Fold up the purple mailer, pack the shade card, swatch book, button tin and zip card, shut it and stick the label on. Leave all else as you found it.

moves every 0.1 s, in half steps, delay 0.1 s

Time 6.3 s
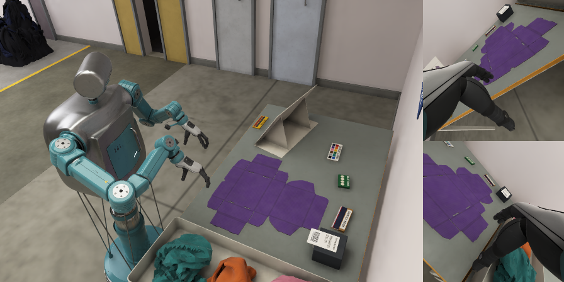C538 R466758510500600500594500467096t515488623i521606624m504606625e406719455 L460773594500600500406500533096t515512623i521394624m504394625e393760647

hold
B500503499
B500512496
B500523492
B501535488
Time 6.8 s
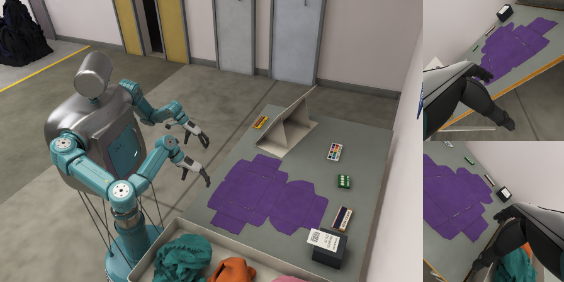C538 R466758512500600500594500466096t515488623i521606624m504606625e406719456 L461773596500600500406500534096t515512623i521394624m504394625e394760649

B501545485
B501553482
B501559480
B502563479
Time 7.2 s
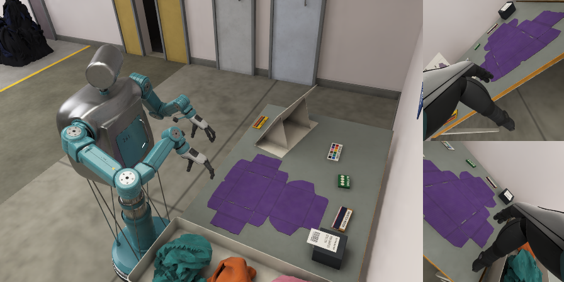C538 R472758528500600500592500461096t515488623i521606624m504606625e409719477 L472773613500600500408500539096t515512623i521394624m504394625e408760670

B502565478
B502565478
B501563479
B501559480
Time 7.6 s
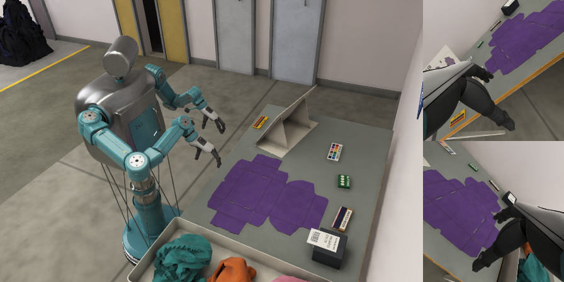C538 R480758545500600500590500456096t515488623i521606624m504606625e413719494 L485773629500600500410500544096t515512623i521394624m504394625e422760687

B501553482
B501544485
B501535488
B501524491
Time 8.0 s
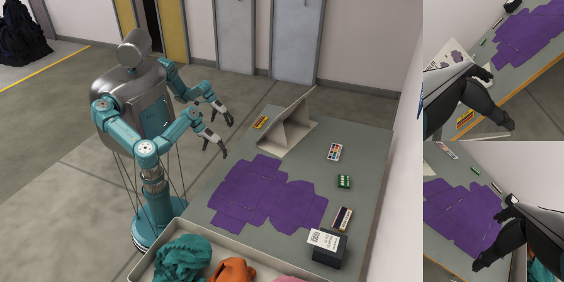C538 R487758560500600500587500451096t515488623i521606624m504606625e418719513 L496774643500600500413500549096t515512623i521394624m504394625e437760705

B500513495
hold
hold
hold
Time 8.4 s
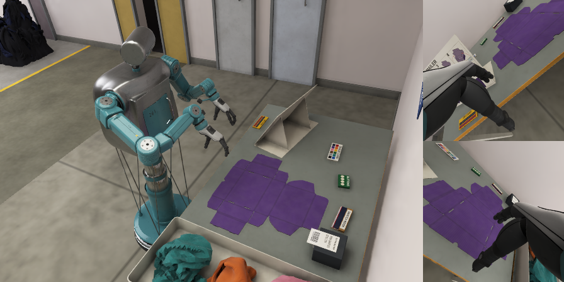C538 R489758562500600500587500450096t515488623i521606624m504606625e420719519 L499773646500600500413500550096t515512623i521394624m504394625e442760711

hold
hold
hold
hold
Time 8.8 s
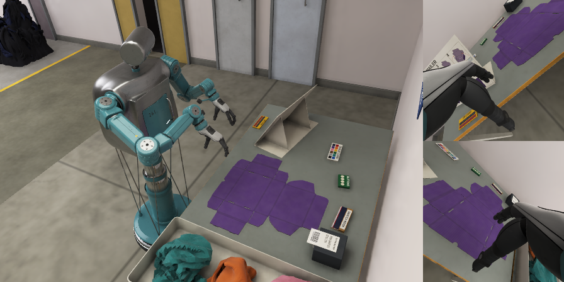C538 R488758562500600500587500450096t515488623i521606624m504606625e420719518 L499773646500600500413500550096t515512623i521394624m504394625e442760710

hold
R500502502502500500500
R499506508506500503500
R499510514512502505500e500502500
R498516522520504506500
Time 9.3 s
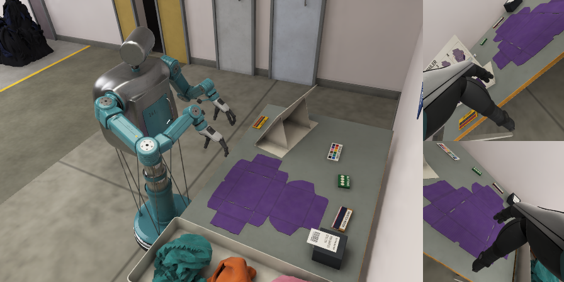C538 R488759564498600504586504450096t515488623i521606624m504606625e420719519 L499773646500600500413500550096t515512623i521394624m504394625e442760710

R495520532527504509500e500502500
R492522539533506511500e500500500
R493522548539510514500e500502502
R492522556547512517500e500508504
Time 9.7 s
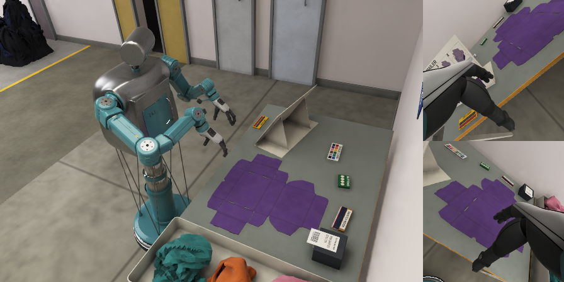C538 R487763572491596527583522448096t515488623i521606624m504606625e420720519 L499773646500600500413500550096t515512623i521394624m504394625e442760710

R492516563554516519500e498508502
R493508568562522522500e498508502
R495496572566528527500e498510504
R501486574571532529500e498512504
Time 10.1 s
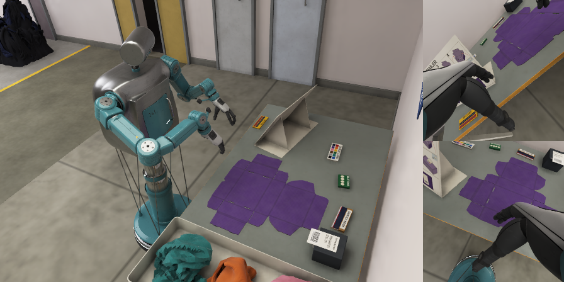C538 R485765586485578560572551452096t515488623i521606624m504606625e420721520 L499773646500600500413500550096t515512623i521394624m504394625e442760710

R509472571575538532500e498512504
R522460564579546536500e498512504
R535446552582552540500e498512504
R549438537586556545500e498512504
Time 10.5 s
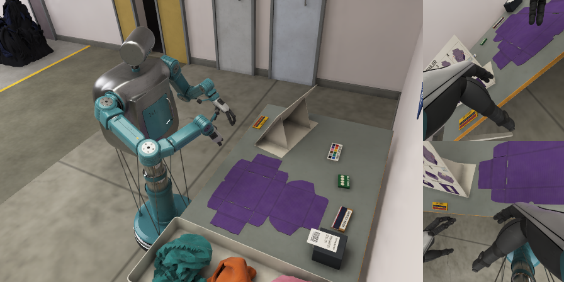C538 R488756601495532595543586473096t515488623i521606624m504606625e420723521 L499773646500600500413500550096t515512623i521394624m504394625e442760710

R565434516588560549500e497514506
R579436492589564553500e497514506
R590442465591568557500e495514506
R598454439591570559500e495516506
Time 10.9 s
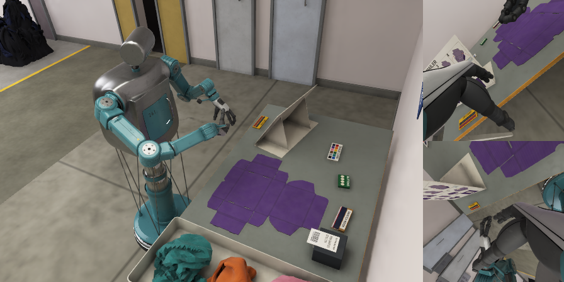C538 R507739602544471585503595530096t515488623i521606624m504606625e419726522 L499773646500600500413500550096t515512623i521394624m504394625e442760710

R601470416590572561500e495516506
R599492395590572563500e497514506
R590512384590572563500e499510508
R579530387586570561500e503508510
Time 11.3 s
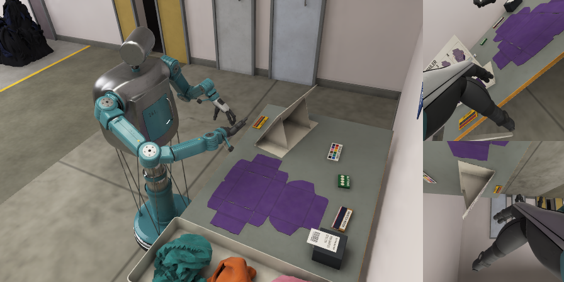C538 R527736582586463535496563578096t515488623i521606624m504606625e419729523 L499773646500600500413500550096t515512623i521394624m504394625e442760710

R565546396582566560500e509504511
R550562404579564558500e511500511
R533572411573562557500e511498511
R516586419571560559500e511498513
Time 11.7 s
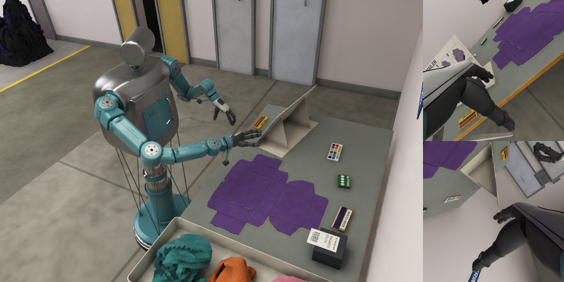C538 R540747559597500478522513597096t515488623i521606624m504606625e420729526 L499773646500600500413500550096t515512623i521394624m504394625e442760710

R501590432567558557500
R487590446561554552500
R476588459557550550500
R467584471552546547500
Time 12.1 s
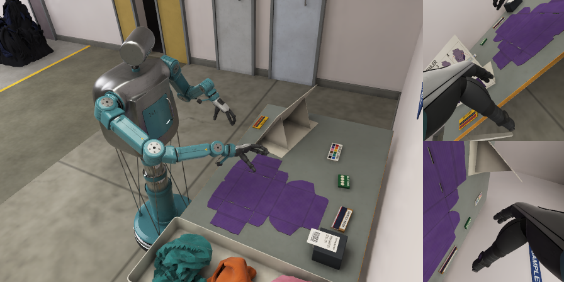C538 R538771543568558454564486576096t515488623i521606624m504606625e423729529 L499773646500600500413500550096t515512623i521394624m504394625e442760710

R464574482546540545500
R460564494542536540500
R462554500537532536500e507496507
R464546502531528531500e508494505
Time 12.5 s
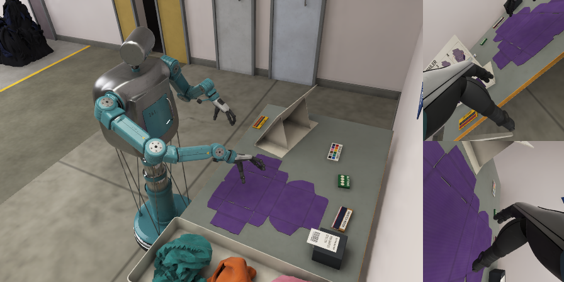C538 R530784541538584461583487554096t515488623i521606624m504606625e424729530 L499773646500600500413500550096t515512623i521394624m504394625e442760710

R469534505526524527500e506494505
R473528507520518522500e504498504
R479520506514514517500
R485512505509508511500
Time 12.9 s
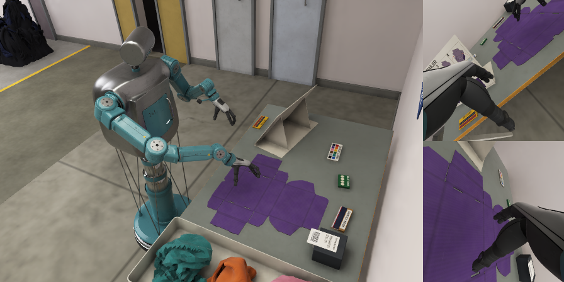C538 R522792543515595473593496537096t515488623i521606624m504606625e425729531 L499773646500600500413500550096t515512623i521394624m504394625e442760710

R494506503506504505500
R498502500
hold
hold
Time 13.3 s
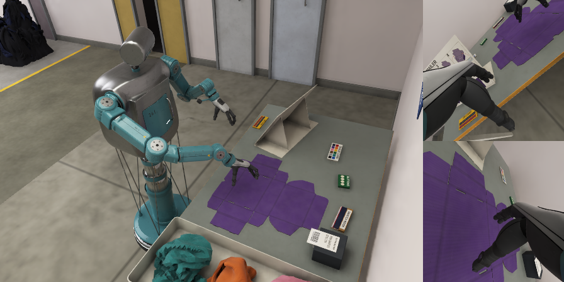C538 R521793543512596475593497536096t515488623i521606624m504606625e425729531 L499773646500600500413500550096t515512623i521394624m504394625e442760710

hold
R500498500 L529510469502514496500
L558522437505528492500
L574526423505534490500
L572526423505534488500
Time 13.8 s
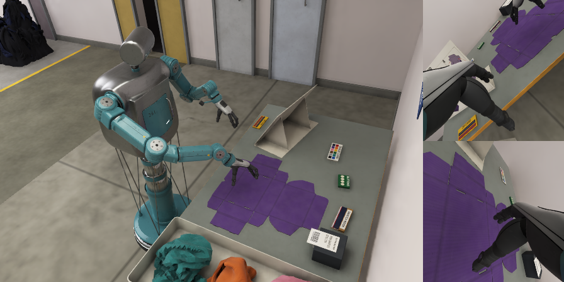C538 R521793543512596475593497536096t515488623i521606624m504606625e425729531 L505776640502600502418501558096t515512623i521394624m504394625e449760707

L572526423505534488500
L572526423505534488500
L574526423503536490500
L572528423503536490500
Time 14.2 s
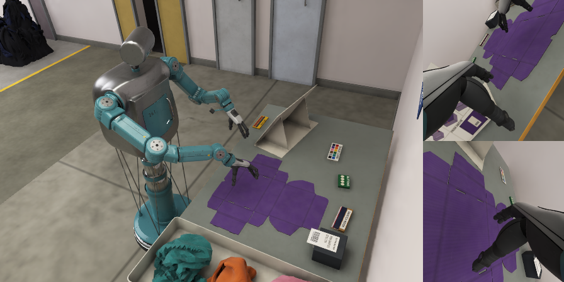C538 R521793543512596475593497536096t515488623i521606624m504606625e425729531 L522782622511599505437503578096t515512623i521394624m504394625e466758694

L572528423505536488500
L572526423505534488500
L572526421503534488500
L572526423503534488500
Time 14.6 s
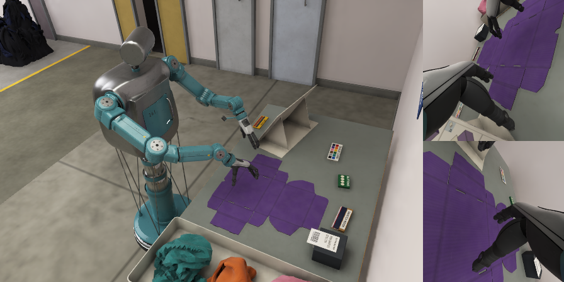C538 R521793543512596475593497536096t515488623i521606624m504606625e425729531 L535787609518598505456503590096t515512623i521394624m504394625e475755683

L572526423505536488500
L567524428505534490500
L543516452501522494500
L516506481
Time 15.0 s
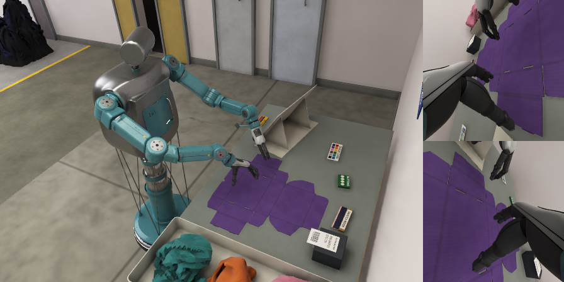C538 R521793543512596475593497536096t515488623i521606624m504606625e425729531 L551793592526596503481502598096t515512623i521394624m504394625e486744663

hold
L502498500500500498500
hold
L500500498
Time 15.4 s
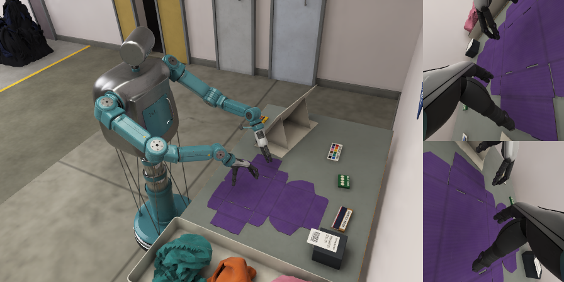C538 R521793544512596475593497536096t515488623i521606624m504606625e425729531 L552793591527596502483503598096t515512623i521394624m504394625e486744662

hold
R500506500 L500506500
R500534498 L500534500
R500564498 L500562496
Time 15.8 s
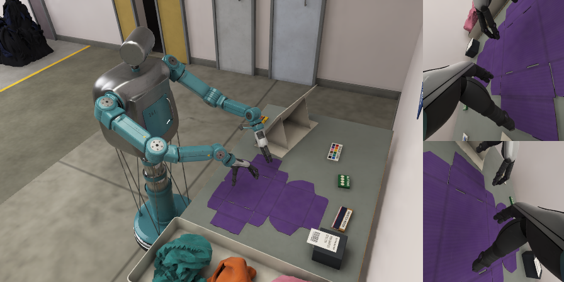C538 R521793543512596475593497536096t515488623i521606624m504606625e425729532 L552793591528596502483502598096t515512623i521394624m504394625e486744662

R500574498 L500574498
R500566498 L500568498
R500554498498500500500 L500556500
R496544502 L496544500
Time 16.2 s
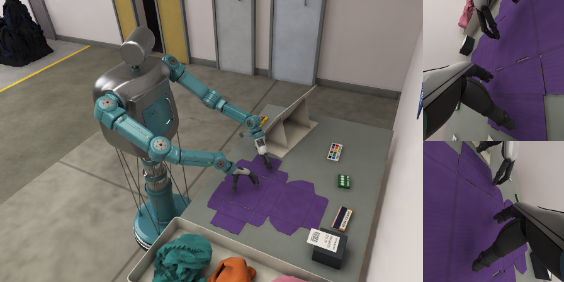C538 R521806543512596475593497536096t515488623i521606624m504606625e427734540 L553807590527596503483502599096t515512623i521394624m504394625e484744657

R481526512 L481526510
R462516522e465516448 L461516526
R445514529e452520435 L446516537
R437514532t507500501 L438514540t505500500
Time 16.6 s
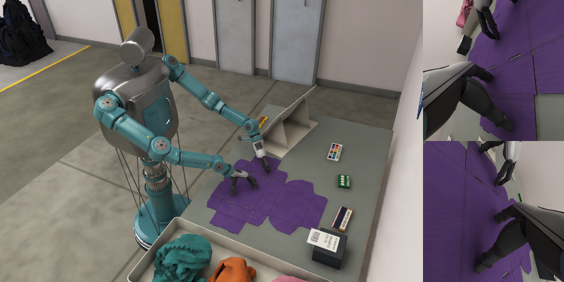C538 R518811545513596474593497536096t510488623i520607624m504606625e425736540 L549811592528596502483503598096t512512623i520394624m504394625e482747659

R432512535t508500501 L434514542t506500501
R432512535502502502500t509500501i502497501 L434514542t507500501i502501501
R434512534t510500501 L436514540t507499501
R434512534t511500501 L436514540t508499501
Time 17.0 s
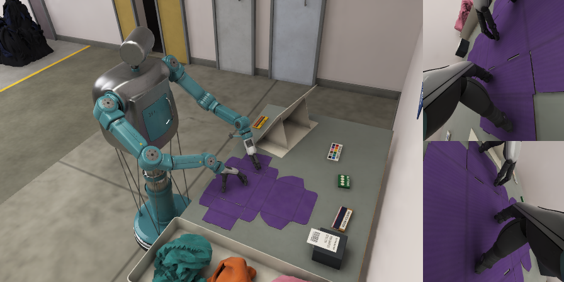C538 R506811552513596474593497536096t510487622i520608623m504607625e415740530 L537811599529596502483503598096t512513623i520393624m504394625e474756674

R432512535t511501501i501496502 L434514542t509499501
R432512535t511501501 L434514542i502501500
R434512536t511502501 L434514542t509498501e451518553
R434514536i501496501 L434516540
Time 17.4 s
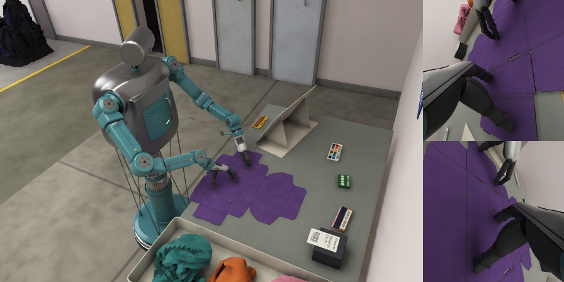C538 R492811560512596474593498536096t514486622i521606624m504607625e404746525 L524811607529596502483503599096t513513623i521395624m504394625e464760688

R432514535e459520492 L436516540t509498501i502499500
R432514535t509504501i501497501e461520492 L434516542
R447514527t509505502 L448516533t509497501
L470516519t510498501i502500500
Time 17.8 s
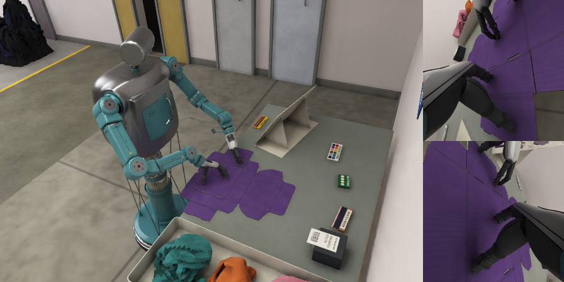C538 R480811567512596474593498536096t515485622i521604625m504607625e398749524 L512811614529596503483502599096t513512623i521394624m504394625e457762697

R488514503t508506502i502499500
Rt508506502 Lt512499501
Rt508507502
Ri502500500 L493506505
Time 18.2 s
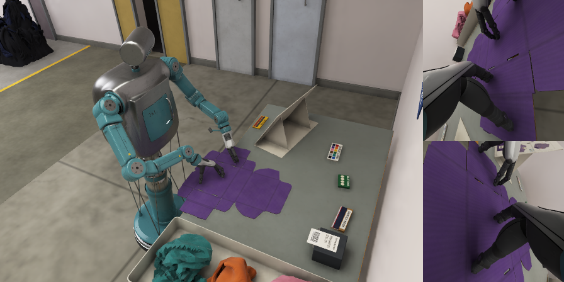C538 R479811568512596474593498536096t516485622i521604625m504607625e397749524 L510811615529596503483502599096t513512623i521394624m504394625e456762697

Rt508508502 L498470504t513499501
Rt508508503 L504432496498496504500
Rt507509503 L515406487496492504500t501500500i500499500
R492514501500502498500 L522408478495484508500t492501499i499498499
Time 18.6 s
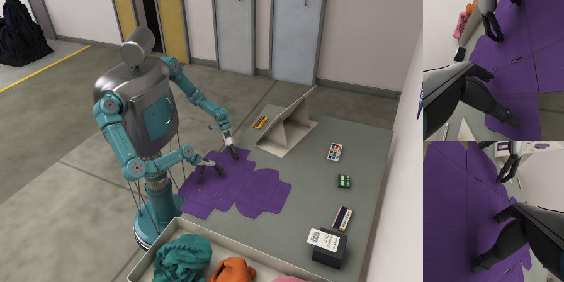C538 R479811568512596474593498536096t516485622i521605624m504607625e397749524 L510804615527596503483502598096t525511624i523396625m504394625e458761698

R492512501497500490500t507509503i502500500 L534418465495470514500t491501499i498498499
R490512501492500483500 L541426454492458521500t493501499
R490512501490500479500t508510503 L548432444489450525500t497501500
R490512501490500477500 L550436441489444527500
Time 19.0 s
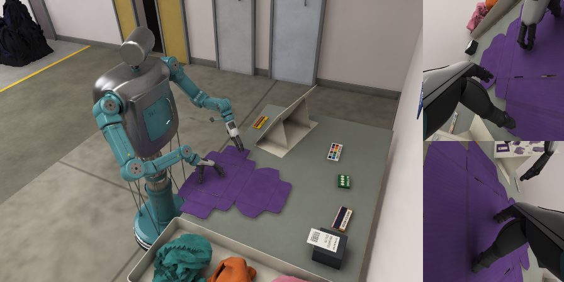C538 R478810568519593470593493536096t516487623i521605624m504607625e394752525 L517785607515599503459504591096t516512623i521394624m504394625e467760683

R490512501490498477500i502501500 L552438439489442527500
R492514501490498477500t507510503 L552438439489444527500
R492514501490498477500 L554440439489446527500e550452419
R494514499488498477500t506510503 L558444441489450525500e560436438
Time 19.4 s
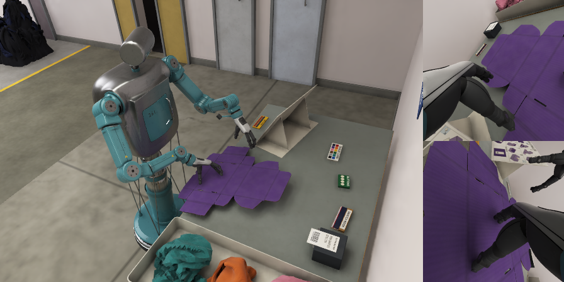C538 R477810568533587463591482538096t516487623i521606624m504607625e388756527 L527772594495600497426498568096t515512623i521394624m504394625e475754663

R494514499488498477500 L572454441492460519500e565424448
R496514498490498477500 L584466440495472512500e565412454
R496512498490498477500 L594478443497486506500e555408451
R498512496490498479500t506509503i501498500 L597486449e538406441
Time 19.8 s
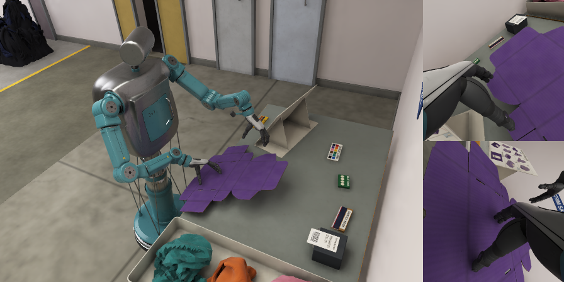C538 R476809569545578457587472541096t516488623i521607624m504607625e383759530 L541763582484598490412491547096t515512623i521394624m504394625e489736652

R501512494494498483500 L570494465498500498500
L534498483
Ri502497501
Ri501495502m501499500
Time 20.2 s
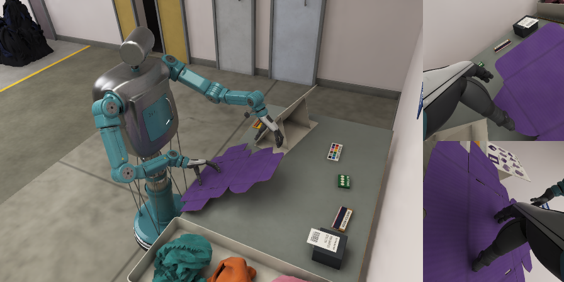C538 R476809569552572454584467543096t516488623i521607623m504607625e381760532 L553761576484598489412491546096t515512623i521394624m504394625e491727645

Rt505508502i501496502
Ri501495502
hold
Rt505509503 L504504498
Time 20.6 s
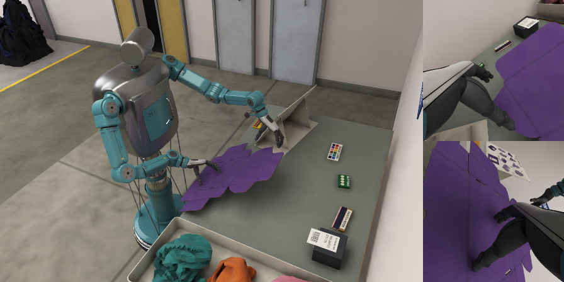C538 R476809569552572454584467543096t516488623i521607624m504606625e381760532 L553761576485598489412492546096t515512623i521394624m504394625e491727645

L504506496
Rm500499501 L504504496
hold
Ri502495502m500500501
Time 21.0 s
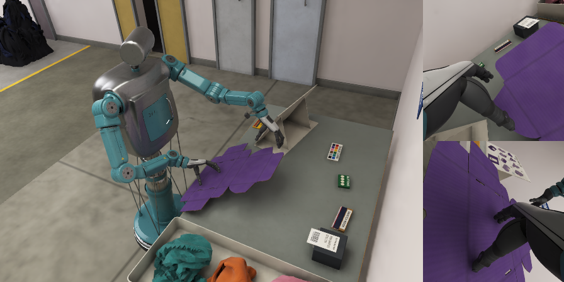C538 R476809569552572454584467543096t515488623i521606624m504606625e381760532 L553762576485598489412492546096t515512623i521394624m504394625e491727645

hold
L502510498
Rm500500499 L500536500
L498562502500502502500
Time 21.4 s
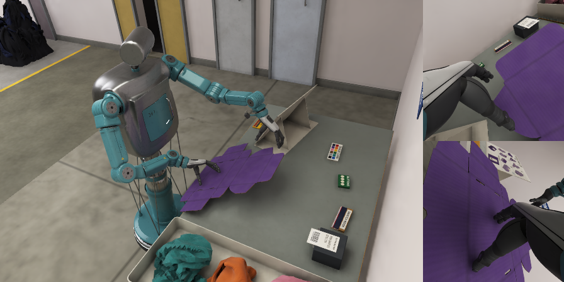C538 R476809569552572454584467543096t515488623i522605624m504606626e381760532 L553762576485598488412492546096t515512623i521394624m504394625e491727645

Ri501497501 L498572502
L498564502500502500500
L492550503
R507512491504500502500 L485528509502500502500
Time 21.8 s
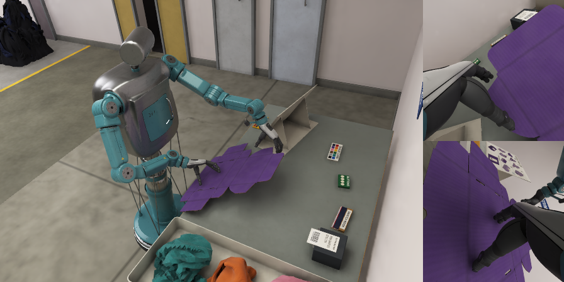C538 R476809569552572454584467543096t515488623i521605624m504606625e381760532 L552776577484598489412491548096t515512623i521394624m504394625e488733646

R511512491511500515500 L477498514505500509500
R515512491519502530500 L470478517507500513500
R517512490524502541500t506508503i502498501e551466471 L468480517507500515500
R517514490524500547500 L468496517507500511500i500504502
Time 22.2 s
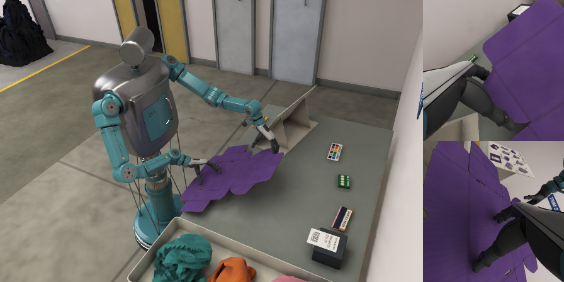C538 R477810569543580458588474541096t514488623i521605625m504606625e384758530 L547775579480598491413487547096t515512623i521391623m504394625e488735648

R515516489520496544500t507509503 L468512517502502504500i501506503
R511514491512492537500t507510503i502500500 L466518521498506496500i501508503
R509512491498486524500 L457508530497512492500i501509504
R505512490487482509500i501501499 L446494535497516492500i500508503
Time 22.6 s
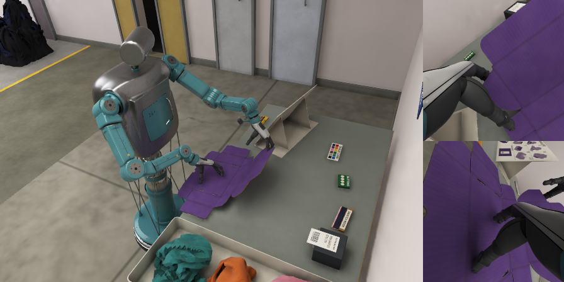C538 R478811569517594470591496541096t517486622i521603625m504606625e396750524 L541775583478597492414484548096t515512623i521391623m504394625e486740654

R501514490480480500500t502506501i502503499 L440488542497522492500i500506502
R501516488476478496500t499504501i502503499 L439486546497526490500
R501516488477478492500t497502500 L441488548497530490500
R501518488479478488500t496500500i503502499 L441494550497534492500
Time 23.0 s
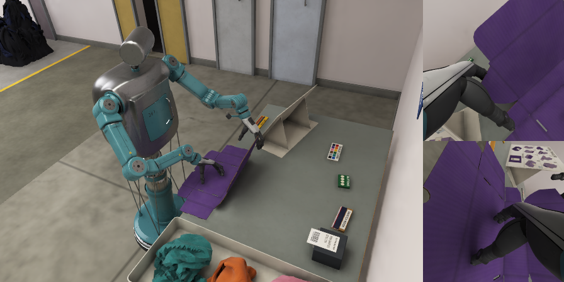C538 R480810567522590463584502554096t521494625i520604624m504606625e399747523 L530772591485599492420493560096t515512623i521396625m504394625e482749667

R501518488481478486500t496498500 L440498554499538492500i500502500
R499518490483482486500t497498499i504501499 L449498547499534492500i501500500
R499516492489490493500t498498499i504498500 L471500527498520496500
Rt499498499i504495502 L491500509500508500500i500498499
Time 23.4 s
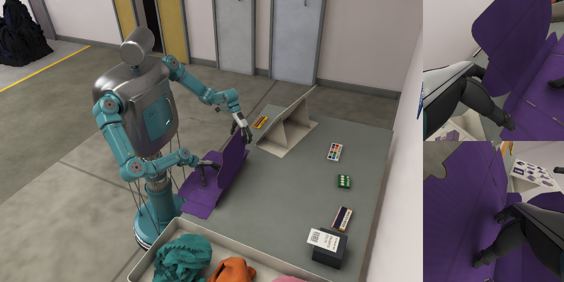C538 R481811566540581457575499567096t515491624i519607623m504606625e395748522 L517770602491599493438500578096t515512623i521398625m504394625e477752684

Rt499498499i505492503 Li500499499
R496512496t500498499i505489504 Li500498499
Rt500498500i505489504
Ri505488503 Li500500499
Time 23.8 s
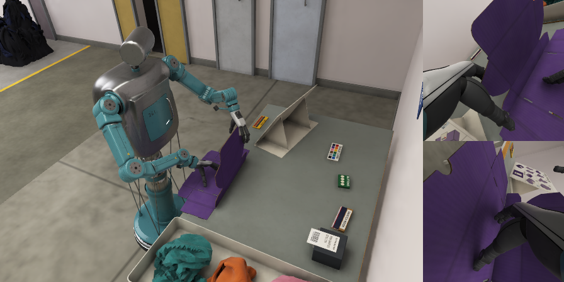C538 R481811566541581457574498567096t514489623i520605624m504606625e395748521 L517770603491599493439500579096t515512623i521395624m504394625e478752684

Rt501499500 Li500502501
Ri505488503 L500500498i500504501
Ri505488503 Li500505502
Ri505486503 Li500507502
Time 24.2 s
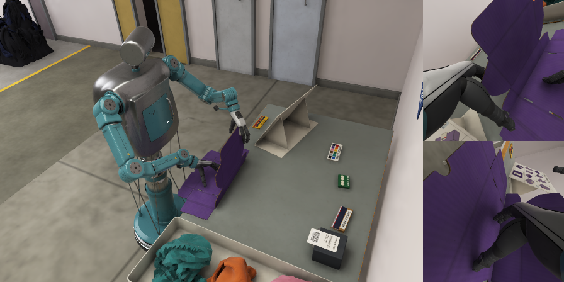C538 R481810566541581458574498567096t515488623i520603624m504606625e395748522 L517770603491599493439500579096t515512623i521396624m504394625e478752684

L500500500i500506502
Li500505501
Ri505487503 Li499504501
hold
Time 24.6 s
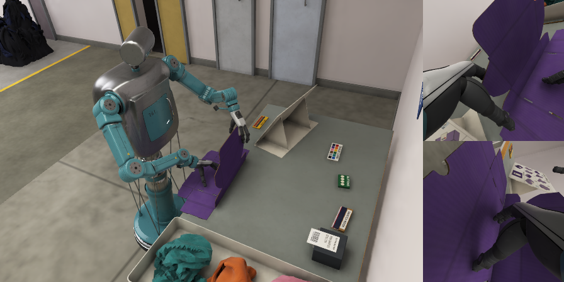C538 R481810566542581458574497567096t515488623i520602625m504606625e395748522 L517770603491599493439500579096t515512623i521404626m504394625e478752684

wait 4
Li501500500
hold
Ri505488502
hold
Li500499500
Ri505487503
hold
R493516491493500505500 L496500502500502500500i500501500
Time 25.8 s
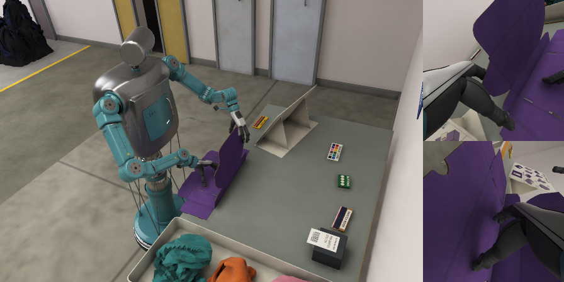C538 R481810566542581458574497567096t515488623i521602625m504606625e395748522 L517770603491599493439500579096t515512623i521402626m504394625e478752684

R491518489490496499500 L476502516500514498500i500501500
R489520487487492491500 L456502534502528496500
R487520487483490486500 L444504543503536494500i500501500
R487522487483490486500 L443506545503538494500
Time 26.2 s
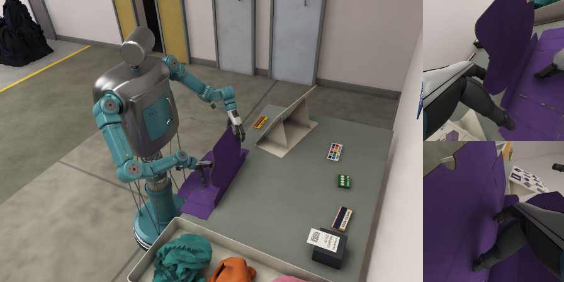C538 R481810566551574456570495571096t514487622i521601625m504606625e391750522 L509770609492600495453500588096t515512623i521402626m504394625e476752692

R489522489483492488500e481512504 L446512543503542494500
R491520489483494488500e485512507 L450520541503546494500i500503501
R491520491485496490500t504502501e485512509 L454530540503548494500i500503501
R491520491487498493500e485512511 L456536538503548494500
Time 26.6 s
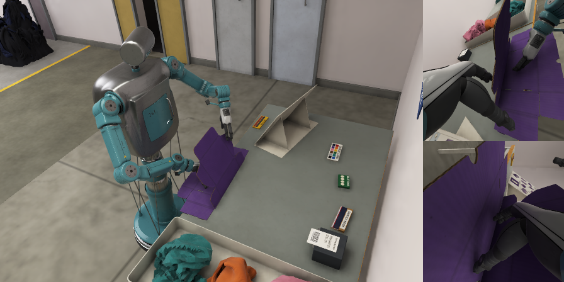C538 R481811565560564453566493575096t513487622i521601625m504606625e388752523 L500773616496600498478501598096t515512623i521402626m504394625e473750701

R491518491490500495500t505502501i505488502e489510509 L458544534503546494500i500501500
R493518491492500497500 L461548528500542496500
L476534518500526498500
R493516489496502504500t506502501i505488503 Li501499500
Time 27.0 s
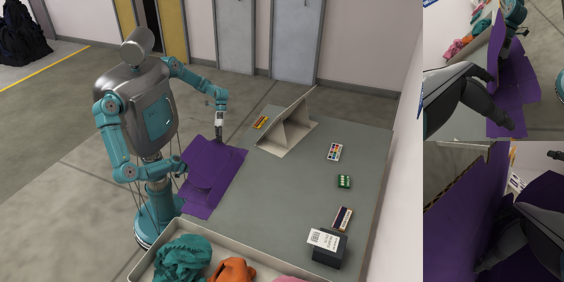C538 R481811565565558450565493576096t513487622i521601625m504606625e386754525 L491782624500600499510501599096t515512623i520403626m504394625e468747711

Rt507503500i505487503
Ri505488503 L507496495
R495516489501500508500t508502500 L530476481502492504500i501501500
R497516490507502513500t505503501 L556452465501484506500
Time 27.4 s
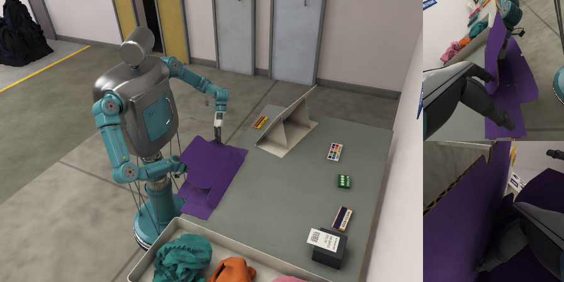C538 R480811565564558450565494576096t513488622i521602625m504606625e386754524 L493780622499600500509500600096t515512623i521403626m504394625e470747709

R499516492508504517500t509504501 L573442457501480506500
R499514492510504521500t506505501 L577446455499480506500i501499500
R499512490511506527500t508504501 L581458452500476504500
R499512492515508532500t509504501 L585470450500474502500
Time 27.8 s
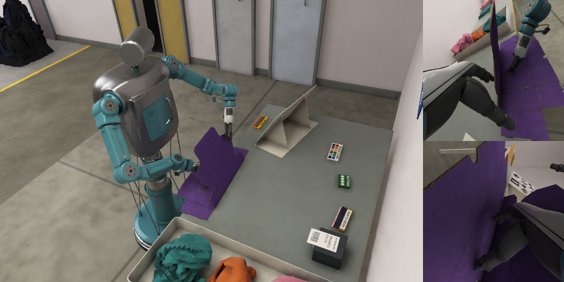C538 R481810565558567454566494575096t513490622i521601626m504606625e388752523 L506770615495600500496500600096t515512623i521403626m504394625e478746700

R501512490515506536500t511503501 L588484446500472500500
R501512488516504538500 L588494446500474498500i499500500
R503514486516498540500i504489502 L587502452500476498500i499496499
R505514486514492540500t505502501 L586504462500480498500i499493498
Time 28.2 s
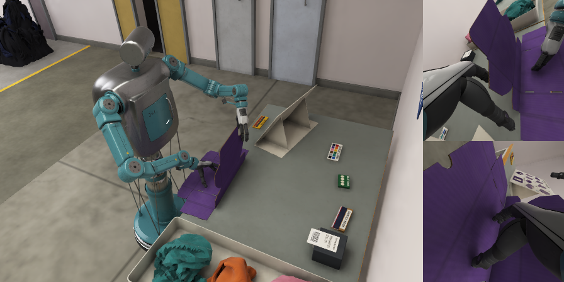C538 R481810565541583463568499573096t519491623i522600626m504606625e396744518 L524767604494600499477500597096t515512623i521402626m504394625e486743686

R508516485512484537500t502502500i504490502 L581498494500486498500i500493498
R508518485511480535500t496498500 L572488525500490498500
R503518486507480529500t493496500e578414506 L550486543498496496500
R501518486504484522500t493496500 L526488543498500496500
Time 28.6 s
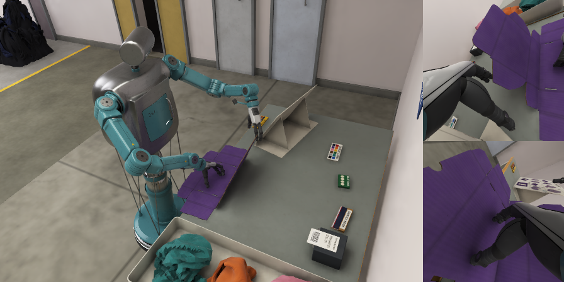C538 R484809563526595480556502583096t520491623i521599626m504606625e411725514 L540765606495600498468500595096t515512623i521395624m504394625e491738680

R497520488500486520500t495497499e558440522 L512492541501502494500
R499518486498488516500e546460525 L500496542501504492500
R502520484499488512500t499499500e523492516 L468516541500512482500
R499520486501490508500e497518506 L430536539499518472500
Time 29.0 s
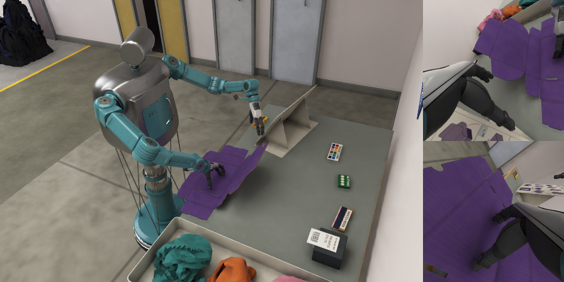C538 R485810562522597486550501587096t515488623i523600626m504606625e419717517 L541764613500600498471502596096t515512623i521395624m504394625e490738685

R495522489503492506500e488532503 L400552534500524462500
R493522491504494504500i501491501 L385558529500526460500
R493522493502496504500i501491502 L379564524500526460500
R493520493502496502500i500490502 L379566522498526460500
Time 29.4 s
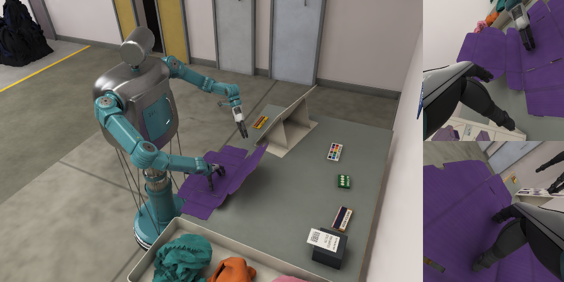C538 R486810562522597493546496589096t515487623i524600626m504606625e415723516 L518776621530595495491508599096t515512623i521395624m504394625e472746709

R493520493502496502500i500489502 L380566518498526460500
R493522491502496502500i499491502 L380568512500526462500e396520554
R493522489502496500500t501503501i499492501 L381568504500524464500e388526535
Ri499493501 L384570499500524464500e381526522
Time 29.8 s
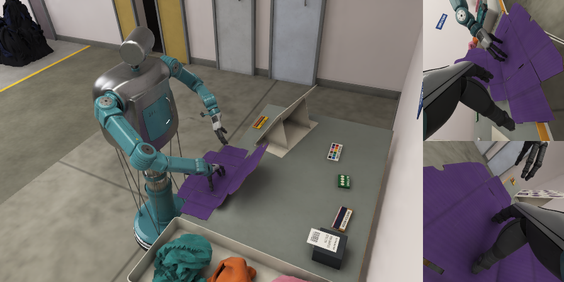C538 R486810562522598495544494590096t515485622i523597627m504606625e414725516 L494789624554583486511509599096t515512623i521395624m504394625e450750721

R493524489502498500500t500504502i499494501 L384572493500522464500
Rt500504501i499494501 L387572489501520466500
Rt500505501i498494501 L389572485501520468500
Ri498495501 L395572482501520470500
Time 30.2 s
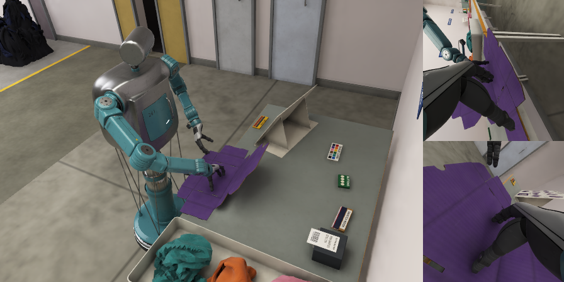C538 R486810562522598496544494590096t515487622i522597627m504606625e413726516 L471803621570567477528504596096t515512623i521395624m504394625e424754721

R493522491t500504502 L412570473500516476500
L435566461500510484500
Rt501504502i499496500 L459564452501506492500
L477556449
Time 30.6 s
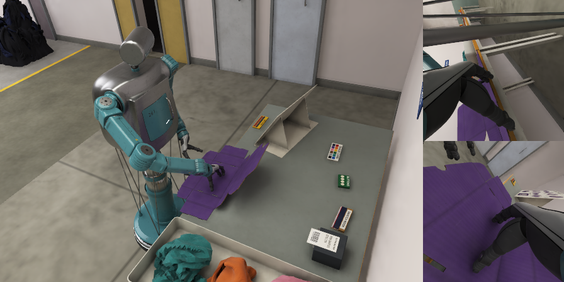C538 R486810562522598495544494590096t514487623i521597627m504606625e413726516 L456815615576558471536500593096t515512623i521395624m504394625e409756715

Ri499497500 L491534467500500500500
Ri499495501
Ri499494501 L502504498
Rt501505501i499494501
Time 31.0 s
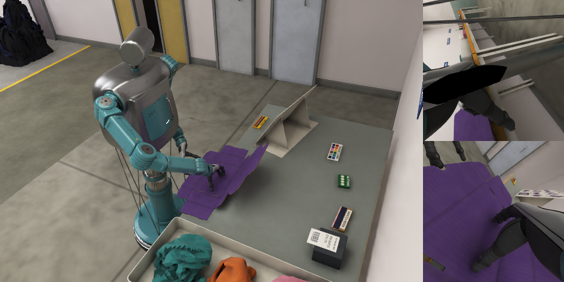C538 R486810561521598495544495590096t515487623i520597626m504606625e414725516 L454821610577557470536500593096t515512623i521395624m504394625e405760706

Li500501501m500501500
R490524497i500494502 L512504485t500494501i500510501m500506500
R485524507 L526510462500498500500t500489501i500516501m500512500
R481524514t501506502i501496501 L533506455t500488501m500512500
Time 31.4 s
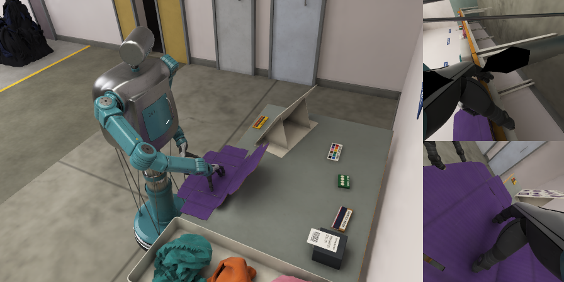C538 R486810561522597494544495590096t515486622i519595627m504606625e414725516 L456822608577557470536500593095t516509624i521401626m504397625e405760705

R476524520i502499500 L526494462500498502500i500503499m500511500
R476522520t504508503i503501499 L514474479t499495500i500502500m500505500
R478522518i503503499 L507456495i500502500m500501500
Rt509510504i504503500 L508444501502500504500t500492501i500506501m500501500
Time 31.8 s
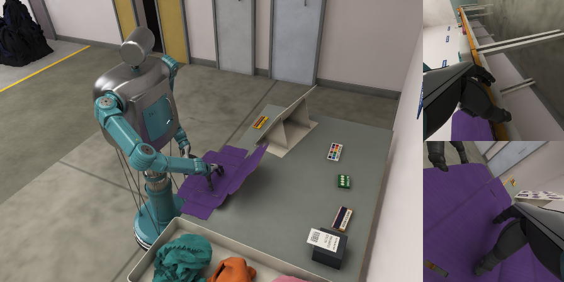C538 R485811563523597495544494590096t509485621i517596626m504606625e413724516 L460818602577558471535500594074t515498624i521410625m505409625e411764701

Rt511510504i504500501 L516440498503498506500t501487501i500508501m499503500
Rt512511504i505499500 L527442493503498514500t501487500i500508500m499504500
Rt513511504i505500499 L535446491506500521500t500503499i500496499m498502500
R487520507t514511504i506501499 L545454488509500529500
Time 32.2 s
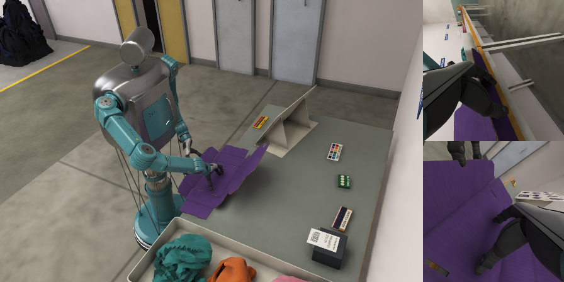C538 R484811564523597495544494590096t510486622i520599626m504606625e414724516 L464807601571565474535499594058t516487625i521417626m506410625e422764704

Rt515511504i505500500 L554462485511500535500i500493500
Rt515511504i504498501 L560472480510498537500m497500500e604506466
Rt516511504i502496502 L564482478510498537500e597500457
Rt517510504i501494502 L566498478511498535500m496497500e587496454
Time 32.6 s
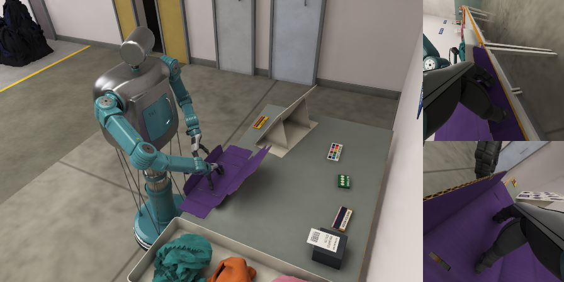C538 R485811564523597494543495590096t510489623i523601625m504606625e414724516 L473802599552583481535499594069t515496624i521410625m506412625e443765698

Rt518509503i501493502 L568514481511498533500e577492455
Rt518509503i500493501 L554518487508498525500m496498500
Rt518509503i500493501 L531512495
Rt519509502i500493501 L503500508499498494500
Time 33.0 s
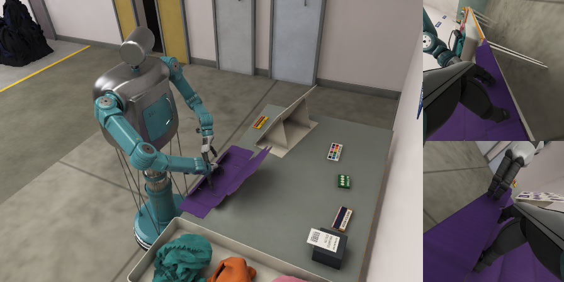C538 R485810564523597495543495590096t512489623i522600626m504606625e414724516 L482804596537592485536501593071t515496624i521410626m503409625e455764692

Ri500492502 L482488524494496479500m498501501
Rt520509502i500491502 L466488539491496471500m499501501
Ri499491502 L461494548489498469500
Rt519510502i499493501 L463504553489500469500m500501501
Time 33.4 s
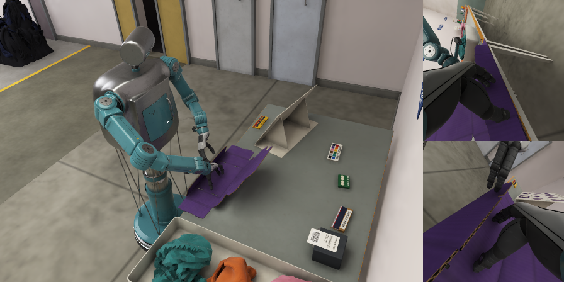C538 R485810564523597494542495590096t514488623i522598626m504606625e415724516 L477801602550585481535500594071t515496624i521410626m502410625e448764699

Rt519510502 L466512555489500471500m501501500
R484524502506502503500t520510502i499494501 L476512542492500479500m502501500
Ri499493501 L488506521
hold
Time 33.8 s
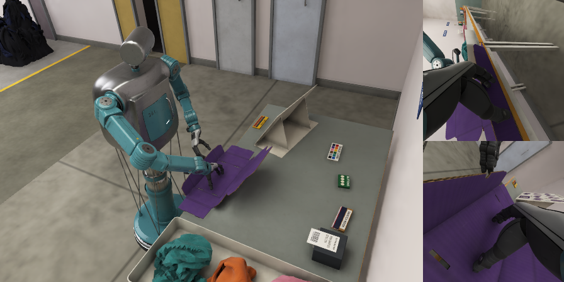C538 R485810564523597495542495591096t514487623i521597626m504606625e414724516 L471802611564573476535500594070t515496624i521410626m503411626e434759714

hold
Ri500493501
Rt519511503i500493502
Rt518511503
Ri500494501
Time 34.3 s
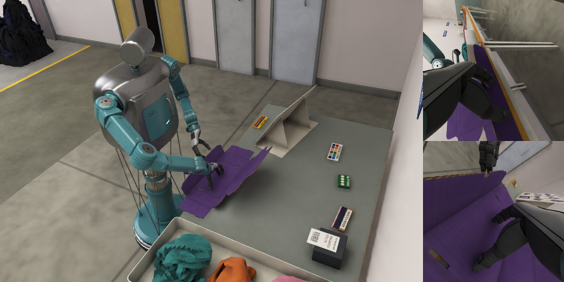C538 R485810564523597495542495591096t515487623i521596627m504606625e414724516 L472802611564573476535500594070t515496624i521410626m504411626e434759714

Ri500496500 L505498507504500504500
Rt516510503i500498500 L527484537512506523500
Ri500498500 L547472569520512542500
L560464584525514553500e651396553
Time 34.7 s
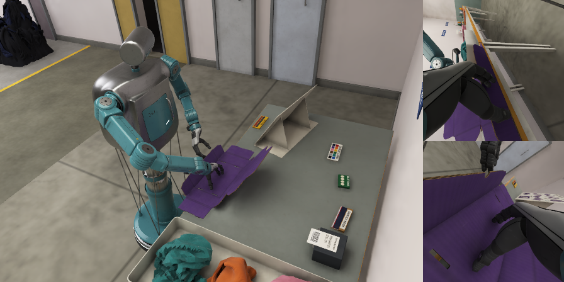C538 R485810564523597494542495591096t515489623i521596626m504606625e414724516 L474800616556580478537499593070t515496624i521410626m504411626e448752719

L560466586527514553500e627390541
Rt516509502i500497501 L556468584527514553500e596402524
L555472578525512551500
R483524504t517509502 L546488559520510542500
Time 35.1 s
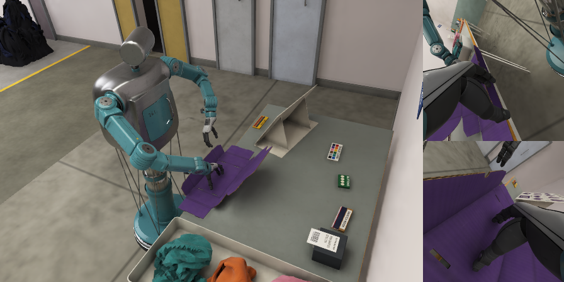C538 R485810564523597494542495591096t515489623i521596626m504606625e415724516 L483795632526596489546497589070t515496624i521410626m504411626e466736725

Rt517509502i500499500 L532508537515508532500
L515534512510506521500
Ri500500499 L505552492505502511500
Rt517508502i500501500 L506554479
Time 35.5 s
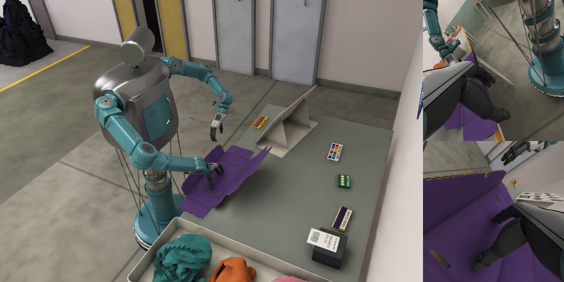C538 R485810564523597494542496591096t515488623i521596626m504606625e415723516 L489798641500600500552500585070t515496624i521410626m504411626e472736720

R483524504 L517544474
L539522470
L555506467
L562494460
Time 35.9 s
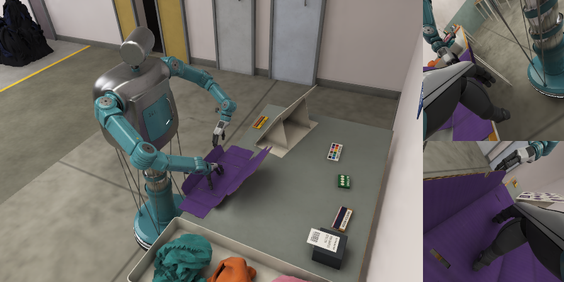C538 R485810564523597494542496591096t515489623i521597627m504606625e415723516 L492805636500600500552500586070t515496624i521410626m504411626e473741714

Rt517507501i501501499 L557492451m500500499
L546492440
Rt517506501i501502499 L531494433m500499499
Ri500500501 L511496429
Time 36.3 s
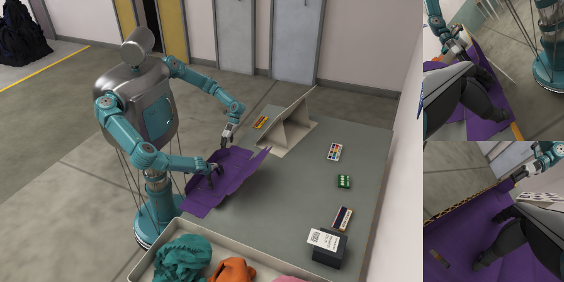C538 R485810564523597494542496591096t515488623i521597626m504606625e415723516 L504804627500600500552500585070t515496624i521410626m504412625e478745702

Ri500499501 L493496429
Ri500499500 L474498433500500500500
Ri500500499 L460500440m500499501
Ri500504498 L445504450
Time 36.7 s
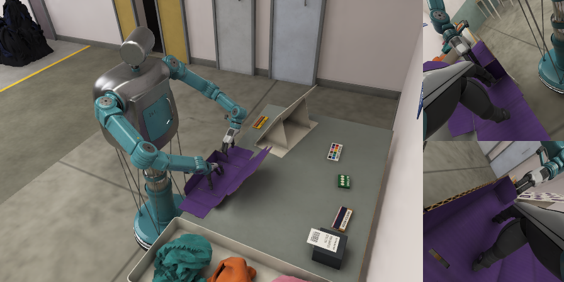C538 R485810564523597494542496591096t516488623i521597627m504606625e415723516 L502803611500600500552500585070t515496624i521410626m504411625e481748689

Ri500506498 L446504460m500499501
Ri500508497 L490490481
Rt516507502i500509497 L540474502500496500500m500501500
Ri500510497 L564456524500488500500
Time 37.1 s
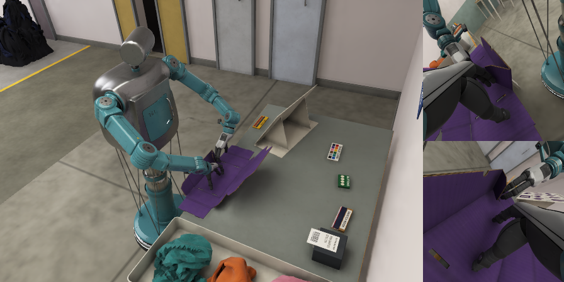C538 R485810564523597494542496591096t516488623i521598627m504606625e415723516 L495803605500600500552500585070t515496624i521411626m504410626e480750687

Ri501509496 L558448540500476502500
Ri501508497 L551444549500462502500
Ri501503499 L549452549500452504500
Rt516506501i500501499 L559474534499442510500
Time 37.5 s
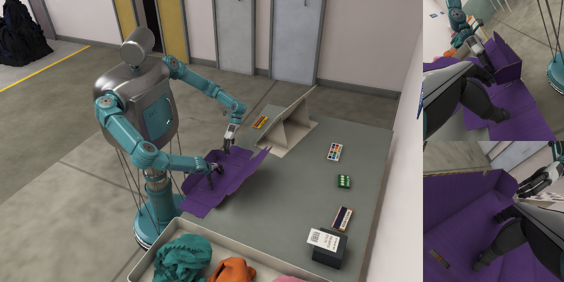C538 R485810564522597493542497590096t515489623i521605624m504606625e415723516 L507793612499600500537500593070t515496624i521411626m504411626e482745694

Rt516505501i499500500 L569496513498434516500
Ri500499500 L579512498498430520500
L579518490498430520500
L579522490498430520500
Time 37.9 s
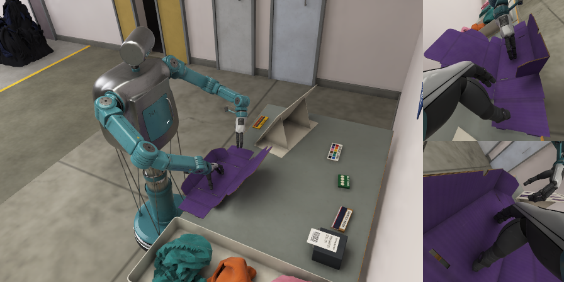C538 R485810564522597493543497590096t515488623i521606624m504606625e416723516 L522790616488599496486503599070t515496624i521411626m504411626e482744696

L578524486498434518500
Rt516505501 L573536471499450512500
L561548454499468508500
L532554443
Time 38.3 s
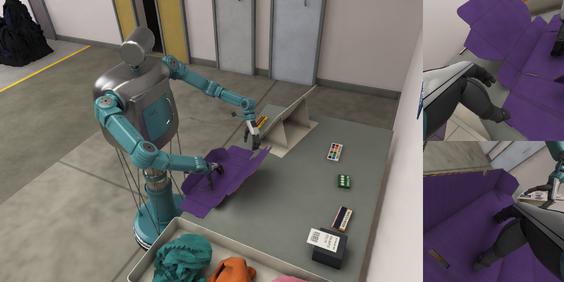C538 R485810564522597493542497590096t515488623i521606624m504606625e416723516 L537796612480597487448500585070t515496624i521411626m504411626e484746685

L501550446
L473536465500504496500
L455520491503508494500
L442506518505514492500
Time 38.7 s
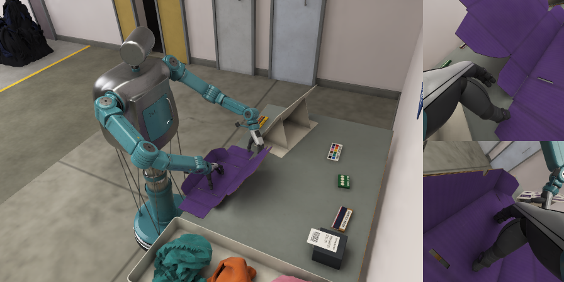C538 R485810564522597493543497590096t515488623i521606624m504606625e416722516 L536805604480597487446500584070t515496624i521411626m504411626e482749680

Rt516504501 L439494532505522490500
L433490532508536485500
L430492517508550479500e493490550
Rt514507502 L435494492506560477500i501501500
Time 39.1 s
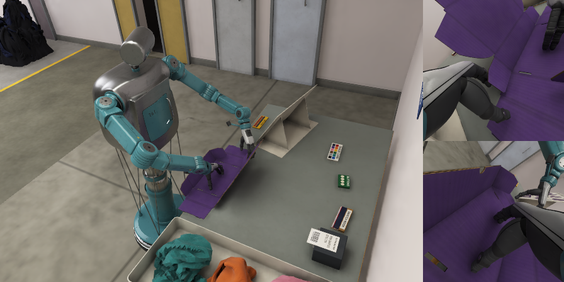C538 R485811564522597493543497590096t517486622i521606624m504606625e415723516 L523804610488599494463501593070t515496624i521410625m504411626e479749692

L445494468506566479500
Rt513508502 L463494446503568486500
L483496432501562494500
Rt513509502 L498504423500548500500
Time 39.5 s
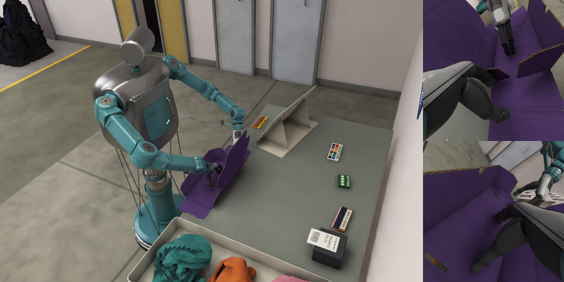C538 R485811564522597493543497590096t516486622i521606624m504606625e415723516 L514803603500600500509500600069t515496624i521411625m504412626e482747684

L503506430500532500500
L492494479500516500500m500498499
L483476534
Rt512509502 L487462569
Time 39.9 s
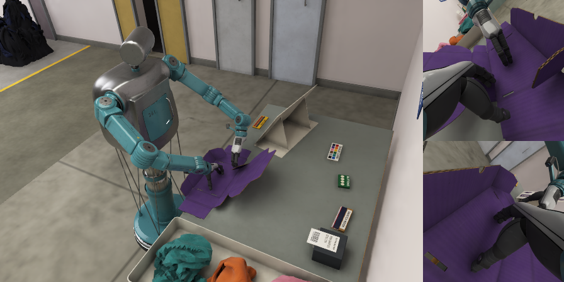C538 R485810564522597493543497590096t517487623i521606624m504606625e416722516 L513802595500600500528500596070t515496624i521411625m504411625e484746678

L501450574m500499500
Rt512510503 L517440574
L527440569
Rt511511503 L524460545
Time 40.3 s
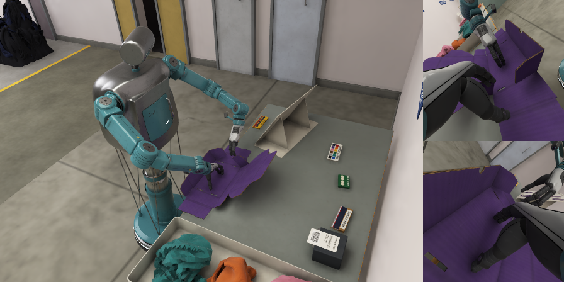C538 R485811564522597493543497590096t516487623i521606624m504606625e416722517 L513791610500600500528500596070t515496624i521411625m504410625e485741693

L510484517m500501500
Rt511511503
hold
hold
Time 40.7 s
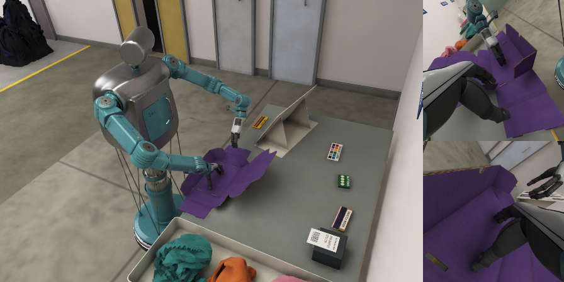C538 R484811564522597493543497590096t516487623i521606624m504606625e415722516 L515787614500600500528500596070t515496624i521411625m504410625e485740695

L474524536494504481500
Rt510511503 L446544575486508460500
L428554599483510450500
L428552595481510450500
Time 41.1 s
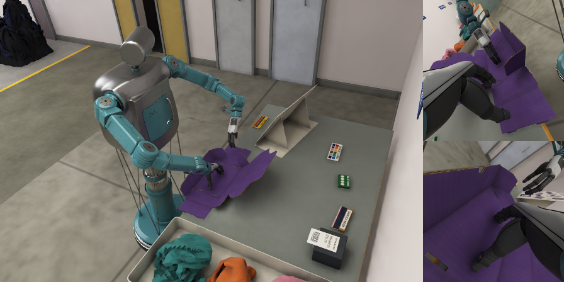C538 R485811564522597492543497590096t516487623i521606624m504606625e416722516 L509793624518598493531501595070t515496624i521411625m504411625e475739715

L431554590483510452500
Rt510512503 L435554584483510452500
L451562570480510454500
L469574553480508454500
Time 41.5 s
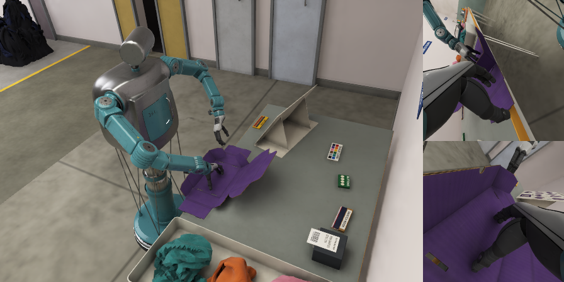C538 R484811564522597493543497590096t516487623i521606624m504606625e416722516 L496803642550584479538500592070t515496624i521411625m504411625e461728733

Rt510512503 L493586533482504456500
L513588513484500460500
L533570493487500471500
Rt509512503 L542546480492500481500
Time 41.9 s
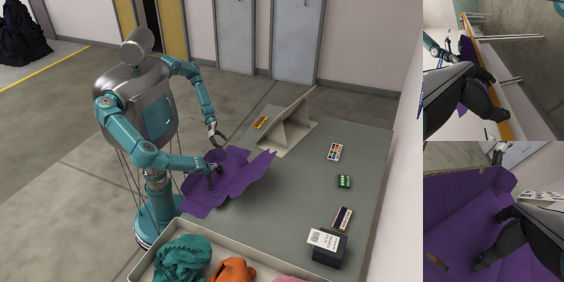C538 R484811564522597493543497590096t516487623i521606624m504606625e416722516 L496819647571563468541500591070t515496624i521411625m504411625e452739730

L549518477
L544494478
L533466489500500500500
L518444498
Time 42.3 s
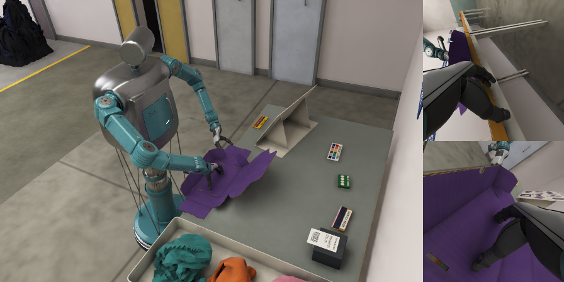C538 R484811564521597492543497590096t515487623i521606624m504606625e416722516 L505821643575557467541500591070t515496624i521411625m504411625e457741727

L508432499
Rt509511503 L501428492
L496428483
L490430477m499500501
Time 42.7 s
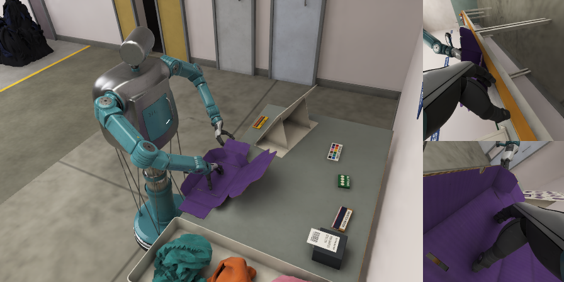C538 R484811564521597492543497590096t515487623i521606624m504606625e416722516 L506807643575557467541500591070t515496624i521411625m505411625e456735732

Rt509510502 L485436466500498502500m499499501
L480442460
Rt509510502 L476448453502500504500m499499500
L475454447502500504500
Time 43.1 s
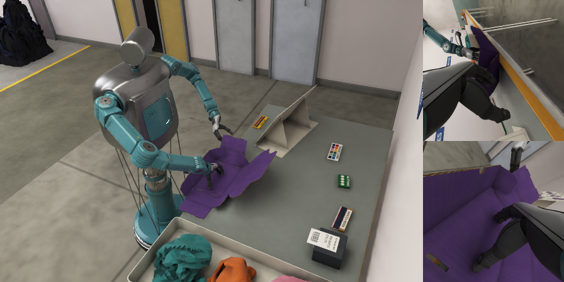C538 R484811564522597493543497590096t515487622i521606624m504606625e416722516 L503794636574558467541500591070t515496624i521411625m504411626e450737733

Rt509509502 L474462441502500504500
L470470437501500506500e474560459
L468480435501500506500e477564447
L468490433503500508500m499499499e482562440
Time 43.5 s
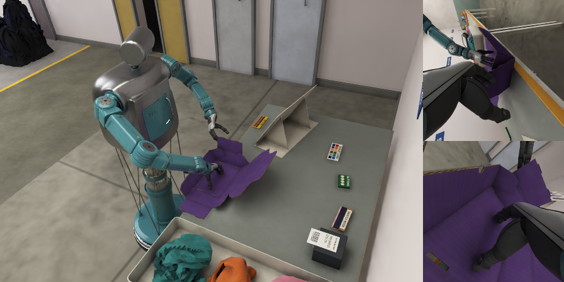C538 R484811564521597492544498590096t515487623i521606624m504606625e416722516 L497787626573561468541500591070t515496624i521411625m504411626e446745727

Rt508507502 L469500431503500508500
L469506431503500510500
L468516433505500511500m500498500
L470520437505500511500
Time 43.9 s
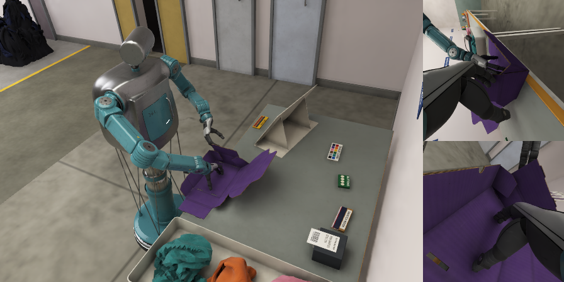C538 R484811564521597492544498590096t515487622i521606624m504606625e416722516 L491787612569565469541500591069t515496624i521412626m503411625e443758714

Rt507508501 L480516456i500496499m501500500
Rt507508502 L492508481502500504500i500493499
L510492521502500504500i500490500
Rt508506501 L527478555503500506500i501488500
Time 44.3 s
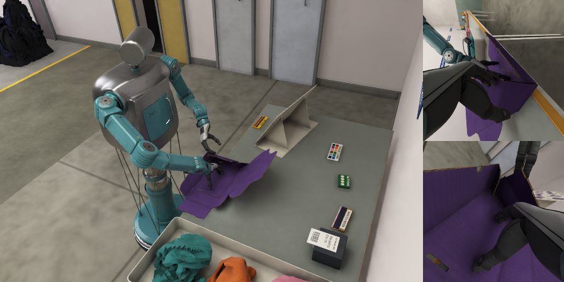C538 R484811564521597492544497590096t515487622i521606624m504606625e416722516 L486789604566569471540500592067t515496624i521418625m504410625e442763705

Rt507506501 L539476574505502509500i501490500e541448572
Rt505506500 L540478578505500511500
Rt505505500 L539478572505498513500i500499500
Rt505506501 L536472564505494515500i500504500
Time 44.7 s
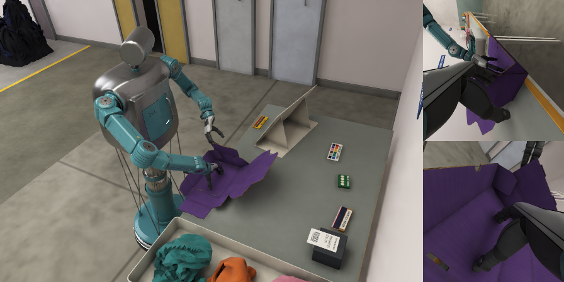C538 R484811564521597492544498590096t515487622i521606624m504606625e416722516 L492784617562574472541500591073t515496624i521405625m504410625e449754717

L531452547504488519500i500505500
Rt505506502 L523434528504482522500i500504500
L513448511504486517500
Rt505507502
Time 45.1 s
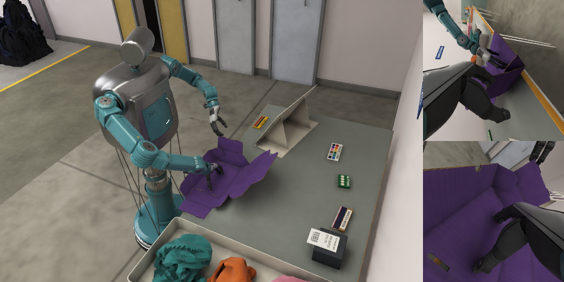C538 R484811564521597492544498590096t514486621i521606624m504606625e416722516 L498775628554582479533503594071t515496624i521410625m504410625e456743726

hold
hold
hold
Ri500498500
Ri500497500 L504502496
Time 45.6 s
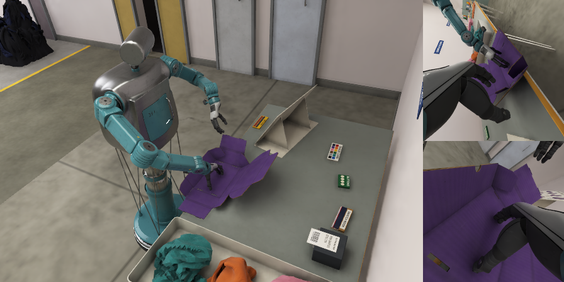C538 R484811564521597492544498590096t514487622i521606624m504606625e416722516 L498772629552583481531502595070t515496624i521410625m504410625e458742725

Ri499496501 L506502497
Ri499493502
Ri499491503
Ri500490503
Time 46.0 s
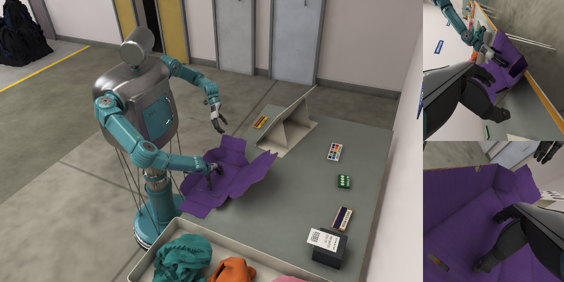C538 R484811564521597493544497590096t514486621i520603624m504606625e416722516 L499772629552583481531502595070t515496624i521410625m504410625e458742725

Ri500490503
Ri500492502
Ri501493501
hold
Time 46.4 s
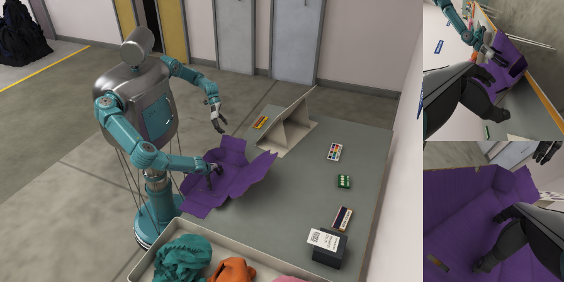C538 R484810564522597494544496590096t514486621i520600626m504606625e415722516 L499772629552583481531502595070t515496624i521410625m504410625e458742725

Rt505508502i501494501m500499500
R487516505t502516504i501493501m500493500 L500506480500496504500t500505500i500495500m500495500
R485506507t501515503i501489500m500487500 L497510451501490512500t500511500i500489500m500489500
R485490509i501490500m500487500 L495514429502484516500t500514499i500486499m500484500e515568411
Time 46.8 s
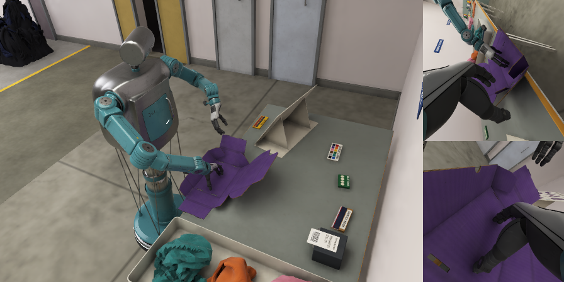C538 R483810564522597494543496590094t512488622i520596626m504600625e415722515 L498774625549585483528503596079t515500624i521405625m504406625e459747720

R487472509i501497499m500494500 L492514423504484519500t500512499i500489499e514566401
R485448505t502508501i500499499m500495500 L491514425502484518500m500493500
R480430494502500502500t501503500i500501500m500499500e491434471 L491512425502484518500
R462428476502502504500t501512501i500491501m500495500e476428461 L491514425502482518500
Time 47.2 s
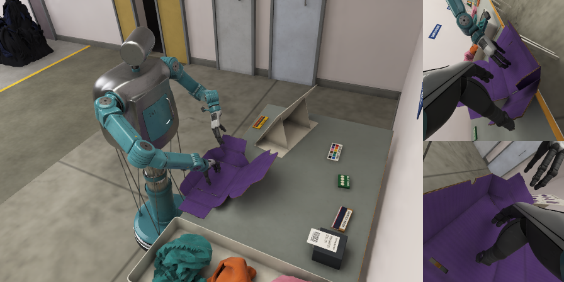C538 R481803565522598496543494590075t515501624i521590625m504592625e414718513 L497776611541591489517504598096t515512623i521394624m504394625e461756705

R440436460503502508500t500502500i500499500m500498500e452438453 L491514425502484516500
R423446450503502510500t500507500i500495500m500497500 L491520429502484516500
R417448448503502510500t500497499i500504499m500500501 L491526431503486514500
R415454447503502512500i500503500 L494536437501488512500
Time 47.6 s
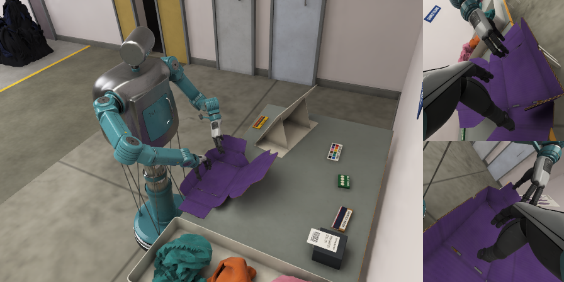C538 R469790556517599497545495589065t515508625i521586625m504589625e405704504 L495780596530595496505503600096t515512623i521394624m504394625e463762686

R413462449503502512500t500496500m500501500e407470463 L496548443501492508500
R410476451501502512500 L497562451499496506500
R408490455501502512500 L496572455500498504500
R405508460501500510500e399512484 L498574462
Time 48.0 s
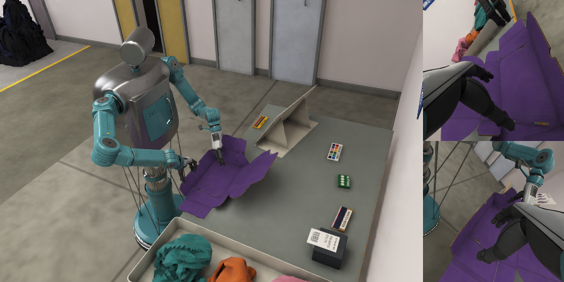C538 R448783545508600498547498588071t515504624i521590625m504590625e381698495 L494793584524597498499502600096t515512623i521394624m504394625e460765673

R403522464503502510500 L497574468
R399532466501502510500 L498566476e501500492
R401536468501502510500 L497558486e506496499
R426530477501502508500e433518507 L503550494e502498500
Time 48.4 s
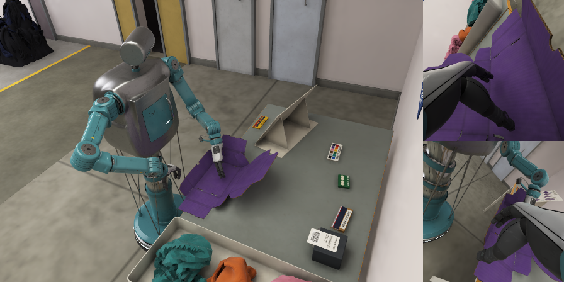C538 R430787538503600499548499588071t515504624i521590625m504590625e366701494 L493805578524597498499502600096t515512623i521394624m504394625e458765670

R463516488 L500546498
L498532500
L500522504
R504500500 Lt502497501
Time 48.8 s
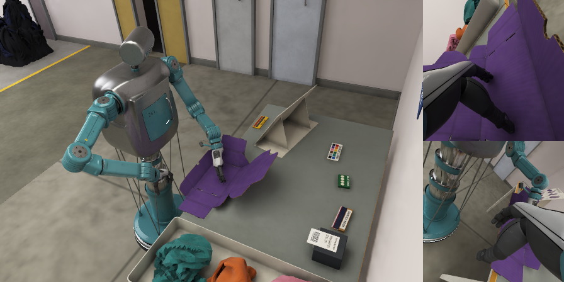C538 R422790536500600500549500587071t515504624i521590625m504590625e357703495 L493811577525597497499503600096t513515622i520395624m504394625e458765669

Lt503496501
Lt503495502i501499500
Lt504494502i501498499
Li502498499
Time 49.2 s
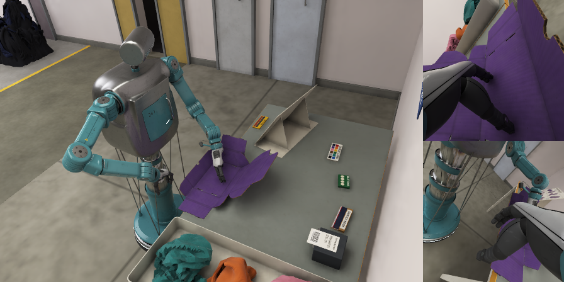C538 R422790536500600500549500587071t515504624i521590625m504590625e357703494 L493811577525597498499503600096t513515622i520395624m504394625e458765669

R504500498 Lt504493502
R504502496 Lt505492503
Li502497499
Lt505491504i502496499
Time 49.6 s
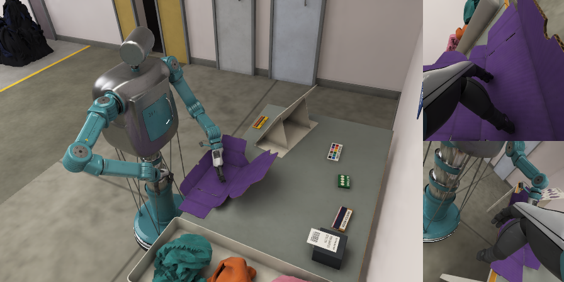C538 R423790536500600500549500587071t515504624i521590625m504590625e358703494 L493811577525597497499503600096t514515622i521396625m504394625e458765669

Lt505491503m501499501
Lt505491503
R504506500 Lt506491503
R511530509 Lm500501500
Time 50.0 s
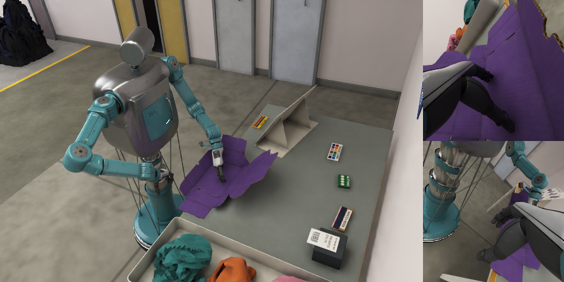C538 R423791536500600500549500587071t515504624i521590625m504590625e358703494 L493811577525597497499503600096t514514622i522393624m504393626e458765669

R516554518 Lt506490503
R520564518
R523560512
R532542497 Lt506489504i501500500
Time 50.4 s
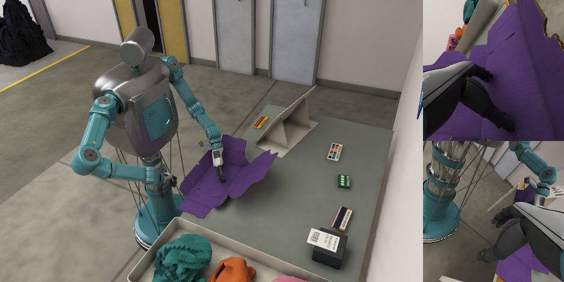C538 R426801539500600500549500587071t515504624i521590625m504590625e365707494 L493811577525597498499502600096t514514622i522393624m504393625e458765669

R542524482 Li500501501m500501501
R550504467 Lt506488504
R556494461e534504503
R566490466e542500504 Lt507488504
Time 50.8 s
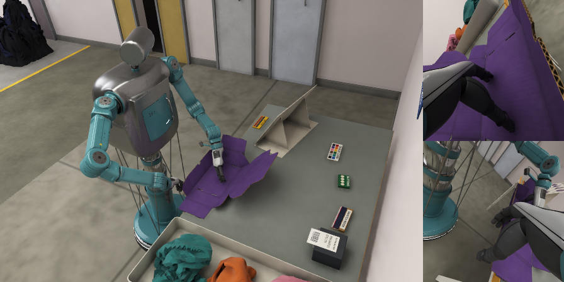C538 R435804534500600500549500587071t515504624i521590625m505590625e374712495 L493811577525597498499503600096t515513622i521394624m504393625e458765669

R570490479m499499500e550506507
R573492495e555506509 Lt507488504m500502501
R571494513 Li500501501
R563496530
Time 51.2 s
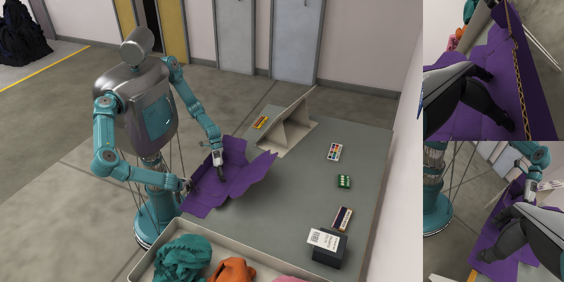C538 R448803532500600500549500587070t515504624i521590625m504589625e382713497 L493811577525597498499503600096t515513623i521394624m504393625e458765669

R554498544 Lt507487504
R543498554m499501500
R532502563e549494515 Lm500502500
R515508568e545490514 Li500502501
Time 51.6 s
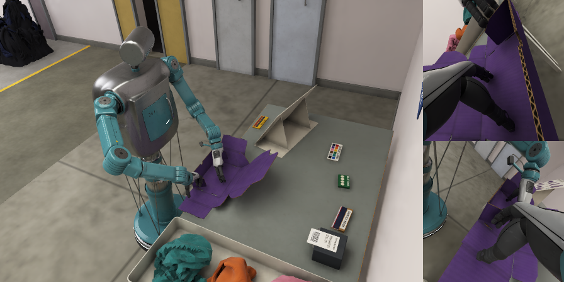C538 R458802542500600500549500587070t515504624i521590625m504589625e393714500 L493811577525597498500503600096t515513623i521393624m504393625e458765669

R508508557m500501500 Lt507486504
R515492510m501500500 Li500503501
R522474460500504500500
R515458431500514500500
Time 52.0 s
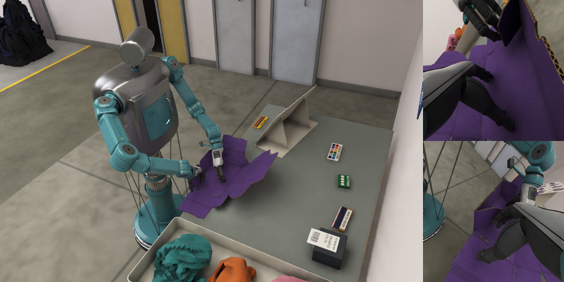C538 R461801549500600499549500587070t515504624i521589625m504590625e400712502 L493811577525597498499502600096t515513623i521393624m504393625e459765669

R499450428502524500500 Li500503501m500503501
R485448428502536500500 Lt507485504
R483454428504548502500e442452476
R503476428510560505500e463466486 Li500504501
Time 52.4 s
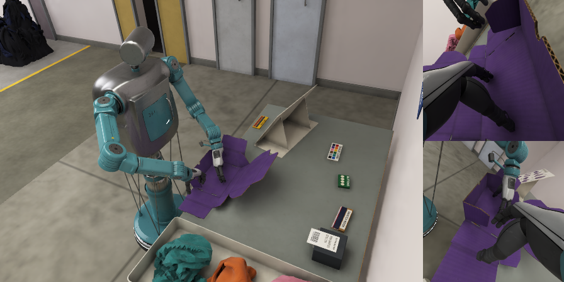C538 R460790533500600501569499572070t515504624i521589625m504589625e387704496 L493811577525597498500502600096t515513623i521393624m504393625e459765669

R529498429515566508500
R545516428519570508500 Lt507484504
R553522429519572508500
R555524429517572508500 Li500505502
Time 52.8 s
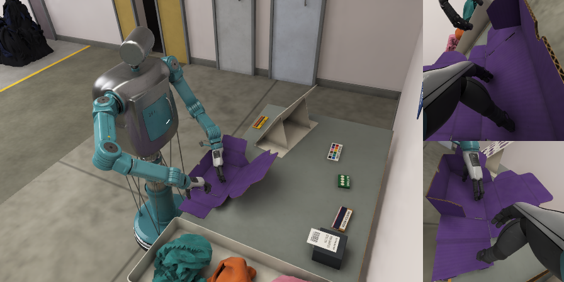C538 R466791520498599512593498536070t515504624i521589625m504589625e386703496 L493811577525597498500502600096t515514623i521393624m504393625e459765669

R559528433518566506500e547506515 Li500507502
R567538448512548503500e556528524 Lt508483504i500508502
R571550469508530503500e561552532 Li500509502
R564556500 Li500510503
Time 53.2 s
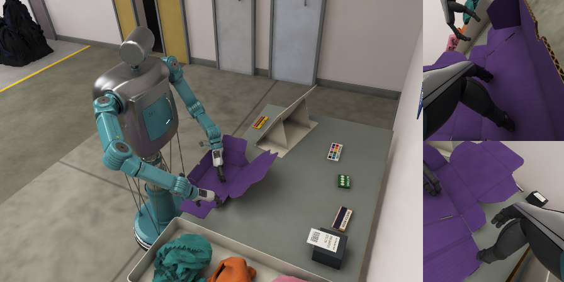C538 R480798508501597524600500494070t515504624i521590625m504589625e398710501 L493811577525597498500502600096t515514622i521394624m504394625e459765669

R546552525 Li500511503
R514534538496496500500 Lt508482504i500513503
R482516538494490499500 Li500513503
R452498533492484499500 Lt507481504i500514503
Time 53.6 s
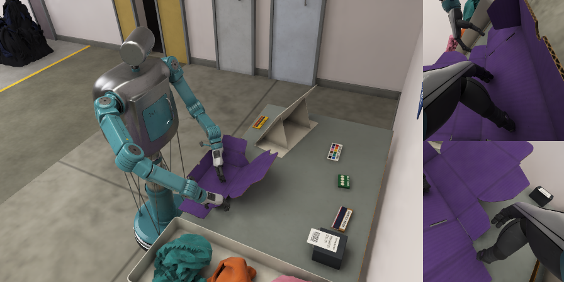C538 R485805514501597523600500494070t515504624i521590625m504589625e404715505 L493811577525597498500503600096t516514623i521396624m504395626e459765669

R439488532488476499500 Li500514503m500499500
R440484542482464498500i500499500 Lt507482504m500498499
R451486553476452498500
R475488566476440498500
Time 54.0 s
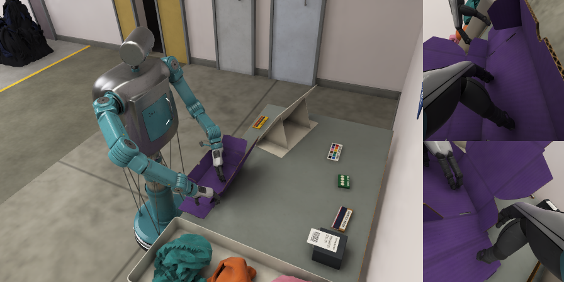C538 R473803521499599513599499514071t515504624i521590625m504589625e401705502 L493810577525597498500503600096t516511623i520399625m504395625e459765669

R501492568478436496500i501499500e508504505 Li501511502
R527498557486440497500e496550504 Lt506484504
R542500540494448499500e497572510
R551504529500456500500e516574524 Lt506485503i501511502
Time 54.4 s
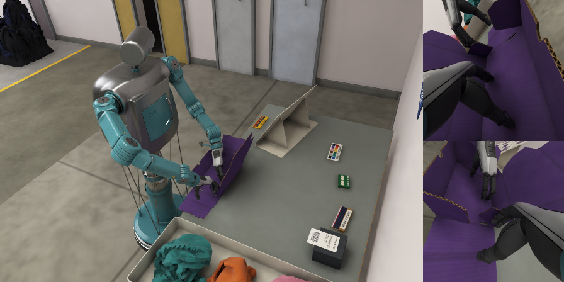C538 R474801533500600499584501554070t515504624i521589625m504589625e404704503 L493810577525597497499503600096t516511624i520400625m504394625e459765669

R564512526500464500500i500501500m500501500 Lt506485503
R546512525500476500500 Lt506486503
R498498516m500502500 Li502511502
R457482504
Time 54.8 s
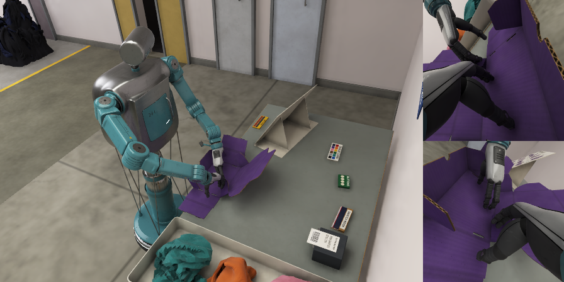C538 R483802539499600499570501571070t515504624i521589625m504589625e409717509 L493810577524597497499503600096t516511623i520400625m504394625e458765669

R440474494 Lt505487503
R443470486502500500500
R450462475
R454456461m500499500
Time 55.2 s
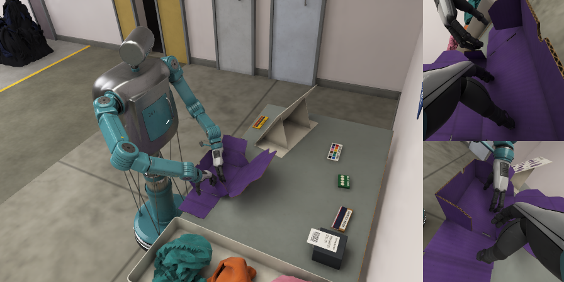C538 R471796537500600500570500571071t515504624i521589625m504590625e401710502 L493810577525597497499503600096t516511623i521400626m504394625e458765669

R459448450e442464472 Lt505488503
R469456453e450470479
R484476474 Lt504488503
R497494492
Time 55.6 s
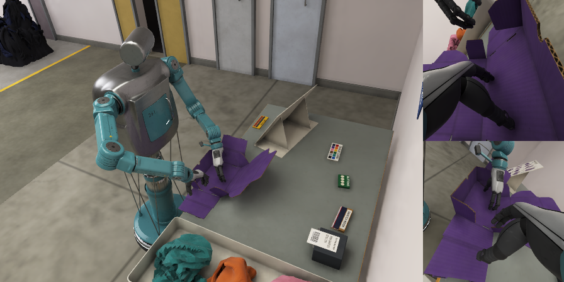C538 R463787528500600500570500571070t515504624i521589625m504589625e389704497 L493810577525597497499503600096t516511623i521401626m504394625e459765669

Lt504488503
hold
Lt504489503
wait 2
R462520500487496485500
R422538500475490471500
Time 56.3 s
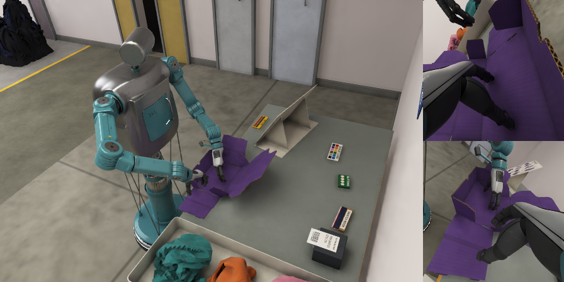C538 R463787528501600499570500571070t515504624i521589625m504589625e385703496 L493810577524597497499504600096t516511623i521401626m504394625e458765669

R409540505473488467500 Lt504490503
R425532509479490472500e422512494
R439528508482490476500e409540501 Li502511502
R441528502482492478500e402554510
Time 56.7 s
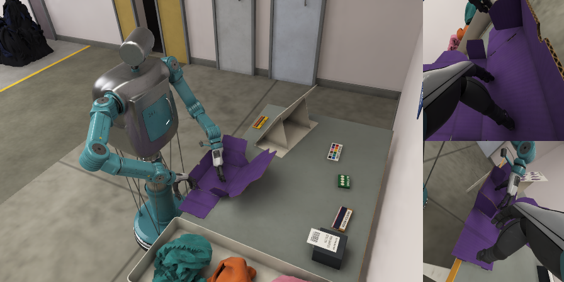C538 R446794528523596483565498576070t515504624i521589625m504589625e368705494 L493810577524597497499504600096t516511623i521401626m504394625e458765669

R448526499484494480500
R456524498484494482500
R462522500485494484500 Lt503491502
R462522500485494484500
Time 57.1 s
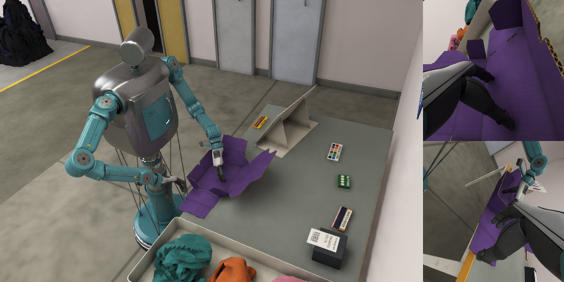C538 R437798528535590475561498579070t515504624i521589625m504589625e355712496 L493810577525597497499504600096t516511623i521401626m504394625e458765669

R460522500487494485500
R466526499487494485500
R476530498487496485500 Lt503491503
R484534498488498483500
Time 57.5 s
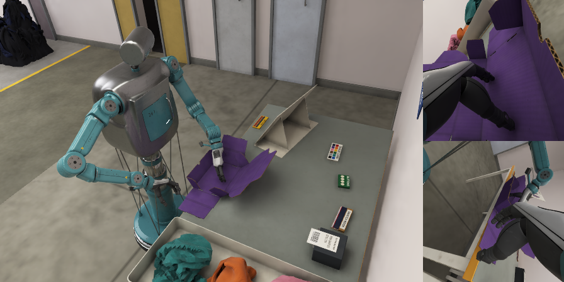C538 R430802528546583468558499581070t515504624i521589625m504589625e344717500 L493810577525597497499504600096t515512623i521401626m504394625e458765669

R486534497488498483500
R484534494487498485500
R491544489484498480500
R504566482478498474500
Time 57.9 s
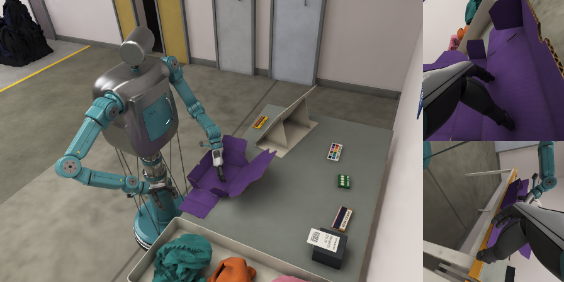C538 R427810527557573462556499583070t515504624i521589625m504589625e332731513 L493810577524597496499504600096t515512623i521401626m504394625e458765669

R513572473480502474500e472616624
R527556471486502483500e505588591
R539526472493502491500e527548535
R545500472496500496500
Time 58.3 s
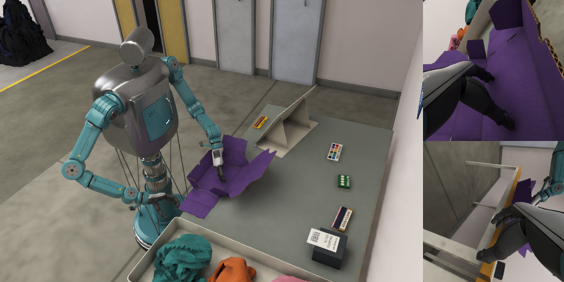C538 R430821522567558455556500583070t515504624i521589625m504589625e331749531 L493810577525597496499504600096t515512623i521401626m504394625e458765669

R532476477 Lt503492502
R516452483
R507436493
R508428501
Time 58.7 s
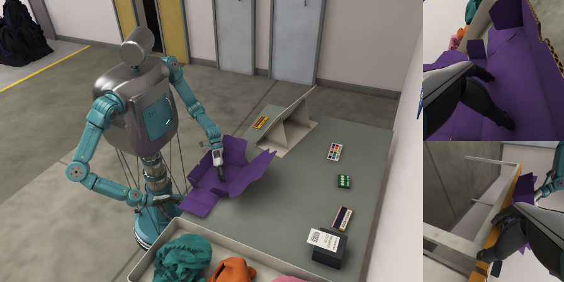C538 R436815518568557454556500583070t515504624i521589625m504589625e332743523 L493810577525597497499504600096t515512623i521402626m504394625e458765669

R511428509m499501500
R516430520
R519436528
R523440534502500502500
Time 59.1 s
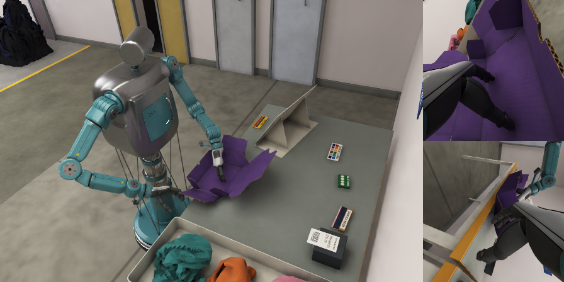C538 R437802520568557454556500583070t515504624i521589625m504589625e332734515 L493810577525597497499504600096t515512623i521402626m504394625e458765669

R526446541
R530454547504500502500
R533462552504500504500
R535470556504500504500
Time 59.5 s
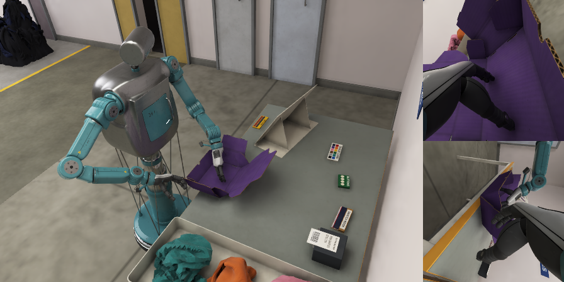C538 R443790530567559455556500583070t515504624i521589625m504589625e341726505 L493810577525597497499504600096t515512623i521402626m504394625e458765669

R538478560503500506500
R540488562505500507500
R540496560505500507500
R540504560507500509500
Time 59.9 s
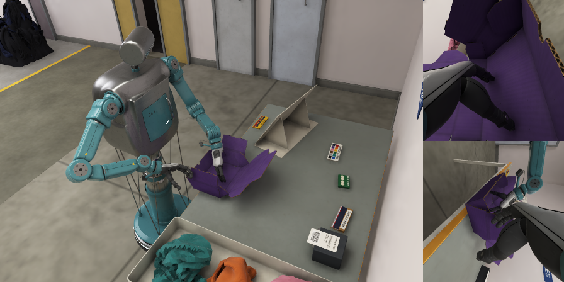C538 R449786541565562456556501583070t515504624i521589625m504589625e348730505 L493810577525597497499504600096t515512623i521402626m504394625e458765669

R540510560507500509500 Lt504492502
R540518560507500509500
R533518548505500507500
R520512526i500506500
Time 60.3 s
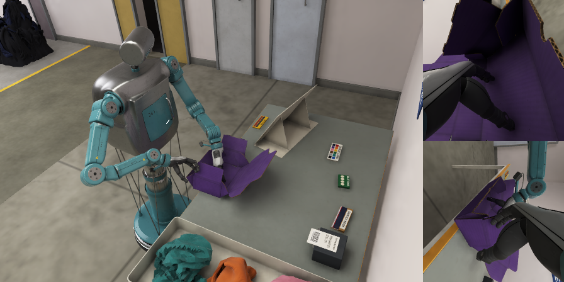C538 R456788553561568458556500583068t515504624i521585626m504590625e360740508 L493810577525597496499504600096t515513623i521402626m504394625e458765669

R497498492502500504500i500508500 Lt504493501
R476480459504500504500i501511500
R462472436505500507500i501510499
R455476425507500509500i501507499 Lt503494501i501510502
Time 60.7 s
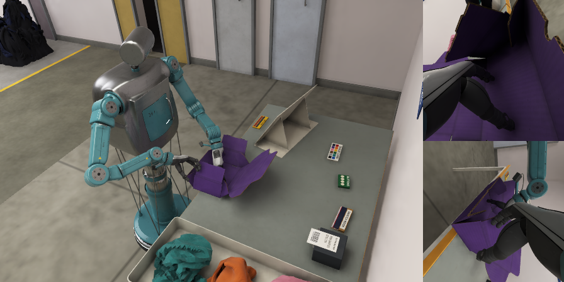C538 R456787553559570460556500583070t515504624i520588626m504590625e361738507 L493810577524597497499504600096t515512622i521401626m504394625e458765669

R457478425507500511500i501504499m501500500 Lt503495501
R461476432509504511500i500498500
R471460445513510513500i500495501 Lt503496500i501509502
R482438460515516516500
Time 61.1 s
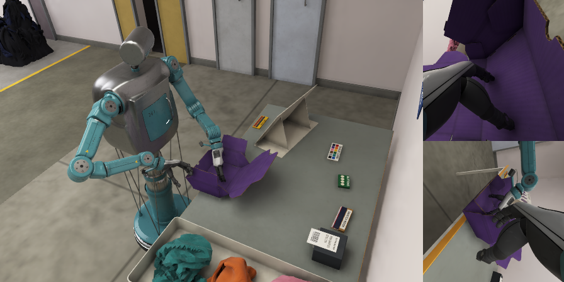C538 R446781537552577464558499582072t515504624i521593625m504590625e349718499 L493810577524597497499504600096t515512622i521402626m504394625e458765669

R492440477513516513500
R499468490
R502492496504502502500
Lt504496501i502508501
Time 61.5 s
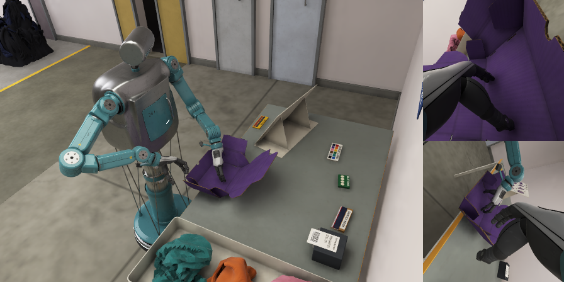C538 R444772533544583465564498577071t515504624i521590626m505590625e347712498 L493810577524597497499503600096t515512622i521401626m504394625e458765669

hold
hold
Li502509502
R502502500 Li502508502
Li502509502
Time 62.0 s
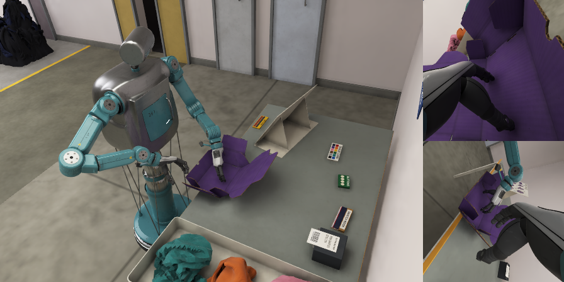C538 R444772533544583466564498577071t515504624i521589626m505590625e347712498 L493810577524597497499504600096t515512622i521401626m504394625e458765669

R508500499500500502500 L499524508
R534496497505498509500 L499516510
R563492496511494515500 L501506510502502500500
R577490498512492519500 L506498505500508496500
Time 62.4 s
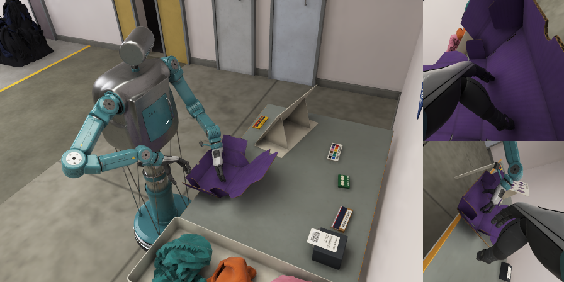C538 R450771533540587470563498578071t515504624i521589626m505590625e354714497 L493810577524597497499503600096t516510622i522402626m504394625e459765670

R576490500512492519500 L511494495499518488500
R574488501512492519500 L522494480496530480500t500500501i500506501
R574488499512492519500 L529494469493540473500t497503501i499499500
R576490500512492519500e596500507 L534496461491544471500t497503500i499488497
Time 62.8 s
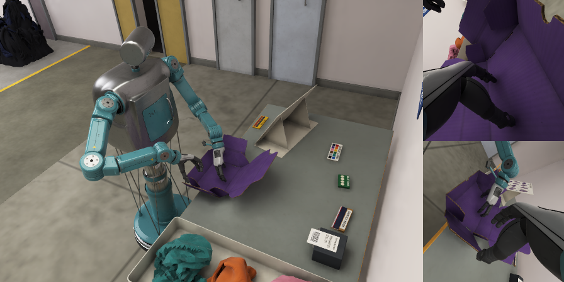C538 R465769533528594479558500581071t515504624i521589626m505590625e373717497 L498809574536593489519505598093t518510623i522410628m504394625e464762670

R576490500512494519500 L536498459493544473500t497503500i499486497
R576488500512494519500 L538500462494540477500i499488497
R574490499512494517500 L540500466494532479500
R570492499512494517500 L539500470495524485500
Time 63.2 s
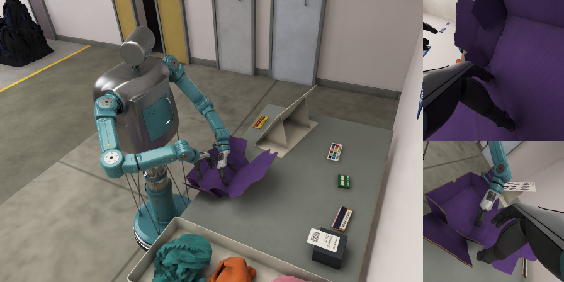C538 R479767534517598488554501584071t515504624i521589626m505590625e388717499 L505808566545586475544503590096t515513623i521396625m504394625e472757666

R565494496511494515500 L539500472497516490500
R559496496507494513500 L541500472
R549500495505496511500 L541502474498504498500
R541502494503498506500 L543500476
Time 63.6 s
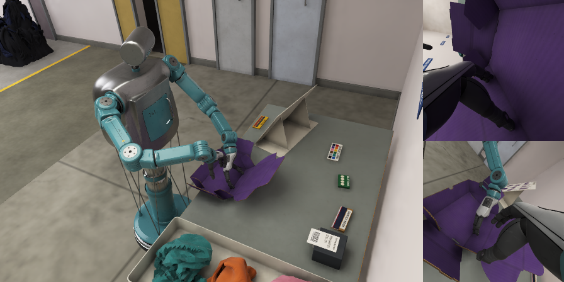C538 R492766533506600496550500587071t515504624i521589626m505590625e409716509 L514808559547582468553502585096t515513623i521395624m504394625e477751656

R531506491504500504500 L543500476
R523508490502500502500 L541502476
R517510490 L534502481502496502500
R517512492 L506496503505482513500
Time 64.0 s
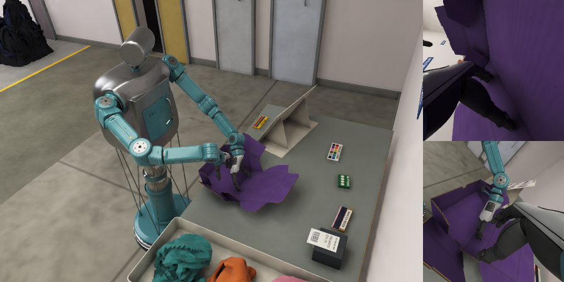C538 R497767532504600498549500587071t515504624i521589626m505590625e416716514 L523808555547582468553502585096t515513623i521395624m504394625e478745646

R517512492 L480492524506466523500
R515514491 L466494537507458527500
R513518493 L462496538507456529500
R513526491 L464500537507456529500
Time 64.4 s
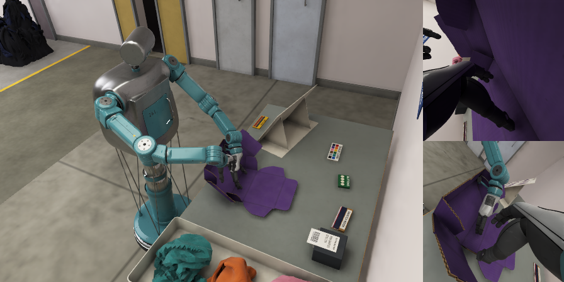C538 R500769530504600498550500587071t515504624i521589626m505590625e419716517 L518807560540590482532505595096t515513623i521395624m504394625e479748652

R513532491 L468504535507458527500
R515540493 L475510530508466523500
R511546493 L482518520504474517500
R504548496 L489526511503486510500
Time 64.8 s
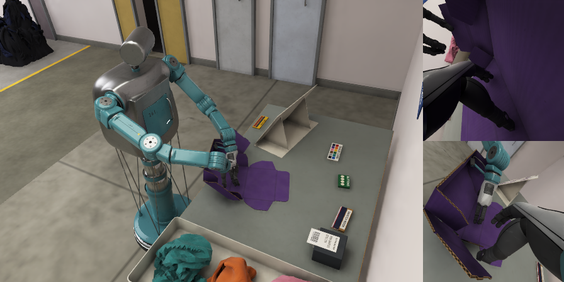C538 R503777529504600498550500587071t515504624i521589626m505590625e424717523 L511809568527596496504503600096t515513623i521395624m504394625e476753659

R498544500 L494530503
R496528502 L498522502
L500522504500500500500t503498501i501499500
Lt504497502
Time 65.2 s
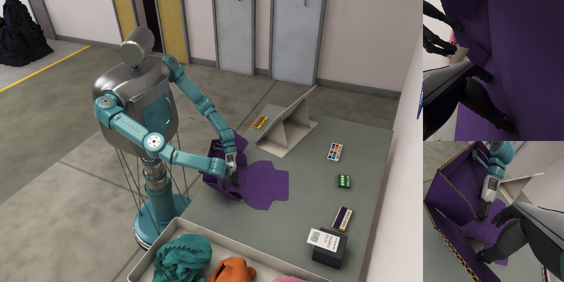C538 R502784529504600498550500587071t515504624i521589626m505590625e426720528 L510811568524597497500503600096t512515622i520395624m504394625e474754658

hold
Lt505495502i502498499
R500500500 L499520508t506495502 B501500500
R498500502 L495520510t506494502 B503500500
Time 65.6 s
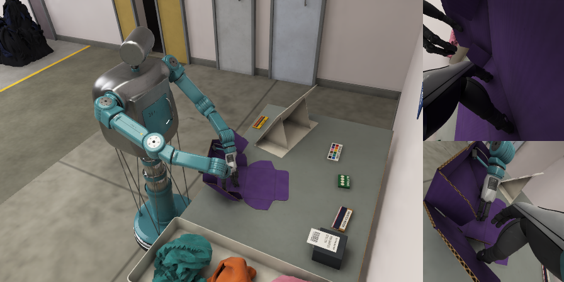C538 R502784529504600498550500587071t515504624i521589626m505590625e426720527 L510811568524597497500503600096t512515622i520395625m504394625e474754658

R491502505 L489520511t507494502i502497499 B506500500
R487502507 L484522515t507493502i502497499 B508500500
R487502509 L484522515t507493503 B509500500
R487502507 L484522515t507492503i502497499 B508500500
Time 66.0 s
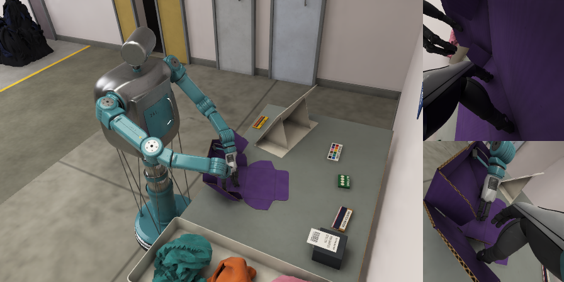C538 R503784529504600497550500587071t515504624i521589626m505590625e425722522 L510811568525597498500503600096t513515622i521395624m504394625e475755659

R489502507e484500482 L487522513t507491503 B506500500
Re491496489 L491522509t507491503 B504500500
R498498502 L493522507
Lt507491502
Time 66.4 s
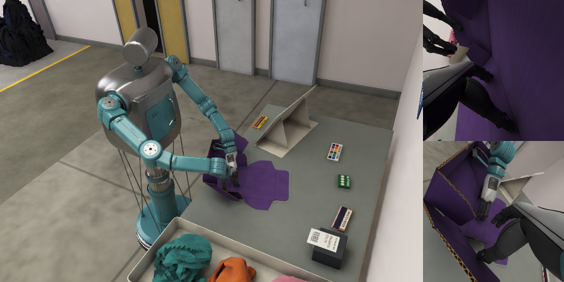C538 R503784529504600497550500587071t515504624i521589626m505590625e423722517 L511811568525597498500502600096t514514622i522394624m504394625e477756660

R498502500 L495522506t508491503 B501500500
R496502500 L493522507t508491503i501499500m500500501 B503500500
R496502502 L491522507t508491503i500499500 B504500500
R496502504 L489522507t508490503 B504500500
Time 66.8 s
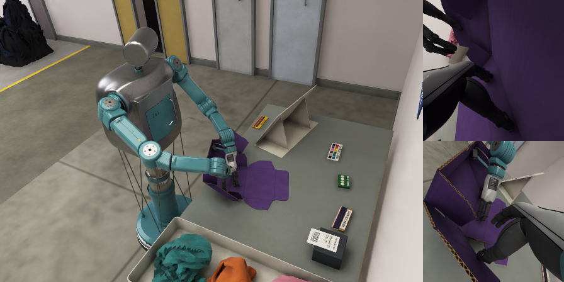C538 R503784529504600497550500587071t515504624i521589626m505590625e423723516 L511811568525597498500502600096t514513623i522393624m504394625e477756660

R494502503 L489522509 B504500500
R494502503 L489522509 B504500500
R494502503 L489522509t509490502i501500500 B505500500
R494500503 L487522509i501500500 B505500500
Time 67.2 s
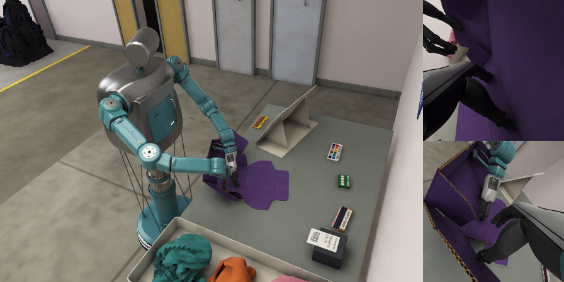C538 R502784529504600497550500587071t515504624i521589626m505590625e423723513 L511811568525597498500502600096t514513623i522393624m504393626e478757661

R494500503 L487522509i501500500 B505500500
R494502503 L487522509t509491502i499500500 B505500500
R494502503 L489522507t509493502 B504500500
R496502504 L491522507t509494501 B503500500
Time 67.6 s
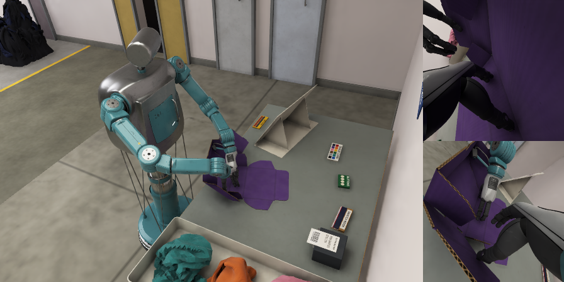C538 R503784529504600497550500587071t515504624i521589626m505590625e422724511 L511811568525597498500502600096t515513622i521393624m504393625e479758661

R496500504 L491522507t509495501i500501500m501501500 B503500500
hold
R500502500 L494522503 B501500500
hold
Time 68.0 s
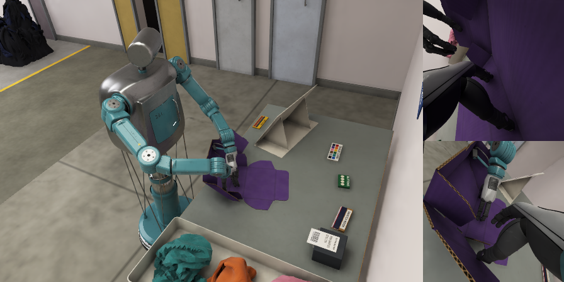C538 R503784529504600497550500587071t515504624i521589626m505590625e422724509 L511811568525597498500502600096t515513622i521395624m504393625e480758661

hold
L502502498500500500500
hold
Lt507497500m500501500
L498506502t504498500m499500500
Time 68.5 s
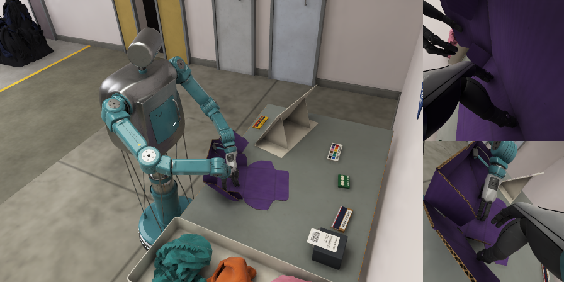C538 R503784529504600498550500587071t515504624i521589626m505590625e422724509 L511810568525597499501501600096t520510623i521397625m505394625e480758661

Li501496499
Lt503498500
Li501495498
R500496502 Lt501498500
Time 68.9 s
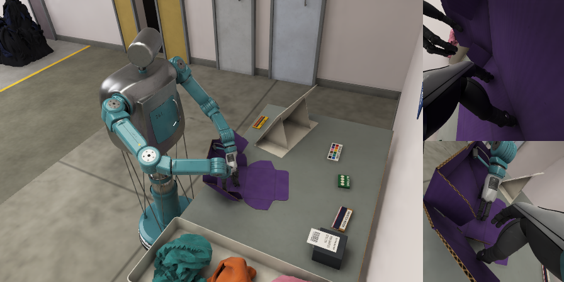C538 R503784529504600498550500587071t515504624i521589626m505590625e422724509 L511810568525597498500501600096t521510623i522395624m504394625e480758661

R500466504 L502504502t498498500
R499434506 L508504505t499499500
R489422509 L509504507t496498500
R477428510 L514504505500502500500t497499500i500496498
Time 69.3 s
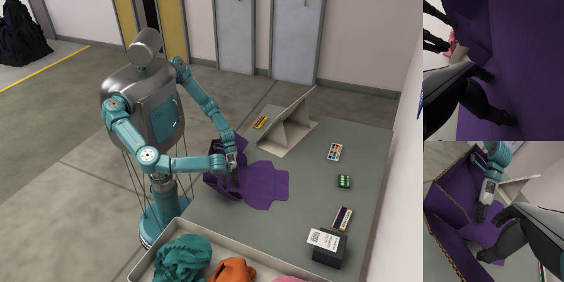C538 R503777530504600498550500587071t515504624i521589626m505590625e421721507 L511810568525597498500502600096t520509622i522395625m504394625e480758661

R463434508 L523504492500510500500t495499500
R455438506 L532504477500518500500t501500500
R451440505e457472466 L537504468500522500500i499496498
R453446505e459470470 L537502468500522500500
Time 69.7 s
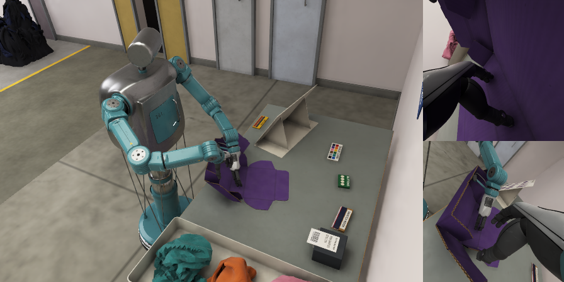C538 R496763531504600497550500587071t515504624i521589626m505590625e415716501 L515811567524597497506502600096t517508622i522395625m504394625e483755659

R470466503e476482484 L539504468500522500500t497498501i499495498
R488488501 L539504468500522500500t500499501
L539504468500522500500
L537502468500522498500t500498500i501496498
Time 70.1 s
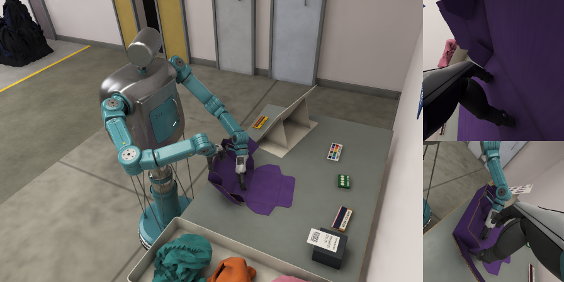C538 R489755532504600497550500587071t515504624i521589626m505590625e409712497 L523811560523597493522502598096t518510622i520394624m504394625e488748648

L533498473500522498500t497497500
L524496478498520500500t500497501
L513498487498508500500t500499500i500497498
L503504494498494500500t496502501i500499500
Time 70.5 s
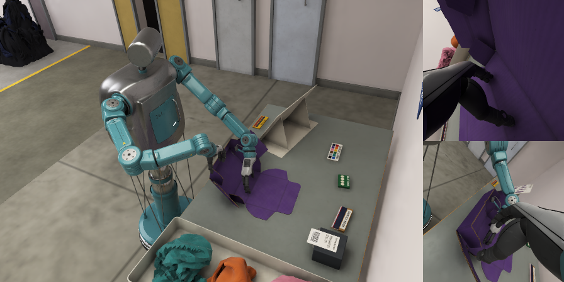C538 R489755532504600498550500587071t515504624i521589626m505590625e409713497 L530810554522597489537502593096t519508622i521394624m504394625e489738631

Lt495503501i500499500
L500504500t495504500i501500500
Lt499503499i500501500
Lt501503499
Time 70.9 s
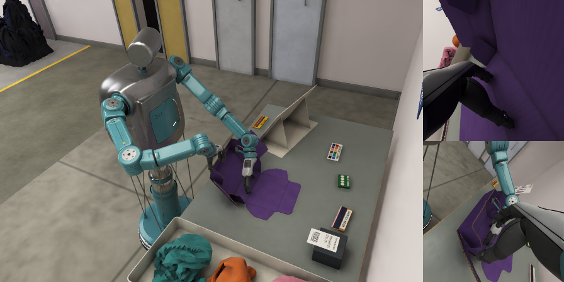C538 R489755532504600498550500587071t515504624i521589626m505590625e409713497 L530810554523597490534502594096t515511623i521395624m504394625e489738632

hold
Li500498499
Li500497499
R500500502 Li500496499
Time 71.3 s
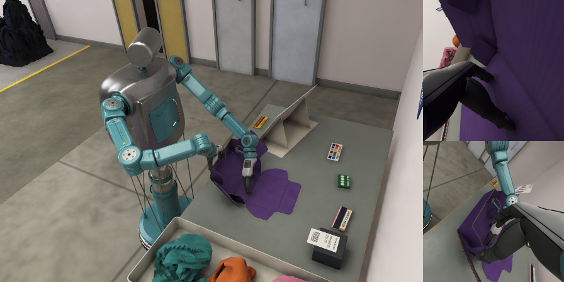C538 R489755532504600498550500587071t515504624i521589626m505590625e409713497 L530810553523597489534502594096t516513623i521397625m504394625e489738632

Li500496499
Lt500500499i500496499
R500500500
Lt500500499i500501500
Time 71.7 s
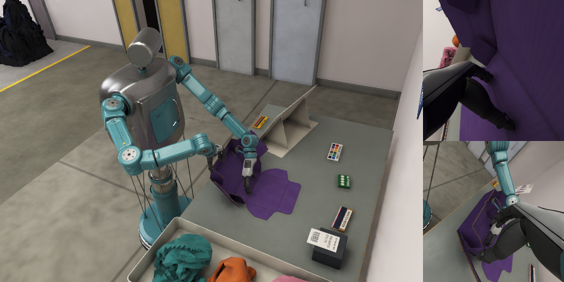C538 R489755532504600498550500587071t515504624i521589626m505590625e409713497 L530811554523597490534502594096t515513622i521393624m504394625e489738632

Lt501498500
Lt500497501
Lt502496501
Lt502494502
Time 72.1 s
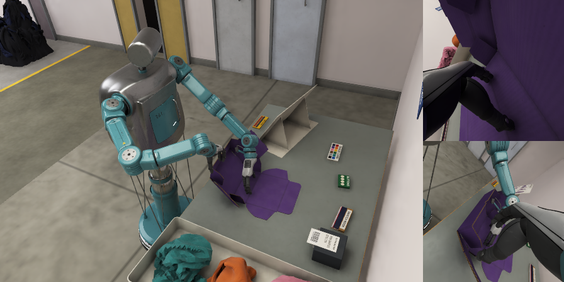C538 R489755532504600498550500587071t515504624i521589626m505590625e409713497 L530810554523597490534502594096t515513622i521394624m504394625e489738632

Lt502493502
L500496500
L500468500500498500500
L500434502500494500500t501497500
L499414506500492500500t499503500
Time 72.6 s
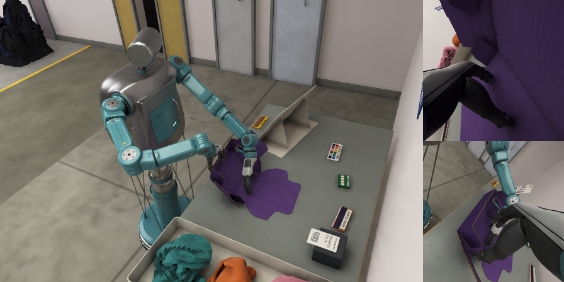C538 R489755532504600498550500587071t515504624i521589626m505590625e409713497 L530808554523597490533501594096t517507623i521394624m504394625e490739634

L493416511500488500500t498505500
L478430524500476500500t498505500
L460450540500462502500
L449478549500454502500
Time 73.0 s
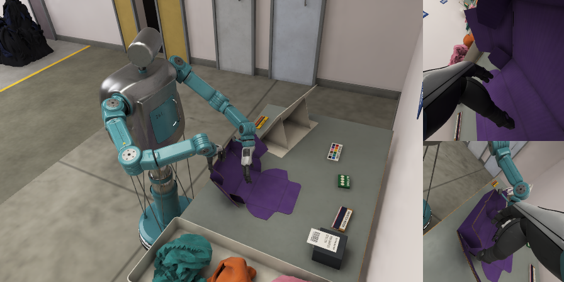C538 R489755532504600498550500587071t515504624i521589626m505590625e409713497 L527790558525597494520501598096t515512623i521394624m504394625e495742651

L445504549498454502500
L448526539498468500500
R502504498 L455536528500484500500
R516524502500496500500 L458538522
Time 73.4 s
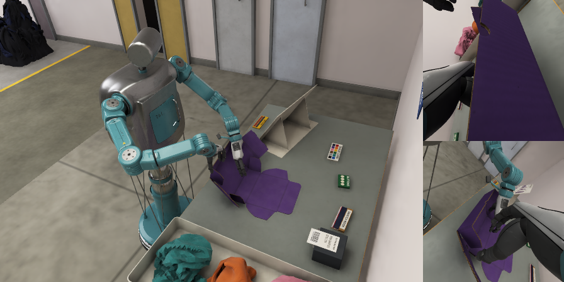C538 R489755532504600498550500587071t515504624i521589626m505590625e409713497 L518791566525597500494502600096t515512623i521394624m504394625e490749660

R530546503500492500500 L456538520
R538560506500490500500 L458542518
R538560504500492500500 L464544517
R532562501500494500500 L473542513
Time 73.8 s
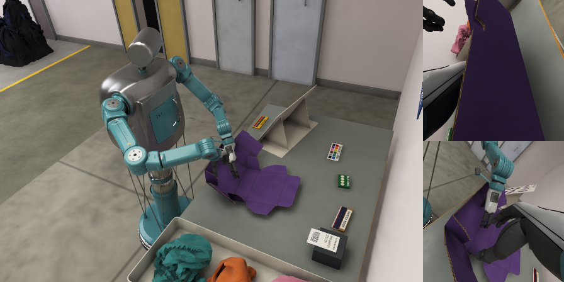C538 R494763533504600498546500589071t515504624i521589626m505590625e414716501 L509799571525597500492502600096t515512623i521394624m504394625e485754665

R528560499498494498500 L483542508
R520560498 L491542505
R517556496 L494538501
R508538497 L496522502
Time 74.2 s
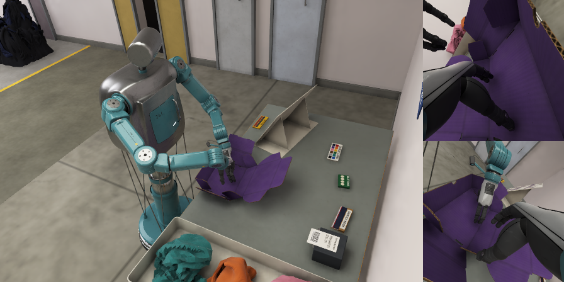C538 R500777533504600498542500591071t515504624i521589626m505590625e421723508 L505809573525597501492501600096t515512623i521394624m504394625e480758667

L498508500
hold
Lt501500500
hold
L500506500
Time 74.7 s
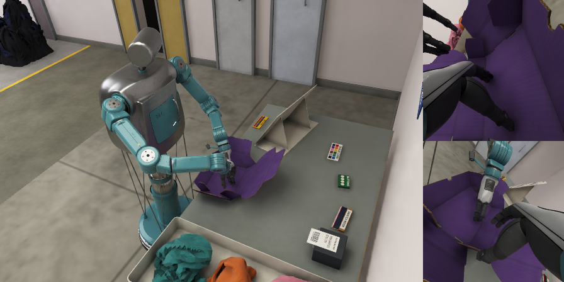C538 R501780533505600498542500591071t515504624i521589626m505590625e422724509 L504811573525597501492501600096t514512623i521394624m504394625e480758667

L500514500t502500500i501500500
R503504494500502500500 L506518497500502500500
R509514487500508500500 L521516490500508500500
R516522481500510500500 L532516485502512500500i501500500
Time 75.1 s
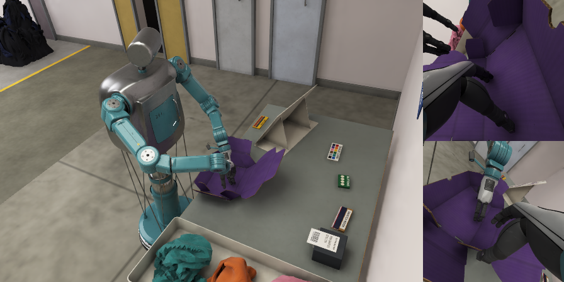C538 R501781532505600497544500590071t515504624i521589626m505590625e422724509 L505811571525597498495503600096t517517621i521394624m504394625e481757666

R518524480500512500500 L540516482502514500500t500495502i501502500
R514518485500510500500 L540516482502514500500t500493503i501503501
R507510493 L540516482504514500500i501506502
L529516489t498490503i500509503
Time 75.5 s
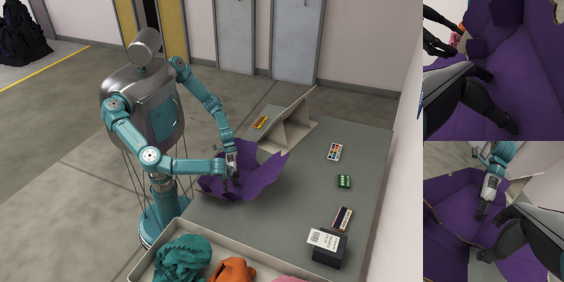C538 R504785529505600497550500587071t515504624i521589626m505590625e423725511 L512811567524597496504503600096t519517621i522394624m504394625e486753661

L510518501502500500500t496490503
R502500498 L497518508502494498500t496489503i499510503
L497518510t497489503i499510503
Lt499489503i499512503
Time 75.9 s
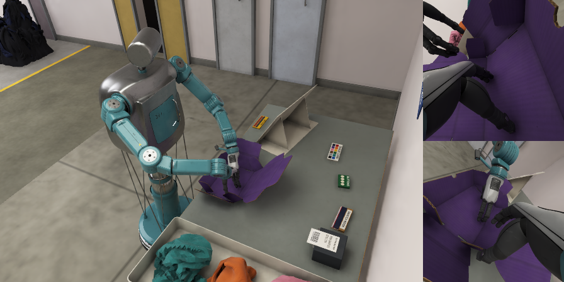C538 R504785529505600497550500587071t515504624i521589626m505590625e423725511 L513811566525597497503503600096t513515622i521395624m504394625e486753661

Lt501489503
Lt502489503i500513503
Li501513503
Lt503490503i501513503
Lt504490503i501513503
L503518506i501513503
R502506500t500503500i500498500m500497500 Lt505490503
R502524500t500505500i500497500m500495500
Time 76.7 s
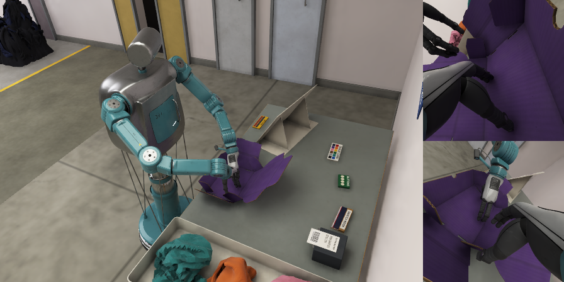C538 R504785529505600497550500587070t515504624i521589626m505590625e423725511 L513811566525597496503503600096t513513623i521397625m504394625e486753661

R502542500 Lt505490503
R500550500t500504500i500497500m500495500 Lt505490503
R500548500500502500500t500504500i500497500m500495500e507514513 Lt505490503
R502530500t500504500i500496500m500495500 Lt506490503e504498500
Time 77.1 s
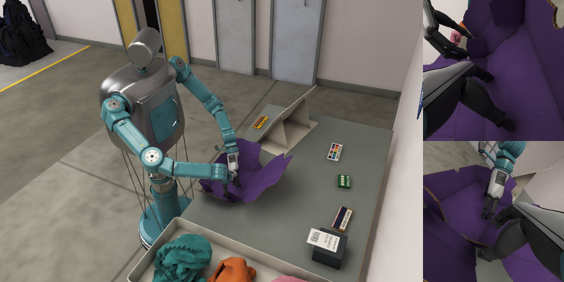C538 R504794529505600497550500587060t515509624i521585626m505583625e424728514 L513810566525597496503503600096t514512623i521398625m504394625e486753661

R502512500500502500500t500504500i500496500m500495500 Li501512502
Rt500504500i500496500m500495500
R502500500500502500500t500504500i500496500m499495500
R502500500500504500500t500504500i500495500m499495500 Lt506491503
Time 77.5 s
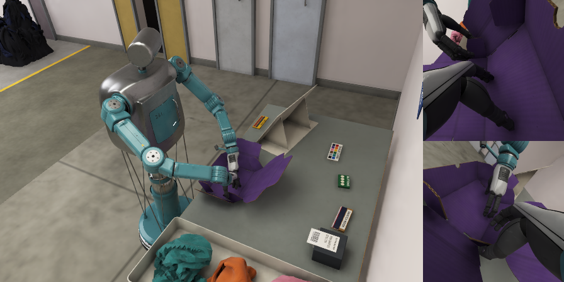C538 R504795529505600497551500586050t516514624i521581626m504577625e424729514 L513810566525597496503503600096t514512623i521399625m504394625e487752661

Rt500504500i500495500m500495500 Li501512503
R502502500t500504500i500495500m500495500 Li501512503
R502502500500502500500t500504500i500494500m500495500
Rt500504500i500494500m500495500 Li501510502
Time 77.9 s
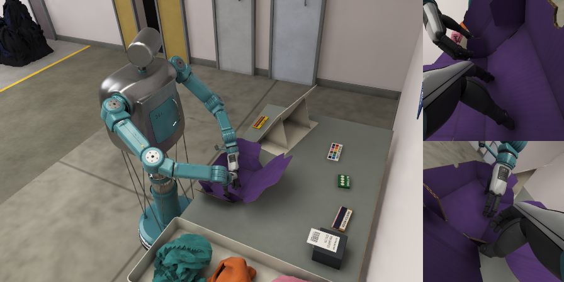C538 R504795529505600497552500585041t516518625i521576626m504572625e424729514 L513810566525597496503503600096t515511623i521400626m504394625e487752661

R502502500500504500500t500504500i500494500m500495500 Lt505493502
Rt500505500i500493500m500495500
Rt500505500i500493500m500495500 Li501509501
R502500500500502500500t500505500i500493500m500495500
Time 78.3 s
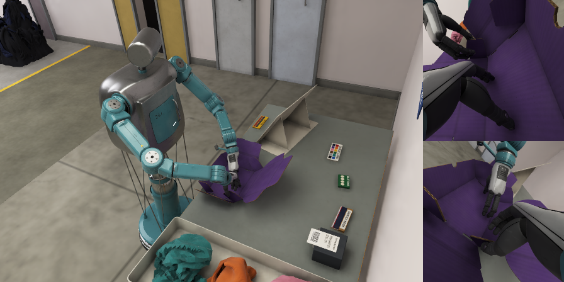C538 R504795529505600497554500584029t516522625i521568626m504566625e423729513 L513810566526597496503503600096t515511623i521400626m504394625e487752661

Rt499505500i500493500m500495500 Lt505493502
R504500500500502500500t499505500i500493500m500495500 Li500510502
R504502500500504500500t500506500i500493500m500495500 Li500512503
Rt500506500i500493500m500495500
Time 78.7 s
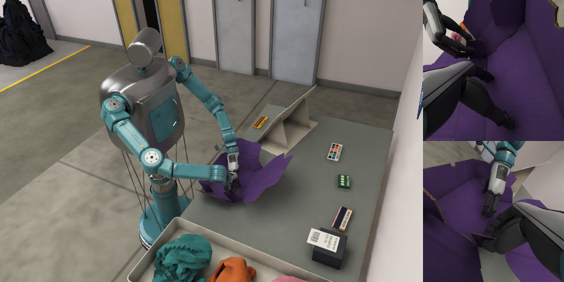C538 R504795529505600497555500583017t515527625i521559626m504560625e423729513 L513810566525597496503503600096t515511623i521400625m504394625e487752661

R502502500t500506500i500493500m500495500 Lt505494502i500510502
R502500500502502500500t500506500i500494499m500495500
R500502504500504500500t500506500m500495500
R491508511496512498500t500506500m500496500 Li501509502
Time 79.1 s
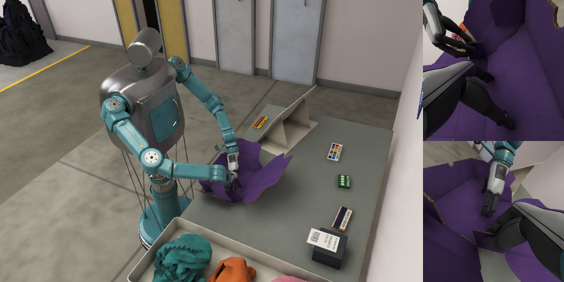C538 R504795530505600497557500582004t515534625i521551626m504554626e423729513 L513810566525597495504504600096t515512623i521401626m504394625e487752661

R482514520493518493500t500503499i500499500m500499500
R478518524493520491500t501509496i499493497m500498498
R477520526493520491500t502516494i499488495m500495497
R481522526493520491500t503521492i498485493m501493496 Lt505495502i500508502
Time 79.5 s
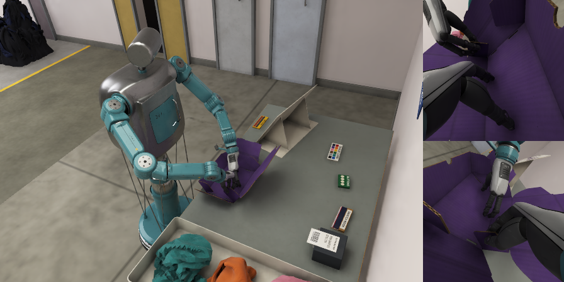C538 R501798534509599491567501574000t515537624i521550625m504552625e416731509 L513810566526597496504504600096t515511623i521401626m504394625e487752661

R484526524493520491500t503520492i498487494m501494497 Li500508501
R486528521495516493500t503520492 Li500507501
R488528515496510496500e490510501
R493530507498506498500t505520493i501486494 Li501506501
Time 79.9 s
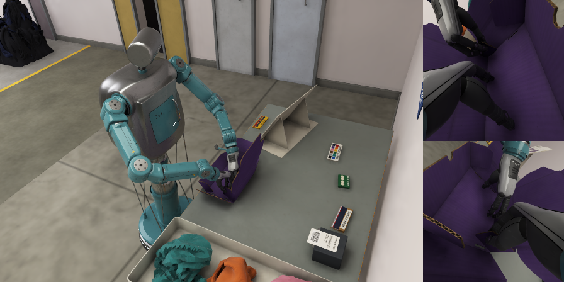C538 R497803538514598485576500565000t512538624i517550625m505551624e410734506 L513810566525597496504503600096t515511623i521400626m504394625e487752661

R498530500 Lt505496501i501507501
R500524496
R498520498500500504500 Li501509502
Rt504521492i496488494m500497499 Li501511503
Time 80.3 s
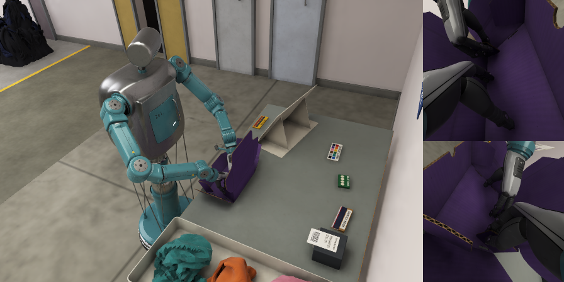C538 R497804538515598484577499564000t514537624i524548625m505550624e409734507 L513810566526597496503503600096t515512623i521400625m504394625e487752661

hold
Li501510502
Lt505496501i501509501
Rt506521492i497487494 Li501508501
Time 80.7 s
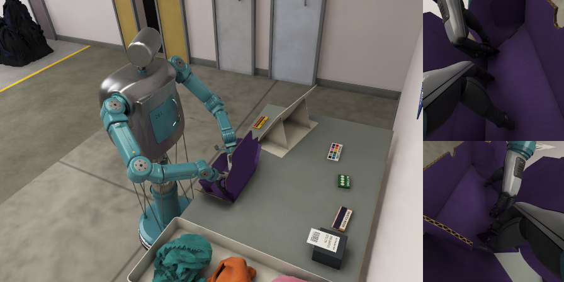C538 R497804539515598484577499564000t514537624i522549625m505550624e410734507 L513810566526597496504503600096t515512623i521401626m504394625e487752661

hold
Li501509502
L501514508i501510502
L503502508
L501482506t505496501
L496458504502498502500t503497500
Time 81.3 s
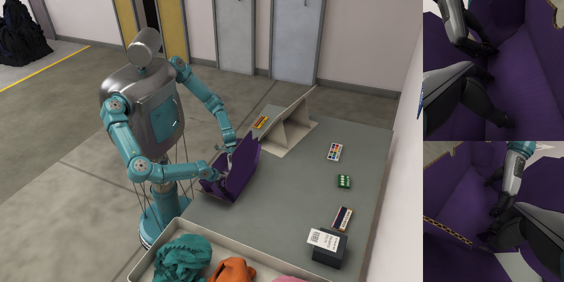C538 R497804539515598484577499564000t515537624i523549625m505550624e410734507 L513810567525597497503503600096t517510623i521402626m504394625e487752661

L488430501t498502500i500495499
L480410504t496504500i500487498
L474400503500498500500t496504499i499486497
Rt506521491i497486493m500498499 L472396503i499491498
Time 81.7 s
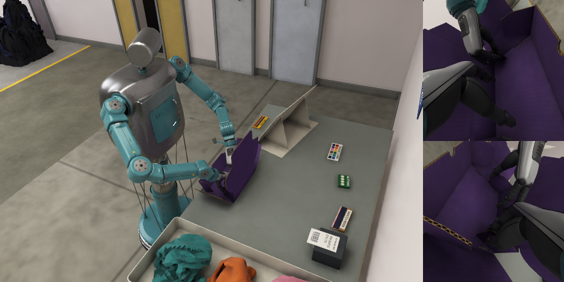C538 R497804539515598484577499564000t515537624i523549625m505550624e410734507 L509794568525597497502502600096t517511623i522401626m504394625e491749664

L480400500500498502500i500496499
L494408495t499500500
L516420485
L535434475
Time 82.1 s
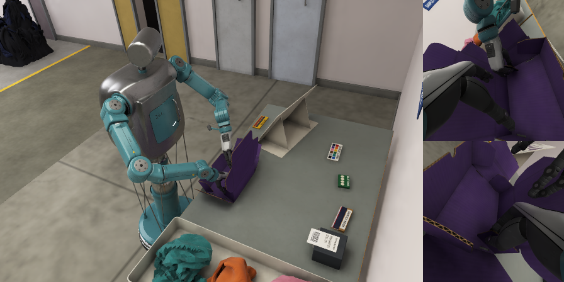C538 R497805539514598484577499564000t513538623i517549625m505551624e410734507 L506774568524597497501503600096t516512623i521394624m504394625e495744662

L552452467
L562474464
Rt508520493 L568494461
L571508457
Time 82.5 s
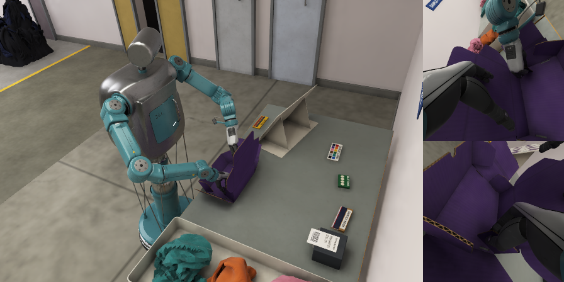C538 R497805539514598484577499564000t513538623i517549625m505551624e410734507 L517765562524597497501502600096t515512623i522394624m504395626e499738654

L555512467
L530508485m499498499
L489500509m498498499
L448492533m498497500
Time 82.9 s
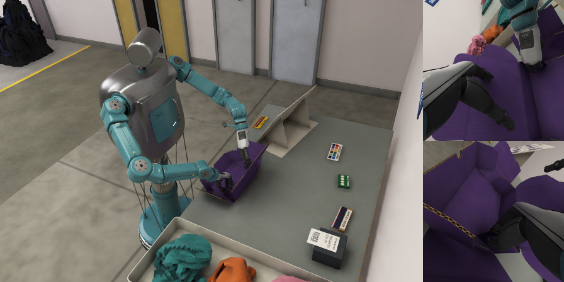C538 R497805539514598484577499564000t514537624i517549624m505551624e410734507 L525767556524597497502502600096t515512623i522394624m505395625e499735649

L430492553500500498500m498497500
L439496568501502494500
L463502585499504490500m500501500
L488510603499508486500m501501500
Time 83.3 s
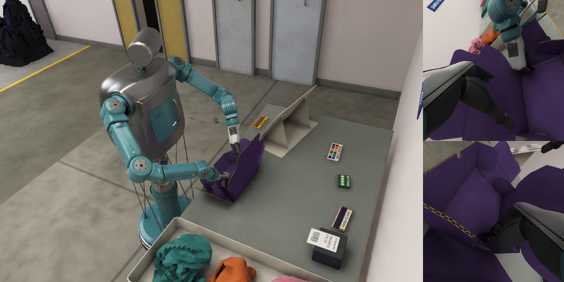C538 R497805539514598484577499564000t514537624i517549624m505550624e410734507 L513765568527596496503503600096t515512623i522394624m503392625e498741664

L505516615500510482500
L514520618500512482500
L519518616500510482500
L525516617500510484500
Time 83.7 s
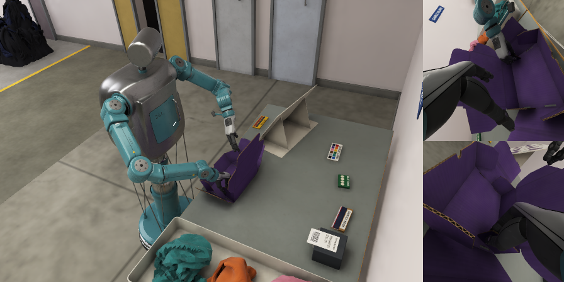C538 R497805539514598484577499564000t514537624i517549624m505550624e410734507 L514767588538592493509504600096t515512623i522394624m504393625e497740684

Rt508521492i502485493m500498500 L529514615501508488500
L535512614501504492500
R496516496 L539512612501502494500
Ri499486494 L541510611
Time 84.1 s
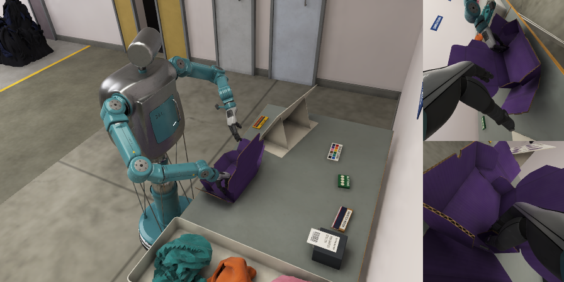C538 R498805539514598484577499564000t515537624i521549625m505551625e410734507 L521770615546588490515503599096t515512623i522394624m504393625e489724716

L540518600500502498500
L536532586500504496500
L527554569501506490500
L517572552499506486500
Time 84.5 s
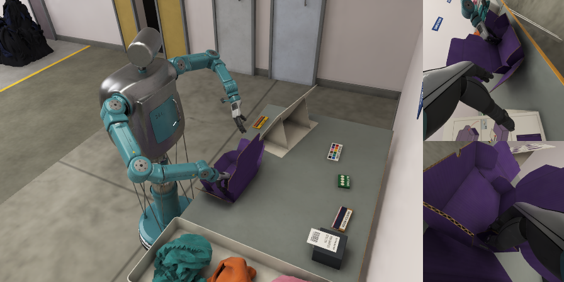C538 R498805538515598484577499564000t516537624i523549625m505551625e410734507 L528773633548587489517503599096t515512623i522394624m504393625e485712725

L510588539500508484500
L505596529500510482500
L504576519500508484500
L501538508
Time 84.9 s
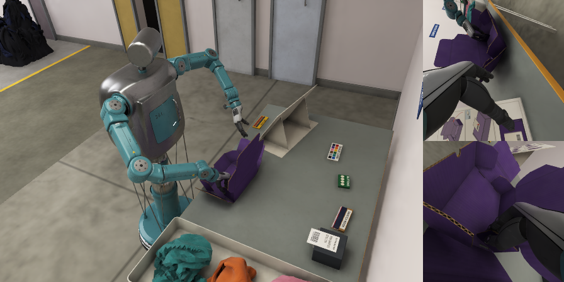C538 R498805538515598484577499564000t516537624i523549625m505551625e410734507 L531792643558580485524501597096t515512623i522394624m504393625e482716726

L502508502500502498500
hold
hold
L500502500
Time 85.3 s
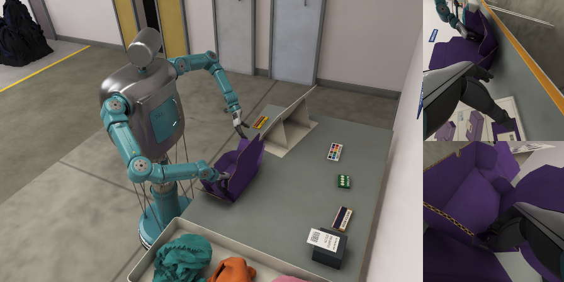C538 R498805538515598484577499564000t516537624i523549625m505551625e410734507 L531795643560579485525500597096t515512623i522394624m504393625e482716726

hold
hold
L500500500
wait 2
L502504496
L508518477500504500500
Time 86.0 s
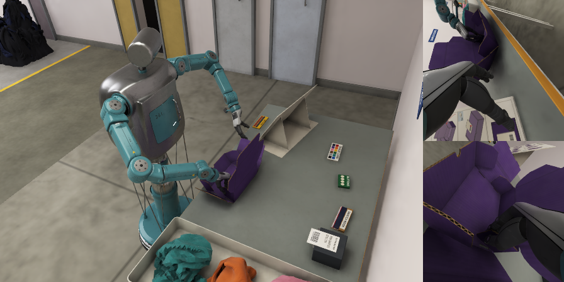C538 R498805538515598484577499564000t516537624i523549625m505551625e410734507 L531795643560579485525500597096t515512623i522394624m504393625e482716726

L514528455500506502500
L509516445501502506500
L495496445501496512500
L481472450500490518500
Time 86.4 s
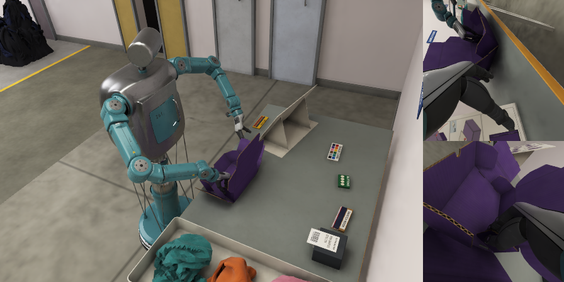C538 R498805538514598484577499564000t516537624i523549625m505551625e410734507 L532798634557581484527501596096t515512623i522394624m504393625e485722721

L472458453500484524500
L470458455499478530500
L470464457498474538500
L470474457495470546500
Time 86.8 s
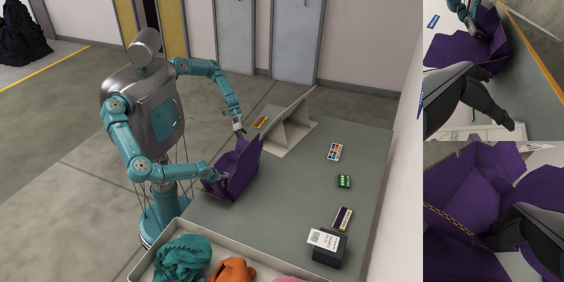C538 R498805538515598484577499564000t516537624i523549625m505551625e410734507 L526791625543590490514505599096t515512623i522394624m504393625e485727718

L470482457493466552500
L472490461489460553500
L473496465485458549500m500501500
L473500469480454542500
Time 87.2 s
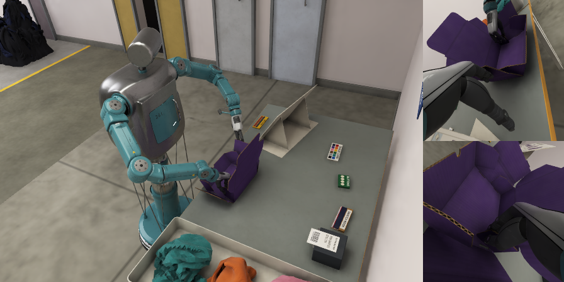C538 R498805538514598484577499564000t516537624i523549625m505551625e410734507 L518788616507599489481512597096t515512623i522395624m504393625e487733712

L473504473476450536500
L474508475475446530500
L472510477473444526500i500498499
L472512477472442517500
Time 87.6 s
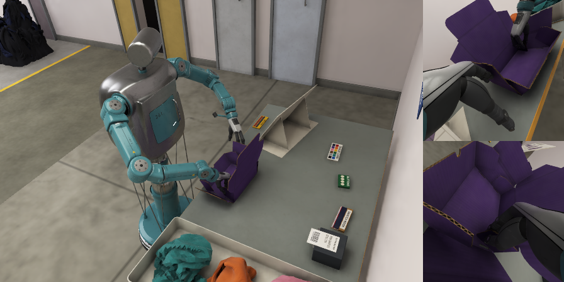C538 R498805538515598484577499564000t516537624i523549625m505551625e410734507 L512788611493596474448518583096t515512623i521395625m504394625e481739712

L470512475471440509500i500498499
L470514475470440499500
L474516475473442491500i500495498
L482516474479450488500
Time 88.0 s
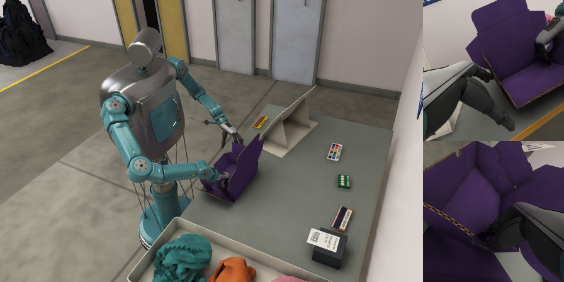C538 R498805538514598484577499564000t516537624i523549625m505551625e410734507 L507790605504588453418530549096t515512623i521397625m504394625e459756708

Rt507521492i496485493m500497498 L495512473485460488500i501494498
L513508469491478491500
L527504469497492494500i501495498
L533502467500502496500
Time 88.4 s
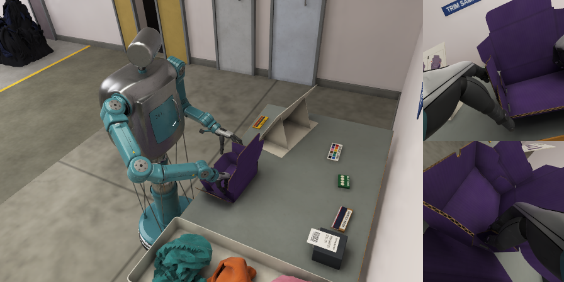C538 R497805538515598484577499564000t516537624i522549625m504551625e410734507 L509792599522582448412540525096t515513623i521392623m504394625e434768689

L533500467504508496500
L529500469509512495500i501499499
L521500468513518491500
L507500467519528488500t500498501
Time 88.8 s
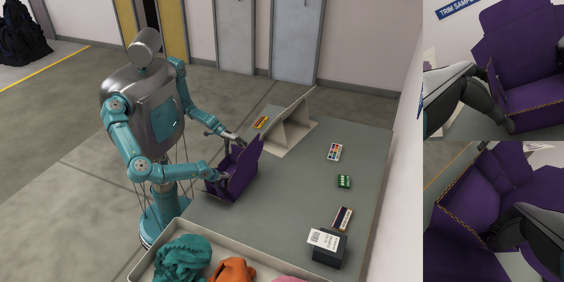C538 R498805538514598484577499564000t516537624i522549625m504551625e410734507 L514792593521584450416541534096t515514622i520395624m504394625e444769686

L496500463529536487500t501498501i502497499
L488504461539538492500t501498501i504497499
L486510462543534496500i504497499
L490510477530522501500t501497501i504498499
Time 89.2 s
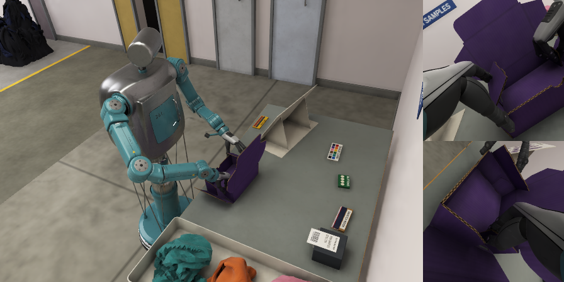C538 R498805538514598484577499564000t516537624i522549625m504550624e410734507 L513793588518592465428537559096t514514622i520394624m504394625e457766687

L495506489514512501500t502496501
Li503498499
Li503498499m500499500
Li503499499
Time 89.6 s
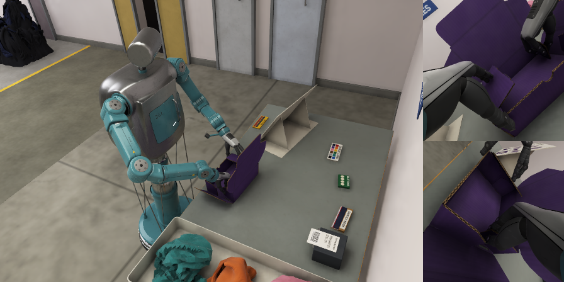C538 R498805538514598484577499564000t516537624i522549625m504550624e410734507 L513793586516595472432531567096t516512623i521394624m504394625e464764684

hold
hold
Ri497484492m500499499 Lt500497501
Lt500495502i501501500m500501500
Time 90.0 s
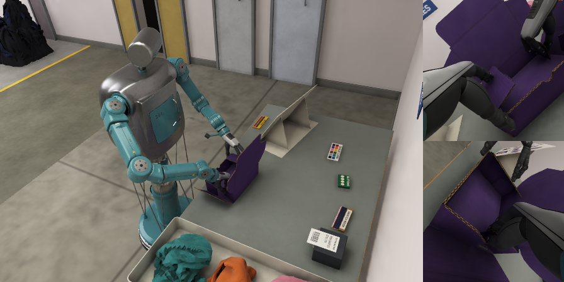C538 R498805538514598484577499564000t516537624i522549625m504550624e410734507 L513793586516595472433531567096t516512623i522394624m504393625e464764684

L498506498502504502500t499493502i499506501m500505500
L499508494506508505500t500494502i499506501
L499510494508512505500t500496501m500505500
L498512496510512505500m500506500
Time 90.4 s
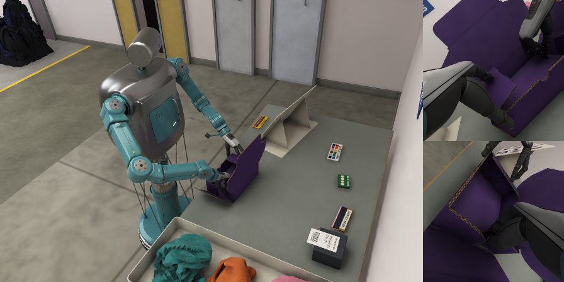C538 R498805538514598484577499564000t516537624i521549625m504551624e410734507 L513794585514595473435529570096t515510624i521400626m504398625e467763684

L494512499510510505500t500498500
L494512499512508505500i501498499m500506500
L494510499515508510500i501495499m500506501
L496506500521508516500m501506501e542482482
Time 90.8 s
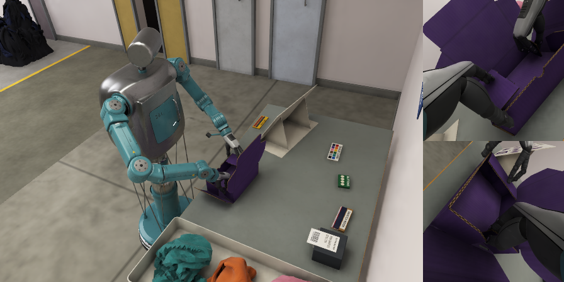C538 R497805538514598484577499564000t516537624i521549625m504551624e410734507 L512794585510597479439522576092t515508624i521402627m503399624e472762683

L496500500530510523500m501507501
L498496500539512528500m501506501
L498492498540520524500
L502496500537534516500m501506501
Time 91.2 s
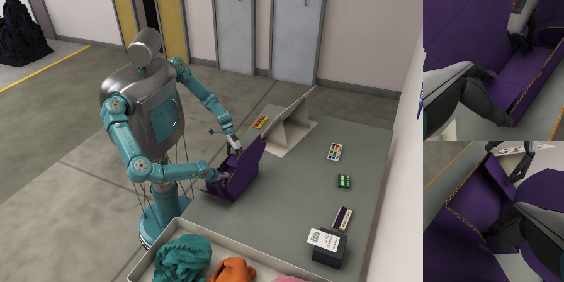C538 R498805538514598484577499564000t516537624i521549625m504550624e410734507 L511793585496600498442499582094t515508624i521398626m503401625e480758677

L508500505530548505500m501506500
Rt506521492m500499500 L509504507522560496500m501506500
L509508507513566491500m500505500
L509510507505564488500m500506501
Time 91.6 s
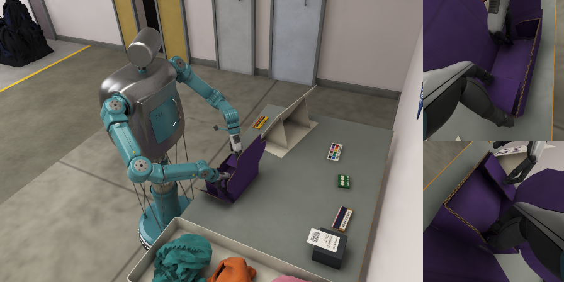C538 R498805538514598484577499564000t516537624i521549625m504551624e410734507 L513791587499599517474483595091t515508624i521398626m504406625e490751670

L507512507499558490500m500506501
L505512507493554491500m501505501
L503514506487552493500m501505500
L503516506482552494500m501505500
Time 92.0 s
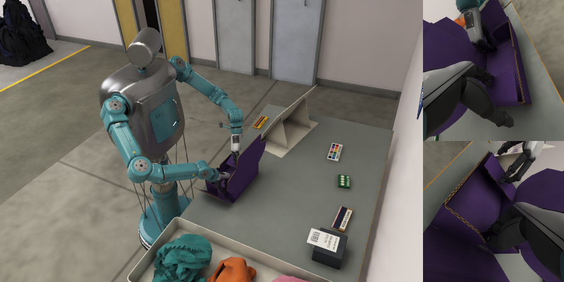C538 R498805538515598484577499564000t516537624i521549625m504551625e410734507 L515793587515598509516489598088t515508624i521398626m504412625e493747674

L503520506482550498500m500505500
L506520505484546498500m500505500
L504524504488540499500m500505500
L504528504492532499500m501505500
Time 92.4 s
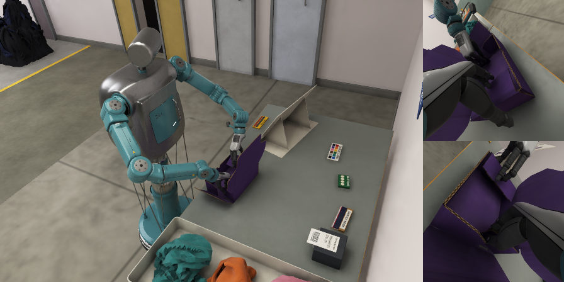C538 R498805538515598484577499564000t516537624i521549625m504551625e410734507 L516795587518598493544498590085t515508624i521398626m503417625e494746676

L504532504496524500500
L504534504500516500500m501504501
L501534506502510500500t500496501m500499501
L501532506t500490502i500502501m500501500
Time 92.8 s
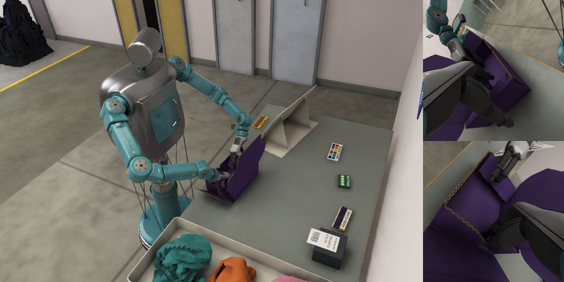C538 R498805538515598484577499564000t516537624i521549625m504551625e410734507 L517802588516598487557501582083t515507624i521398626m504420625e493747674

L503526506
L506520505
L506514505498500500500
L504510504496500502500t500498500i500501500m500502500
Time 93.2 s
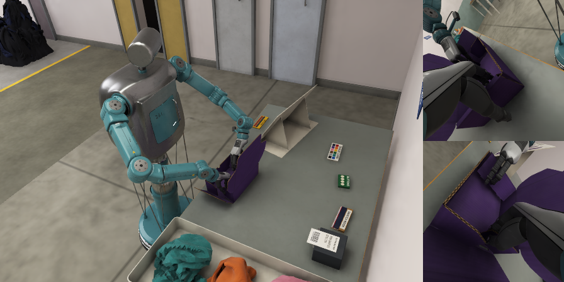C538 R498805538515598484577499564000t516537624i521549625m504551625e410734507 L517805589516598487558501581073t515498626i521400626m504420625e492748673

Rt505520492 L504506504494502503500
L506504505491502507500
L506502505489502509500t500499500i500501500m500503500
L504502504487504511500t500499500
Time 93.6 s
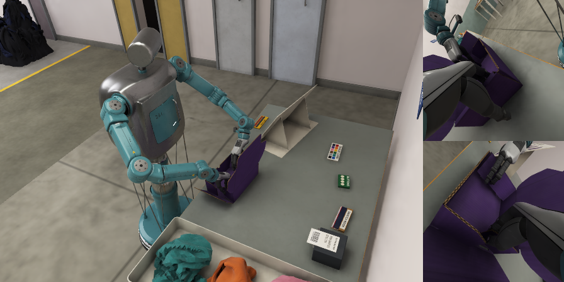C538 R497805538514598484577499564000t515537624i521549625m504551625e410734507 L518806589513598482559507581071t515497626i521401626m504419625e492748674

L504502504485504511500
L504500504485504513500
L504500504487504509500t500499500
hold
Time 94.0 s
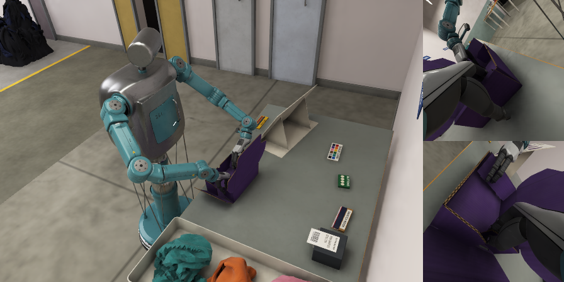C538 R497805538514598484577499564000t515537624i521549625m504551625e410734507 L518806590504595470560522577070t515496626i521402626m504419625e490750674

Lt500498500i500501501m501504500
Lt500497500i500502501m501505500
Lt500496500i500503501m501505499
Lt500495500i500504501m500506499
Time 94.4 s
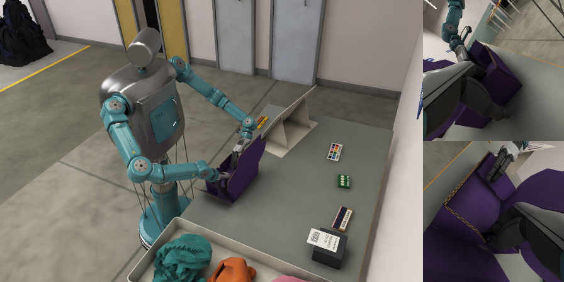C538 R497805538514598484577499564000t515537624i521549625m504551625e410734507 L518806590504595469560522577067t515494626i521403627m504420626e490750674

Lt500495500i500504500
Lt500494500i500504500m500506499
Lt500494500i500505500m500507499
Lt500493499i500504499m500508498
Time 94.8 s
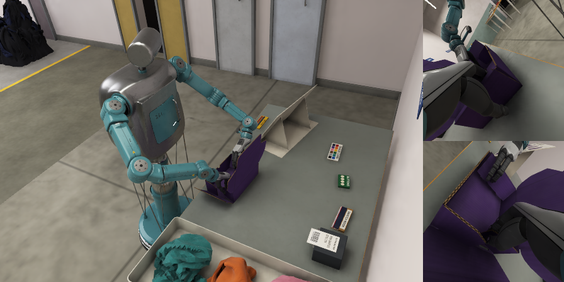C538 R497805538514598484577499564000t515537624i521549625m504551625e410734507 L518806590504595470560522577058t515488626i521409627m504422625e490750674

Lt500493498i500505499m500509498
Lt501490498i500508499m500512498
Lt501488497i500510498m500515498
Lt501488498i500511499m500515498
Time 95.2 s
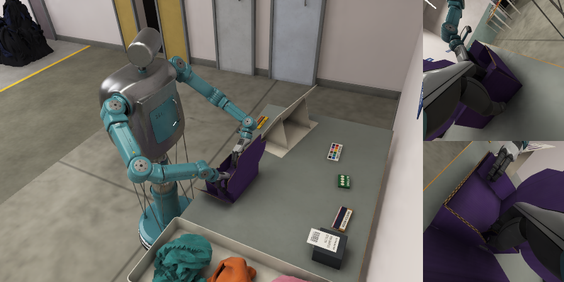C538 R497805538514598484577499564000t515537624i521549625m504551625e410734507 L518806590504595470560522577037t516477624i521418626m504429625e490750674

Lt500487497i500512498m501516497
Lt500488497i500511498m501515497
Lt501487497i500511498m501515497
Rm500500501 Lt501486496i500509498m500513497
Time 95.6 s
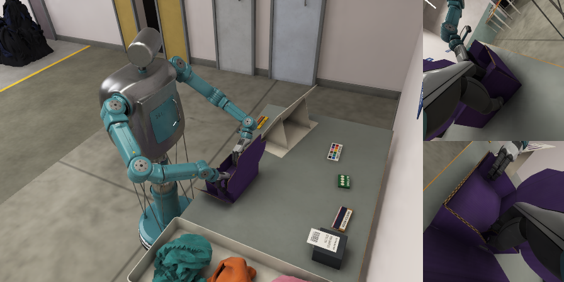C538 R498805538514598484577499564000t515537624i521549625m504550625e410734507 L518806590504595470560522577017t516468622i521431624m504441624e490750674

Lt501485496i500507499m500511498
Lt501484495i500506499m500509498
Rt504520493m500495496 Lt501483494i499505499m500510497
Lt502482493
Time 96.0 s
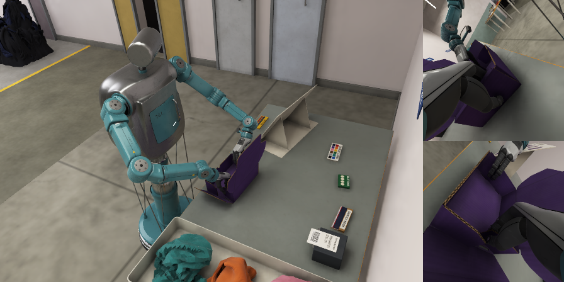C538 R498805538514598484577499564000t515537624i521549625m504550625e410734507 L518806590504595470560522577007t516465622i521441622m504446626e490750674

Lt502479492i500505498m501513495
Rm500498499 Lt502479492i500505499m502514495
Lt502478492m502515494
hold
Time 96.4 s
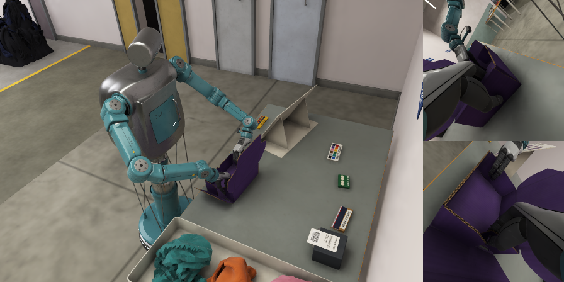C538 R497805538514598484577499564000t515536624i521548625m504550624e410734507 L518806590504595470560522577004t517465623i521444622m505447627e490750674

hold
L496502498m497515493
Li500501500
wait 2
L496502498
hold
Lm498516491
hold
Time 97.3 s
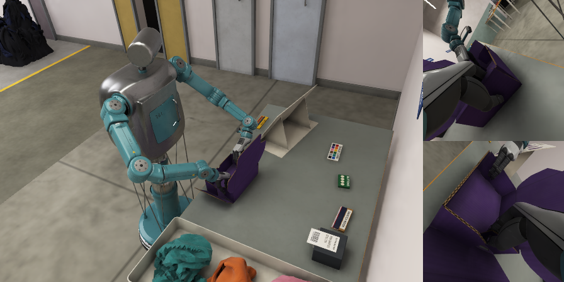C538 R497805538514598484577499564000t515536624i521548625m504550624e410734507 L518806590504595470560522577004t517465623i521444622m506447628e490750674

hold
R500500498500500500500
L498502498500498502500
R502502500
L498502498
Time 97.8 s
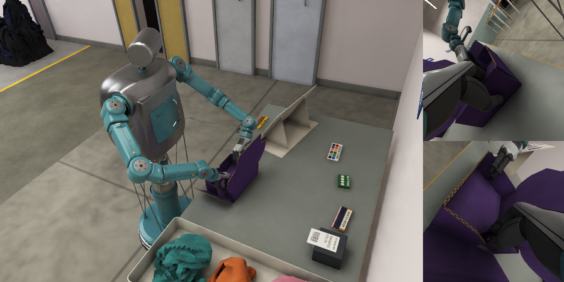C538 R498804538515598484577499564000t515536624i521548625m504550624e409734507 L518806590503595469560522577004t517465623i521444622m506447628e490750675

hold
R500500500 Lt503478491
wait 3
Rt503515495i499488495m500499500 L498508496509498495500
Rt501504499i500497499 L497514494515496489500
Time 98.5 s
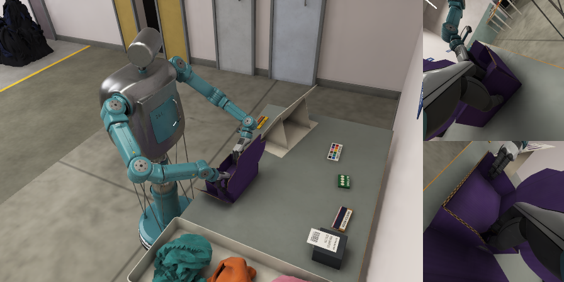C538 R498804538514598484577499564000t515536624i521548625m504550624e409734507 L518806590504595470560522577004t517465623i521444622m505447628e490750675

R498504500t500499500i500501500m500501500 L497518494519494486500
R498508500500500502500t500499500 L497522494519494488500t502480492i500501499m500517491
R498504500t500498500i500503500m500502500 L498522496513496493500
R500494498t501498500m500503500 L498520498506498497500t501479492i500502499m500515493
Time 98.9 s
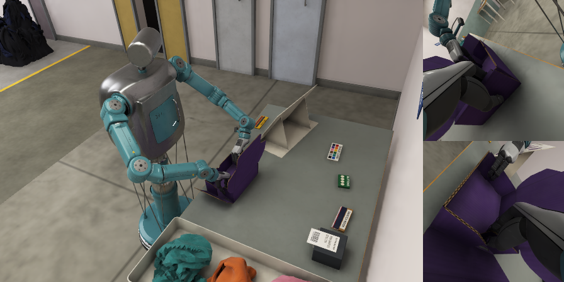C538 R497805539514598484577499564001t515534625i521550625m504551624e409734507 L518806590512597481559508580004t517465623i521445622m505447627e491749675

R502488496t501495500i500509500m500509500
R502486496t501490499i500514500m500513500 L500518500
R502484500t500486500i500518501m500518501 L500518500502498502500
R502480500t500481499i500519500m500515500
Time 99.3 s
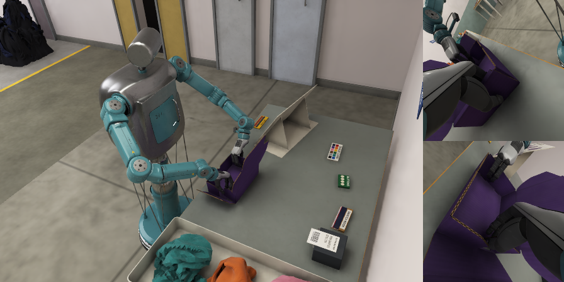C538 R497803538514598484577500564013t515530625i521557625m504558624e409734506 L518807590515597483559506581004t517465623i521445622m504447627e491749674

R502470502t500483499m500513501
R501458506
R503440512t500498500i500503500
R506428521502498500500t500504501
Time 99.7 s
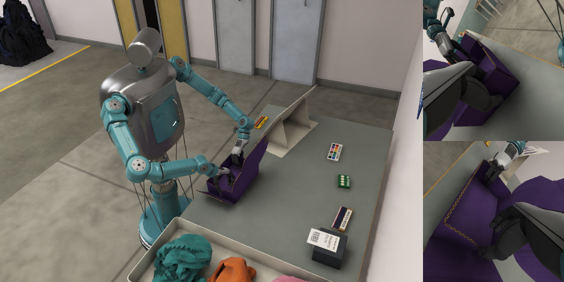C538 R497795540514598484577500564051t515510623i521576625m504576625e409730504 L518807590514597483558506581004t517465623i521445622m505447627e491749674

R517430534504496498500t500507501
R531444547509492495500
R548466567513488491500
R561482578517486488500e549506535
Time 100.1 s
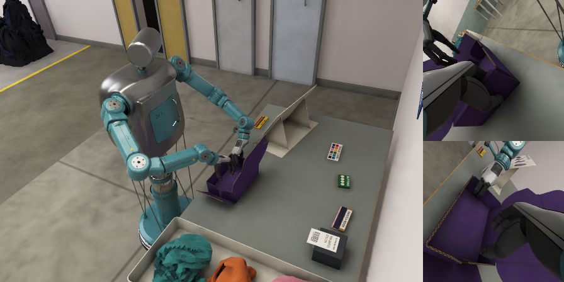C538 R500783546516598487575497566046t515515624i521577625m504577626e412727504 L518807590514597483558506581004t517465623i521445622m505447627e491749674

R566496583519484486500
R566504581519484486500
R557520572517486488500
R550532561513488487500
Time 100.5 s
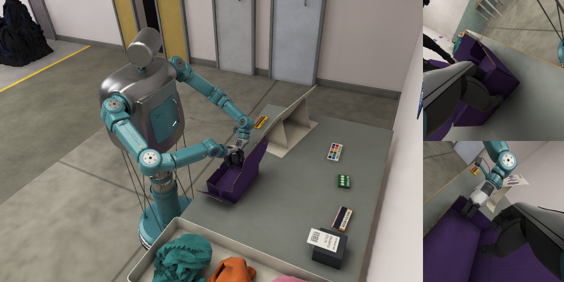C538 R514781566526596504565479573045t515516625i521577625m504577626e424731516 L518807590514597483558506581004t517465623i521445622m505447627e491748674

R543542551511490489500
R534546542509492491500
R520532524
R509514507502500498500
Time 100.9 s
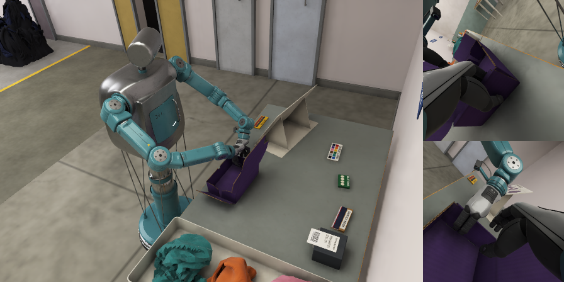C538 R522788576532594512559470575045t515516625i521577625m504577626e429737526 L518807590514597483558506581004t517465623i521445622m505447627e491749674

hold
hold
hold
hold
hold
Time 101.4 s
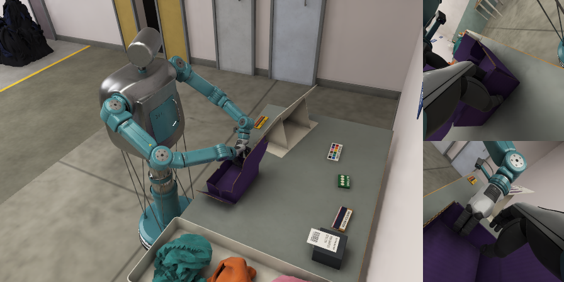C538 R523789577533594513559469575045t515516625i521577625m504577626e429738528 L518807590514597483558506581004t517465623i521445622m505447627e491749674

R502502496
hold
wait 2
R504520496500494500500
R507536495500490500500
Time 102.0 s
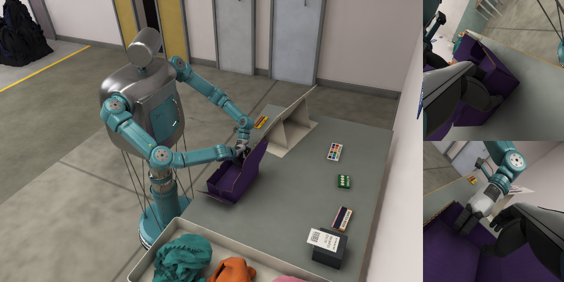C538 R523789576533594513559469575045t515516625i521577625m504577626e429738527 L518807590514597483558506581004t517465623i521445622m505447627e491749674

R506538497
R502532496
R499538494
R497544494i500496500
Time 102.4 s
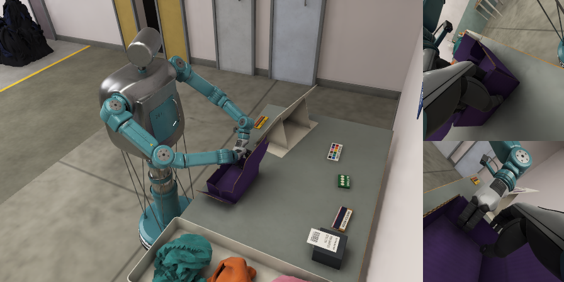C538 R524794576533593516555468577046t515516625i521580625m504577626e430740532 L518807590514597483558506581004t517465623i521445622m505447627e491748674

R497540494m501501500
R498536496i500492501
R500526496i501490501
R500514498i501489501m500502501
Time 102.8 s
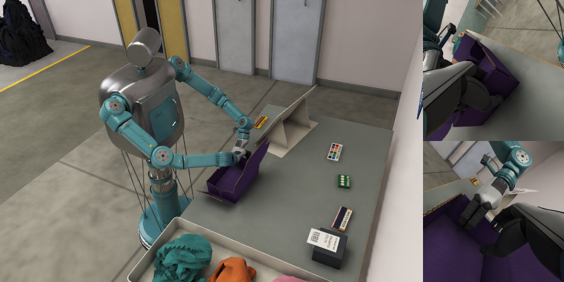C538 R524795576535592518554465576048t515516625i521583625m504576625e429742533 L518807590515597483558505581004t516465623i521445622m505447628e491748674

R502504500i501488500m500501500
R502492500i501488500
R500480500i500489499e506478480
R500470498
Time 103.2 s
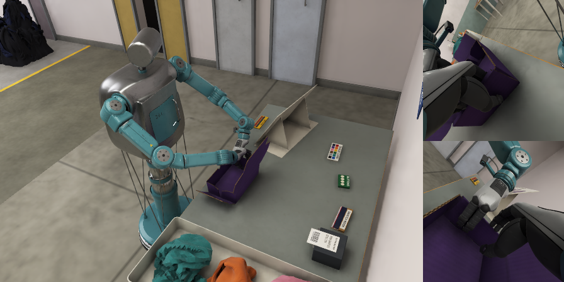C538 R524793576533593516555468577044t515516625i522575626m504577625e430739531 L518807590514597483558506581004t516464623i521445622m505447628e491749674

R502476498i500499499
Ri500506500
R502500498i500507500
hold
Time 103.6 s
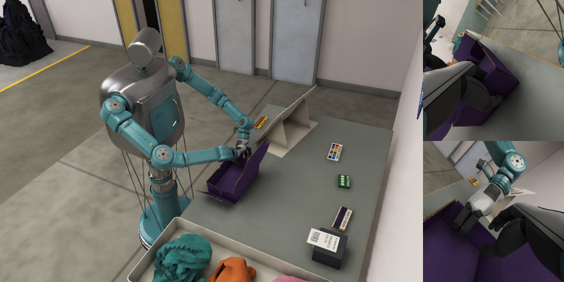C538 R524790576532594515555469577043t515517625i521573625m504577625e430737529 L518807590514598483558506581004t517464623i521445622m505447628e491748674

hold
R502520498
R502538496
R500542498
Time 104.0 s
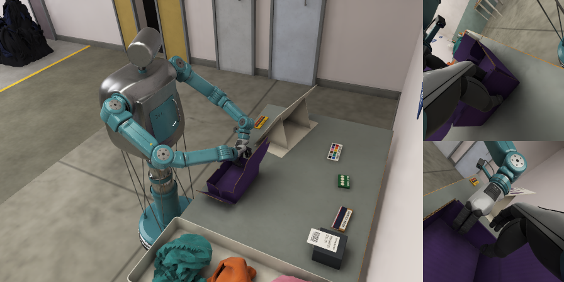C538 R524791576532594514555469577045t515517625i521576625m504577625e430738530 L518807590514598483558506581004t517464623i521445622m505447628e491748674

R498536498
R497544494
R497552494i500497501
R497546494i500493501
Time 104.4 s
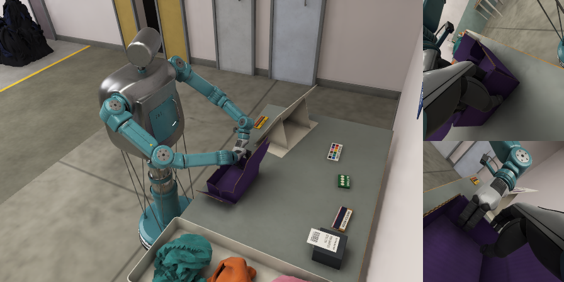C538 R524795576534592517555466576048t515517625i521582625m504576625e430741533 L518807590515597483558505581004t516465623i521445622m505447628e491748674

R497542494i500491501
R498530496i501487501 L498518498
R500516498i501485501
R502504500i501484500
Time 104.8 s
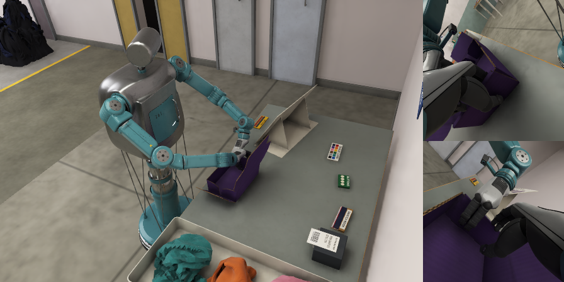C538 R524795576535592518554465576049t515517625i520584625m504577625e429741533 L518807590515597483558506581004t516465623i521445622m505447628e491749674

R502494500i501485499
R500480500i501487499
R500468498
R500474496i500498499
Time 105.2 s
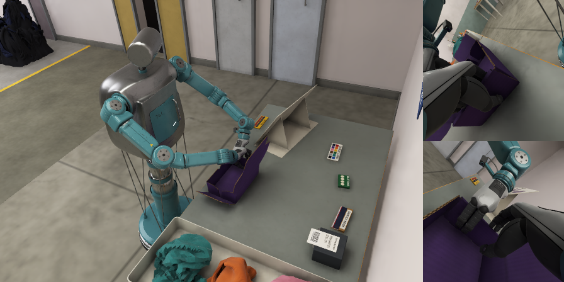C538 R524793576533593515555468577043t515516625i521572626m504577625e430740531 L518807590514597483558506581004t516464623i521444622m505447628e491749674

Ri500507500
Ri500509500
R502502500
hold
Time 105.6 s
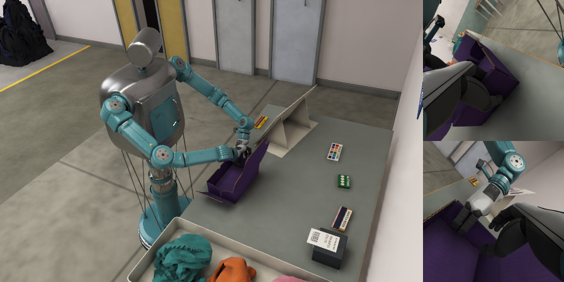C538 R524790576532594514555469577043t515517625i522573625m504577625e430738529 L518807590514597483558506581004t516464623i521444622m505447628e491749674

L502502498500500500500
hold
hold
hold
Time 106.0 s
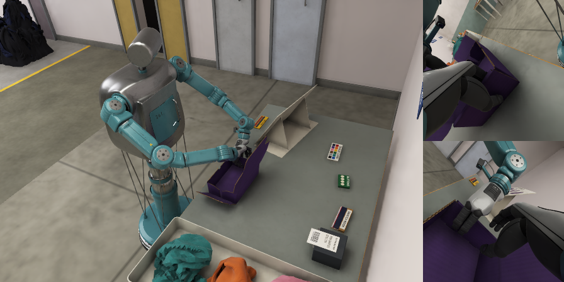C538 R524790576532594515555469577045t515517625i522577625m504577625e430738529 L518807589514597483559506581004t517464623i521444622m505446628e491748674

hold
L500500500500500500500
hold
hold
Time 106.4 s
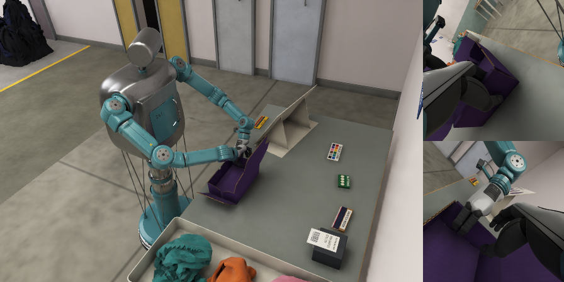C538 R524790576532594515555469577045t515517625i522577625m504577625e430738529 L518806589514597483559506581004t517464623i521444622m505446628e491748674

hold
R472470475t500498500i499502500m500502500 Lt500485494m500514493
R444442452502504500500t500492500i499508500m500508500 L500502500t500494498i500502499m500505498
R433440443504516500500t500488500i500513500m500512500 L498506500502498500500t500501500i500499500m501500500
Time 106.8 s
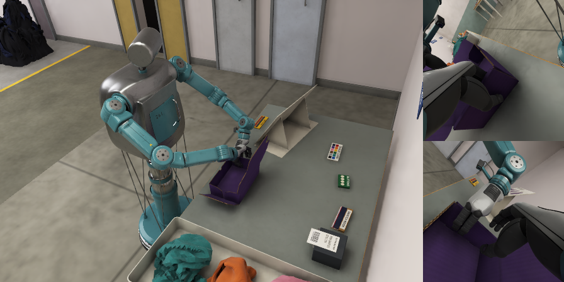C538 R521786573532594514556469577046t515516625i521577625m504578625e425736521 L518807590514597482559506581004t517464623i521443622m503447628e491748674

R435458449508530499500 L496508502t500501500m502498500
R440476458512544499500i500506500 L498502504502500502500t500501500i500498500m501497500
R443488464516554500500t500497500 L498492502t500502500i500497501m500497500
R445490466520560498500 L500472500t500505500i500494501m501495499
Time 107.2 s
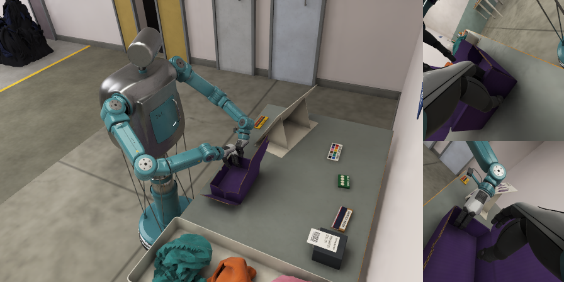C538 R509778563535593512569466564068t515505625i521589625m504589625e413736510 L518807590514598483559506581008t517466623i521442623m504444628e491749674

R445492462518564498500 L500454500t499513501i500485502m500485499
R446492460516564498500 L502436500500498500500t499517501i500480502m500482498
R446494458516564498500 L500426498500496500500t499519501i500477502m499480498
R446494458516564498500 L499428488500490500500t499519500i500478501m500481498
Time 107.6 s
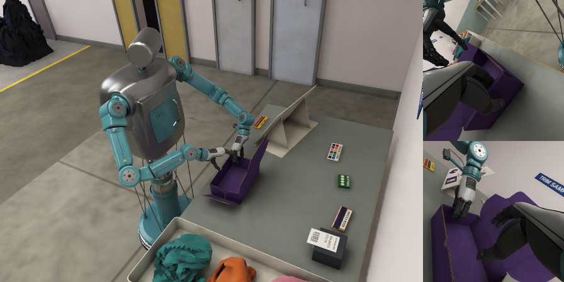C538 R496776555541591507589458518070t515504625i521590625m504589625e388753516 L518796590514598484558506581038t516479624i521424625m505429627e494745677

R446494460516564498500 L498438478500480498500t500514500i500484500m500484499
R442494458516560498500 L498460462502464498500t500508500i500493499
R440498452514554497500 L499480450502452496500i500499500
R437500444510544499500 L498498441500446496500i500503500
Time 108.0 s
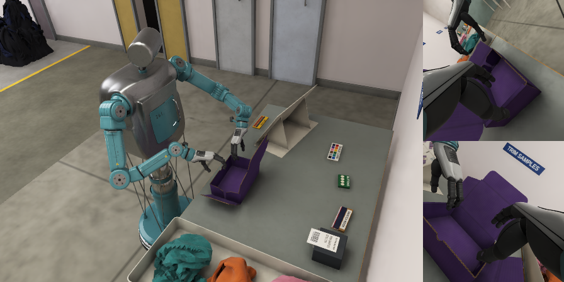C538 R484774546545590499586457474070t515504625i521590625m504589625e374762528 L518785584518598488542504591071t515495624i521407625m505411625e495744675

R434502435508532501500 L498512443500446496500i500504500
R429504427504520500500 L496536455500456498500
R429506421502512500500 L497558470500470498500
R437514425504510496500 L499574486500486498500
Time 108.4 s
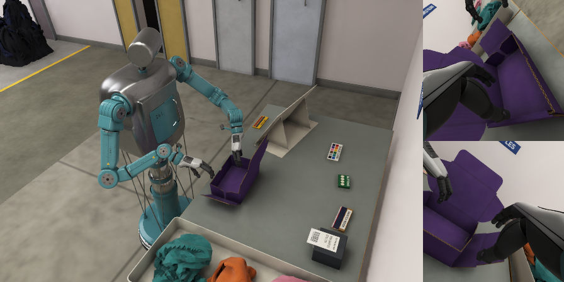C538 R470774531544589494579458455070t515504625i521590625m504589625e358758525 L518790574523597496509502600070t515496624i521410625m505410625e490750668

R450522435507514493500 L500580496
R471534451511524489500 L500574500
R489542465516534485500 L500562502
R508554481520544480500 L500550500
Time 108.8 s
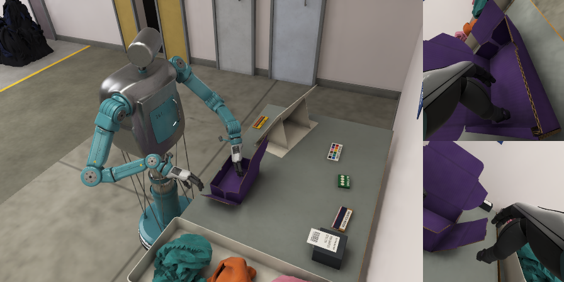C538 R462779519549587494569457442070t515504625i521590625m504589625e348757531 L518805573524597496505502600070t515496624i521411625m505410625e486754666

R521562492522550478500e537566638 L500544500
R528568499522554476500e558558648 L500528502
R530568501522554476500e564540625 L501522506
R524546504516536483500e545520575
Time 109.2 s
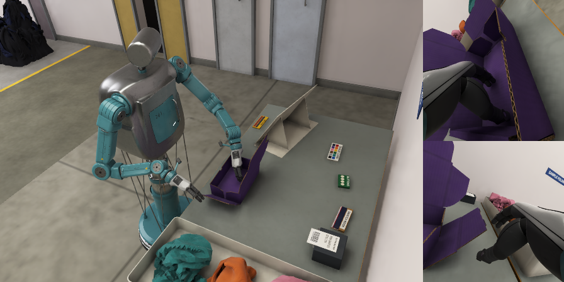C538 R466792517560579488537460416070t515504625i521590625m504589625e358768558 L517810572524597496505503600072t514498624i521410625m505410625e485754664

Re519508528 Lt502497501
hold
R502500498 Lt502496501
hold
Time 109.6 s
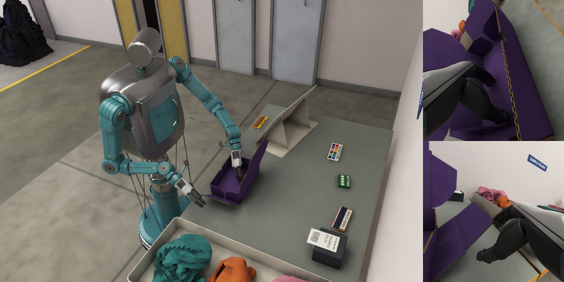C538 R468795517562577485525463411070t515504625i521589625m504589625e360769562 L517810572524597496505502600073t514498624i521411625m505410625e485754664

Lt502495501
R504504498 Lt503495501
R521518494506492497500e507500467 Lt503494501
R541536490513486495500e517500445
R549538491515484495500 Lt502496501i500502501m500501500
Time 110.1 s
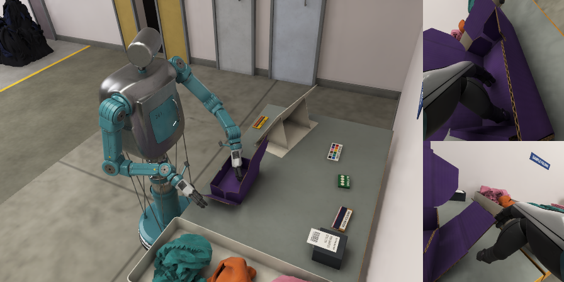C538 R472799517564576492529466411070t515504625i521589625m504589625e362769556 L517810572524597497505502600072t514497625i521410625m505410625e485754664

R548530501510486497500 Lt501493501i500505501m500502500
R537508514490488499500 Lt501490500i500507500m500503499
R526486525470488503500e513502507 Lt501486500i500509500m500504500
R519474532457486506500e503502510 Lt501483500i500510500m500504500
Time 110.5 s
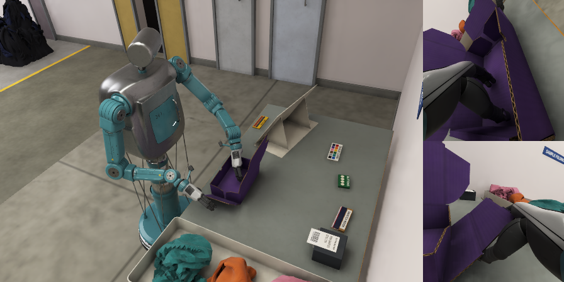C538 R479802518566575495536463414070t515504625i521590625m504589625e367770553 L517810572524597496505502600071t514498625i521411625m505412625e485754664

R519472532453482505500e501502508 Lt501485500i500507500m500502500
R519476534455476506500e498500500 Lt502490500i500504500m499500500
R520478538457470506500e495498493 Lt503494500i500501500m500498500
R522482540461466506500e496496481 Lt503498500m500497500
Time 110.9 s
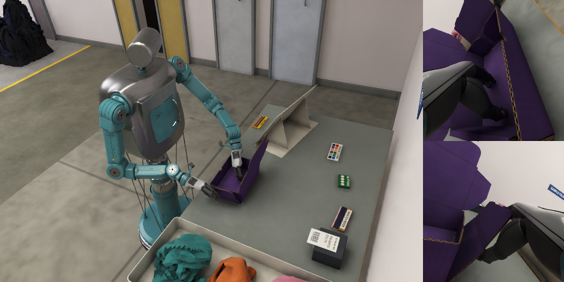C538 R482796524564574481549441435070t515504625i521590625m504589625e367770553 L518810572524597496505503600061t513491624i521414625m504415625e485754664

R524482539465464507500 Lt503501500i500499500
R524484539469462509500 Lt503502500i500498500m500498500
R522488538475460510500 Lt503503500
R519494532479456510500
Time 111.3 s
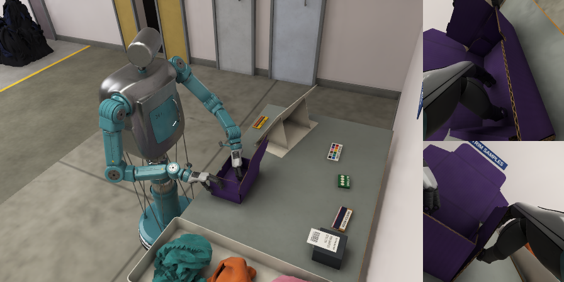C538 R487792533565573480565432466070t515504625i521589625m504589625e367768546 L518810572524597496506503600062t512491624i521415625m504412625e485754665

R514498523481454512500 Lt503504501i500497500m500499500
R510502519482454516500i501500500
R510504517486456521500
R513508515489460529500i503499501 L501522508
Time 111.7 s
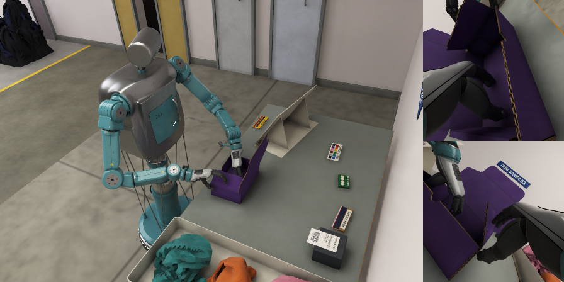C538 R489792538562578492578438502070t515504625i520590625m504589625e372758521 L518810572525597496506503600064t512491624i520414625m504411625e485754664

R515512512488466537500
R515516510489472545500
R513516509491476547500t501500500i501500500
R508512505495484534500t501504500i500498500m500498500 Lt503504500
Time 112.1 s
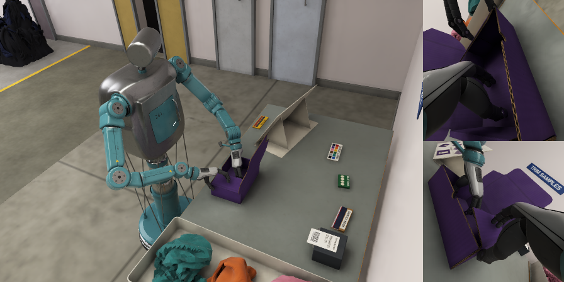C538 R491794540539592496590463523071t515504625i522590626m504589625e389739503 L518810572525597496505503600064t512491624i520413625m504411625e485754664

R504506502t501508500i499495500m500497500
Rt500509500i499494500
R502502502500500502500t500506500i500495500m500497500
Rt501504500m500497500 Li501498500
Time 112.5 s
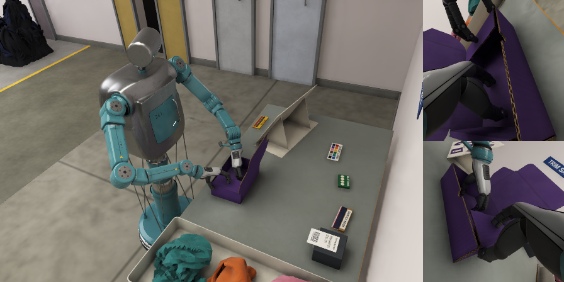C538 R491795541533594496591469526064t514508625i521588626m504587625e393736501 L518810572525597496506503600064t512491624i520413625m504411625e485754664

Rt501502500
hold
R506504501498496504500t501510500i500493500m500495500
R510506499493490509500t502519498i500488499m500493499
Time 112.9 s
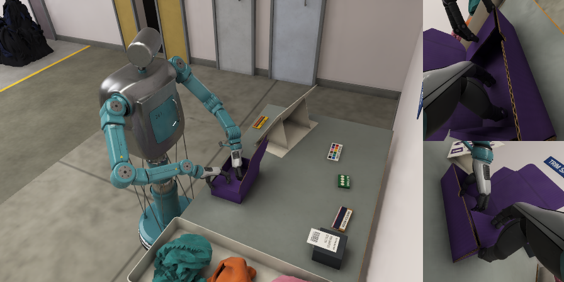C538 R491795541532594495591470528062t514508625i521586626m504585625e394735501 L518810572525597496505503600064t512491624i521413625m504411625e485754664

R510506499493486511500t502523497i500485499m500492499
R510506499493484511500t503521497
R508504503493478511500t503524496i500486498m500490499
R508504503493470511500t503523496i500488498m500489499 L499522508500500502500
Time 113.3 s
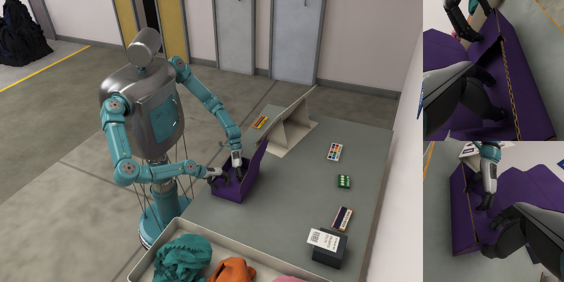C538 R491797540526596493589479540041t514519624i521573625m504578624e400728499 L518810572525597496505503600065t512492624i520413625m504411625e485754664

R506504503493464509500t503522495i500489498m500489499
R504504502493460507500t503522495i500491498m500490499
R506504505495460506500t503522494m500492499
R508504503496464504500t503522494i499494498m500493499
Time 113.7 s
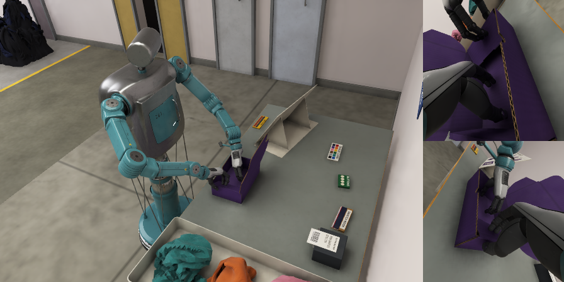C538 R491797540523597494578485561028t514524623i521564623m504570624e408717498 L518810572525597496505503600066t511493624i520413625m504411625e485754664

R510504497494466503500t502523494i499495499e602396550
R513504495492466503500i500494499m500495499e585426555
R510508497491464505500i500493498m500494499e554468542
R506514499489468507500t499519494i500491497m500494499e535496530
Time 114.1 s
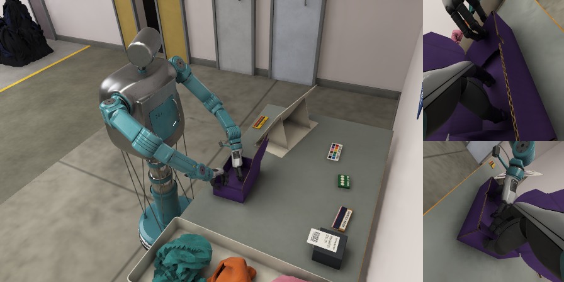C538 R492797539522597495561490578021t517529623i521563623m504566623e426698505 L518810572525597495505503600068t510495624i520413625m504411625e485754665

R506522501487474509500t498519494i500490497e526506525
R506528501489480507500i500491498m501496500e520516520
R504532502493488505500e515522516
R502534500496494504500i500496500m500498500e509524511
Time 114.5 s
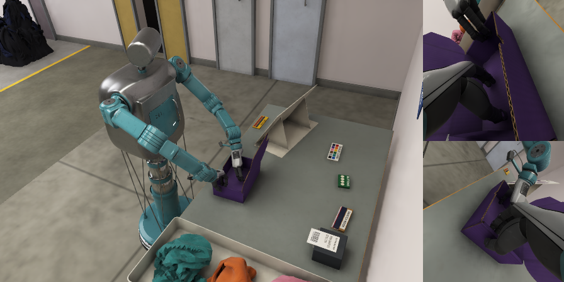C538 R492800539520598491547498588012t515532622i521559622m504561623e431698510 L518810572525597495505503600068t510495624i520413625m504411625e485754665

R500538498t503516495i500495499e503530506
R498538496500498502500i500494498e496536500
R497536494
R495534493502500500500
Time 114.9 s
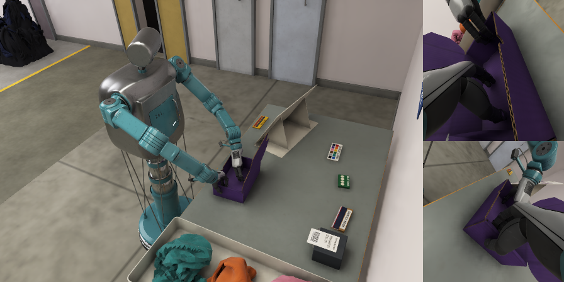C538 R493802539520598491546499589015t514532622i521562623m504562623e431700510 L518810572525597495505503600067t510494624i520412625m504411625e485754665

R493534491504500500500
R493532491506498499500
R493532489508496497500e477544488
R491532489512496497500e471552485
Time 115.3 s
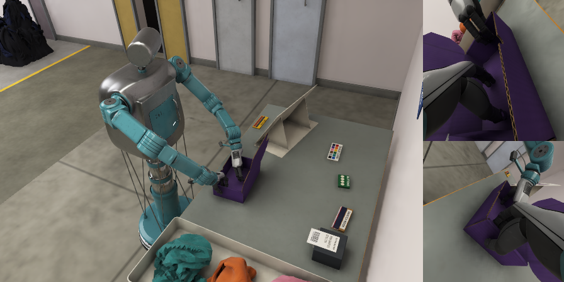C538 R493803538523597496544493589015t514532622i521563623m504563624e428705507 L518810572525597495505503600067t510494624i520412625m504411625e485754665

R491530489515496495500
R491530489517496494500
R491528489517496494500
R491528491513496495500
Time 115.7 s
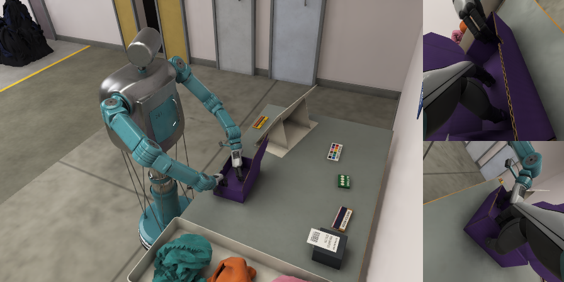C538 R492803538528596507542481589015t514535622i521565624m504565624e423711505 L518810572525597495505503600068t510494624i520412625m504411625e485754665

R493526493508498497500
R493526493506498499500
R493524493506498501500
R492524495506498501500
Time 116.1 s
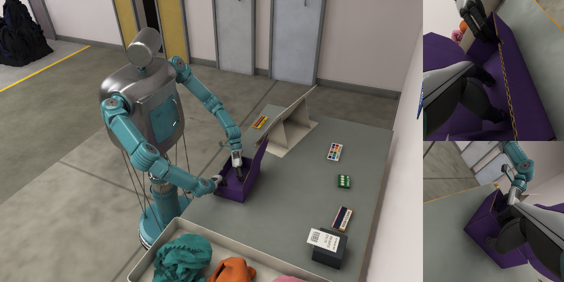C538 R492803537531594515539473588015t514537621i521567624m504567625e420716504 L518810572525597495505503600068t510494624i520412625m504411625e485754665

R492524495506498499500
R492522495506498499500
R492522495504498498500
R492522495504498498500
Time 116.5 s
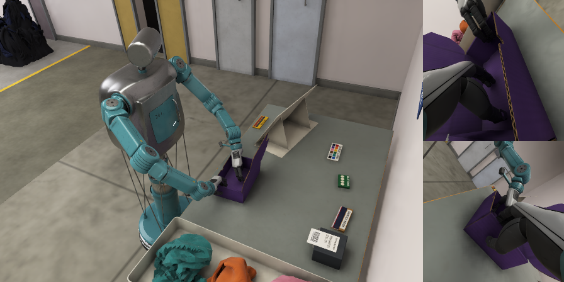C538 R492804537533592520537468587015t514537621i521567625m504567625e419718504 L518810572525597495505503600068t510494624i520412625m504411625e485754665

R492520495506498499500
R492520495506498499500
R494520497506498499500
R494518497
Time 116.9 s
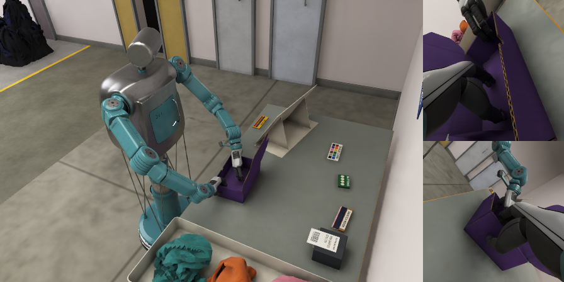C538 R492804537536590524535463586014t514538620i521568625m504568626e418721505 L518810572525597495505503600068t510494624i520412625m504411625e485754665

Rt503509498i499485496m501490497
hold
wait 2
R494518497502498502500
R494518497504498500500
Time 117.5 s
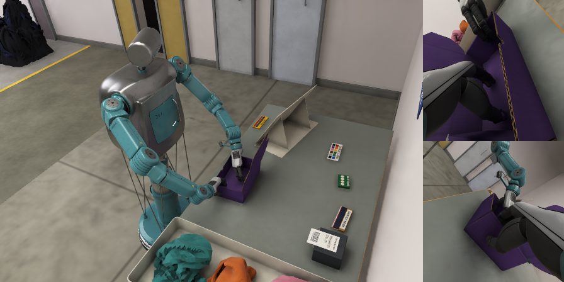C538 R492804537536590526535461585014t514538621i520568625m504568626e418722505 L518810572525597495505503600068t510495624i520412625m504411625e485754665

R494518499504498500500
R494516499504498500500
R494516499504498500500
R494516499504498500500
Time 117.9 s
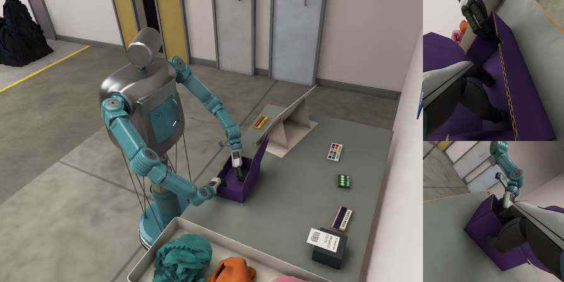C538 R492804537537588529534458584014t514539621i520568625m504568626e418723506 L518810572525597495505504600068t510495624i520412625m504411625e485754665

R494516499502500500500
hold
hold
R494514499502498500500t504511496i500483495m500489495
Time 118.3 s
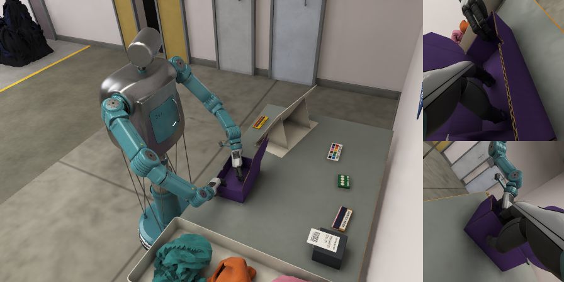C538 R492804537538588530534457584014t514539621i520568625m504568626e418724506 L518810572525597495505504600068t510495624i520412625m504411625e485754665

R494514499504498500500t504513495i500482494m500488495
R494514499504498500500
R494512499504498500500i500481494
R494512499504498498500
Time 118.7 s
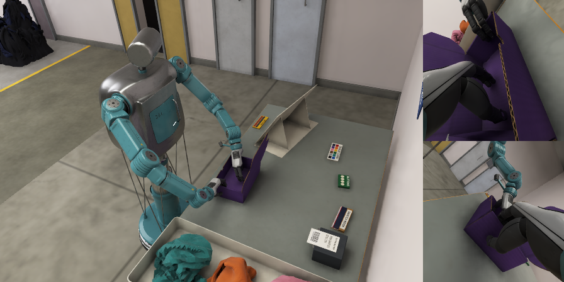C538 R492804537538587532532455583013t513539620i521568625m503568626e418725507 L518810572525597495505504600068t510495624i520412625m504411625e485754665

R494512499504498498500
hold
R494512499
hold
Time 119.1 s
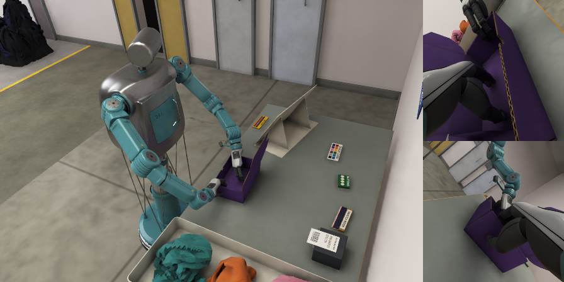C538 R492804536539586534531453582013t514539620i521568625m503568626e418726507 L518810572525597495505503600068t510495624i520412625m504411625e485754665

hold
R494512499502498500500t504514495i499480493m501487494
R494510499504498498500
R492510499506498499500i499479493
hold
R494510497506498499500
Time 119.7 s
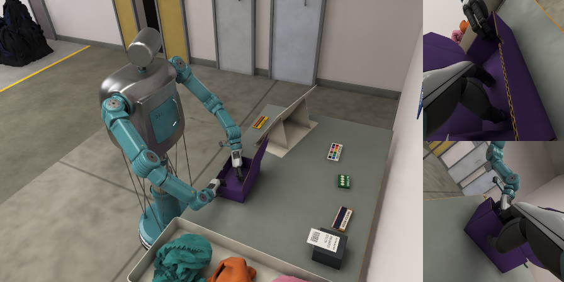C538 R491804536540584536530451581013t513540620i520568625m503568626e418728508 L518810572525597495505504600068t510495624i520412625m504411625e485754665

R494508497
hold
R494508499502498500500
hold
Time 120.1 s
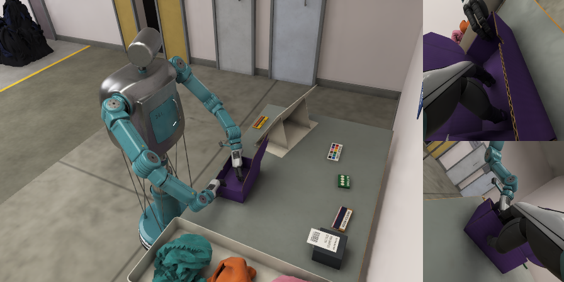C538 R491804536541583538530449581013t513540620i520568625m503568626e418729509 L518810572525597495505504600068t510495624i520412625m504411625e485754665

hold
R498504500500498502500t503510497i500484495m501490496
R502500502498498502500t501503499i500494499m500497499
R506498505498498502500t500499500i500501500m500501500
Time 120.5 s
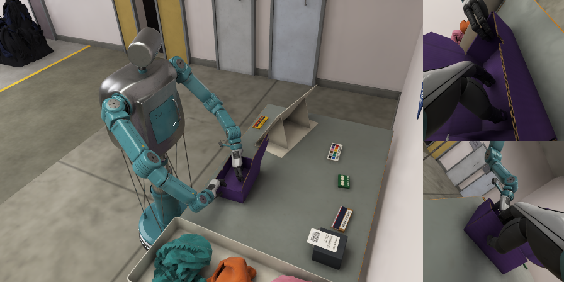C538 R492804536540584538529450581013t514539620i520568625m504568626e418728509 L518810572525597495505503600068t510495624i520413625m504411625e485754665

R509496507496498504500m500502500
R511496507493498505500t500499500i500502500m500502500
R513498507489498505500t499499500i500502500m500502500
R513502509485500507500t499495501i500504500m500504500
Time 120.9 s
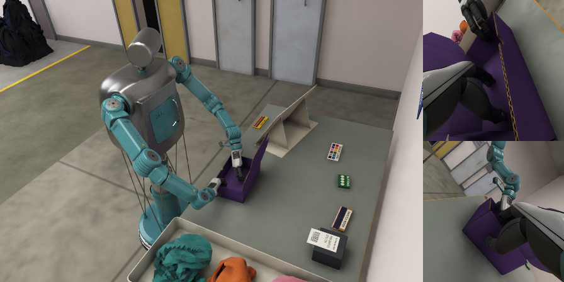C538 R492803537537586535530453583020t514536621i520571626m503570626e419726508 L518810572525597495505504600068t510495624i520413625m504411625e485754665

R513506511481504510500t499490502i500503499m500503499
R513510513477506512500t500488502
R511514513473506513500t501489503i501500499m501500499
R507516511470506515500t501491502m501499500
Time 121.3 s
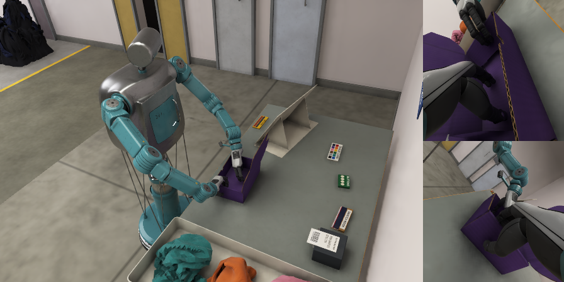C538 R494804539531593520535469589036t514523623i520575625m503574626e423718507 L518810572525597495505504600068t510495624i520413625m504411625e485754665

R505516507473506513500t501502501
R504510502481504508500t501510499i500496500m500497499
R504504500t501516497i500493499m500495498
Ri500492499
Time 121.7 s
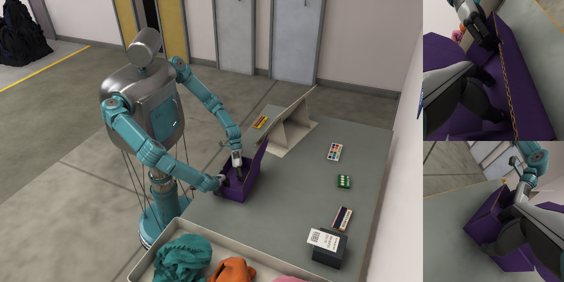C538 R495806540525597504539486591038t515521625i521575625m504573626e426713508 L518810572525597495505503600068t510495624i520412625m504411625e485754665

Rt501510498i500495499
Rt500506499i500499500m500499500
Rm500500501
R502500500t501513497i499495499m500498500
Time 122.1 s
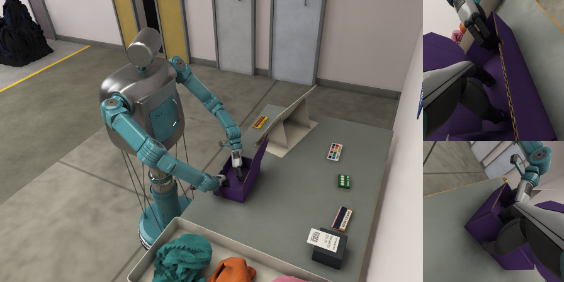C538 R495807539525597503539487591030t515525624i521570624m504569624e427713508 L518810572525597495505504600068t510495624i520413625m504411625e485754665

R500500498502500498500t502522494i499488498m500494499
R500500496504500498500t502524493i499487497m500493498
R500500498506498499500t502523492i500487497m500493498
R500498498506498499500t502522493i500488497m500494499
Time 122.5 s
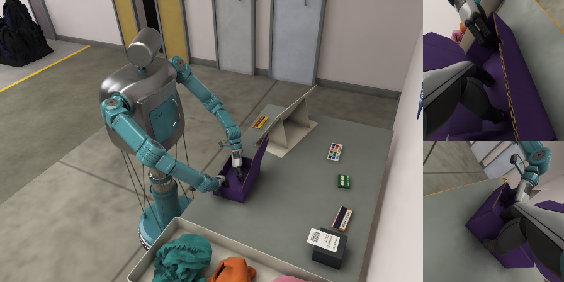C538 R494807538525597505539485591020t516530623i521566624m504566624e425714508 L518810572525597495505504600068t510495624i520413625m504411625e485754665

R500498498506498497500
R500498498508498497500t501522493i500487496m500493498
R500498496511498495500t501523492i499486495m500492497
R498498496511498495500i499485495m500491497
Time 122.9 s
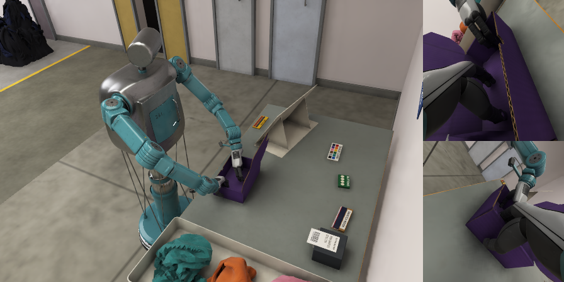C538 R494807538527596509538481591019t516531623i521566625m504566625e424716507 L518810572525597495505504600068t510495624i520413625m504411625e485754665

R498496496511498495500
R500496498511498495500
R500496498511498495500
R500496498511498495500
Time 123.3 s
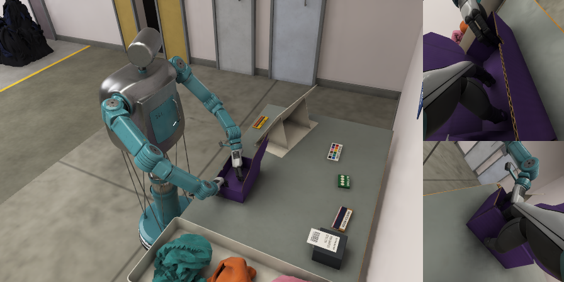C538 R494807537530594517536473589014t515534623i520563624m504563624e422720507 L518810572525597495505504600068t510495624i520413625m504411625e485754665

R502496498511496495500i500487496m501492497
R502496498511496495500
R500496500511498495500
hold
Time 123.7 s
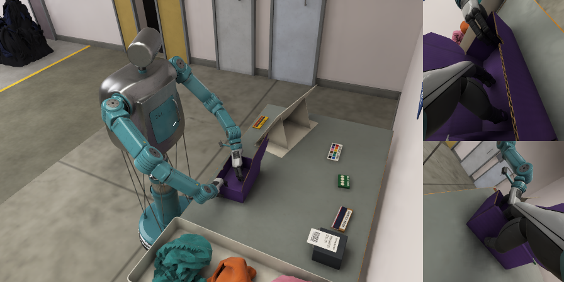C538 R494807537532592523533466588011t515535623i521561624m504561624e421723508 L518810572525597495505504600068t510495624i520413625m504411625e485754665

hold
Rt501521492m500493497
hold
hold
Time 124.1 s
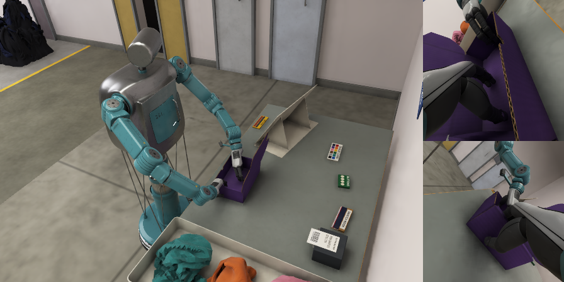C538 R493807537534591525533464587010t515535623i521560624m505560624e421724508 L518810572525597494506504600068t510496624i520413625m504411625e485754665

hold
R506500505491502505500
R505504507481504510500
R505506511475504514500
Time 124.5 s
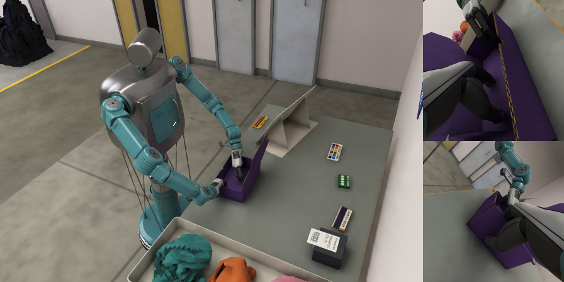C538 R493807537532592523534466588009t515536623i521560624m504560624e421723508 L518810572525597495506504600068t510495624i520413625m504411625e485754665

R505508511473506513500
R505512511473506513500
R505516509473506513500e527470513
hold
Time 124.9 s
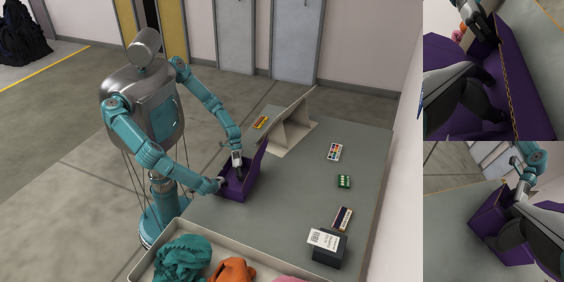C538 R494807537525597504540486591008t515536623i521558623m504558623e425714508 L518810572525597495505504600068t510495624i520413625m504411625e485754665

R504514504494502503500
R504514504498500502500
hold
hold
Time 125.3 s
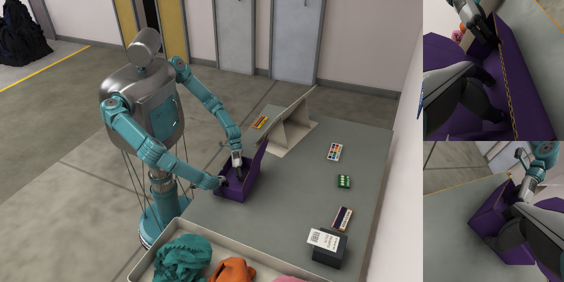C538 R494808537522598496542495591007t515535623i521558623m504558622e427711509 L518810572525597495505504600068t510495624i520413625m504411625e485755665

hold
Lt505490500i501509500m500507500
Lt506479499i501516499m500511499
Lt507467496i500523497m500514498
Lt507466495i500524497m500510498
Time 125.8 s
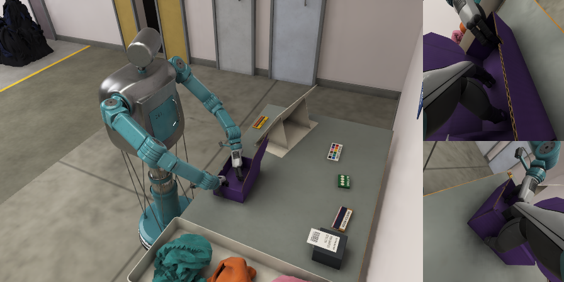C538 R494808537522598496542495591007t515535623i521558623m504558622e427711509 L518810572525597495505504600062t510493624i520415625m504417625e485755665

L499516506t506470493i500521496m500511498
L501506506t504485497i501511499m500508500
L501496508t500520505i501489503m500497502
R498512500 L501486506t499525506i501481504
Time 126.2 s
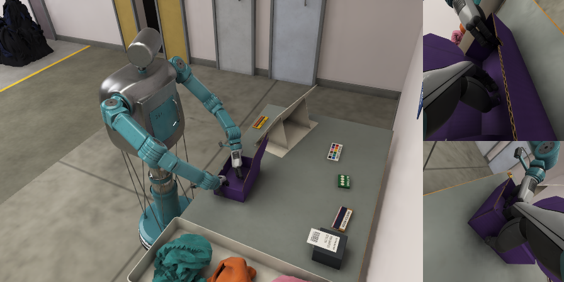C538 R494808538521598496541494591006t515537623i521557623m504558622e428712509 L518810572524597495505504600008t516458618i520438622m504430623e485755665

L502482502i501479503
L502488498i500493501m500497501
L502496498i500501500
hold
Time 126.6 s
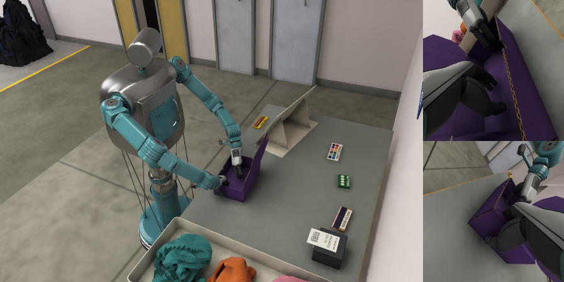C538 R494808538522598496541494591006t515537623i521558623m504558622e428712509 L518807573524597496505503600045t515482624i521419626m504424625e486754666

R502500500500500500500 Li500503500
hold
Rt501518494i500492498m500493498 Li500501500
hold
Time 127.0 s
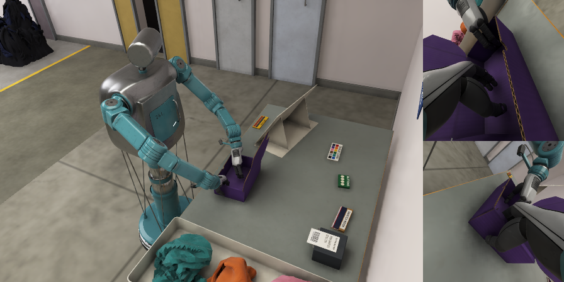C538 R495808538522598496541494591004t515539622i521558623m504558623e428711509 L518808573524597496505503600045t515483624i521423626m504423626e486754666

R498502498
Rt501519492i499489496m500491496
R496508498 L498486498
R496512500 L495462493
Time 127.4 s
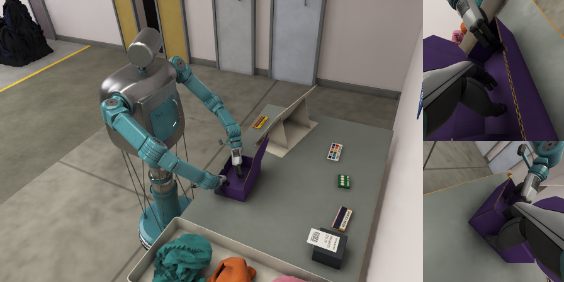C538 R495808538522598496541494591004t514539623i521558624m504558624e427712509 L518807573524597496505503600045t515483624i521423626m504423626e486754666

R496514500498500502500 L491438489
L487424485
R496512498 L483422472496506502500
L480430456491512505500
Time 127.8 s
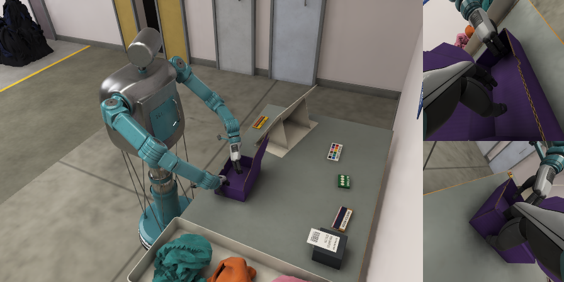C538 R495808538522598496541495591003t514540623i520558624m503558623e428711509 L516794571524597495506503600045t515483624i521423626m504423626e489751665

L480446434485520509500
L480460414479528512500
L483480408477532514500
L485500412477530512500
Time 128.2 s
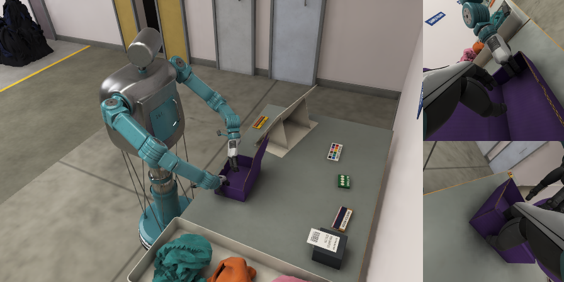C538 R495808538522598496541495591003t514540623i520558624m503558623e428711509 L511784558518597483518513597045t515483624i521423626m504423626e491749657

L487524426479524510500
Rt503518493i500488496m501490496 L490540441483518506500
L496536463490512503500
L497518486
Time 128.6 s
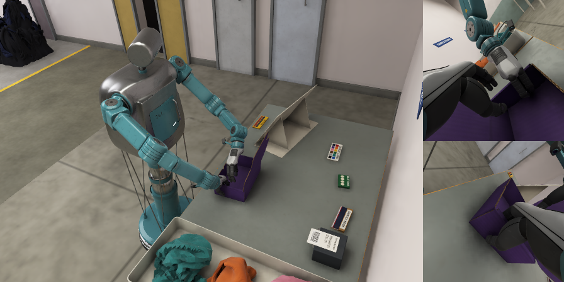C538 R495808538522598496541495591003t514540623i520558624m503558623e428711509 L508787542506594467534529590045t515483624i521423626m504423626e488746643

hold
L500502500500500500500
hold
hold
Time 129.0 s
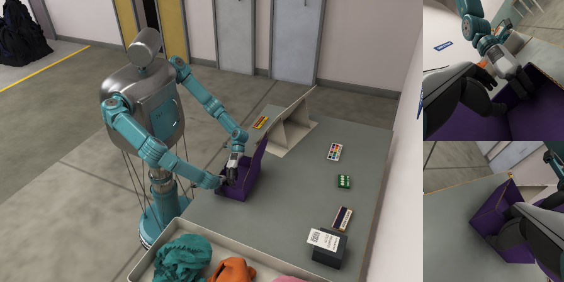C538 R495808538522598496541495591004t514539623i521558624m504558624e428711509 L508790540505594465536531588045t515483624i521423626m504423626e487746641

R494510497 L501466508t500504501i500497500m500496500
R494508497 L502434518t500509501i500491500m500491500
R491508493 L505424533t500514500i500486500m500486500
R485506486500502502500 L508432545t500517500i500483500m500483500
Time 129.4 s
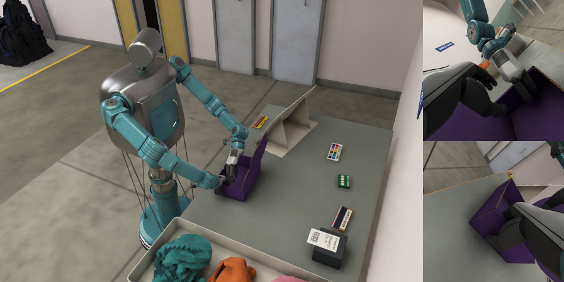C538 R494808538521598496541495591004t514539623i521558624m504558624e427711509 L508781542505594465536531588055t515488625i521418626m504418626e491745646

R476504474 L510440561502498502500t500519499i500482499m500482499
R468504461500502500500 L513444572502494502500t500514499m500486499
R459504448500504500500 L510446579506486505500i500493499
R452504441500506500500 L508440581507476507500m500497500
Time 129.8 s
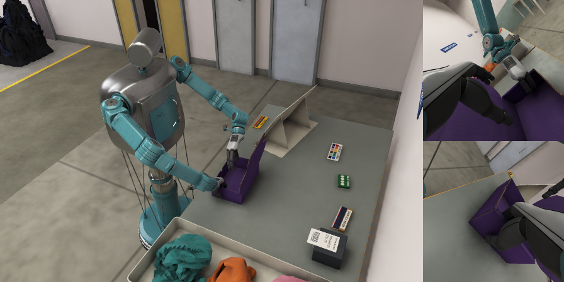C538 R490808532521598496543495590004t514539623i521558624m504558624e422710504 L510768556505594466533530590095t515509624i521398625m504398625e495744660

R448504439 L506436583511462509500
R446504438500504500500e443506466 L506434583513454511500
R448506437500504502500 L506432583515450512500
R448506437500504502500 L504430583515450512500
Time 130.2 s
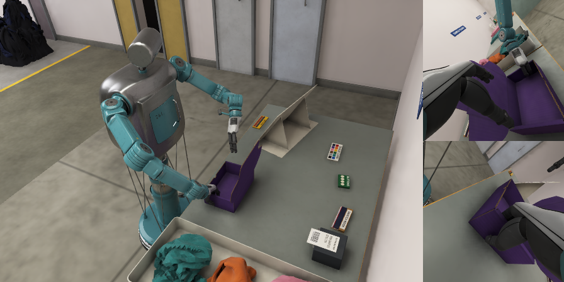C538 R481808521521598495545495589004t514539623i521558624m504558624e414710499 L511757571507596474509525596096t515510624i521397625m504396625e497742671

R446504436500504500500m501490495e444506476 L506430583515448512500
R446504438500506500500e442508478 L506430583515448514500
R446506436 L506430583515448514500
R450506441500504502500 L506430583515450512500
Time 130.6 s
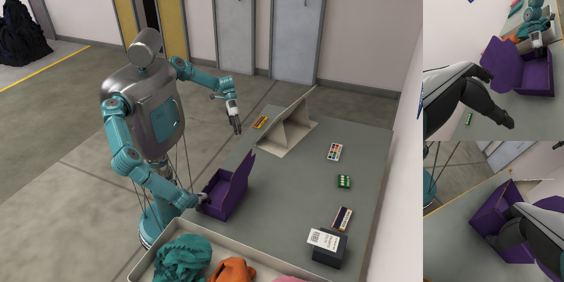C538 R470808509521598495548494588004t514539623i521558624m504558624e403711494 L512742589507599486472515595096t515510624i521397625m504396625e500737680

R466504462 L506432585517450512500e528438519
R485504484 L506436579517452512500e531420531
L505458551511468509500e520438524
hold
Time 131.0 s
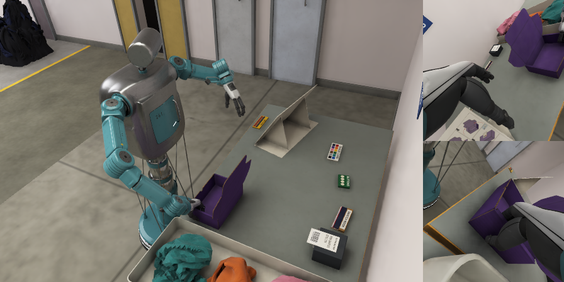C538 R464808501520598494549495587004t515539623i521558624m504558624e397711492 L513727609501600499437502578096t515510624i521397625m504396625e506721687

L500498500
hold
hold
hold
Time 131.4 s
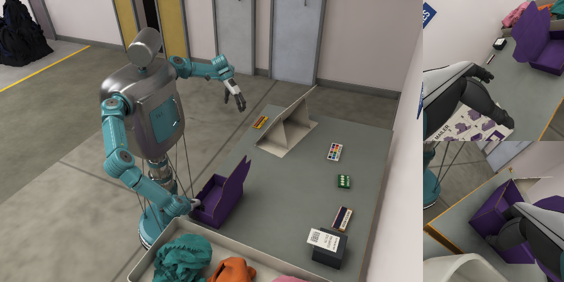C538 R464808501520598494549495587004t515539623i521558624m504558624e397711492 L513726610500600500435500576096t515510624i521397625m504396625e507721687

Rt502520492i499487495m500489494
Rt503522491i499486494m500488494e488512499
Re478524500
Rt503523490e474528501
Re474528503
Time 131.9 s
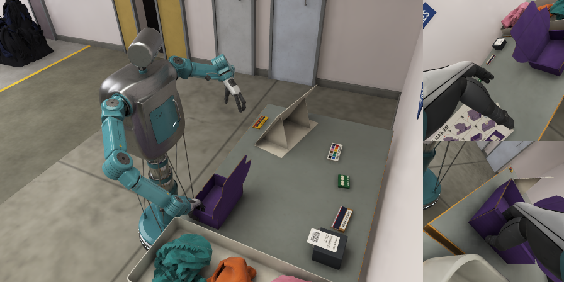C538 R464808501520598494549495587003t514539623i520557624m503557623e394714492 L513726610500600500435500576096t515510624i521397625m504396625e507721686

Re476530504
Re480530504
Re477530506
Re477532508
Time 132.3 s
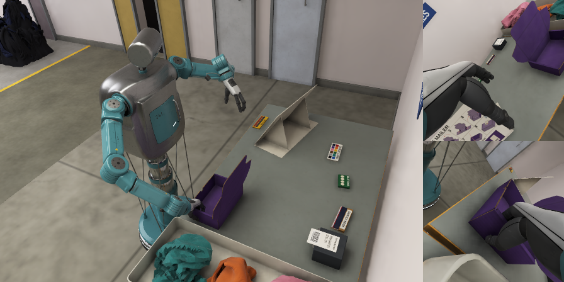C538 R464808501520598494549495587003t514539623i520557624m503557623e390718492 L513726610500600500435500576096t515510624i521397625m504396625e507721686

Re479534510
Re481534512
Re483534514
Re484534515
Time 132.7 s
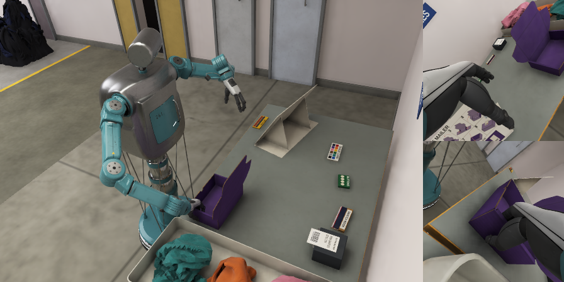C538 R464808501520598494549495587003t514539623i520557624m503557623e385726495 L513726610500600500435500576096t515510624i521397625m504396625e507721686

Re484536517
Re486538519
Re488540521
Re490540523
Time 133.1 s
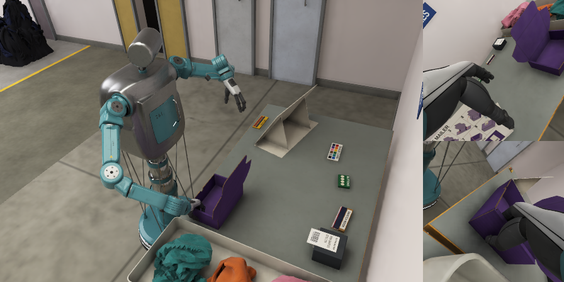C538 R464808501520598494549495587003t514539623i520557624m503557623e383732497 L513726610500600500435500576096t515510624i521397625m504396625e507721686

Re491540525
Re493540527
Re497542530
R500504498e499542534
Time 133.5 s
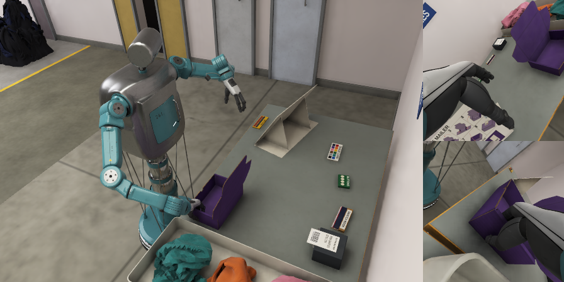C538 R464808501520598494549495587003t514539623i520557624m503557623e382740502 L513726610500600500435500576096t515510624i521397625m504396625e507721686

Re502542536
Rt502516494i500490496m501491496e505536535
R498502498t500505499i500497499m501497499
R498498498t500499500i500501500m500501500
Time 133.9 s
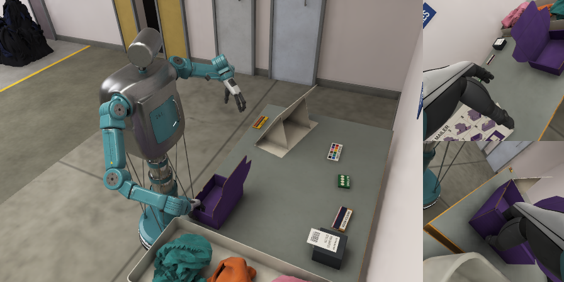C538 R464808501520598494549495587004t514538623i520557624m503557624e382748509 L513726610500600500435500576096t515510624i521397625m504396625e507721686

R500496498t500499500i500501500m500501500
R500492500t500498500i500502500m499502500
R502484500t500498500i500502500m500502500
R500474500t500492500i500507500m500507500
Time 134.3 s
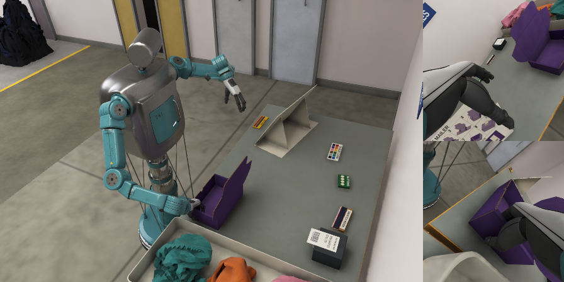C538 R464807501520598494549495587009t514536624i520560624m503560624e382748509 L513726610500600500435500576096t515510624i521397625m504396625e507721686

R502458502t501485500i500513501m501512501e490494495
R502440504t501481500i501519501m501516501
R499422506t501480500i501521501m501519501
R495406506t500481500i501520500m501518500
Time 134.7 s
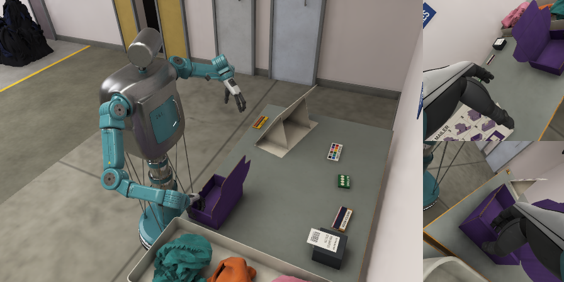C538 R464797501520598494550495587039t515520624i520575625m504573625e380746507 L513726610500600500435500576096t515510624i521397625m504396625e507721686

R489394511500504500500t500481500i500519500m500520500
R485386513500508500500t501484501i500517500m500520500
R487382509502516500500t501486500i500512500m500516500
R493380505504526500500t500490499i500505500e486468481
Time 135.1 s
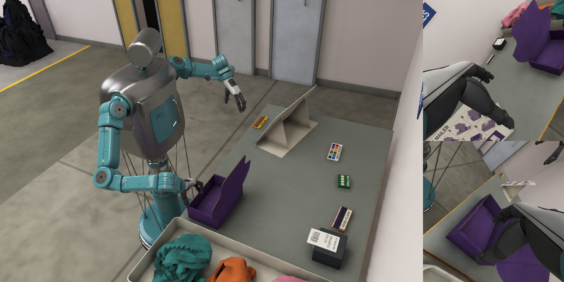C538 R461774503520598493553495585085t515498625i521600626m504598625e375740502 L513726610500600500435500576096t515510624i521397625m504396625e507721686

R500378502506532501500i500502500
R500378500506534501500
R502382496506536499500
R503390492506540499500t500499500
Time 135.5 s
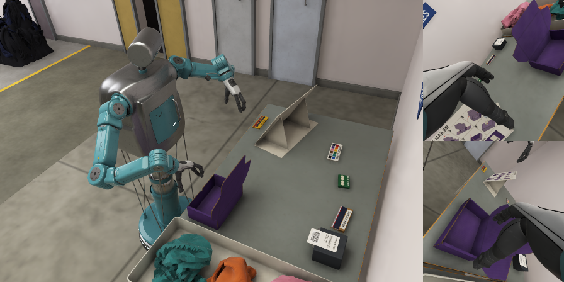C538 R461749504518598491571493570096t515491624i521602626m504603625e373732498 L513726610500600500435500576096t515510624i521397625m504396625e507721686

R506406482506544501500
R509424471506548501500
R514446457506552501500
R517464445506556501500
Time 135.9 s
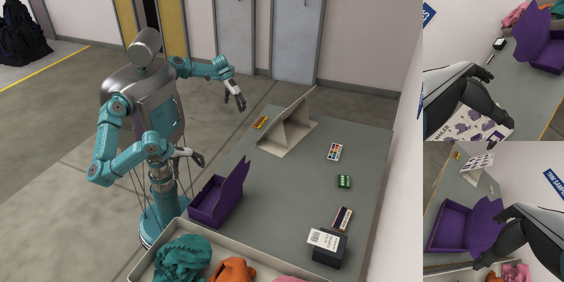C538 R463729498514598489592491539096t515490624i521601626m504604625e376723493 L513726610500600500435500576096t515510624i521397625m504396625e507721686

R521482434506560501500e524504500
R523490428506562499500e572554527
R524496424506564499500e617584554
R522504422508566501500e630572565
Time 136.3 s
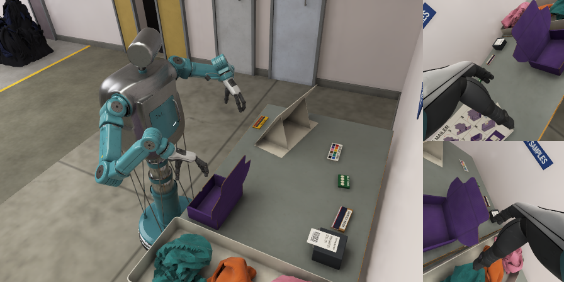C538 R467726485511599489599489502096t515490624i521601626m504604625e383726495 L513726610500600500435500576096t515510624i521397625m504396625e507721686

R522506422508568501500e621540560
R522504420508568501500e609512555
R518502423506560503500e590494543
R511502451504536502500e552490523
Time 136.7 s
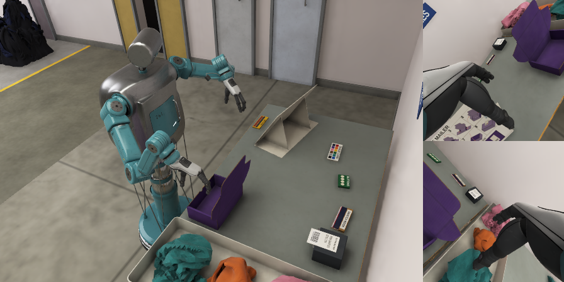C538 R471727467505600492587492451096t515490624i521601626m504604625e412735509 L513726610500600500435500576096t515510624i521397625m504396625e507721686

R504504480e517496510
hold
hold
R500502502498500500500
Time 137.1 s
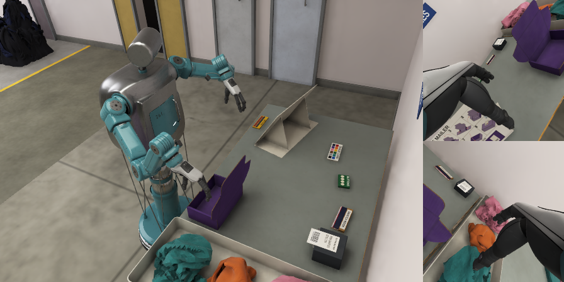C538 R472727464504600493584492446096t515490624i521601626m504604625e414734510 L513726610500600500435500576096t515510624i521397625m504396625e507721686

R502500500
hold
R504498498498498500500
R508498497496494498500
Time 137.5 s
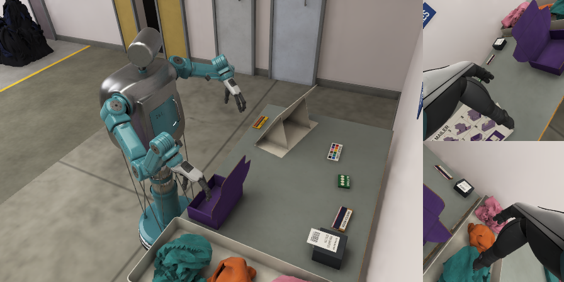C538 R472727464505600492584492446096t515490624i521601626m504604625e414735510 L513726610500600500435500576096t515510624i521397625m504396625e507721686

R515496495492490495500
R519492494491488493500
R527490493487484491500e493500493
R533486491483482486500e489500491
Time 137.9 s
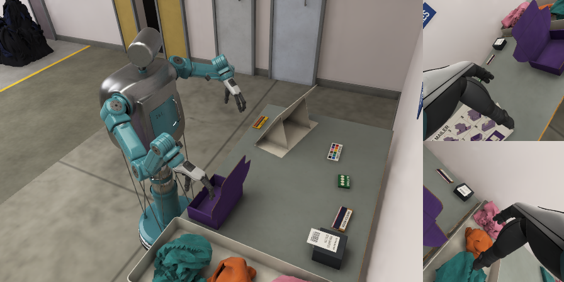C538 R476725463510598486588484455096t515490624i521601626m504604625e414734509 L513726610500600500435500576096t515510624i521397625m504396625e507721686

R537484492481478484500e489502493
R541478492478476482500e490500495 L500500500
R545474492476476480500e489500493
R549470493474474475500e487500493
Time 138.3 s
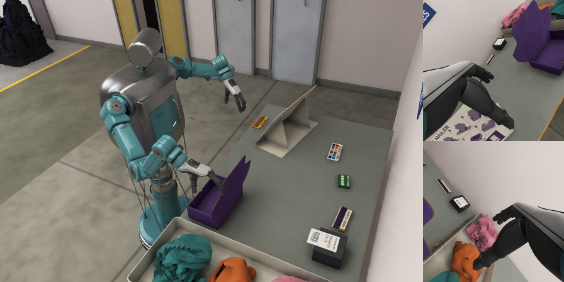C538 R484721461523594475591470471096t515490624i521601626m504604625e412734508 L513726610500600500435500576096t515510624i521397625m504396625e507721686

R549466493473474473500e487500493
R549460493471476469500e485500492
R547456495469478467500e483500490
R543450494470480463500e483500490
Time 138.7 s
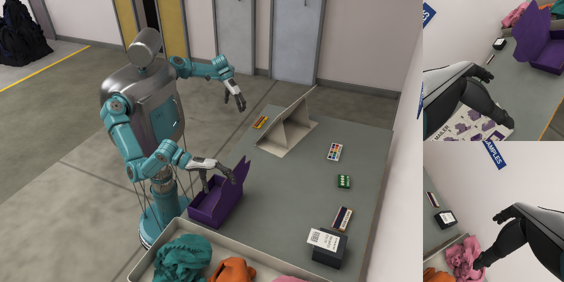C538 R497712459549579463584446498096t515490624i521601626m504604625e409734506 L513726610500600500435500576096t515510624i521397625m504396625e507721686

R537446492470484461500e483500490
R531442487470490457500e483498490
R522438482472496453500e483498490
R512434477477502451500e483496490
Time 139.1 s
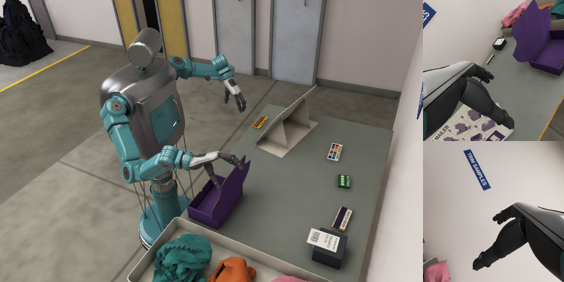C538 R504701457570555455568428516096t515490624i521601626m504604625e406733504 L513726610500600500435500576096t515510624i521397625m504396625e507721686

R501434470479508452500e485496490
R490438457483516452500e485494490
R475446443489524453500e485494490
R461454432493534453500e485494490
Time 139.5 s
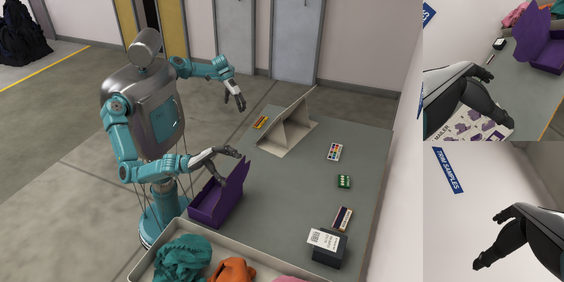C538 R504687449579523443542412523096t515490624i521601626m504604625e403732502 L513726610500600500435500576096t515510624i521397625m504396625e507721686

R446468420498542456500e487494493
R438482413508548461500e493492493
R444496418520546462500e504490496
R470510435538540460500e528484501
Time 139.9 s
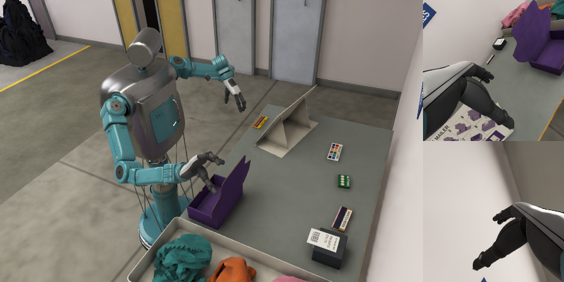C538 R491680429560503420516402508096t515490624i521601626m504604625e401730500 L513726610500600500435500576096t515510624i521397625m504396625e507721686

R510518465552526459500e551476509
R551526495562512462500e569468515
R576528522566502466500e576462520
R586534541565500474500e574456523
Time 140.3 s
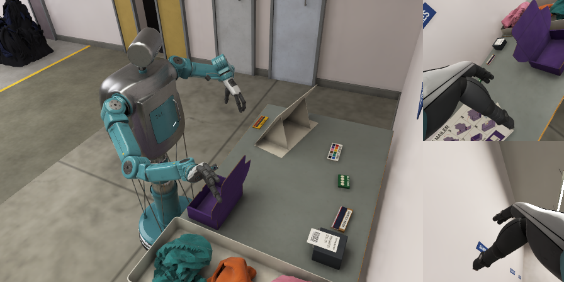C538 R497686426553522418489406467096t515490624i521601626m504604625e413724503 L513726610500600500435500576096t515510624i521397625m504396625e507721686

R582538548564500486500e566452523
R566544545560502498500e554450519
R541552530557504512500e539450512
R511560511550506523500e520454502
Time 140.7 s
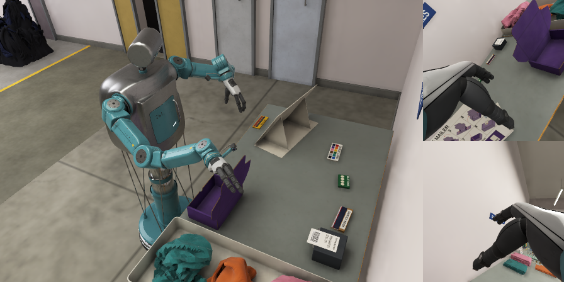C538 R510695435553549431484426435096t515490624i521601626m504604625e422717506 L513726610500600500435500576096t515510624i521397625m504396625e507721686

R482566494545506533500e505460492
R462566482543506536500e495464487
R450562479542504538500e489464485
R443556482539502536500e486470483
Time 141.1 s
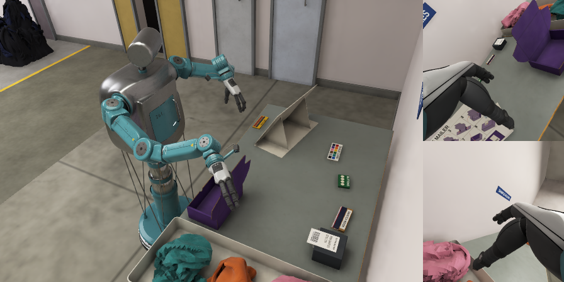C538 R504711433532582452496450413096t515490624i521601626m504604625e424707505 L513726610500600500435500576096t515510624i521397625m504396625e507721686

R443550488537498534500e484472482
R444544494535496530500e485476484
R450536499534496525500e487474489
R455530504532496521500e487476493
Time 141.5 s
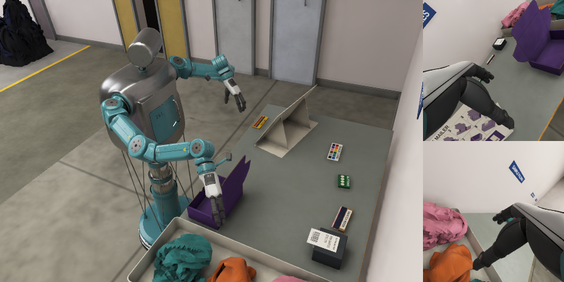C538 R493720433515595472506471405096t515490624i521601626m504604625e421703502 L513726610500600500435500576096t515510624i521397625m504396625e507721686

R459524506528494517500e491480489
R465518507525494515500e489482493
R471514507521494512500
R475510506517496508500
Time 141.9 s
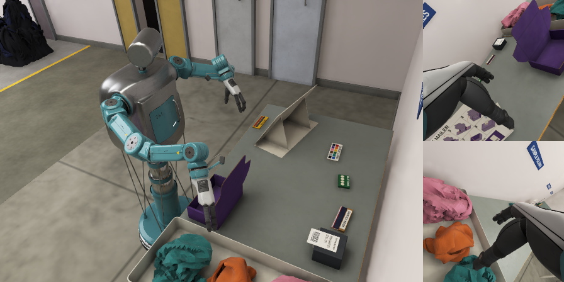C538 R484726435503600493513493401096t515490624i521601626m504604625e419698500 L513726610500600500435500576096t515510624i521397625m504396625e507721686

R481508506514496505500
R487506505508498505500
R494502503504498502500
hold
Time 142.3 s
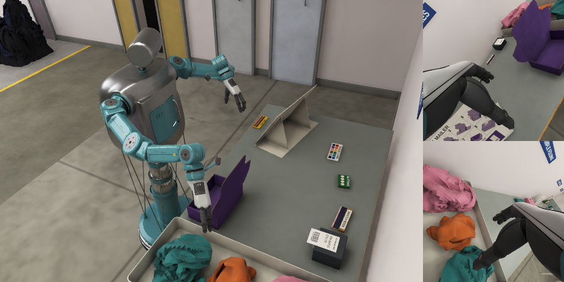C538 R481727436500600500515500401096t515490624i521601626m504604625e418697499 L513726610500600500435500576096t515510624i521397625m504396625e507721686

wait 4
R500500502
hold
hold
hold
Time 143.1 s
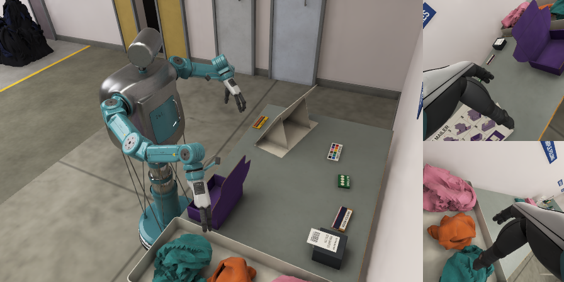C538 R481727436500600500515500401096t515490624i521601626m504604625e417698499 L513726610500600500435500576096t515510624i521397625m504396625e507721686

B501500503
B503502510
B505503520
B508505530
R502498502 B511507539
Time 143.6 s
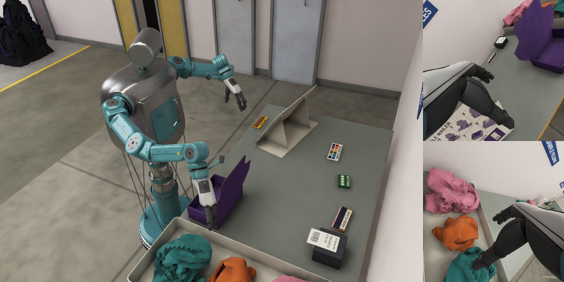C538 R487727439500600500518500402096t515490624i521601626m504604625e422698500 L515726613500600500433500574096t515510624i521397625m504396625e506721690

B514508547
B515509555
B517511562
B518512568
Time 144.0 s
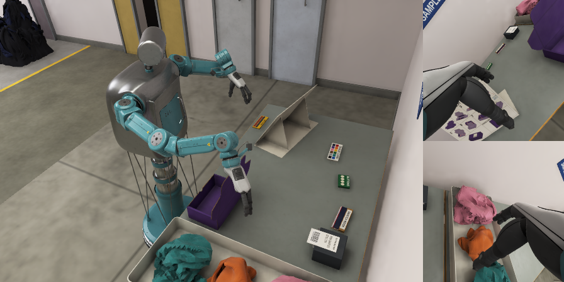C538 R519727453500600500531500405096t515490624i521601626m504604625e445698504 L521726630500600500423500564096t515510624i521397625m504396625e502721704

B520513573
B521513577
B521514579
B521514580
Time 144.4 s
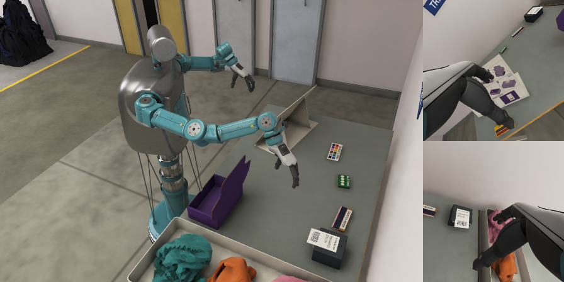C538 R562727485500600500551500414096t515490624i521601626m504604625e480698518 L527726657500600500411500546096t515510624i521397625m504396625e492721726

B522514580
R500500502500500500500 B522514579
B521514576
R500500500 B519513572
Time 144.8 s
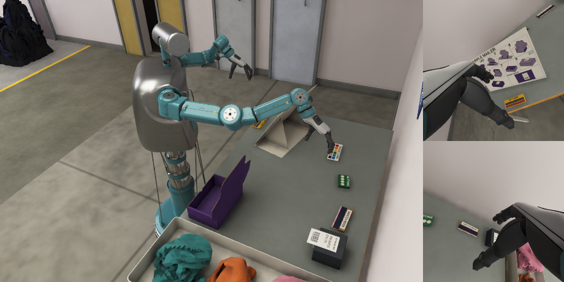C538 R602727530500600500571500429096t515490624i521601626m504604625e514698543 L526726689500600500403500523096t515510624i521397625m504396625e475721747

B518512567
B516510561
B515509554
B513508547
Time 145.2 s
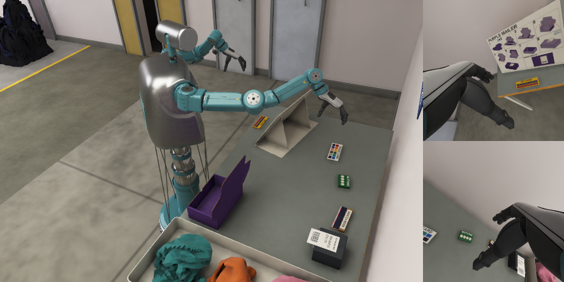C538 R626727575500600500584500445096t515490624i521601626m504604625e537697569 L518726714500600500400500503096t515510624i521397625m504396625e457721760

B510506538
B508505529
B505503519
B503501509
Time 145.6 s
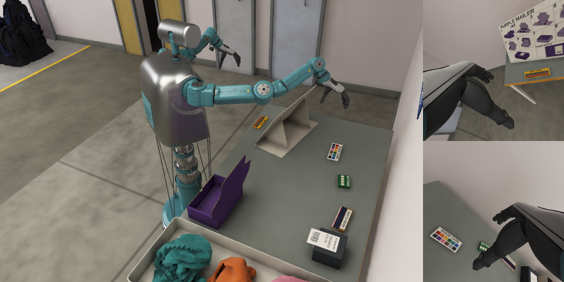C538 R636727604500600500590500456096t515490624i521601626m504604625e549697588 L511726729500600500401500490096t515510624i521397625m504396625e444721767

hold
hold
hold
hold
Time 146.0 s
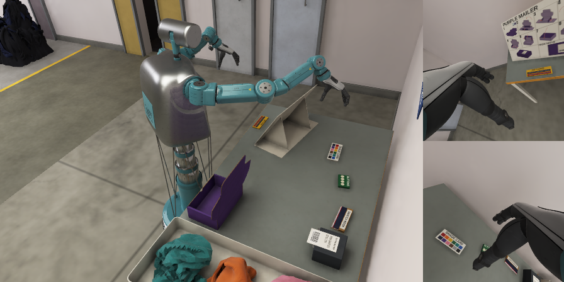C538 R637727606500600500590500457096t515490624i521601626m504604625e549698589 L511726730500600500401500489096t515510624i521397625m504396625e444721767

hold
hold
R502500482 L487500549500486500500e451476523
R503500466 L472500598500472500500e412466534
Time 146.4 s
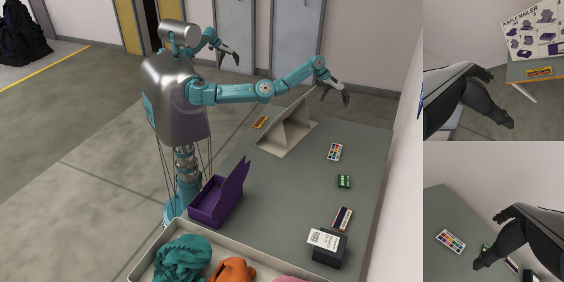C538 R637727606500600500590500457096t515490624i521601626m504604625e549698588 L511726731500600500401500489096t515510624i521397625m504396625e441719769

R504498458 L464498623500464500500e403470529
R504498458 L464498621500464500500e414476518
R506502456 L466500621500464500500
R506502460 L466500621500466500500
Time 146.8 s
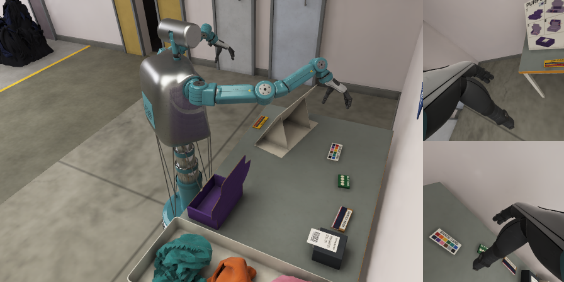C538 R638727597500600500590500457096t515490624i521601626m504604625e549698583 L504726755500600499407499464096t515510624i521397625m504396625e422714773

R504500476 L466500621502466500500
R501498490 L466500621502464500500
L466498621502464500500
L466498619500464500500
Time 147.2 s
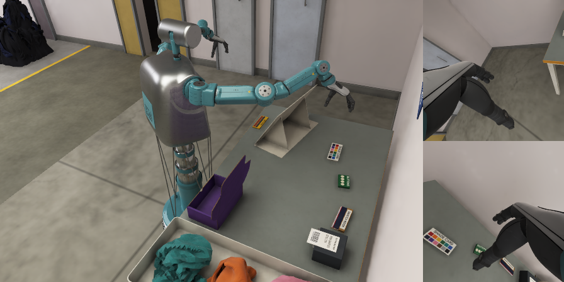C538 R638727593500600500590500457096t515490624i521601626m504604625e548697582 L497726777500600499417499445096t515510624i521397625m504396625e412710774

L466500619500466500500
L466500621502466500500
L466500621502464500500
L466498619502464500500
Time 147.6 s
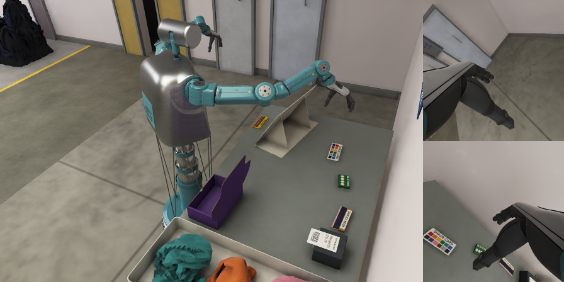C538 R638727593500600500590500457096t515490624i521601626m504604625e548698582 L489726805500600499435499424096t515510624i521397625m504396625e408707774

L468500619502464500500
L468500619502466500500
L468500619502466500500
L468498619502464500500
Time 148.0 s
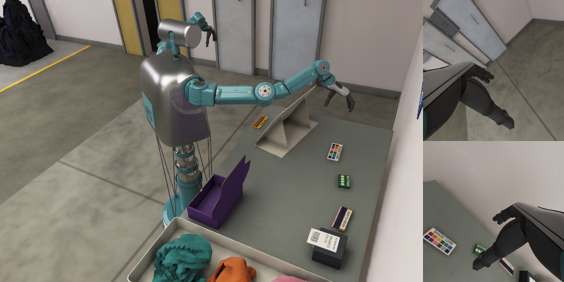C538 R638727593500600500590500457096t515490624i521601626m504604625e548698582 L482726830500600499456499410096t515510624i521397625m504396625e416707775

L471498614502466500500
L474500604502470500500
L483500575504478500500
L495498534
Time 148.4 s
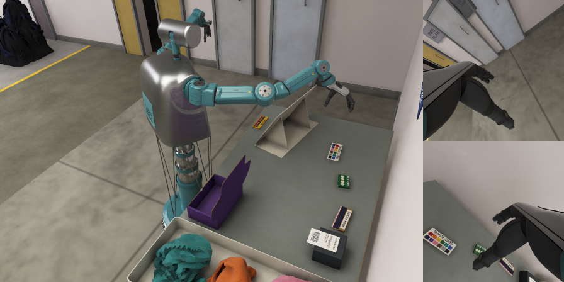C538 R638727593500600500590500457096t515490624i521601626m504604625e548698582 L475726853501600498478498402096t515510624i521397625m504396625e430702775

hold
L502498500
hold
hold
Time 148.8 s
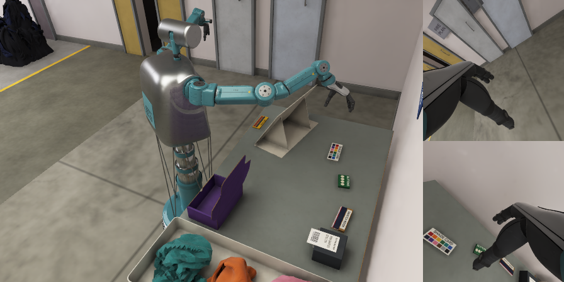C538 R638727593500600500590500457096t515490624i521601626m504604625e548698582 L475726855500600500481500402096t515510624i521397625m504396625e431701775

R502506500 L500506500
R502516500e502520502 L500514500e506516501
R500528500e504538502 L502526500498500502500e508532501
R500536500e506552499 L504536498e508544503
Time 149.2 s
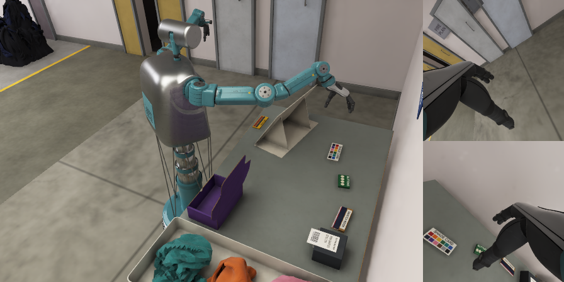C538 R638729593500600500590500457096t515490624i521601626m504604625e549699582 L475728855500600500480500402096t515510624i521397625m504396625e431703775

R502544500e506556497 L502542500e502552504
R500550500e506560497 L500548500e500558504
R500552500500500500500e506560497 L500552500e498556504
R500548500e506556497 L502548500e498552504
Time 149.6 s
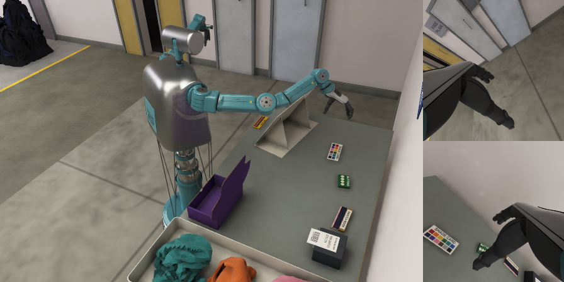C538 R639739593500600500590500457096t515490624i521601626m504604625e550711582 L475737855500600499480499402096t515510624i521397625m504396625e432713775

R502544500e506552497 L500544502e500550504
R500538500e508550497 L500538502e500548504
R500540500e508554497 L500540500e499550506
R500544500e508556497 L500544500e499554506
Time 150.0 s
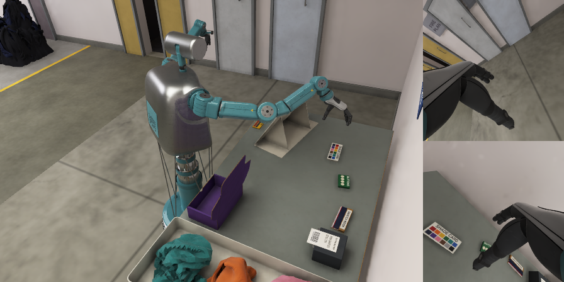C538 R639749593500600500590500457096t515490624i521601626m504604625e551725581 L475747855500600500480500402096t515510624i521397625m504396625e432726777

R500548500e508558497 L500548500e499554506
R500544500e508554497 L500542500e499550506
R500540500500500502500e508552497 L500540500e499548506
R500542500e510554497 L500542500e499550506
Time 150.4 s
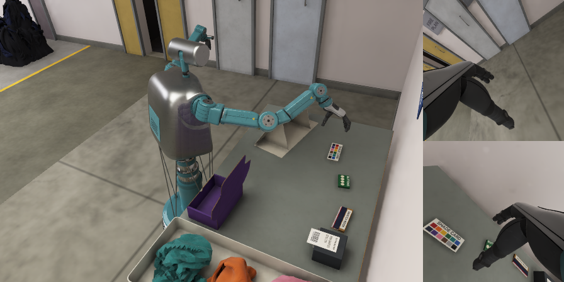C538 R639757593500600500590500457096t515490624i521601626m504604625e552734580 L475756855500600499480499402096t515510624i521397625m504396625e432734777

R500542500e508556497 L500544500e499552506
R500544500e508558497 L502544500e499552506
R500546500e508558497 L500546500e499552506
R500544500e508556497 L500544500e499550506
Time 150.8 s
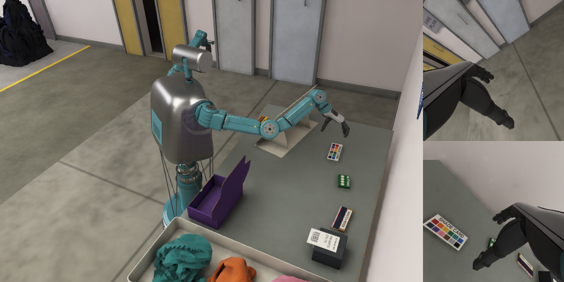C538 R639767593499600500590501457096t515490624i521601626m504604625e555749579 L475766855500600499480499402096t515510624i521397625m504396625e432748779

R502542500e508554497 L500540500e499548506
R500542500e508556497 L500542500e499548506
R500542500e508556497 L500542500e499550506
R500542500e508556497 L500544500e497550506
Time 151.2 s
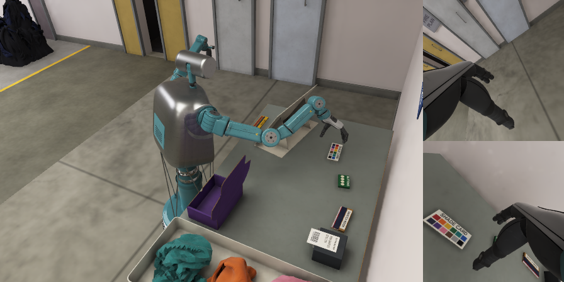C538 R639775593499600500590501457096t515490624i521601626m504604625e556757579 L476774855500600499480499402096t515510624i521397625m504396625e431755780

R500542500e508558497 L500542500e497550506
R500542500e510560499 L498542500e499550506
R500542500500500500500e510560499 L500542500e499552506
R498540500e510560499 L500542500e499552506
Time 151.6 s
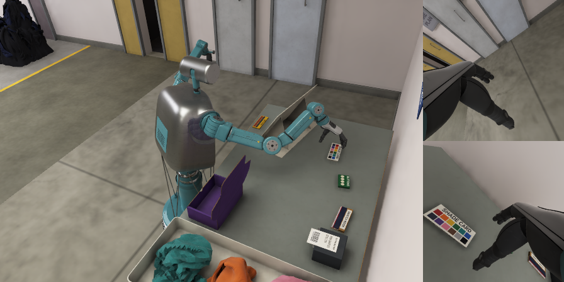C538 R639784593499600500590501457096t515490624i521601626m504604625e558769578 L475783855500600499480499402096t515510624i521397625m504396625e431766781

R498536498e512556501 L498534500e499548506
R498526498e512548503 L498526498e499540506
R498516500500500498500e508532505 L498516498e502528504
Re502516504 Le502514500
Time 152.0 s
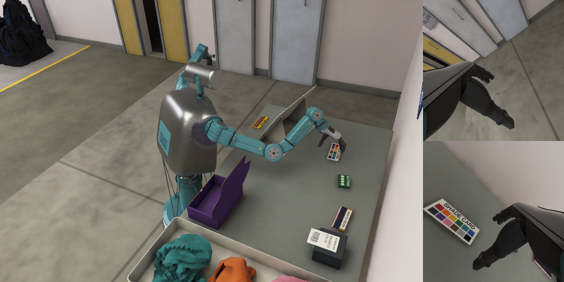C538 R638790593500600500590500457096t515490624i521601626m504604625e560781578 L475789855500600499480499402096t515510624i521397625m504396625e431776782

R498500500 L498500500
L500502500500500500500
hold
hold
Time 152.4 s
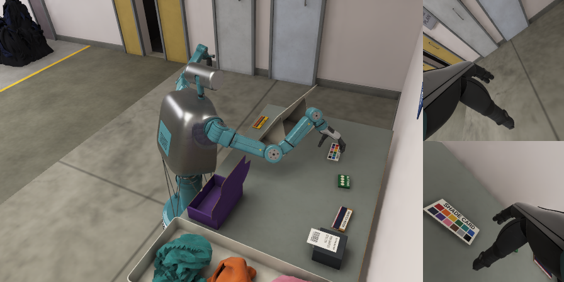C538 R638790593500600500590500457096t515490624i521601626m504604625e561783579 L475789855500600500481500402096t515510624i521397625m504396625e431777782

hold
R519520516t500507501i500498500m500495500
R537540534500502502500i500498500 L500502500
R544550543m500495500
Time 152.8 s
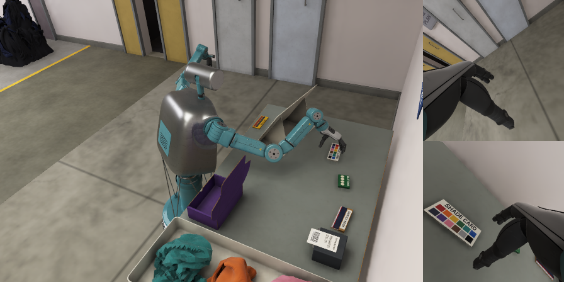C538 R641793595500600500590500457092t515493624i521599626m504601625e561783580 L475789855500600500481500402096t515510624i521397625m504396625e431777782

R542548538500502500500i500502499m500496500
R531548527500502498500i500504498
R522550520i500504498
R511552511t500503500i500506498
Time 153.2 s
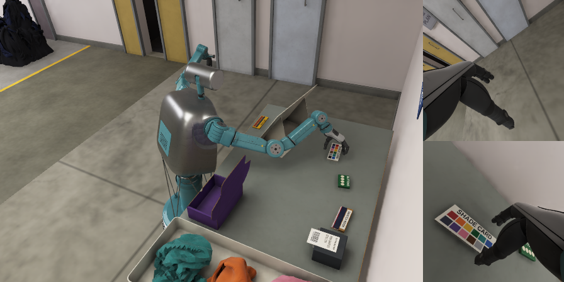C538 R648803602499600500590501456084t515497625i521595627m504597625e563783589 L475789855500600500480500402096t515510624i521397625m504396625e431777782

R504548504t500509501i500503499m500497500
R500532500t500499500i501504498m500501500
Rm500501500
R500504500t500495499
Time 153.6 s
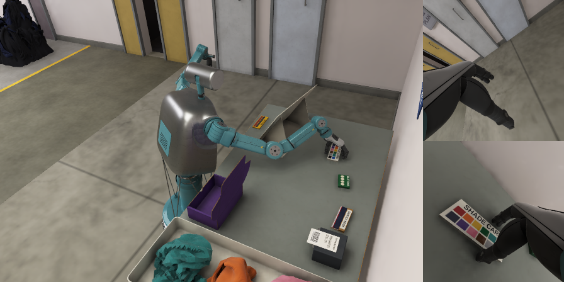C538 R649811603500600500590500456079t515500625i521595627m504595625e562786590 L475789855500600500480500402096t515510624i521397625m504396625e431777782

Ri500504498
Ri500504498
Rt500505500i500499498m500495500
R500506500t500511500i500509497m500489500
R500508500t500512500m500488500
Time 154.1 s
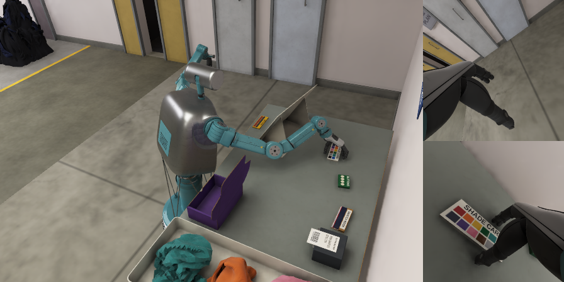C538 R649811603500600500590499456080t515499624i521595627m504595625e562786589 L475789855500600500481500402096t515510624i521397625m504396625e431777782

Rt500512500i500508499m500488501
Rt500512500m500488500
Rt500512500m500489500
Rt500502500i500493501m500499500
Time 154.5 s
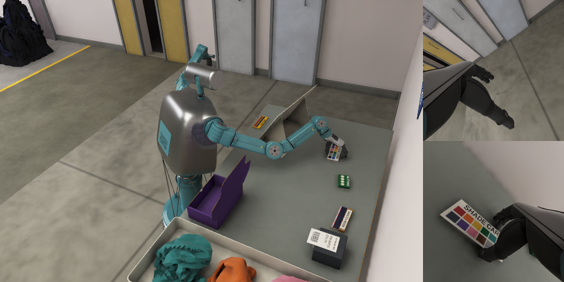C538 R649811603500600500590500456068t515510624i521604625m504582625e562786590 L475790855500600500480500402096t515510624i521397625m504396625e431777782

Rt501507500i500490502m500501500
Rt501511499i500489501m500499499
Ri500493501
Rt501511499i500495500m500496499
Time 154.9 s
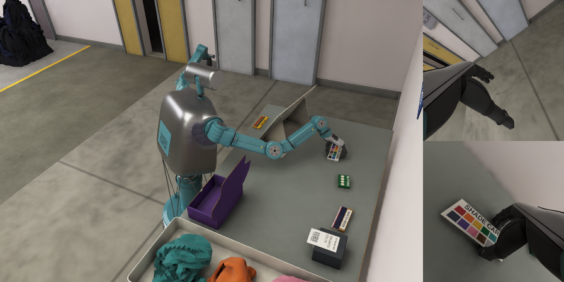C538 R649811603500600500590500456062t515511624i521595626m504582625e562786590 L475790855500600500480500402096t515510624i521397625m504396625e431777782

Rt500510499i500495500m500494499
R500510498m500493499
Rt500510499m500492499
hold
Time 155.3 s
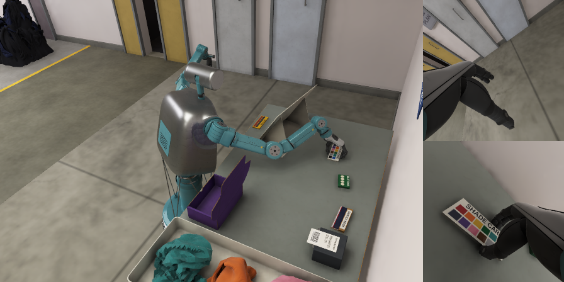C538 R649811603500600500590500456058t516514624i521591626m504583625e562786590 L475790855500600500480500402096t515510624i521397625m504396625e431777782

hold
R498482496 L502488500
R495454489 L502474500
R488420479t499510499i500497500m501492499 L500466500
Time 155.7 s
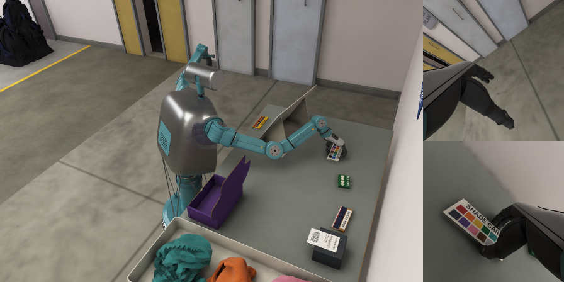C538 R649807602500600500590500456056t516515624i521589626m503583625e563785589 L475787855500600500481500402096t515510624i521397625m504396625e432776783

R479406466 L498466500
R473404451 L500468500
R468408437 L500470500
R463410426 L500468500
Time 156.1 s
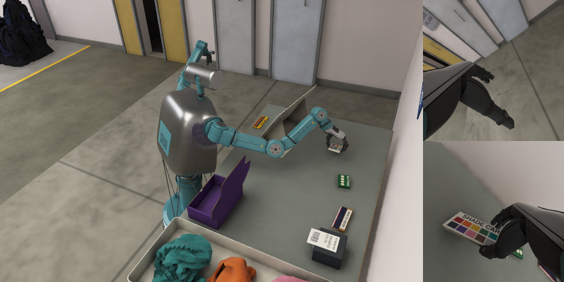C538 R644790595500600500590500456055t516515624i521587626m504583625e563780585 L475781855500600500481500402096t515510624i521397625m504396625e434773783

R463418426 L500470500
R477448451 L500482500
Rt498510499i500499500m501490499 L500494500
R500498500
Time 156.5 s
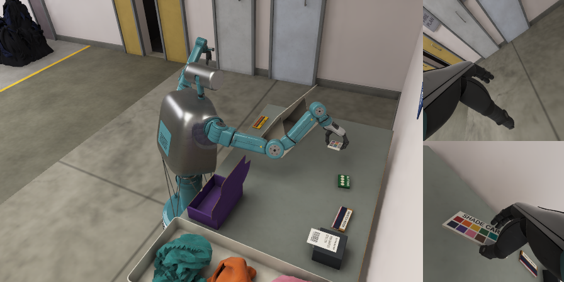C538 R638776582500600500590500456055t515515624i521586626m504583625e562774577 L475776855500600500480500402096t515510624i521397625m504396625e436770784

hold
hold
hold
R513532509 L500500500
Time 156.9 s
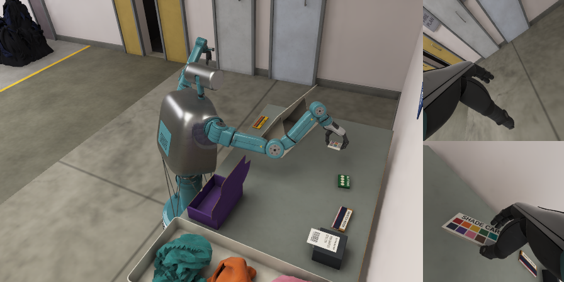C538 R639776583500600500590500456054t514515624i521586626m504583626e563774577 L475776855500600500480500402096t515510624i521397625m504396625e436770784

R526560517
R532576521
R528570519
R523564514t501510499m500490498
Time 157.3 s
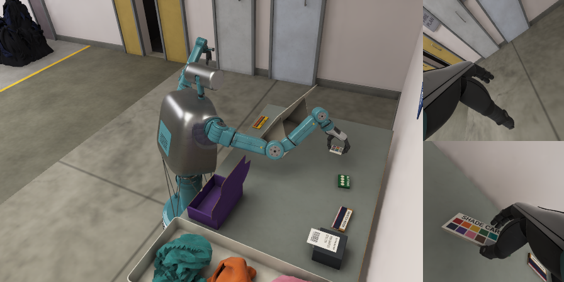C538 R644788586500600500590500456054t514515624i521586626m504583626e562777579 L475776855500600500480500402096t515510624i521397625m504396625e436770784

R517560512e496520502
R511554507
R506546503
R502542500
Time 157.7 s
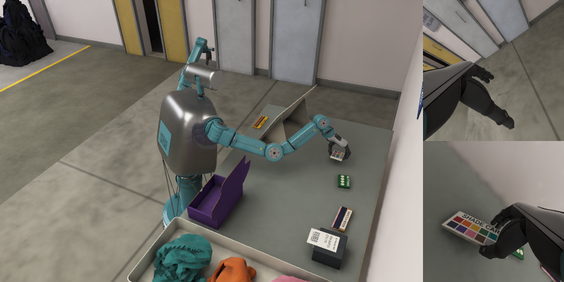C538 R647800588500600500590500456054t516515624i521586626m504583626e561782580 L475776855500600500480500402096t515510624i521397625m504396625e436770784

R500542500
R500542500
R500540500
R500524500
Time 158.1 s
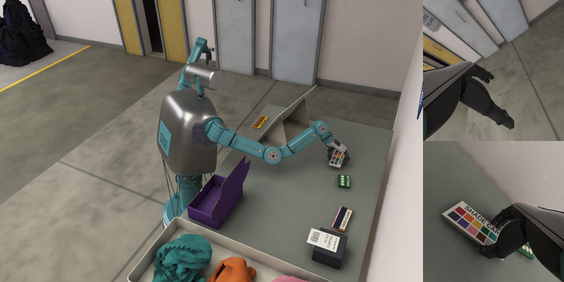C538 R647810588500600500590500456054t516515624i521586626m504583626e559788579 L475776855500600500480500402096t515510624i521397625m504396625e436770784

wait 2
R500502500t499505499m500495499
Rt499500500m500499500
Rt500499500i500501500m500501500
Rt500499500i500502500m500502500
Rt500498500i500503500m500503500
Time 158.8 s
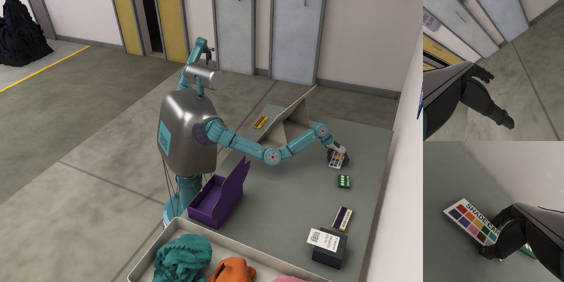C538 R647810588500600500590500456056t515513624i521586626m504583625e559788579 L475776855500600500480500402096t515510624i521397625m504396625e436770784

Rt500497500i500504500m500503500
Rt500488500i500512500m500510500
R500502500t500488500i500516499m500513500
Rt500490500i500514498m500513499
Ri500503499m500509499
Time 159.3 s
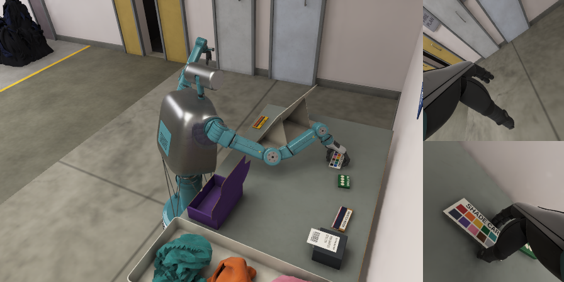C538 R647810588500600500590500456080t515502624i521600626m504594625e559788579 L475776855500600500480500402096t515510624i521397625m504396625e436770784

Ri500496500
hold
Ri500495500m500500501
Ri500496500m500499501
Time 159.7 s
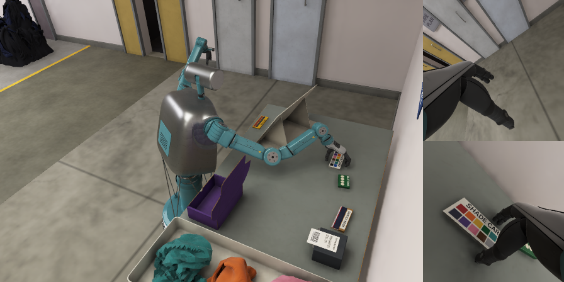C538 R647811588500600500590500456084t515499624i521597625m504600625e559788579 L475776855500600500480500402096t515510624i521397625m504396625e436770784

R503498506m500498501
R509494515m501497500
R512494521m500496500
R512498519
R510504517m500498500
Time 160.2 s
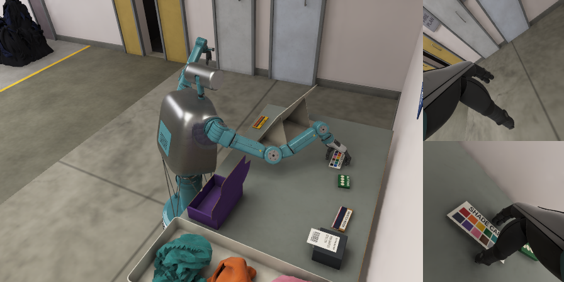C538 R648810590500600500590500456082t515499624i521595625m504597625e560787582 L475776855500600500481500402096t515510624i521397625m504396625e436770784

R508506517
R507506513m500499500
hold
hold
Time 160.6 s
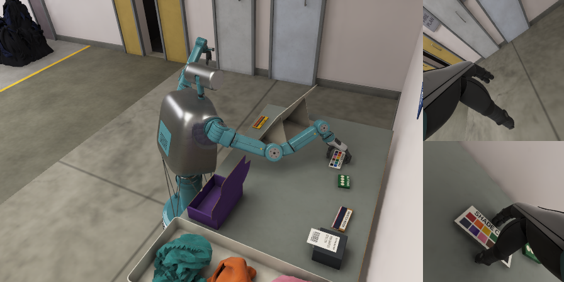C538 R650811594500600500590500456081t515499624i521595625m504595625e561786585 L475776855500600500480500402096t515510624i521397625m504396625e436770784

hold
R500506496500506500500t500506500i501495500m500494500
R503508492500510502500t500511500i501489500m500488500
R501508492500510502500t500512500i500488500m500488500
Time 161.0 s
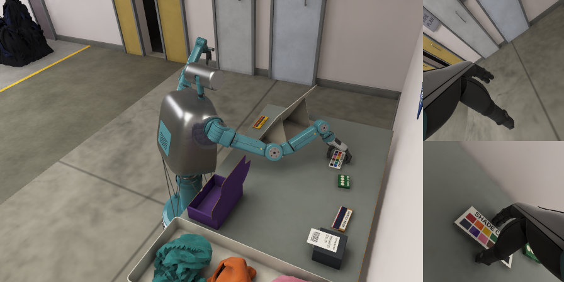C538 R650811593501600500589499454076t515501624i521592625m504593625e561786585 L475776855500600500481500402096t515510624i521397625m504396625e436770784

R500508496t500512500i500488500m500488501
Rt500511500i500489500m500489500
Rt500511500i500495500m500495500
Rt499500500i500499500m500499500
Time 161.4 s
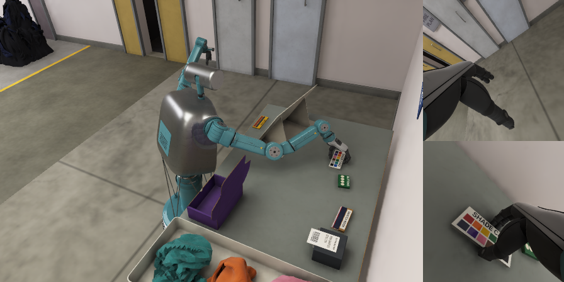C538 R650811593500600500587500451054t515511624i521580625m504581625e562785586 L475776855500600500480500402096t515510624i521397625m504396625e436770784

Rt500505500i500498500
Rt500509499i500494499m500498499
R500510500t500512499i500492499m500497499
hold
Rt501513499i500492499m500495500
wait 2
R498488496
R495462493
R491428487
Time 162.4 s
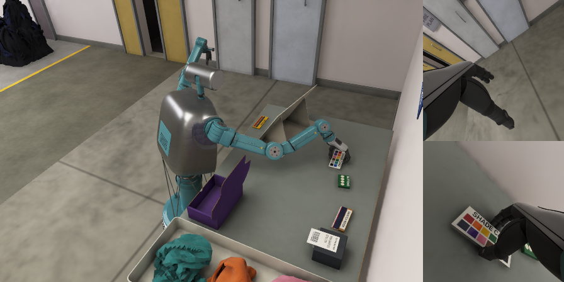C538 R650809592499600500587500451053t515511624i522579625m504580625e562785586 L475776855500600500480500402096t515510624i521397625m504396625e436770784

R486408483
R474404473
R465404468
R453406465
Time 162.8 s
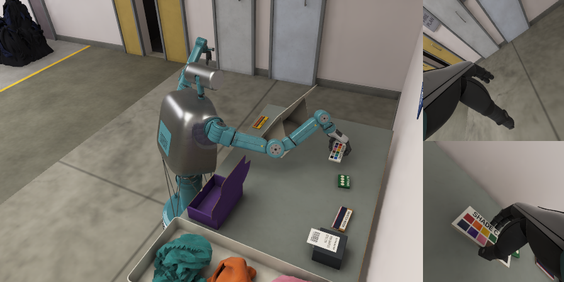C538 R646791588500600500587500451053t515511624i522579625m504580626e563779584 L475776855500600500480500402096t515510624i521397625m504396625e436770784

R451410467
R466444479
hold
R500500498
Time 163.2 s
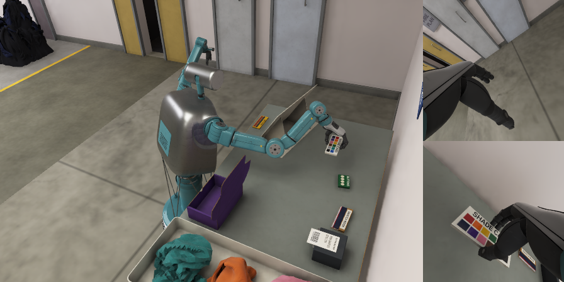C538 R638776583500600500587500451053t515511624i522579625m504580626e563774578 L475776855500600500481500402096t515510624i521397625m504396625e436770784

hold
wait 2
R500500502
R498492500 L500494500
R498480500e496482500 L498482500500500498500e502486498
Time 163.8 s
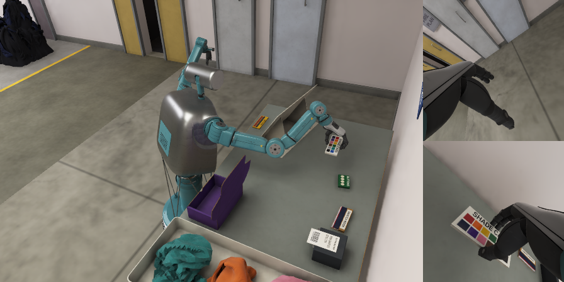C538 R639776583500600500587500451053t515511624i522579625m504580626e563773578 L475776855500600500480500402096t515510624i521397625m504396625e436770784

R498468498502500498500e492466503 L498470500e503472494
R498456498e489454509 L496458500e503458492
R498452500e491448513 L498452498e507452493
R500448502e493444513 L500448500e509450493
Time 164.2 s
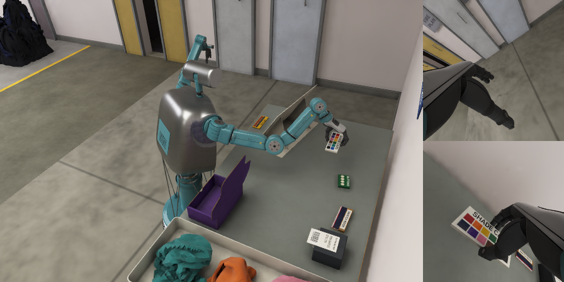C538 R638769582500600501587500451053t515511624i522579625m504580626e561764580 L474769855501600500481500402096t515510624i521397625m504396625e437762783

R500452500e493446511 L500452500e509452493
R498458500e491452509 L500460500502500500500e503456492
R500462500e489452507 L500462500e501456492
R500458500e489448507 L500460500e503452492
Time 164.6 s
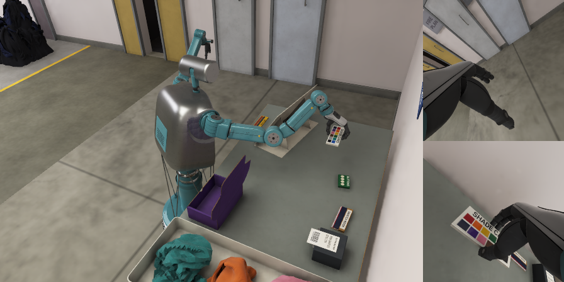C538 R638759582500600501587500451053t515511624i522579625m504580626e560753582 L474759855501600500480500402096t515510624i521397625m504396625e438752781

R500456500e489446509 L500456500e505448492
R500454500e489444509 L500454500e505448492
R500458500e489446507 L500458500e505450492
R500458502e489446507 L500458500e503450492
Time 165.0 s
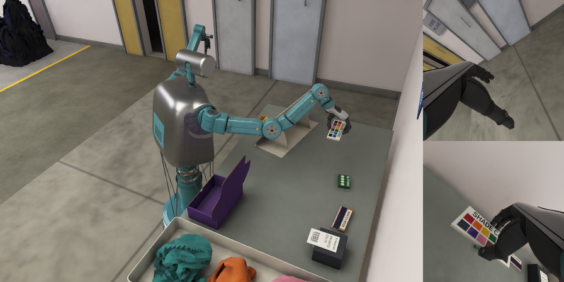C538 R638750582500600501587500451053t515511624i522579625m504580626e557742584 L474750855501600500480500402096t515510624i521397625m504396625e439742780

R500458500e489444507 L502458500e503448492
R500456500e489442507 L500456500e503446492
R502454500e489440509 L500454500e503444492
R502456500e491442509 L502458500e503446492
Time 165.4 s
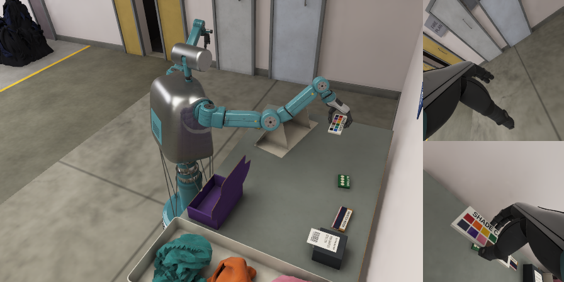C538 R638741582500600501587500451053t515511624i522579625m504580626e555730585 L474741855501600500480500402096t515510624i521397625m504396625e440730778

R502458500e491444507 L502460502e505446492
R500460502e491444507 L500460502e505448492
R500456502e489440509 L500456500500500500500e505444490
R500458500e489438509 L502458500e505444490
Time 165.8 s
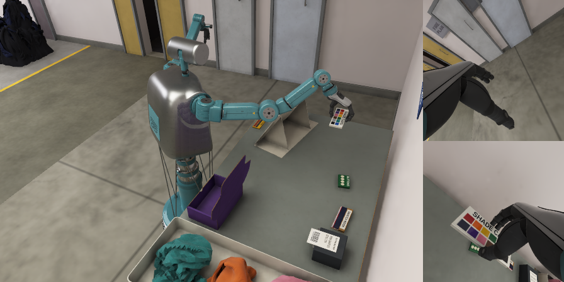C538 R638733582500600501587500451053t515511624i522579625m504580626e554721587 L475733855501600500480500402096t515510624i521397625m504396625e441722777

R502466500e489444507 L502466500e501450492
R502478502e493458505 L502478500e503464494
R502490500498500500500 L500488502e504480498
L500498500500500502500
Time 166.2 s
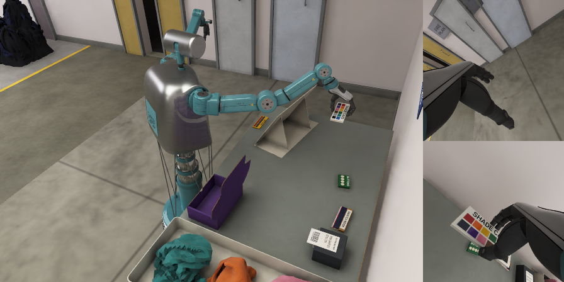C538 R638726583500600501587500451053t515511624i522579625m504580626e552709588 L475726855501600500480500402096t515510624i521397625m504396625e441712775

L502500500
Rt502513499i499492500m500495499 L502496500500500500500
R498496500
hold
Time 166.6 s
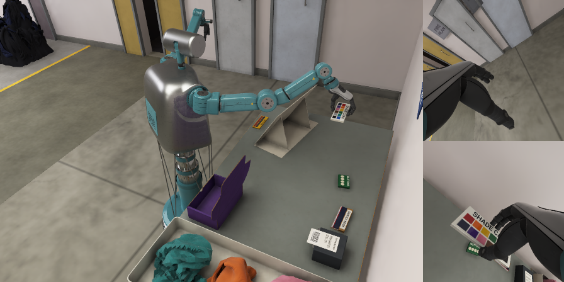C538 R639726583500600500587500451053t515511624i521579625m504580625e552709588 L475726855500600500480500402096t515510624i521397625m504396625e442711775

R500500500500500502500
B500500495
B500499486
B499498476
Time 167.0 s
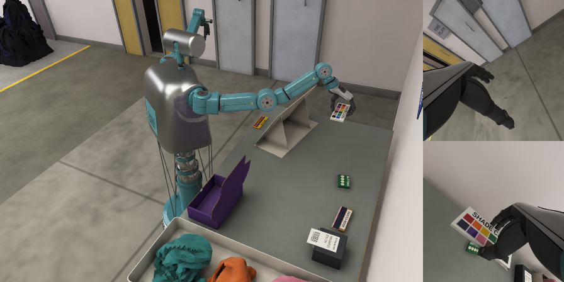C538 R638726582499600500587500450053t516511624i521579626m504580625e551708588 L476726855500600500480500402096t515510624i521397625m504396625e442711775

B499498467
B499497458
Rt499513499 B499497450
B499497442
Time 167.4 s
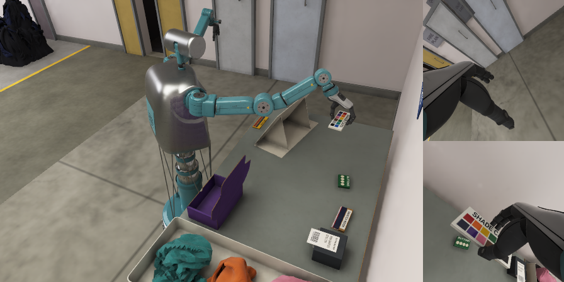C538 R630726558499600500581500441053t517511624i521579626m504580625e543708572 L500726848500600500469500405096t515510624i521397625m504396625e461711771

B498496436
R500498500 B498495430
B498495426
B498495423
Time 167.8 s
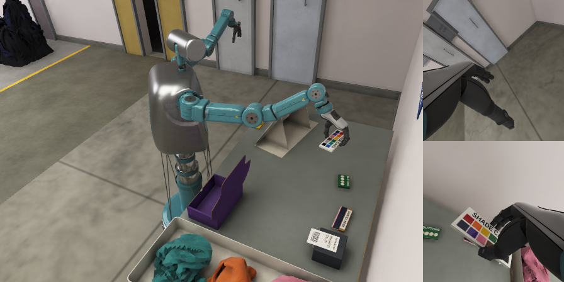C538 R613726524499600500569500428053t515511624i521579626m504580625e532708555 L535726832500600500453500412096t515510624i521397625m504396625e480711765

B498495421
B498495420
B498495420
B498496422
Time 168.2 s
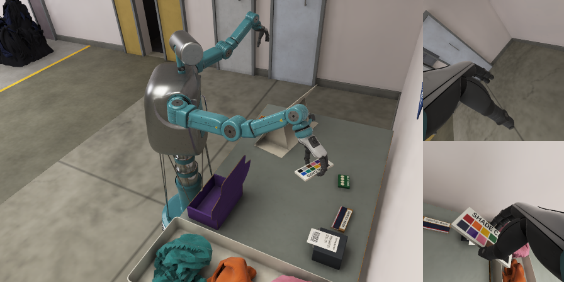C538 R580726483499600500550500413053t515511624i521579626m504580625e508708532 L578726801500600500433500425096t515510624i521397625m504396625e508711748

B498496425
B499496429
B499496433
B499496439
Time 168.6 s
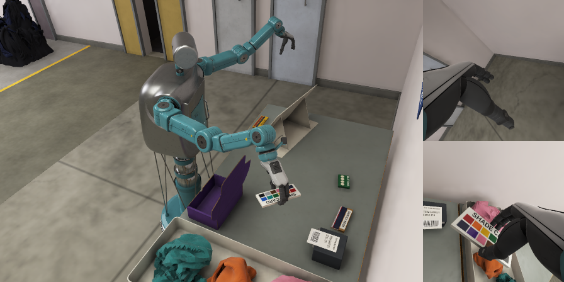C538 R540726453500600500529500404053t515511624i521579626m504580625e482708517 L611726763500600500418500443096t515510624i521397625m504396625e531711727

B499496447
B499497455
B499498464
B499498473
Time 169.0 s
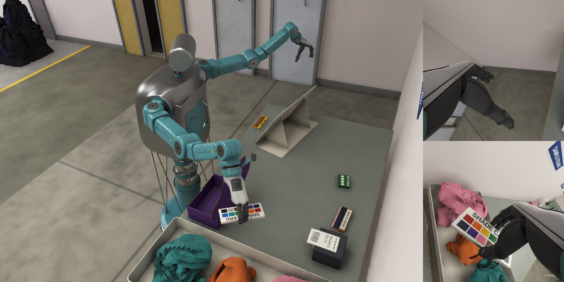C538 R508726436500600500513500401053t515511624i521579626m504580625e461708509 L629725730500600500410500457096t515510624i521397625m504396625e544711709

B499499482
B500500492
B500500495
B501499489
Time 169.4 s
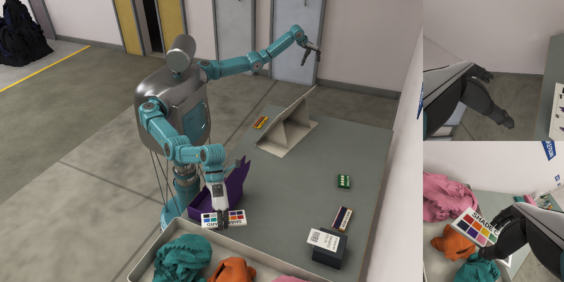C538 R495726432500600500507501400053t515511624i521579626m504580625e453708508 L634725718500600500407500463096t515510624i521397625m504396625e548711702

B501498478
B501498468
B502498459
B502498451
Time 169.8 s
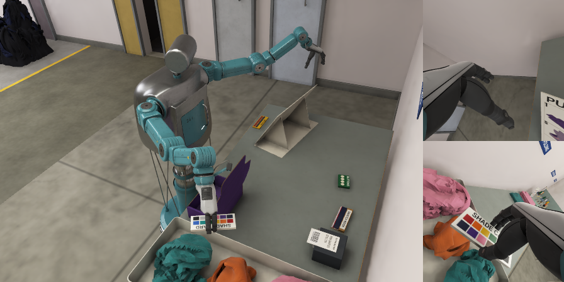C538 R484726428499600500501500400053t515511624i521579626m504580625e446708506 L639726705500600500405500468096t515510624i521397625m504396625e552711694

B502497443
B503496437
B503496431
B503496426
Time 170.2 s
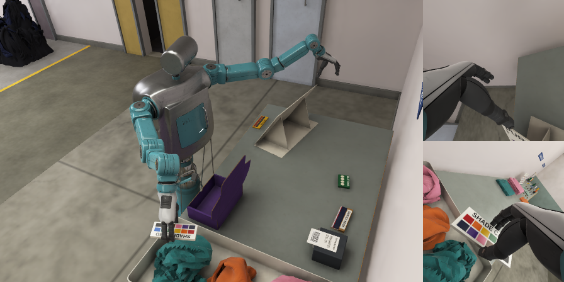C538 R449726421500600500484500401053t515511624i521579626m504580625e425708504 L648726669500600500401500484096t515510624i521397625m504396625e561711672

B503496423
B503495421
B503495420
B503496420
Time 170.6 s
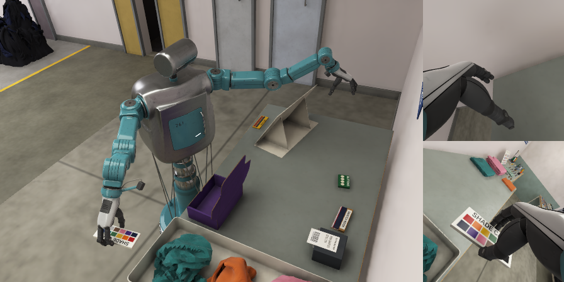C538 R400726421500600500462500408053t515511624i521579626m504580625e395708508 L651726616500600500400500508096t515510624i521397625m504396625e567711639

B503496422
B503496425
B503496430
B503496435
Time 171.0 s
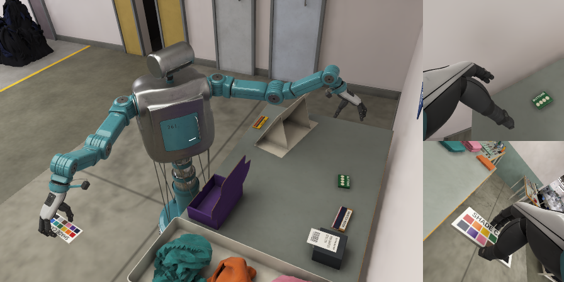C538 R351726433500600500441500419053t515511624i521579626m504580625e367708518 L641726563500600500405500531096t515510624i521397625m504396625e565711605

B503497441
B502497448
B502497456
B501498465
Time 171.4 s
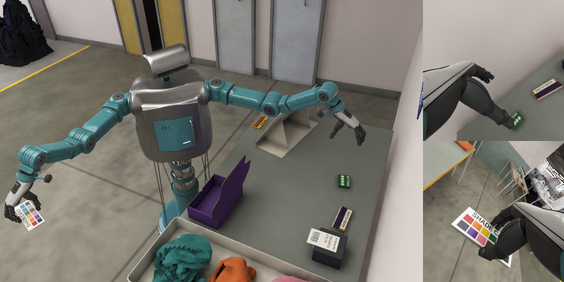C538 R313726451500600501426500433053t515511624i521579626m504580625e344708533 L623726521500600500413500549096t515510624i521397625m504396625e556711576

B501499474
B501499484
B500500493
hold
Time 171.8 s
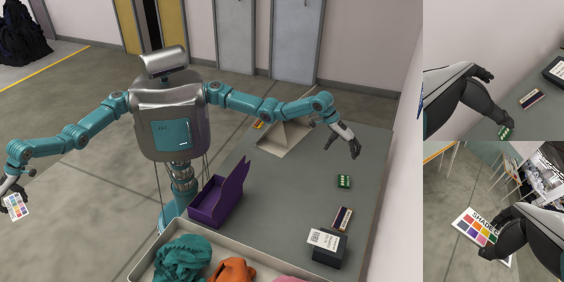C538 R300726459500600500421500438053t515511624i521579626m504580625e339708538 L615726507500600500417500555096t515510624i521397625m504396625e553711568

hold
hold
hold
hold
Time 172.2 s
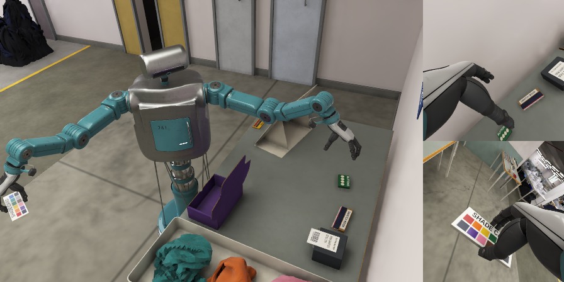C538 R301726459500600501421500438053t515511624i521579626m504580625e339708538 L615726507500600500417500555096t515510624i521397625m504396625e553711569

hold
hold
R500502500 L500504500
R500512498e500514498 L500512498e500512498
R500524498e501530494 L500524498e501526494
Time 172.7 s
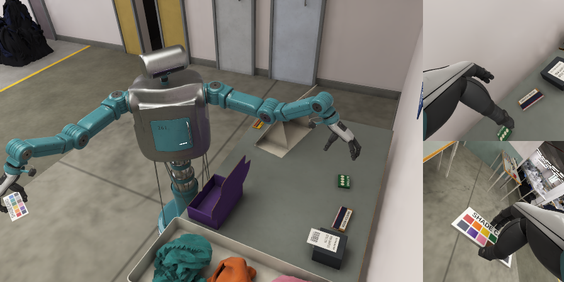C538 R301727459500600500421500438053t515511624i521579626m504580625e339709537 L615727507500600500417500555096t515510624i521397625m504396625e553712569

R500536498e499546492 L500534498e501542492
R500544498e497558492 L500544498e503552494
R500550500502500500500e497564492 L500552500e505558494
R500550500e497562492 L500550500502500500500e505558494
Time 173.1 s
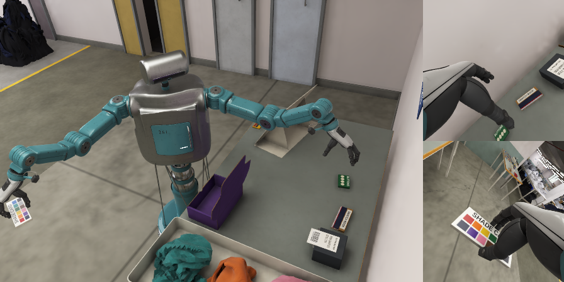C538 R301735459500600501421500438053t515511624i521579626m504580625e339717536 L615734507500600500417500555096t515510624i521397625m504396625e553719568

R500548500e497562490 L500548500e505556494
R500546500e497560492 L500546500e505554494
R500538500e497552492 L500538500e505548494
R500538500e497552492 L500536500e505548494
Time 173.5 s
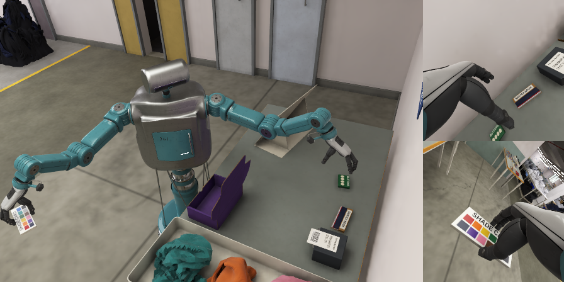C538 R301745459500600501422501438053t515511624i521579626m504580625e338730534 L615744507500600501417499555096t515510624i521397625m504396625e554732567

R500538500e497552490 L500538500e505550494
R500540500e497554490 L500540500e505550494
R500536500e495550489 L502538500e505548492
R498540500e495554489 L500542500e505552492
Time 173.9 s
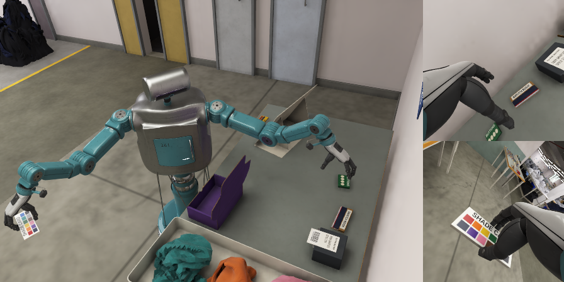C538 R301754459500600501421501438053t515511624i521579626m504580625e337744532 L615753507500600501417500555096t515510624i521397625m504396625e555744565

R500542500e497558490 L500544500e505554494
R500544500e497558490 L500544500e507554495
R500542500e497556490 L500542500e505552494
R500540500e497554490 L500540500e505550492
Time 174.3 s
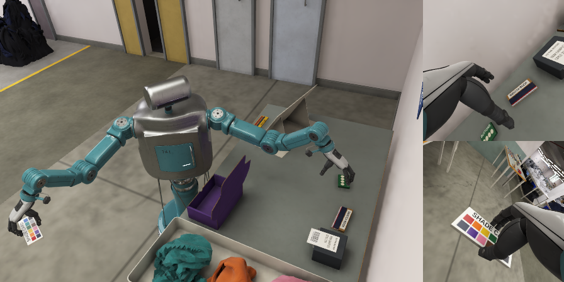C538 R301762459500600501422501438053t515511624i521579626m504580625e337753530 L615761507500600501417500555096t515510624i521397625m504396625e556753564

R500540500e497554488 L500540500e505550494
R500538502e497554488 L500538500e507550495
R500538502e497556488 L500540502e507552493
R500536502e497554486 L500538502e505552492
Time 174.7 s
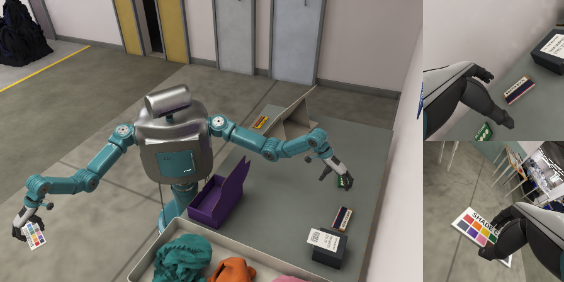C538 R301770459500600501422501438053t515511624i521579626m504580625e336765528 L615769507500600501417500555096t515510624i521397625m504396625e557763563

R500530502e497550486 L500532502e505548490
R500520502e499536486 L500520502498500500500e505534492
R500508502e501520492 L500508502e502518496
R500498502498500500500 L500500504
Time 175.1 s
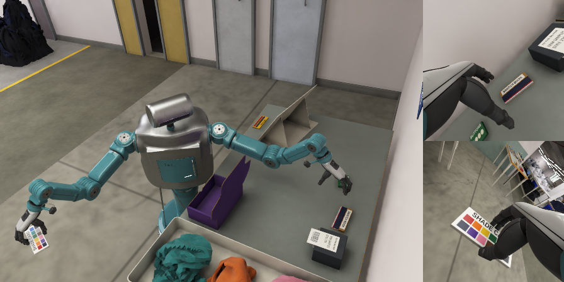C538 R300776459500600501421501438053t515511624i521579626m504580625e336775525 L615775507500600500417500555096t515510624i521397625m504396625e558773561

hold
R500502500
L500504498
hold
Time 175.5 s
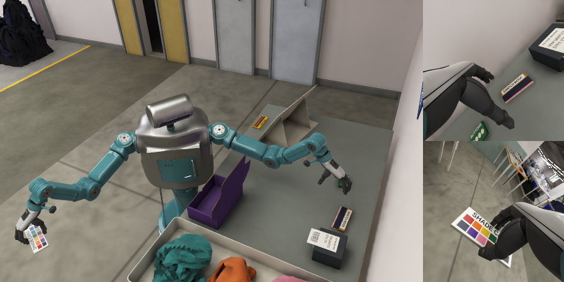C538 R300775459500600500421500438053t515511624i521579626m504580625e336776525 L615775507500600500417500555096t515510624i521397625m504396625e559774561

L505510494t500495500i500506500m500504500
L516538479t500494500i500507500m500505500
L528564465t500494500m500505500
L532576459t500497500i500501500m500501500
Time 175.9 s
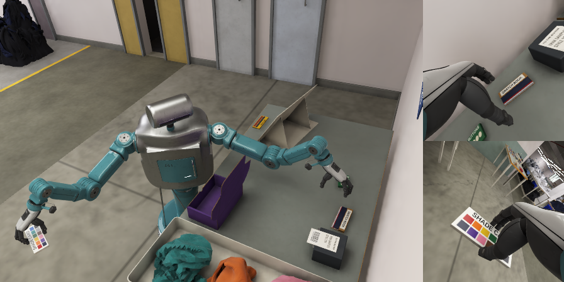C538 R300775459500600500421500438053t515511624i521579626m504580625e336776525 L618782504500600500417500555087t515504624i521404625m504401625e558775560

L534576459500498500500t500499500m500503500
L532576459m500502500
L530574463
L523570470
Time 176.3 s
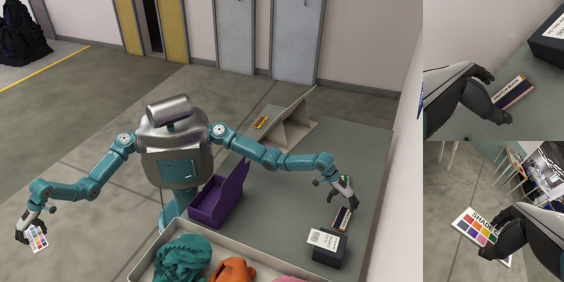C538 R301775459500600501421500438053t515511624i521579626m504580625e336776525 L624795496499600501416499555085t515503624i521403625m504403625e556774557

L518566480
L511560489
L505552494
L500530498
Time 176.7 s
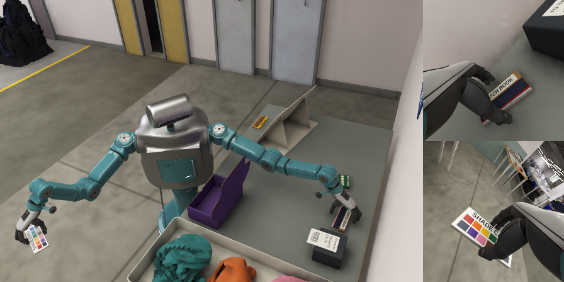C538 R301775459500600501421500438053t515511624i521579626m504580625e336776525 L627809493499600500416499555085t515503624i521403625m504403625e554772554

hold
hold
hold
L500506502t500495500i500504500m500504500
L500508502t500489500i500510500m500510500
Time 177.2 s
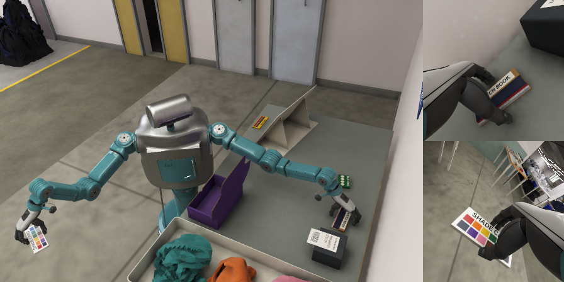C538 R300775459500600501421500438053t515511624i521579626m504580625e336776525 L627811493500600500416500555085t515503624i521403625m504403625e554775555

L500508502t500487500i500512500m500513500
Lt500487500i500512500m500513501
Lt500487500i500512500m500512500
Lt500493500i500507500
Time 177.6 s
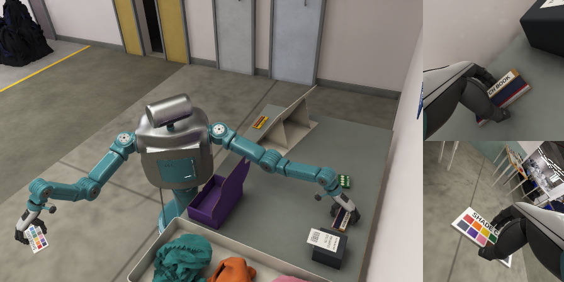C538 R300775460500600500421500438053t515511624i521579626m504580625e336776525 L627811493500600500416501555064t515493624i521414625m504413625e554775555

Lt500495500i500502500m500502500
Lt500491500i500505500m500499500
Lt500487499i500507499m500500499
L500510500m500501500
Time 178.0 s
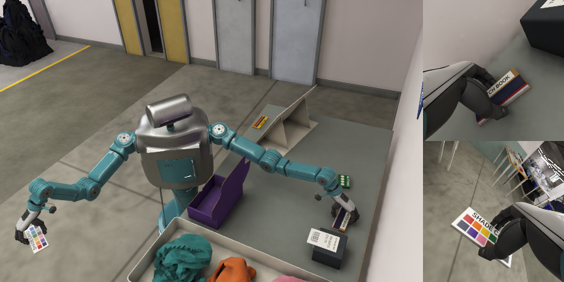C538 R300775460500600501421500438053t515511624i521579626m504580625e336776525 L627811493500600500416500555055t515489624i521419625m504418625e554775555

Lt501487499i500509499m500504500
hold
hold
L500486504
L497458508
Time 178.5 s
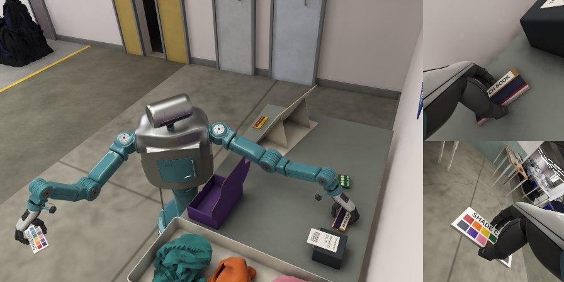C538 R300775459500600501421500438053t515511624i521579626m504580625e336776525 L626810493500600500416499555054t515488624i521420625m504419625e554774555

L492424517
L487406529
L482402542
L479404554
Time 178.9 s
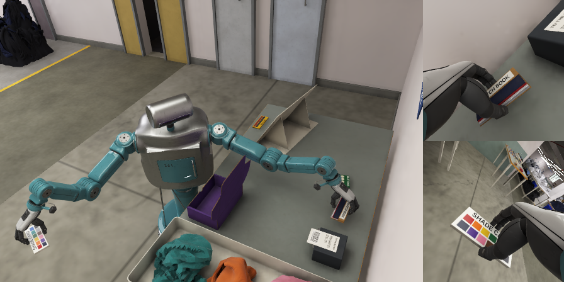C538 R300775459500600501421500438053t515511624i521579626m504580625e336776525 L625795497500600500416500555053t515488624i521420625m504419625e556774556

L474404562
L474412564
L482444542
L492480517
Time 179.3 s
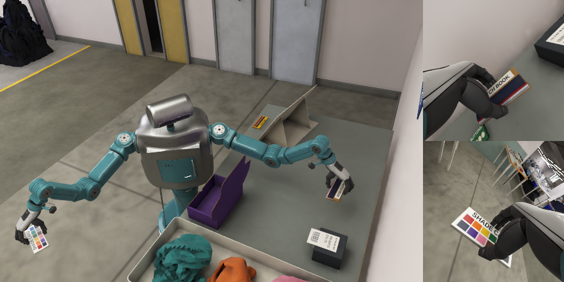C538 R300775460500600500421500438053t515511624i521579626m504580625e336776525 L619776510500600500416500555053t515488624i521420625m504419625e559773563

hold
hold
L500498502
R500496500 L500496502
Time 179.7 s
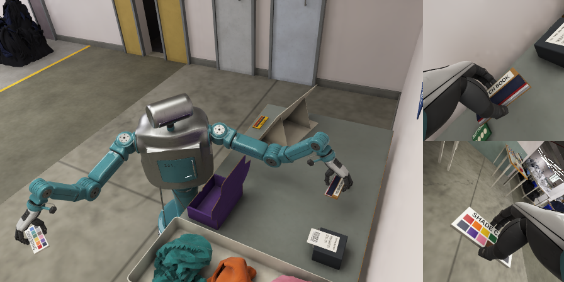C538 R301775459500600501421500438053t515511624i521579626m504580625e336776525 L619776510500600500416500555053t515488624i521420625m504419625e560773563

R500488502e504486502 L500488502e500486502
R500474502e506472505 L500476502e498472504
R500462504498500500500e507456509 L500462502498500500500e495458506
R500454502e507446511 L500454502e493448505
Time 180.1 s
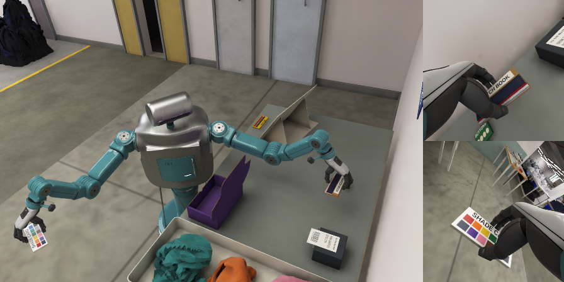C538 R300771460500600500421500438053t515511624i521579626m504580625e336773525 L619772511500600500416500555053t515488624i521420625m504419625e559770563

R500446500e509436509 L500446500e494440503
R500444500e507436507 L500446500e494440501
R500454500e507444509 L500456500e494448503
R500460500e507448511 L500460500e493450505
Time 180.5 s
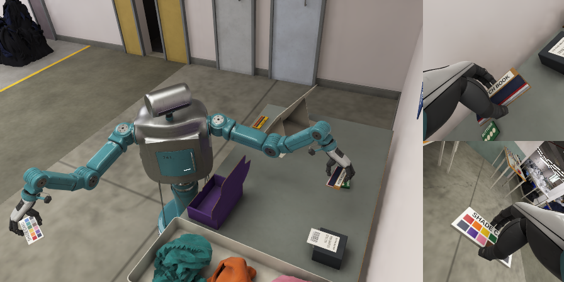C538 R300760460500600500422500438053t515511624i521579626m504580625e338760527 L619761511500600500416500555053t515488624i521420625m504419625e558758564

R500458500e507446511 L500458500e493448505
R500458500e505446511 L500458500e493450505
R500460500e505450511 L500462500e494452503
R500464500e505452511 L500462500e494452503
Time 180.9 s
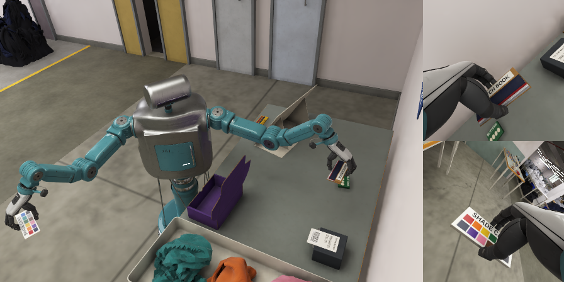C538 R300752460500600500422500438053t515511624i521579626m504580625e339749529 L619753511500600500416500555053t515488624i521420625m504419625e557747565

R500462500e505450511 L500462500e493452505
R500462500e505448511 L500462500e493452505
R500460500e505446511 L500460500e493448505
R500458500e505444511 L500458498e494446503
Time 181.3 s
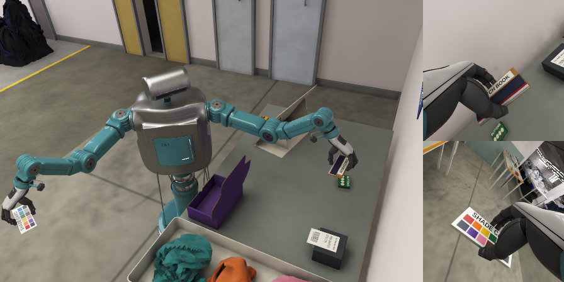C538 R300744460500600500421500438053t515511624i521579626m504580625e340738531 L619745511500600500416500555053t515488624i521420625m504419625e556737566

R500460500e505446511 L500460498e494448503
R500462498e505446509 L500462500e494450503
R502462498e505444509 L500460500e494448503
R500458500e505440511 L500458500e494444503
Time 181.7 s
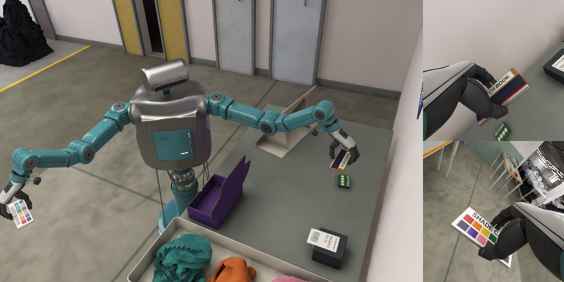C538 R300736460500600500422500438053t515511624i521579626m504580625e341727533 L619737511500600500416500555053t515488624i521420625m504419625e554726566

R500456500e505436511 L500456498t502487499m500504500e493440505
R500458498e505436511 L500458498e493442505
R500466498e503442510 L500466498e493448505
R500476498e503456508 L500476498e496462502
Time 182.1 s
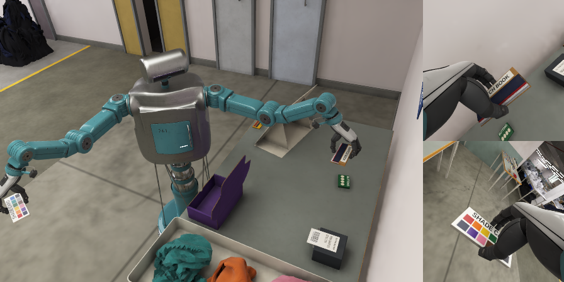C538 R300726460500600500421500438053t515511624i521579626m504580625e342711536 L619727510500600499416500555053t516488624i521419625m504419626e552712568

Le498482500
hold
R500500498502500500500 L500500498502500500500
L500494500
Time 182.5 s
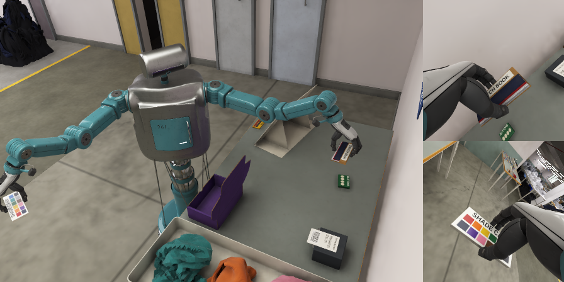C538 R301726459500600501421500438053t515511624i521579626m504580625e343708536 L619726510500600500416500555053t516488624i521419625m504419626e552709568

hold
L500498502
hold
B500499505
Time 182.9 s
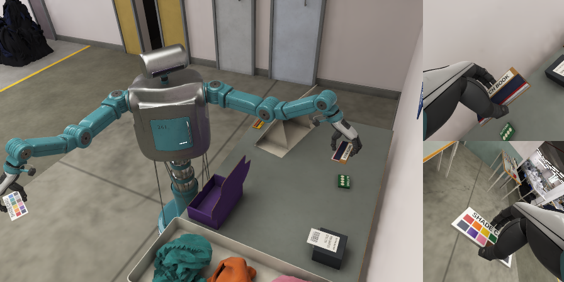C538 R301725459500600501422500438053t515511624i521579626m504580625e343707536 L619726510500600500416499555053t516488624i521419625m504419626e552709568

B500496514
B499493523
B499491532
B499488541
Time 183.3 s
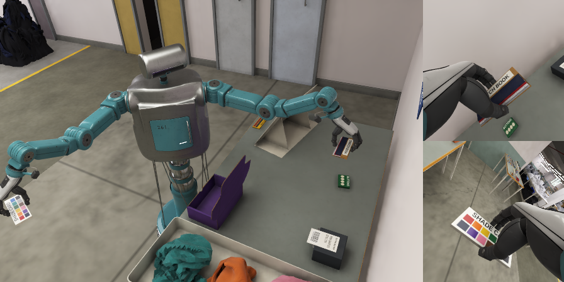C538 R307725453500600501425500434053t515511624i521579626m504580625e344707533 L622726520500600500414499550053t516488624i521419625m504419626e552709572

B499486550
B499484557
Lt500487499m500504499 B500482564
B500480569
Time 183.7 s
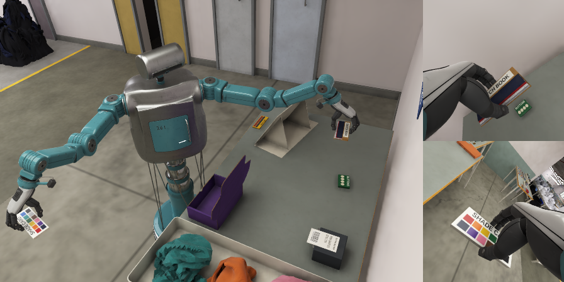C538 R333725433500600501438500422053t515511624i521579626m504580625e356707517 L631726556500600500406500534053t516488624i521419625m504419626e552709596

B499479573
B499478577
B499477580
B499477581
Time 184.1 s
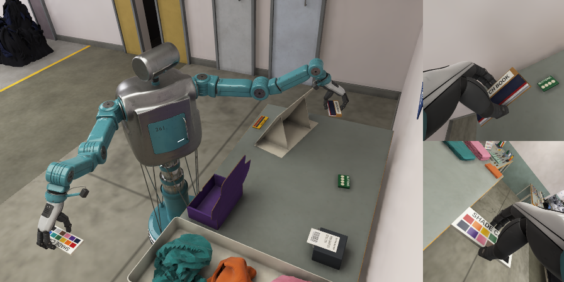C538 R365725417500600501455501411053t515511624i521579626m504580625e368707506 L632726597500600500401500514053t516488625i521419625m504419625e548709617

B499477580
B500477578
B500478576
B499480573
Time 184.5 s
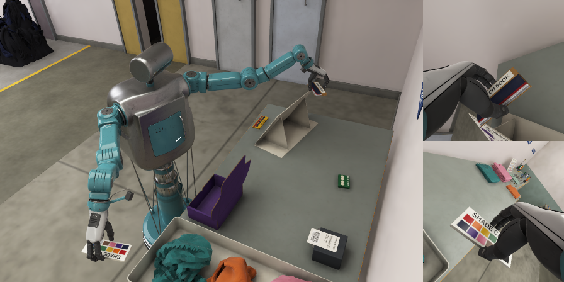C538 R407725406499600501478501402053t515511624i521579626m504580625e388707493 L623726645500600500401500490053t516488625i521419625m504419625e536709645

B499481569
B499482563
B499484556
B499486548
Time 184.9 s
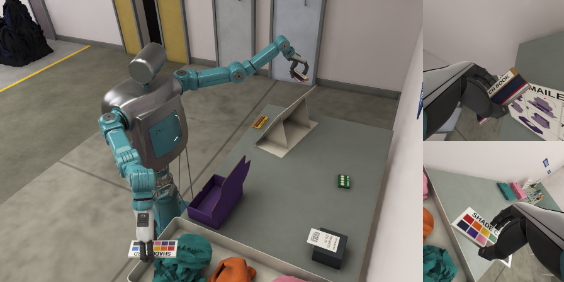C538 R443725405499600500498500400053t515511624i521579626m504580625e408707487 L606726683500600500405500470053t516488625i521419625m504419625e521709666

B500488540
B500491531
B500494522
B499497513
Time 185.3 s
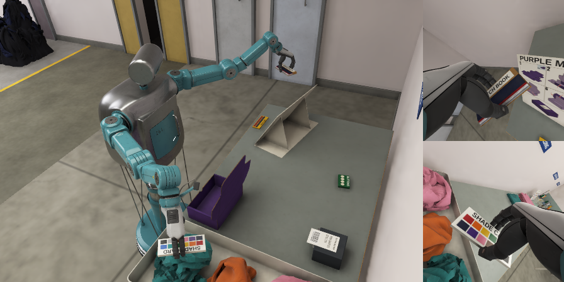C538 R464725407499600500510500401053t515511624i521579626m504580625e422707484 L593726703500600500409500459053t516488625i521419625m504419625e508709678

hold
hold
Lt499487499i499509500
hold
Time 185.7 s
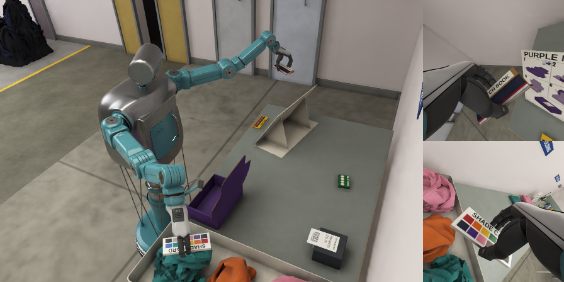C538 R466725408499600500511500401053t515511624i521579626m504580625e423707484 L592726705500600500409499458053t516488625i521419625m504419625e507709679

hold
Rt499513499i500492499
hold
hold
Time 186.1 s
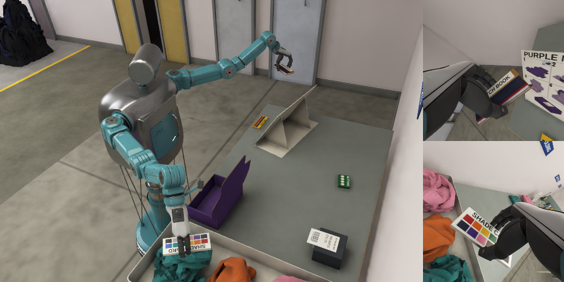C538 R466725408499600500511500401053t515511624i521579626m504580625e423707484 L592726705499600500409499458053t514488625i521420626m504419625e507709678

hold
Re489498493
Re481498488
Re479496486
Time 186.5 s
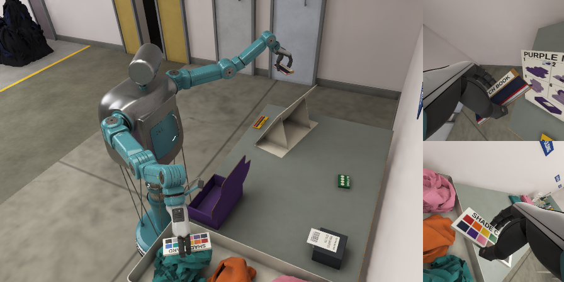C538 R466725408499600500511500401053t514511624i521579626m504580625e422707484 L592726705499600500409499458053t514488625i521420626m504419625e507709679

Re479494488
Re479490488 Lt502487499
Rt502513499e479490488
Re481490490
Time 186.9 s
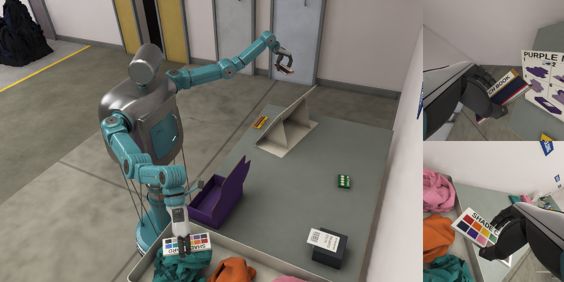C538 R466725408499600500511500401053t514511624i521579626m504580625e418706481 L592726705499600500409499458053t515488625i521420626m504419625e507709679

Re483488490
Re485486492
Re483484492
Re483480492
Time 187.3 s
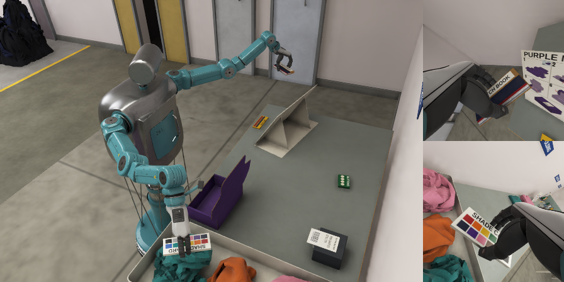C538 R466725408499600500511500401053t515511624i521579626m504580625e414703479 L592726705499600500409499458053t515488625i521420626m504419625e507709678

hold
Re488486497
Re484480496
Re484476496
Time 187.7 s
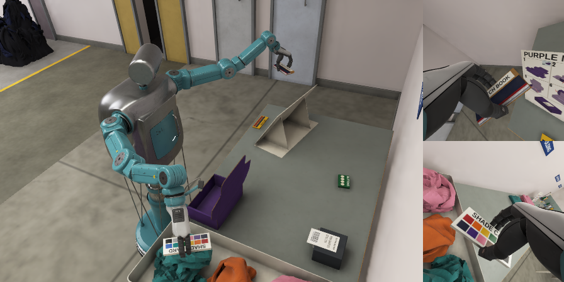C538 R466725408499600500511500401053t515511624i521579626m504580625e412701478 L592726705499600500409499458053t515488625i521420626m504419625e507709679

Re488480499
Re492482499
Re492480499
R503498512500498500500e480484494 L493504489500502500500
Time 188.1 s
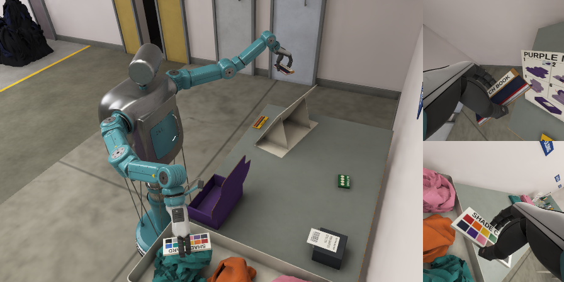C538 R466725408499600500511500401053t515511624i521579626m504580625e409696478 L592726705500600500409500458053t515488625i521420626m504419625e507709679

R508498545500492500500e453496483 L477510464500508500500
R509500573500486500500e436504478 L462516442500512500500
R509500591500482500500 L451522427500516500500
R513498608502480498500 L442526414500518500500
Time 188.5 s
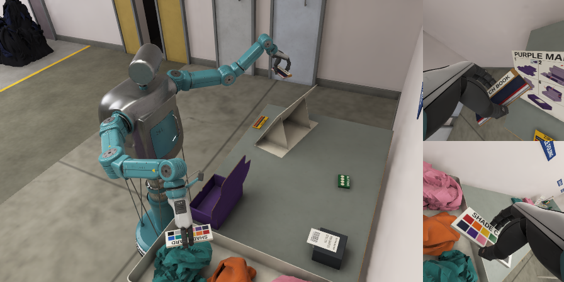C538 R467725421499600500519500402053t515511624i521579626m504580625e398695474 L585729695500600500406500465053t515488625i521420626m504419625e506724679

R516498622502478500500 L435530403500520502500
R516498626502476500500 L434532399498520502500
R516498624500476500500e480494498 L434530399498522502500
R516498624500476500500e490486501 L434530399498522502500
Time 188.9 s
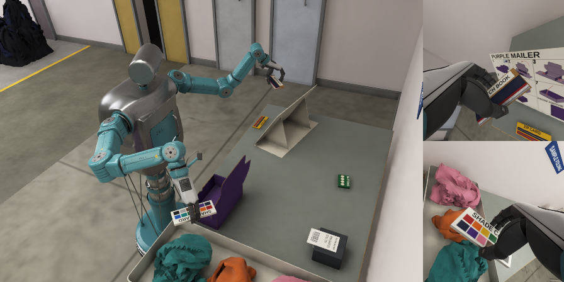C538 R471725446500600500535500406053t515511624i521579626m504580625e391696473 L572735674501600500402501479053t515488625i521420626m504419625e501740675

R516496626502476500500e502488502 L434530399500522502500e478552482
R518498626502476500500e514492503 L434530399500520502500e475536514
R520498627502476500500e521492506 L436528399500520502500e474518536
R518496626500476500500e531490507 L433530401498522502500e479510532
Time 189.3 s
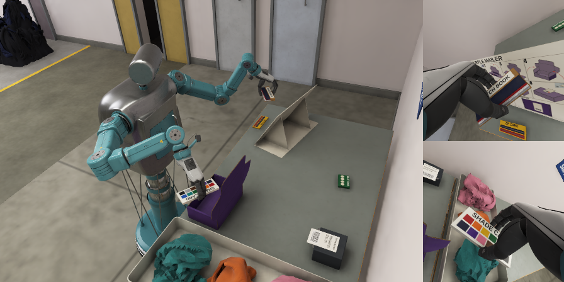C538 R474725472500600500550500413053t515511624i521579626m504580625e393694473 L559741654501600501400501493053t515488625i521420626m504419625e496748677

R518498626502476500500e537488510 L434530399498522502500e486510517
R516500624502476500500e545486514 L434530397498522502500e492510503
R516502620502478500500e551486517 L434530397498522502500t500487498e497510492
R517504616500478498500e554488521 L436530399498522502500e502510482
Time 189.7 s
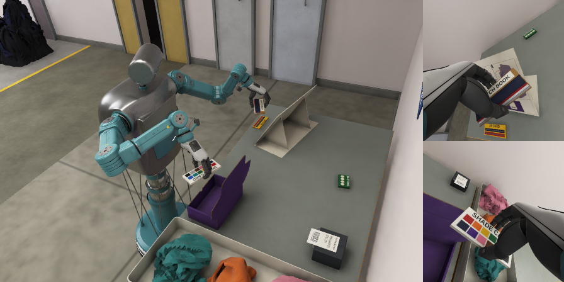C538 R477726498500600500564500423053t515511624i521579626m504580625e402691476 L545747633500600501400500509053t515488625i521420626m504419625e493751678

R513516608500478500500e552494521 L436530399498522502500e507498487
R511534590502478500500e545504516 L436528397498520500500e517482494
R509554569502480500500e537526510 L434528399500520500500e523468494
R507576547502484500500e526544503 L434530399500522500500e528466485
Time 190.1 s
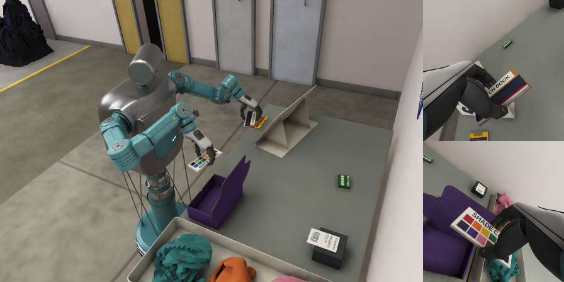C538 R479730515500600500574500432053t515511624i521579626m504580625e409691479 L533753615501600500402500521053t515488624i521420626m504419625e495750676

R505594529500484500500 L436530399498522502500e531464473
R503610514500486500500 L436530399498520502500e530472457
R500620504500486498500 L436528399498520502500e521494434
R498624500502488498500 L436528399498522500500e508514418
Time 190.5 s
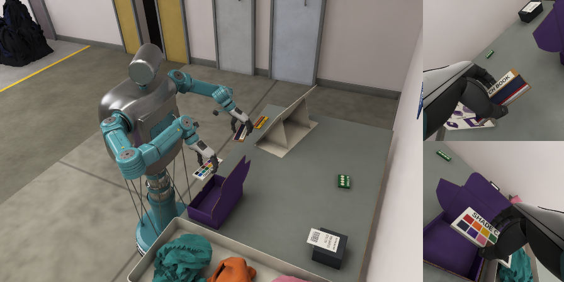C538 R480754521500600500581500442053t515511624i521579626m504580625e413704479 L518760591500600500407500537053t515488624i521420626m504419625e502743666

R500622500502488500500 L434530399500522500500e499524413
R504616504500490500500 L435528401500522500500e493522411
R507610507500492500500 L448524420498516500500e491516429
R511604509 L472512457498508500500e494508463
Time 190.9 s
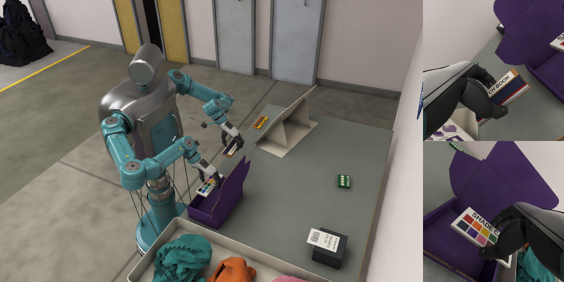C538 R480776521500600500585500447053t515511624i521579626m504580625e412714478 L506765573500600501413500550053t515488624i521420626m504419625e502747652

R513594511 L491502487
R511588513
R509580511
R505570507
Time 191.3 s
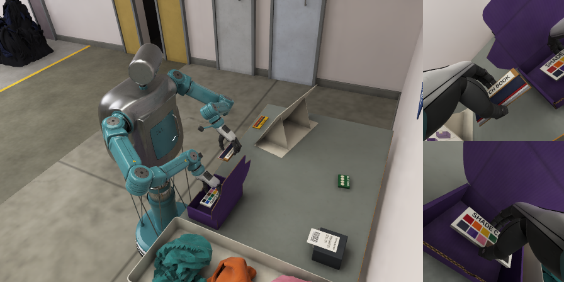C538 R483797524499600500586501448053t515511624i521579626m504580625e416728483 L504766570500600500414500551053t515488624i521420626m504419625e501748648

R504560504e507530515
R502556502e505524513
R500544500e503520508
hold
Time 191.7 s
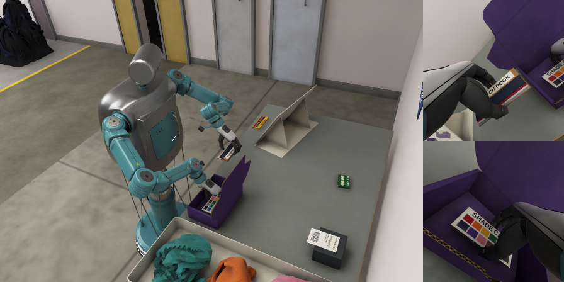C538 R483809525499600500586501448053t515511624i521579626m504580625e417734486 L504766570500600500414500551053t515488624i521420626m504419625e501748648

R500504498
hold
R500500500
hold
hold
hold
L500500502
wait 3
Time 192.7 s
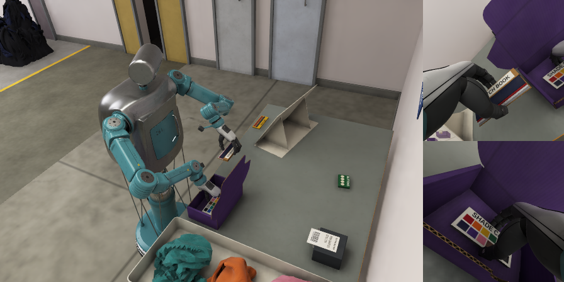C538 R483810524500600500586500448055t515510624i521579626m504580626e417734486 L504766570500600500414500551053t515488624i521420626m504419625e501748648

Rt501507500i500496500m500498500
Rt500501500i500499500m500499500
Rt500499500i500501500m500501500
Rt500499500i500502500m500502500
Rt500498500i500502500m500503500
Rt500498500i500503500m500503500
Rt500493500i500509500m500508500
Rt500489500i500514500m500513500
Rt500486500i500516500m500517500
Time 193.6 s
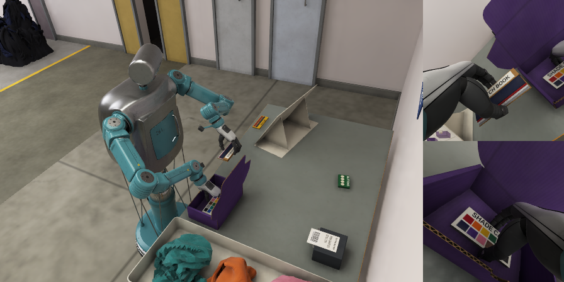C538 R483810524500600500586500448066t515505625i521586626m504586626e417734486 L504766570500600500414500551053t515488624i521420626m504419625e501748648

Rt500488499i500513499m500514499
Rt500494499m500510499
Rm500503500
Ri500501500
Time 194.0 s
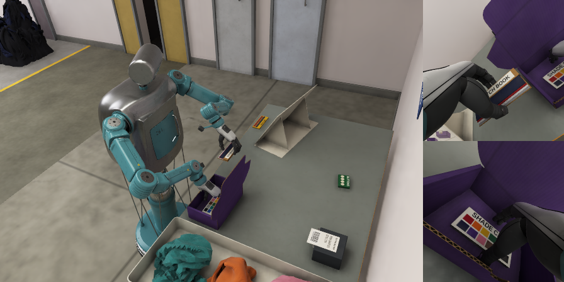C538 R483810524500600500586500448095t515492624i521601625m504603625e417734486 L504766570500600500414500551053t515488624i521420626m504419625e501748648

hold
R500482500
R500442500
R500410498
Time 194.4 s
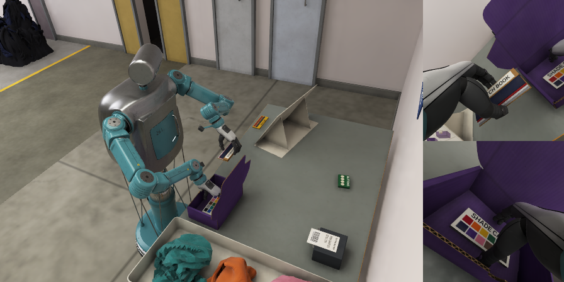C538 R483805524500600500586500448095t515492624i521602625m504602626e417732485 L504766570500600500414500551053t515488624i521420626m504419625e501748648

R496400496e494444479
R489404487e486440477
R478412474e471442473
R464422454 L490504481
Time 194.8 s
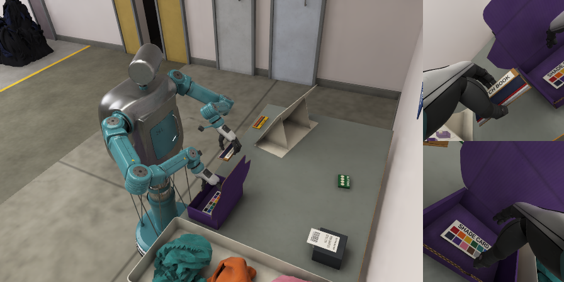C538 R482787523500600500586500448095t515492624i521602625m504602626e415723481 L504766570500600500414500551053t515488624i521420626m504419625e501748648

R450432437 L472514441
R439442422 L455522407
R432448411 L446524392e478494399
R429450405500502500500 L446524394500502500500e485470404
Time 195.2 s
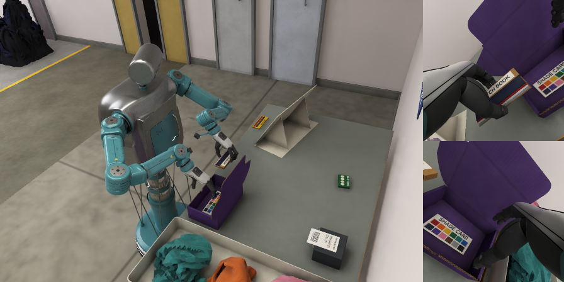C538 R470772506500600500586500448095t515492624i521602625m504602626e392712472 L496770554500600500414500551053t515488624i521420626m504419625e497749632

R431452403500504500500 L450526397e483462410
R438454399500508500500 L453532403e470478417
R444456398500512500500 L458540413e465486428
R448458394500516502500 L467552430e473484445
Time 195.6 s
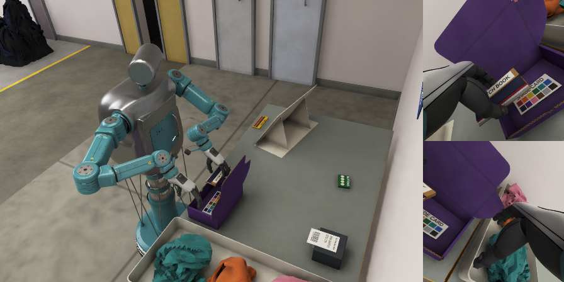C538 R458763488500600500583500445095t515492624i521602625m504602626e373709471 L488776536500600501414500552053t515488624i521420626m504419625e494744618

R454458395500518502500 L479564450e484480462
R458460393498520500500 L487576465e486492475
R460462392498522500500 L492578477e481512486
R460462392500524500500 L495574485e479524494
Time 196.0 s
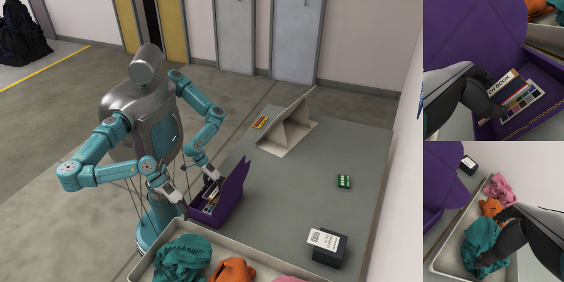C538 R447754463500600500574500433095t515492624i521602625m504602626e356707474 L483792526500600500414500552053t515488624i521420626m504419625e488742608

R460460392500524500500 L497566492
R458462391500524502500 L500560496
R458462391498524502500 L500554498
R460460392498522500500 L500542500
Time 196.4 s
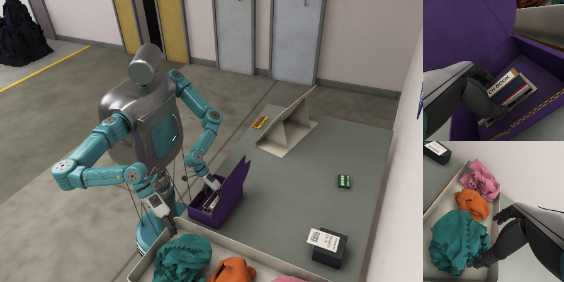C538 R440747443500600501563501423095t515492624i521602625m504602626e353707475 L483803525500600500414500552053t515488624i521420626m504419625e484746607

R460460394498522500500
R460460392500524500500
R460462392500524500500 L500500500
R460462392498522500500
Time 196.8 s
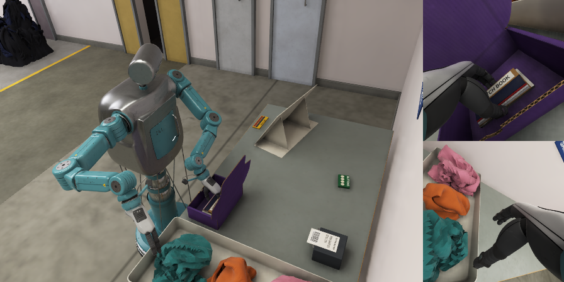C538 R432739421500600501550501413095t515492624i521602625m504602626e355706475 L483807525500600500415500552053t515488624i521420626m504419625e483748608

R460462392498522502500
R462462396498522502500e558474488 Le500500500
R466464400498522502500
R469466410496520500500
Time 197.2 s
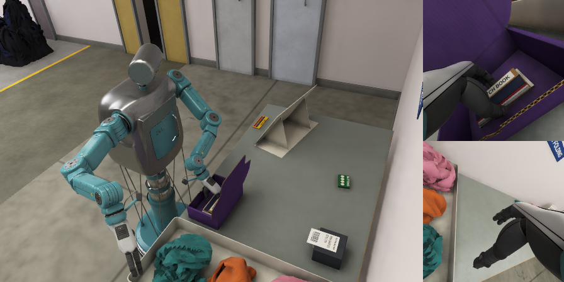C538 R424731399500600502536501407095t515492624i521602625m504602626e365703472 L483807525500600500415500552053t515488624i521420626m504419625e483748608

R481482446
R494494481498504502500
Lt502487499i500509499m500504499
hold
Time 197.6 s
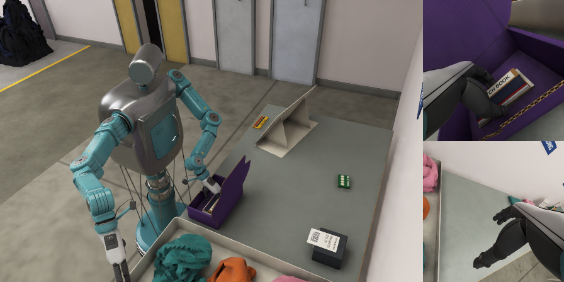C538 R420727390500600501529501404095t515492624i521602625m504602626e375698471 L483807525500600500415500552053t515488624i521420626m504419625e483748608

Lt502488499
Lt500494500i500504500m500502500
Lt499500500i500499500m500499500
Lt499501500
Lt499501500i500498500m500498500
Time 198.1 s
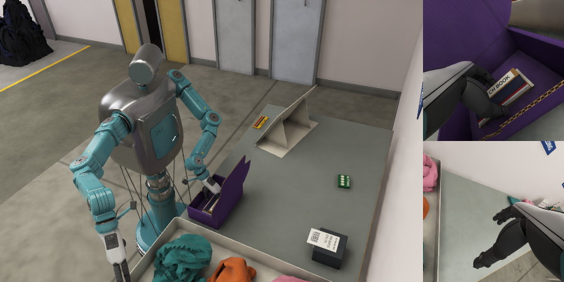C538 R420727390500600500529500404095t515492624i521602625m504602626e375698471 L483807525500600500415500552055t516489624i521419626m504418625e483748608

Lt500502500i500498500m500497500
Lt500503500i500496500m500496500
Lt500508500i500491500m500491500
Lt500512500i500487500m500487500
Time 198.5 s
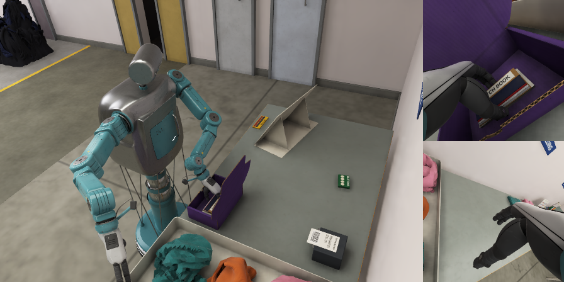C538 R420727390500600500529500404095t515492624i521602625m504602626e375698471 L483807525500600500415500552061t515491624i521416626m504415625e483748608

Lt500513500i500487500m500487500
hold
hold
hold
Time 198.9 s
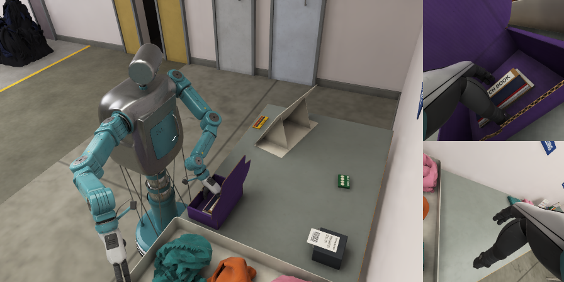C538 R420727390500600500529500404095t515492624i521602625m504602626e375698471 L483807525500600500415500552090t515506624i521401626m504401625e483748608

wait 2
L500474500
L500436500e520472498
L502408502e530460499
L503400506500502500500e530456501
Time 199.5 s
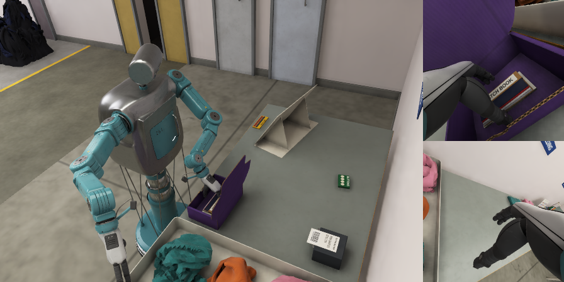C538 R420727390500600500529500404095t515492624i521602625m504602626e375698471 L483799525500600500414500552090t515506624i521401626m504401625e486743607

L506402517500508500500e541446510
L511406529500516500500e554436525
L520412546502524500500e560444546
L526416561502532500500e562454568
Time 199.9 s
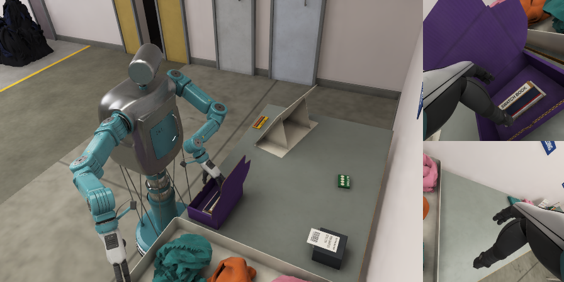C538 R420728390500600500529500404095t515492624i521602625m504602626e375698471 L484781528501600499418501557090t515506624i521401626m504401625e493735610

L529418571502538500500e560458586
L531418577500540502500e553468596
L532418580500542502500e544470601
L534420582502544500500
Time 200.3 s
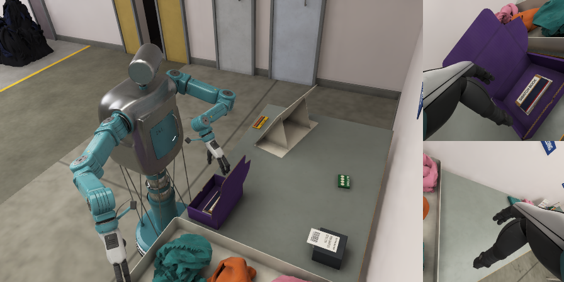C538 R420728390500600500529500404095t515492624i521602625m504602626e375699471 L491761544500600499437501578090t515506624i521401626m504401625e507725632

L534418582502544500500
L534418580502542500500
L534418580500542502500
L534418580500542502500
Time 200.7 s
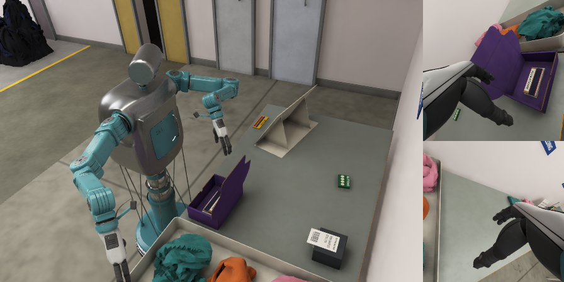C538 R420727390500600500529500404095t515492624i521602625m504602626e375698471 L497745561501600500463500593090t515506624i521401626m504401625e512717652

L534420580500542502500
L534420580502542500500
L526438561500532500500
L513468529500516500500
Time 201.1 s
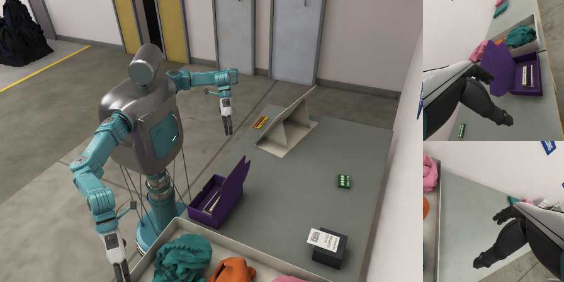C538 R420727390500600500529500404095t515492624i521602625m504602626e375698471 L504728577501600500492501600090t515506624i521401626m504401625e511711666

hold
hold
hold
B500500501
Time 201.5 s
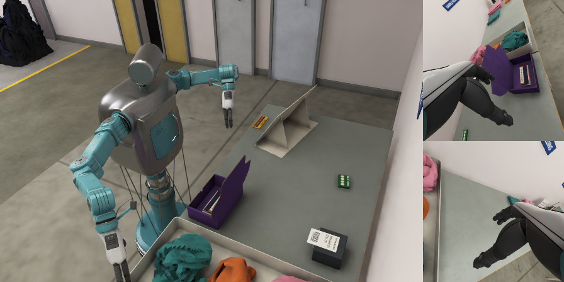C538 R420728390500600500529500404095t515492624i521602625m504602626e375698471 L505726579500600499496501600090t515506624i521401626m504401625e511711667

B501502508
B503504520
B505507533
B506510545
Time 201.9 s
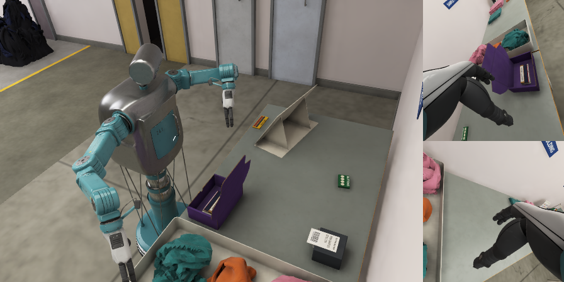C538 R430728391500600500533500405095t515492624i521602625m504602626e384698471 L507726584501600500492500600090t515506624i521401626m504401625e509711674

B508513556
B509514564
B509516570
B510517574
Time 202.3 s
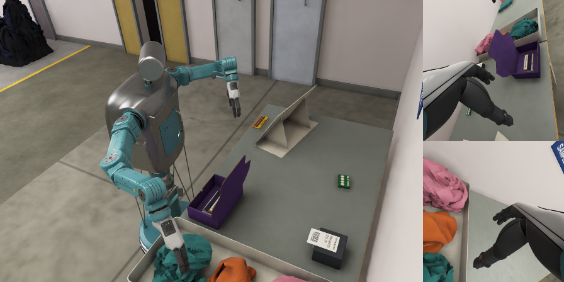C538 R466727402500600500546500411095t515492624i521602625m504602626e407698474 L514726604501600500477500597090t515506624i521401626m504401625e503711691

L500500502 B510517575
B510516574
B509515570
B508514564
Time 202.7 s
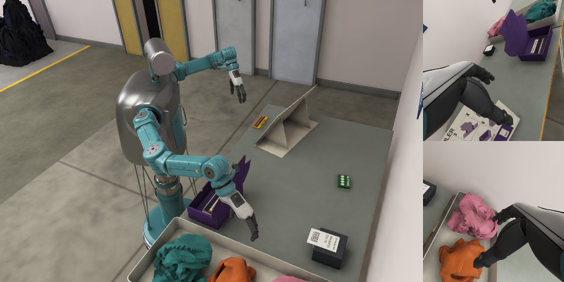C538 R518727428500600500565501424095t515492624i521602625m504602626e443698484 L519726635500600500456501590090t515506624i521401626m504401625e488711718

B507512555
B506510545
B505507533
B503504521
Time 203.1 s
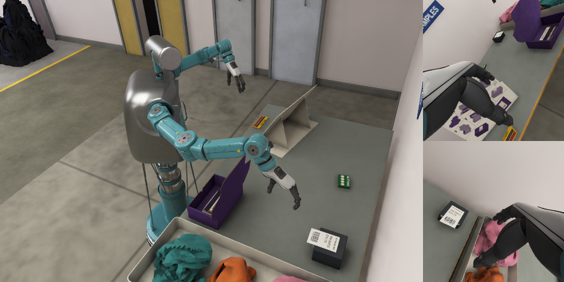C538 R554727457499600500578500437095t515492624i521602625m504602626e472698500 L517726661501600500440501580090t515506624i521401626m504401625e471711737

B502502510
B508504511
R500500498 B519510524
B532517542
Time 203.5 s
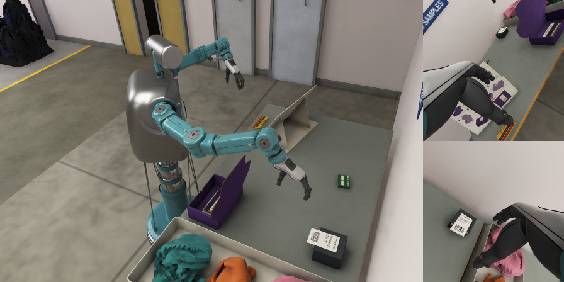C538 R563727465500600501581500441095t515492624i521602625m504602626e481698506 L516726667501600500437500577090t515506624i521401626m504401625e469711743

B542522556
B548526564
B549528567
B547527564
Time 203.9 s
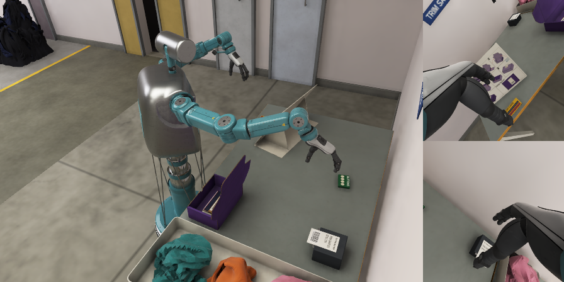C538 R605728507500600500590501456095t515492624i521602625m504602626e520698535 L525726698501600500424500565090t515506624i521401626m504401625e463711765

B542523557
B533518546
B522512530
B509505513
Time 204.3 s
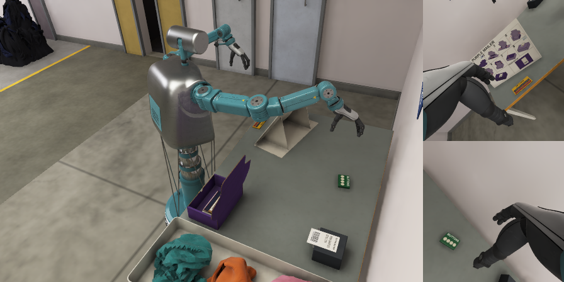C538 R637728552499600500596501471095t515492624i521602625m504602626e545698561 L526726728500600500415501552090t515506624i521401626m504401625e456711782

hold
hold
hold
hold
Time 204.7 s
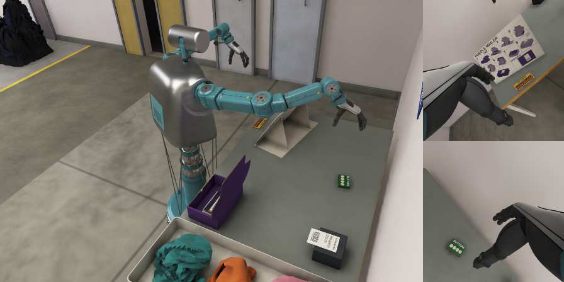C538 R637727554500600500596500472095t515492624i521602625m504602626e545698562 L525726728501600500414500551090t515506624i521401626m504401625e455711782

hold
hold
hold
hold
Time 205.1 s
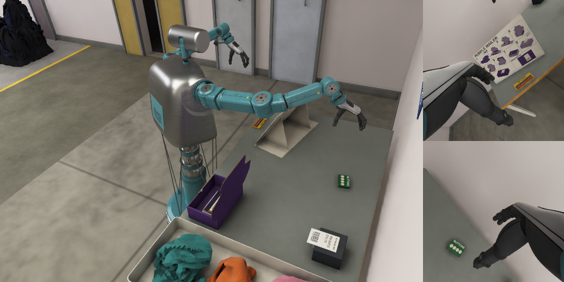C538 R638727554500600500596500472095t515492624i521602625m504602626e545698562 L526726729501600500414500551090t515506624i521401626m504401625e455711782

hold
hold
R500502500 L500502500
R500512500e504520502 L500512500e506520499
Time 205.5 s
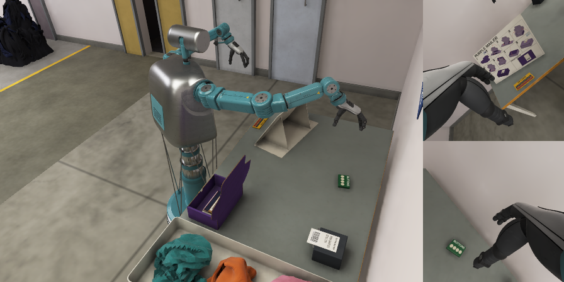C538 R638727555500600500596500472095t515492624i521602625m504602626e545698562 L526726729501600500414500551090t515506624i521401626m504401625e455711782

R502526500e508542503 L502526500e512540499
R502542500e508556501 L502540500e516556502
R502550502e506564499 L504548500e514562503
R500556500e506566497 L500556502500500502500e512566503
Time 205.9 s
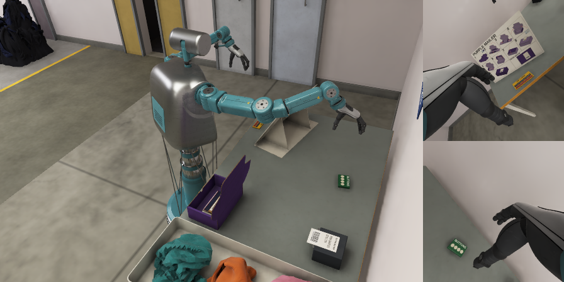C538 R638734555499600500596501472095t515492624i521602625m504602626e546706562 L526732729500600500414500551090t515506624i521401626m504401625e457718782

R500550500500500500500e504558496 L500550500e510558503
R500542500e504548498 L500542500e510548505
R500538500e506546499 L500540500e510546505
R500538500e506548499 L500538502e510546505
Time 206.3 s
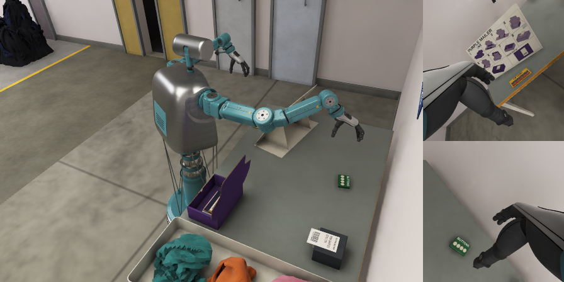C538 R638744555499600500596501472095t515492624i521602625m504602626e547718561 L526743729500600500414500551090t515506624i521401626m504401625e459730783

R500538500e504546498 L502536500e510544505
R500534500e504540498 L500534500e510540505
R500534500e504540498 L500534500e509540507
R500536500e506544499 L500536500e511542507
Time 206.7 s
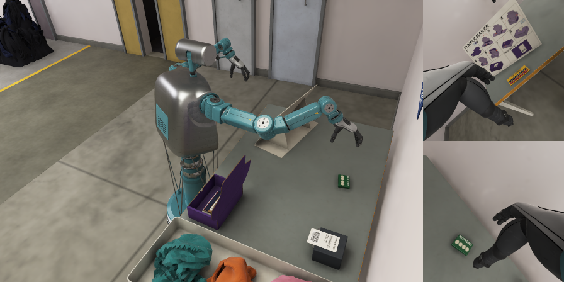C538 R638752555499600500596501472095t515492624i521602625m504602626e547728560 L526750729500600500414500551090t515506624i521401626m504401625e461739783

R500540500e506548499 L500538500e513546507
R500542500e506550499 L500540498e513548507
R500540500e504550498 L500542500e513550507
R498540500e504552498 L500540500e513550507
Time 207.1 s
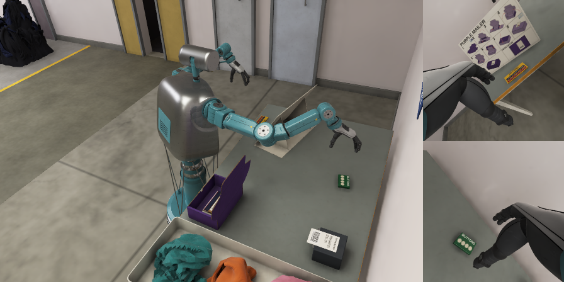C538 R638760555499600500596501472095t515492624i521602625m504602626e548737560 L526758729500600500414500551090t515506624i521401626m504401625e464749785

R498536500e504550498 L498536500e515546508
R498528500e508548501 L498526498500500498500e520540506
R498512498e508534503 L498514498e516526504
Re506516505
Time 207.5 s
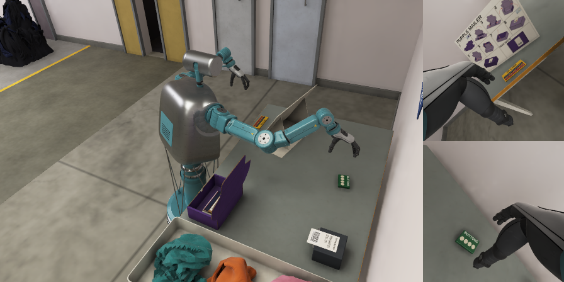C538 R638767555500600500596500472095t515492624i521602625m504602626e549748559 L526765729501600500414500551090t515506624i521401626m504401625e467758786

L498498500
R498502500
hold
hold
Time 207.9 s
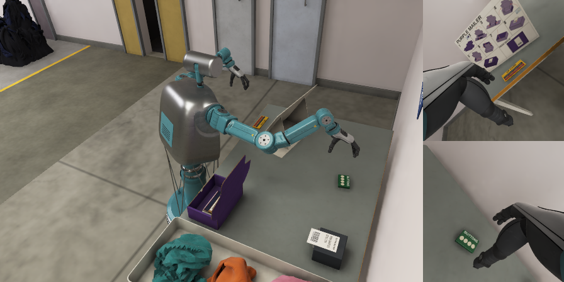C538 R638766554499600500596501472095t515492624i521602625m504602626e550750560 L526765729501600500414501551090t515506624i521401626m504401625e467759786

R506526499t500505501i500497500m500498500 L527526467t500497500i500501500m500503500
R513552495t500506501i500495500m500496500 L555550435t500492500i500507500m500508500
R519570492i500495500m500496500 L573562417t500489500i500510500m500511500
R517568492t500503500i500496500m500496500 L571562417t500496500i500509499m500505500
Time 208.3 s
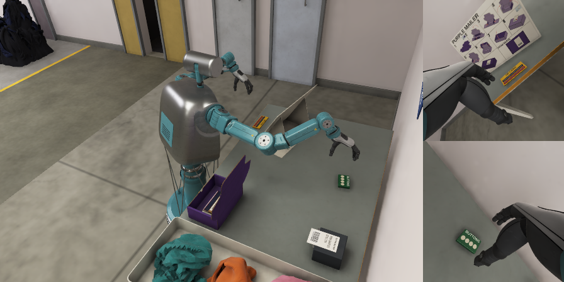C538 R640775554499600500596501472086t515497625i521597625m504599626e549752559 L535773719500600500414500551076t515499625i521407626m504408625e478763780

R515564493500500498500t500501500i500499500m501500500 L568562418500502500500t500496500i500502499m500504500
R515564493t500505501i500497501m500499500 L568562418t499500500i500498500m500501500
R517566494t500499500i500499500 L568564422t500495500i500500501m500503500
R517566494t500504500i500497500m500498500 L563566428t500499500i500502500m500501500
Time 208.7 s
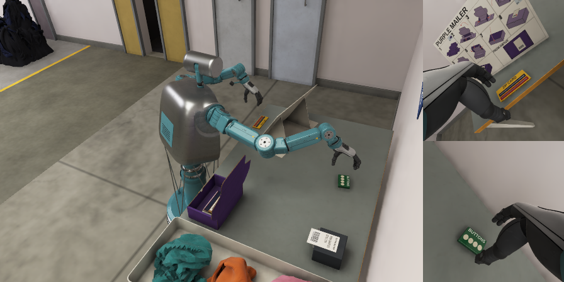C538 R643787552500600500596500472081t515500625i521595626m504598626e549755559 L547784704499600500415499552071t515496625i521409626m504411625e488767771

R515564495t500507500i500495500m500497500 L552570445t500498500i500502500
R513564495t500511501i500494501m500496500 L538574464t500494500i500504500m500502500
R511560495t500496500i500503500m500499500 L524574480t500501500i500499500m500501500
R508558497t500493499 L515570489t500501500i500500499m500500499
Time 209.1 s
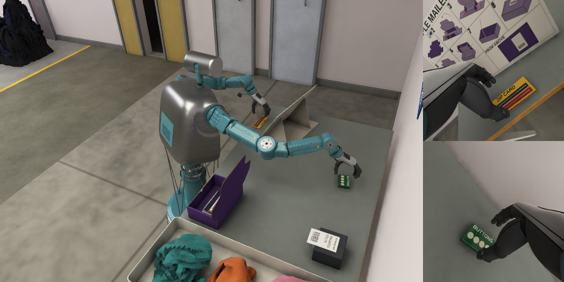C538 R646800551500600500596500472070t515507625i521590626m504594626e550759561 L557798694499600500415499552064t515492625i521413626m504412625e495774761

R504554498i500505499 L509562495500500500500i500499500m500499500
R502548500 L502552498
R500528500 L500532500
R500510500
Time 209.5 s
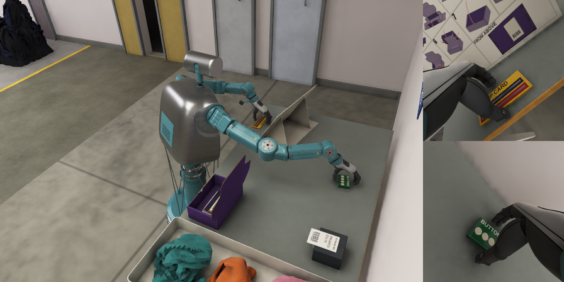C538 R647810551500600500596500472081t515499624i521595625m504595625e551763563 L559810693500600500415500552067t515494625i521412626m504412625e492781759

hold
hold
R498506500500504500500t500506500i500495500m500495500 L498506502t500496500i500503500m500506500
R498508500500508500500t500512500i500489500m500489500 L496508502500504502500t500490500i500509500m500511500
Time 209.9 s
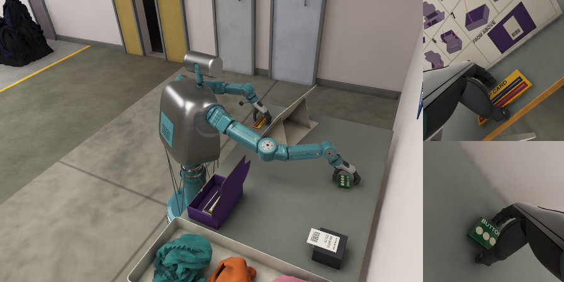C538 R646811551501600500596499472081t515499624i521595625m504595625e551763563 L559810693500600500415500552067t515494625i521412626m504412625e492781759

Rt500513500i500488500m500488500 Lt500489500i500510500m500512500
Rt500513500i500489500m500488500 Lt500489500i500510500m500512500
Rt500512500i500488500m500488500 Lt500490500i500511500m500505500
Rt500512500i500495500m500489500 Lt500490499i500510499m500505500
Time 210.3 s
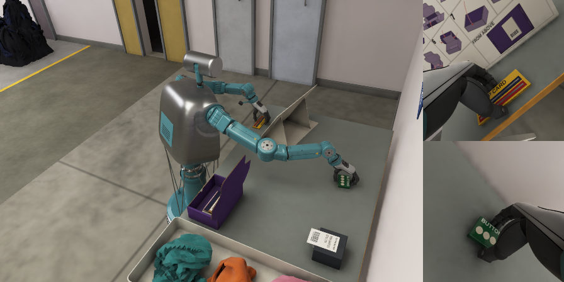C538 R646811551501600500595499469059t515509624i521581625m504583625e550763562 L558810693500600499416500554051t515488625i521419626m504425625e492781759

Rt500510500i500495500m500495500 Lt500499500i500500499m500501500
R500510500t500501500i500498500m500501500 Lt501495499i500499499m500503499
Rt500506499i500495499m500499499 Lt501491499i500501500m500505499
Rt501510499i500493499m500497499 Li500505500m500504499
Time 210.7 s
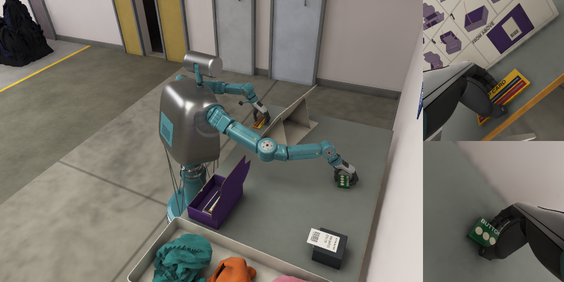C538 R646811551501600500595499468052t515512624i521578626m504579625e550763562 L558810693500600500416500554048t515486624i521422625m504424625e492781759

Rt501512499i500492499m500496499 Lt501488499i500508499m500507499
Rt501513499i500491499m500495499 Lm500508499
Lt500488499
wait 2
R502488500 L498482504502498500500
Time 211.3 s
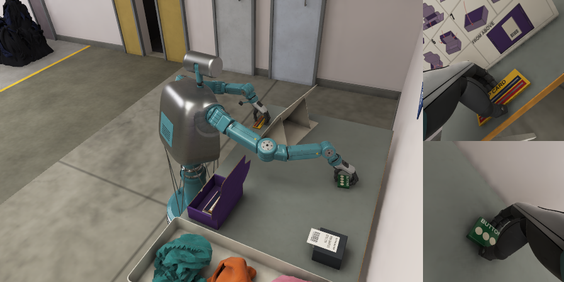C538 R646811551501600500595499468051t515512624i521577625m504578625e550763562 L558810693500600500416500554045t515485624i521425625m504426625e492781759

R502464500 L493454505
R502432500500496500500 L487420507500498500500
R498412502 L477406512e510448519
R493404505500496500500 L462402518500498500500
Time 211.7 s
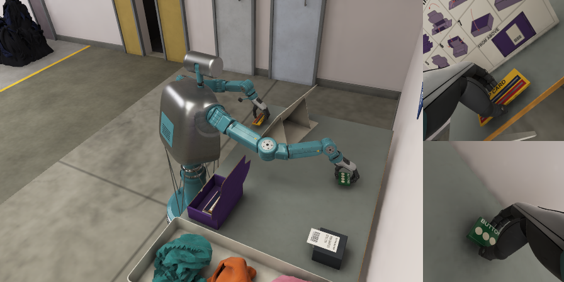C538 R646802551500600500595500470050t515512624i521577625m504578625e551759562 L556800694500600500415500553045t515486625i521425625m504426626e494774761

R487404511500496500500 L445404523
R481402514 L433406526
R474400518 L427408527
R474398522 L425408527
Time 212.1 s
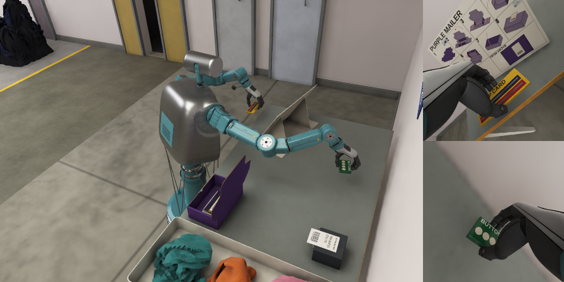C538 R643781553500600500596500472050t515512624i521577625m504578625e550754561 L545780699500600500415500552045t515486625i521425625m504426626e492765768

R474404520 L429416525
R483440512 L456446518
R494478503 L483480506
hold
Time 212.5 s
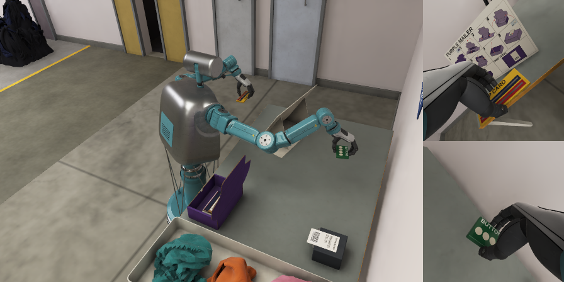C538 R639766556500600500596500472050t515512624i521577625m504578625e551751561 L533766703501600500415500552045t515486625i521425625m504426626e490758771

R502502500
L500500500
R500496500 L500496500
R500488500e498488500 L500486500e496484500
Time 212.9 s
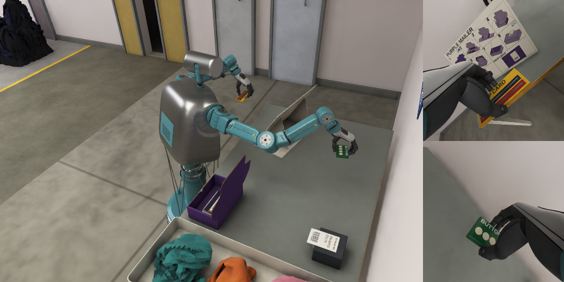C538 R639765556500600500596500472050t515512624i521577625m504578625e551750561 L533766703500600500415500552045t515486625i521425625m504426626e490758771

R498472500e498476504 L498472500e490470497
R496458498500500498500e499468508 L496458500e484458494
R498450498e503460514 L496450498e485452492
R500446500e504454517 L500446500500500498500e487448493
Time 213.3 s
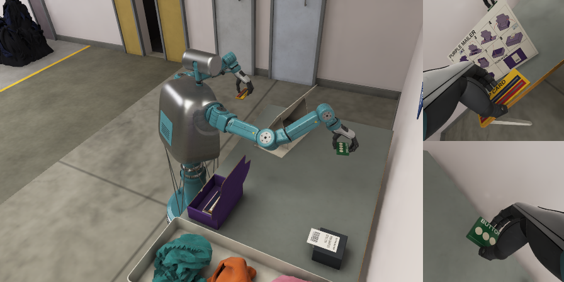C538 R638760556501600500596499472050t515512624i521577625m504578625e551746562 L533760703500600500415500552045t515486625i521425625m504426626e489752771

R500450502e505456515 L500452500e487454493
R500456502e501458512 L500456500e487456493
R500458500e499456510 L500458500e487456493
R500456498e499456510 L500458500e487456493
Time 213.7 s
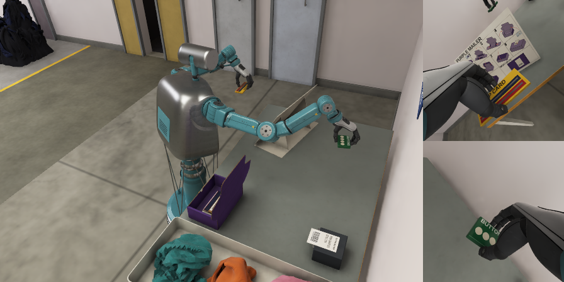C538 R638749556501600500596499472050t515512624i521577625m504578625e552737565 L532750702501600500415500552045t515486625i521425625m504426626e486742769

R500458500e501456512 L500458500e489458493
R500460500e499456510 L500460500e489460493
R502462500e499456510 L500462500t499487498m501507498e489460493
R502460500e499454512 L500460500e489458493
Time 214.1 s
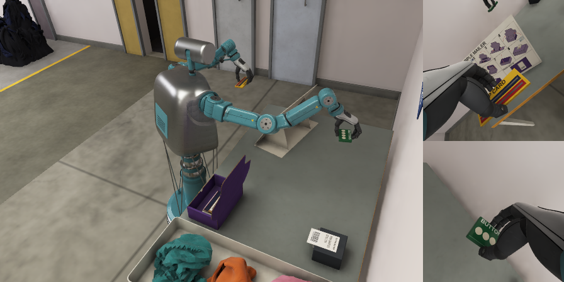C538 R638740556501600500596499472050t515512624i521577625m504578625e552725568 L532740702501600500415500552045t515486625i521425625m504426626e483731768

R502458502e499452512 L502458502e489456493
R500458502e499452510 L502456502e489456493
R500458500e499452512 L502458500e491458493
R502464500e499454512 L502464500500500502500e491462493
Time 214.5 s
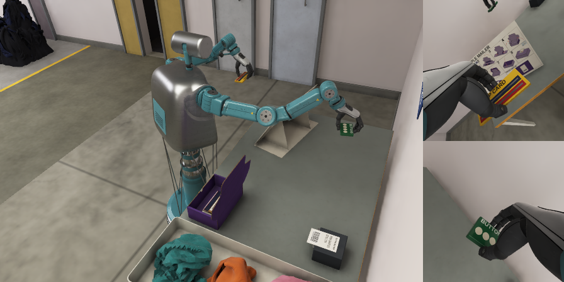C538 R639732556501600500596499472050t515512624i521577625m504578625e552718570 L533732703500600500415500552045t514486624i521425625m504426626e481725767

R502474502e499464510 L502474500e490470495
Le494488495
L500498502
R502502500
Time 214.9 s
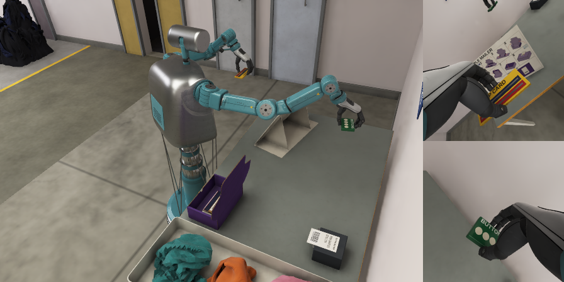C538 R639726556501600500596499472050t515512624i521577625m504578625e551711572 L533727703500600500414500552045t514486624i521425625m504426626e479719765

hold
hold
hold
B499500498
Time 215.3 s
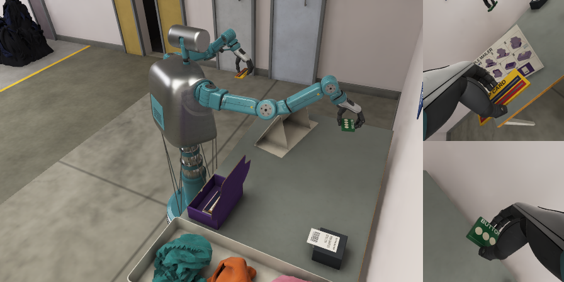C538 R639727556501600500596499472050t515512624i521577625m504578625e552711572 L533727703500600500415499552045t514486624i521425625m504426626e479719765

R500498500500500502500 B496497491
B491494478
Lt501487499m500508498 B484491463
L499498494 B478488451
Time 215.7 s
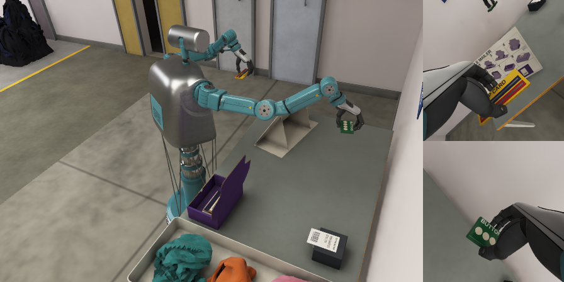C538 R635727550500600500595500469050t515512624i521577625m504578625e548710567 L534727699500600500416500554045t514486624i521425625m504426626e482719762

B474485441
B471483434
B469482429
B468482427
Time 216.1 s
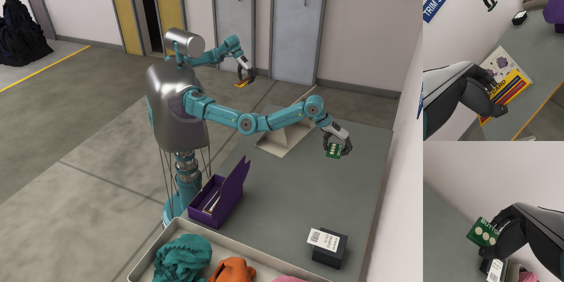C538 R603727501500600500587500451050t515512624i521577625m504578625e517710532 L533727667499600500429499570045t515486625i521425625m504426626e496719737

B468483427
B470484431
B473485438
B477487448
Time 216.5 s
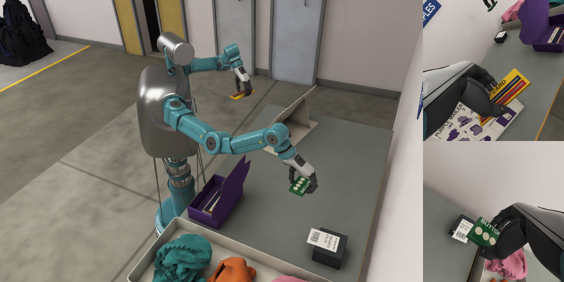C538 R557727457500600500574500433050t515512624i521577625m504578625e481710507 L525727635500600501445499584045t515486625i521425625m504426626e504719712

B482490459
B488493471
B494496485
B498496492
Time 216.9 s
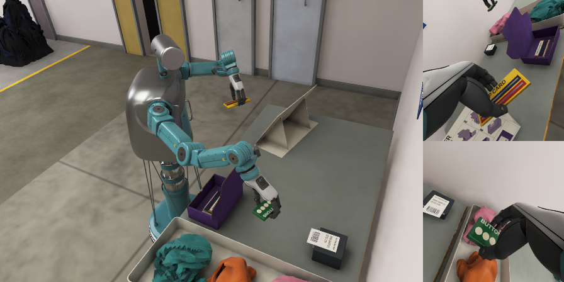C538 R530727439500600500566500425050t515512624i521577625m504578625e464710498 L518727619500600501455499589045t515486625i521425625m504426626e506719700

B496490486
B492481471
B486471456
B482463444
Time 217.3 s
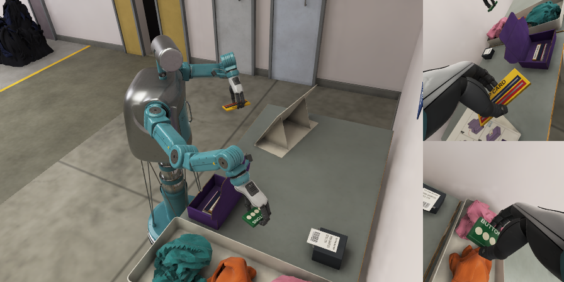C538 R520726431500600500563500422050t515512624i521577625m504578625e457710492 L516727612500600500459500591045t515486625i521425625m504426626e507719693

B479457436
B478454430
B477454428
B477455430
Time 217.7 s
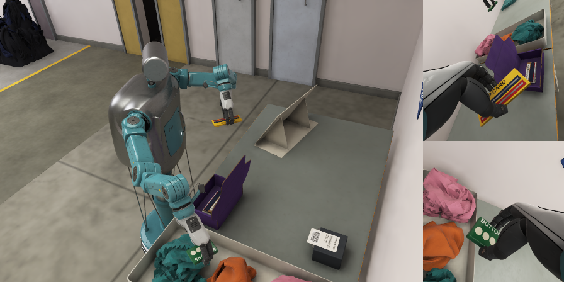C538 R471727397500600500547500412050t515512624i521577625m504578625e421710470 L501727575500600501477499597045t515486625i521425625m504426626e508719657

B479458435
B482463443
B485470454
B490479467
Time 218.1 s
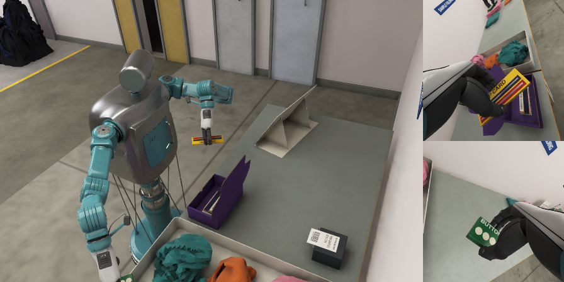C538 R413727373500600500529500404050t515512624i521577625m504578625e379710455 L478727541500600501497499600045t515486625i521425625m504426626e502719621

B495488481
hold
hold
hold
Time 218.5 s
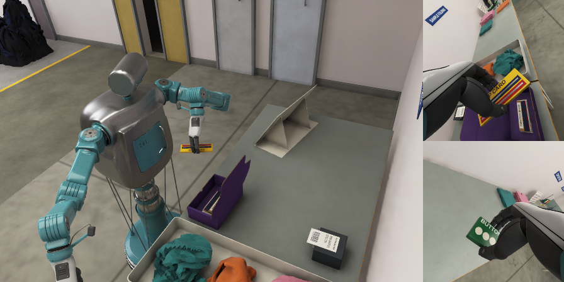C538 R394727368500600500522500403050t515512624i521577625m504578625e365710451 L470727531500600501503499600045t515486625i521425625m504426626e498719609

hold
hold
hold
hold
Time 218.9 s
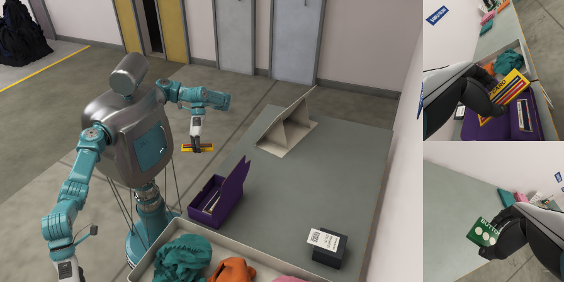C538 R394727368500600500522500403050t515512624i521577625m504578625e365710451 L470727532500600501503499600045t515486625i521425625m504426626e498719609

R522498538500496500500 L526528527500478500500
R545500577500490500500 L549556553500456500500
R556500602500486500500 L563572573500446500500
R560498608500486500500 L567572575500444500500
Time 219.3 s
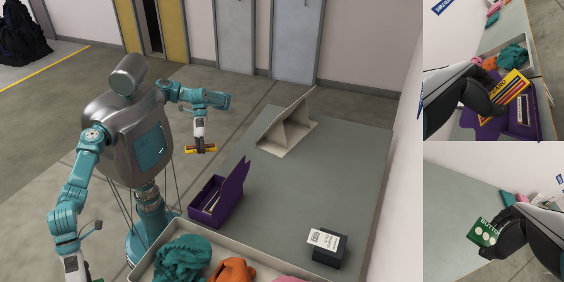C538 R399727375500600500526500403050t515512624i521577625m504578625e362716452 L475732537500600501489499599045t515486625i521425625m504426626e499723616

R560500608502488500500 L567574573500440500500
R560502606502488500500 L567576571500440500500
R562500609502486500500e499524506 L567576573500442500500
R562500609502486498500e494504501 L567576573500442498500
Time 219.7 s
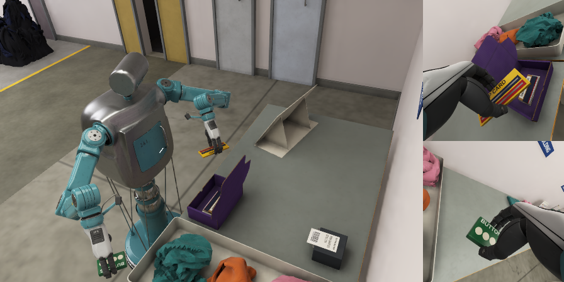C538 R412727399500600499535499406050t515512624i521577625m504578625e358726453 L490750554499600500445500583045t515486625i521425625m504426626e497732640

R562500609502486498500e486484497 L567576573500440498500
R562500607502486500500e486472495 L563572571500442500500
R562500609502486500500e499466494 L545550551500460500500
R562498609502486500500e511462493 L520522522
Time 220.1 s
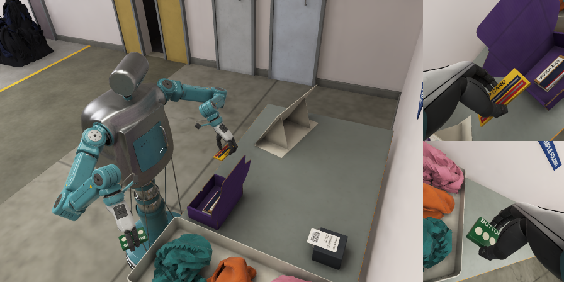C538 R423727419500600499543499410050t515512624i521577625m504578625e356723453 L502763567500600499418500558045t515486625i521425625m504426626e492736652

R560500606502486500500e523460492
R560502606504486498500e533464493
R562506607504486498500e541466496
R560510604502486500500e548468499 L500498500
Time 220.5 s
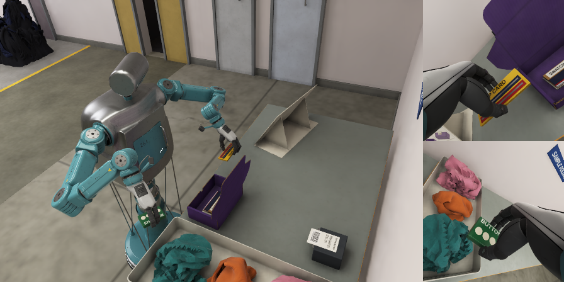C538 R435727441500600499552500415050t515512624i521577625m504578625e361716452 L505766570500600499414500551045t515486625i521425625m504426626e491737654

R556520600500486500500e550478501
R555534596500484500500e556486506
R553546594502484498500e556504508
R551554591502484498500e561520512
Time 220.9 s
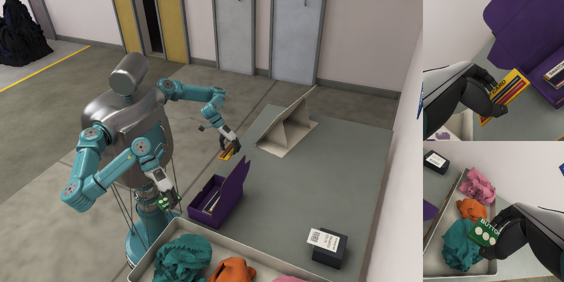C538 R449732464499600499562500421050t515512624i521577625m504578625e375711452 L505766570500600500414500552045t515486625i521425625m504426626e491736654

R549564589502484500500e565530516
R550566585500484500500
R550570587500484500500
R550570587500482498500
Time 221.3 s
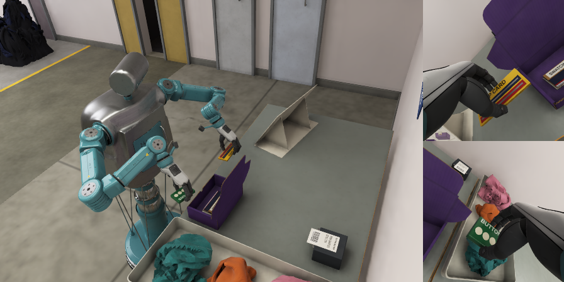C538 R459745483500600500570500429050t515512624i521577625m504578625e388718457 L505766570500600500414500552045t515486625i521425625m504426626e491736654

R550570587500482498500
R548568585500484500500
R550568585500484500500e562534544
R550570585500484500500e558532546
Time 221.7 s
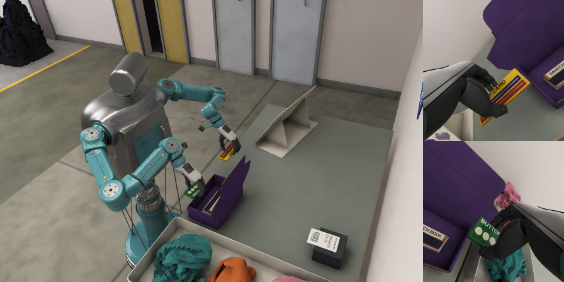C538 R468758499500600499577500437050t515512624i521577625m504578625e398725463 L505766570500600500414500552045t515486625i521425625m504426626e491736654

R546572583502484498500e551534549
R545572577502486498500
R538576562500490498500
R531580547500492500500
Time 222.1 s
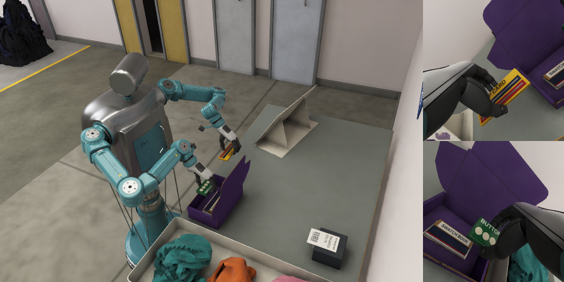C538 R479775517500600500584500446050t515512624i521577625m504578625e411734476 L505766570500600500414500552045t515486625i521425625m504426626e491736654

R523580532
R516578520
R509572511
R506564505
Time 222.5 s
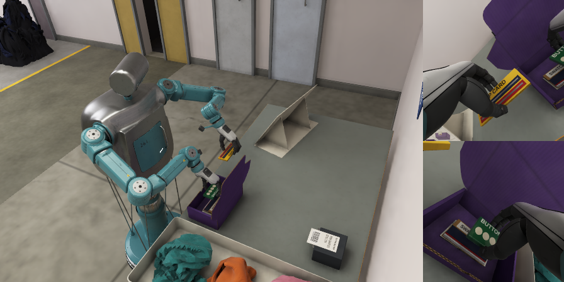C538 R483792524499600500586501448050t515512624i521577625m504578625e413742482 L505766570500600500414500552045t515486625i521425625m504426626e491737654

R504556502
R502552500
R500536500
hold
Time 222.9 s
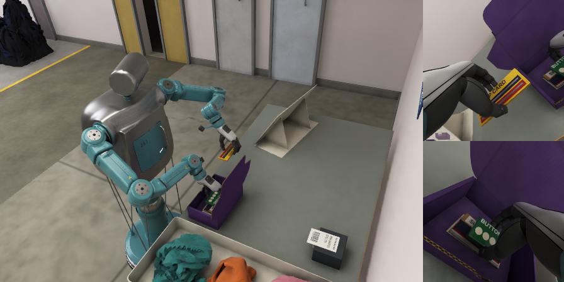C538 R484803524499600500586500448050t515512624i521577625m504578625e411747485 L505766570500600500414500552045t515486625i521425625m504426626e491737654

hold
Lt500487498i500504500m500508497
Rt501513499i499492499m501496500
Rt500508499i499495499m500498500
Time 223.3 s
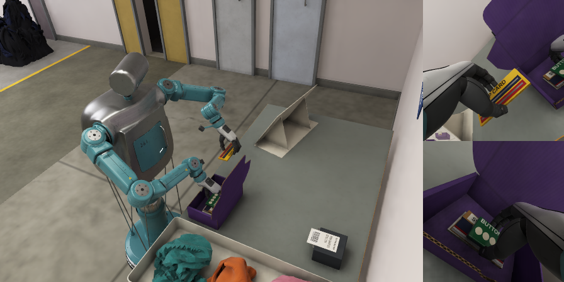C538 R484804524500600500586500448050t515512624i521577625m504578625e411747485 L505766570500600500414500552045t515486625i521425625m504426625e491737654

Rt500501500i500499500m500499500
Rt500499500i500501500m500501500
Rt500499500i501502500m500502500
Rt500498500i500502500m500503500
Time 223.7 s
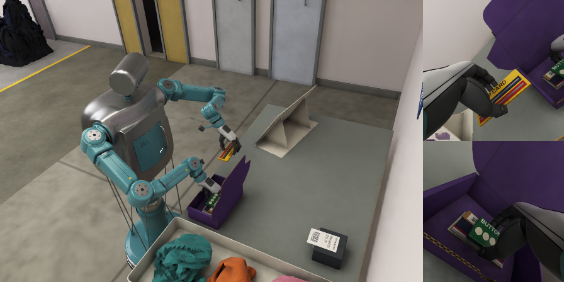C538 R484804524500600500586500448054t515510624i521578625m504579625e411747485 L505766570500600500414500552045t515486625i521425625m504426625e491737654

Rt500498500i500503500m500503500
Rt500493500i500509500m500508500
Rt500495500i500509500
Rt500497500
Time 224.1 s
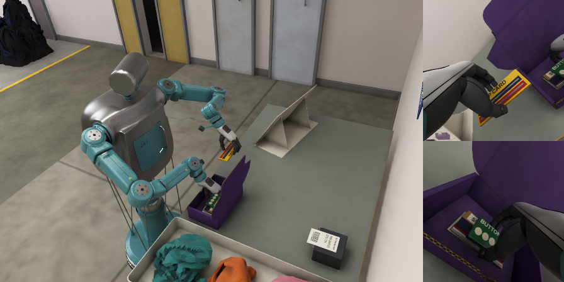C538 R484804524500600500586500448066t515505624i521586625m504586625e411747485 L505766570500600500414500552045t515486625i521425625m504426625e491737654

hold
Rm500501500
hold
R500486500
R500448500
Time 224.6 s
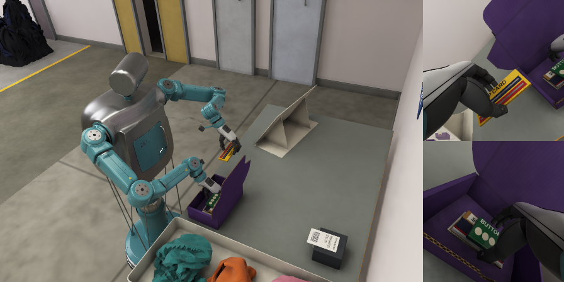C538 R484804524500600500586500448068t515505624i521588625m504588625e411747485 L505766570500600500414500552045t515486625i521425625m504426625e491737654

R498416498
R491406491e507456475
R482412478
R470420461
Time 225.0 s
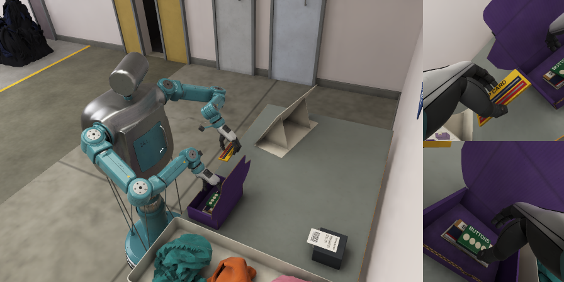C538 R482785522500600500586500448068t515505624i521588625m504588625e412739479 L505766570500600499414500552045t515486625i521425625m504426625e491736654

R456432441 L493504485
R441442424 L475512449
R434450415500498500500e421466428 L460520418
R432454413500496500500e410462431 L453522403
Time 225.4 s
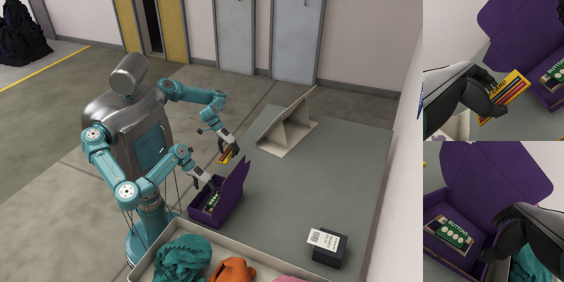C538 R473774510500600500586500449068t515505624i521588625m504588625e404735470 L502768564500600499414500552045t515486625i521425625m504426625e492739649

R440458420498490500500e409462443 L451524403
R450462435498480500500 L451524403
R465466448498470498500 L453524405
R480472462496460496500 L457528409500500500500
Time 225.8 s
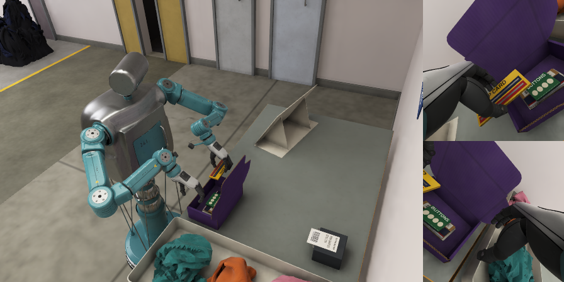C538 R461765495501600499591498458068t515505624i521588625m504588625e386727458 L492773543500600500414500552045t515486625i521425625m504426625e492745626

R491478473496450496500 L464536420e478512421
R501482486495440493500 L472550437
R509484495495434493500 L480560454
R510486497495432493500 L489566471
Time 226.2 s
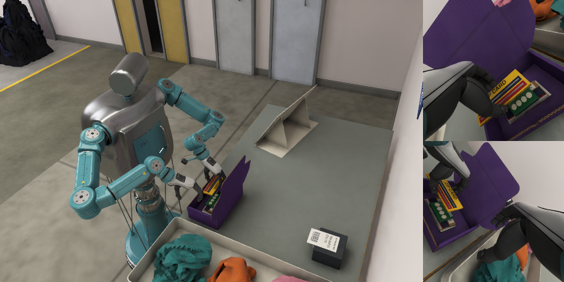C538 R460760490507600497600493501068t515505624i521588625m504588625e371722453 L485783527500600500414500551045t515486625i521425625m504426625e486750608

R510486497495432493500 L494564481
R510486497495432491500 L497556492
R512486497495432491500 L498550498
R512486497495432493500 L500546500
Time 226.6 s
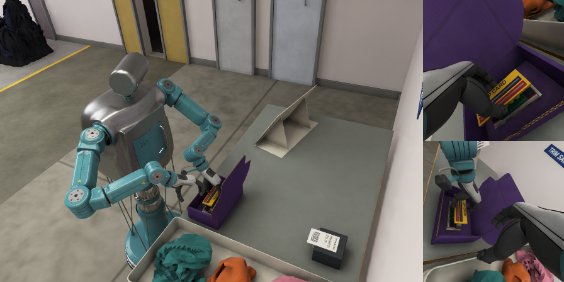C538 R462758489512599498590489542068t515505624i521588625m504588625e369720453 L484794524500600500414500552045t515486625i521425625m504426625e482754608

R512486497495430493500 L500540500e493508505
R510486497495430493500 L500522500e500502502
R510484497495430493500
R510486499495430493500
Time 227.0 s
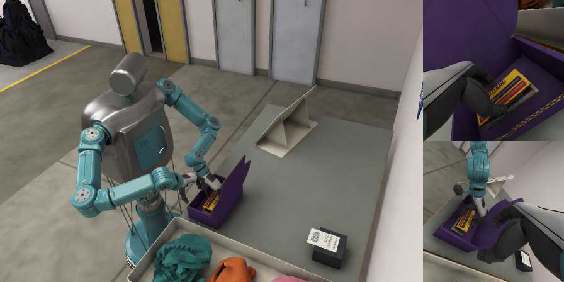C538 R465754489517598503554488583068t515505624i521588625m504588625e378721454 L484801524500600500414500552045t515486625i521425625m504426625e481756609

R512486497495430491500
R512486497493432491500e566492521
R515486495493434493500e570484525
R521488492493438493500e575478530
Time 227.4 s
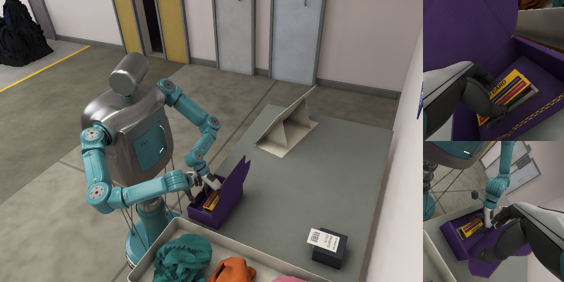C538 R468751488521598508508490599068t515505624i521588625m504588625e391720458 L484800524500600500414500552045t515486625i521425625m504426625e481756609

R534492483494450495500
R553494469496470498500
R562498462498488500500
R543500472
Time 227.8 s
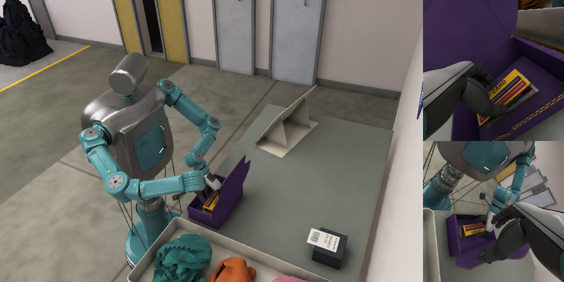C538 R476750484520597512483492598068t515505624i521588625m504588625e404716465 L484801524500600500414500552045t515486625i521425625m504426625e481756609

R517500488
hold
hold
hold
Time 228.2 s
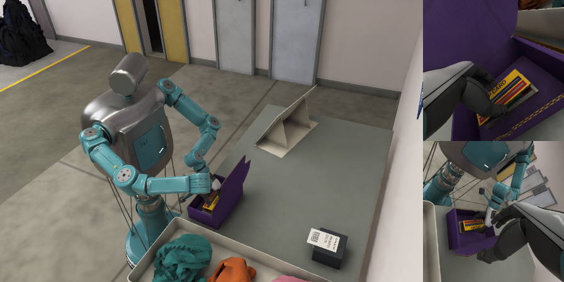C538 R479749482520597511483492598068t515505624i521588625m504588625e411714470 L483801524500600500414500552045t515486625i521425625m504426625e481756609

R502500500t500507500i500494500m500494500 Lt500493499i500502499m500504499
Rt500512500i500489500m500489500 Lt499500500i500501500m500501500
Rt500504500i500498500m500499500 Lt500501500i500499500m500499500
Rt500508500i500496500m500498500 Lt500501500i500498500m500498500
Rt500502500i500497500m500497500 Lt500501500i500497500m500497500
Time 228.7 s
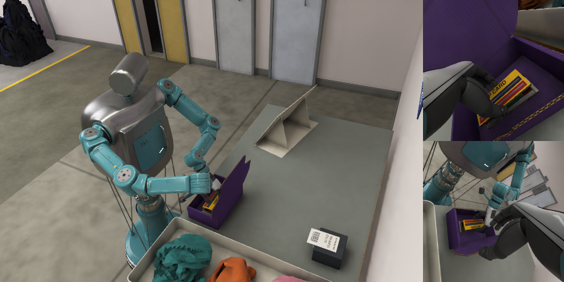C538 R480749482520597511483492598053t515513624i521581625m504581625e411714470 L484801524500600500414500552047t515488625i521425625m504426625e481756609

Rt500504500 Lt500502500i500497500m500497500
Ri500496500m500495500 Lt500507500i500491500m500490500
Rt500504500m500499500 Lt500505500
Rt500501500m500499500 Lt500503500
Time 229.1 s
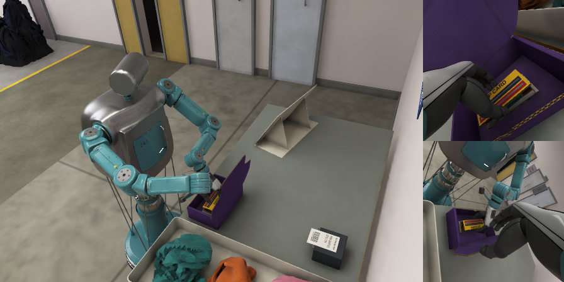C538 R480749482520597511483492598046t515516624i521578625m504578625e411714470 L484801524500600500414500552058t515491625i521418625m504419625e481756609

Rt500503500i500497500m500498500
Rt500499500i500499500m500499500
hold
Ri500501500 L500478500
L500440500
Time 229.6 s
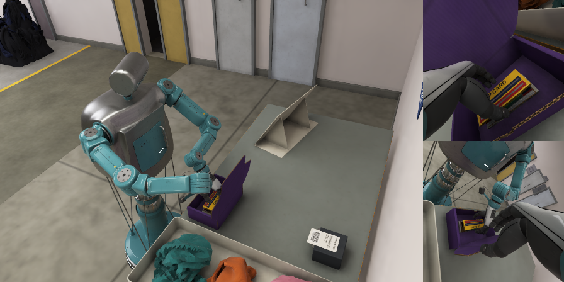C538 R480749482520597511483492598044t515517624i521576625m504576625e411714470 L484800524500600500414500552064t515493625i521414625m504414625e481755608

L504414502500504498500
L505412507500512498500
L511424513498528498500
L516442520498544496500e539460548
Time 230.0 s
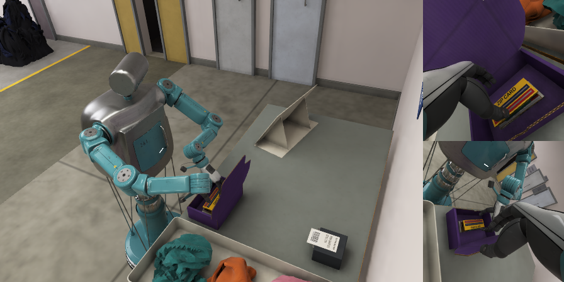C538 R480749482520597511483492598044t515517624i521576625m504576625e411714470 L484784525501600499418501557064t515493625i521414625m504414625e486749610

L522454526499556494500
L525462531497564492500
L527466533495568493500
L527468533495570493500
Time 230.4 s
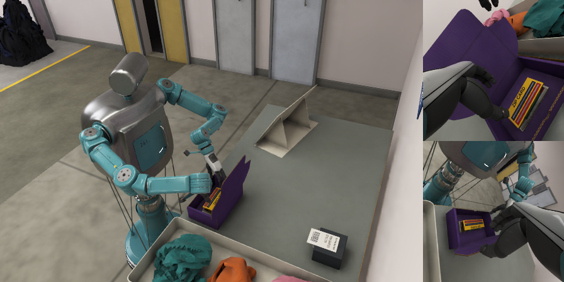C538 R480749482520597511483492598044t515517624i521576625m504576625e411713470 L488775530505600497442505582064t515493625i521414625m504414625e492743620

L527468533497570492500
L527466533497570492500
L527466533497570494500
L527468533497570494500
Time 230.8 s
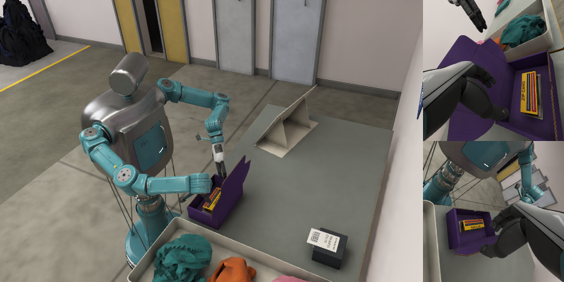C538 R480750482520597511483492598044t515517624i521576625m504576625e411713470 L494768536508599491489510599064t515493625i521414625m504414625e496735636

L527468533497570492500
L527466533497570492500
L527466533497570494500
L525466531495570493500
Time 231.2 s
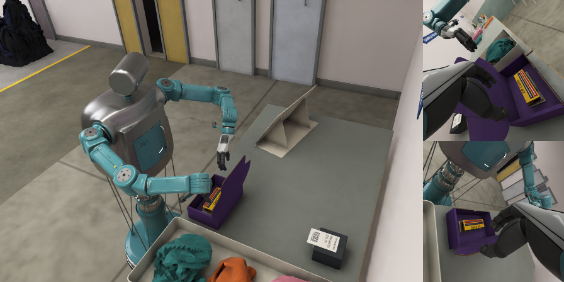C538 R480749482520597511483492598044t515517624i521576625m504576625e411713470 L499762543507599485538511592064t515493625i521414625m504414625e498729641

L525468531495570491500
L527468533497572492500
L531468529497568492500
L534472521497562492500
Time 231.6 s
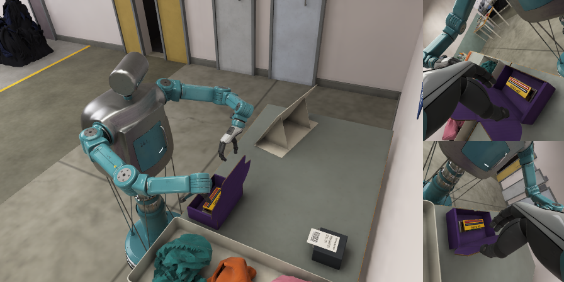C538 R480749482520597511483492598044t515517624i521576625m504576625e411713470 L505754550503598479578511562064t515493625i521414625m504414625e499726636

L548478503499548494500
L567488476500528496500
L564496466502512496500
L536500477
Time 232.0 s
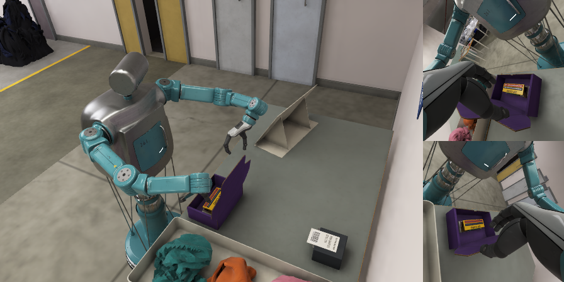C538 R480749482520597511483492598044t515517624i521576625m504576625e411713470 L517750549498597476595509531064t515493625i521414625m504414625e500718616

hold
L502502502500498498500
L500502500
R502504500 L500504496t501498500i500503500m500502500
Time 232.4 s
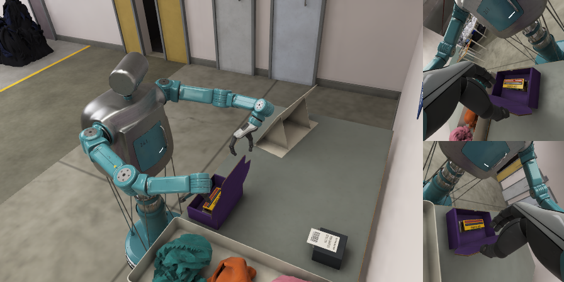C538 R480749482520597511483492598044t515517624i521576625m504576625e411713470 L519749548499597477595508531064t515493625i521414625m504414625e499717614

R514520501 L505520486t501495500i500506500m500505500
R528540503 L511542475
R532556503 L513556471t500495500i500505500m500505500
R528560501 L513558473t500496500i500504500m500505500
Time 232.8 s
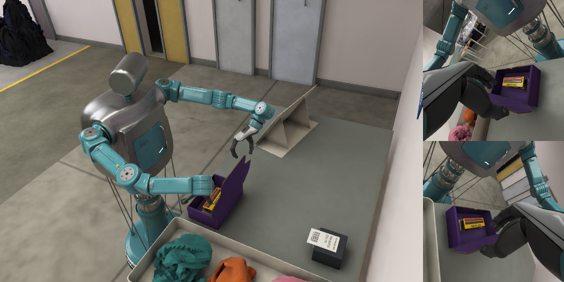C538 R483755482520597511483492598044t515517624i521576625m504577625e417715475 L521755544499597476595508531055t515489625i521420625m504418625e498719608

R518552500500506498500 L510552483500494498500t500496500
R512542501498516496500 L505544490498484496500t500496500
R506528503494530495500 L499528494499470494500t500498500i500502500e512530559
R501512506494544495500e424530434 L494510495499458494500i500501500e514528582
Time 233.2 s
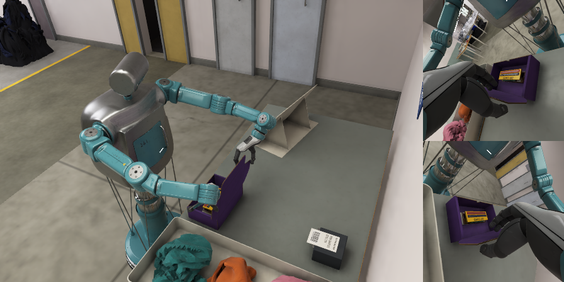C538 R487765482522597509490493599044t515517624i521576625m504577625e415720474 L523765541503597476592507538047t516485625i521423625m504423625e498723610

R495500512494552495500 L488500499499450494500t500498500i500502500m500501500e511524590
R490498515494556497500 L484498500501444492500t500499500i500499500
R490498517492556499500 L480498500503442492500t500499500i500499500
R490498519494556499500t501501500m499500500 L478498500503444494500i500499500
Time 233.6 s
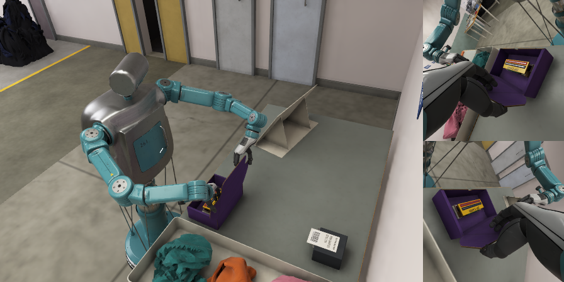C538 R486766484525597495527498596045t514516624i521576625m505577625e400723463 L521766541516597481573501569046t514484625i521424625m504423625e499727627

R492498521494556501500 L478498496502444496500t501498500
R496496524496558504500t503502500 L477498494504442498500
R501496530497558506500m499501500 L473498487506442501500
R504496537499558506500 L468498481508442501500t502498499
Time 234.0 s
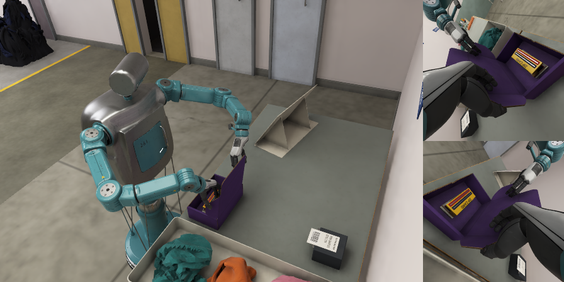C538 R485765488518596481562504578045t514516624i521576625m504575625e394721460 L516765541525597492540497592045t514484625i521423625m504425625e499726633

R512496545499550506500t503502500m499503500e525482511 L463496468506450503500t503497499m500498500
R519496554500540504500e538484518 L460496456504460502500
R509498529500512502500 L480498478500488500500
R489500487500480498500t503503500 L509500515498522500500
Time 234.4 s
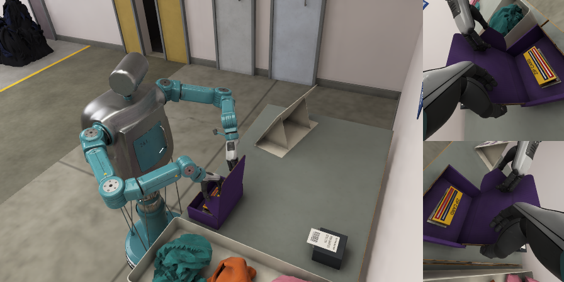C538 R487765497509597476583506555045t514516624i521576625m504576625e399719462 L509765534525597503510494599046t515484624i521423625m504424625e499726627

R480500462503458494500t503503500 L525500537496542500500t502496500
R483502464503452494500m501499500 L525500531494548499500
R491498471503452494500 L520498520492548499500
R492492475503456494500t500502500 L518490518494544501500t500499501e501492506
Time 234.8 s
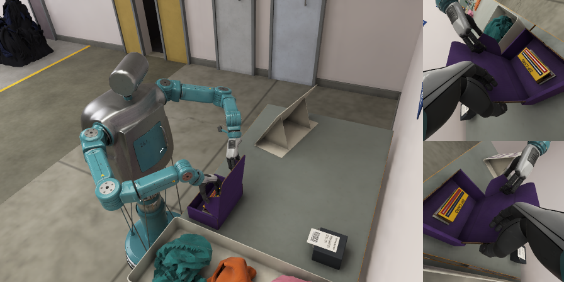C538 R484765491518597481565503576044t517518624i521576625m504577625e393721459 L514765540525597493537497593043t516481624i521423625m504423625e499727634

R490472481502464496500t499500500 L510472519496536502500t499501500
R483452488502472498500t498499500 L502450518496528500500t499502500
R486456497502482498500 L499456514498518500500t499502500
R494478499 L499480508
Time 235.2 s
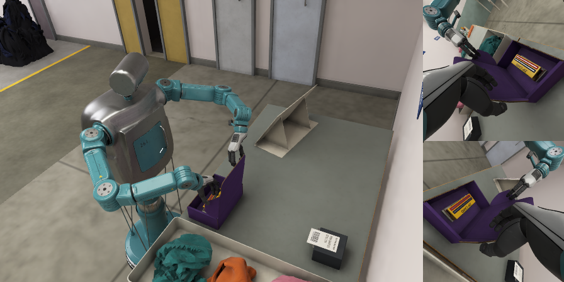C538 R482758488525596488544500590043t516518624i521576625m504577625e392719459 L515758543522596483559501581044t516482624i521423625m504423625e500723635

hold
hold
hold
R493468529493504487500 L460502494490500477500
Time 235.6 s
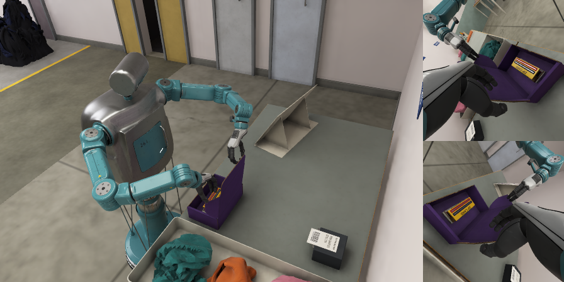C538 R481757488525596489543499590044t515518624i521576625m504577625e393719459 L515757544521596483560501580045t516483624i521423625m504423625e500723635

R488434559487506473500 L421504490478500454500
R493422572484506462500e477468488 L405506483469502443500
R509432567482508460500 L418508474468504443500
R535452556482510458500 L442514454468504443500
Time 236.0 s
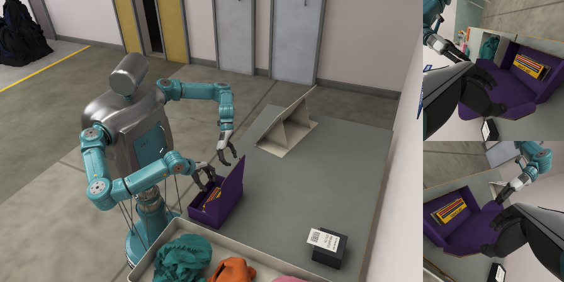C538 R481744498543588479546499589044t515517624i521576625m504577625e389714456 L502757540550581470559494580045t516483624i521423625m504423625e498727643

R556466548480510456500 L464516440468504441500
R566474545480508454500 L478518434468504439500
R570478543481508452500 L485516432468504439500
R573484533482508456500 L494516435469502445500
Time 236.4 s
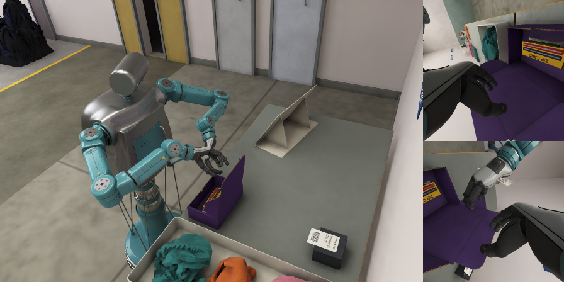C538 R491737507563570466551496586044t515517624i521576625m504577625e394715459 L496759529573551455558488581045t516483624i521423625m504423625e495737638

R572488519484508462500 L504516442474502453500
R571500495490506477500 L521512454485502468500
R564512478495504489500 L534506465
R540528478 L537500475
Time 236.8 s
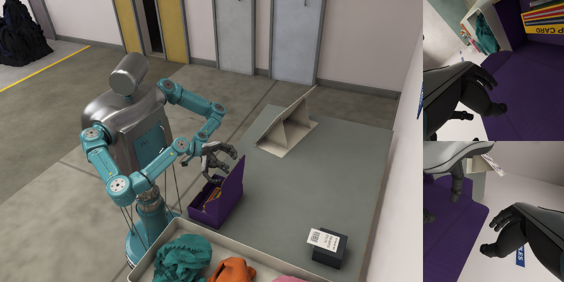C538 R508734510576548456554491584044t515517624i521576625m504577625e405722466 L497761516584516448555484582045t516483624i521423625m504423625e489750629

R511538491498500498500 L530500483500500498500
R481530510496500496500 L511502495
R464514523495500491500 L493502505
R455508528495500491500 L485504511
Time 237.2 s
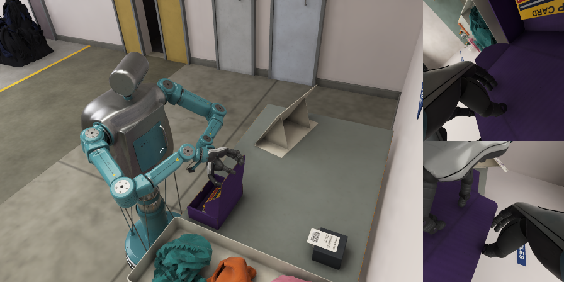C538 R510739509577545455554491584044t515518624i521576625m504577625e404726467 L502761513584515447555483582045t516483624i521423625m504423625e489749628

R453512528495500491500t501499500 L487506511
R455520524 L493508505
R460530522500500500500t503499500i501501500 L500510502
R464542521505500511500e486514497 L502514498
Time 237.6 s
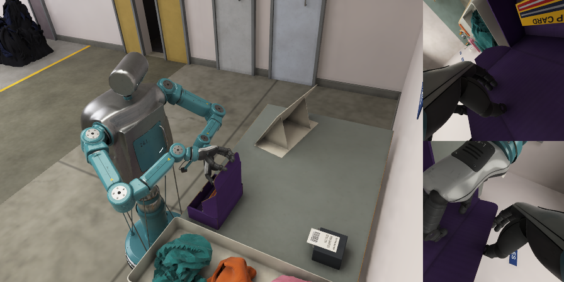C538 R501739515580539454553490584044t512517624i520576625m504577625e400732466 L498761515584515447555483582045t514483624i521423625m504423625e488751629

R468550517510498519500t505499500 L504518498
R473554513513494527500 L502522498
R477552510517490534500t505499500i502500500 L502528500
R485550505516486544500 L500536500
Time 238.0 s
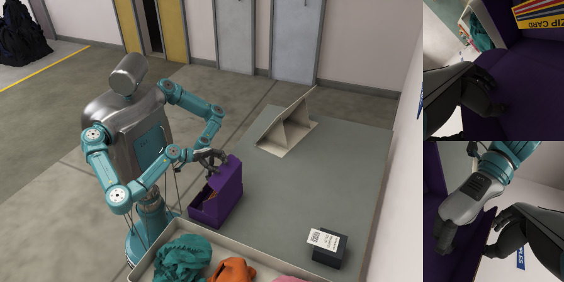C538 R494747519577549459552490585045t514517624i521577625m504577625e397734465 L499765515584515448554483582045t515483624i521423625m504423625e487753630

R492548501513486552500t504500501 L502542500
R496536500508490539500 L504532498
R500514498506496521500 L502514502
R520476482516504520500 L485502525
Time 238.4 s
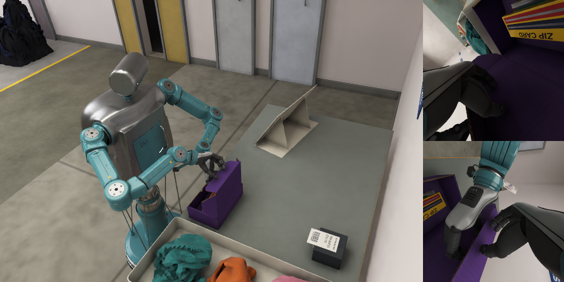C538 R491757520561573470546497589045t515517625i522577625m504577625e400725464 L499772516584515448554483582045t514483624i521423625m504423625e484757631

R544438466527510529500t503500500 L470500555
R545428456531512533500i499500500 L480500584
R533438455527510533500t501499500 L500498602500498502500
R515456449525510531500t499499500 L521492609503494514500e505452607
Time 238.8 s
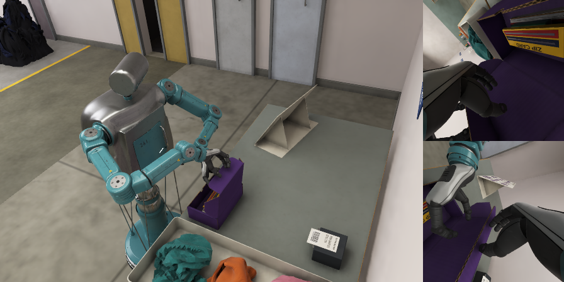C538 R498746514544588481553492584045t518517625i522577625m504577625e406715466 L495772528584516448555483582045t515483624i521423625m504423625e482756646

R505468446525514529500t498500500 L536484608505490529500
R496484439527522529500t497500499 L550476601506484545500
R490494437527526527500 L559470594508480557500
R486500436528528525500t499500500 L562466583510478563500
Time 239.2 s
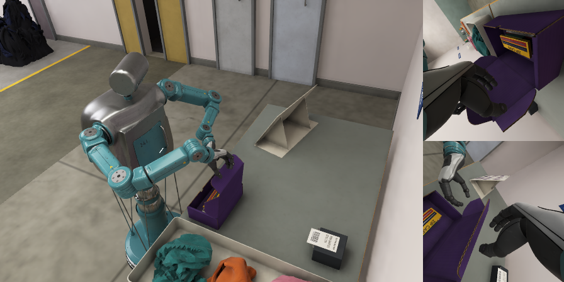C538 R498741504525596493562490578045t516517625i521577625m504577625e407712466 L501770548583532454551491585045t515483624i521423625m504423625e484744661

R486506438528528525500 L562466566510476565500
R485514444526526525500 L558466542509474567500
R485520448524524522500 L555468517509474567500
R484526456522524520500 L547470491509476569500
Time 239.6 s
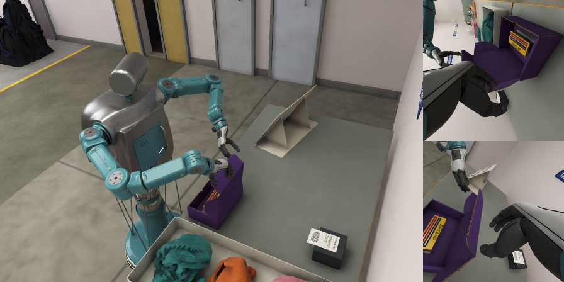C538 R494742493507599509578489562045t515517624i521577625m504577625e405713465 L513765563565569470537506593045t515483624i521423625m504423625e487725670

R484532462522522520500 L543472468509476571500
R485538464522522520500 L541472454509476571500
R485540464522522520500e490514497 L541474448509476569500
R483540466520522520500e490512495 L541474448509476569500
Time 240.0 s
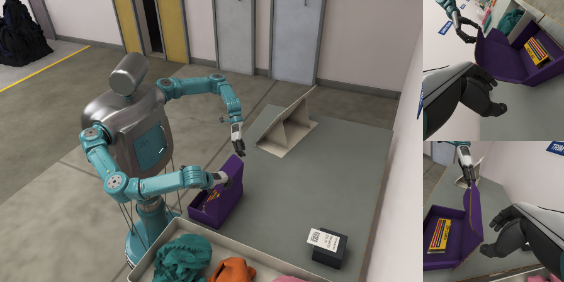C538 R490749484494596527589493544045t515517625i521577625m504577625e403717464 L522759557522596485513513598045t515483624i521423625m504423625e496721653

R483538468518520518500e492514497 L539476450510476565500
R490524479513512511500e496510500 L525486466506484545500
L511494487502492518500
R498502502
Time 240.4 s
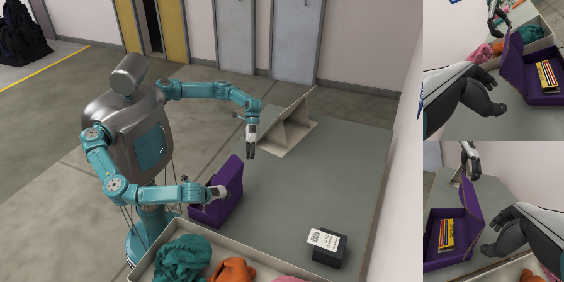C538 R487755479488591539594498533045t515517625i521577625m504577625e402719463 L527755549486598490495509599045t515483624i521423625m504423625e500720639

R500500504500500500500
hold
hold
hold
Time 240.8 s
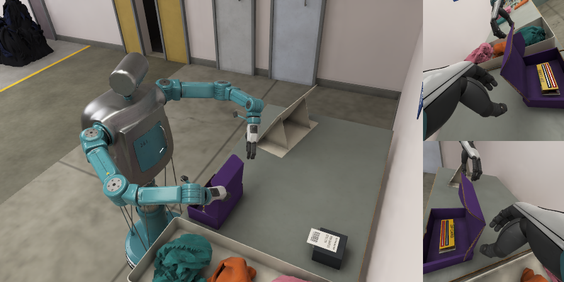C538 R487755479488591539594498533045t515517625i521577625m504577625e402719463 L527755549486599490495509599045t515483624i521423625m504423625e500720639

hold
L502502500
hold
L500500500
hold
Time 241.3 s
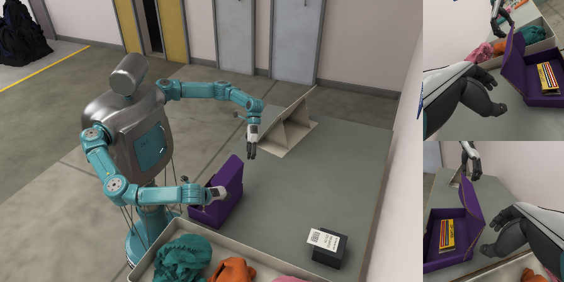C538 R487755479488591539594498533045t515517625i521577625m504577625e402719463 L527755549486599490495509599045t515483624i521423625m504423625e500720639

hold
R496526502505500492500t500495500i500505500m500505500 L493528487494496520500t500506500i500495500m500495500
R494552503507500487500t500493500i500506500m500507500 L488554475488490539500t500507500i500494500m500494500
R493566505510500485500t500494500 L483568468488490543500t500506500
R499558510509500487500 L483562470490490535500i500497500
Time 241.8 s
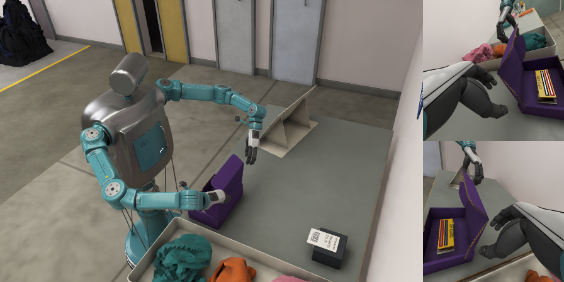C538 R487762480494590542594491533054t515512625i521581625m504582625e399723463 L525762546470594484488513599054t515488624i521419625m504418625e499725636

R500544518507508493500 L482548478494486521500
R500528520506518499500 L483530486497480512500
R496514518508526503500 L482512494499472508500e497502534
R492504517510532505500 L482504498499468510500e496494544
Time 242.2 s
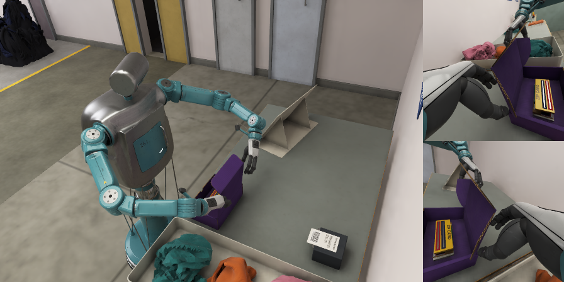C538 R487770484502588548597486522057t515511625i521583625m504584625e393732462 L521771541459588475472514595057t515490624i521417625m504417625e497732636

R492500517510536503500 L482500498499464510500
R494500520510536503500 L480500496497464510500
R496500520508536501500e466486483 L480500494497464508500
R500500520508538501500 L481500492497462508500
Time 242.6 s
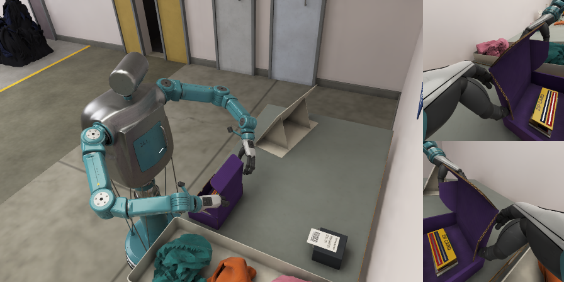C538 R486770487511585551599488499058t514510624i521583625m504584625e386731459 L517771540460585465451512586058t514490624i521417625m504417625e497731643

R502498518506538501500 L483500488497462506500
R502498516506536501500 L485500488498466504500
R503498512504522500500 L493498491498478504500t502499500
Rt503501500
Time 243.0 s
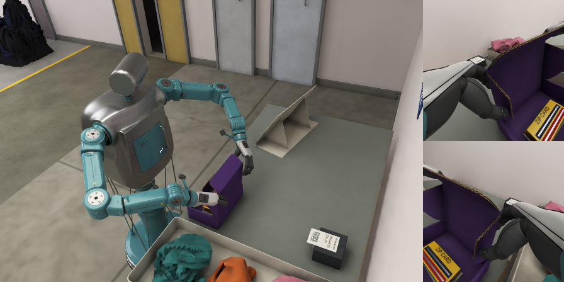C538 R487770491524583550596488474058t513510624i521583625m504584625e381728456 L514770538467583455431512572058t514490624i521417625m504417625e496729648

R502500500502502500500
L500500500500498500500
Rt504501500 Lt503499500
hold
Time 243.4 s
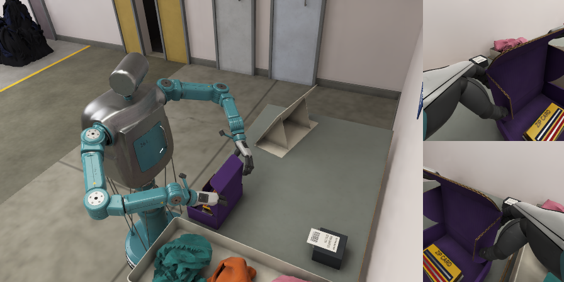C538 R487770491524583550596489473058t514510624i521583625m504584625e381728456 L515770538468583454430512570058t514490624i521417625m504417625e496729648

hold
R489500511493486487500t501505500i500495500m500495500 L486500503493516489500t502494500i500505500m500505500
R478500522488472477500 L469502507486532479500t501494500
R467502527487464471500t501505500i500495500 L461504510480538474500i500505500
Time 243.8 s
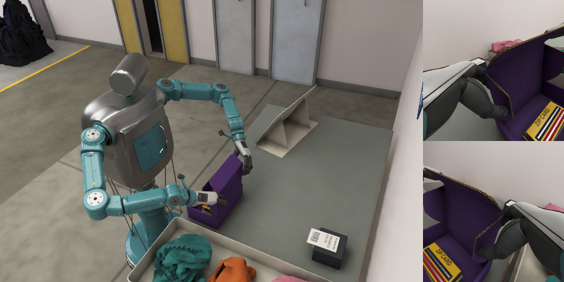C538 R486770492526583550596482479054t514512624i521581625m504582625e380728456 L513770538469583454436517575053t514487624i521419625m504419625e496729648

R465504527487464469500t501501500i500499500m500500501 L461504512478538474500t501499500i500501500m500499500
R461510526487466465500t501506500i500497500m500499500 L458508518474534473500t501494500i500503500m500499500
R457516526490470463500t501511499i500494499 L457514526471530473500t501489499i500506499m500501499
R457524524494472463500t501513499i500493499m500497499 L461524528470530477500t501488499m500503500
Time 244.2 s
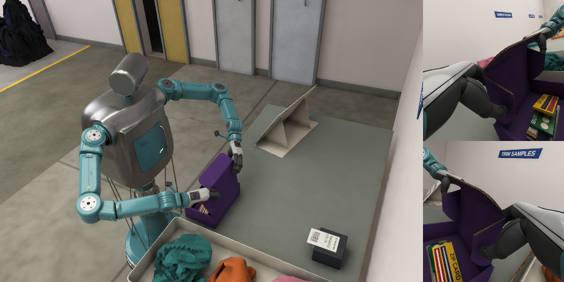C538 R478771497533581549591460505050t514513624i521579625m504579625e372733456 L505771541472581448461540583050t514486624i521421625m504420625e493732654

R462530520495470465500t501512498i500491499m500496499e459596544 L467530527470530481500t501488499i500508500m500505500
R467540513499466466500t501509499i500491499 L474538524469532485500i500508499m500504500
R469546509501464468500t500505500i500493500m500497500 L478544522469536487500t500495500i500507500m500503500
R479536506502472476500t499502500i500496500 L484534517477528490500t500499500m500502500
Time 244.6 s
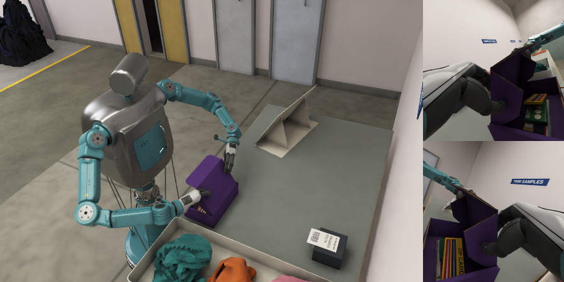C538 R470778501541571557573437526037t515523624i521574625m504575624e364754466 L498778547468571437489563577036t515476624i521426625m504425625e480753658

R490518503503486488500t499500500 L491518507488514495500i500503500
R498506502t499499500 Lm500501500
Ri500499500 Lt500501500i500501500
Rt499499500
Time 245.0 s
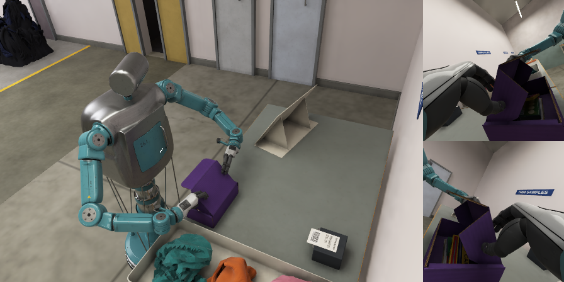C538 R469780501541568561568433530037t515521624i521572625m504574625e364757469 L496780548466568435495567574035t515477624i521427625m504427625e478756656

R504498496498502502500t500499500 Lt499501500
R512480481495510510500i501500500
R521464470492520519500i500501500 Lt500501500
R529456473489526529500t501497501i500504501m500503501
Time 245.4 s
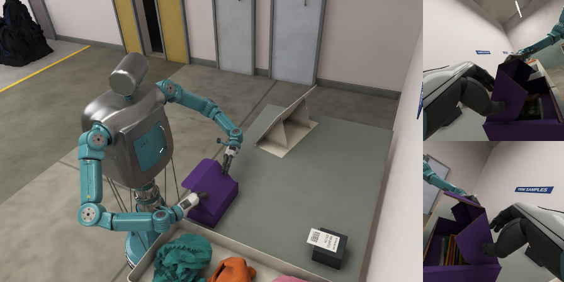C538 R470778499541571557572437528038t514520624i521572625m504574625e364755468 L497780548466568435495567574036t514478624i521427625m504427625e478756656

R530456483489530533500i500504500 Li500501500
R521466490492526523500
hold
R500498498500504504500
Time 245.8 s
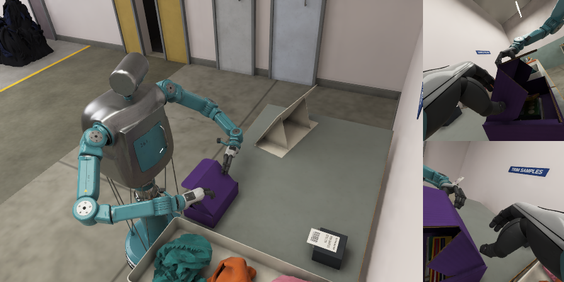C538 R475770495536582545587453517045t515517625i521576625m504577625e367739458 L497780548466568435495567574037t515479624i521426625m504427625e478756656

hold
hold
R503490512497508510500
R504478524492518519500e517458486
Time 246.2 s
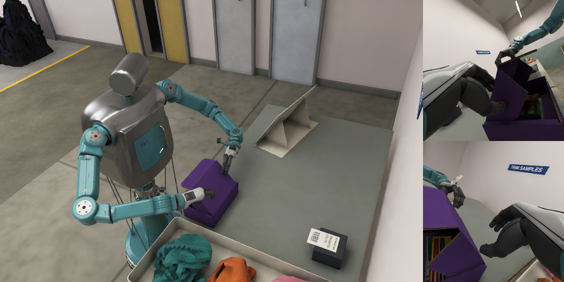C538 R475771495535583544587454517045t515516625i521576625m504577625e367738458 L497780548466568435495567574037t515479624i521426625m504427625e478756656

R505470529490524523500e523472492
R504470541491526527500e534498503 L498500498
R499466566489532533500
R495460590486540537500
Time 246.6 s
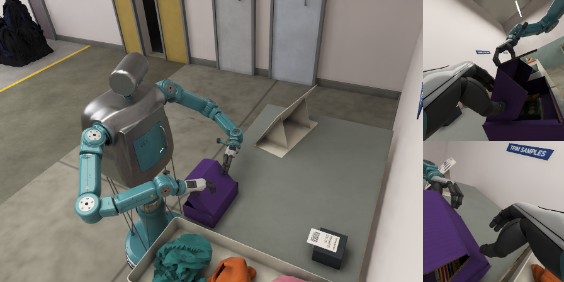C538 R475765503525591533596472504045t515516625i521576625m504577625e372733456 L496780547466568435495567574037t515479624i521427625m504427625e478756656

R492456602484544539500 Li501500500
R490462600484542541500 Li501500500
R490482585484538539500 Li500501500
R491508567487532531500 L500500500i499500500
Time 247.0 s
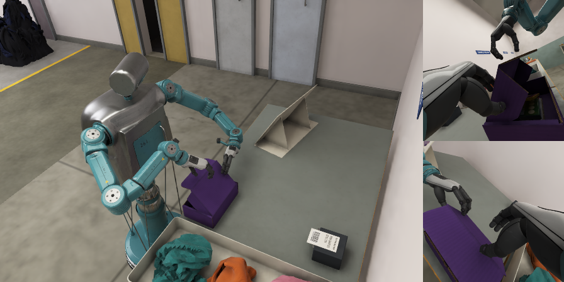C538 R473757523507598518597498478045t515516625i521576625m504577625e396731463 L496780547466568435495567574038t515479624i522426625m504427625e478756656

R494534542490522519500 L504498502
R498550522493512509500 L512494499502502498500
R497546510494506499500 L527488489509506493500t500502501i501500500m500498501
R496532504495502493500 L539482470520510484500t500504501i501498500m500496501
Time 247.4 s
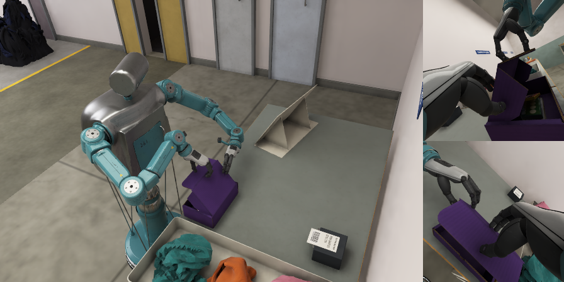C538 R471765531498599511593506463046t515516625i521577625m504577625e410733474 L499779547466570438497566575038t515480624i521426625m504427625e480754654

R496518502497500494500e494504497 L548480442533516473500
R498510500498500496500t500502499 L546486420544522466500i500498500m500498500
R500504498498500496500 L532502405548524461500
R500504498498500496500t500503499 L510520400548524459500
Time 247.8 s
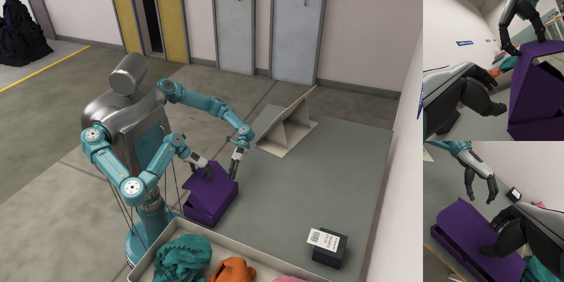C538 R471767531501600509593502463046t515515625i521577625m504577625e410733474 L507777536474588460518545588044t515483625i521424626m504423626e490746640

R500504500498498496500 L490538399546522460500
R500504500498498496500t500503500 L477552405542520464500
R500504498498500496500t500503500 L473562427531514473500
R500506498497500494500 L470566455520510482500e475496425
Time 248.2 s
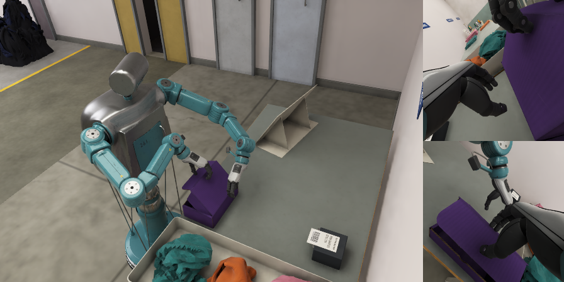C538 R471768531504600507593499463046t515516624i521577625m504577625e409733474 L506787517495600493539509592044t515483625i521424626m504423625e494736610

R498510500495500489500 L470568483509504491500
R498516500492500483500t500503500i499500501 L472558497
R500534500487500471500 L480534504
R500550500483498464500 L488510503
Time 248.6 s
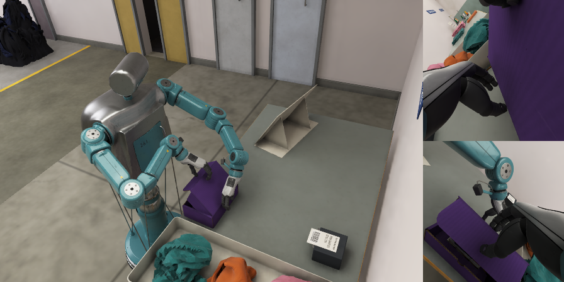C538 R471770531514599503592488463045t515517624i521577626m504577625e408735474 L500799514501600499542500591044t515483625i521424626m504423625e490738600

R496558502485498466500t500503500i500499500
R492558503487500473500
R487560505488500477500
R485554507490500481500i501500499
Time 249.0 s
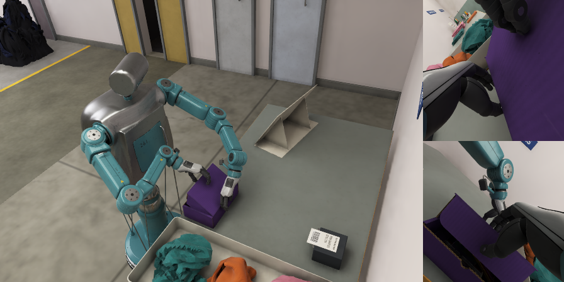C538 R470782531537593492587462467046t515516624i521577626m504577625e402746475 L499799514501600499542501591045t514483625i521423626m504423625e490739601

R492534503495500487500 Lt502500499
R498514500498500496500
Rt500506500i500499500
Ri500498500m500498500
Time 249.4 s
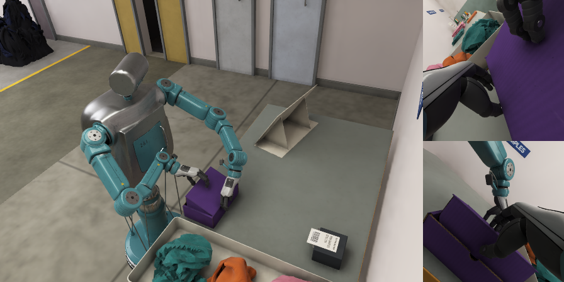C538 R469785532542590490584457468048t515515625i521578625m504578625e400749476 L499799514501600499542501591044t514482624i521423626m504423625e489739601

Rt500504500i500501500m499500500 Lt502501500
R498508500507500515500t500501500i500504500m499504500 L502500500
R491510505515502534500t499500499i500505500m499505499 L504498498
R483512510518502542500t499500499i500504500 L511492495t502502501
R476510516518502542500t500498500i500503500m500501500 L517486492
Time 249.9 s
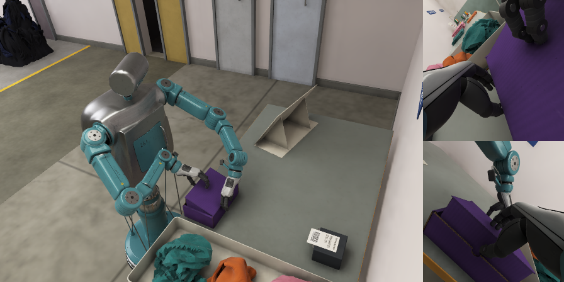C538 R467786533529596496589471465052t515515624i521582625m504584625e401749476 L500799514501600499542501591044t516483624i521423626m504423625e489739601

R479510514515502536500t500497500e514492505 L519480494t500501501
R485512511511502529500i500499500m501496500 L516476500t499499500
R491516505508502521500m501495500 L513472507
R496518504507500515500m501494500 L511472513
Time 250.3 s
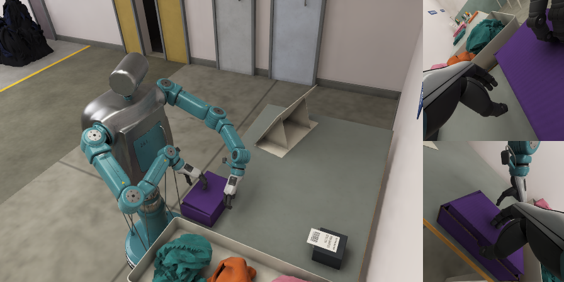C538 R463789536506600504592496462057t515513624i521583625m504586625e403747477 L503795513501600499542501591045t516484625i521423626m504423625e490736599

R498518502507500511500i500499500m500494500 L509470515
R500516500505500511500 L509470515
R500512498 L507478511
R498510500502500504500 L504488504
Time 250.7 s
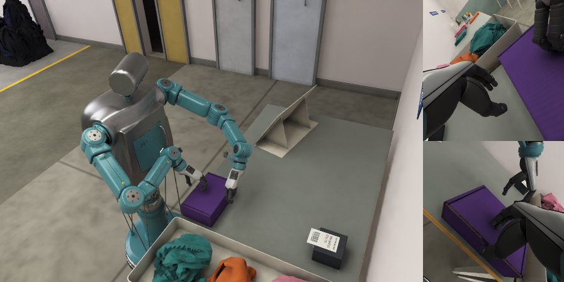C538 R463791536499600508592504462054t515512624i521582625m504581624e404748478 L505789516501600499542501591044t516483624i521423626m504423625e492734603

R496480500 L500468500
R496438500m500498501 L500430500
R497404488m500500501e520454484 L499406510500492500500e524452526
R492398475498498500500m500502500e511444473 L495408526500480500500e530450547
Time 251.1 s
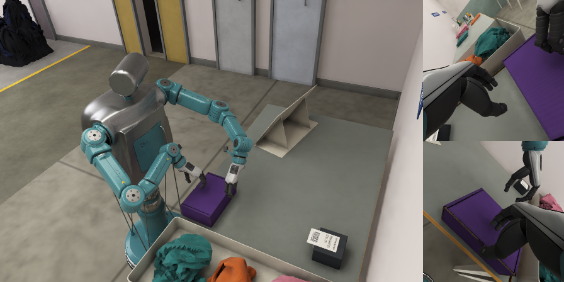C538 R462783536498600508592505462053t515512624i521582625m504579625e405746477 L505779516501600499541501591044t515483624i521423626m504423625e494731604

R484404454498494500500e490444459 L493418546502464500500
R478410436496492500500e469444449 L490426561500450502500
R474412421496492500500m500501500 L489430573500438502500
R472412417496492500500 L486432579500434502500
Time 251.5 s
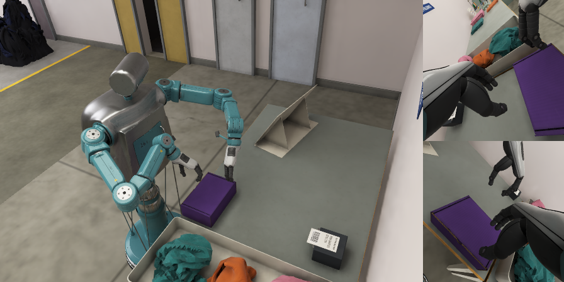C538 R458761523499600506594503466054t515512624i521582625m504581625e400732466 L504760529502600499508501600044t515483624i521423626m504423625e501719624

R472412417496492500500 L486432579500434502500
R472414417494490499500 L486432579500434502500
R472414417494490499500 L486432579500432502500
R472414417496490500500 L486434579502432504500
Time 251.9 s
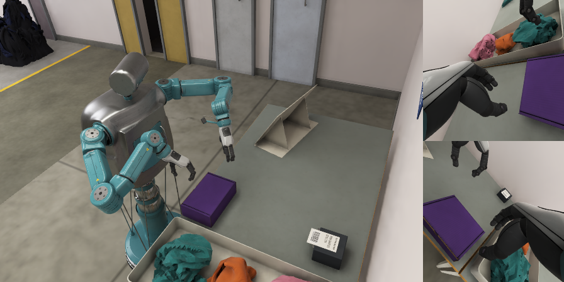C538 R453746508499600503596502472054t515512624i521582625m504582625e390723458 L501748543502600499467501594044t515483624i521423626m504423625e501713637

R472412417496492498500 L486434579502434504500
R472414417496492498500 L486434579502434502500
R480438442496494500500 L488432579502432502500
R491472473 L488432579502434502500
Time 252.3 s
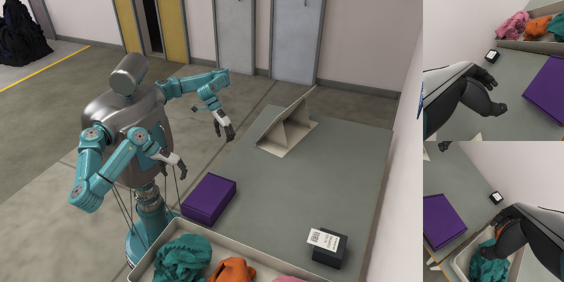C538 R447728491501600501598499478054t515512624i521582625m504582625e375714453 L499734560501600499427501569044t515483624i521423626m504423625e499705646

L490452557502452502500
L495478526
R502502500500500500500
L500500498502500500500
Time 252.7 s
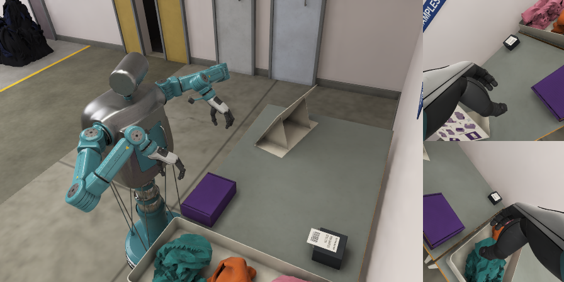C538 R446726489500600500598500479054t515512624i521582625m504582625e373712452 L497726569500600499411501546044t515483624i521423626m504423625e498699648

hold
hold
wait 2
L498500498
hold
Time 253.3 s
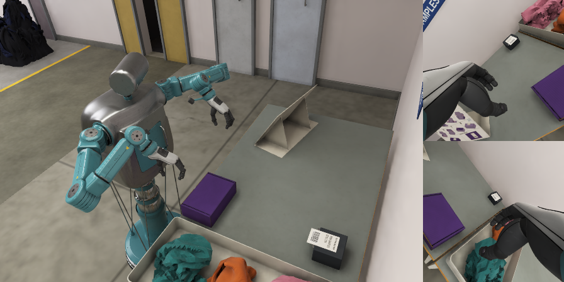C538 R447726489500600500598500479054t515512624i521582625m504582625e373713452 L497726569500600500411501546044t515483624i521423626m504423625e499699647

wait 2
B500500499
B500500493
B501501484
B502502474
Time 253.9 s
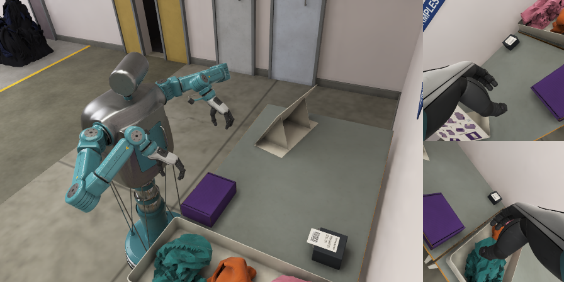C538 R446726489500600500598500478054t515512624i521582625m504582625e372713452 L497726568500600500412500547044t515483624i521423626m504423625e499699646

B503502464
R500500500 B504503454
B504503446
B505503439
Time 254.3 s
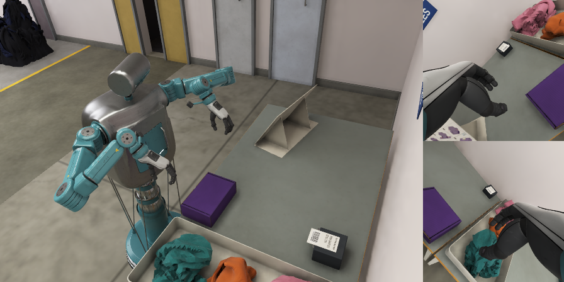C538 R435726481500600500594500466054t515512624i521582625m504582625e355713455 L496726554500600500418500557044t515483624i521423626m504423625e509699628

B505504433
B506504428
B506504424
B506505422
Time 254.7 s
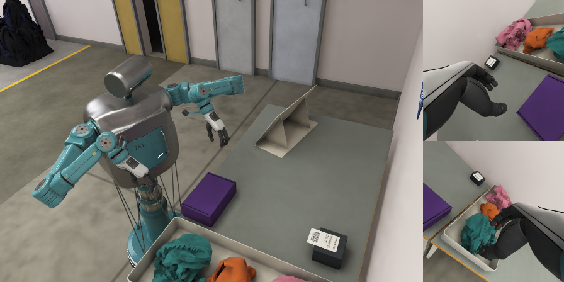C538 R418726474500600500586500450054t515512624i521582625m504582625e337713461 L491726534500600500430500571044t515483624i521423626m504423625e516699608

B506505421
B506504421
B506504422
B506504425
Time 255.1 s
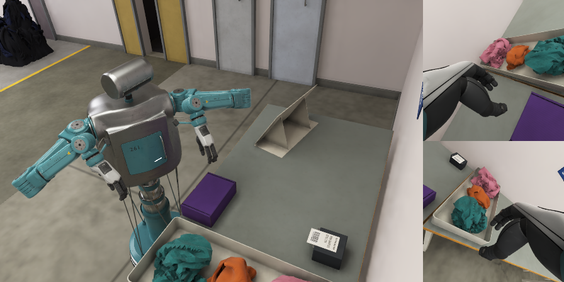C538 R394726469500600500572500431054t515512624i521582625m504582625e312713476 L479726510500600500449500586044t515483624i521423626m504423625e521699575

B506504429
B505504435
B504504442
B504503449
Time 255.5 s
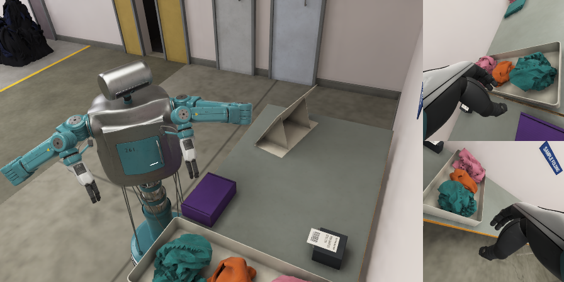C538 R371726469500600500555500417054t515512624i521582625m504582625e293713493 L463726491500600500469500595044t515483624i521423626m504423625e519699545

B503502457
B502502467
B502501477
B501501487
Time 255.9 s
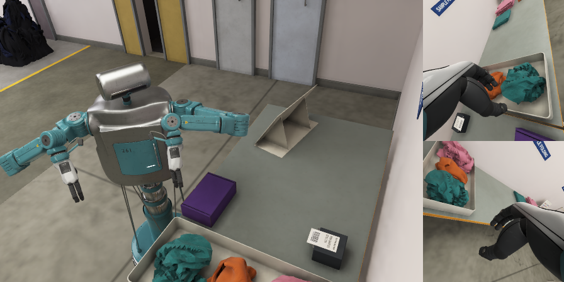C538 R357726471500600500544500410054t515512624i521582625m504582625e283713506 L452726481500600500482500598044t515483624i521423626m504423625e514699528

hold
hold
hold
hold
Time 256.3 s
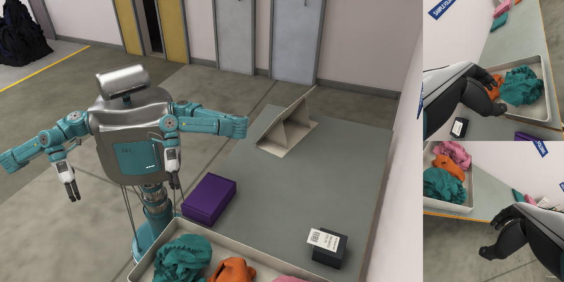C538 R355726472500600500541500409054t515512624i521582625m504582625e282713509 L450726479500600500484500599044t515483624i521423626m504423625e513699525

hold
L547518497494494495500t500496500i500504500m500504500
L595538491489488493500i500503500m500501500
L619548492487486491500t500498500m500502500
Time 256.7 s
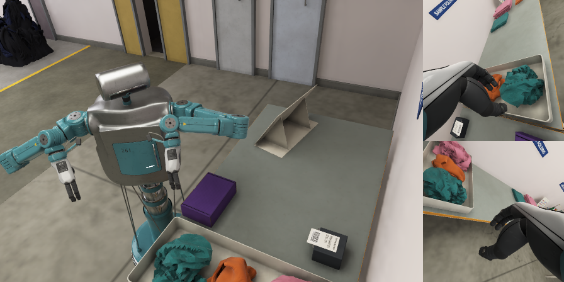C538 R355726472500600500541500409054t515512624i521582625m504582625e282712509 L453727479501600498482502598043t516483624i521424626m504424625e515700527

L619546492487486491500t500498500i500502500m500501500
L616546489485484488500t500494499i500505499m500503499
L616546489485484488500t500499500i500502500m500501500
L617548492485484488500i500499500m500501500
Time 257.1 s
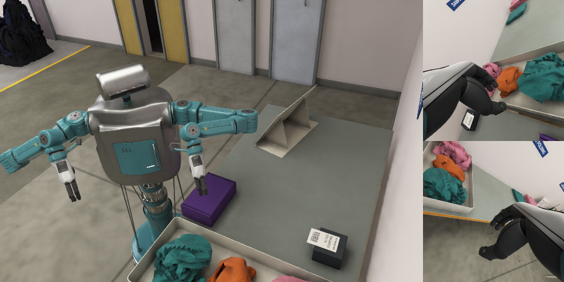C538 R355726472500600500541500409054t515512624i521582625m504582625e282713509 L480738476510599488471515595034t516477624i521429625m504427625e528708551

L617548492485484488500i500498500
L615548491483482488500i500499500m500501500
L614548489479480486500
L611550491477476484500
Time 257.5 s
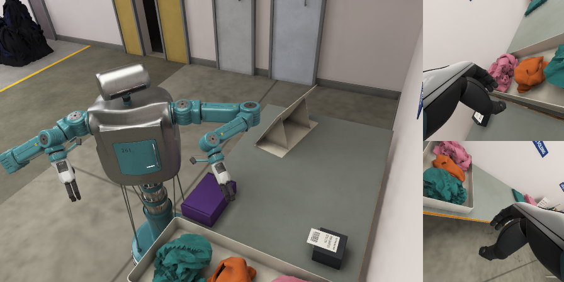C538 R355726472500600500541500409054t515512624i521582625m504582625e282713509 L505748474520596479462528588036t515479624i521428625m504427625e530710567

L609552491476472482500
L607554491472470479500
L607556491470470479500
L605556490468468479500
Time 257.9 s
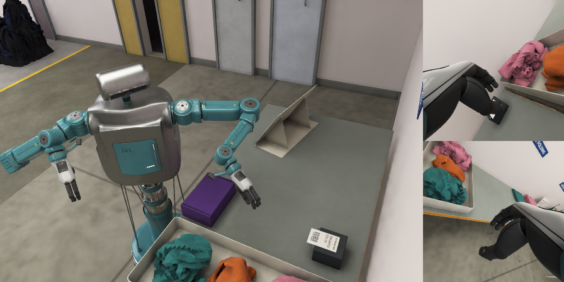C538 R355726472500600500541500409054t515512624i521582625m504582625e282713509 L526757472535588469452545575036t515479624i521428625m504428625e530711570

L606556488468466477500
L606556486468466477500e491534445
L604556486470468479500e486540438
L598554486472472479500e480548434
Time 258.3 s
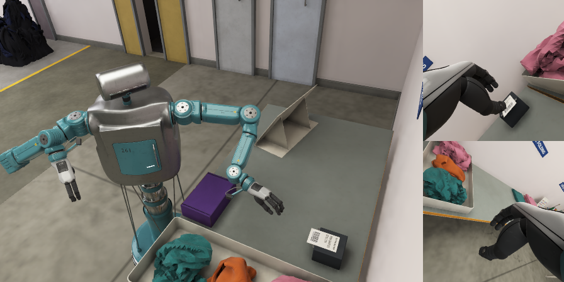C538 R355726472500600500541500409054t515512624i521582625m504582625e282712509 L552770470559572462446569548036t515479624i521428625m504428625e529718560

L588562489476474482500
L570566487481480488500
L552572485489488493500
L538576484494494497500
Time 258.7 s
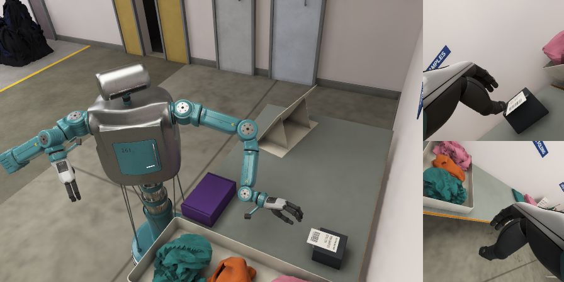C538 R355726472500600500541500409054t515512624i521582625m504582625e282712509 L569782468572559462449581529036t515479624i521428625m504428625e523730548

L528574485
L513546489
L502518496500498500500
hold
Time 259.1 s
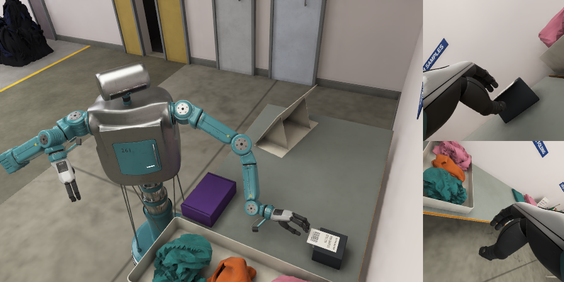C538 R355726472500600500541500409054t515512624i521582625m504582625e282712509 L574794465573557462449582526036t515479624i521428625m504428625e518738542

hold
hold
L515502489
L530502483
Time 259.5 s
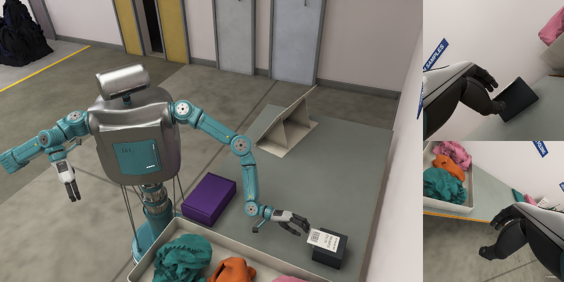C538 R355726472500600500541500409054t515512624i521582625m504582625e282712509 L574794465573557463449582526036t515479624i521428625m504428625e517738542

L536502479
L534504481
L523502488
hold
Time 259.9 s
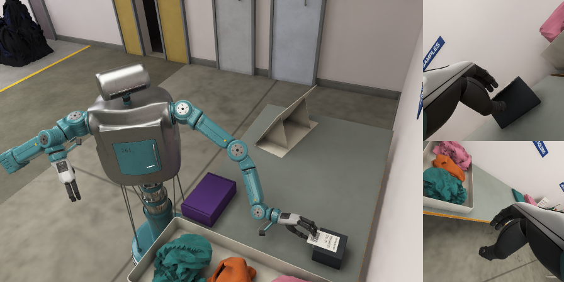C538 R355726472500600500541500409054t515512624i521582625m504582625e282712509 L582795461573557463449582526036t515479624i521428625m504428625e512742537

hold
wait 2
Lt500497500i500502500m500503500
Lt500495500i500505500m500505500
hold
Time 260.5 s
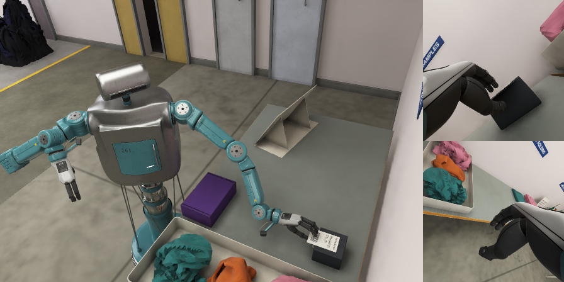C538 R355726472500600500541500409054t515512624i521582625m504582625e282712509 L582795461573557463449582526033t516477624i521429625m504429625e512742537

Lt500495500i500505500m500505500
Lt500496500i500505500m500505500
Lt499496500i500505500m500505500
Lt499496500i500505500m500505500
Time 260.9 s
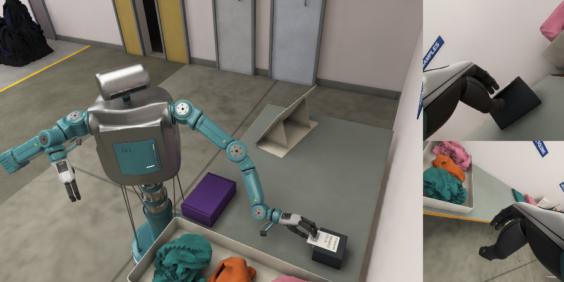C538 R355726472500600500541500409054t515512624i521582625m504582625e282712509 L582795461573557463449582526021t516472624i521435625m504435625e512742537

Lt500496500i500505500m500505500
Lt500495500i500505500m500505500
Lt500495500i500505500m500505500
Lt500495500i500505500m500505500
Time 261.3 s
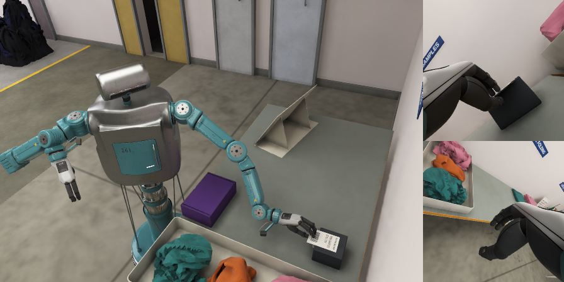C538 R355726472500600500541500409054t515512624i521582625m504582625e282712509 L582795461573557463449582526010t515466625i521441626m504441626e512742537

Lt500495500i500506500m500500499
Lt500495500i500500499
Lt500495500i500499499m500499499
Lt500495499
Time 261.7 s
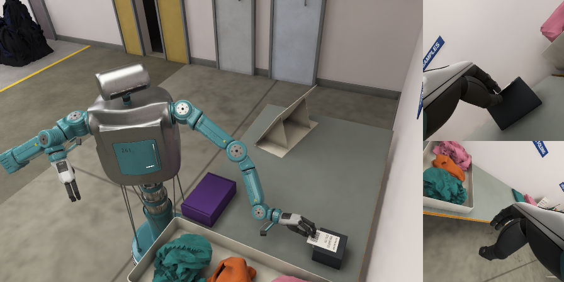C538 R355726472500600500541500409054t515512624i521582625m504582625e282712509 L582795461573557463449582526004t515461625i521442626m504442625e513742537

Li499506499
Lt501491496i499510498m500503499
Lt502486494i499514496m500505498
hold
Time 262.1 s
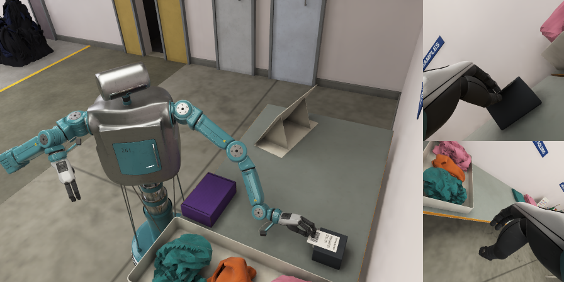C538 R355726472500600500541500409054t515512624i521582625m504582625e282712509 L582795461573557463449582526001t515459624i521444626m504442625e513742537

L500502500t501488496
hold
Lt501489496
hold
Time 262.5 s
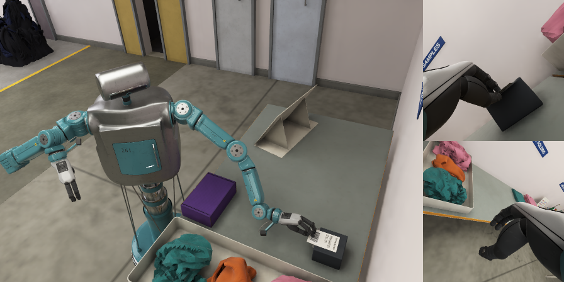C538 R355726472500600500541500409054t515512624i521582625m504582625e282712509 L582794461573557463449582526000t515458623i521444626m504443624e513742537

Li499512495
hold
hold
L496488502
L491472505
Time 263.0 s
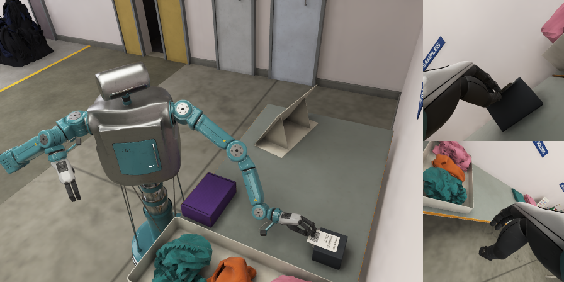C538 R355726472500600500541500409054t515512624i521582625m504582625e282713509 L582793461573557463449582526000t516457623i522444626m504444624e514741538

L481458508500500500500e536458526
L475448512498500496500e533456527
L473446513497500494500
R498500498500496500500 L471448513497500494500
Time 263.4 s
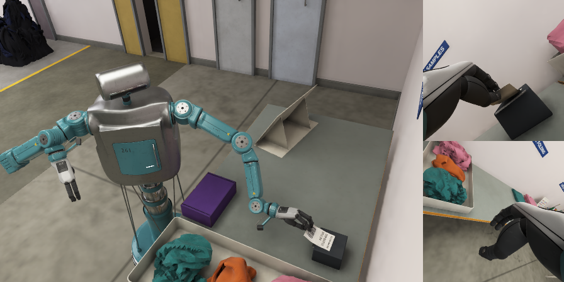C538 R355726472500600500541500409054t515512624i521582625m504582625e282713509 L578785463574556463451583525000t515456623i522447625m504444624e519735542

R479504488496476504500 L463446512497502494500
R458510478491454505500 L453446511497504494500
R449512471489442505500 L439448508498508496500
R447512471487440505500 L427452505498510498500
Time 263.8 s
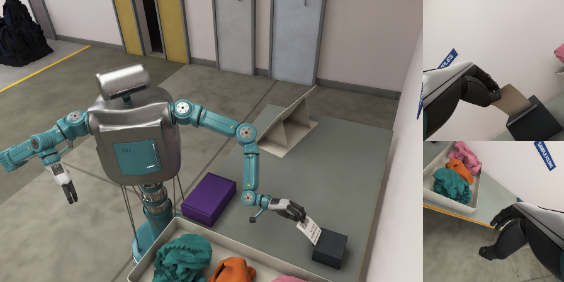C538 R348728468498600495564497423054t515512624i521582625m504582625e276715516 L568772466575551459455586525000t515456623i522447625m504444624e525727550

R449512471487438507500 L416456500500514498500t500491496m500504498
R447512471487438507500 L402456496500518500500
R447510469489438507500 L392458493500520500500e505482507
R451510471489442507500 L388458491500520500500
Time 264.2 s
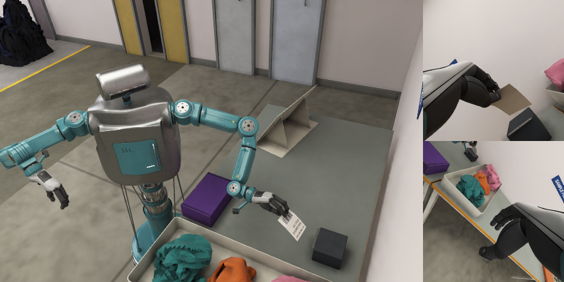C538 R339730462498599487588495453054t515512624i521582625m504582625e273716521 L551764465571551452458586529000t515457623i522447625m504444624e527724554

R470508483491462505500 L387460489502520500500
R488504495 L387460489502520502500
L384460491502522502500
L384460491502522500500
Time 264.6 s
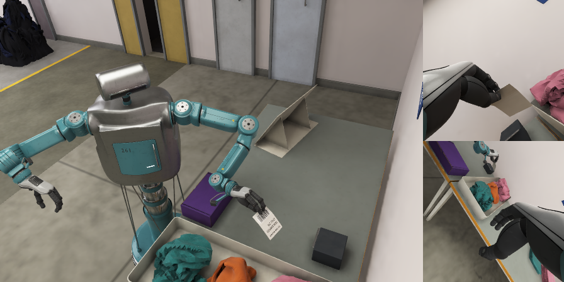C538 R334731459499598482597496474054t515512624i521582625m504582625e273718521 L527756463563552443462585536000t515457623i522447625m504444624e527722553

L386460491502522500500e489500467
L386460491500520500500e486500458
L386462491500520502500e481504452
L384466491502520502500e475512447
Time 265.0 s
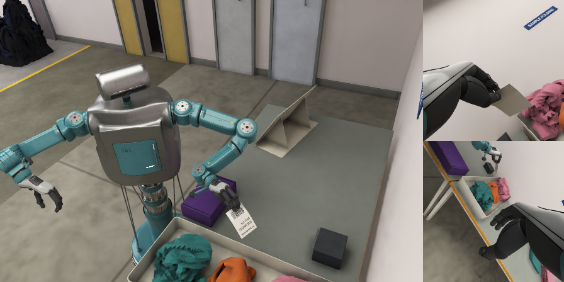C538 R334731459499598482597496474054t515512624i521582625m504582625e273717521 L500746460553553433468585542000t515457623i522447625m504444624e524722544

L385472489502520500500e468512439
L383478488502520500500e460514434
L381482488502520500500e453516429
L380486490502518502500e445516426
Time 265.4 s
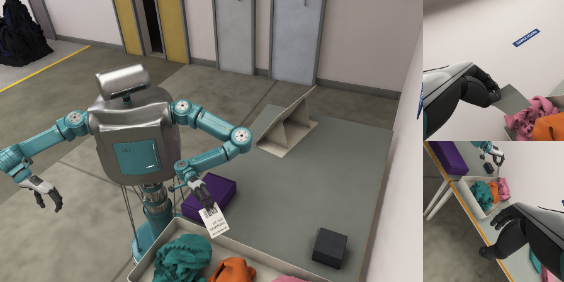C538 R334731459499598482597496474054t515512624i521582625m504582625e273718521 L475741458542554428474584548000t515457623i522447625m504444624e516725531

L380488490500518502500e437516427
L380488490500518500500e430514431
L380488490502518500500e424510434
L379490488502520502500e419524446
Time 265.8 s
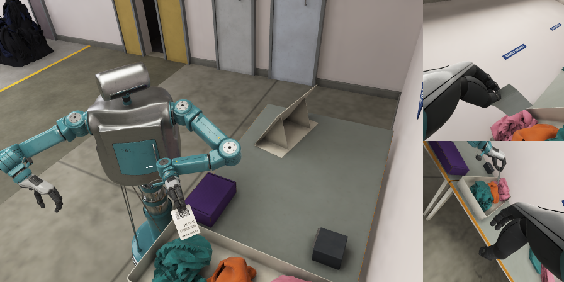C538 R334731459499598482597496474054t515512624i521582625m504582625e273718521 L450739456533555423480583551000t515457623i522447625m504444624e501728516

L379490488502520502500e415550461
L378492490502520500500e410574477
L380490490500518500500e404580491
L380490490500518502500e402564492
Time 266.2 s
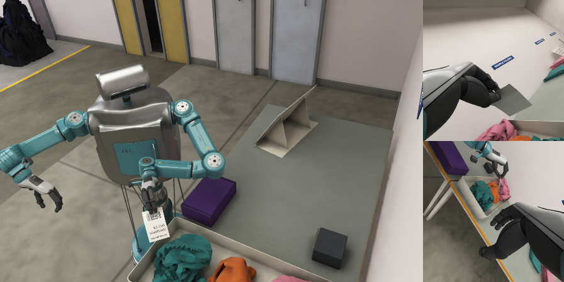C538 R334731459499598482597496474054t515512624i521582625m504582625e273718521 L427737453523557421486582555000t515457623i522447625m504444624e488737510

L380490490500518502500
L380490490500520500500
L381490488500520500500e416490480
L388490491502518502500e421486484
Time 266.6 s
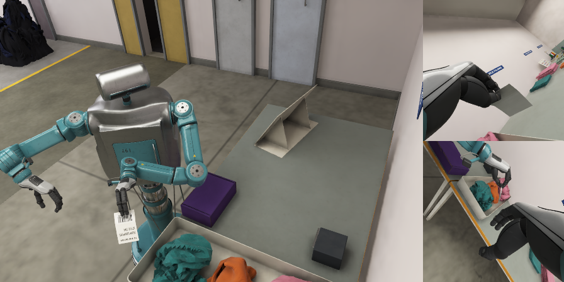C538 R334731459499598482597496474054t515512624i521582625m504582625e273718521 L402735451513557419492582556000t515457623i522447625m504444624e468745507

L428492495500512502500
L472498497
Lt501491497i499510496
hold
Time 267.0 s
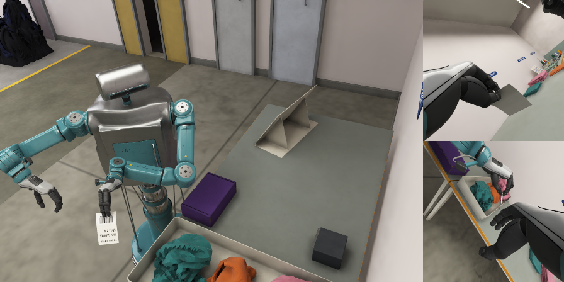C538 R334731459499598482597496474054t515512624i521582625m504582625e273718521 L389734450507557418495582557000t515457623i522447625m504444624e456743505

hold
hold
hold
L502500500
L502500500
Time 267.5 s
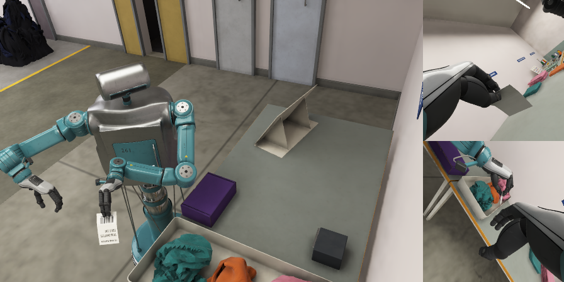C538 R334731459499598482597496474054t515512624i521582625m504582625e273718521 L389734450506557418495582557000t515458623i522448624m504444624e457743505

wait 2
B499500502
B497499509
R500500500 B494498520
B491496530
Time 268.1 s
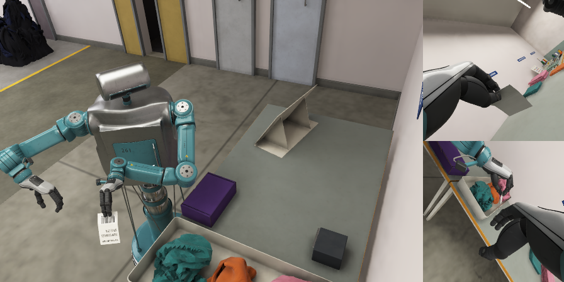C538 R336731459499598482597496476054t515512624i521582625m504582625e274718518 L391734450508557418494582557000t515458623i522448624m504444624e459744508

B488495539
B485494548
B483493556
B481492563
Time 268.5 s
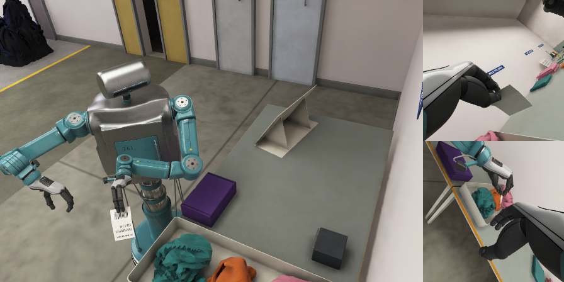C538 R346731458501598482599496486054t515512624i521582625m504582625e278718511 L403734455517557420488582556000t515458623i522448624m504444624e463744519

B480491569
B478490574
B477490577
B476490579
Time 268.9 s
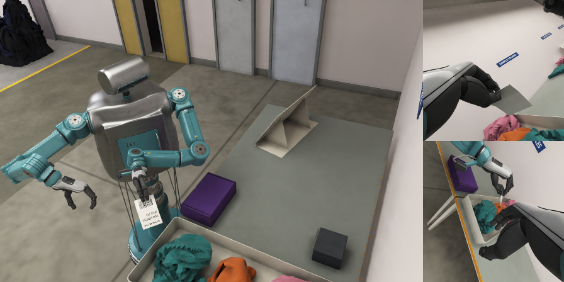C538 R368731459505598483600496507054t515512624i521582625m504582625e290718497 L424734468533557425477582552000t515458623i522448624m504444624e470744543

B476489580
B476489579
B477490577
B478490574
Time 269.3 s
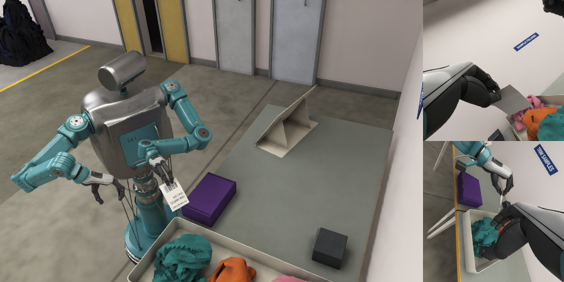C538 R392731466509598485595496531054t515512624i521582625m504582625e308718485 L444734489550557435465582545000t515458623i522448624m504444624e471744572

B480491570
B481492564
B483493557
B485493549
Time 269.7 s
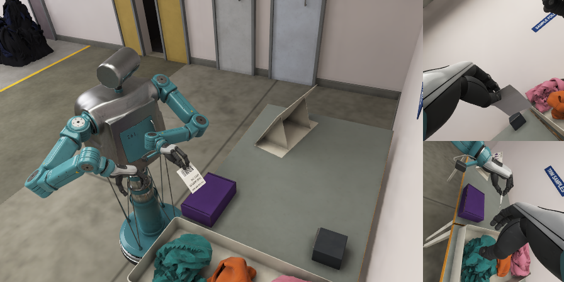C538 R414731479512598487585496552054t515512624i521582625m504582625e329718476 L459734512564557448456582536000t515458623i522448624m504444624e464744602

L500500500 B488495541
B490496531
B493498521
B497499511
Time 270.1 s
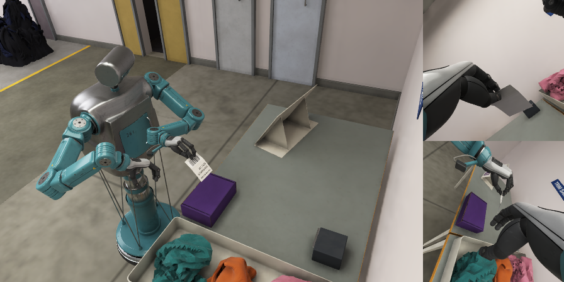C538 R422731486513598488579496561054t515512624i521582625m504582625e336718474 L463734524569557455452582531000t515458623i522448624m504444624e460744612

hold
hold
hold
hold
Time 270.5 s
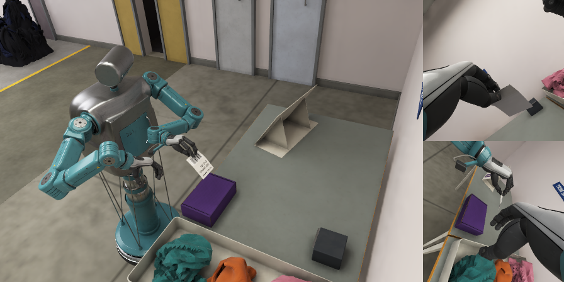C538 R424731487514598489578496562054t515512624i521582625m504582625e338718474 L464734526570557457451582530000t515458623i522448624m504444624e459744614

hold
hold
R537532514t500503500i500497500m500497500 Li498510496
R574562527t500509500i500492500m500492500 L500508500
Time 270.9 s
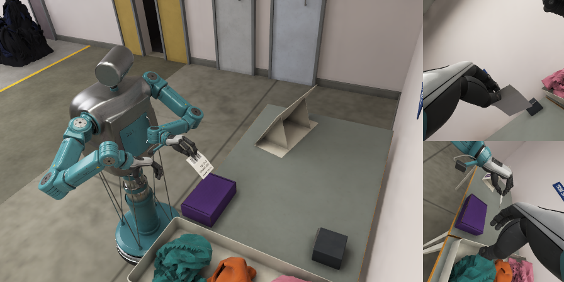C538 R424731487514598488578496562054t515512624i521582625m504582625e340719474 L464734526570557457451582530000t515458623i522448624m504444624e459743614

R593578535500498500500t500501500i500498500m500498500 L508544501494496497500
R593578535t501505500i500497500m500499500 L516586502486492495500
R591578535t500501500i500498500m500498500 L516608502483492492500e478548520
R591578535t500504500i500495500m500495500 L514610499483492492500e475542514
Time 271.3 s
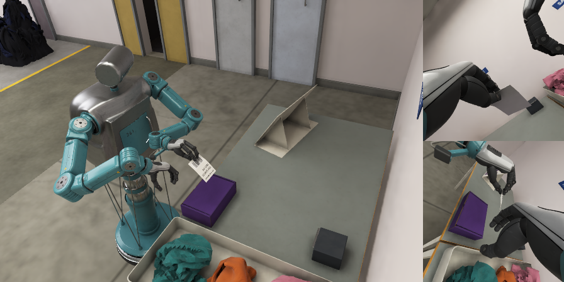C538 R440745493513598489578496563046t515516624i521578625m504578625e351725476 L466742527572554456452584525000t514458623i520448625m504444624e457748616

R591578535500498500500t500504500i500495500 L516608500485492492500e467542507
R591578535t500504500i500495500m500495500 L514606499486492495500e462540502
R589578535t500499500i499500500m500499500 L510596501488494495500e462534498
R587576535t500504500i500497500m500498500 L506582501492496497500e466526495
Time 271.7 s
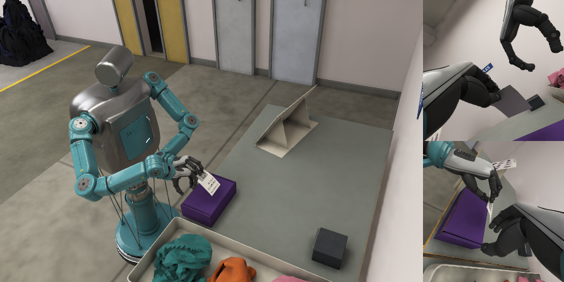C538 R459761501513599489577497564036t515521624i521572625m504573625e368732482 L469765526577545455456589512000t514458623i520448625m504444624e451757618

R579572536498498498500t500501500i500499500 L502568502
R568564539t500503500 L498556502500500502500
R554556542t500507498i500495499m500497499 L491546505502500504500
R542550542t500501500i501500500m500499500 L487540507503500506500
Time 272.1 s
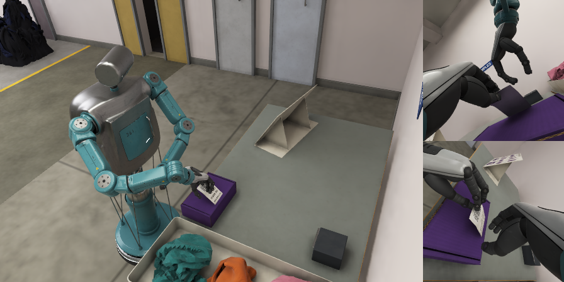C538 R476777510513598489576497565032t515523624i521570625m504571625e384738494 L470781527579542455456590508000t514458623i520448625m504444624e444763617

R532546543i500501500 L487536507505500511500
R526540541 L489536507507500511500
R516524526 L494522503
R507510511 L498508502502500502500
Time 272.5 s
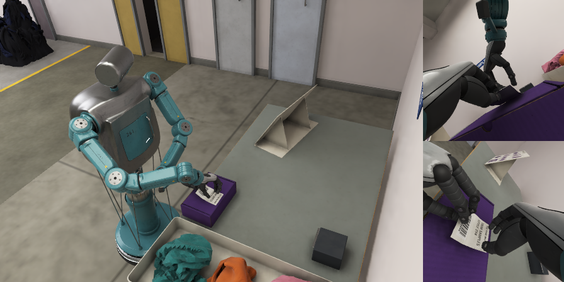C538 R482785517514598489576497565031t515524624i521570625m504570625e388741500 L467788528576548456451587511000t514458623i520448625m504444624e442765618

hold
hold
hold
R500510500 L500498500t501495499i500505498m500502500
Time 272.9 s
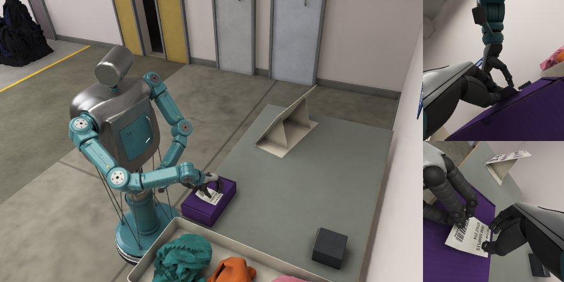C538 R483787519514598489576497565031t515524624i521570625m504570625e389741501 L467789528576549457451586512000t514458623i520448625m504444624e441765618

R504520500 L500496500502500502500t499500500i500501500m500501500
R506526503 L500494500t500501500i500499500m500499500
R506524503 L500494500t500502500i500498500m500498500
R504524502500498500500 L500496500t500502500i500497500m500497500
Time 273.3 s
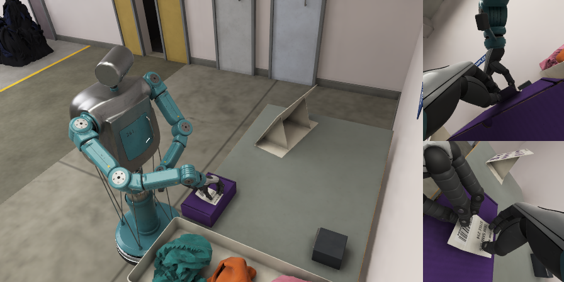C538 R484791519514598489576496565031t515524624i521570625m504570625e390743503 L467788528575550457450585512000t514460624i521447625m504444624e442765618

R504524500 L500496500500500502500t500503500i500497500m500496500
R502526498 Lt500507500i500493500m500495500
Lt500508500i500493500m500496501
Rt500504500i500499500m500499500 Lt500508499m500498501
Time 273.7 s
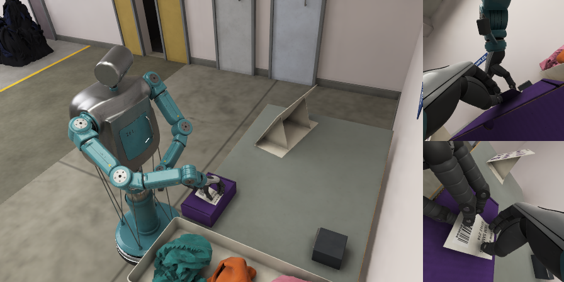C538 R485791519514598488576497565034t515521624i521570625m504570625e391742504 L467787528575551457449585512012t515467624i521441625m504439624e442765618

Rt500508499i500496500m500498500 Lt501506500
Rt500510498i500495499m500497499
L494498501
R498526496t501508499m500499500 L487498505502500502500
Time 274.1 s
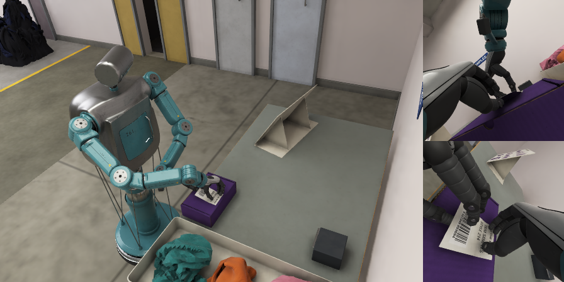C538 R485791520514598489576496565026t514526623i521568625m504567624e391742504 L467787529575551457449585512019t515472624i521438625m504438625e442765619

Rt502503500i500498500m500501500 L481498508t501499500
Rt501500501i500499501 L475498510502502502500t500498500e502500504
Rt501499501i500500501 L469496513502502504500
Rt499497501 L466496517t500498499
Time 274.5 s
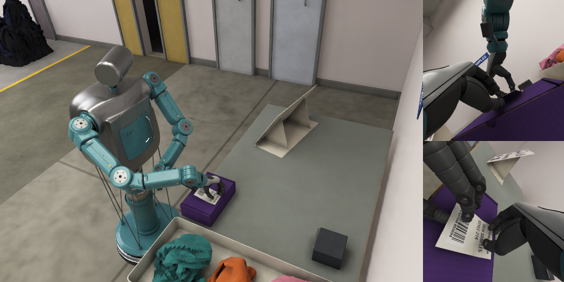C538 R485791520514598489576496565023t518529623i521566625m504568624e391742504 L464787531574552458448584513018t516471625i521438625m504438625e443765620

Ri500502500 L468496515502500504500t499498499
Rt498496501i500503500
Lt499499500
Rm500500501
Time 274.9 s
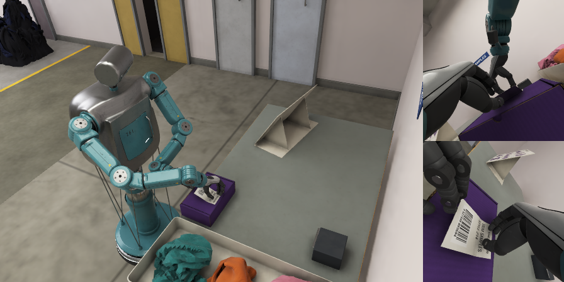C538 R485791520514598489576496565023t517529623i521567624m504568624e391742504 L460786533573554458447583514016t515469624i521438625m504438625e442766621

Rt498495502i500502501
hold
hold
L504502496
L505502494
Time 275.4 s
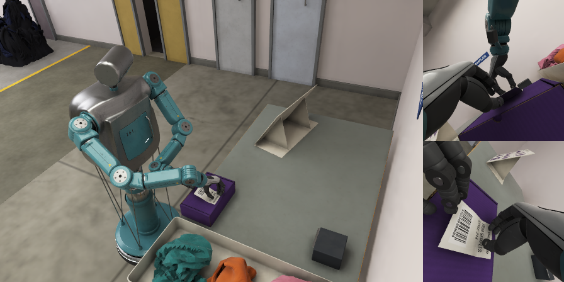C538 R485791520514598489576496565023t517529623i521567625m504568625e391742504 L460786533573554458447583514015t515469624i521438625m504438625e442766621

hold
L502502496
hold
hold
L489492511504500504500
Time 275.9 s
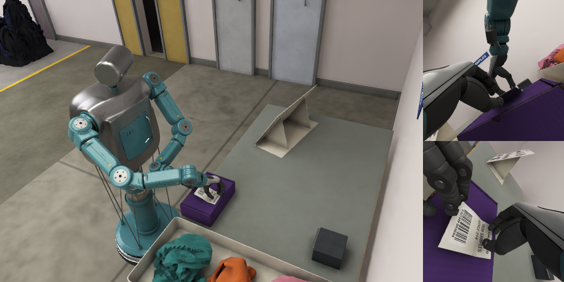C538 R485791520514598489576496565023t517529623i521567625m504568625e391742504 L460786532573554458447584514015t515469624i521438625m504438625e442766620

R498522496 L478480524505500507500
R496512496 L488468541505500509500
R494498497 L511462555505500511500e527508555
R488488501 L528456565505500511500
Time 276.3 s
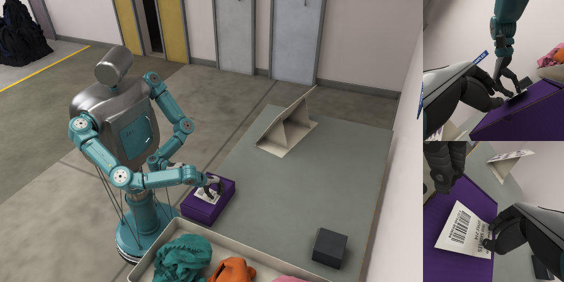C538 R485791520514598489576497565023t516530623i521568625m504568625e391742504 L457782538570558460443580516015t515469624i521438625m504438625e444766624

R481482508i500501500m500502500 L531452571507500509500
R470490517t500498500i500501500e472502477 L533450574507500509500e533492570
R464504521i500501500 L533454572507500511500e523496571
R475508514 L522472546
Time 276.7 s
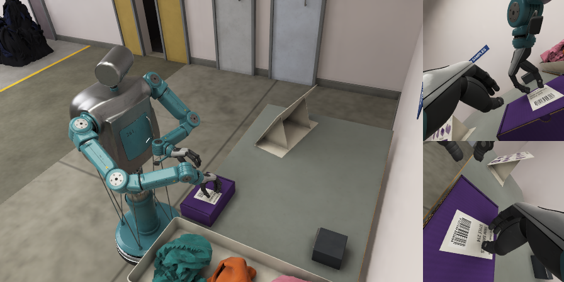C538 R480789522514598489576497565030t515524625i521569625m504570625e387743500 L463772553565566462437575520015t515469624i521438625m504438625e451766638

L508490517
hold
L500500500500500500500
R498508502 L508486521502500504500
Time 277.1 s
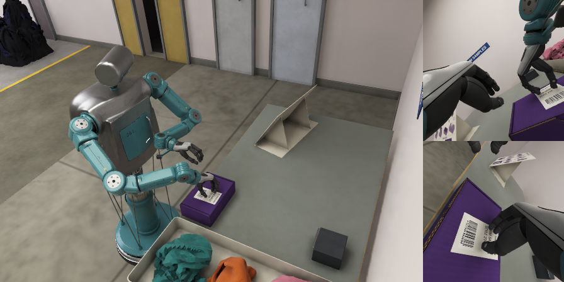C538 R478790523514598489576497565031t515524624i521570625m504570625e385744499 L465770557564567463435573521015t515469624i521438625m504438625e453766645

R496522504 L519468550503498506500
R496524504 L519470548503498506500
R496518502 L510486523
R496508500
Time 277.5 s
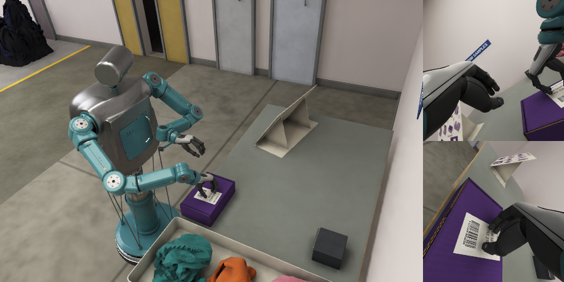C538 R478791524514598489576496565032t513523624i521570625m504570625e384745499 L468764565561570465432570522015t515469624i521438625m504438625e456763651

R494496499
R487488505t503500500 L502500500
R477482514
R468490519t500499500
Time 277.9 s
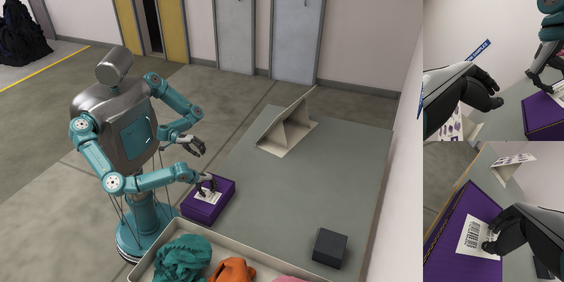C538 R476790524514598489576497565031t515524624i521570625m504570625e383745498 L468765565562570465432570522015t515469624i521438625m504438625e456764651

R464504521t499500500
R470518517
R481528510
R493522505
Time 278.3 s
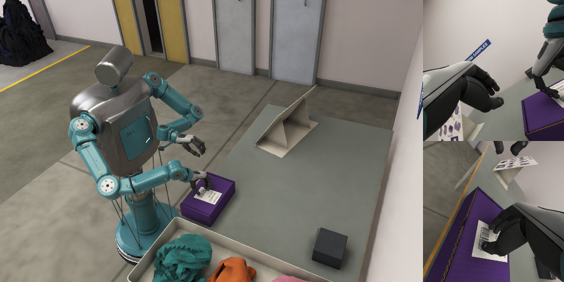C538 R469791528514598489576497565031t515524624i521570625m504570625e378747495 L468765565562570465432570522015t515469624i521438625m504438625e456763651

R498516502
R498506500
R496492500t503500501
R498472500
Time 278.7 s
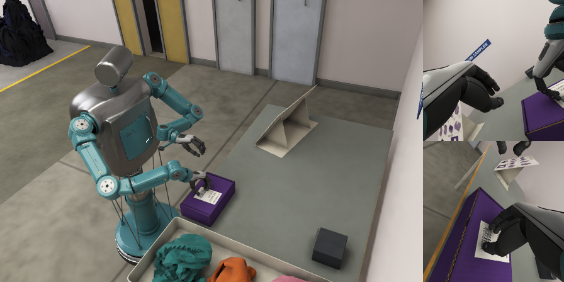C538 R469791528514598489576497565031t514524624i521570625m504570625e377747495 L468765565562571465432570522015t515469624i521438625m504438625e456764651

R502452500
R502460500t500500499
Rt499500500
R500498498
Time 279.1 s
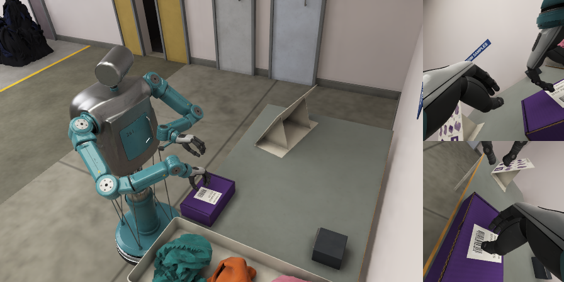C538 R469784528514598489576497565031t516524624i521570625m504570625e378745494 L468765565562570465432570522015t515469624i521438625m504438625e456763651

hold
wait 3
L498500502
hold
hold
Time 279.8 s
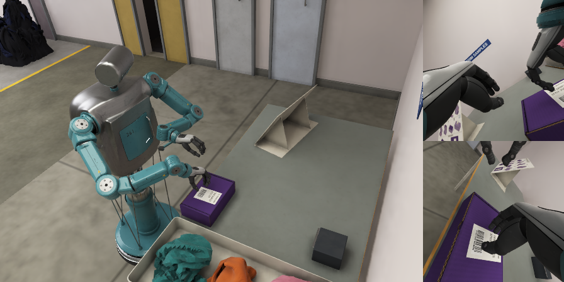C538 R469784528514598489576497565032t515523625i521570625m504570625e378745494 L468764565562570465432570522015t515469624i521438625m504438625e456764651

hold
R494466495t500497500i500503500m500503500 L499490508t500505500i501495500m500495500
R483434488t500491500i500509500m500509500 L498480518t500511500i501489500m500489500
R461424470t500486500i500514500m500514500 L498476522t500516500i500484500m500485500e494506518
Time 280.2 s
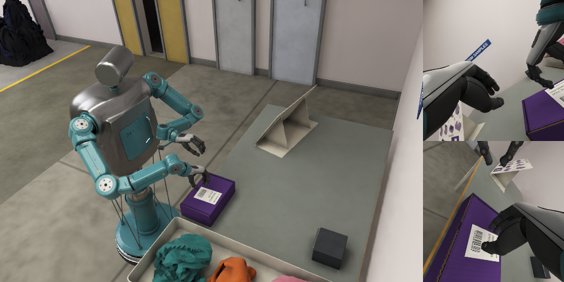C538 R468780527514598489576496565034t515522625i521571625m504572625e378744493 L468763566562570465432570522020t515471624i521436625m504436625e456764651

R440438454t500483500i500517500m500517500 L500476522t500518500i500482500m500484500e490508517
R429442445t500483500i500516500m500516500 L500478516t500518500i500482500m500482500e493506511
R427444443i500511500 L503482510t500518500i500483500m500482500e495504508
R427444443 L506488505e492508503
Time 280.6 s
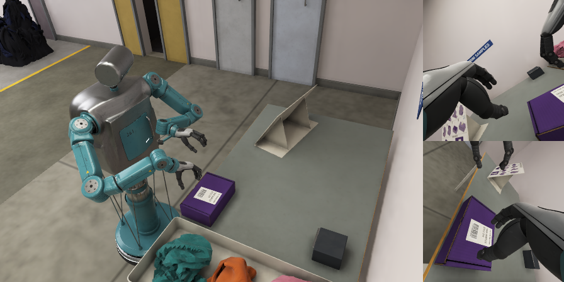C538 R456766518514598489576496565072t515503625i521591626m504591626e369738485 L468759570561571465432570522061t515491624i521415625m504416625e455764654

R427444443 L506490499e492508499
R427444445 Le494506497
R431446447
R457466466
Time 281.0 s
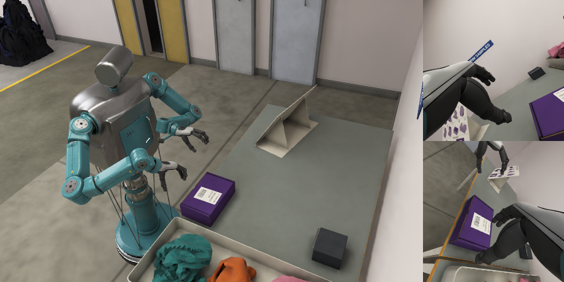C538 R441754506514598489576496565080t515499625i521594626m504594626e354731478 L469757570562571465432570522080t515501624i521406625m504406625e454766655

R483488486
R500500500 L502500500
hold
hold
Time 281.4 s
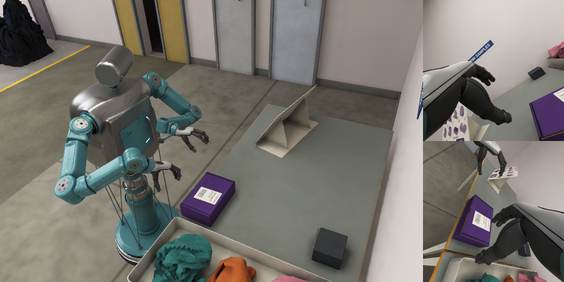C538 R437751503514598489576496565080t515499625i521594626m504594626e348728477 L469757570562571465432570522080t515501624i521406625m504406625e454766655

hold
hold
hold
hold
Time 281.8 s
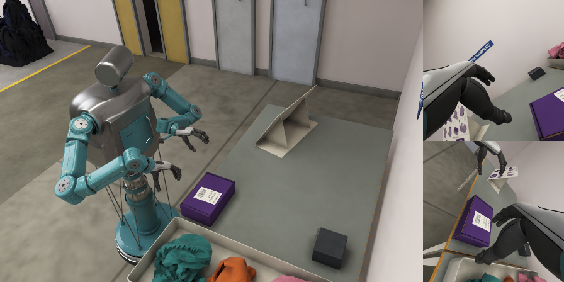C538 R437752503514598489576497565080t515499625i521594626m504594626e349728477 L469757570562570465432570522080t515501624i521406625m504406625e454766655

hold
hold
hold
hold
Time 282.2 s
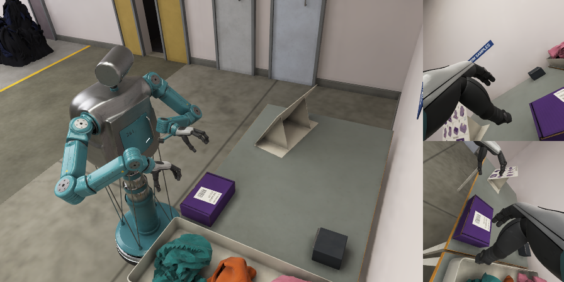C538 R437751503514598489576497565080t515499625i521594626m504594626e349728477 L469757570562570465432570522080t515501624i521406625m504406625e454766655

done
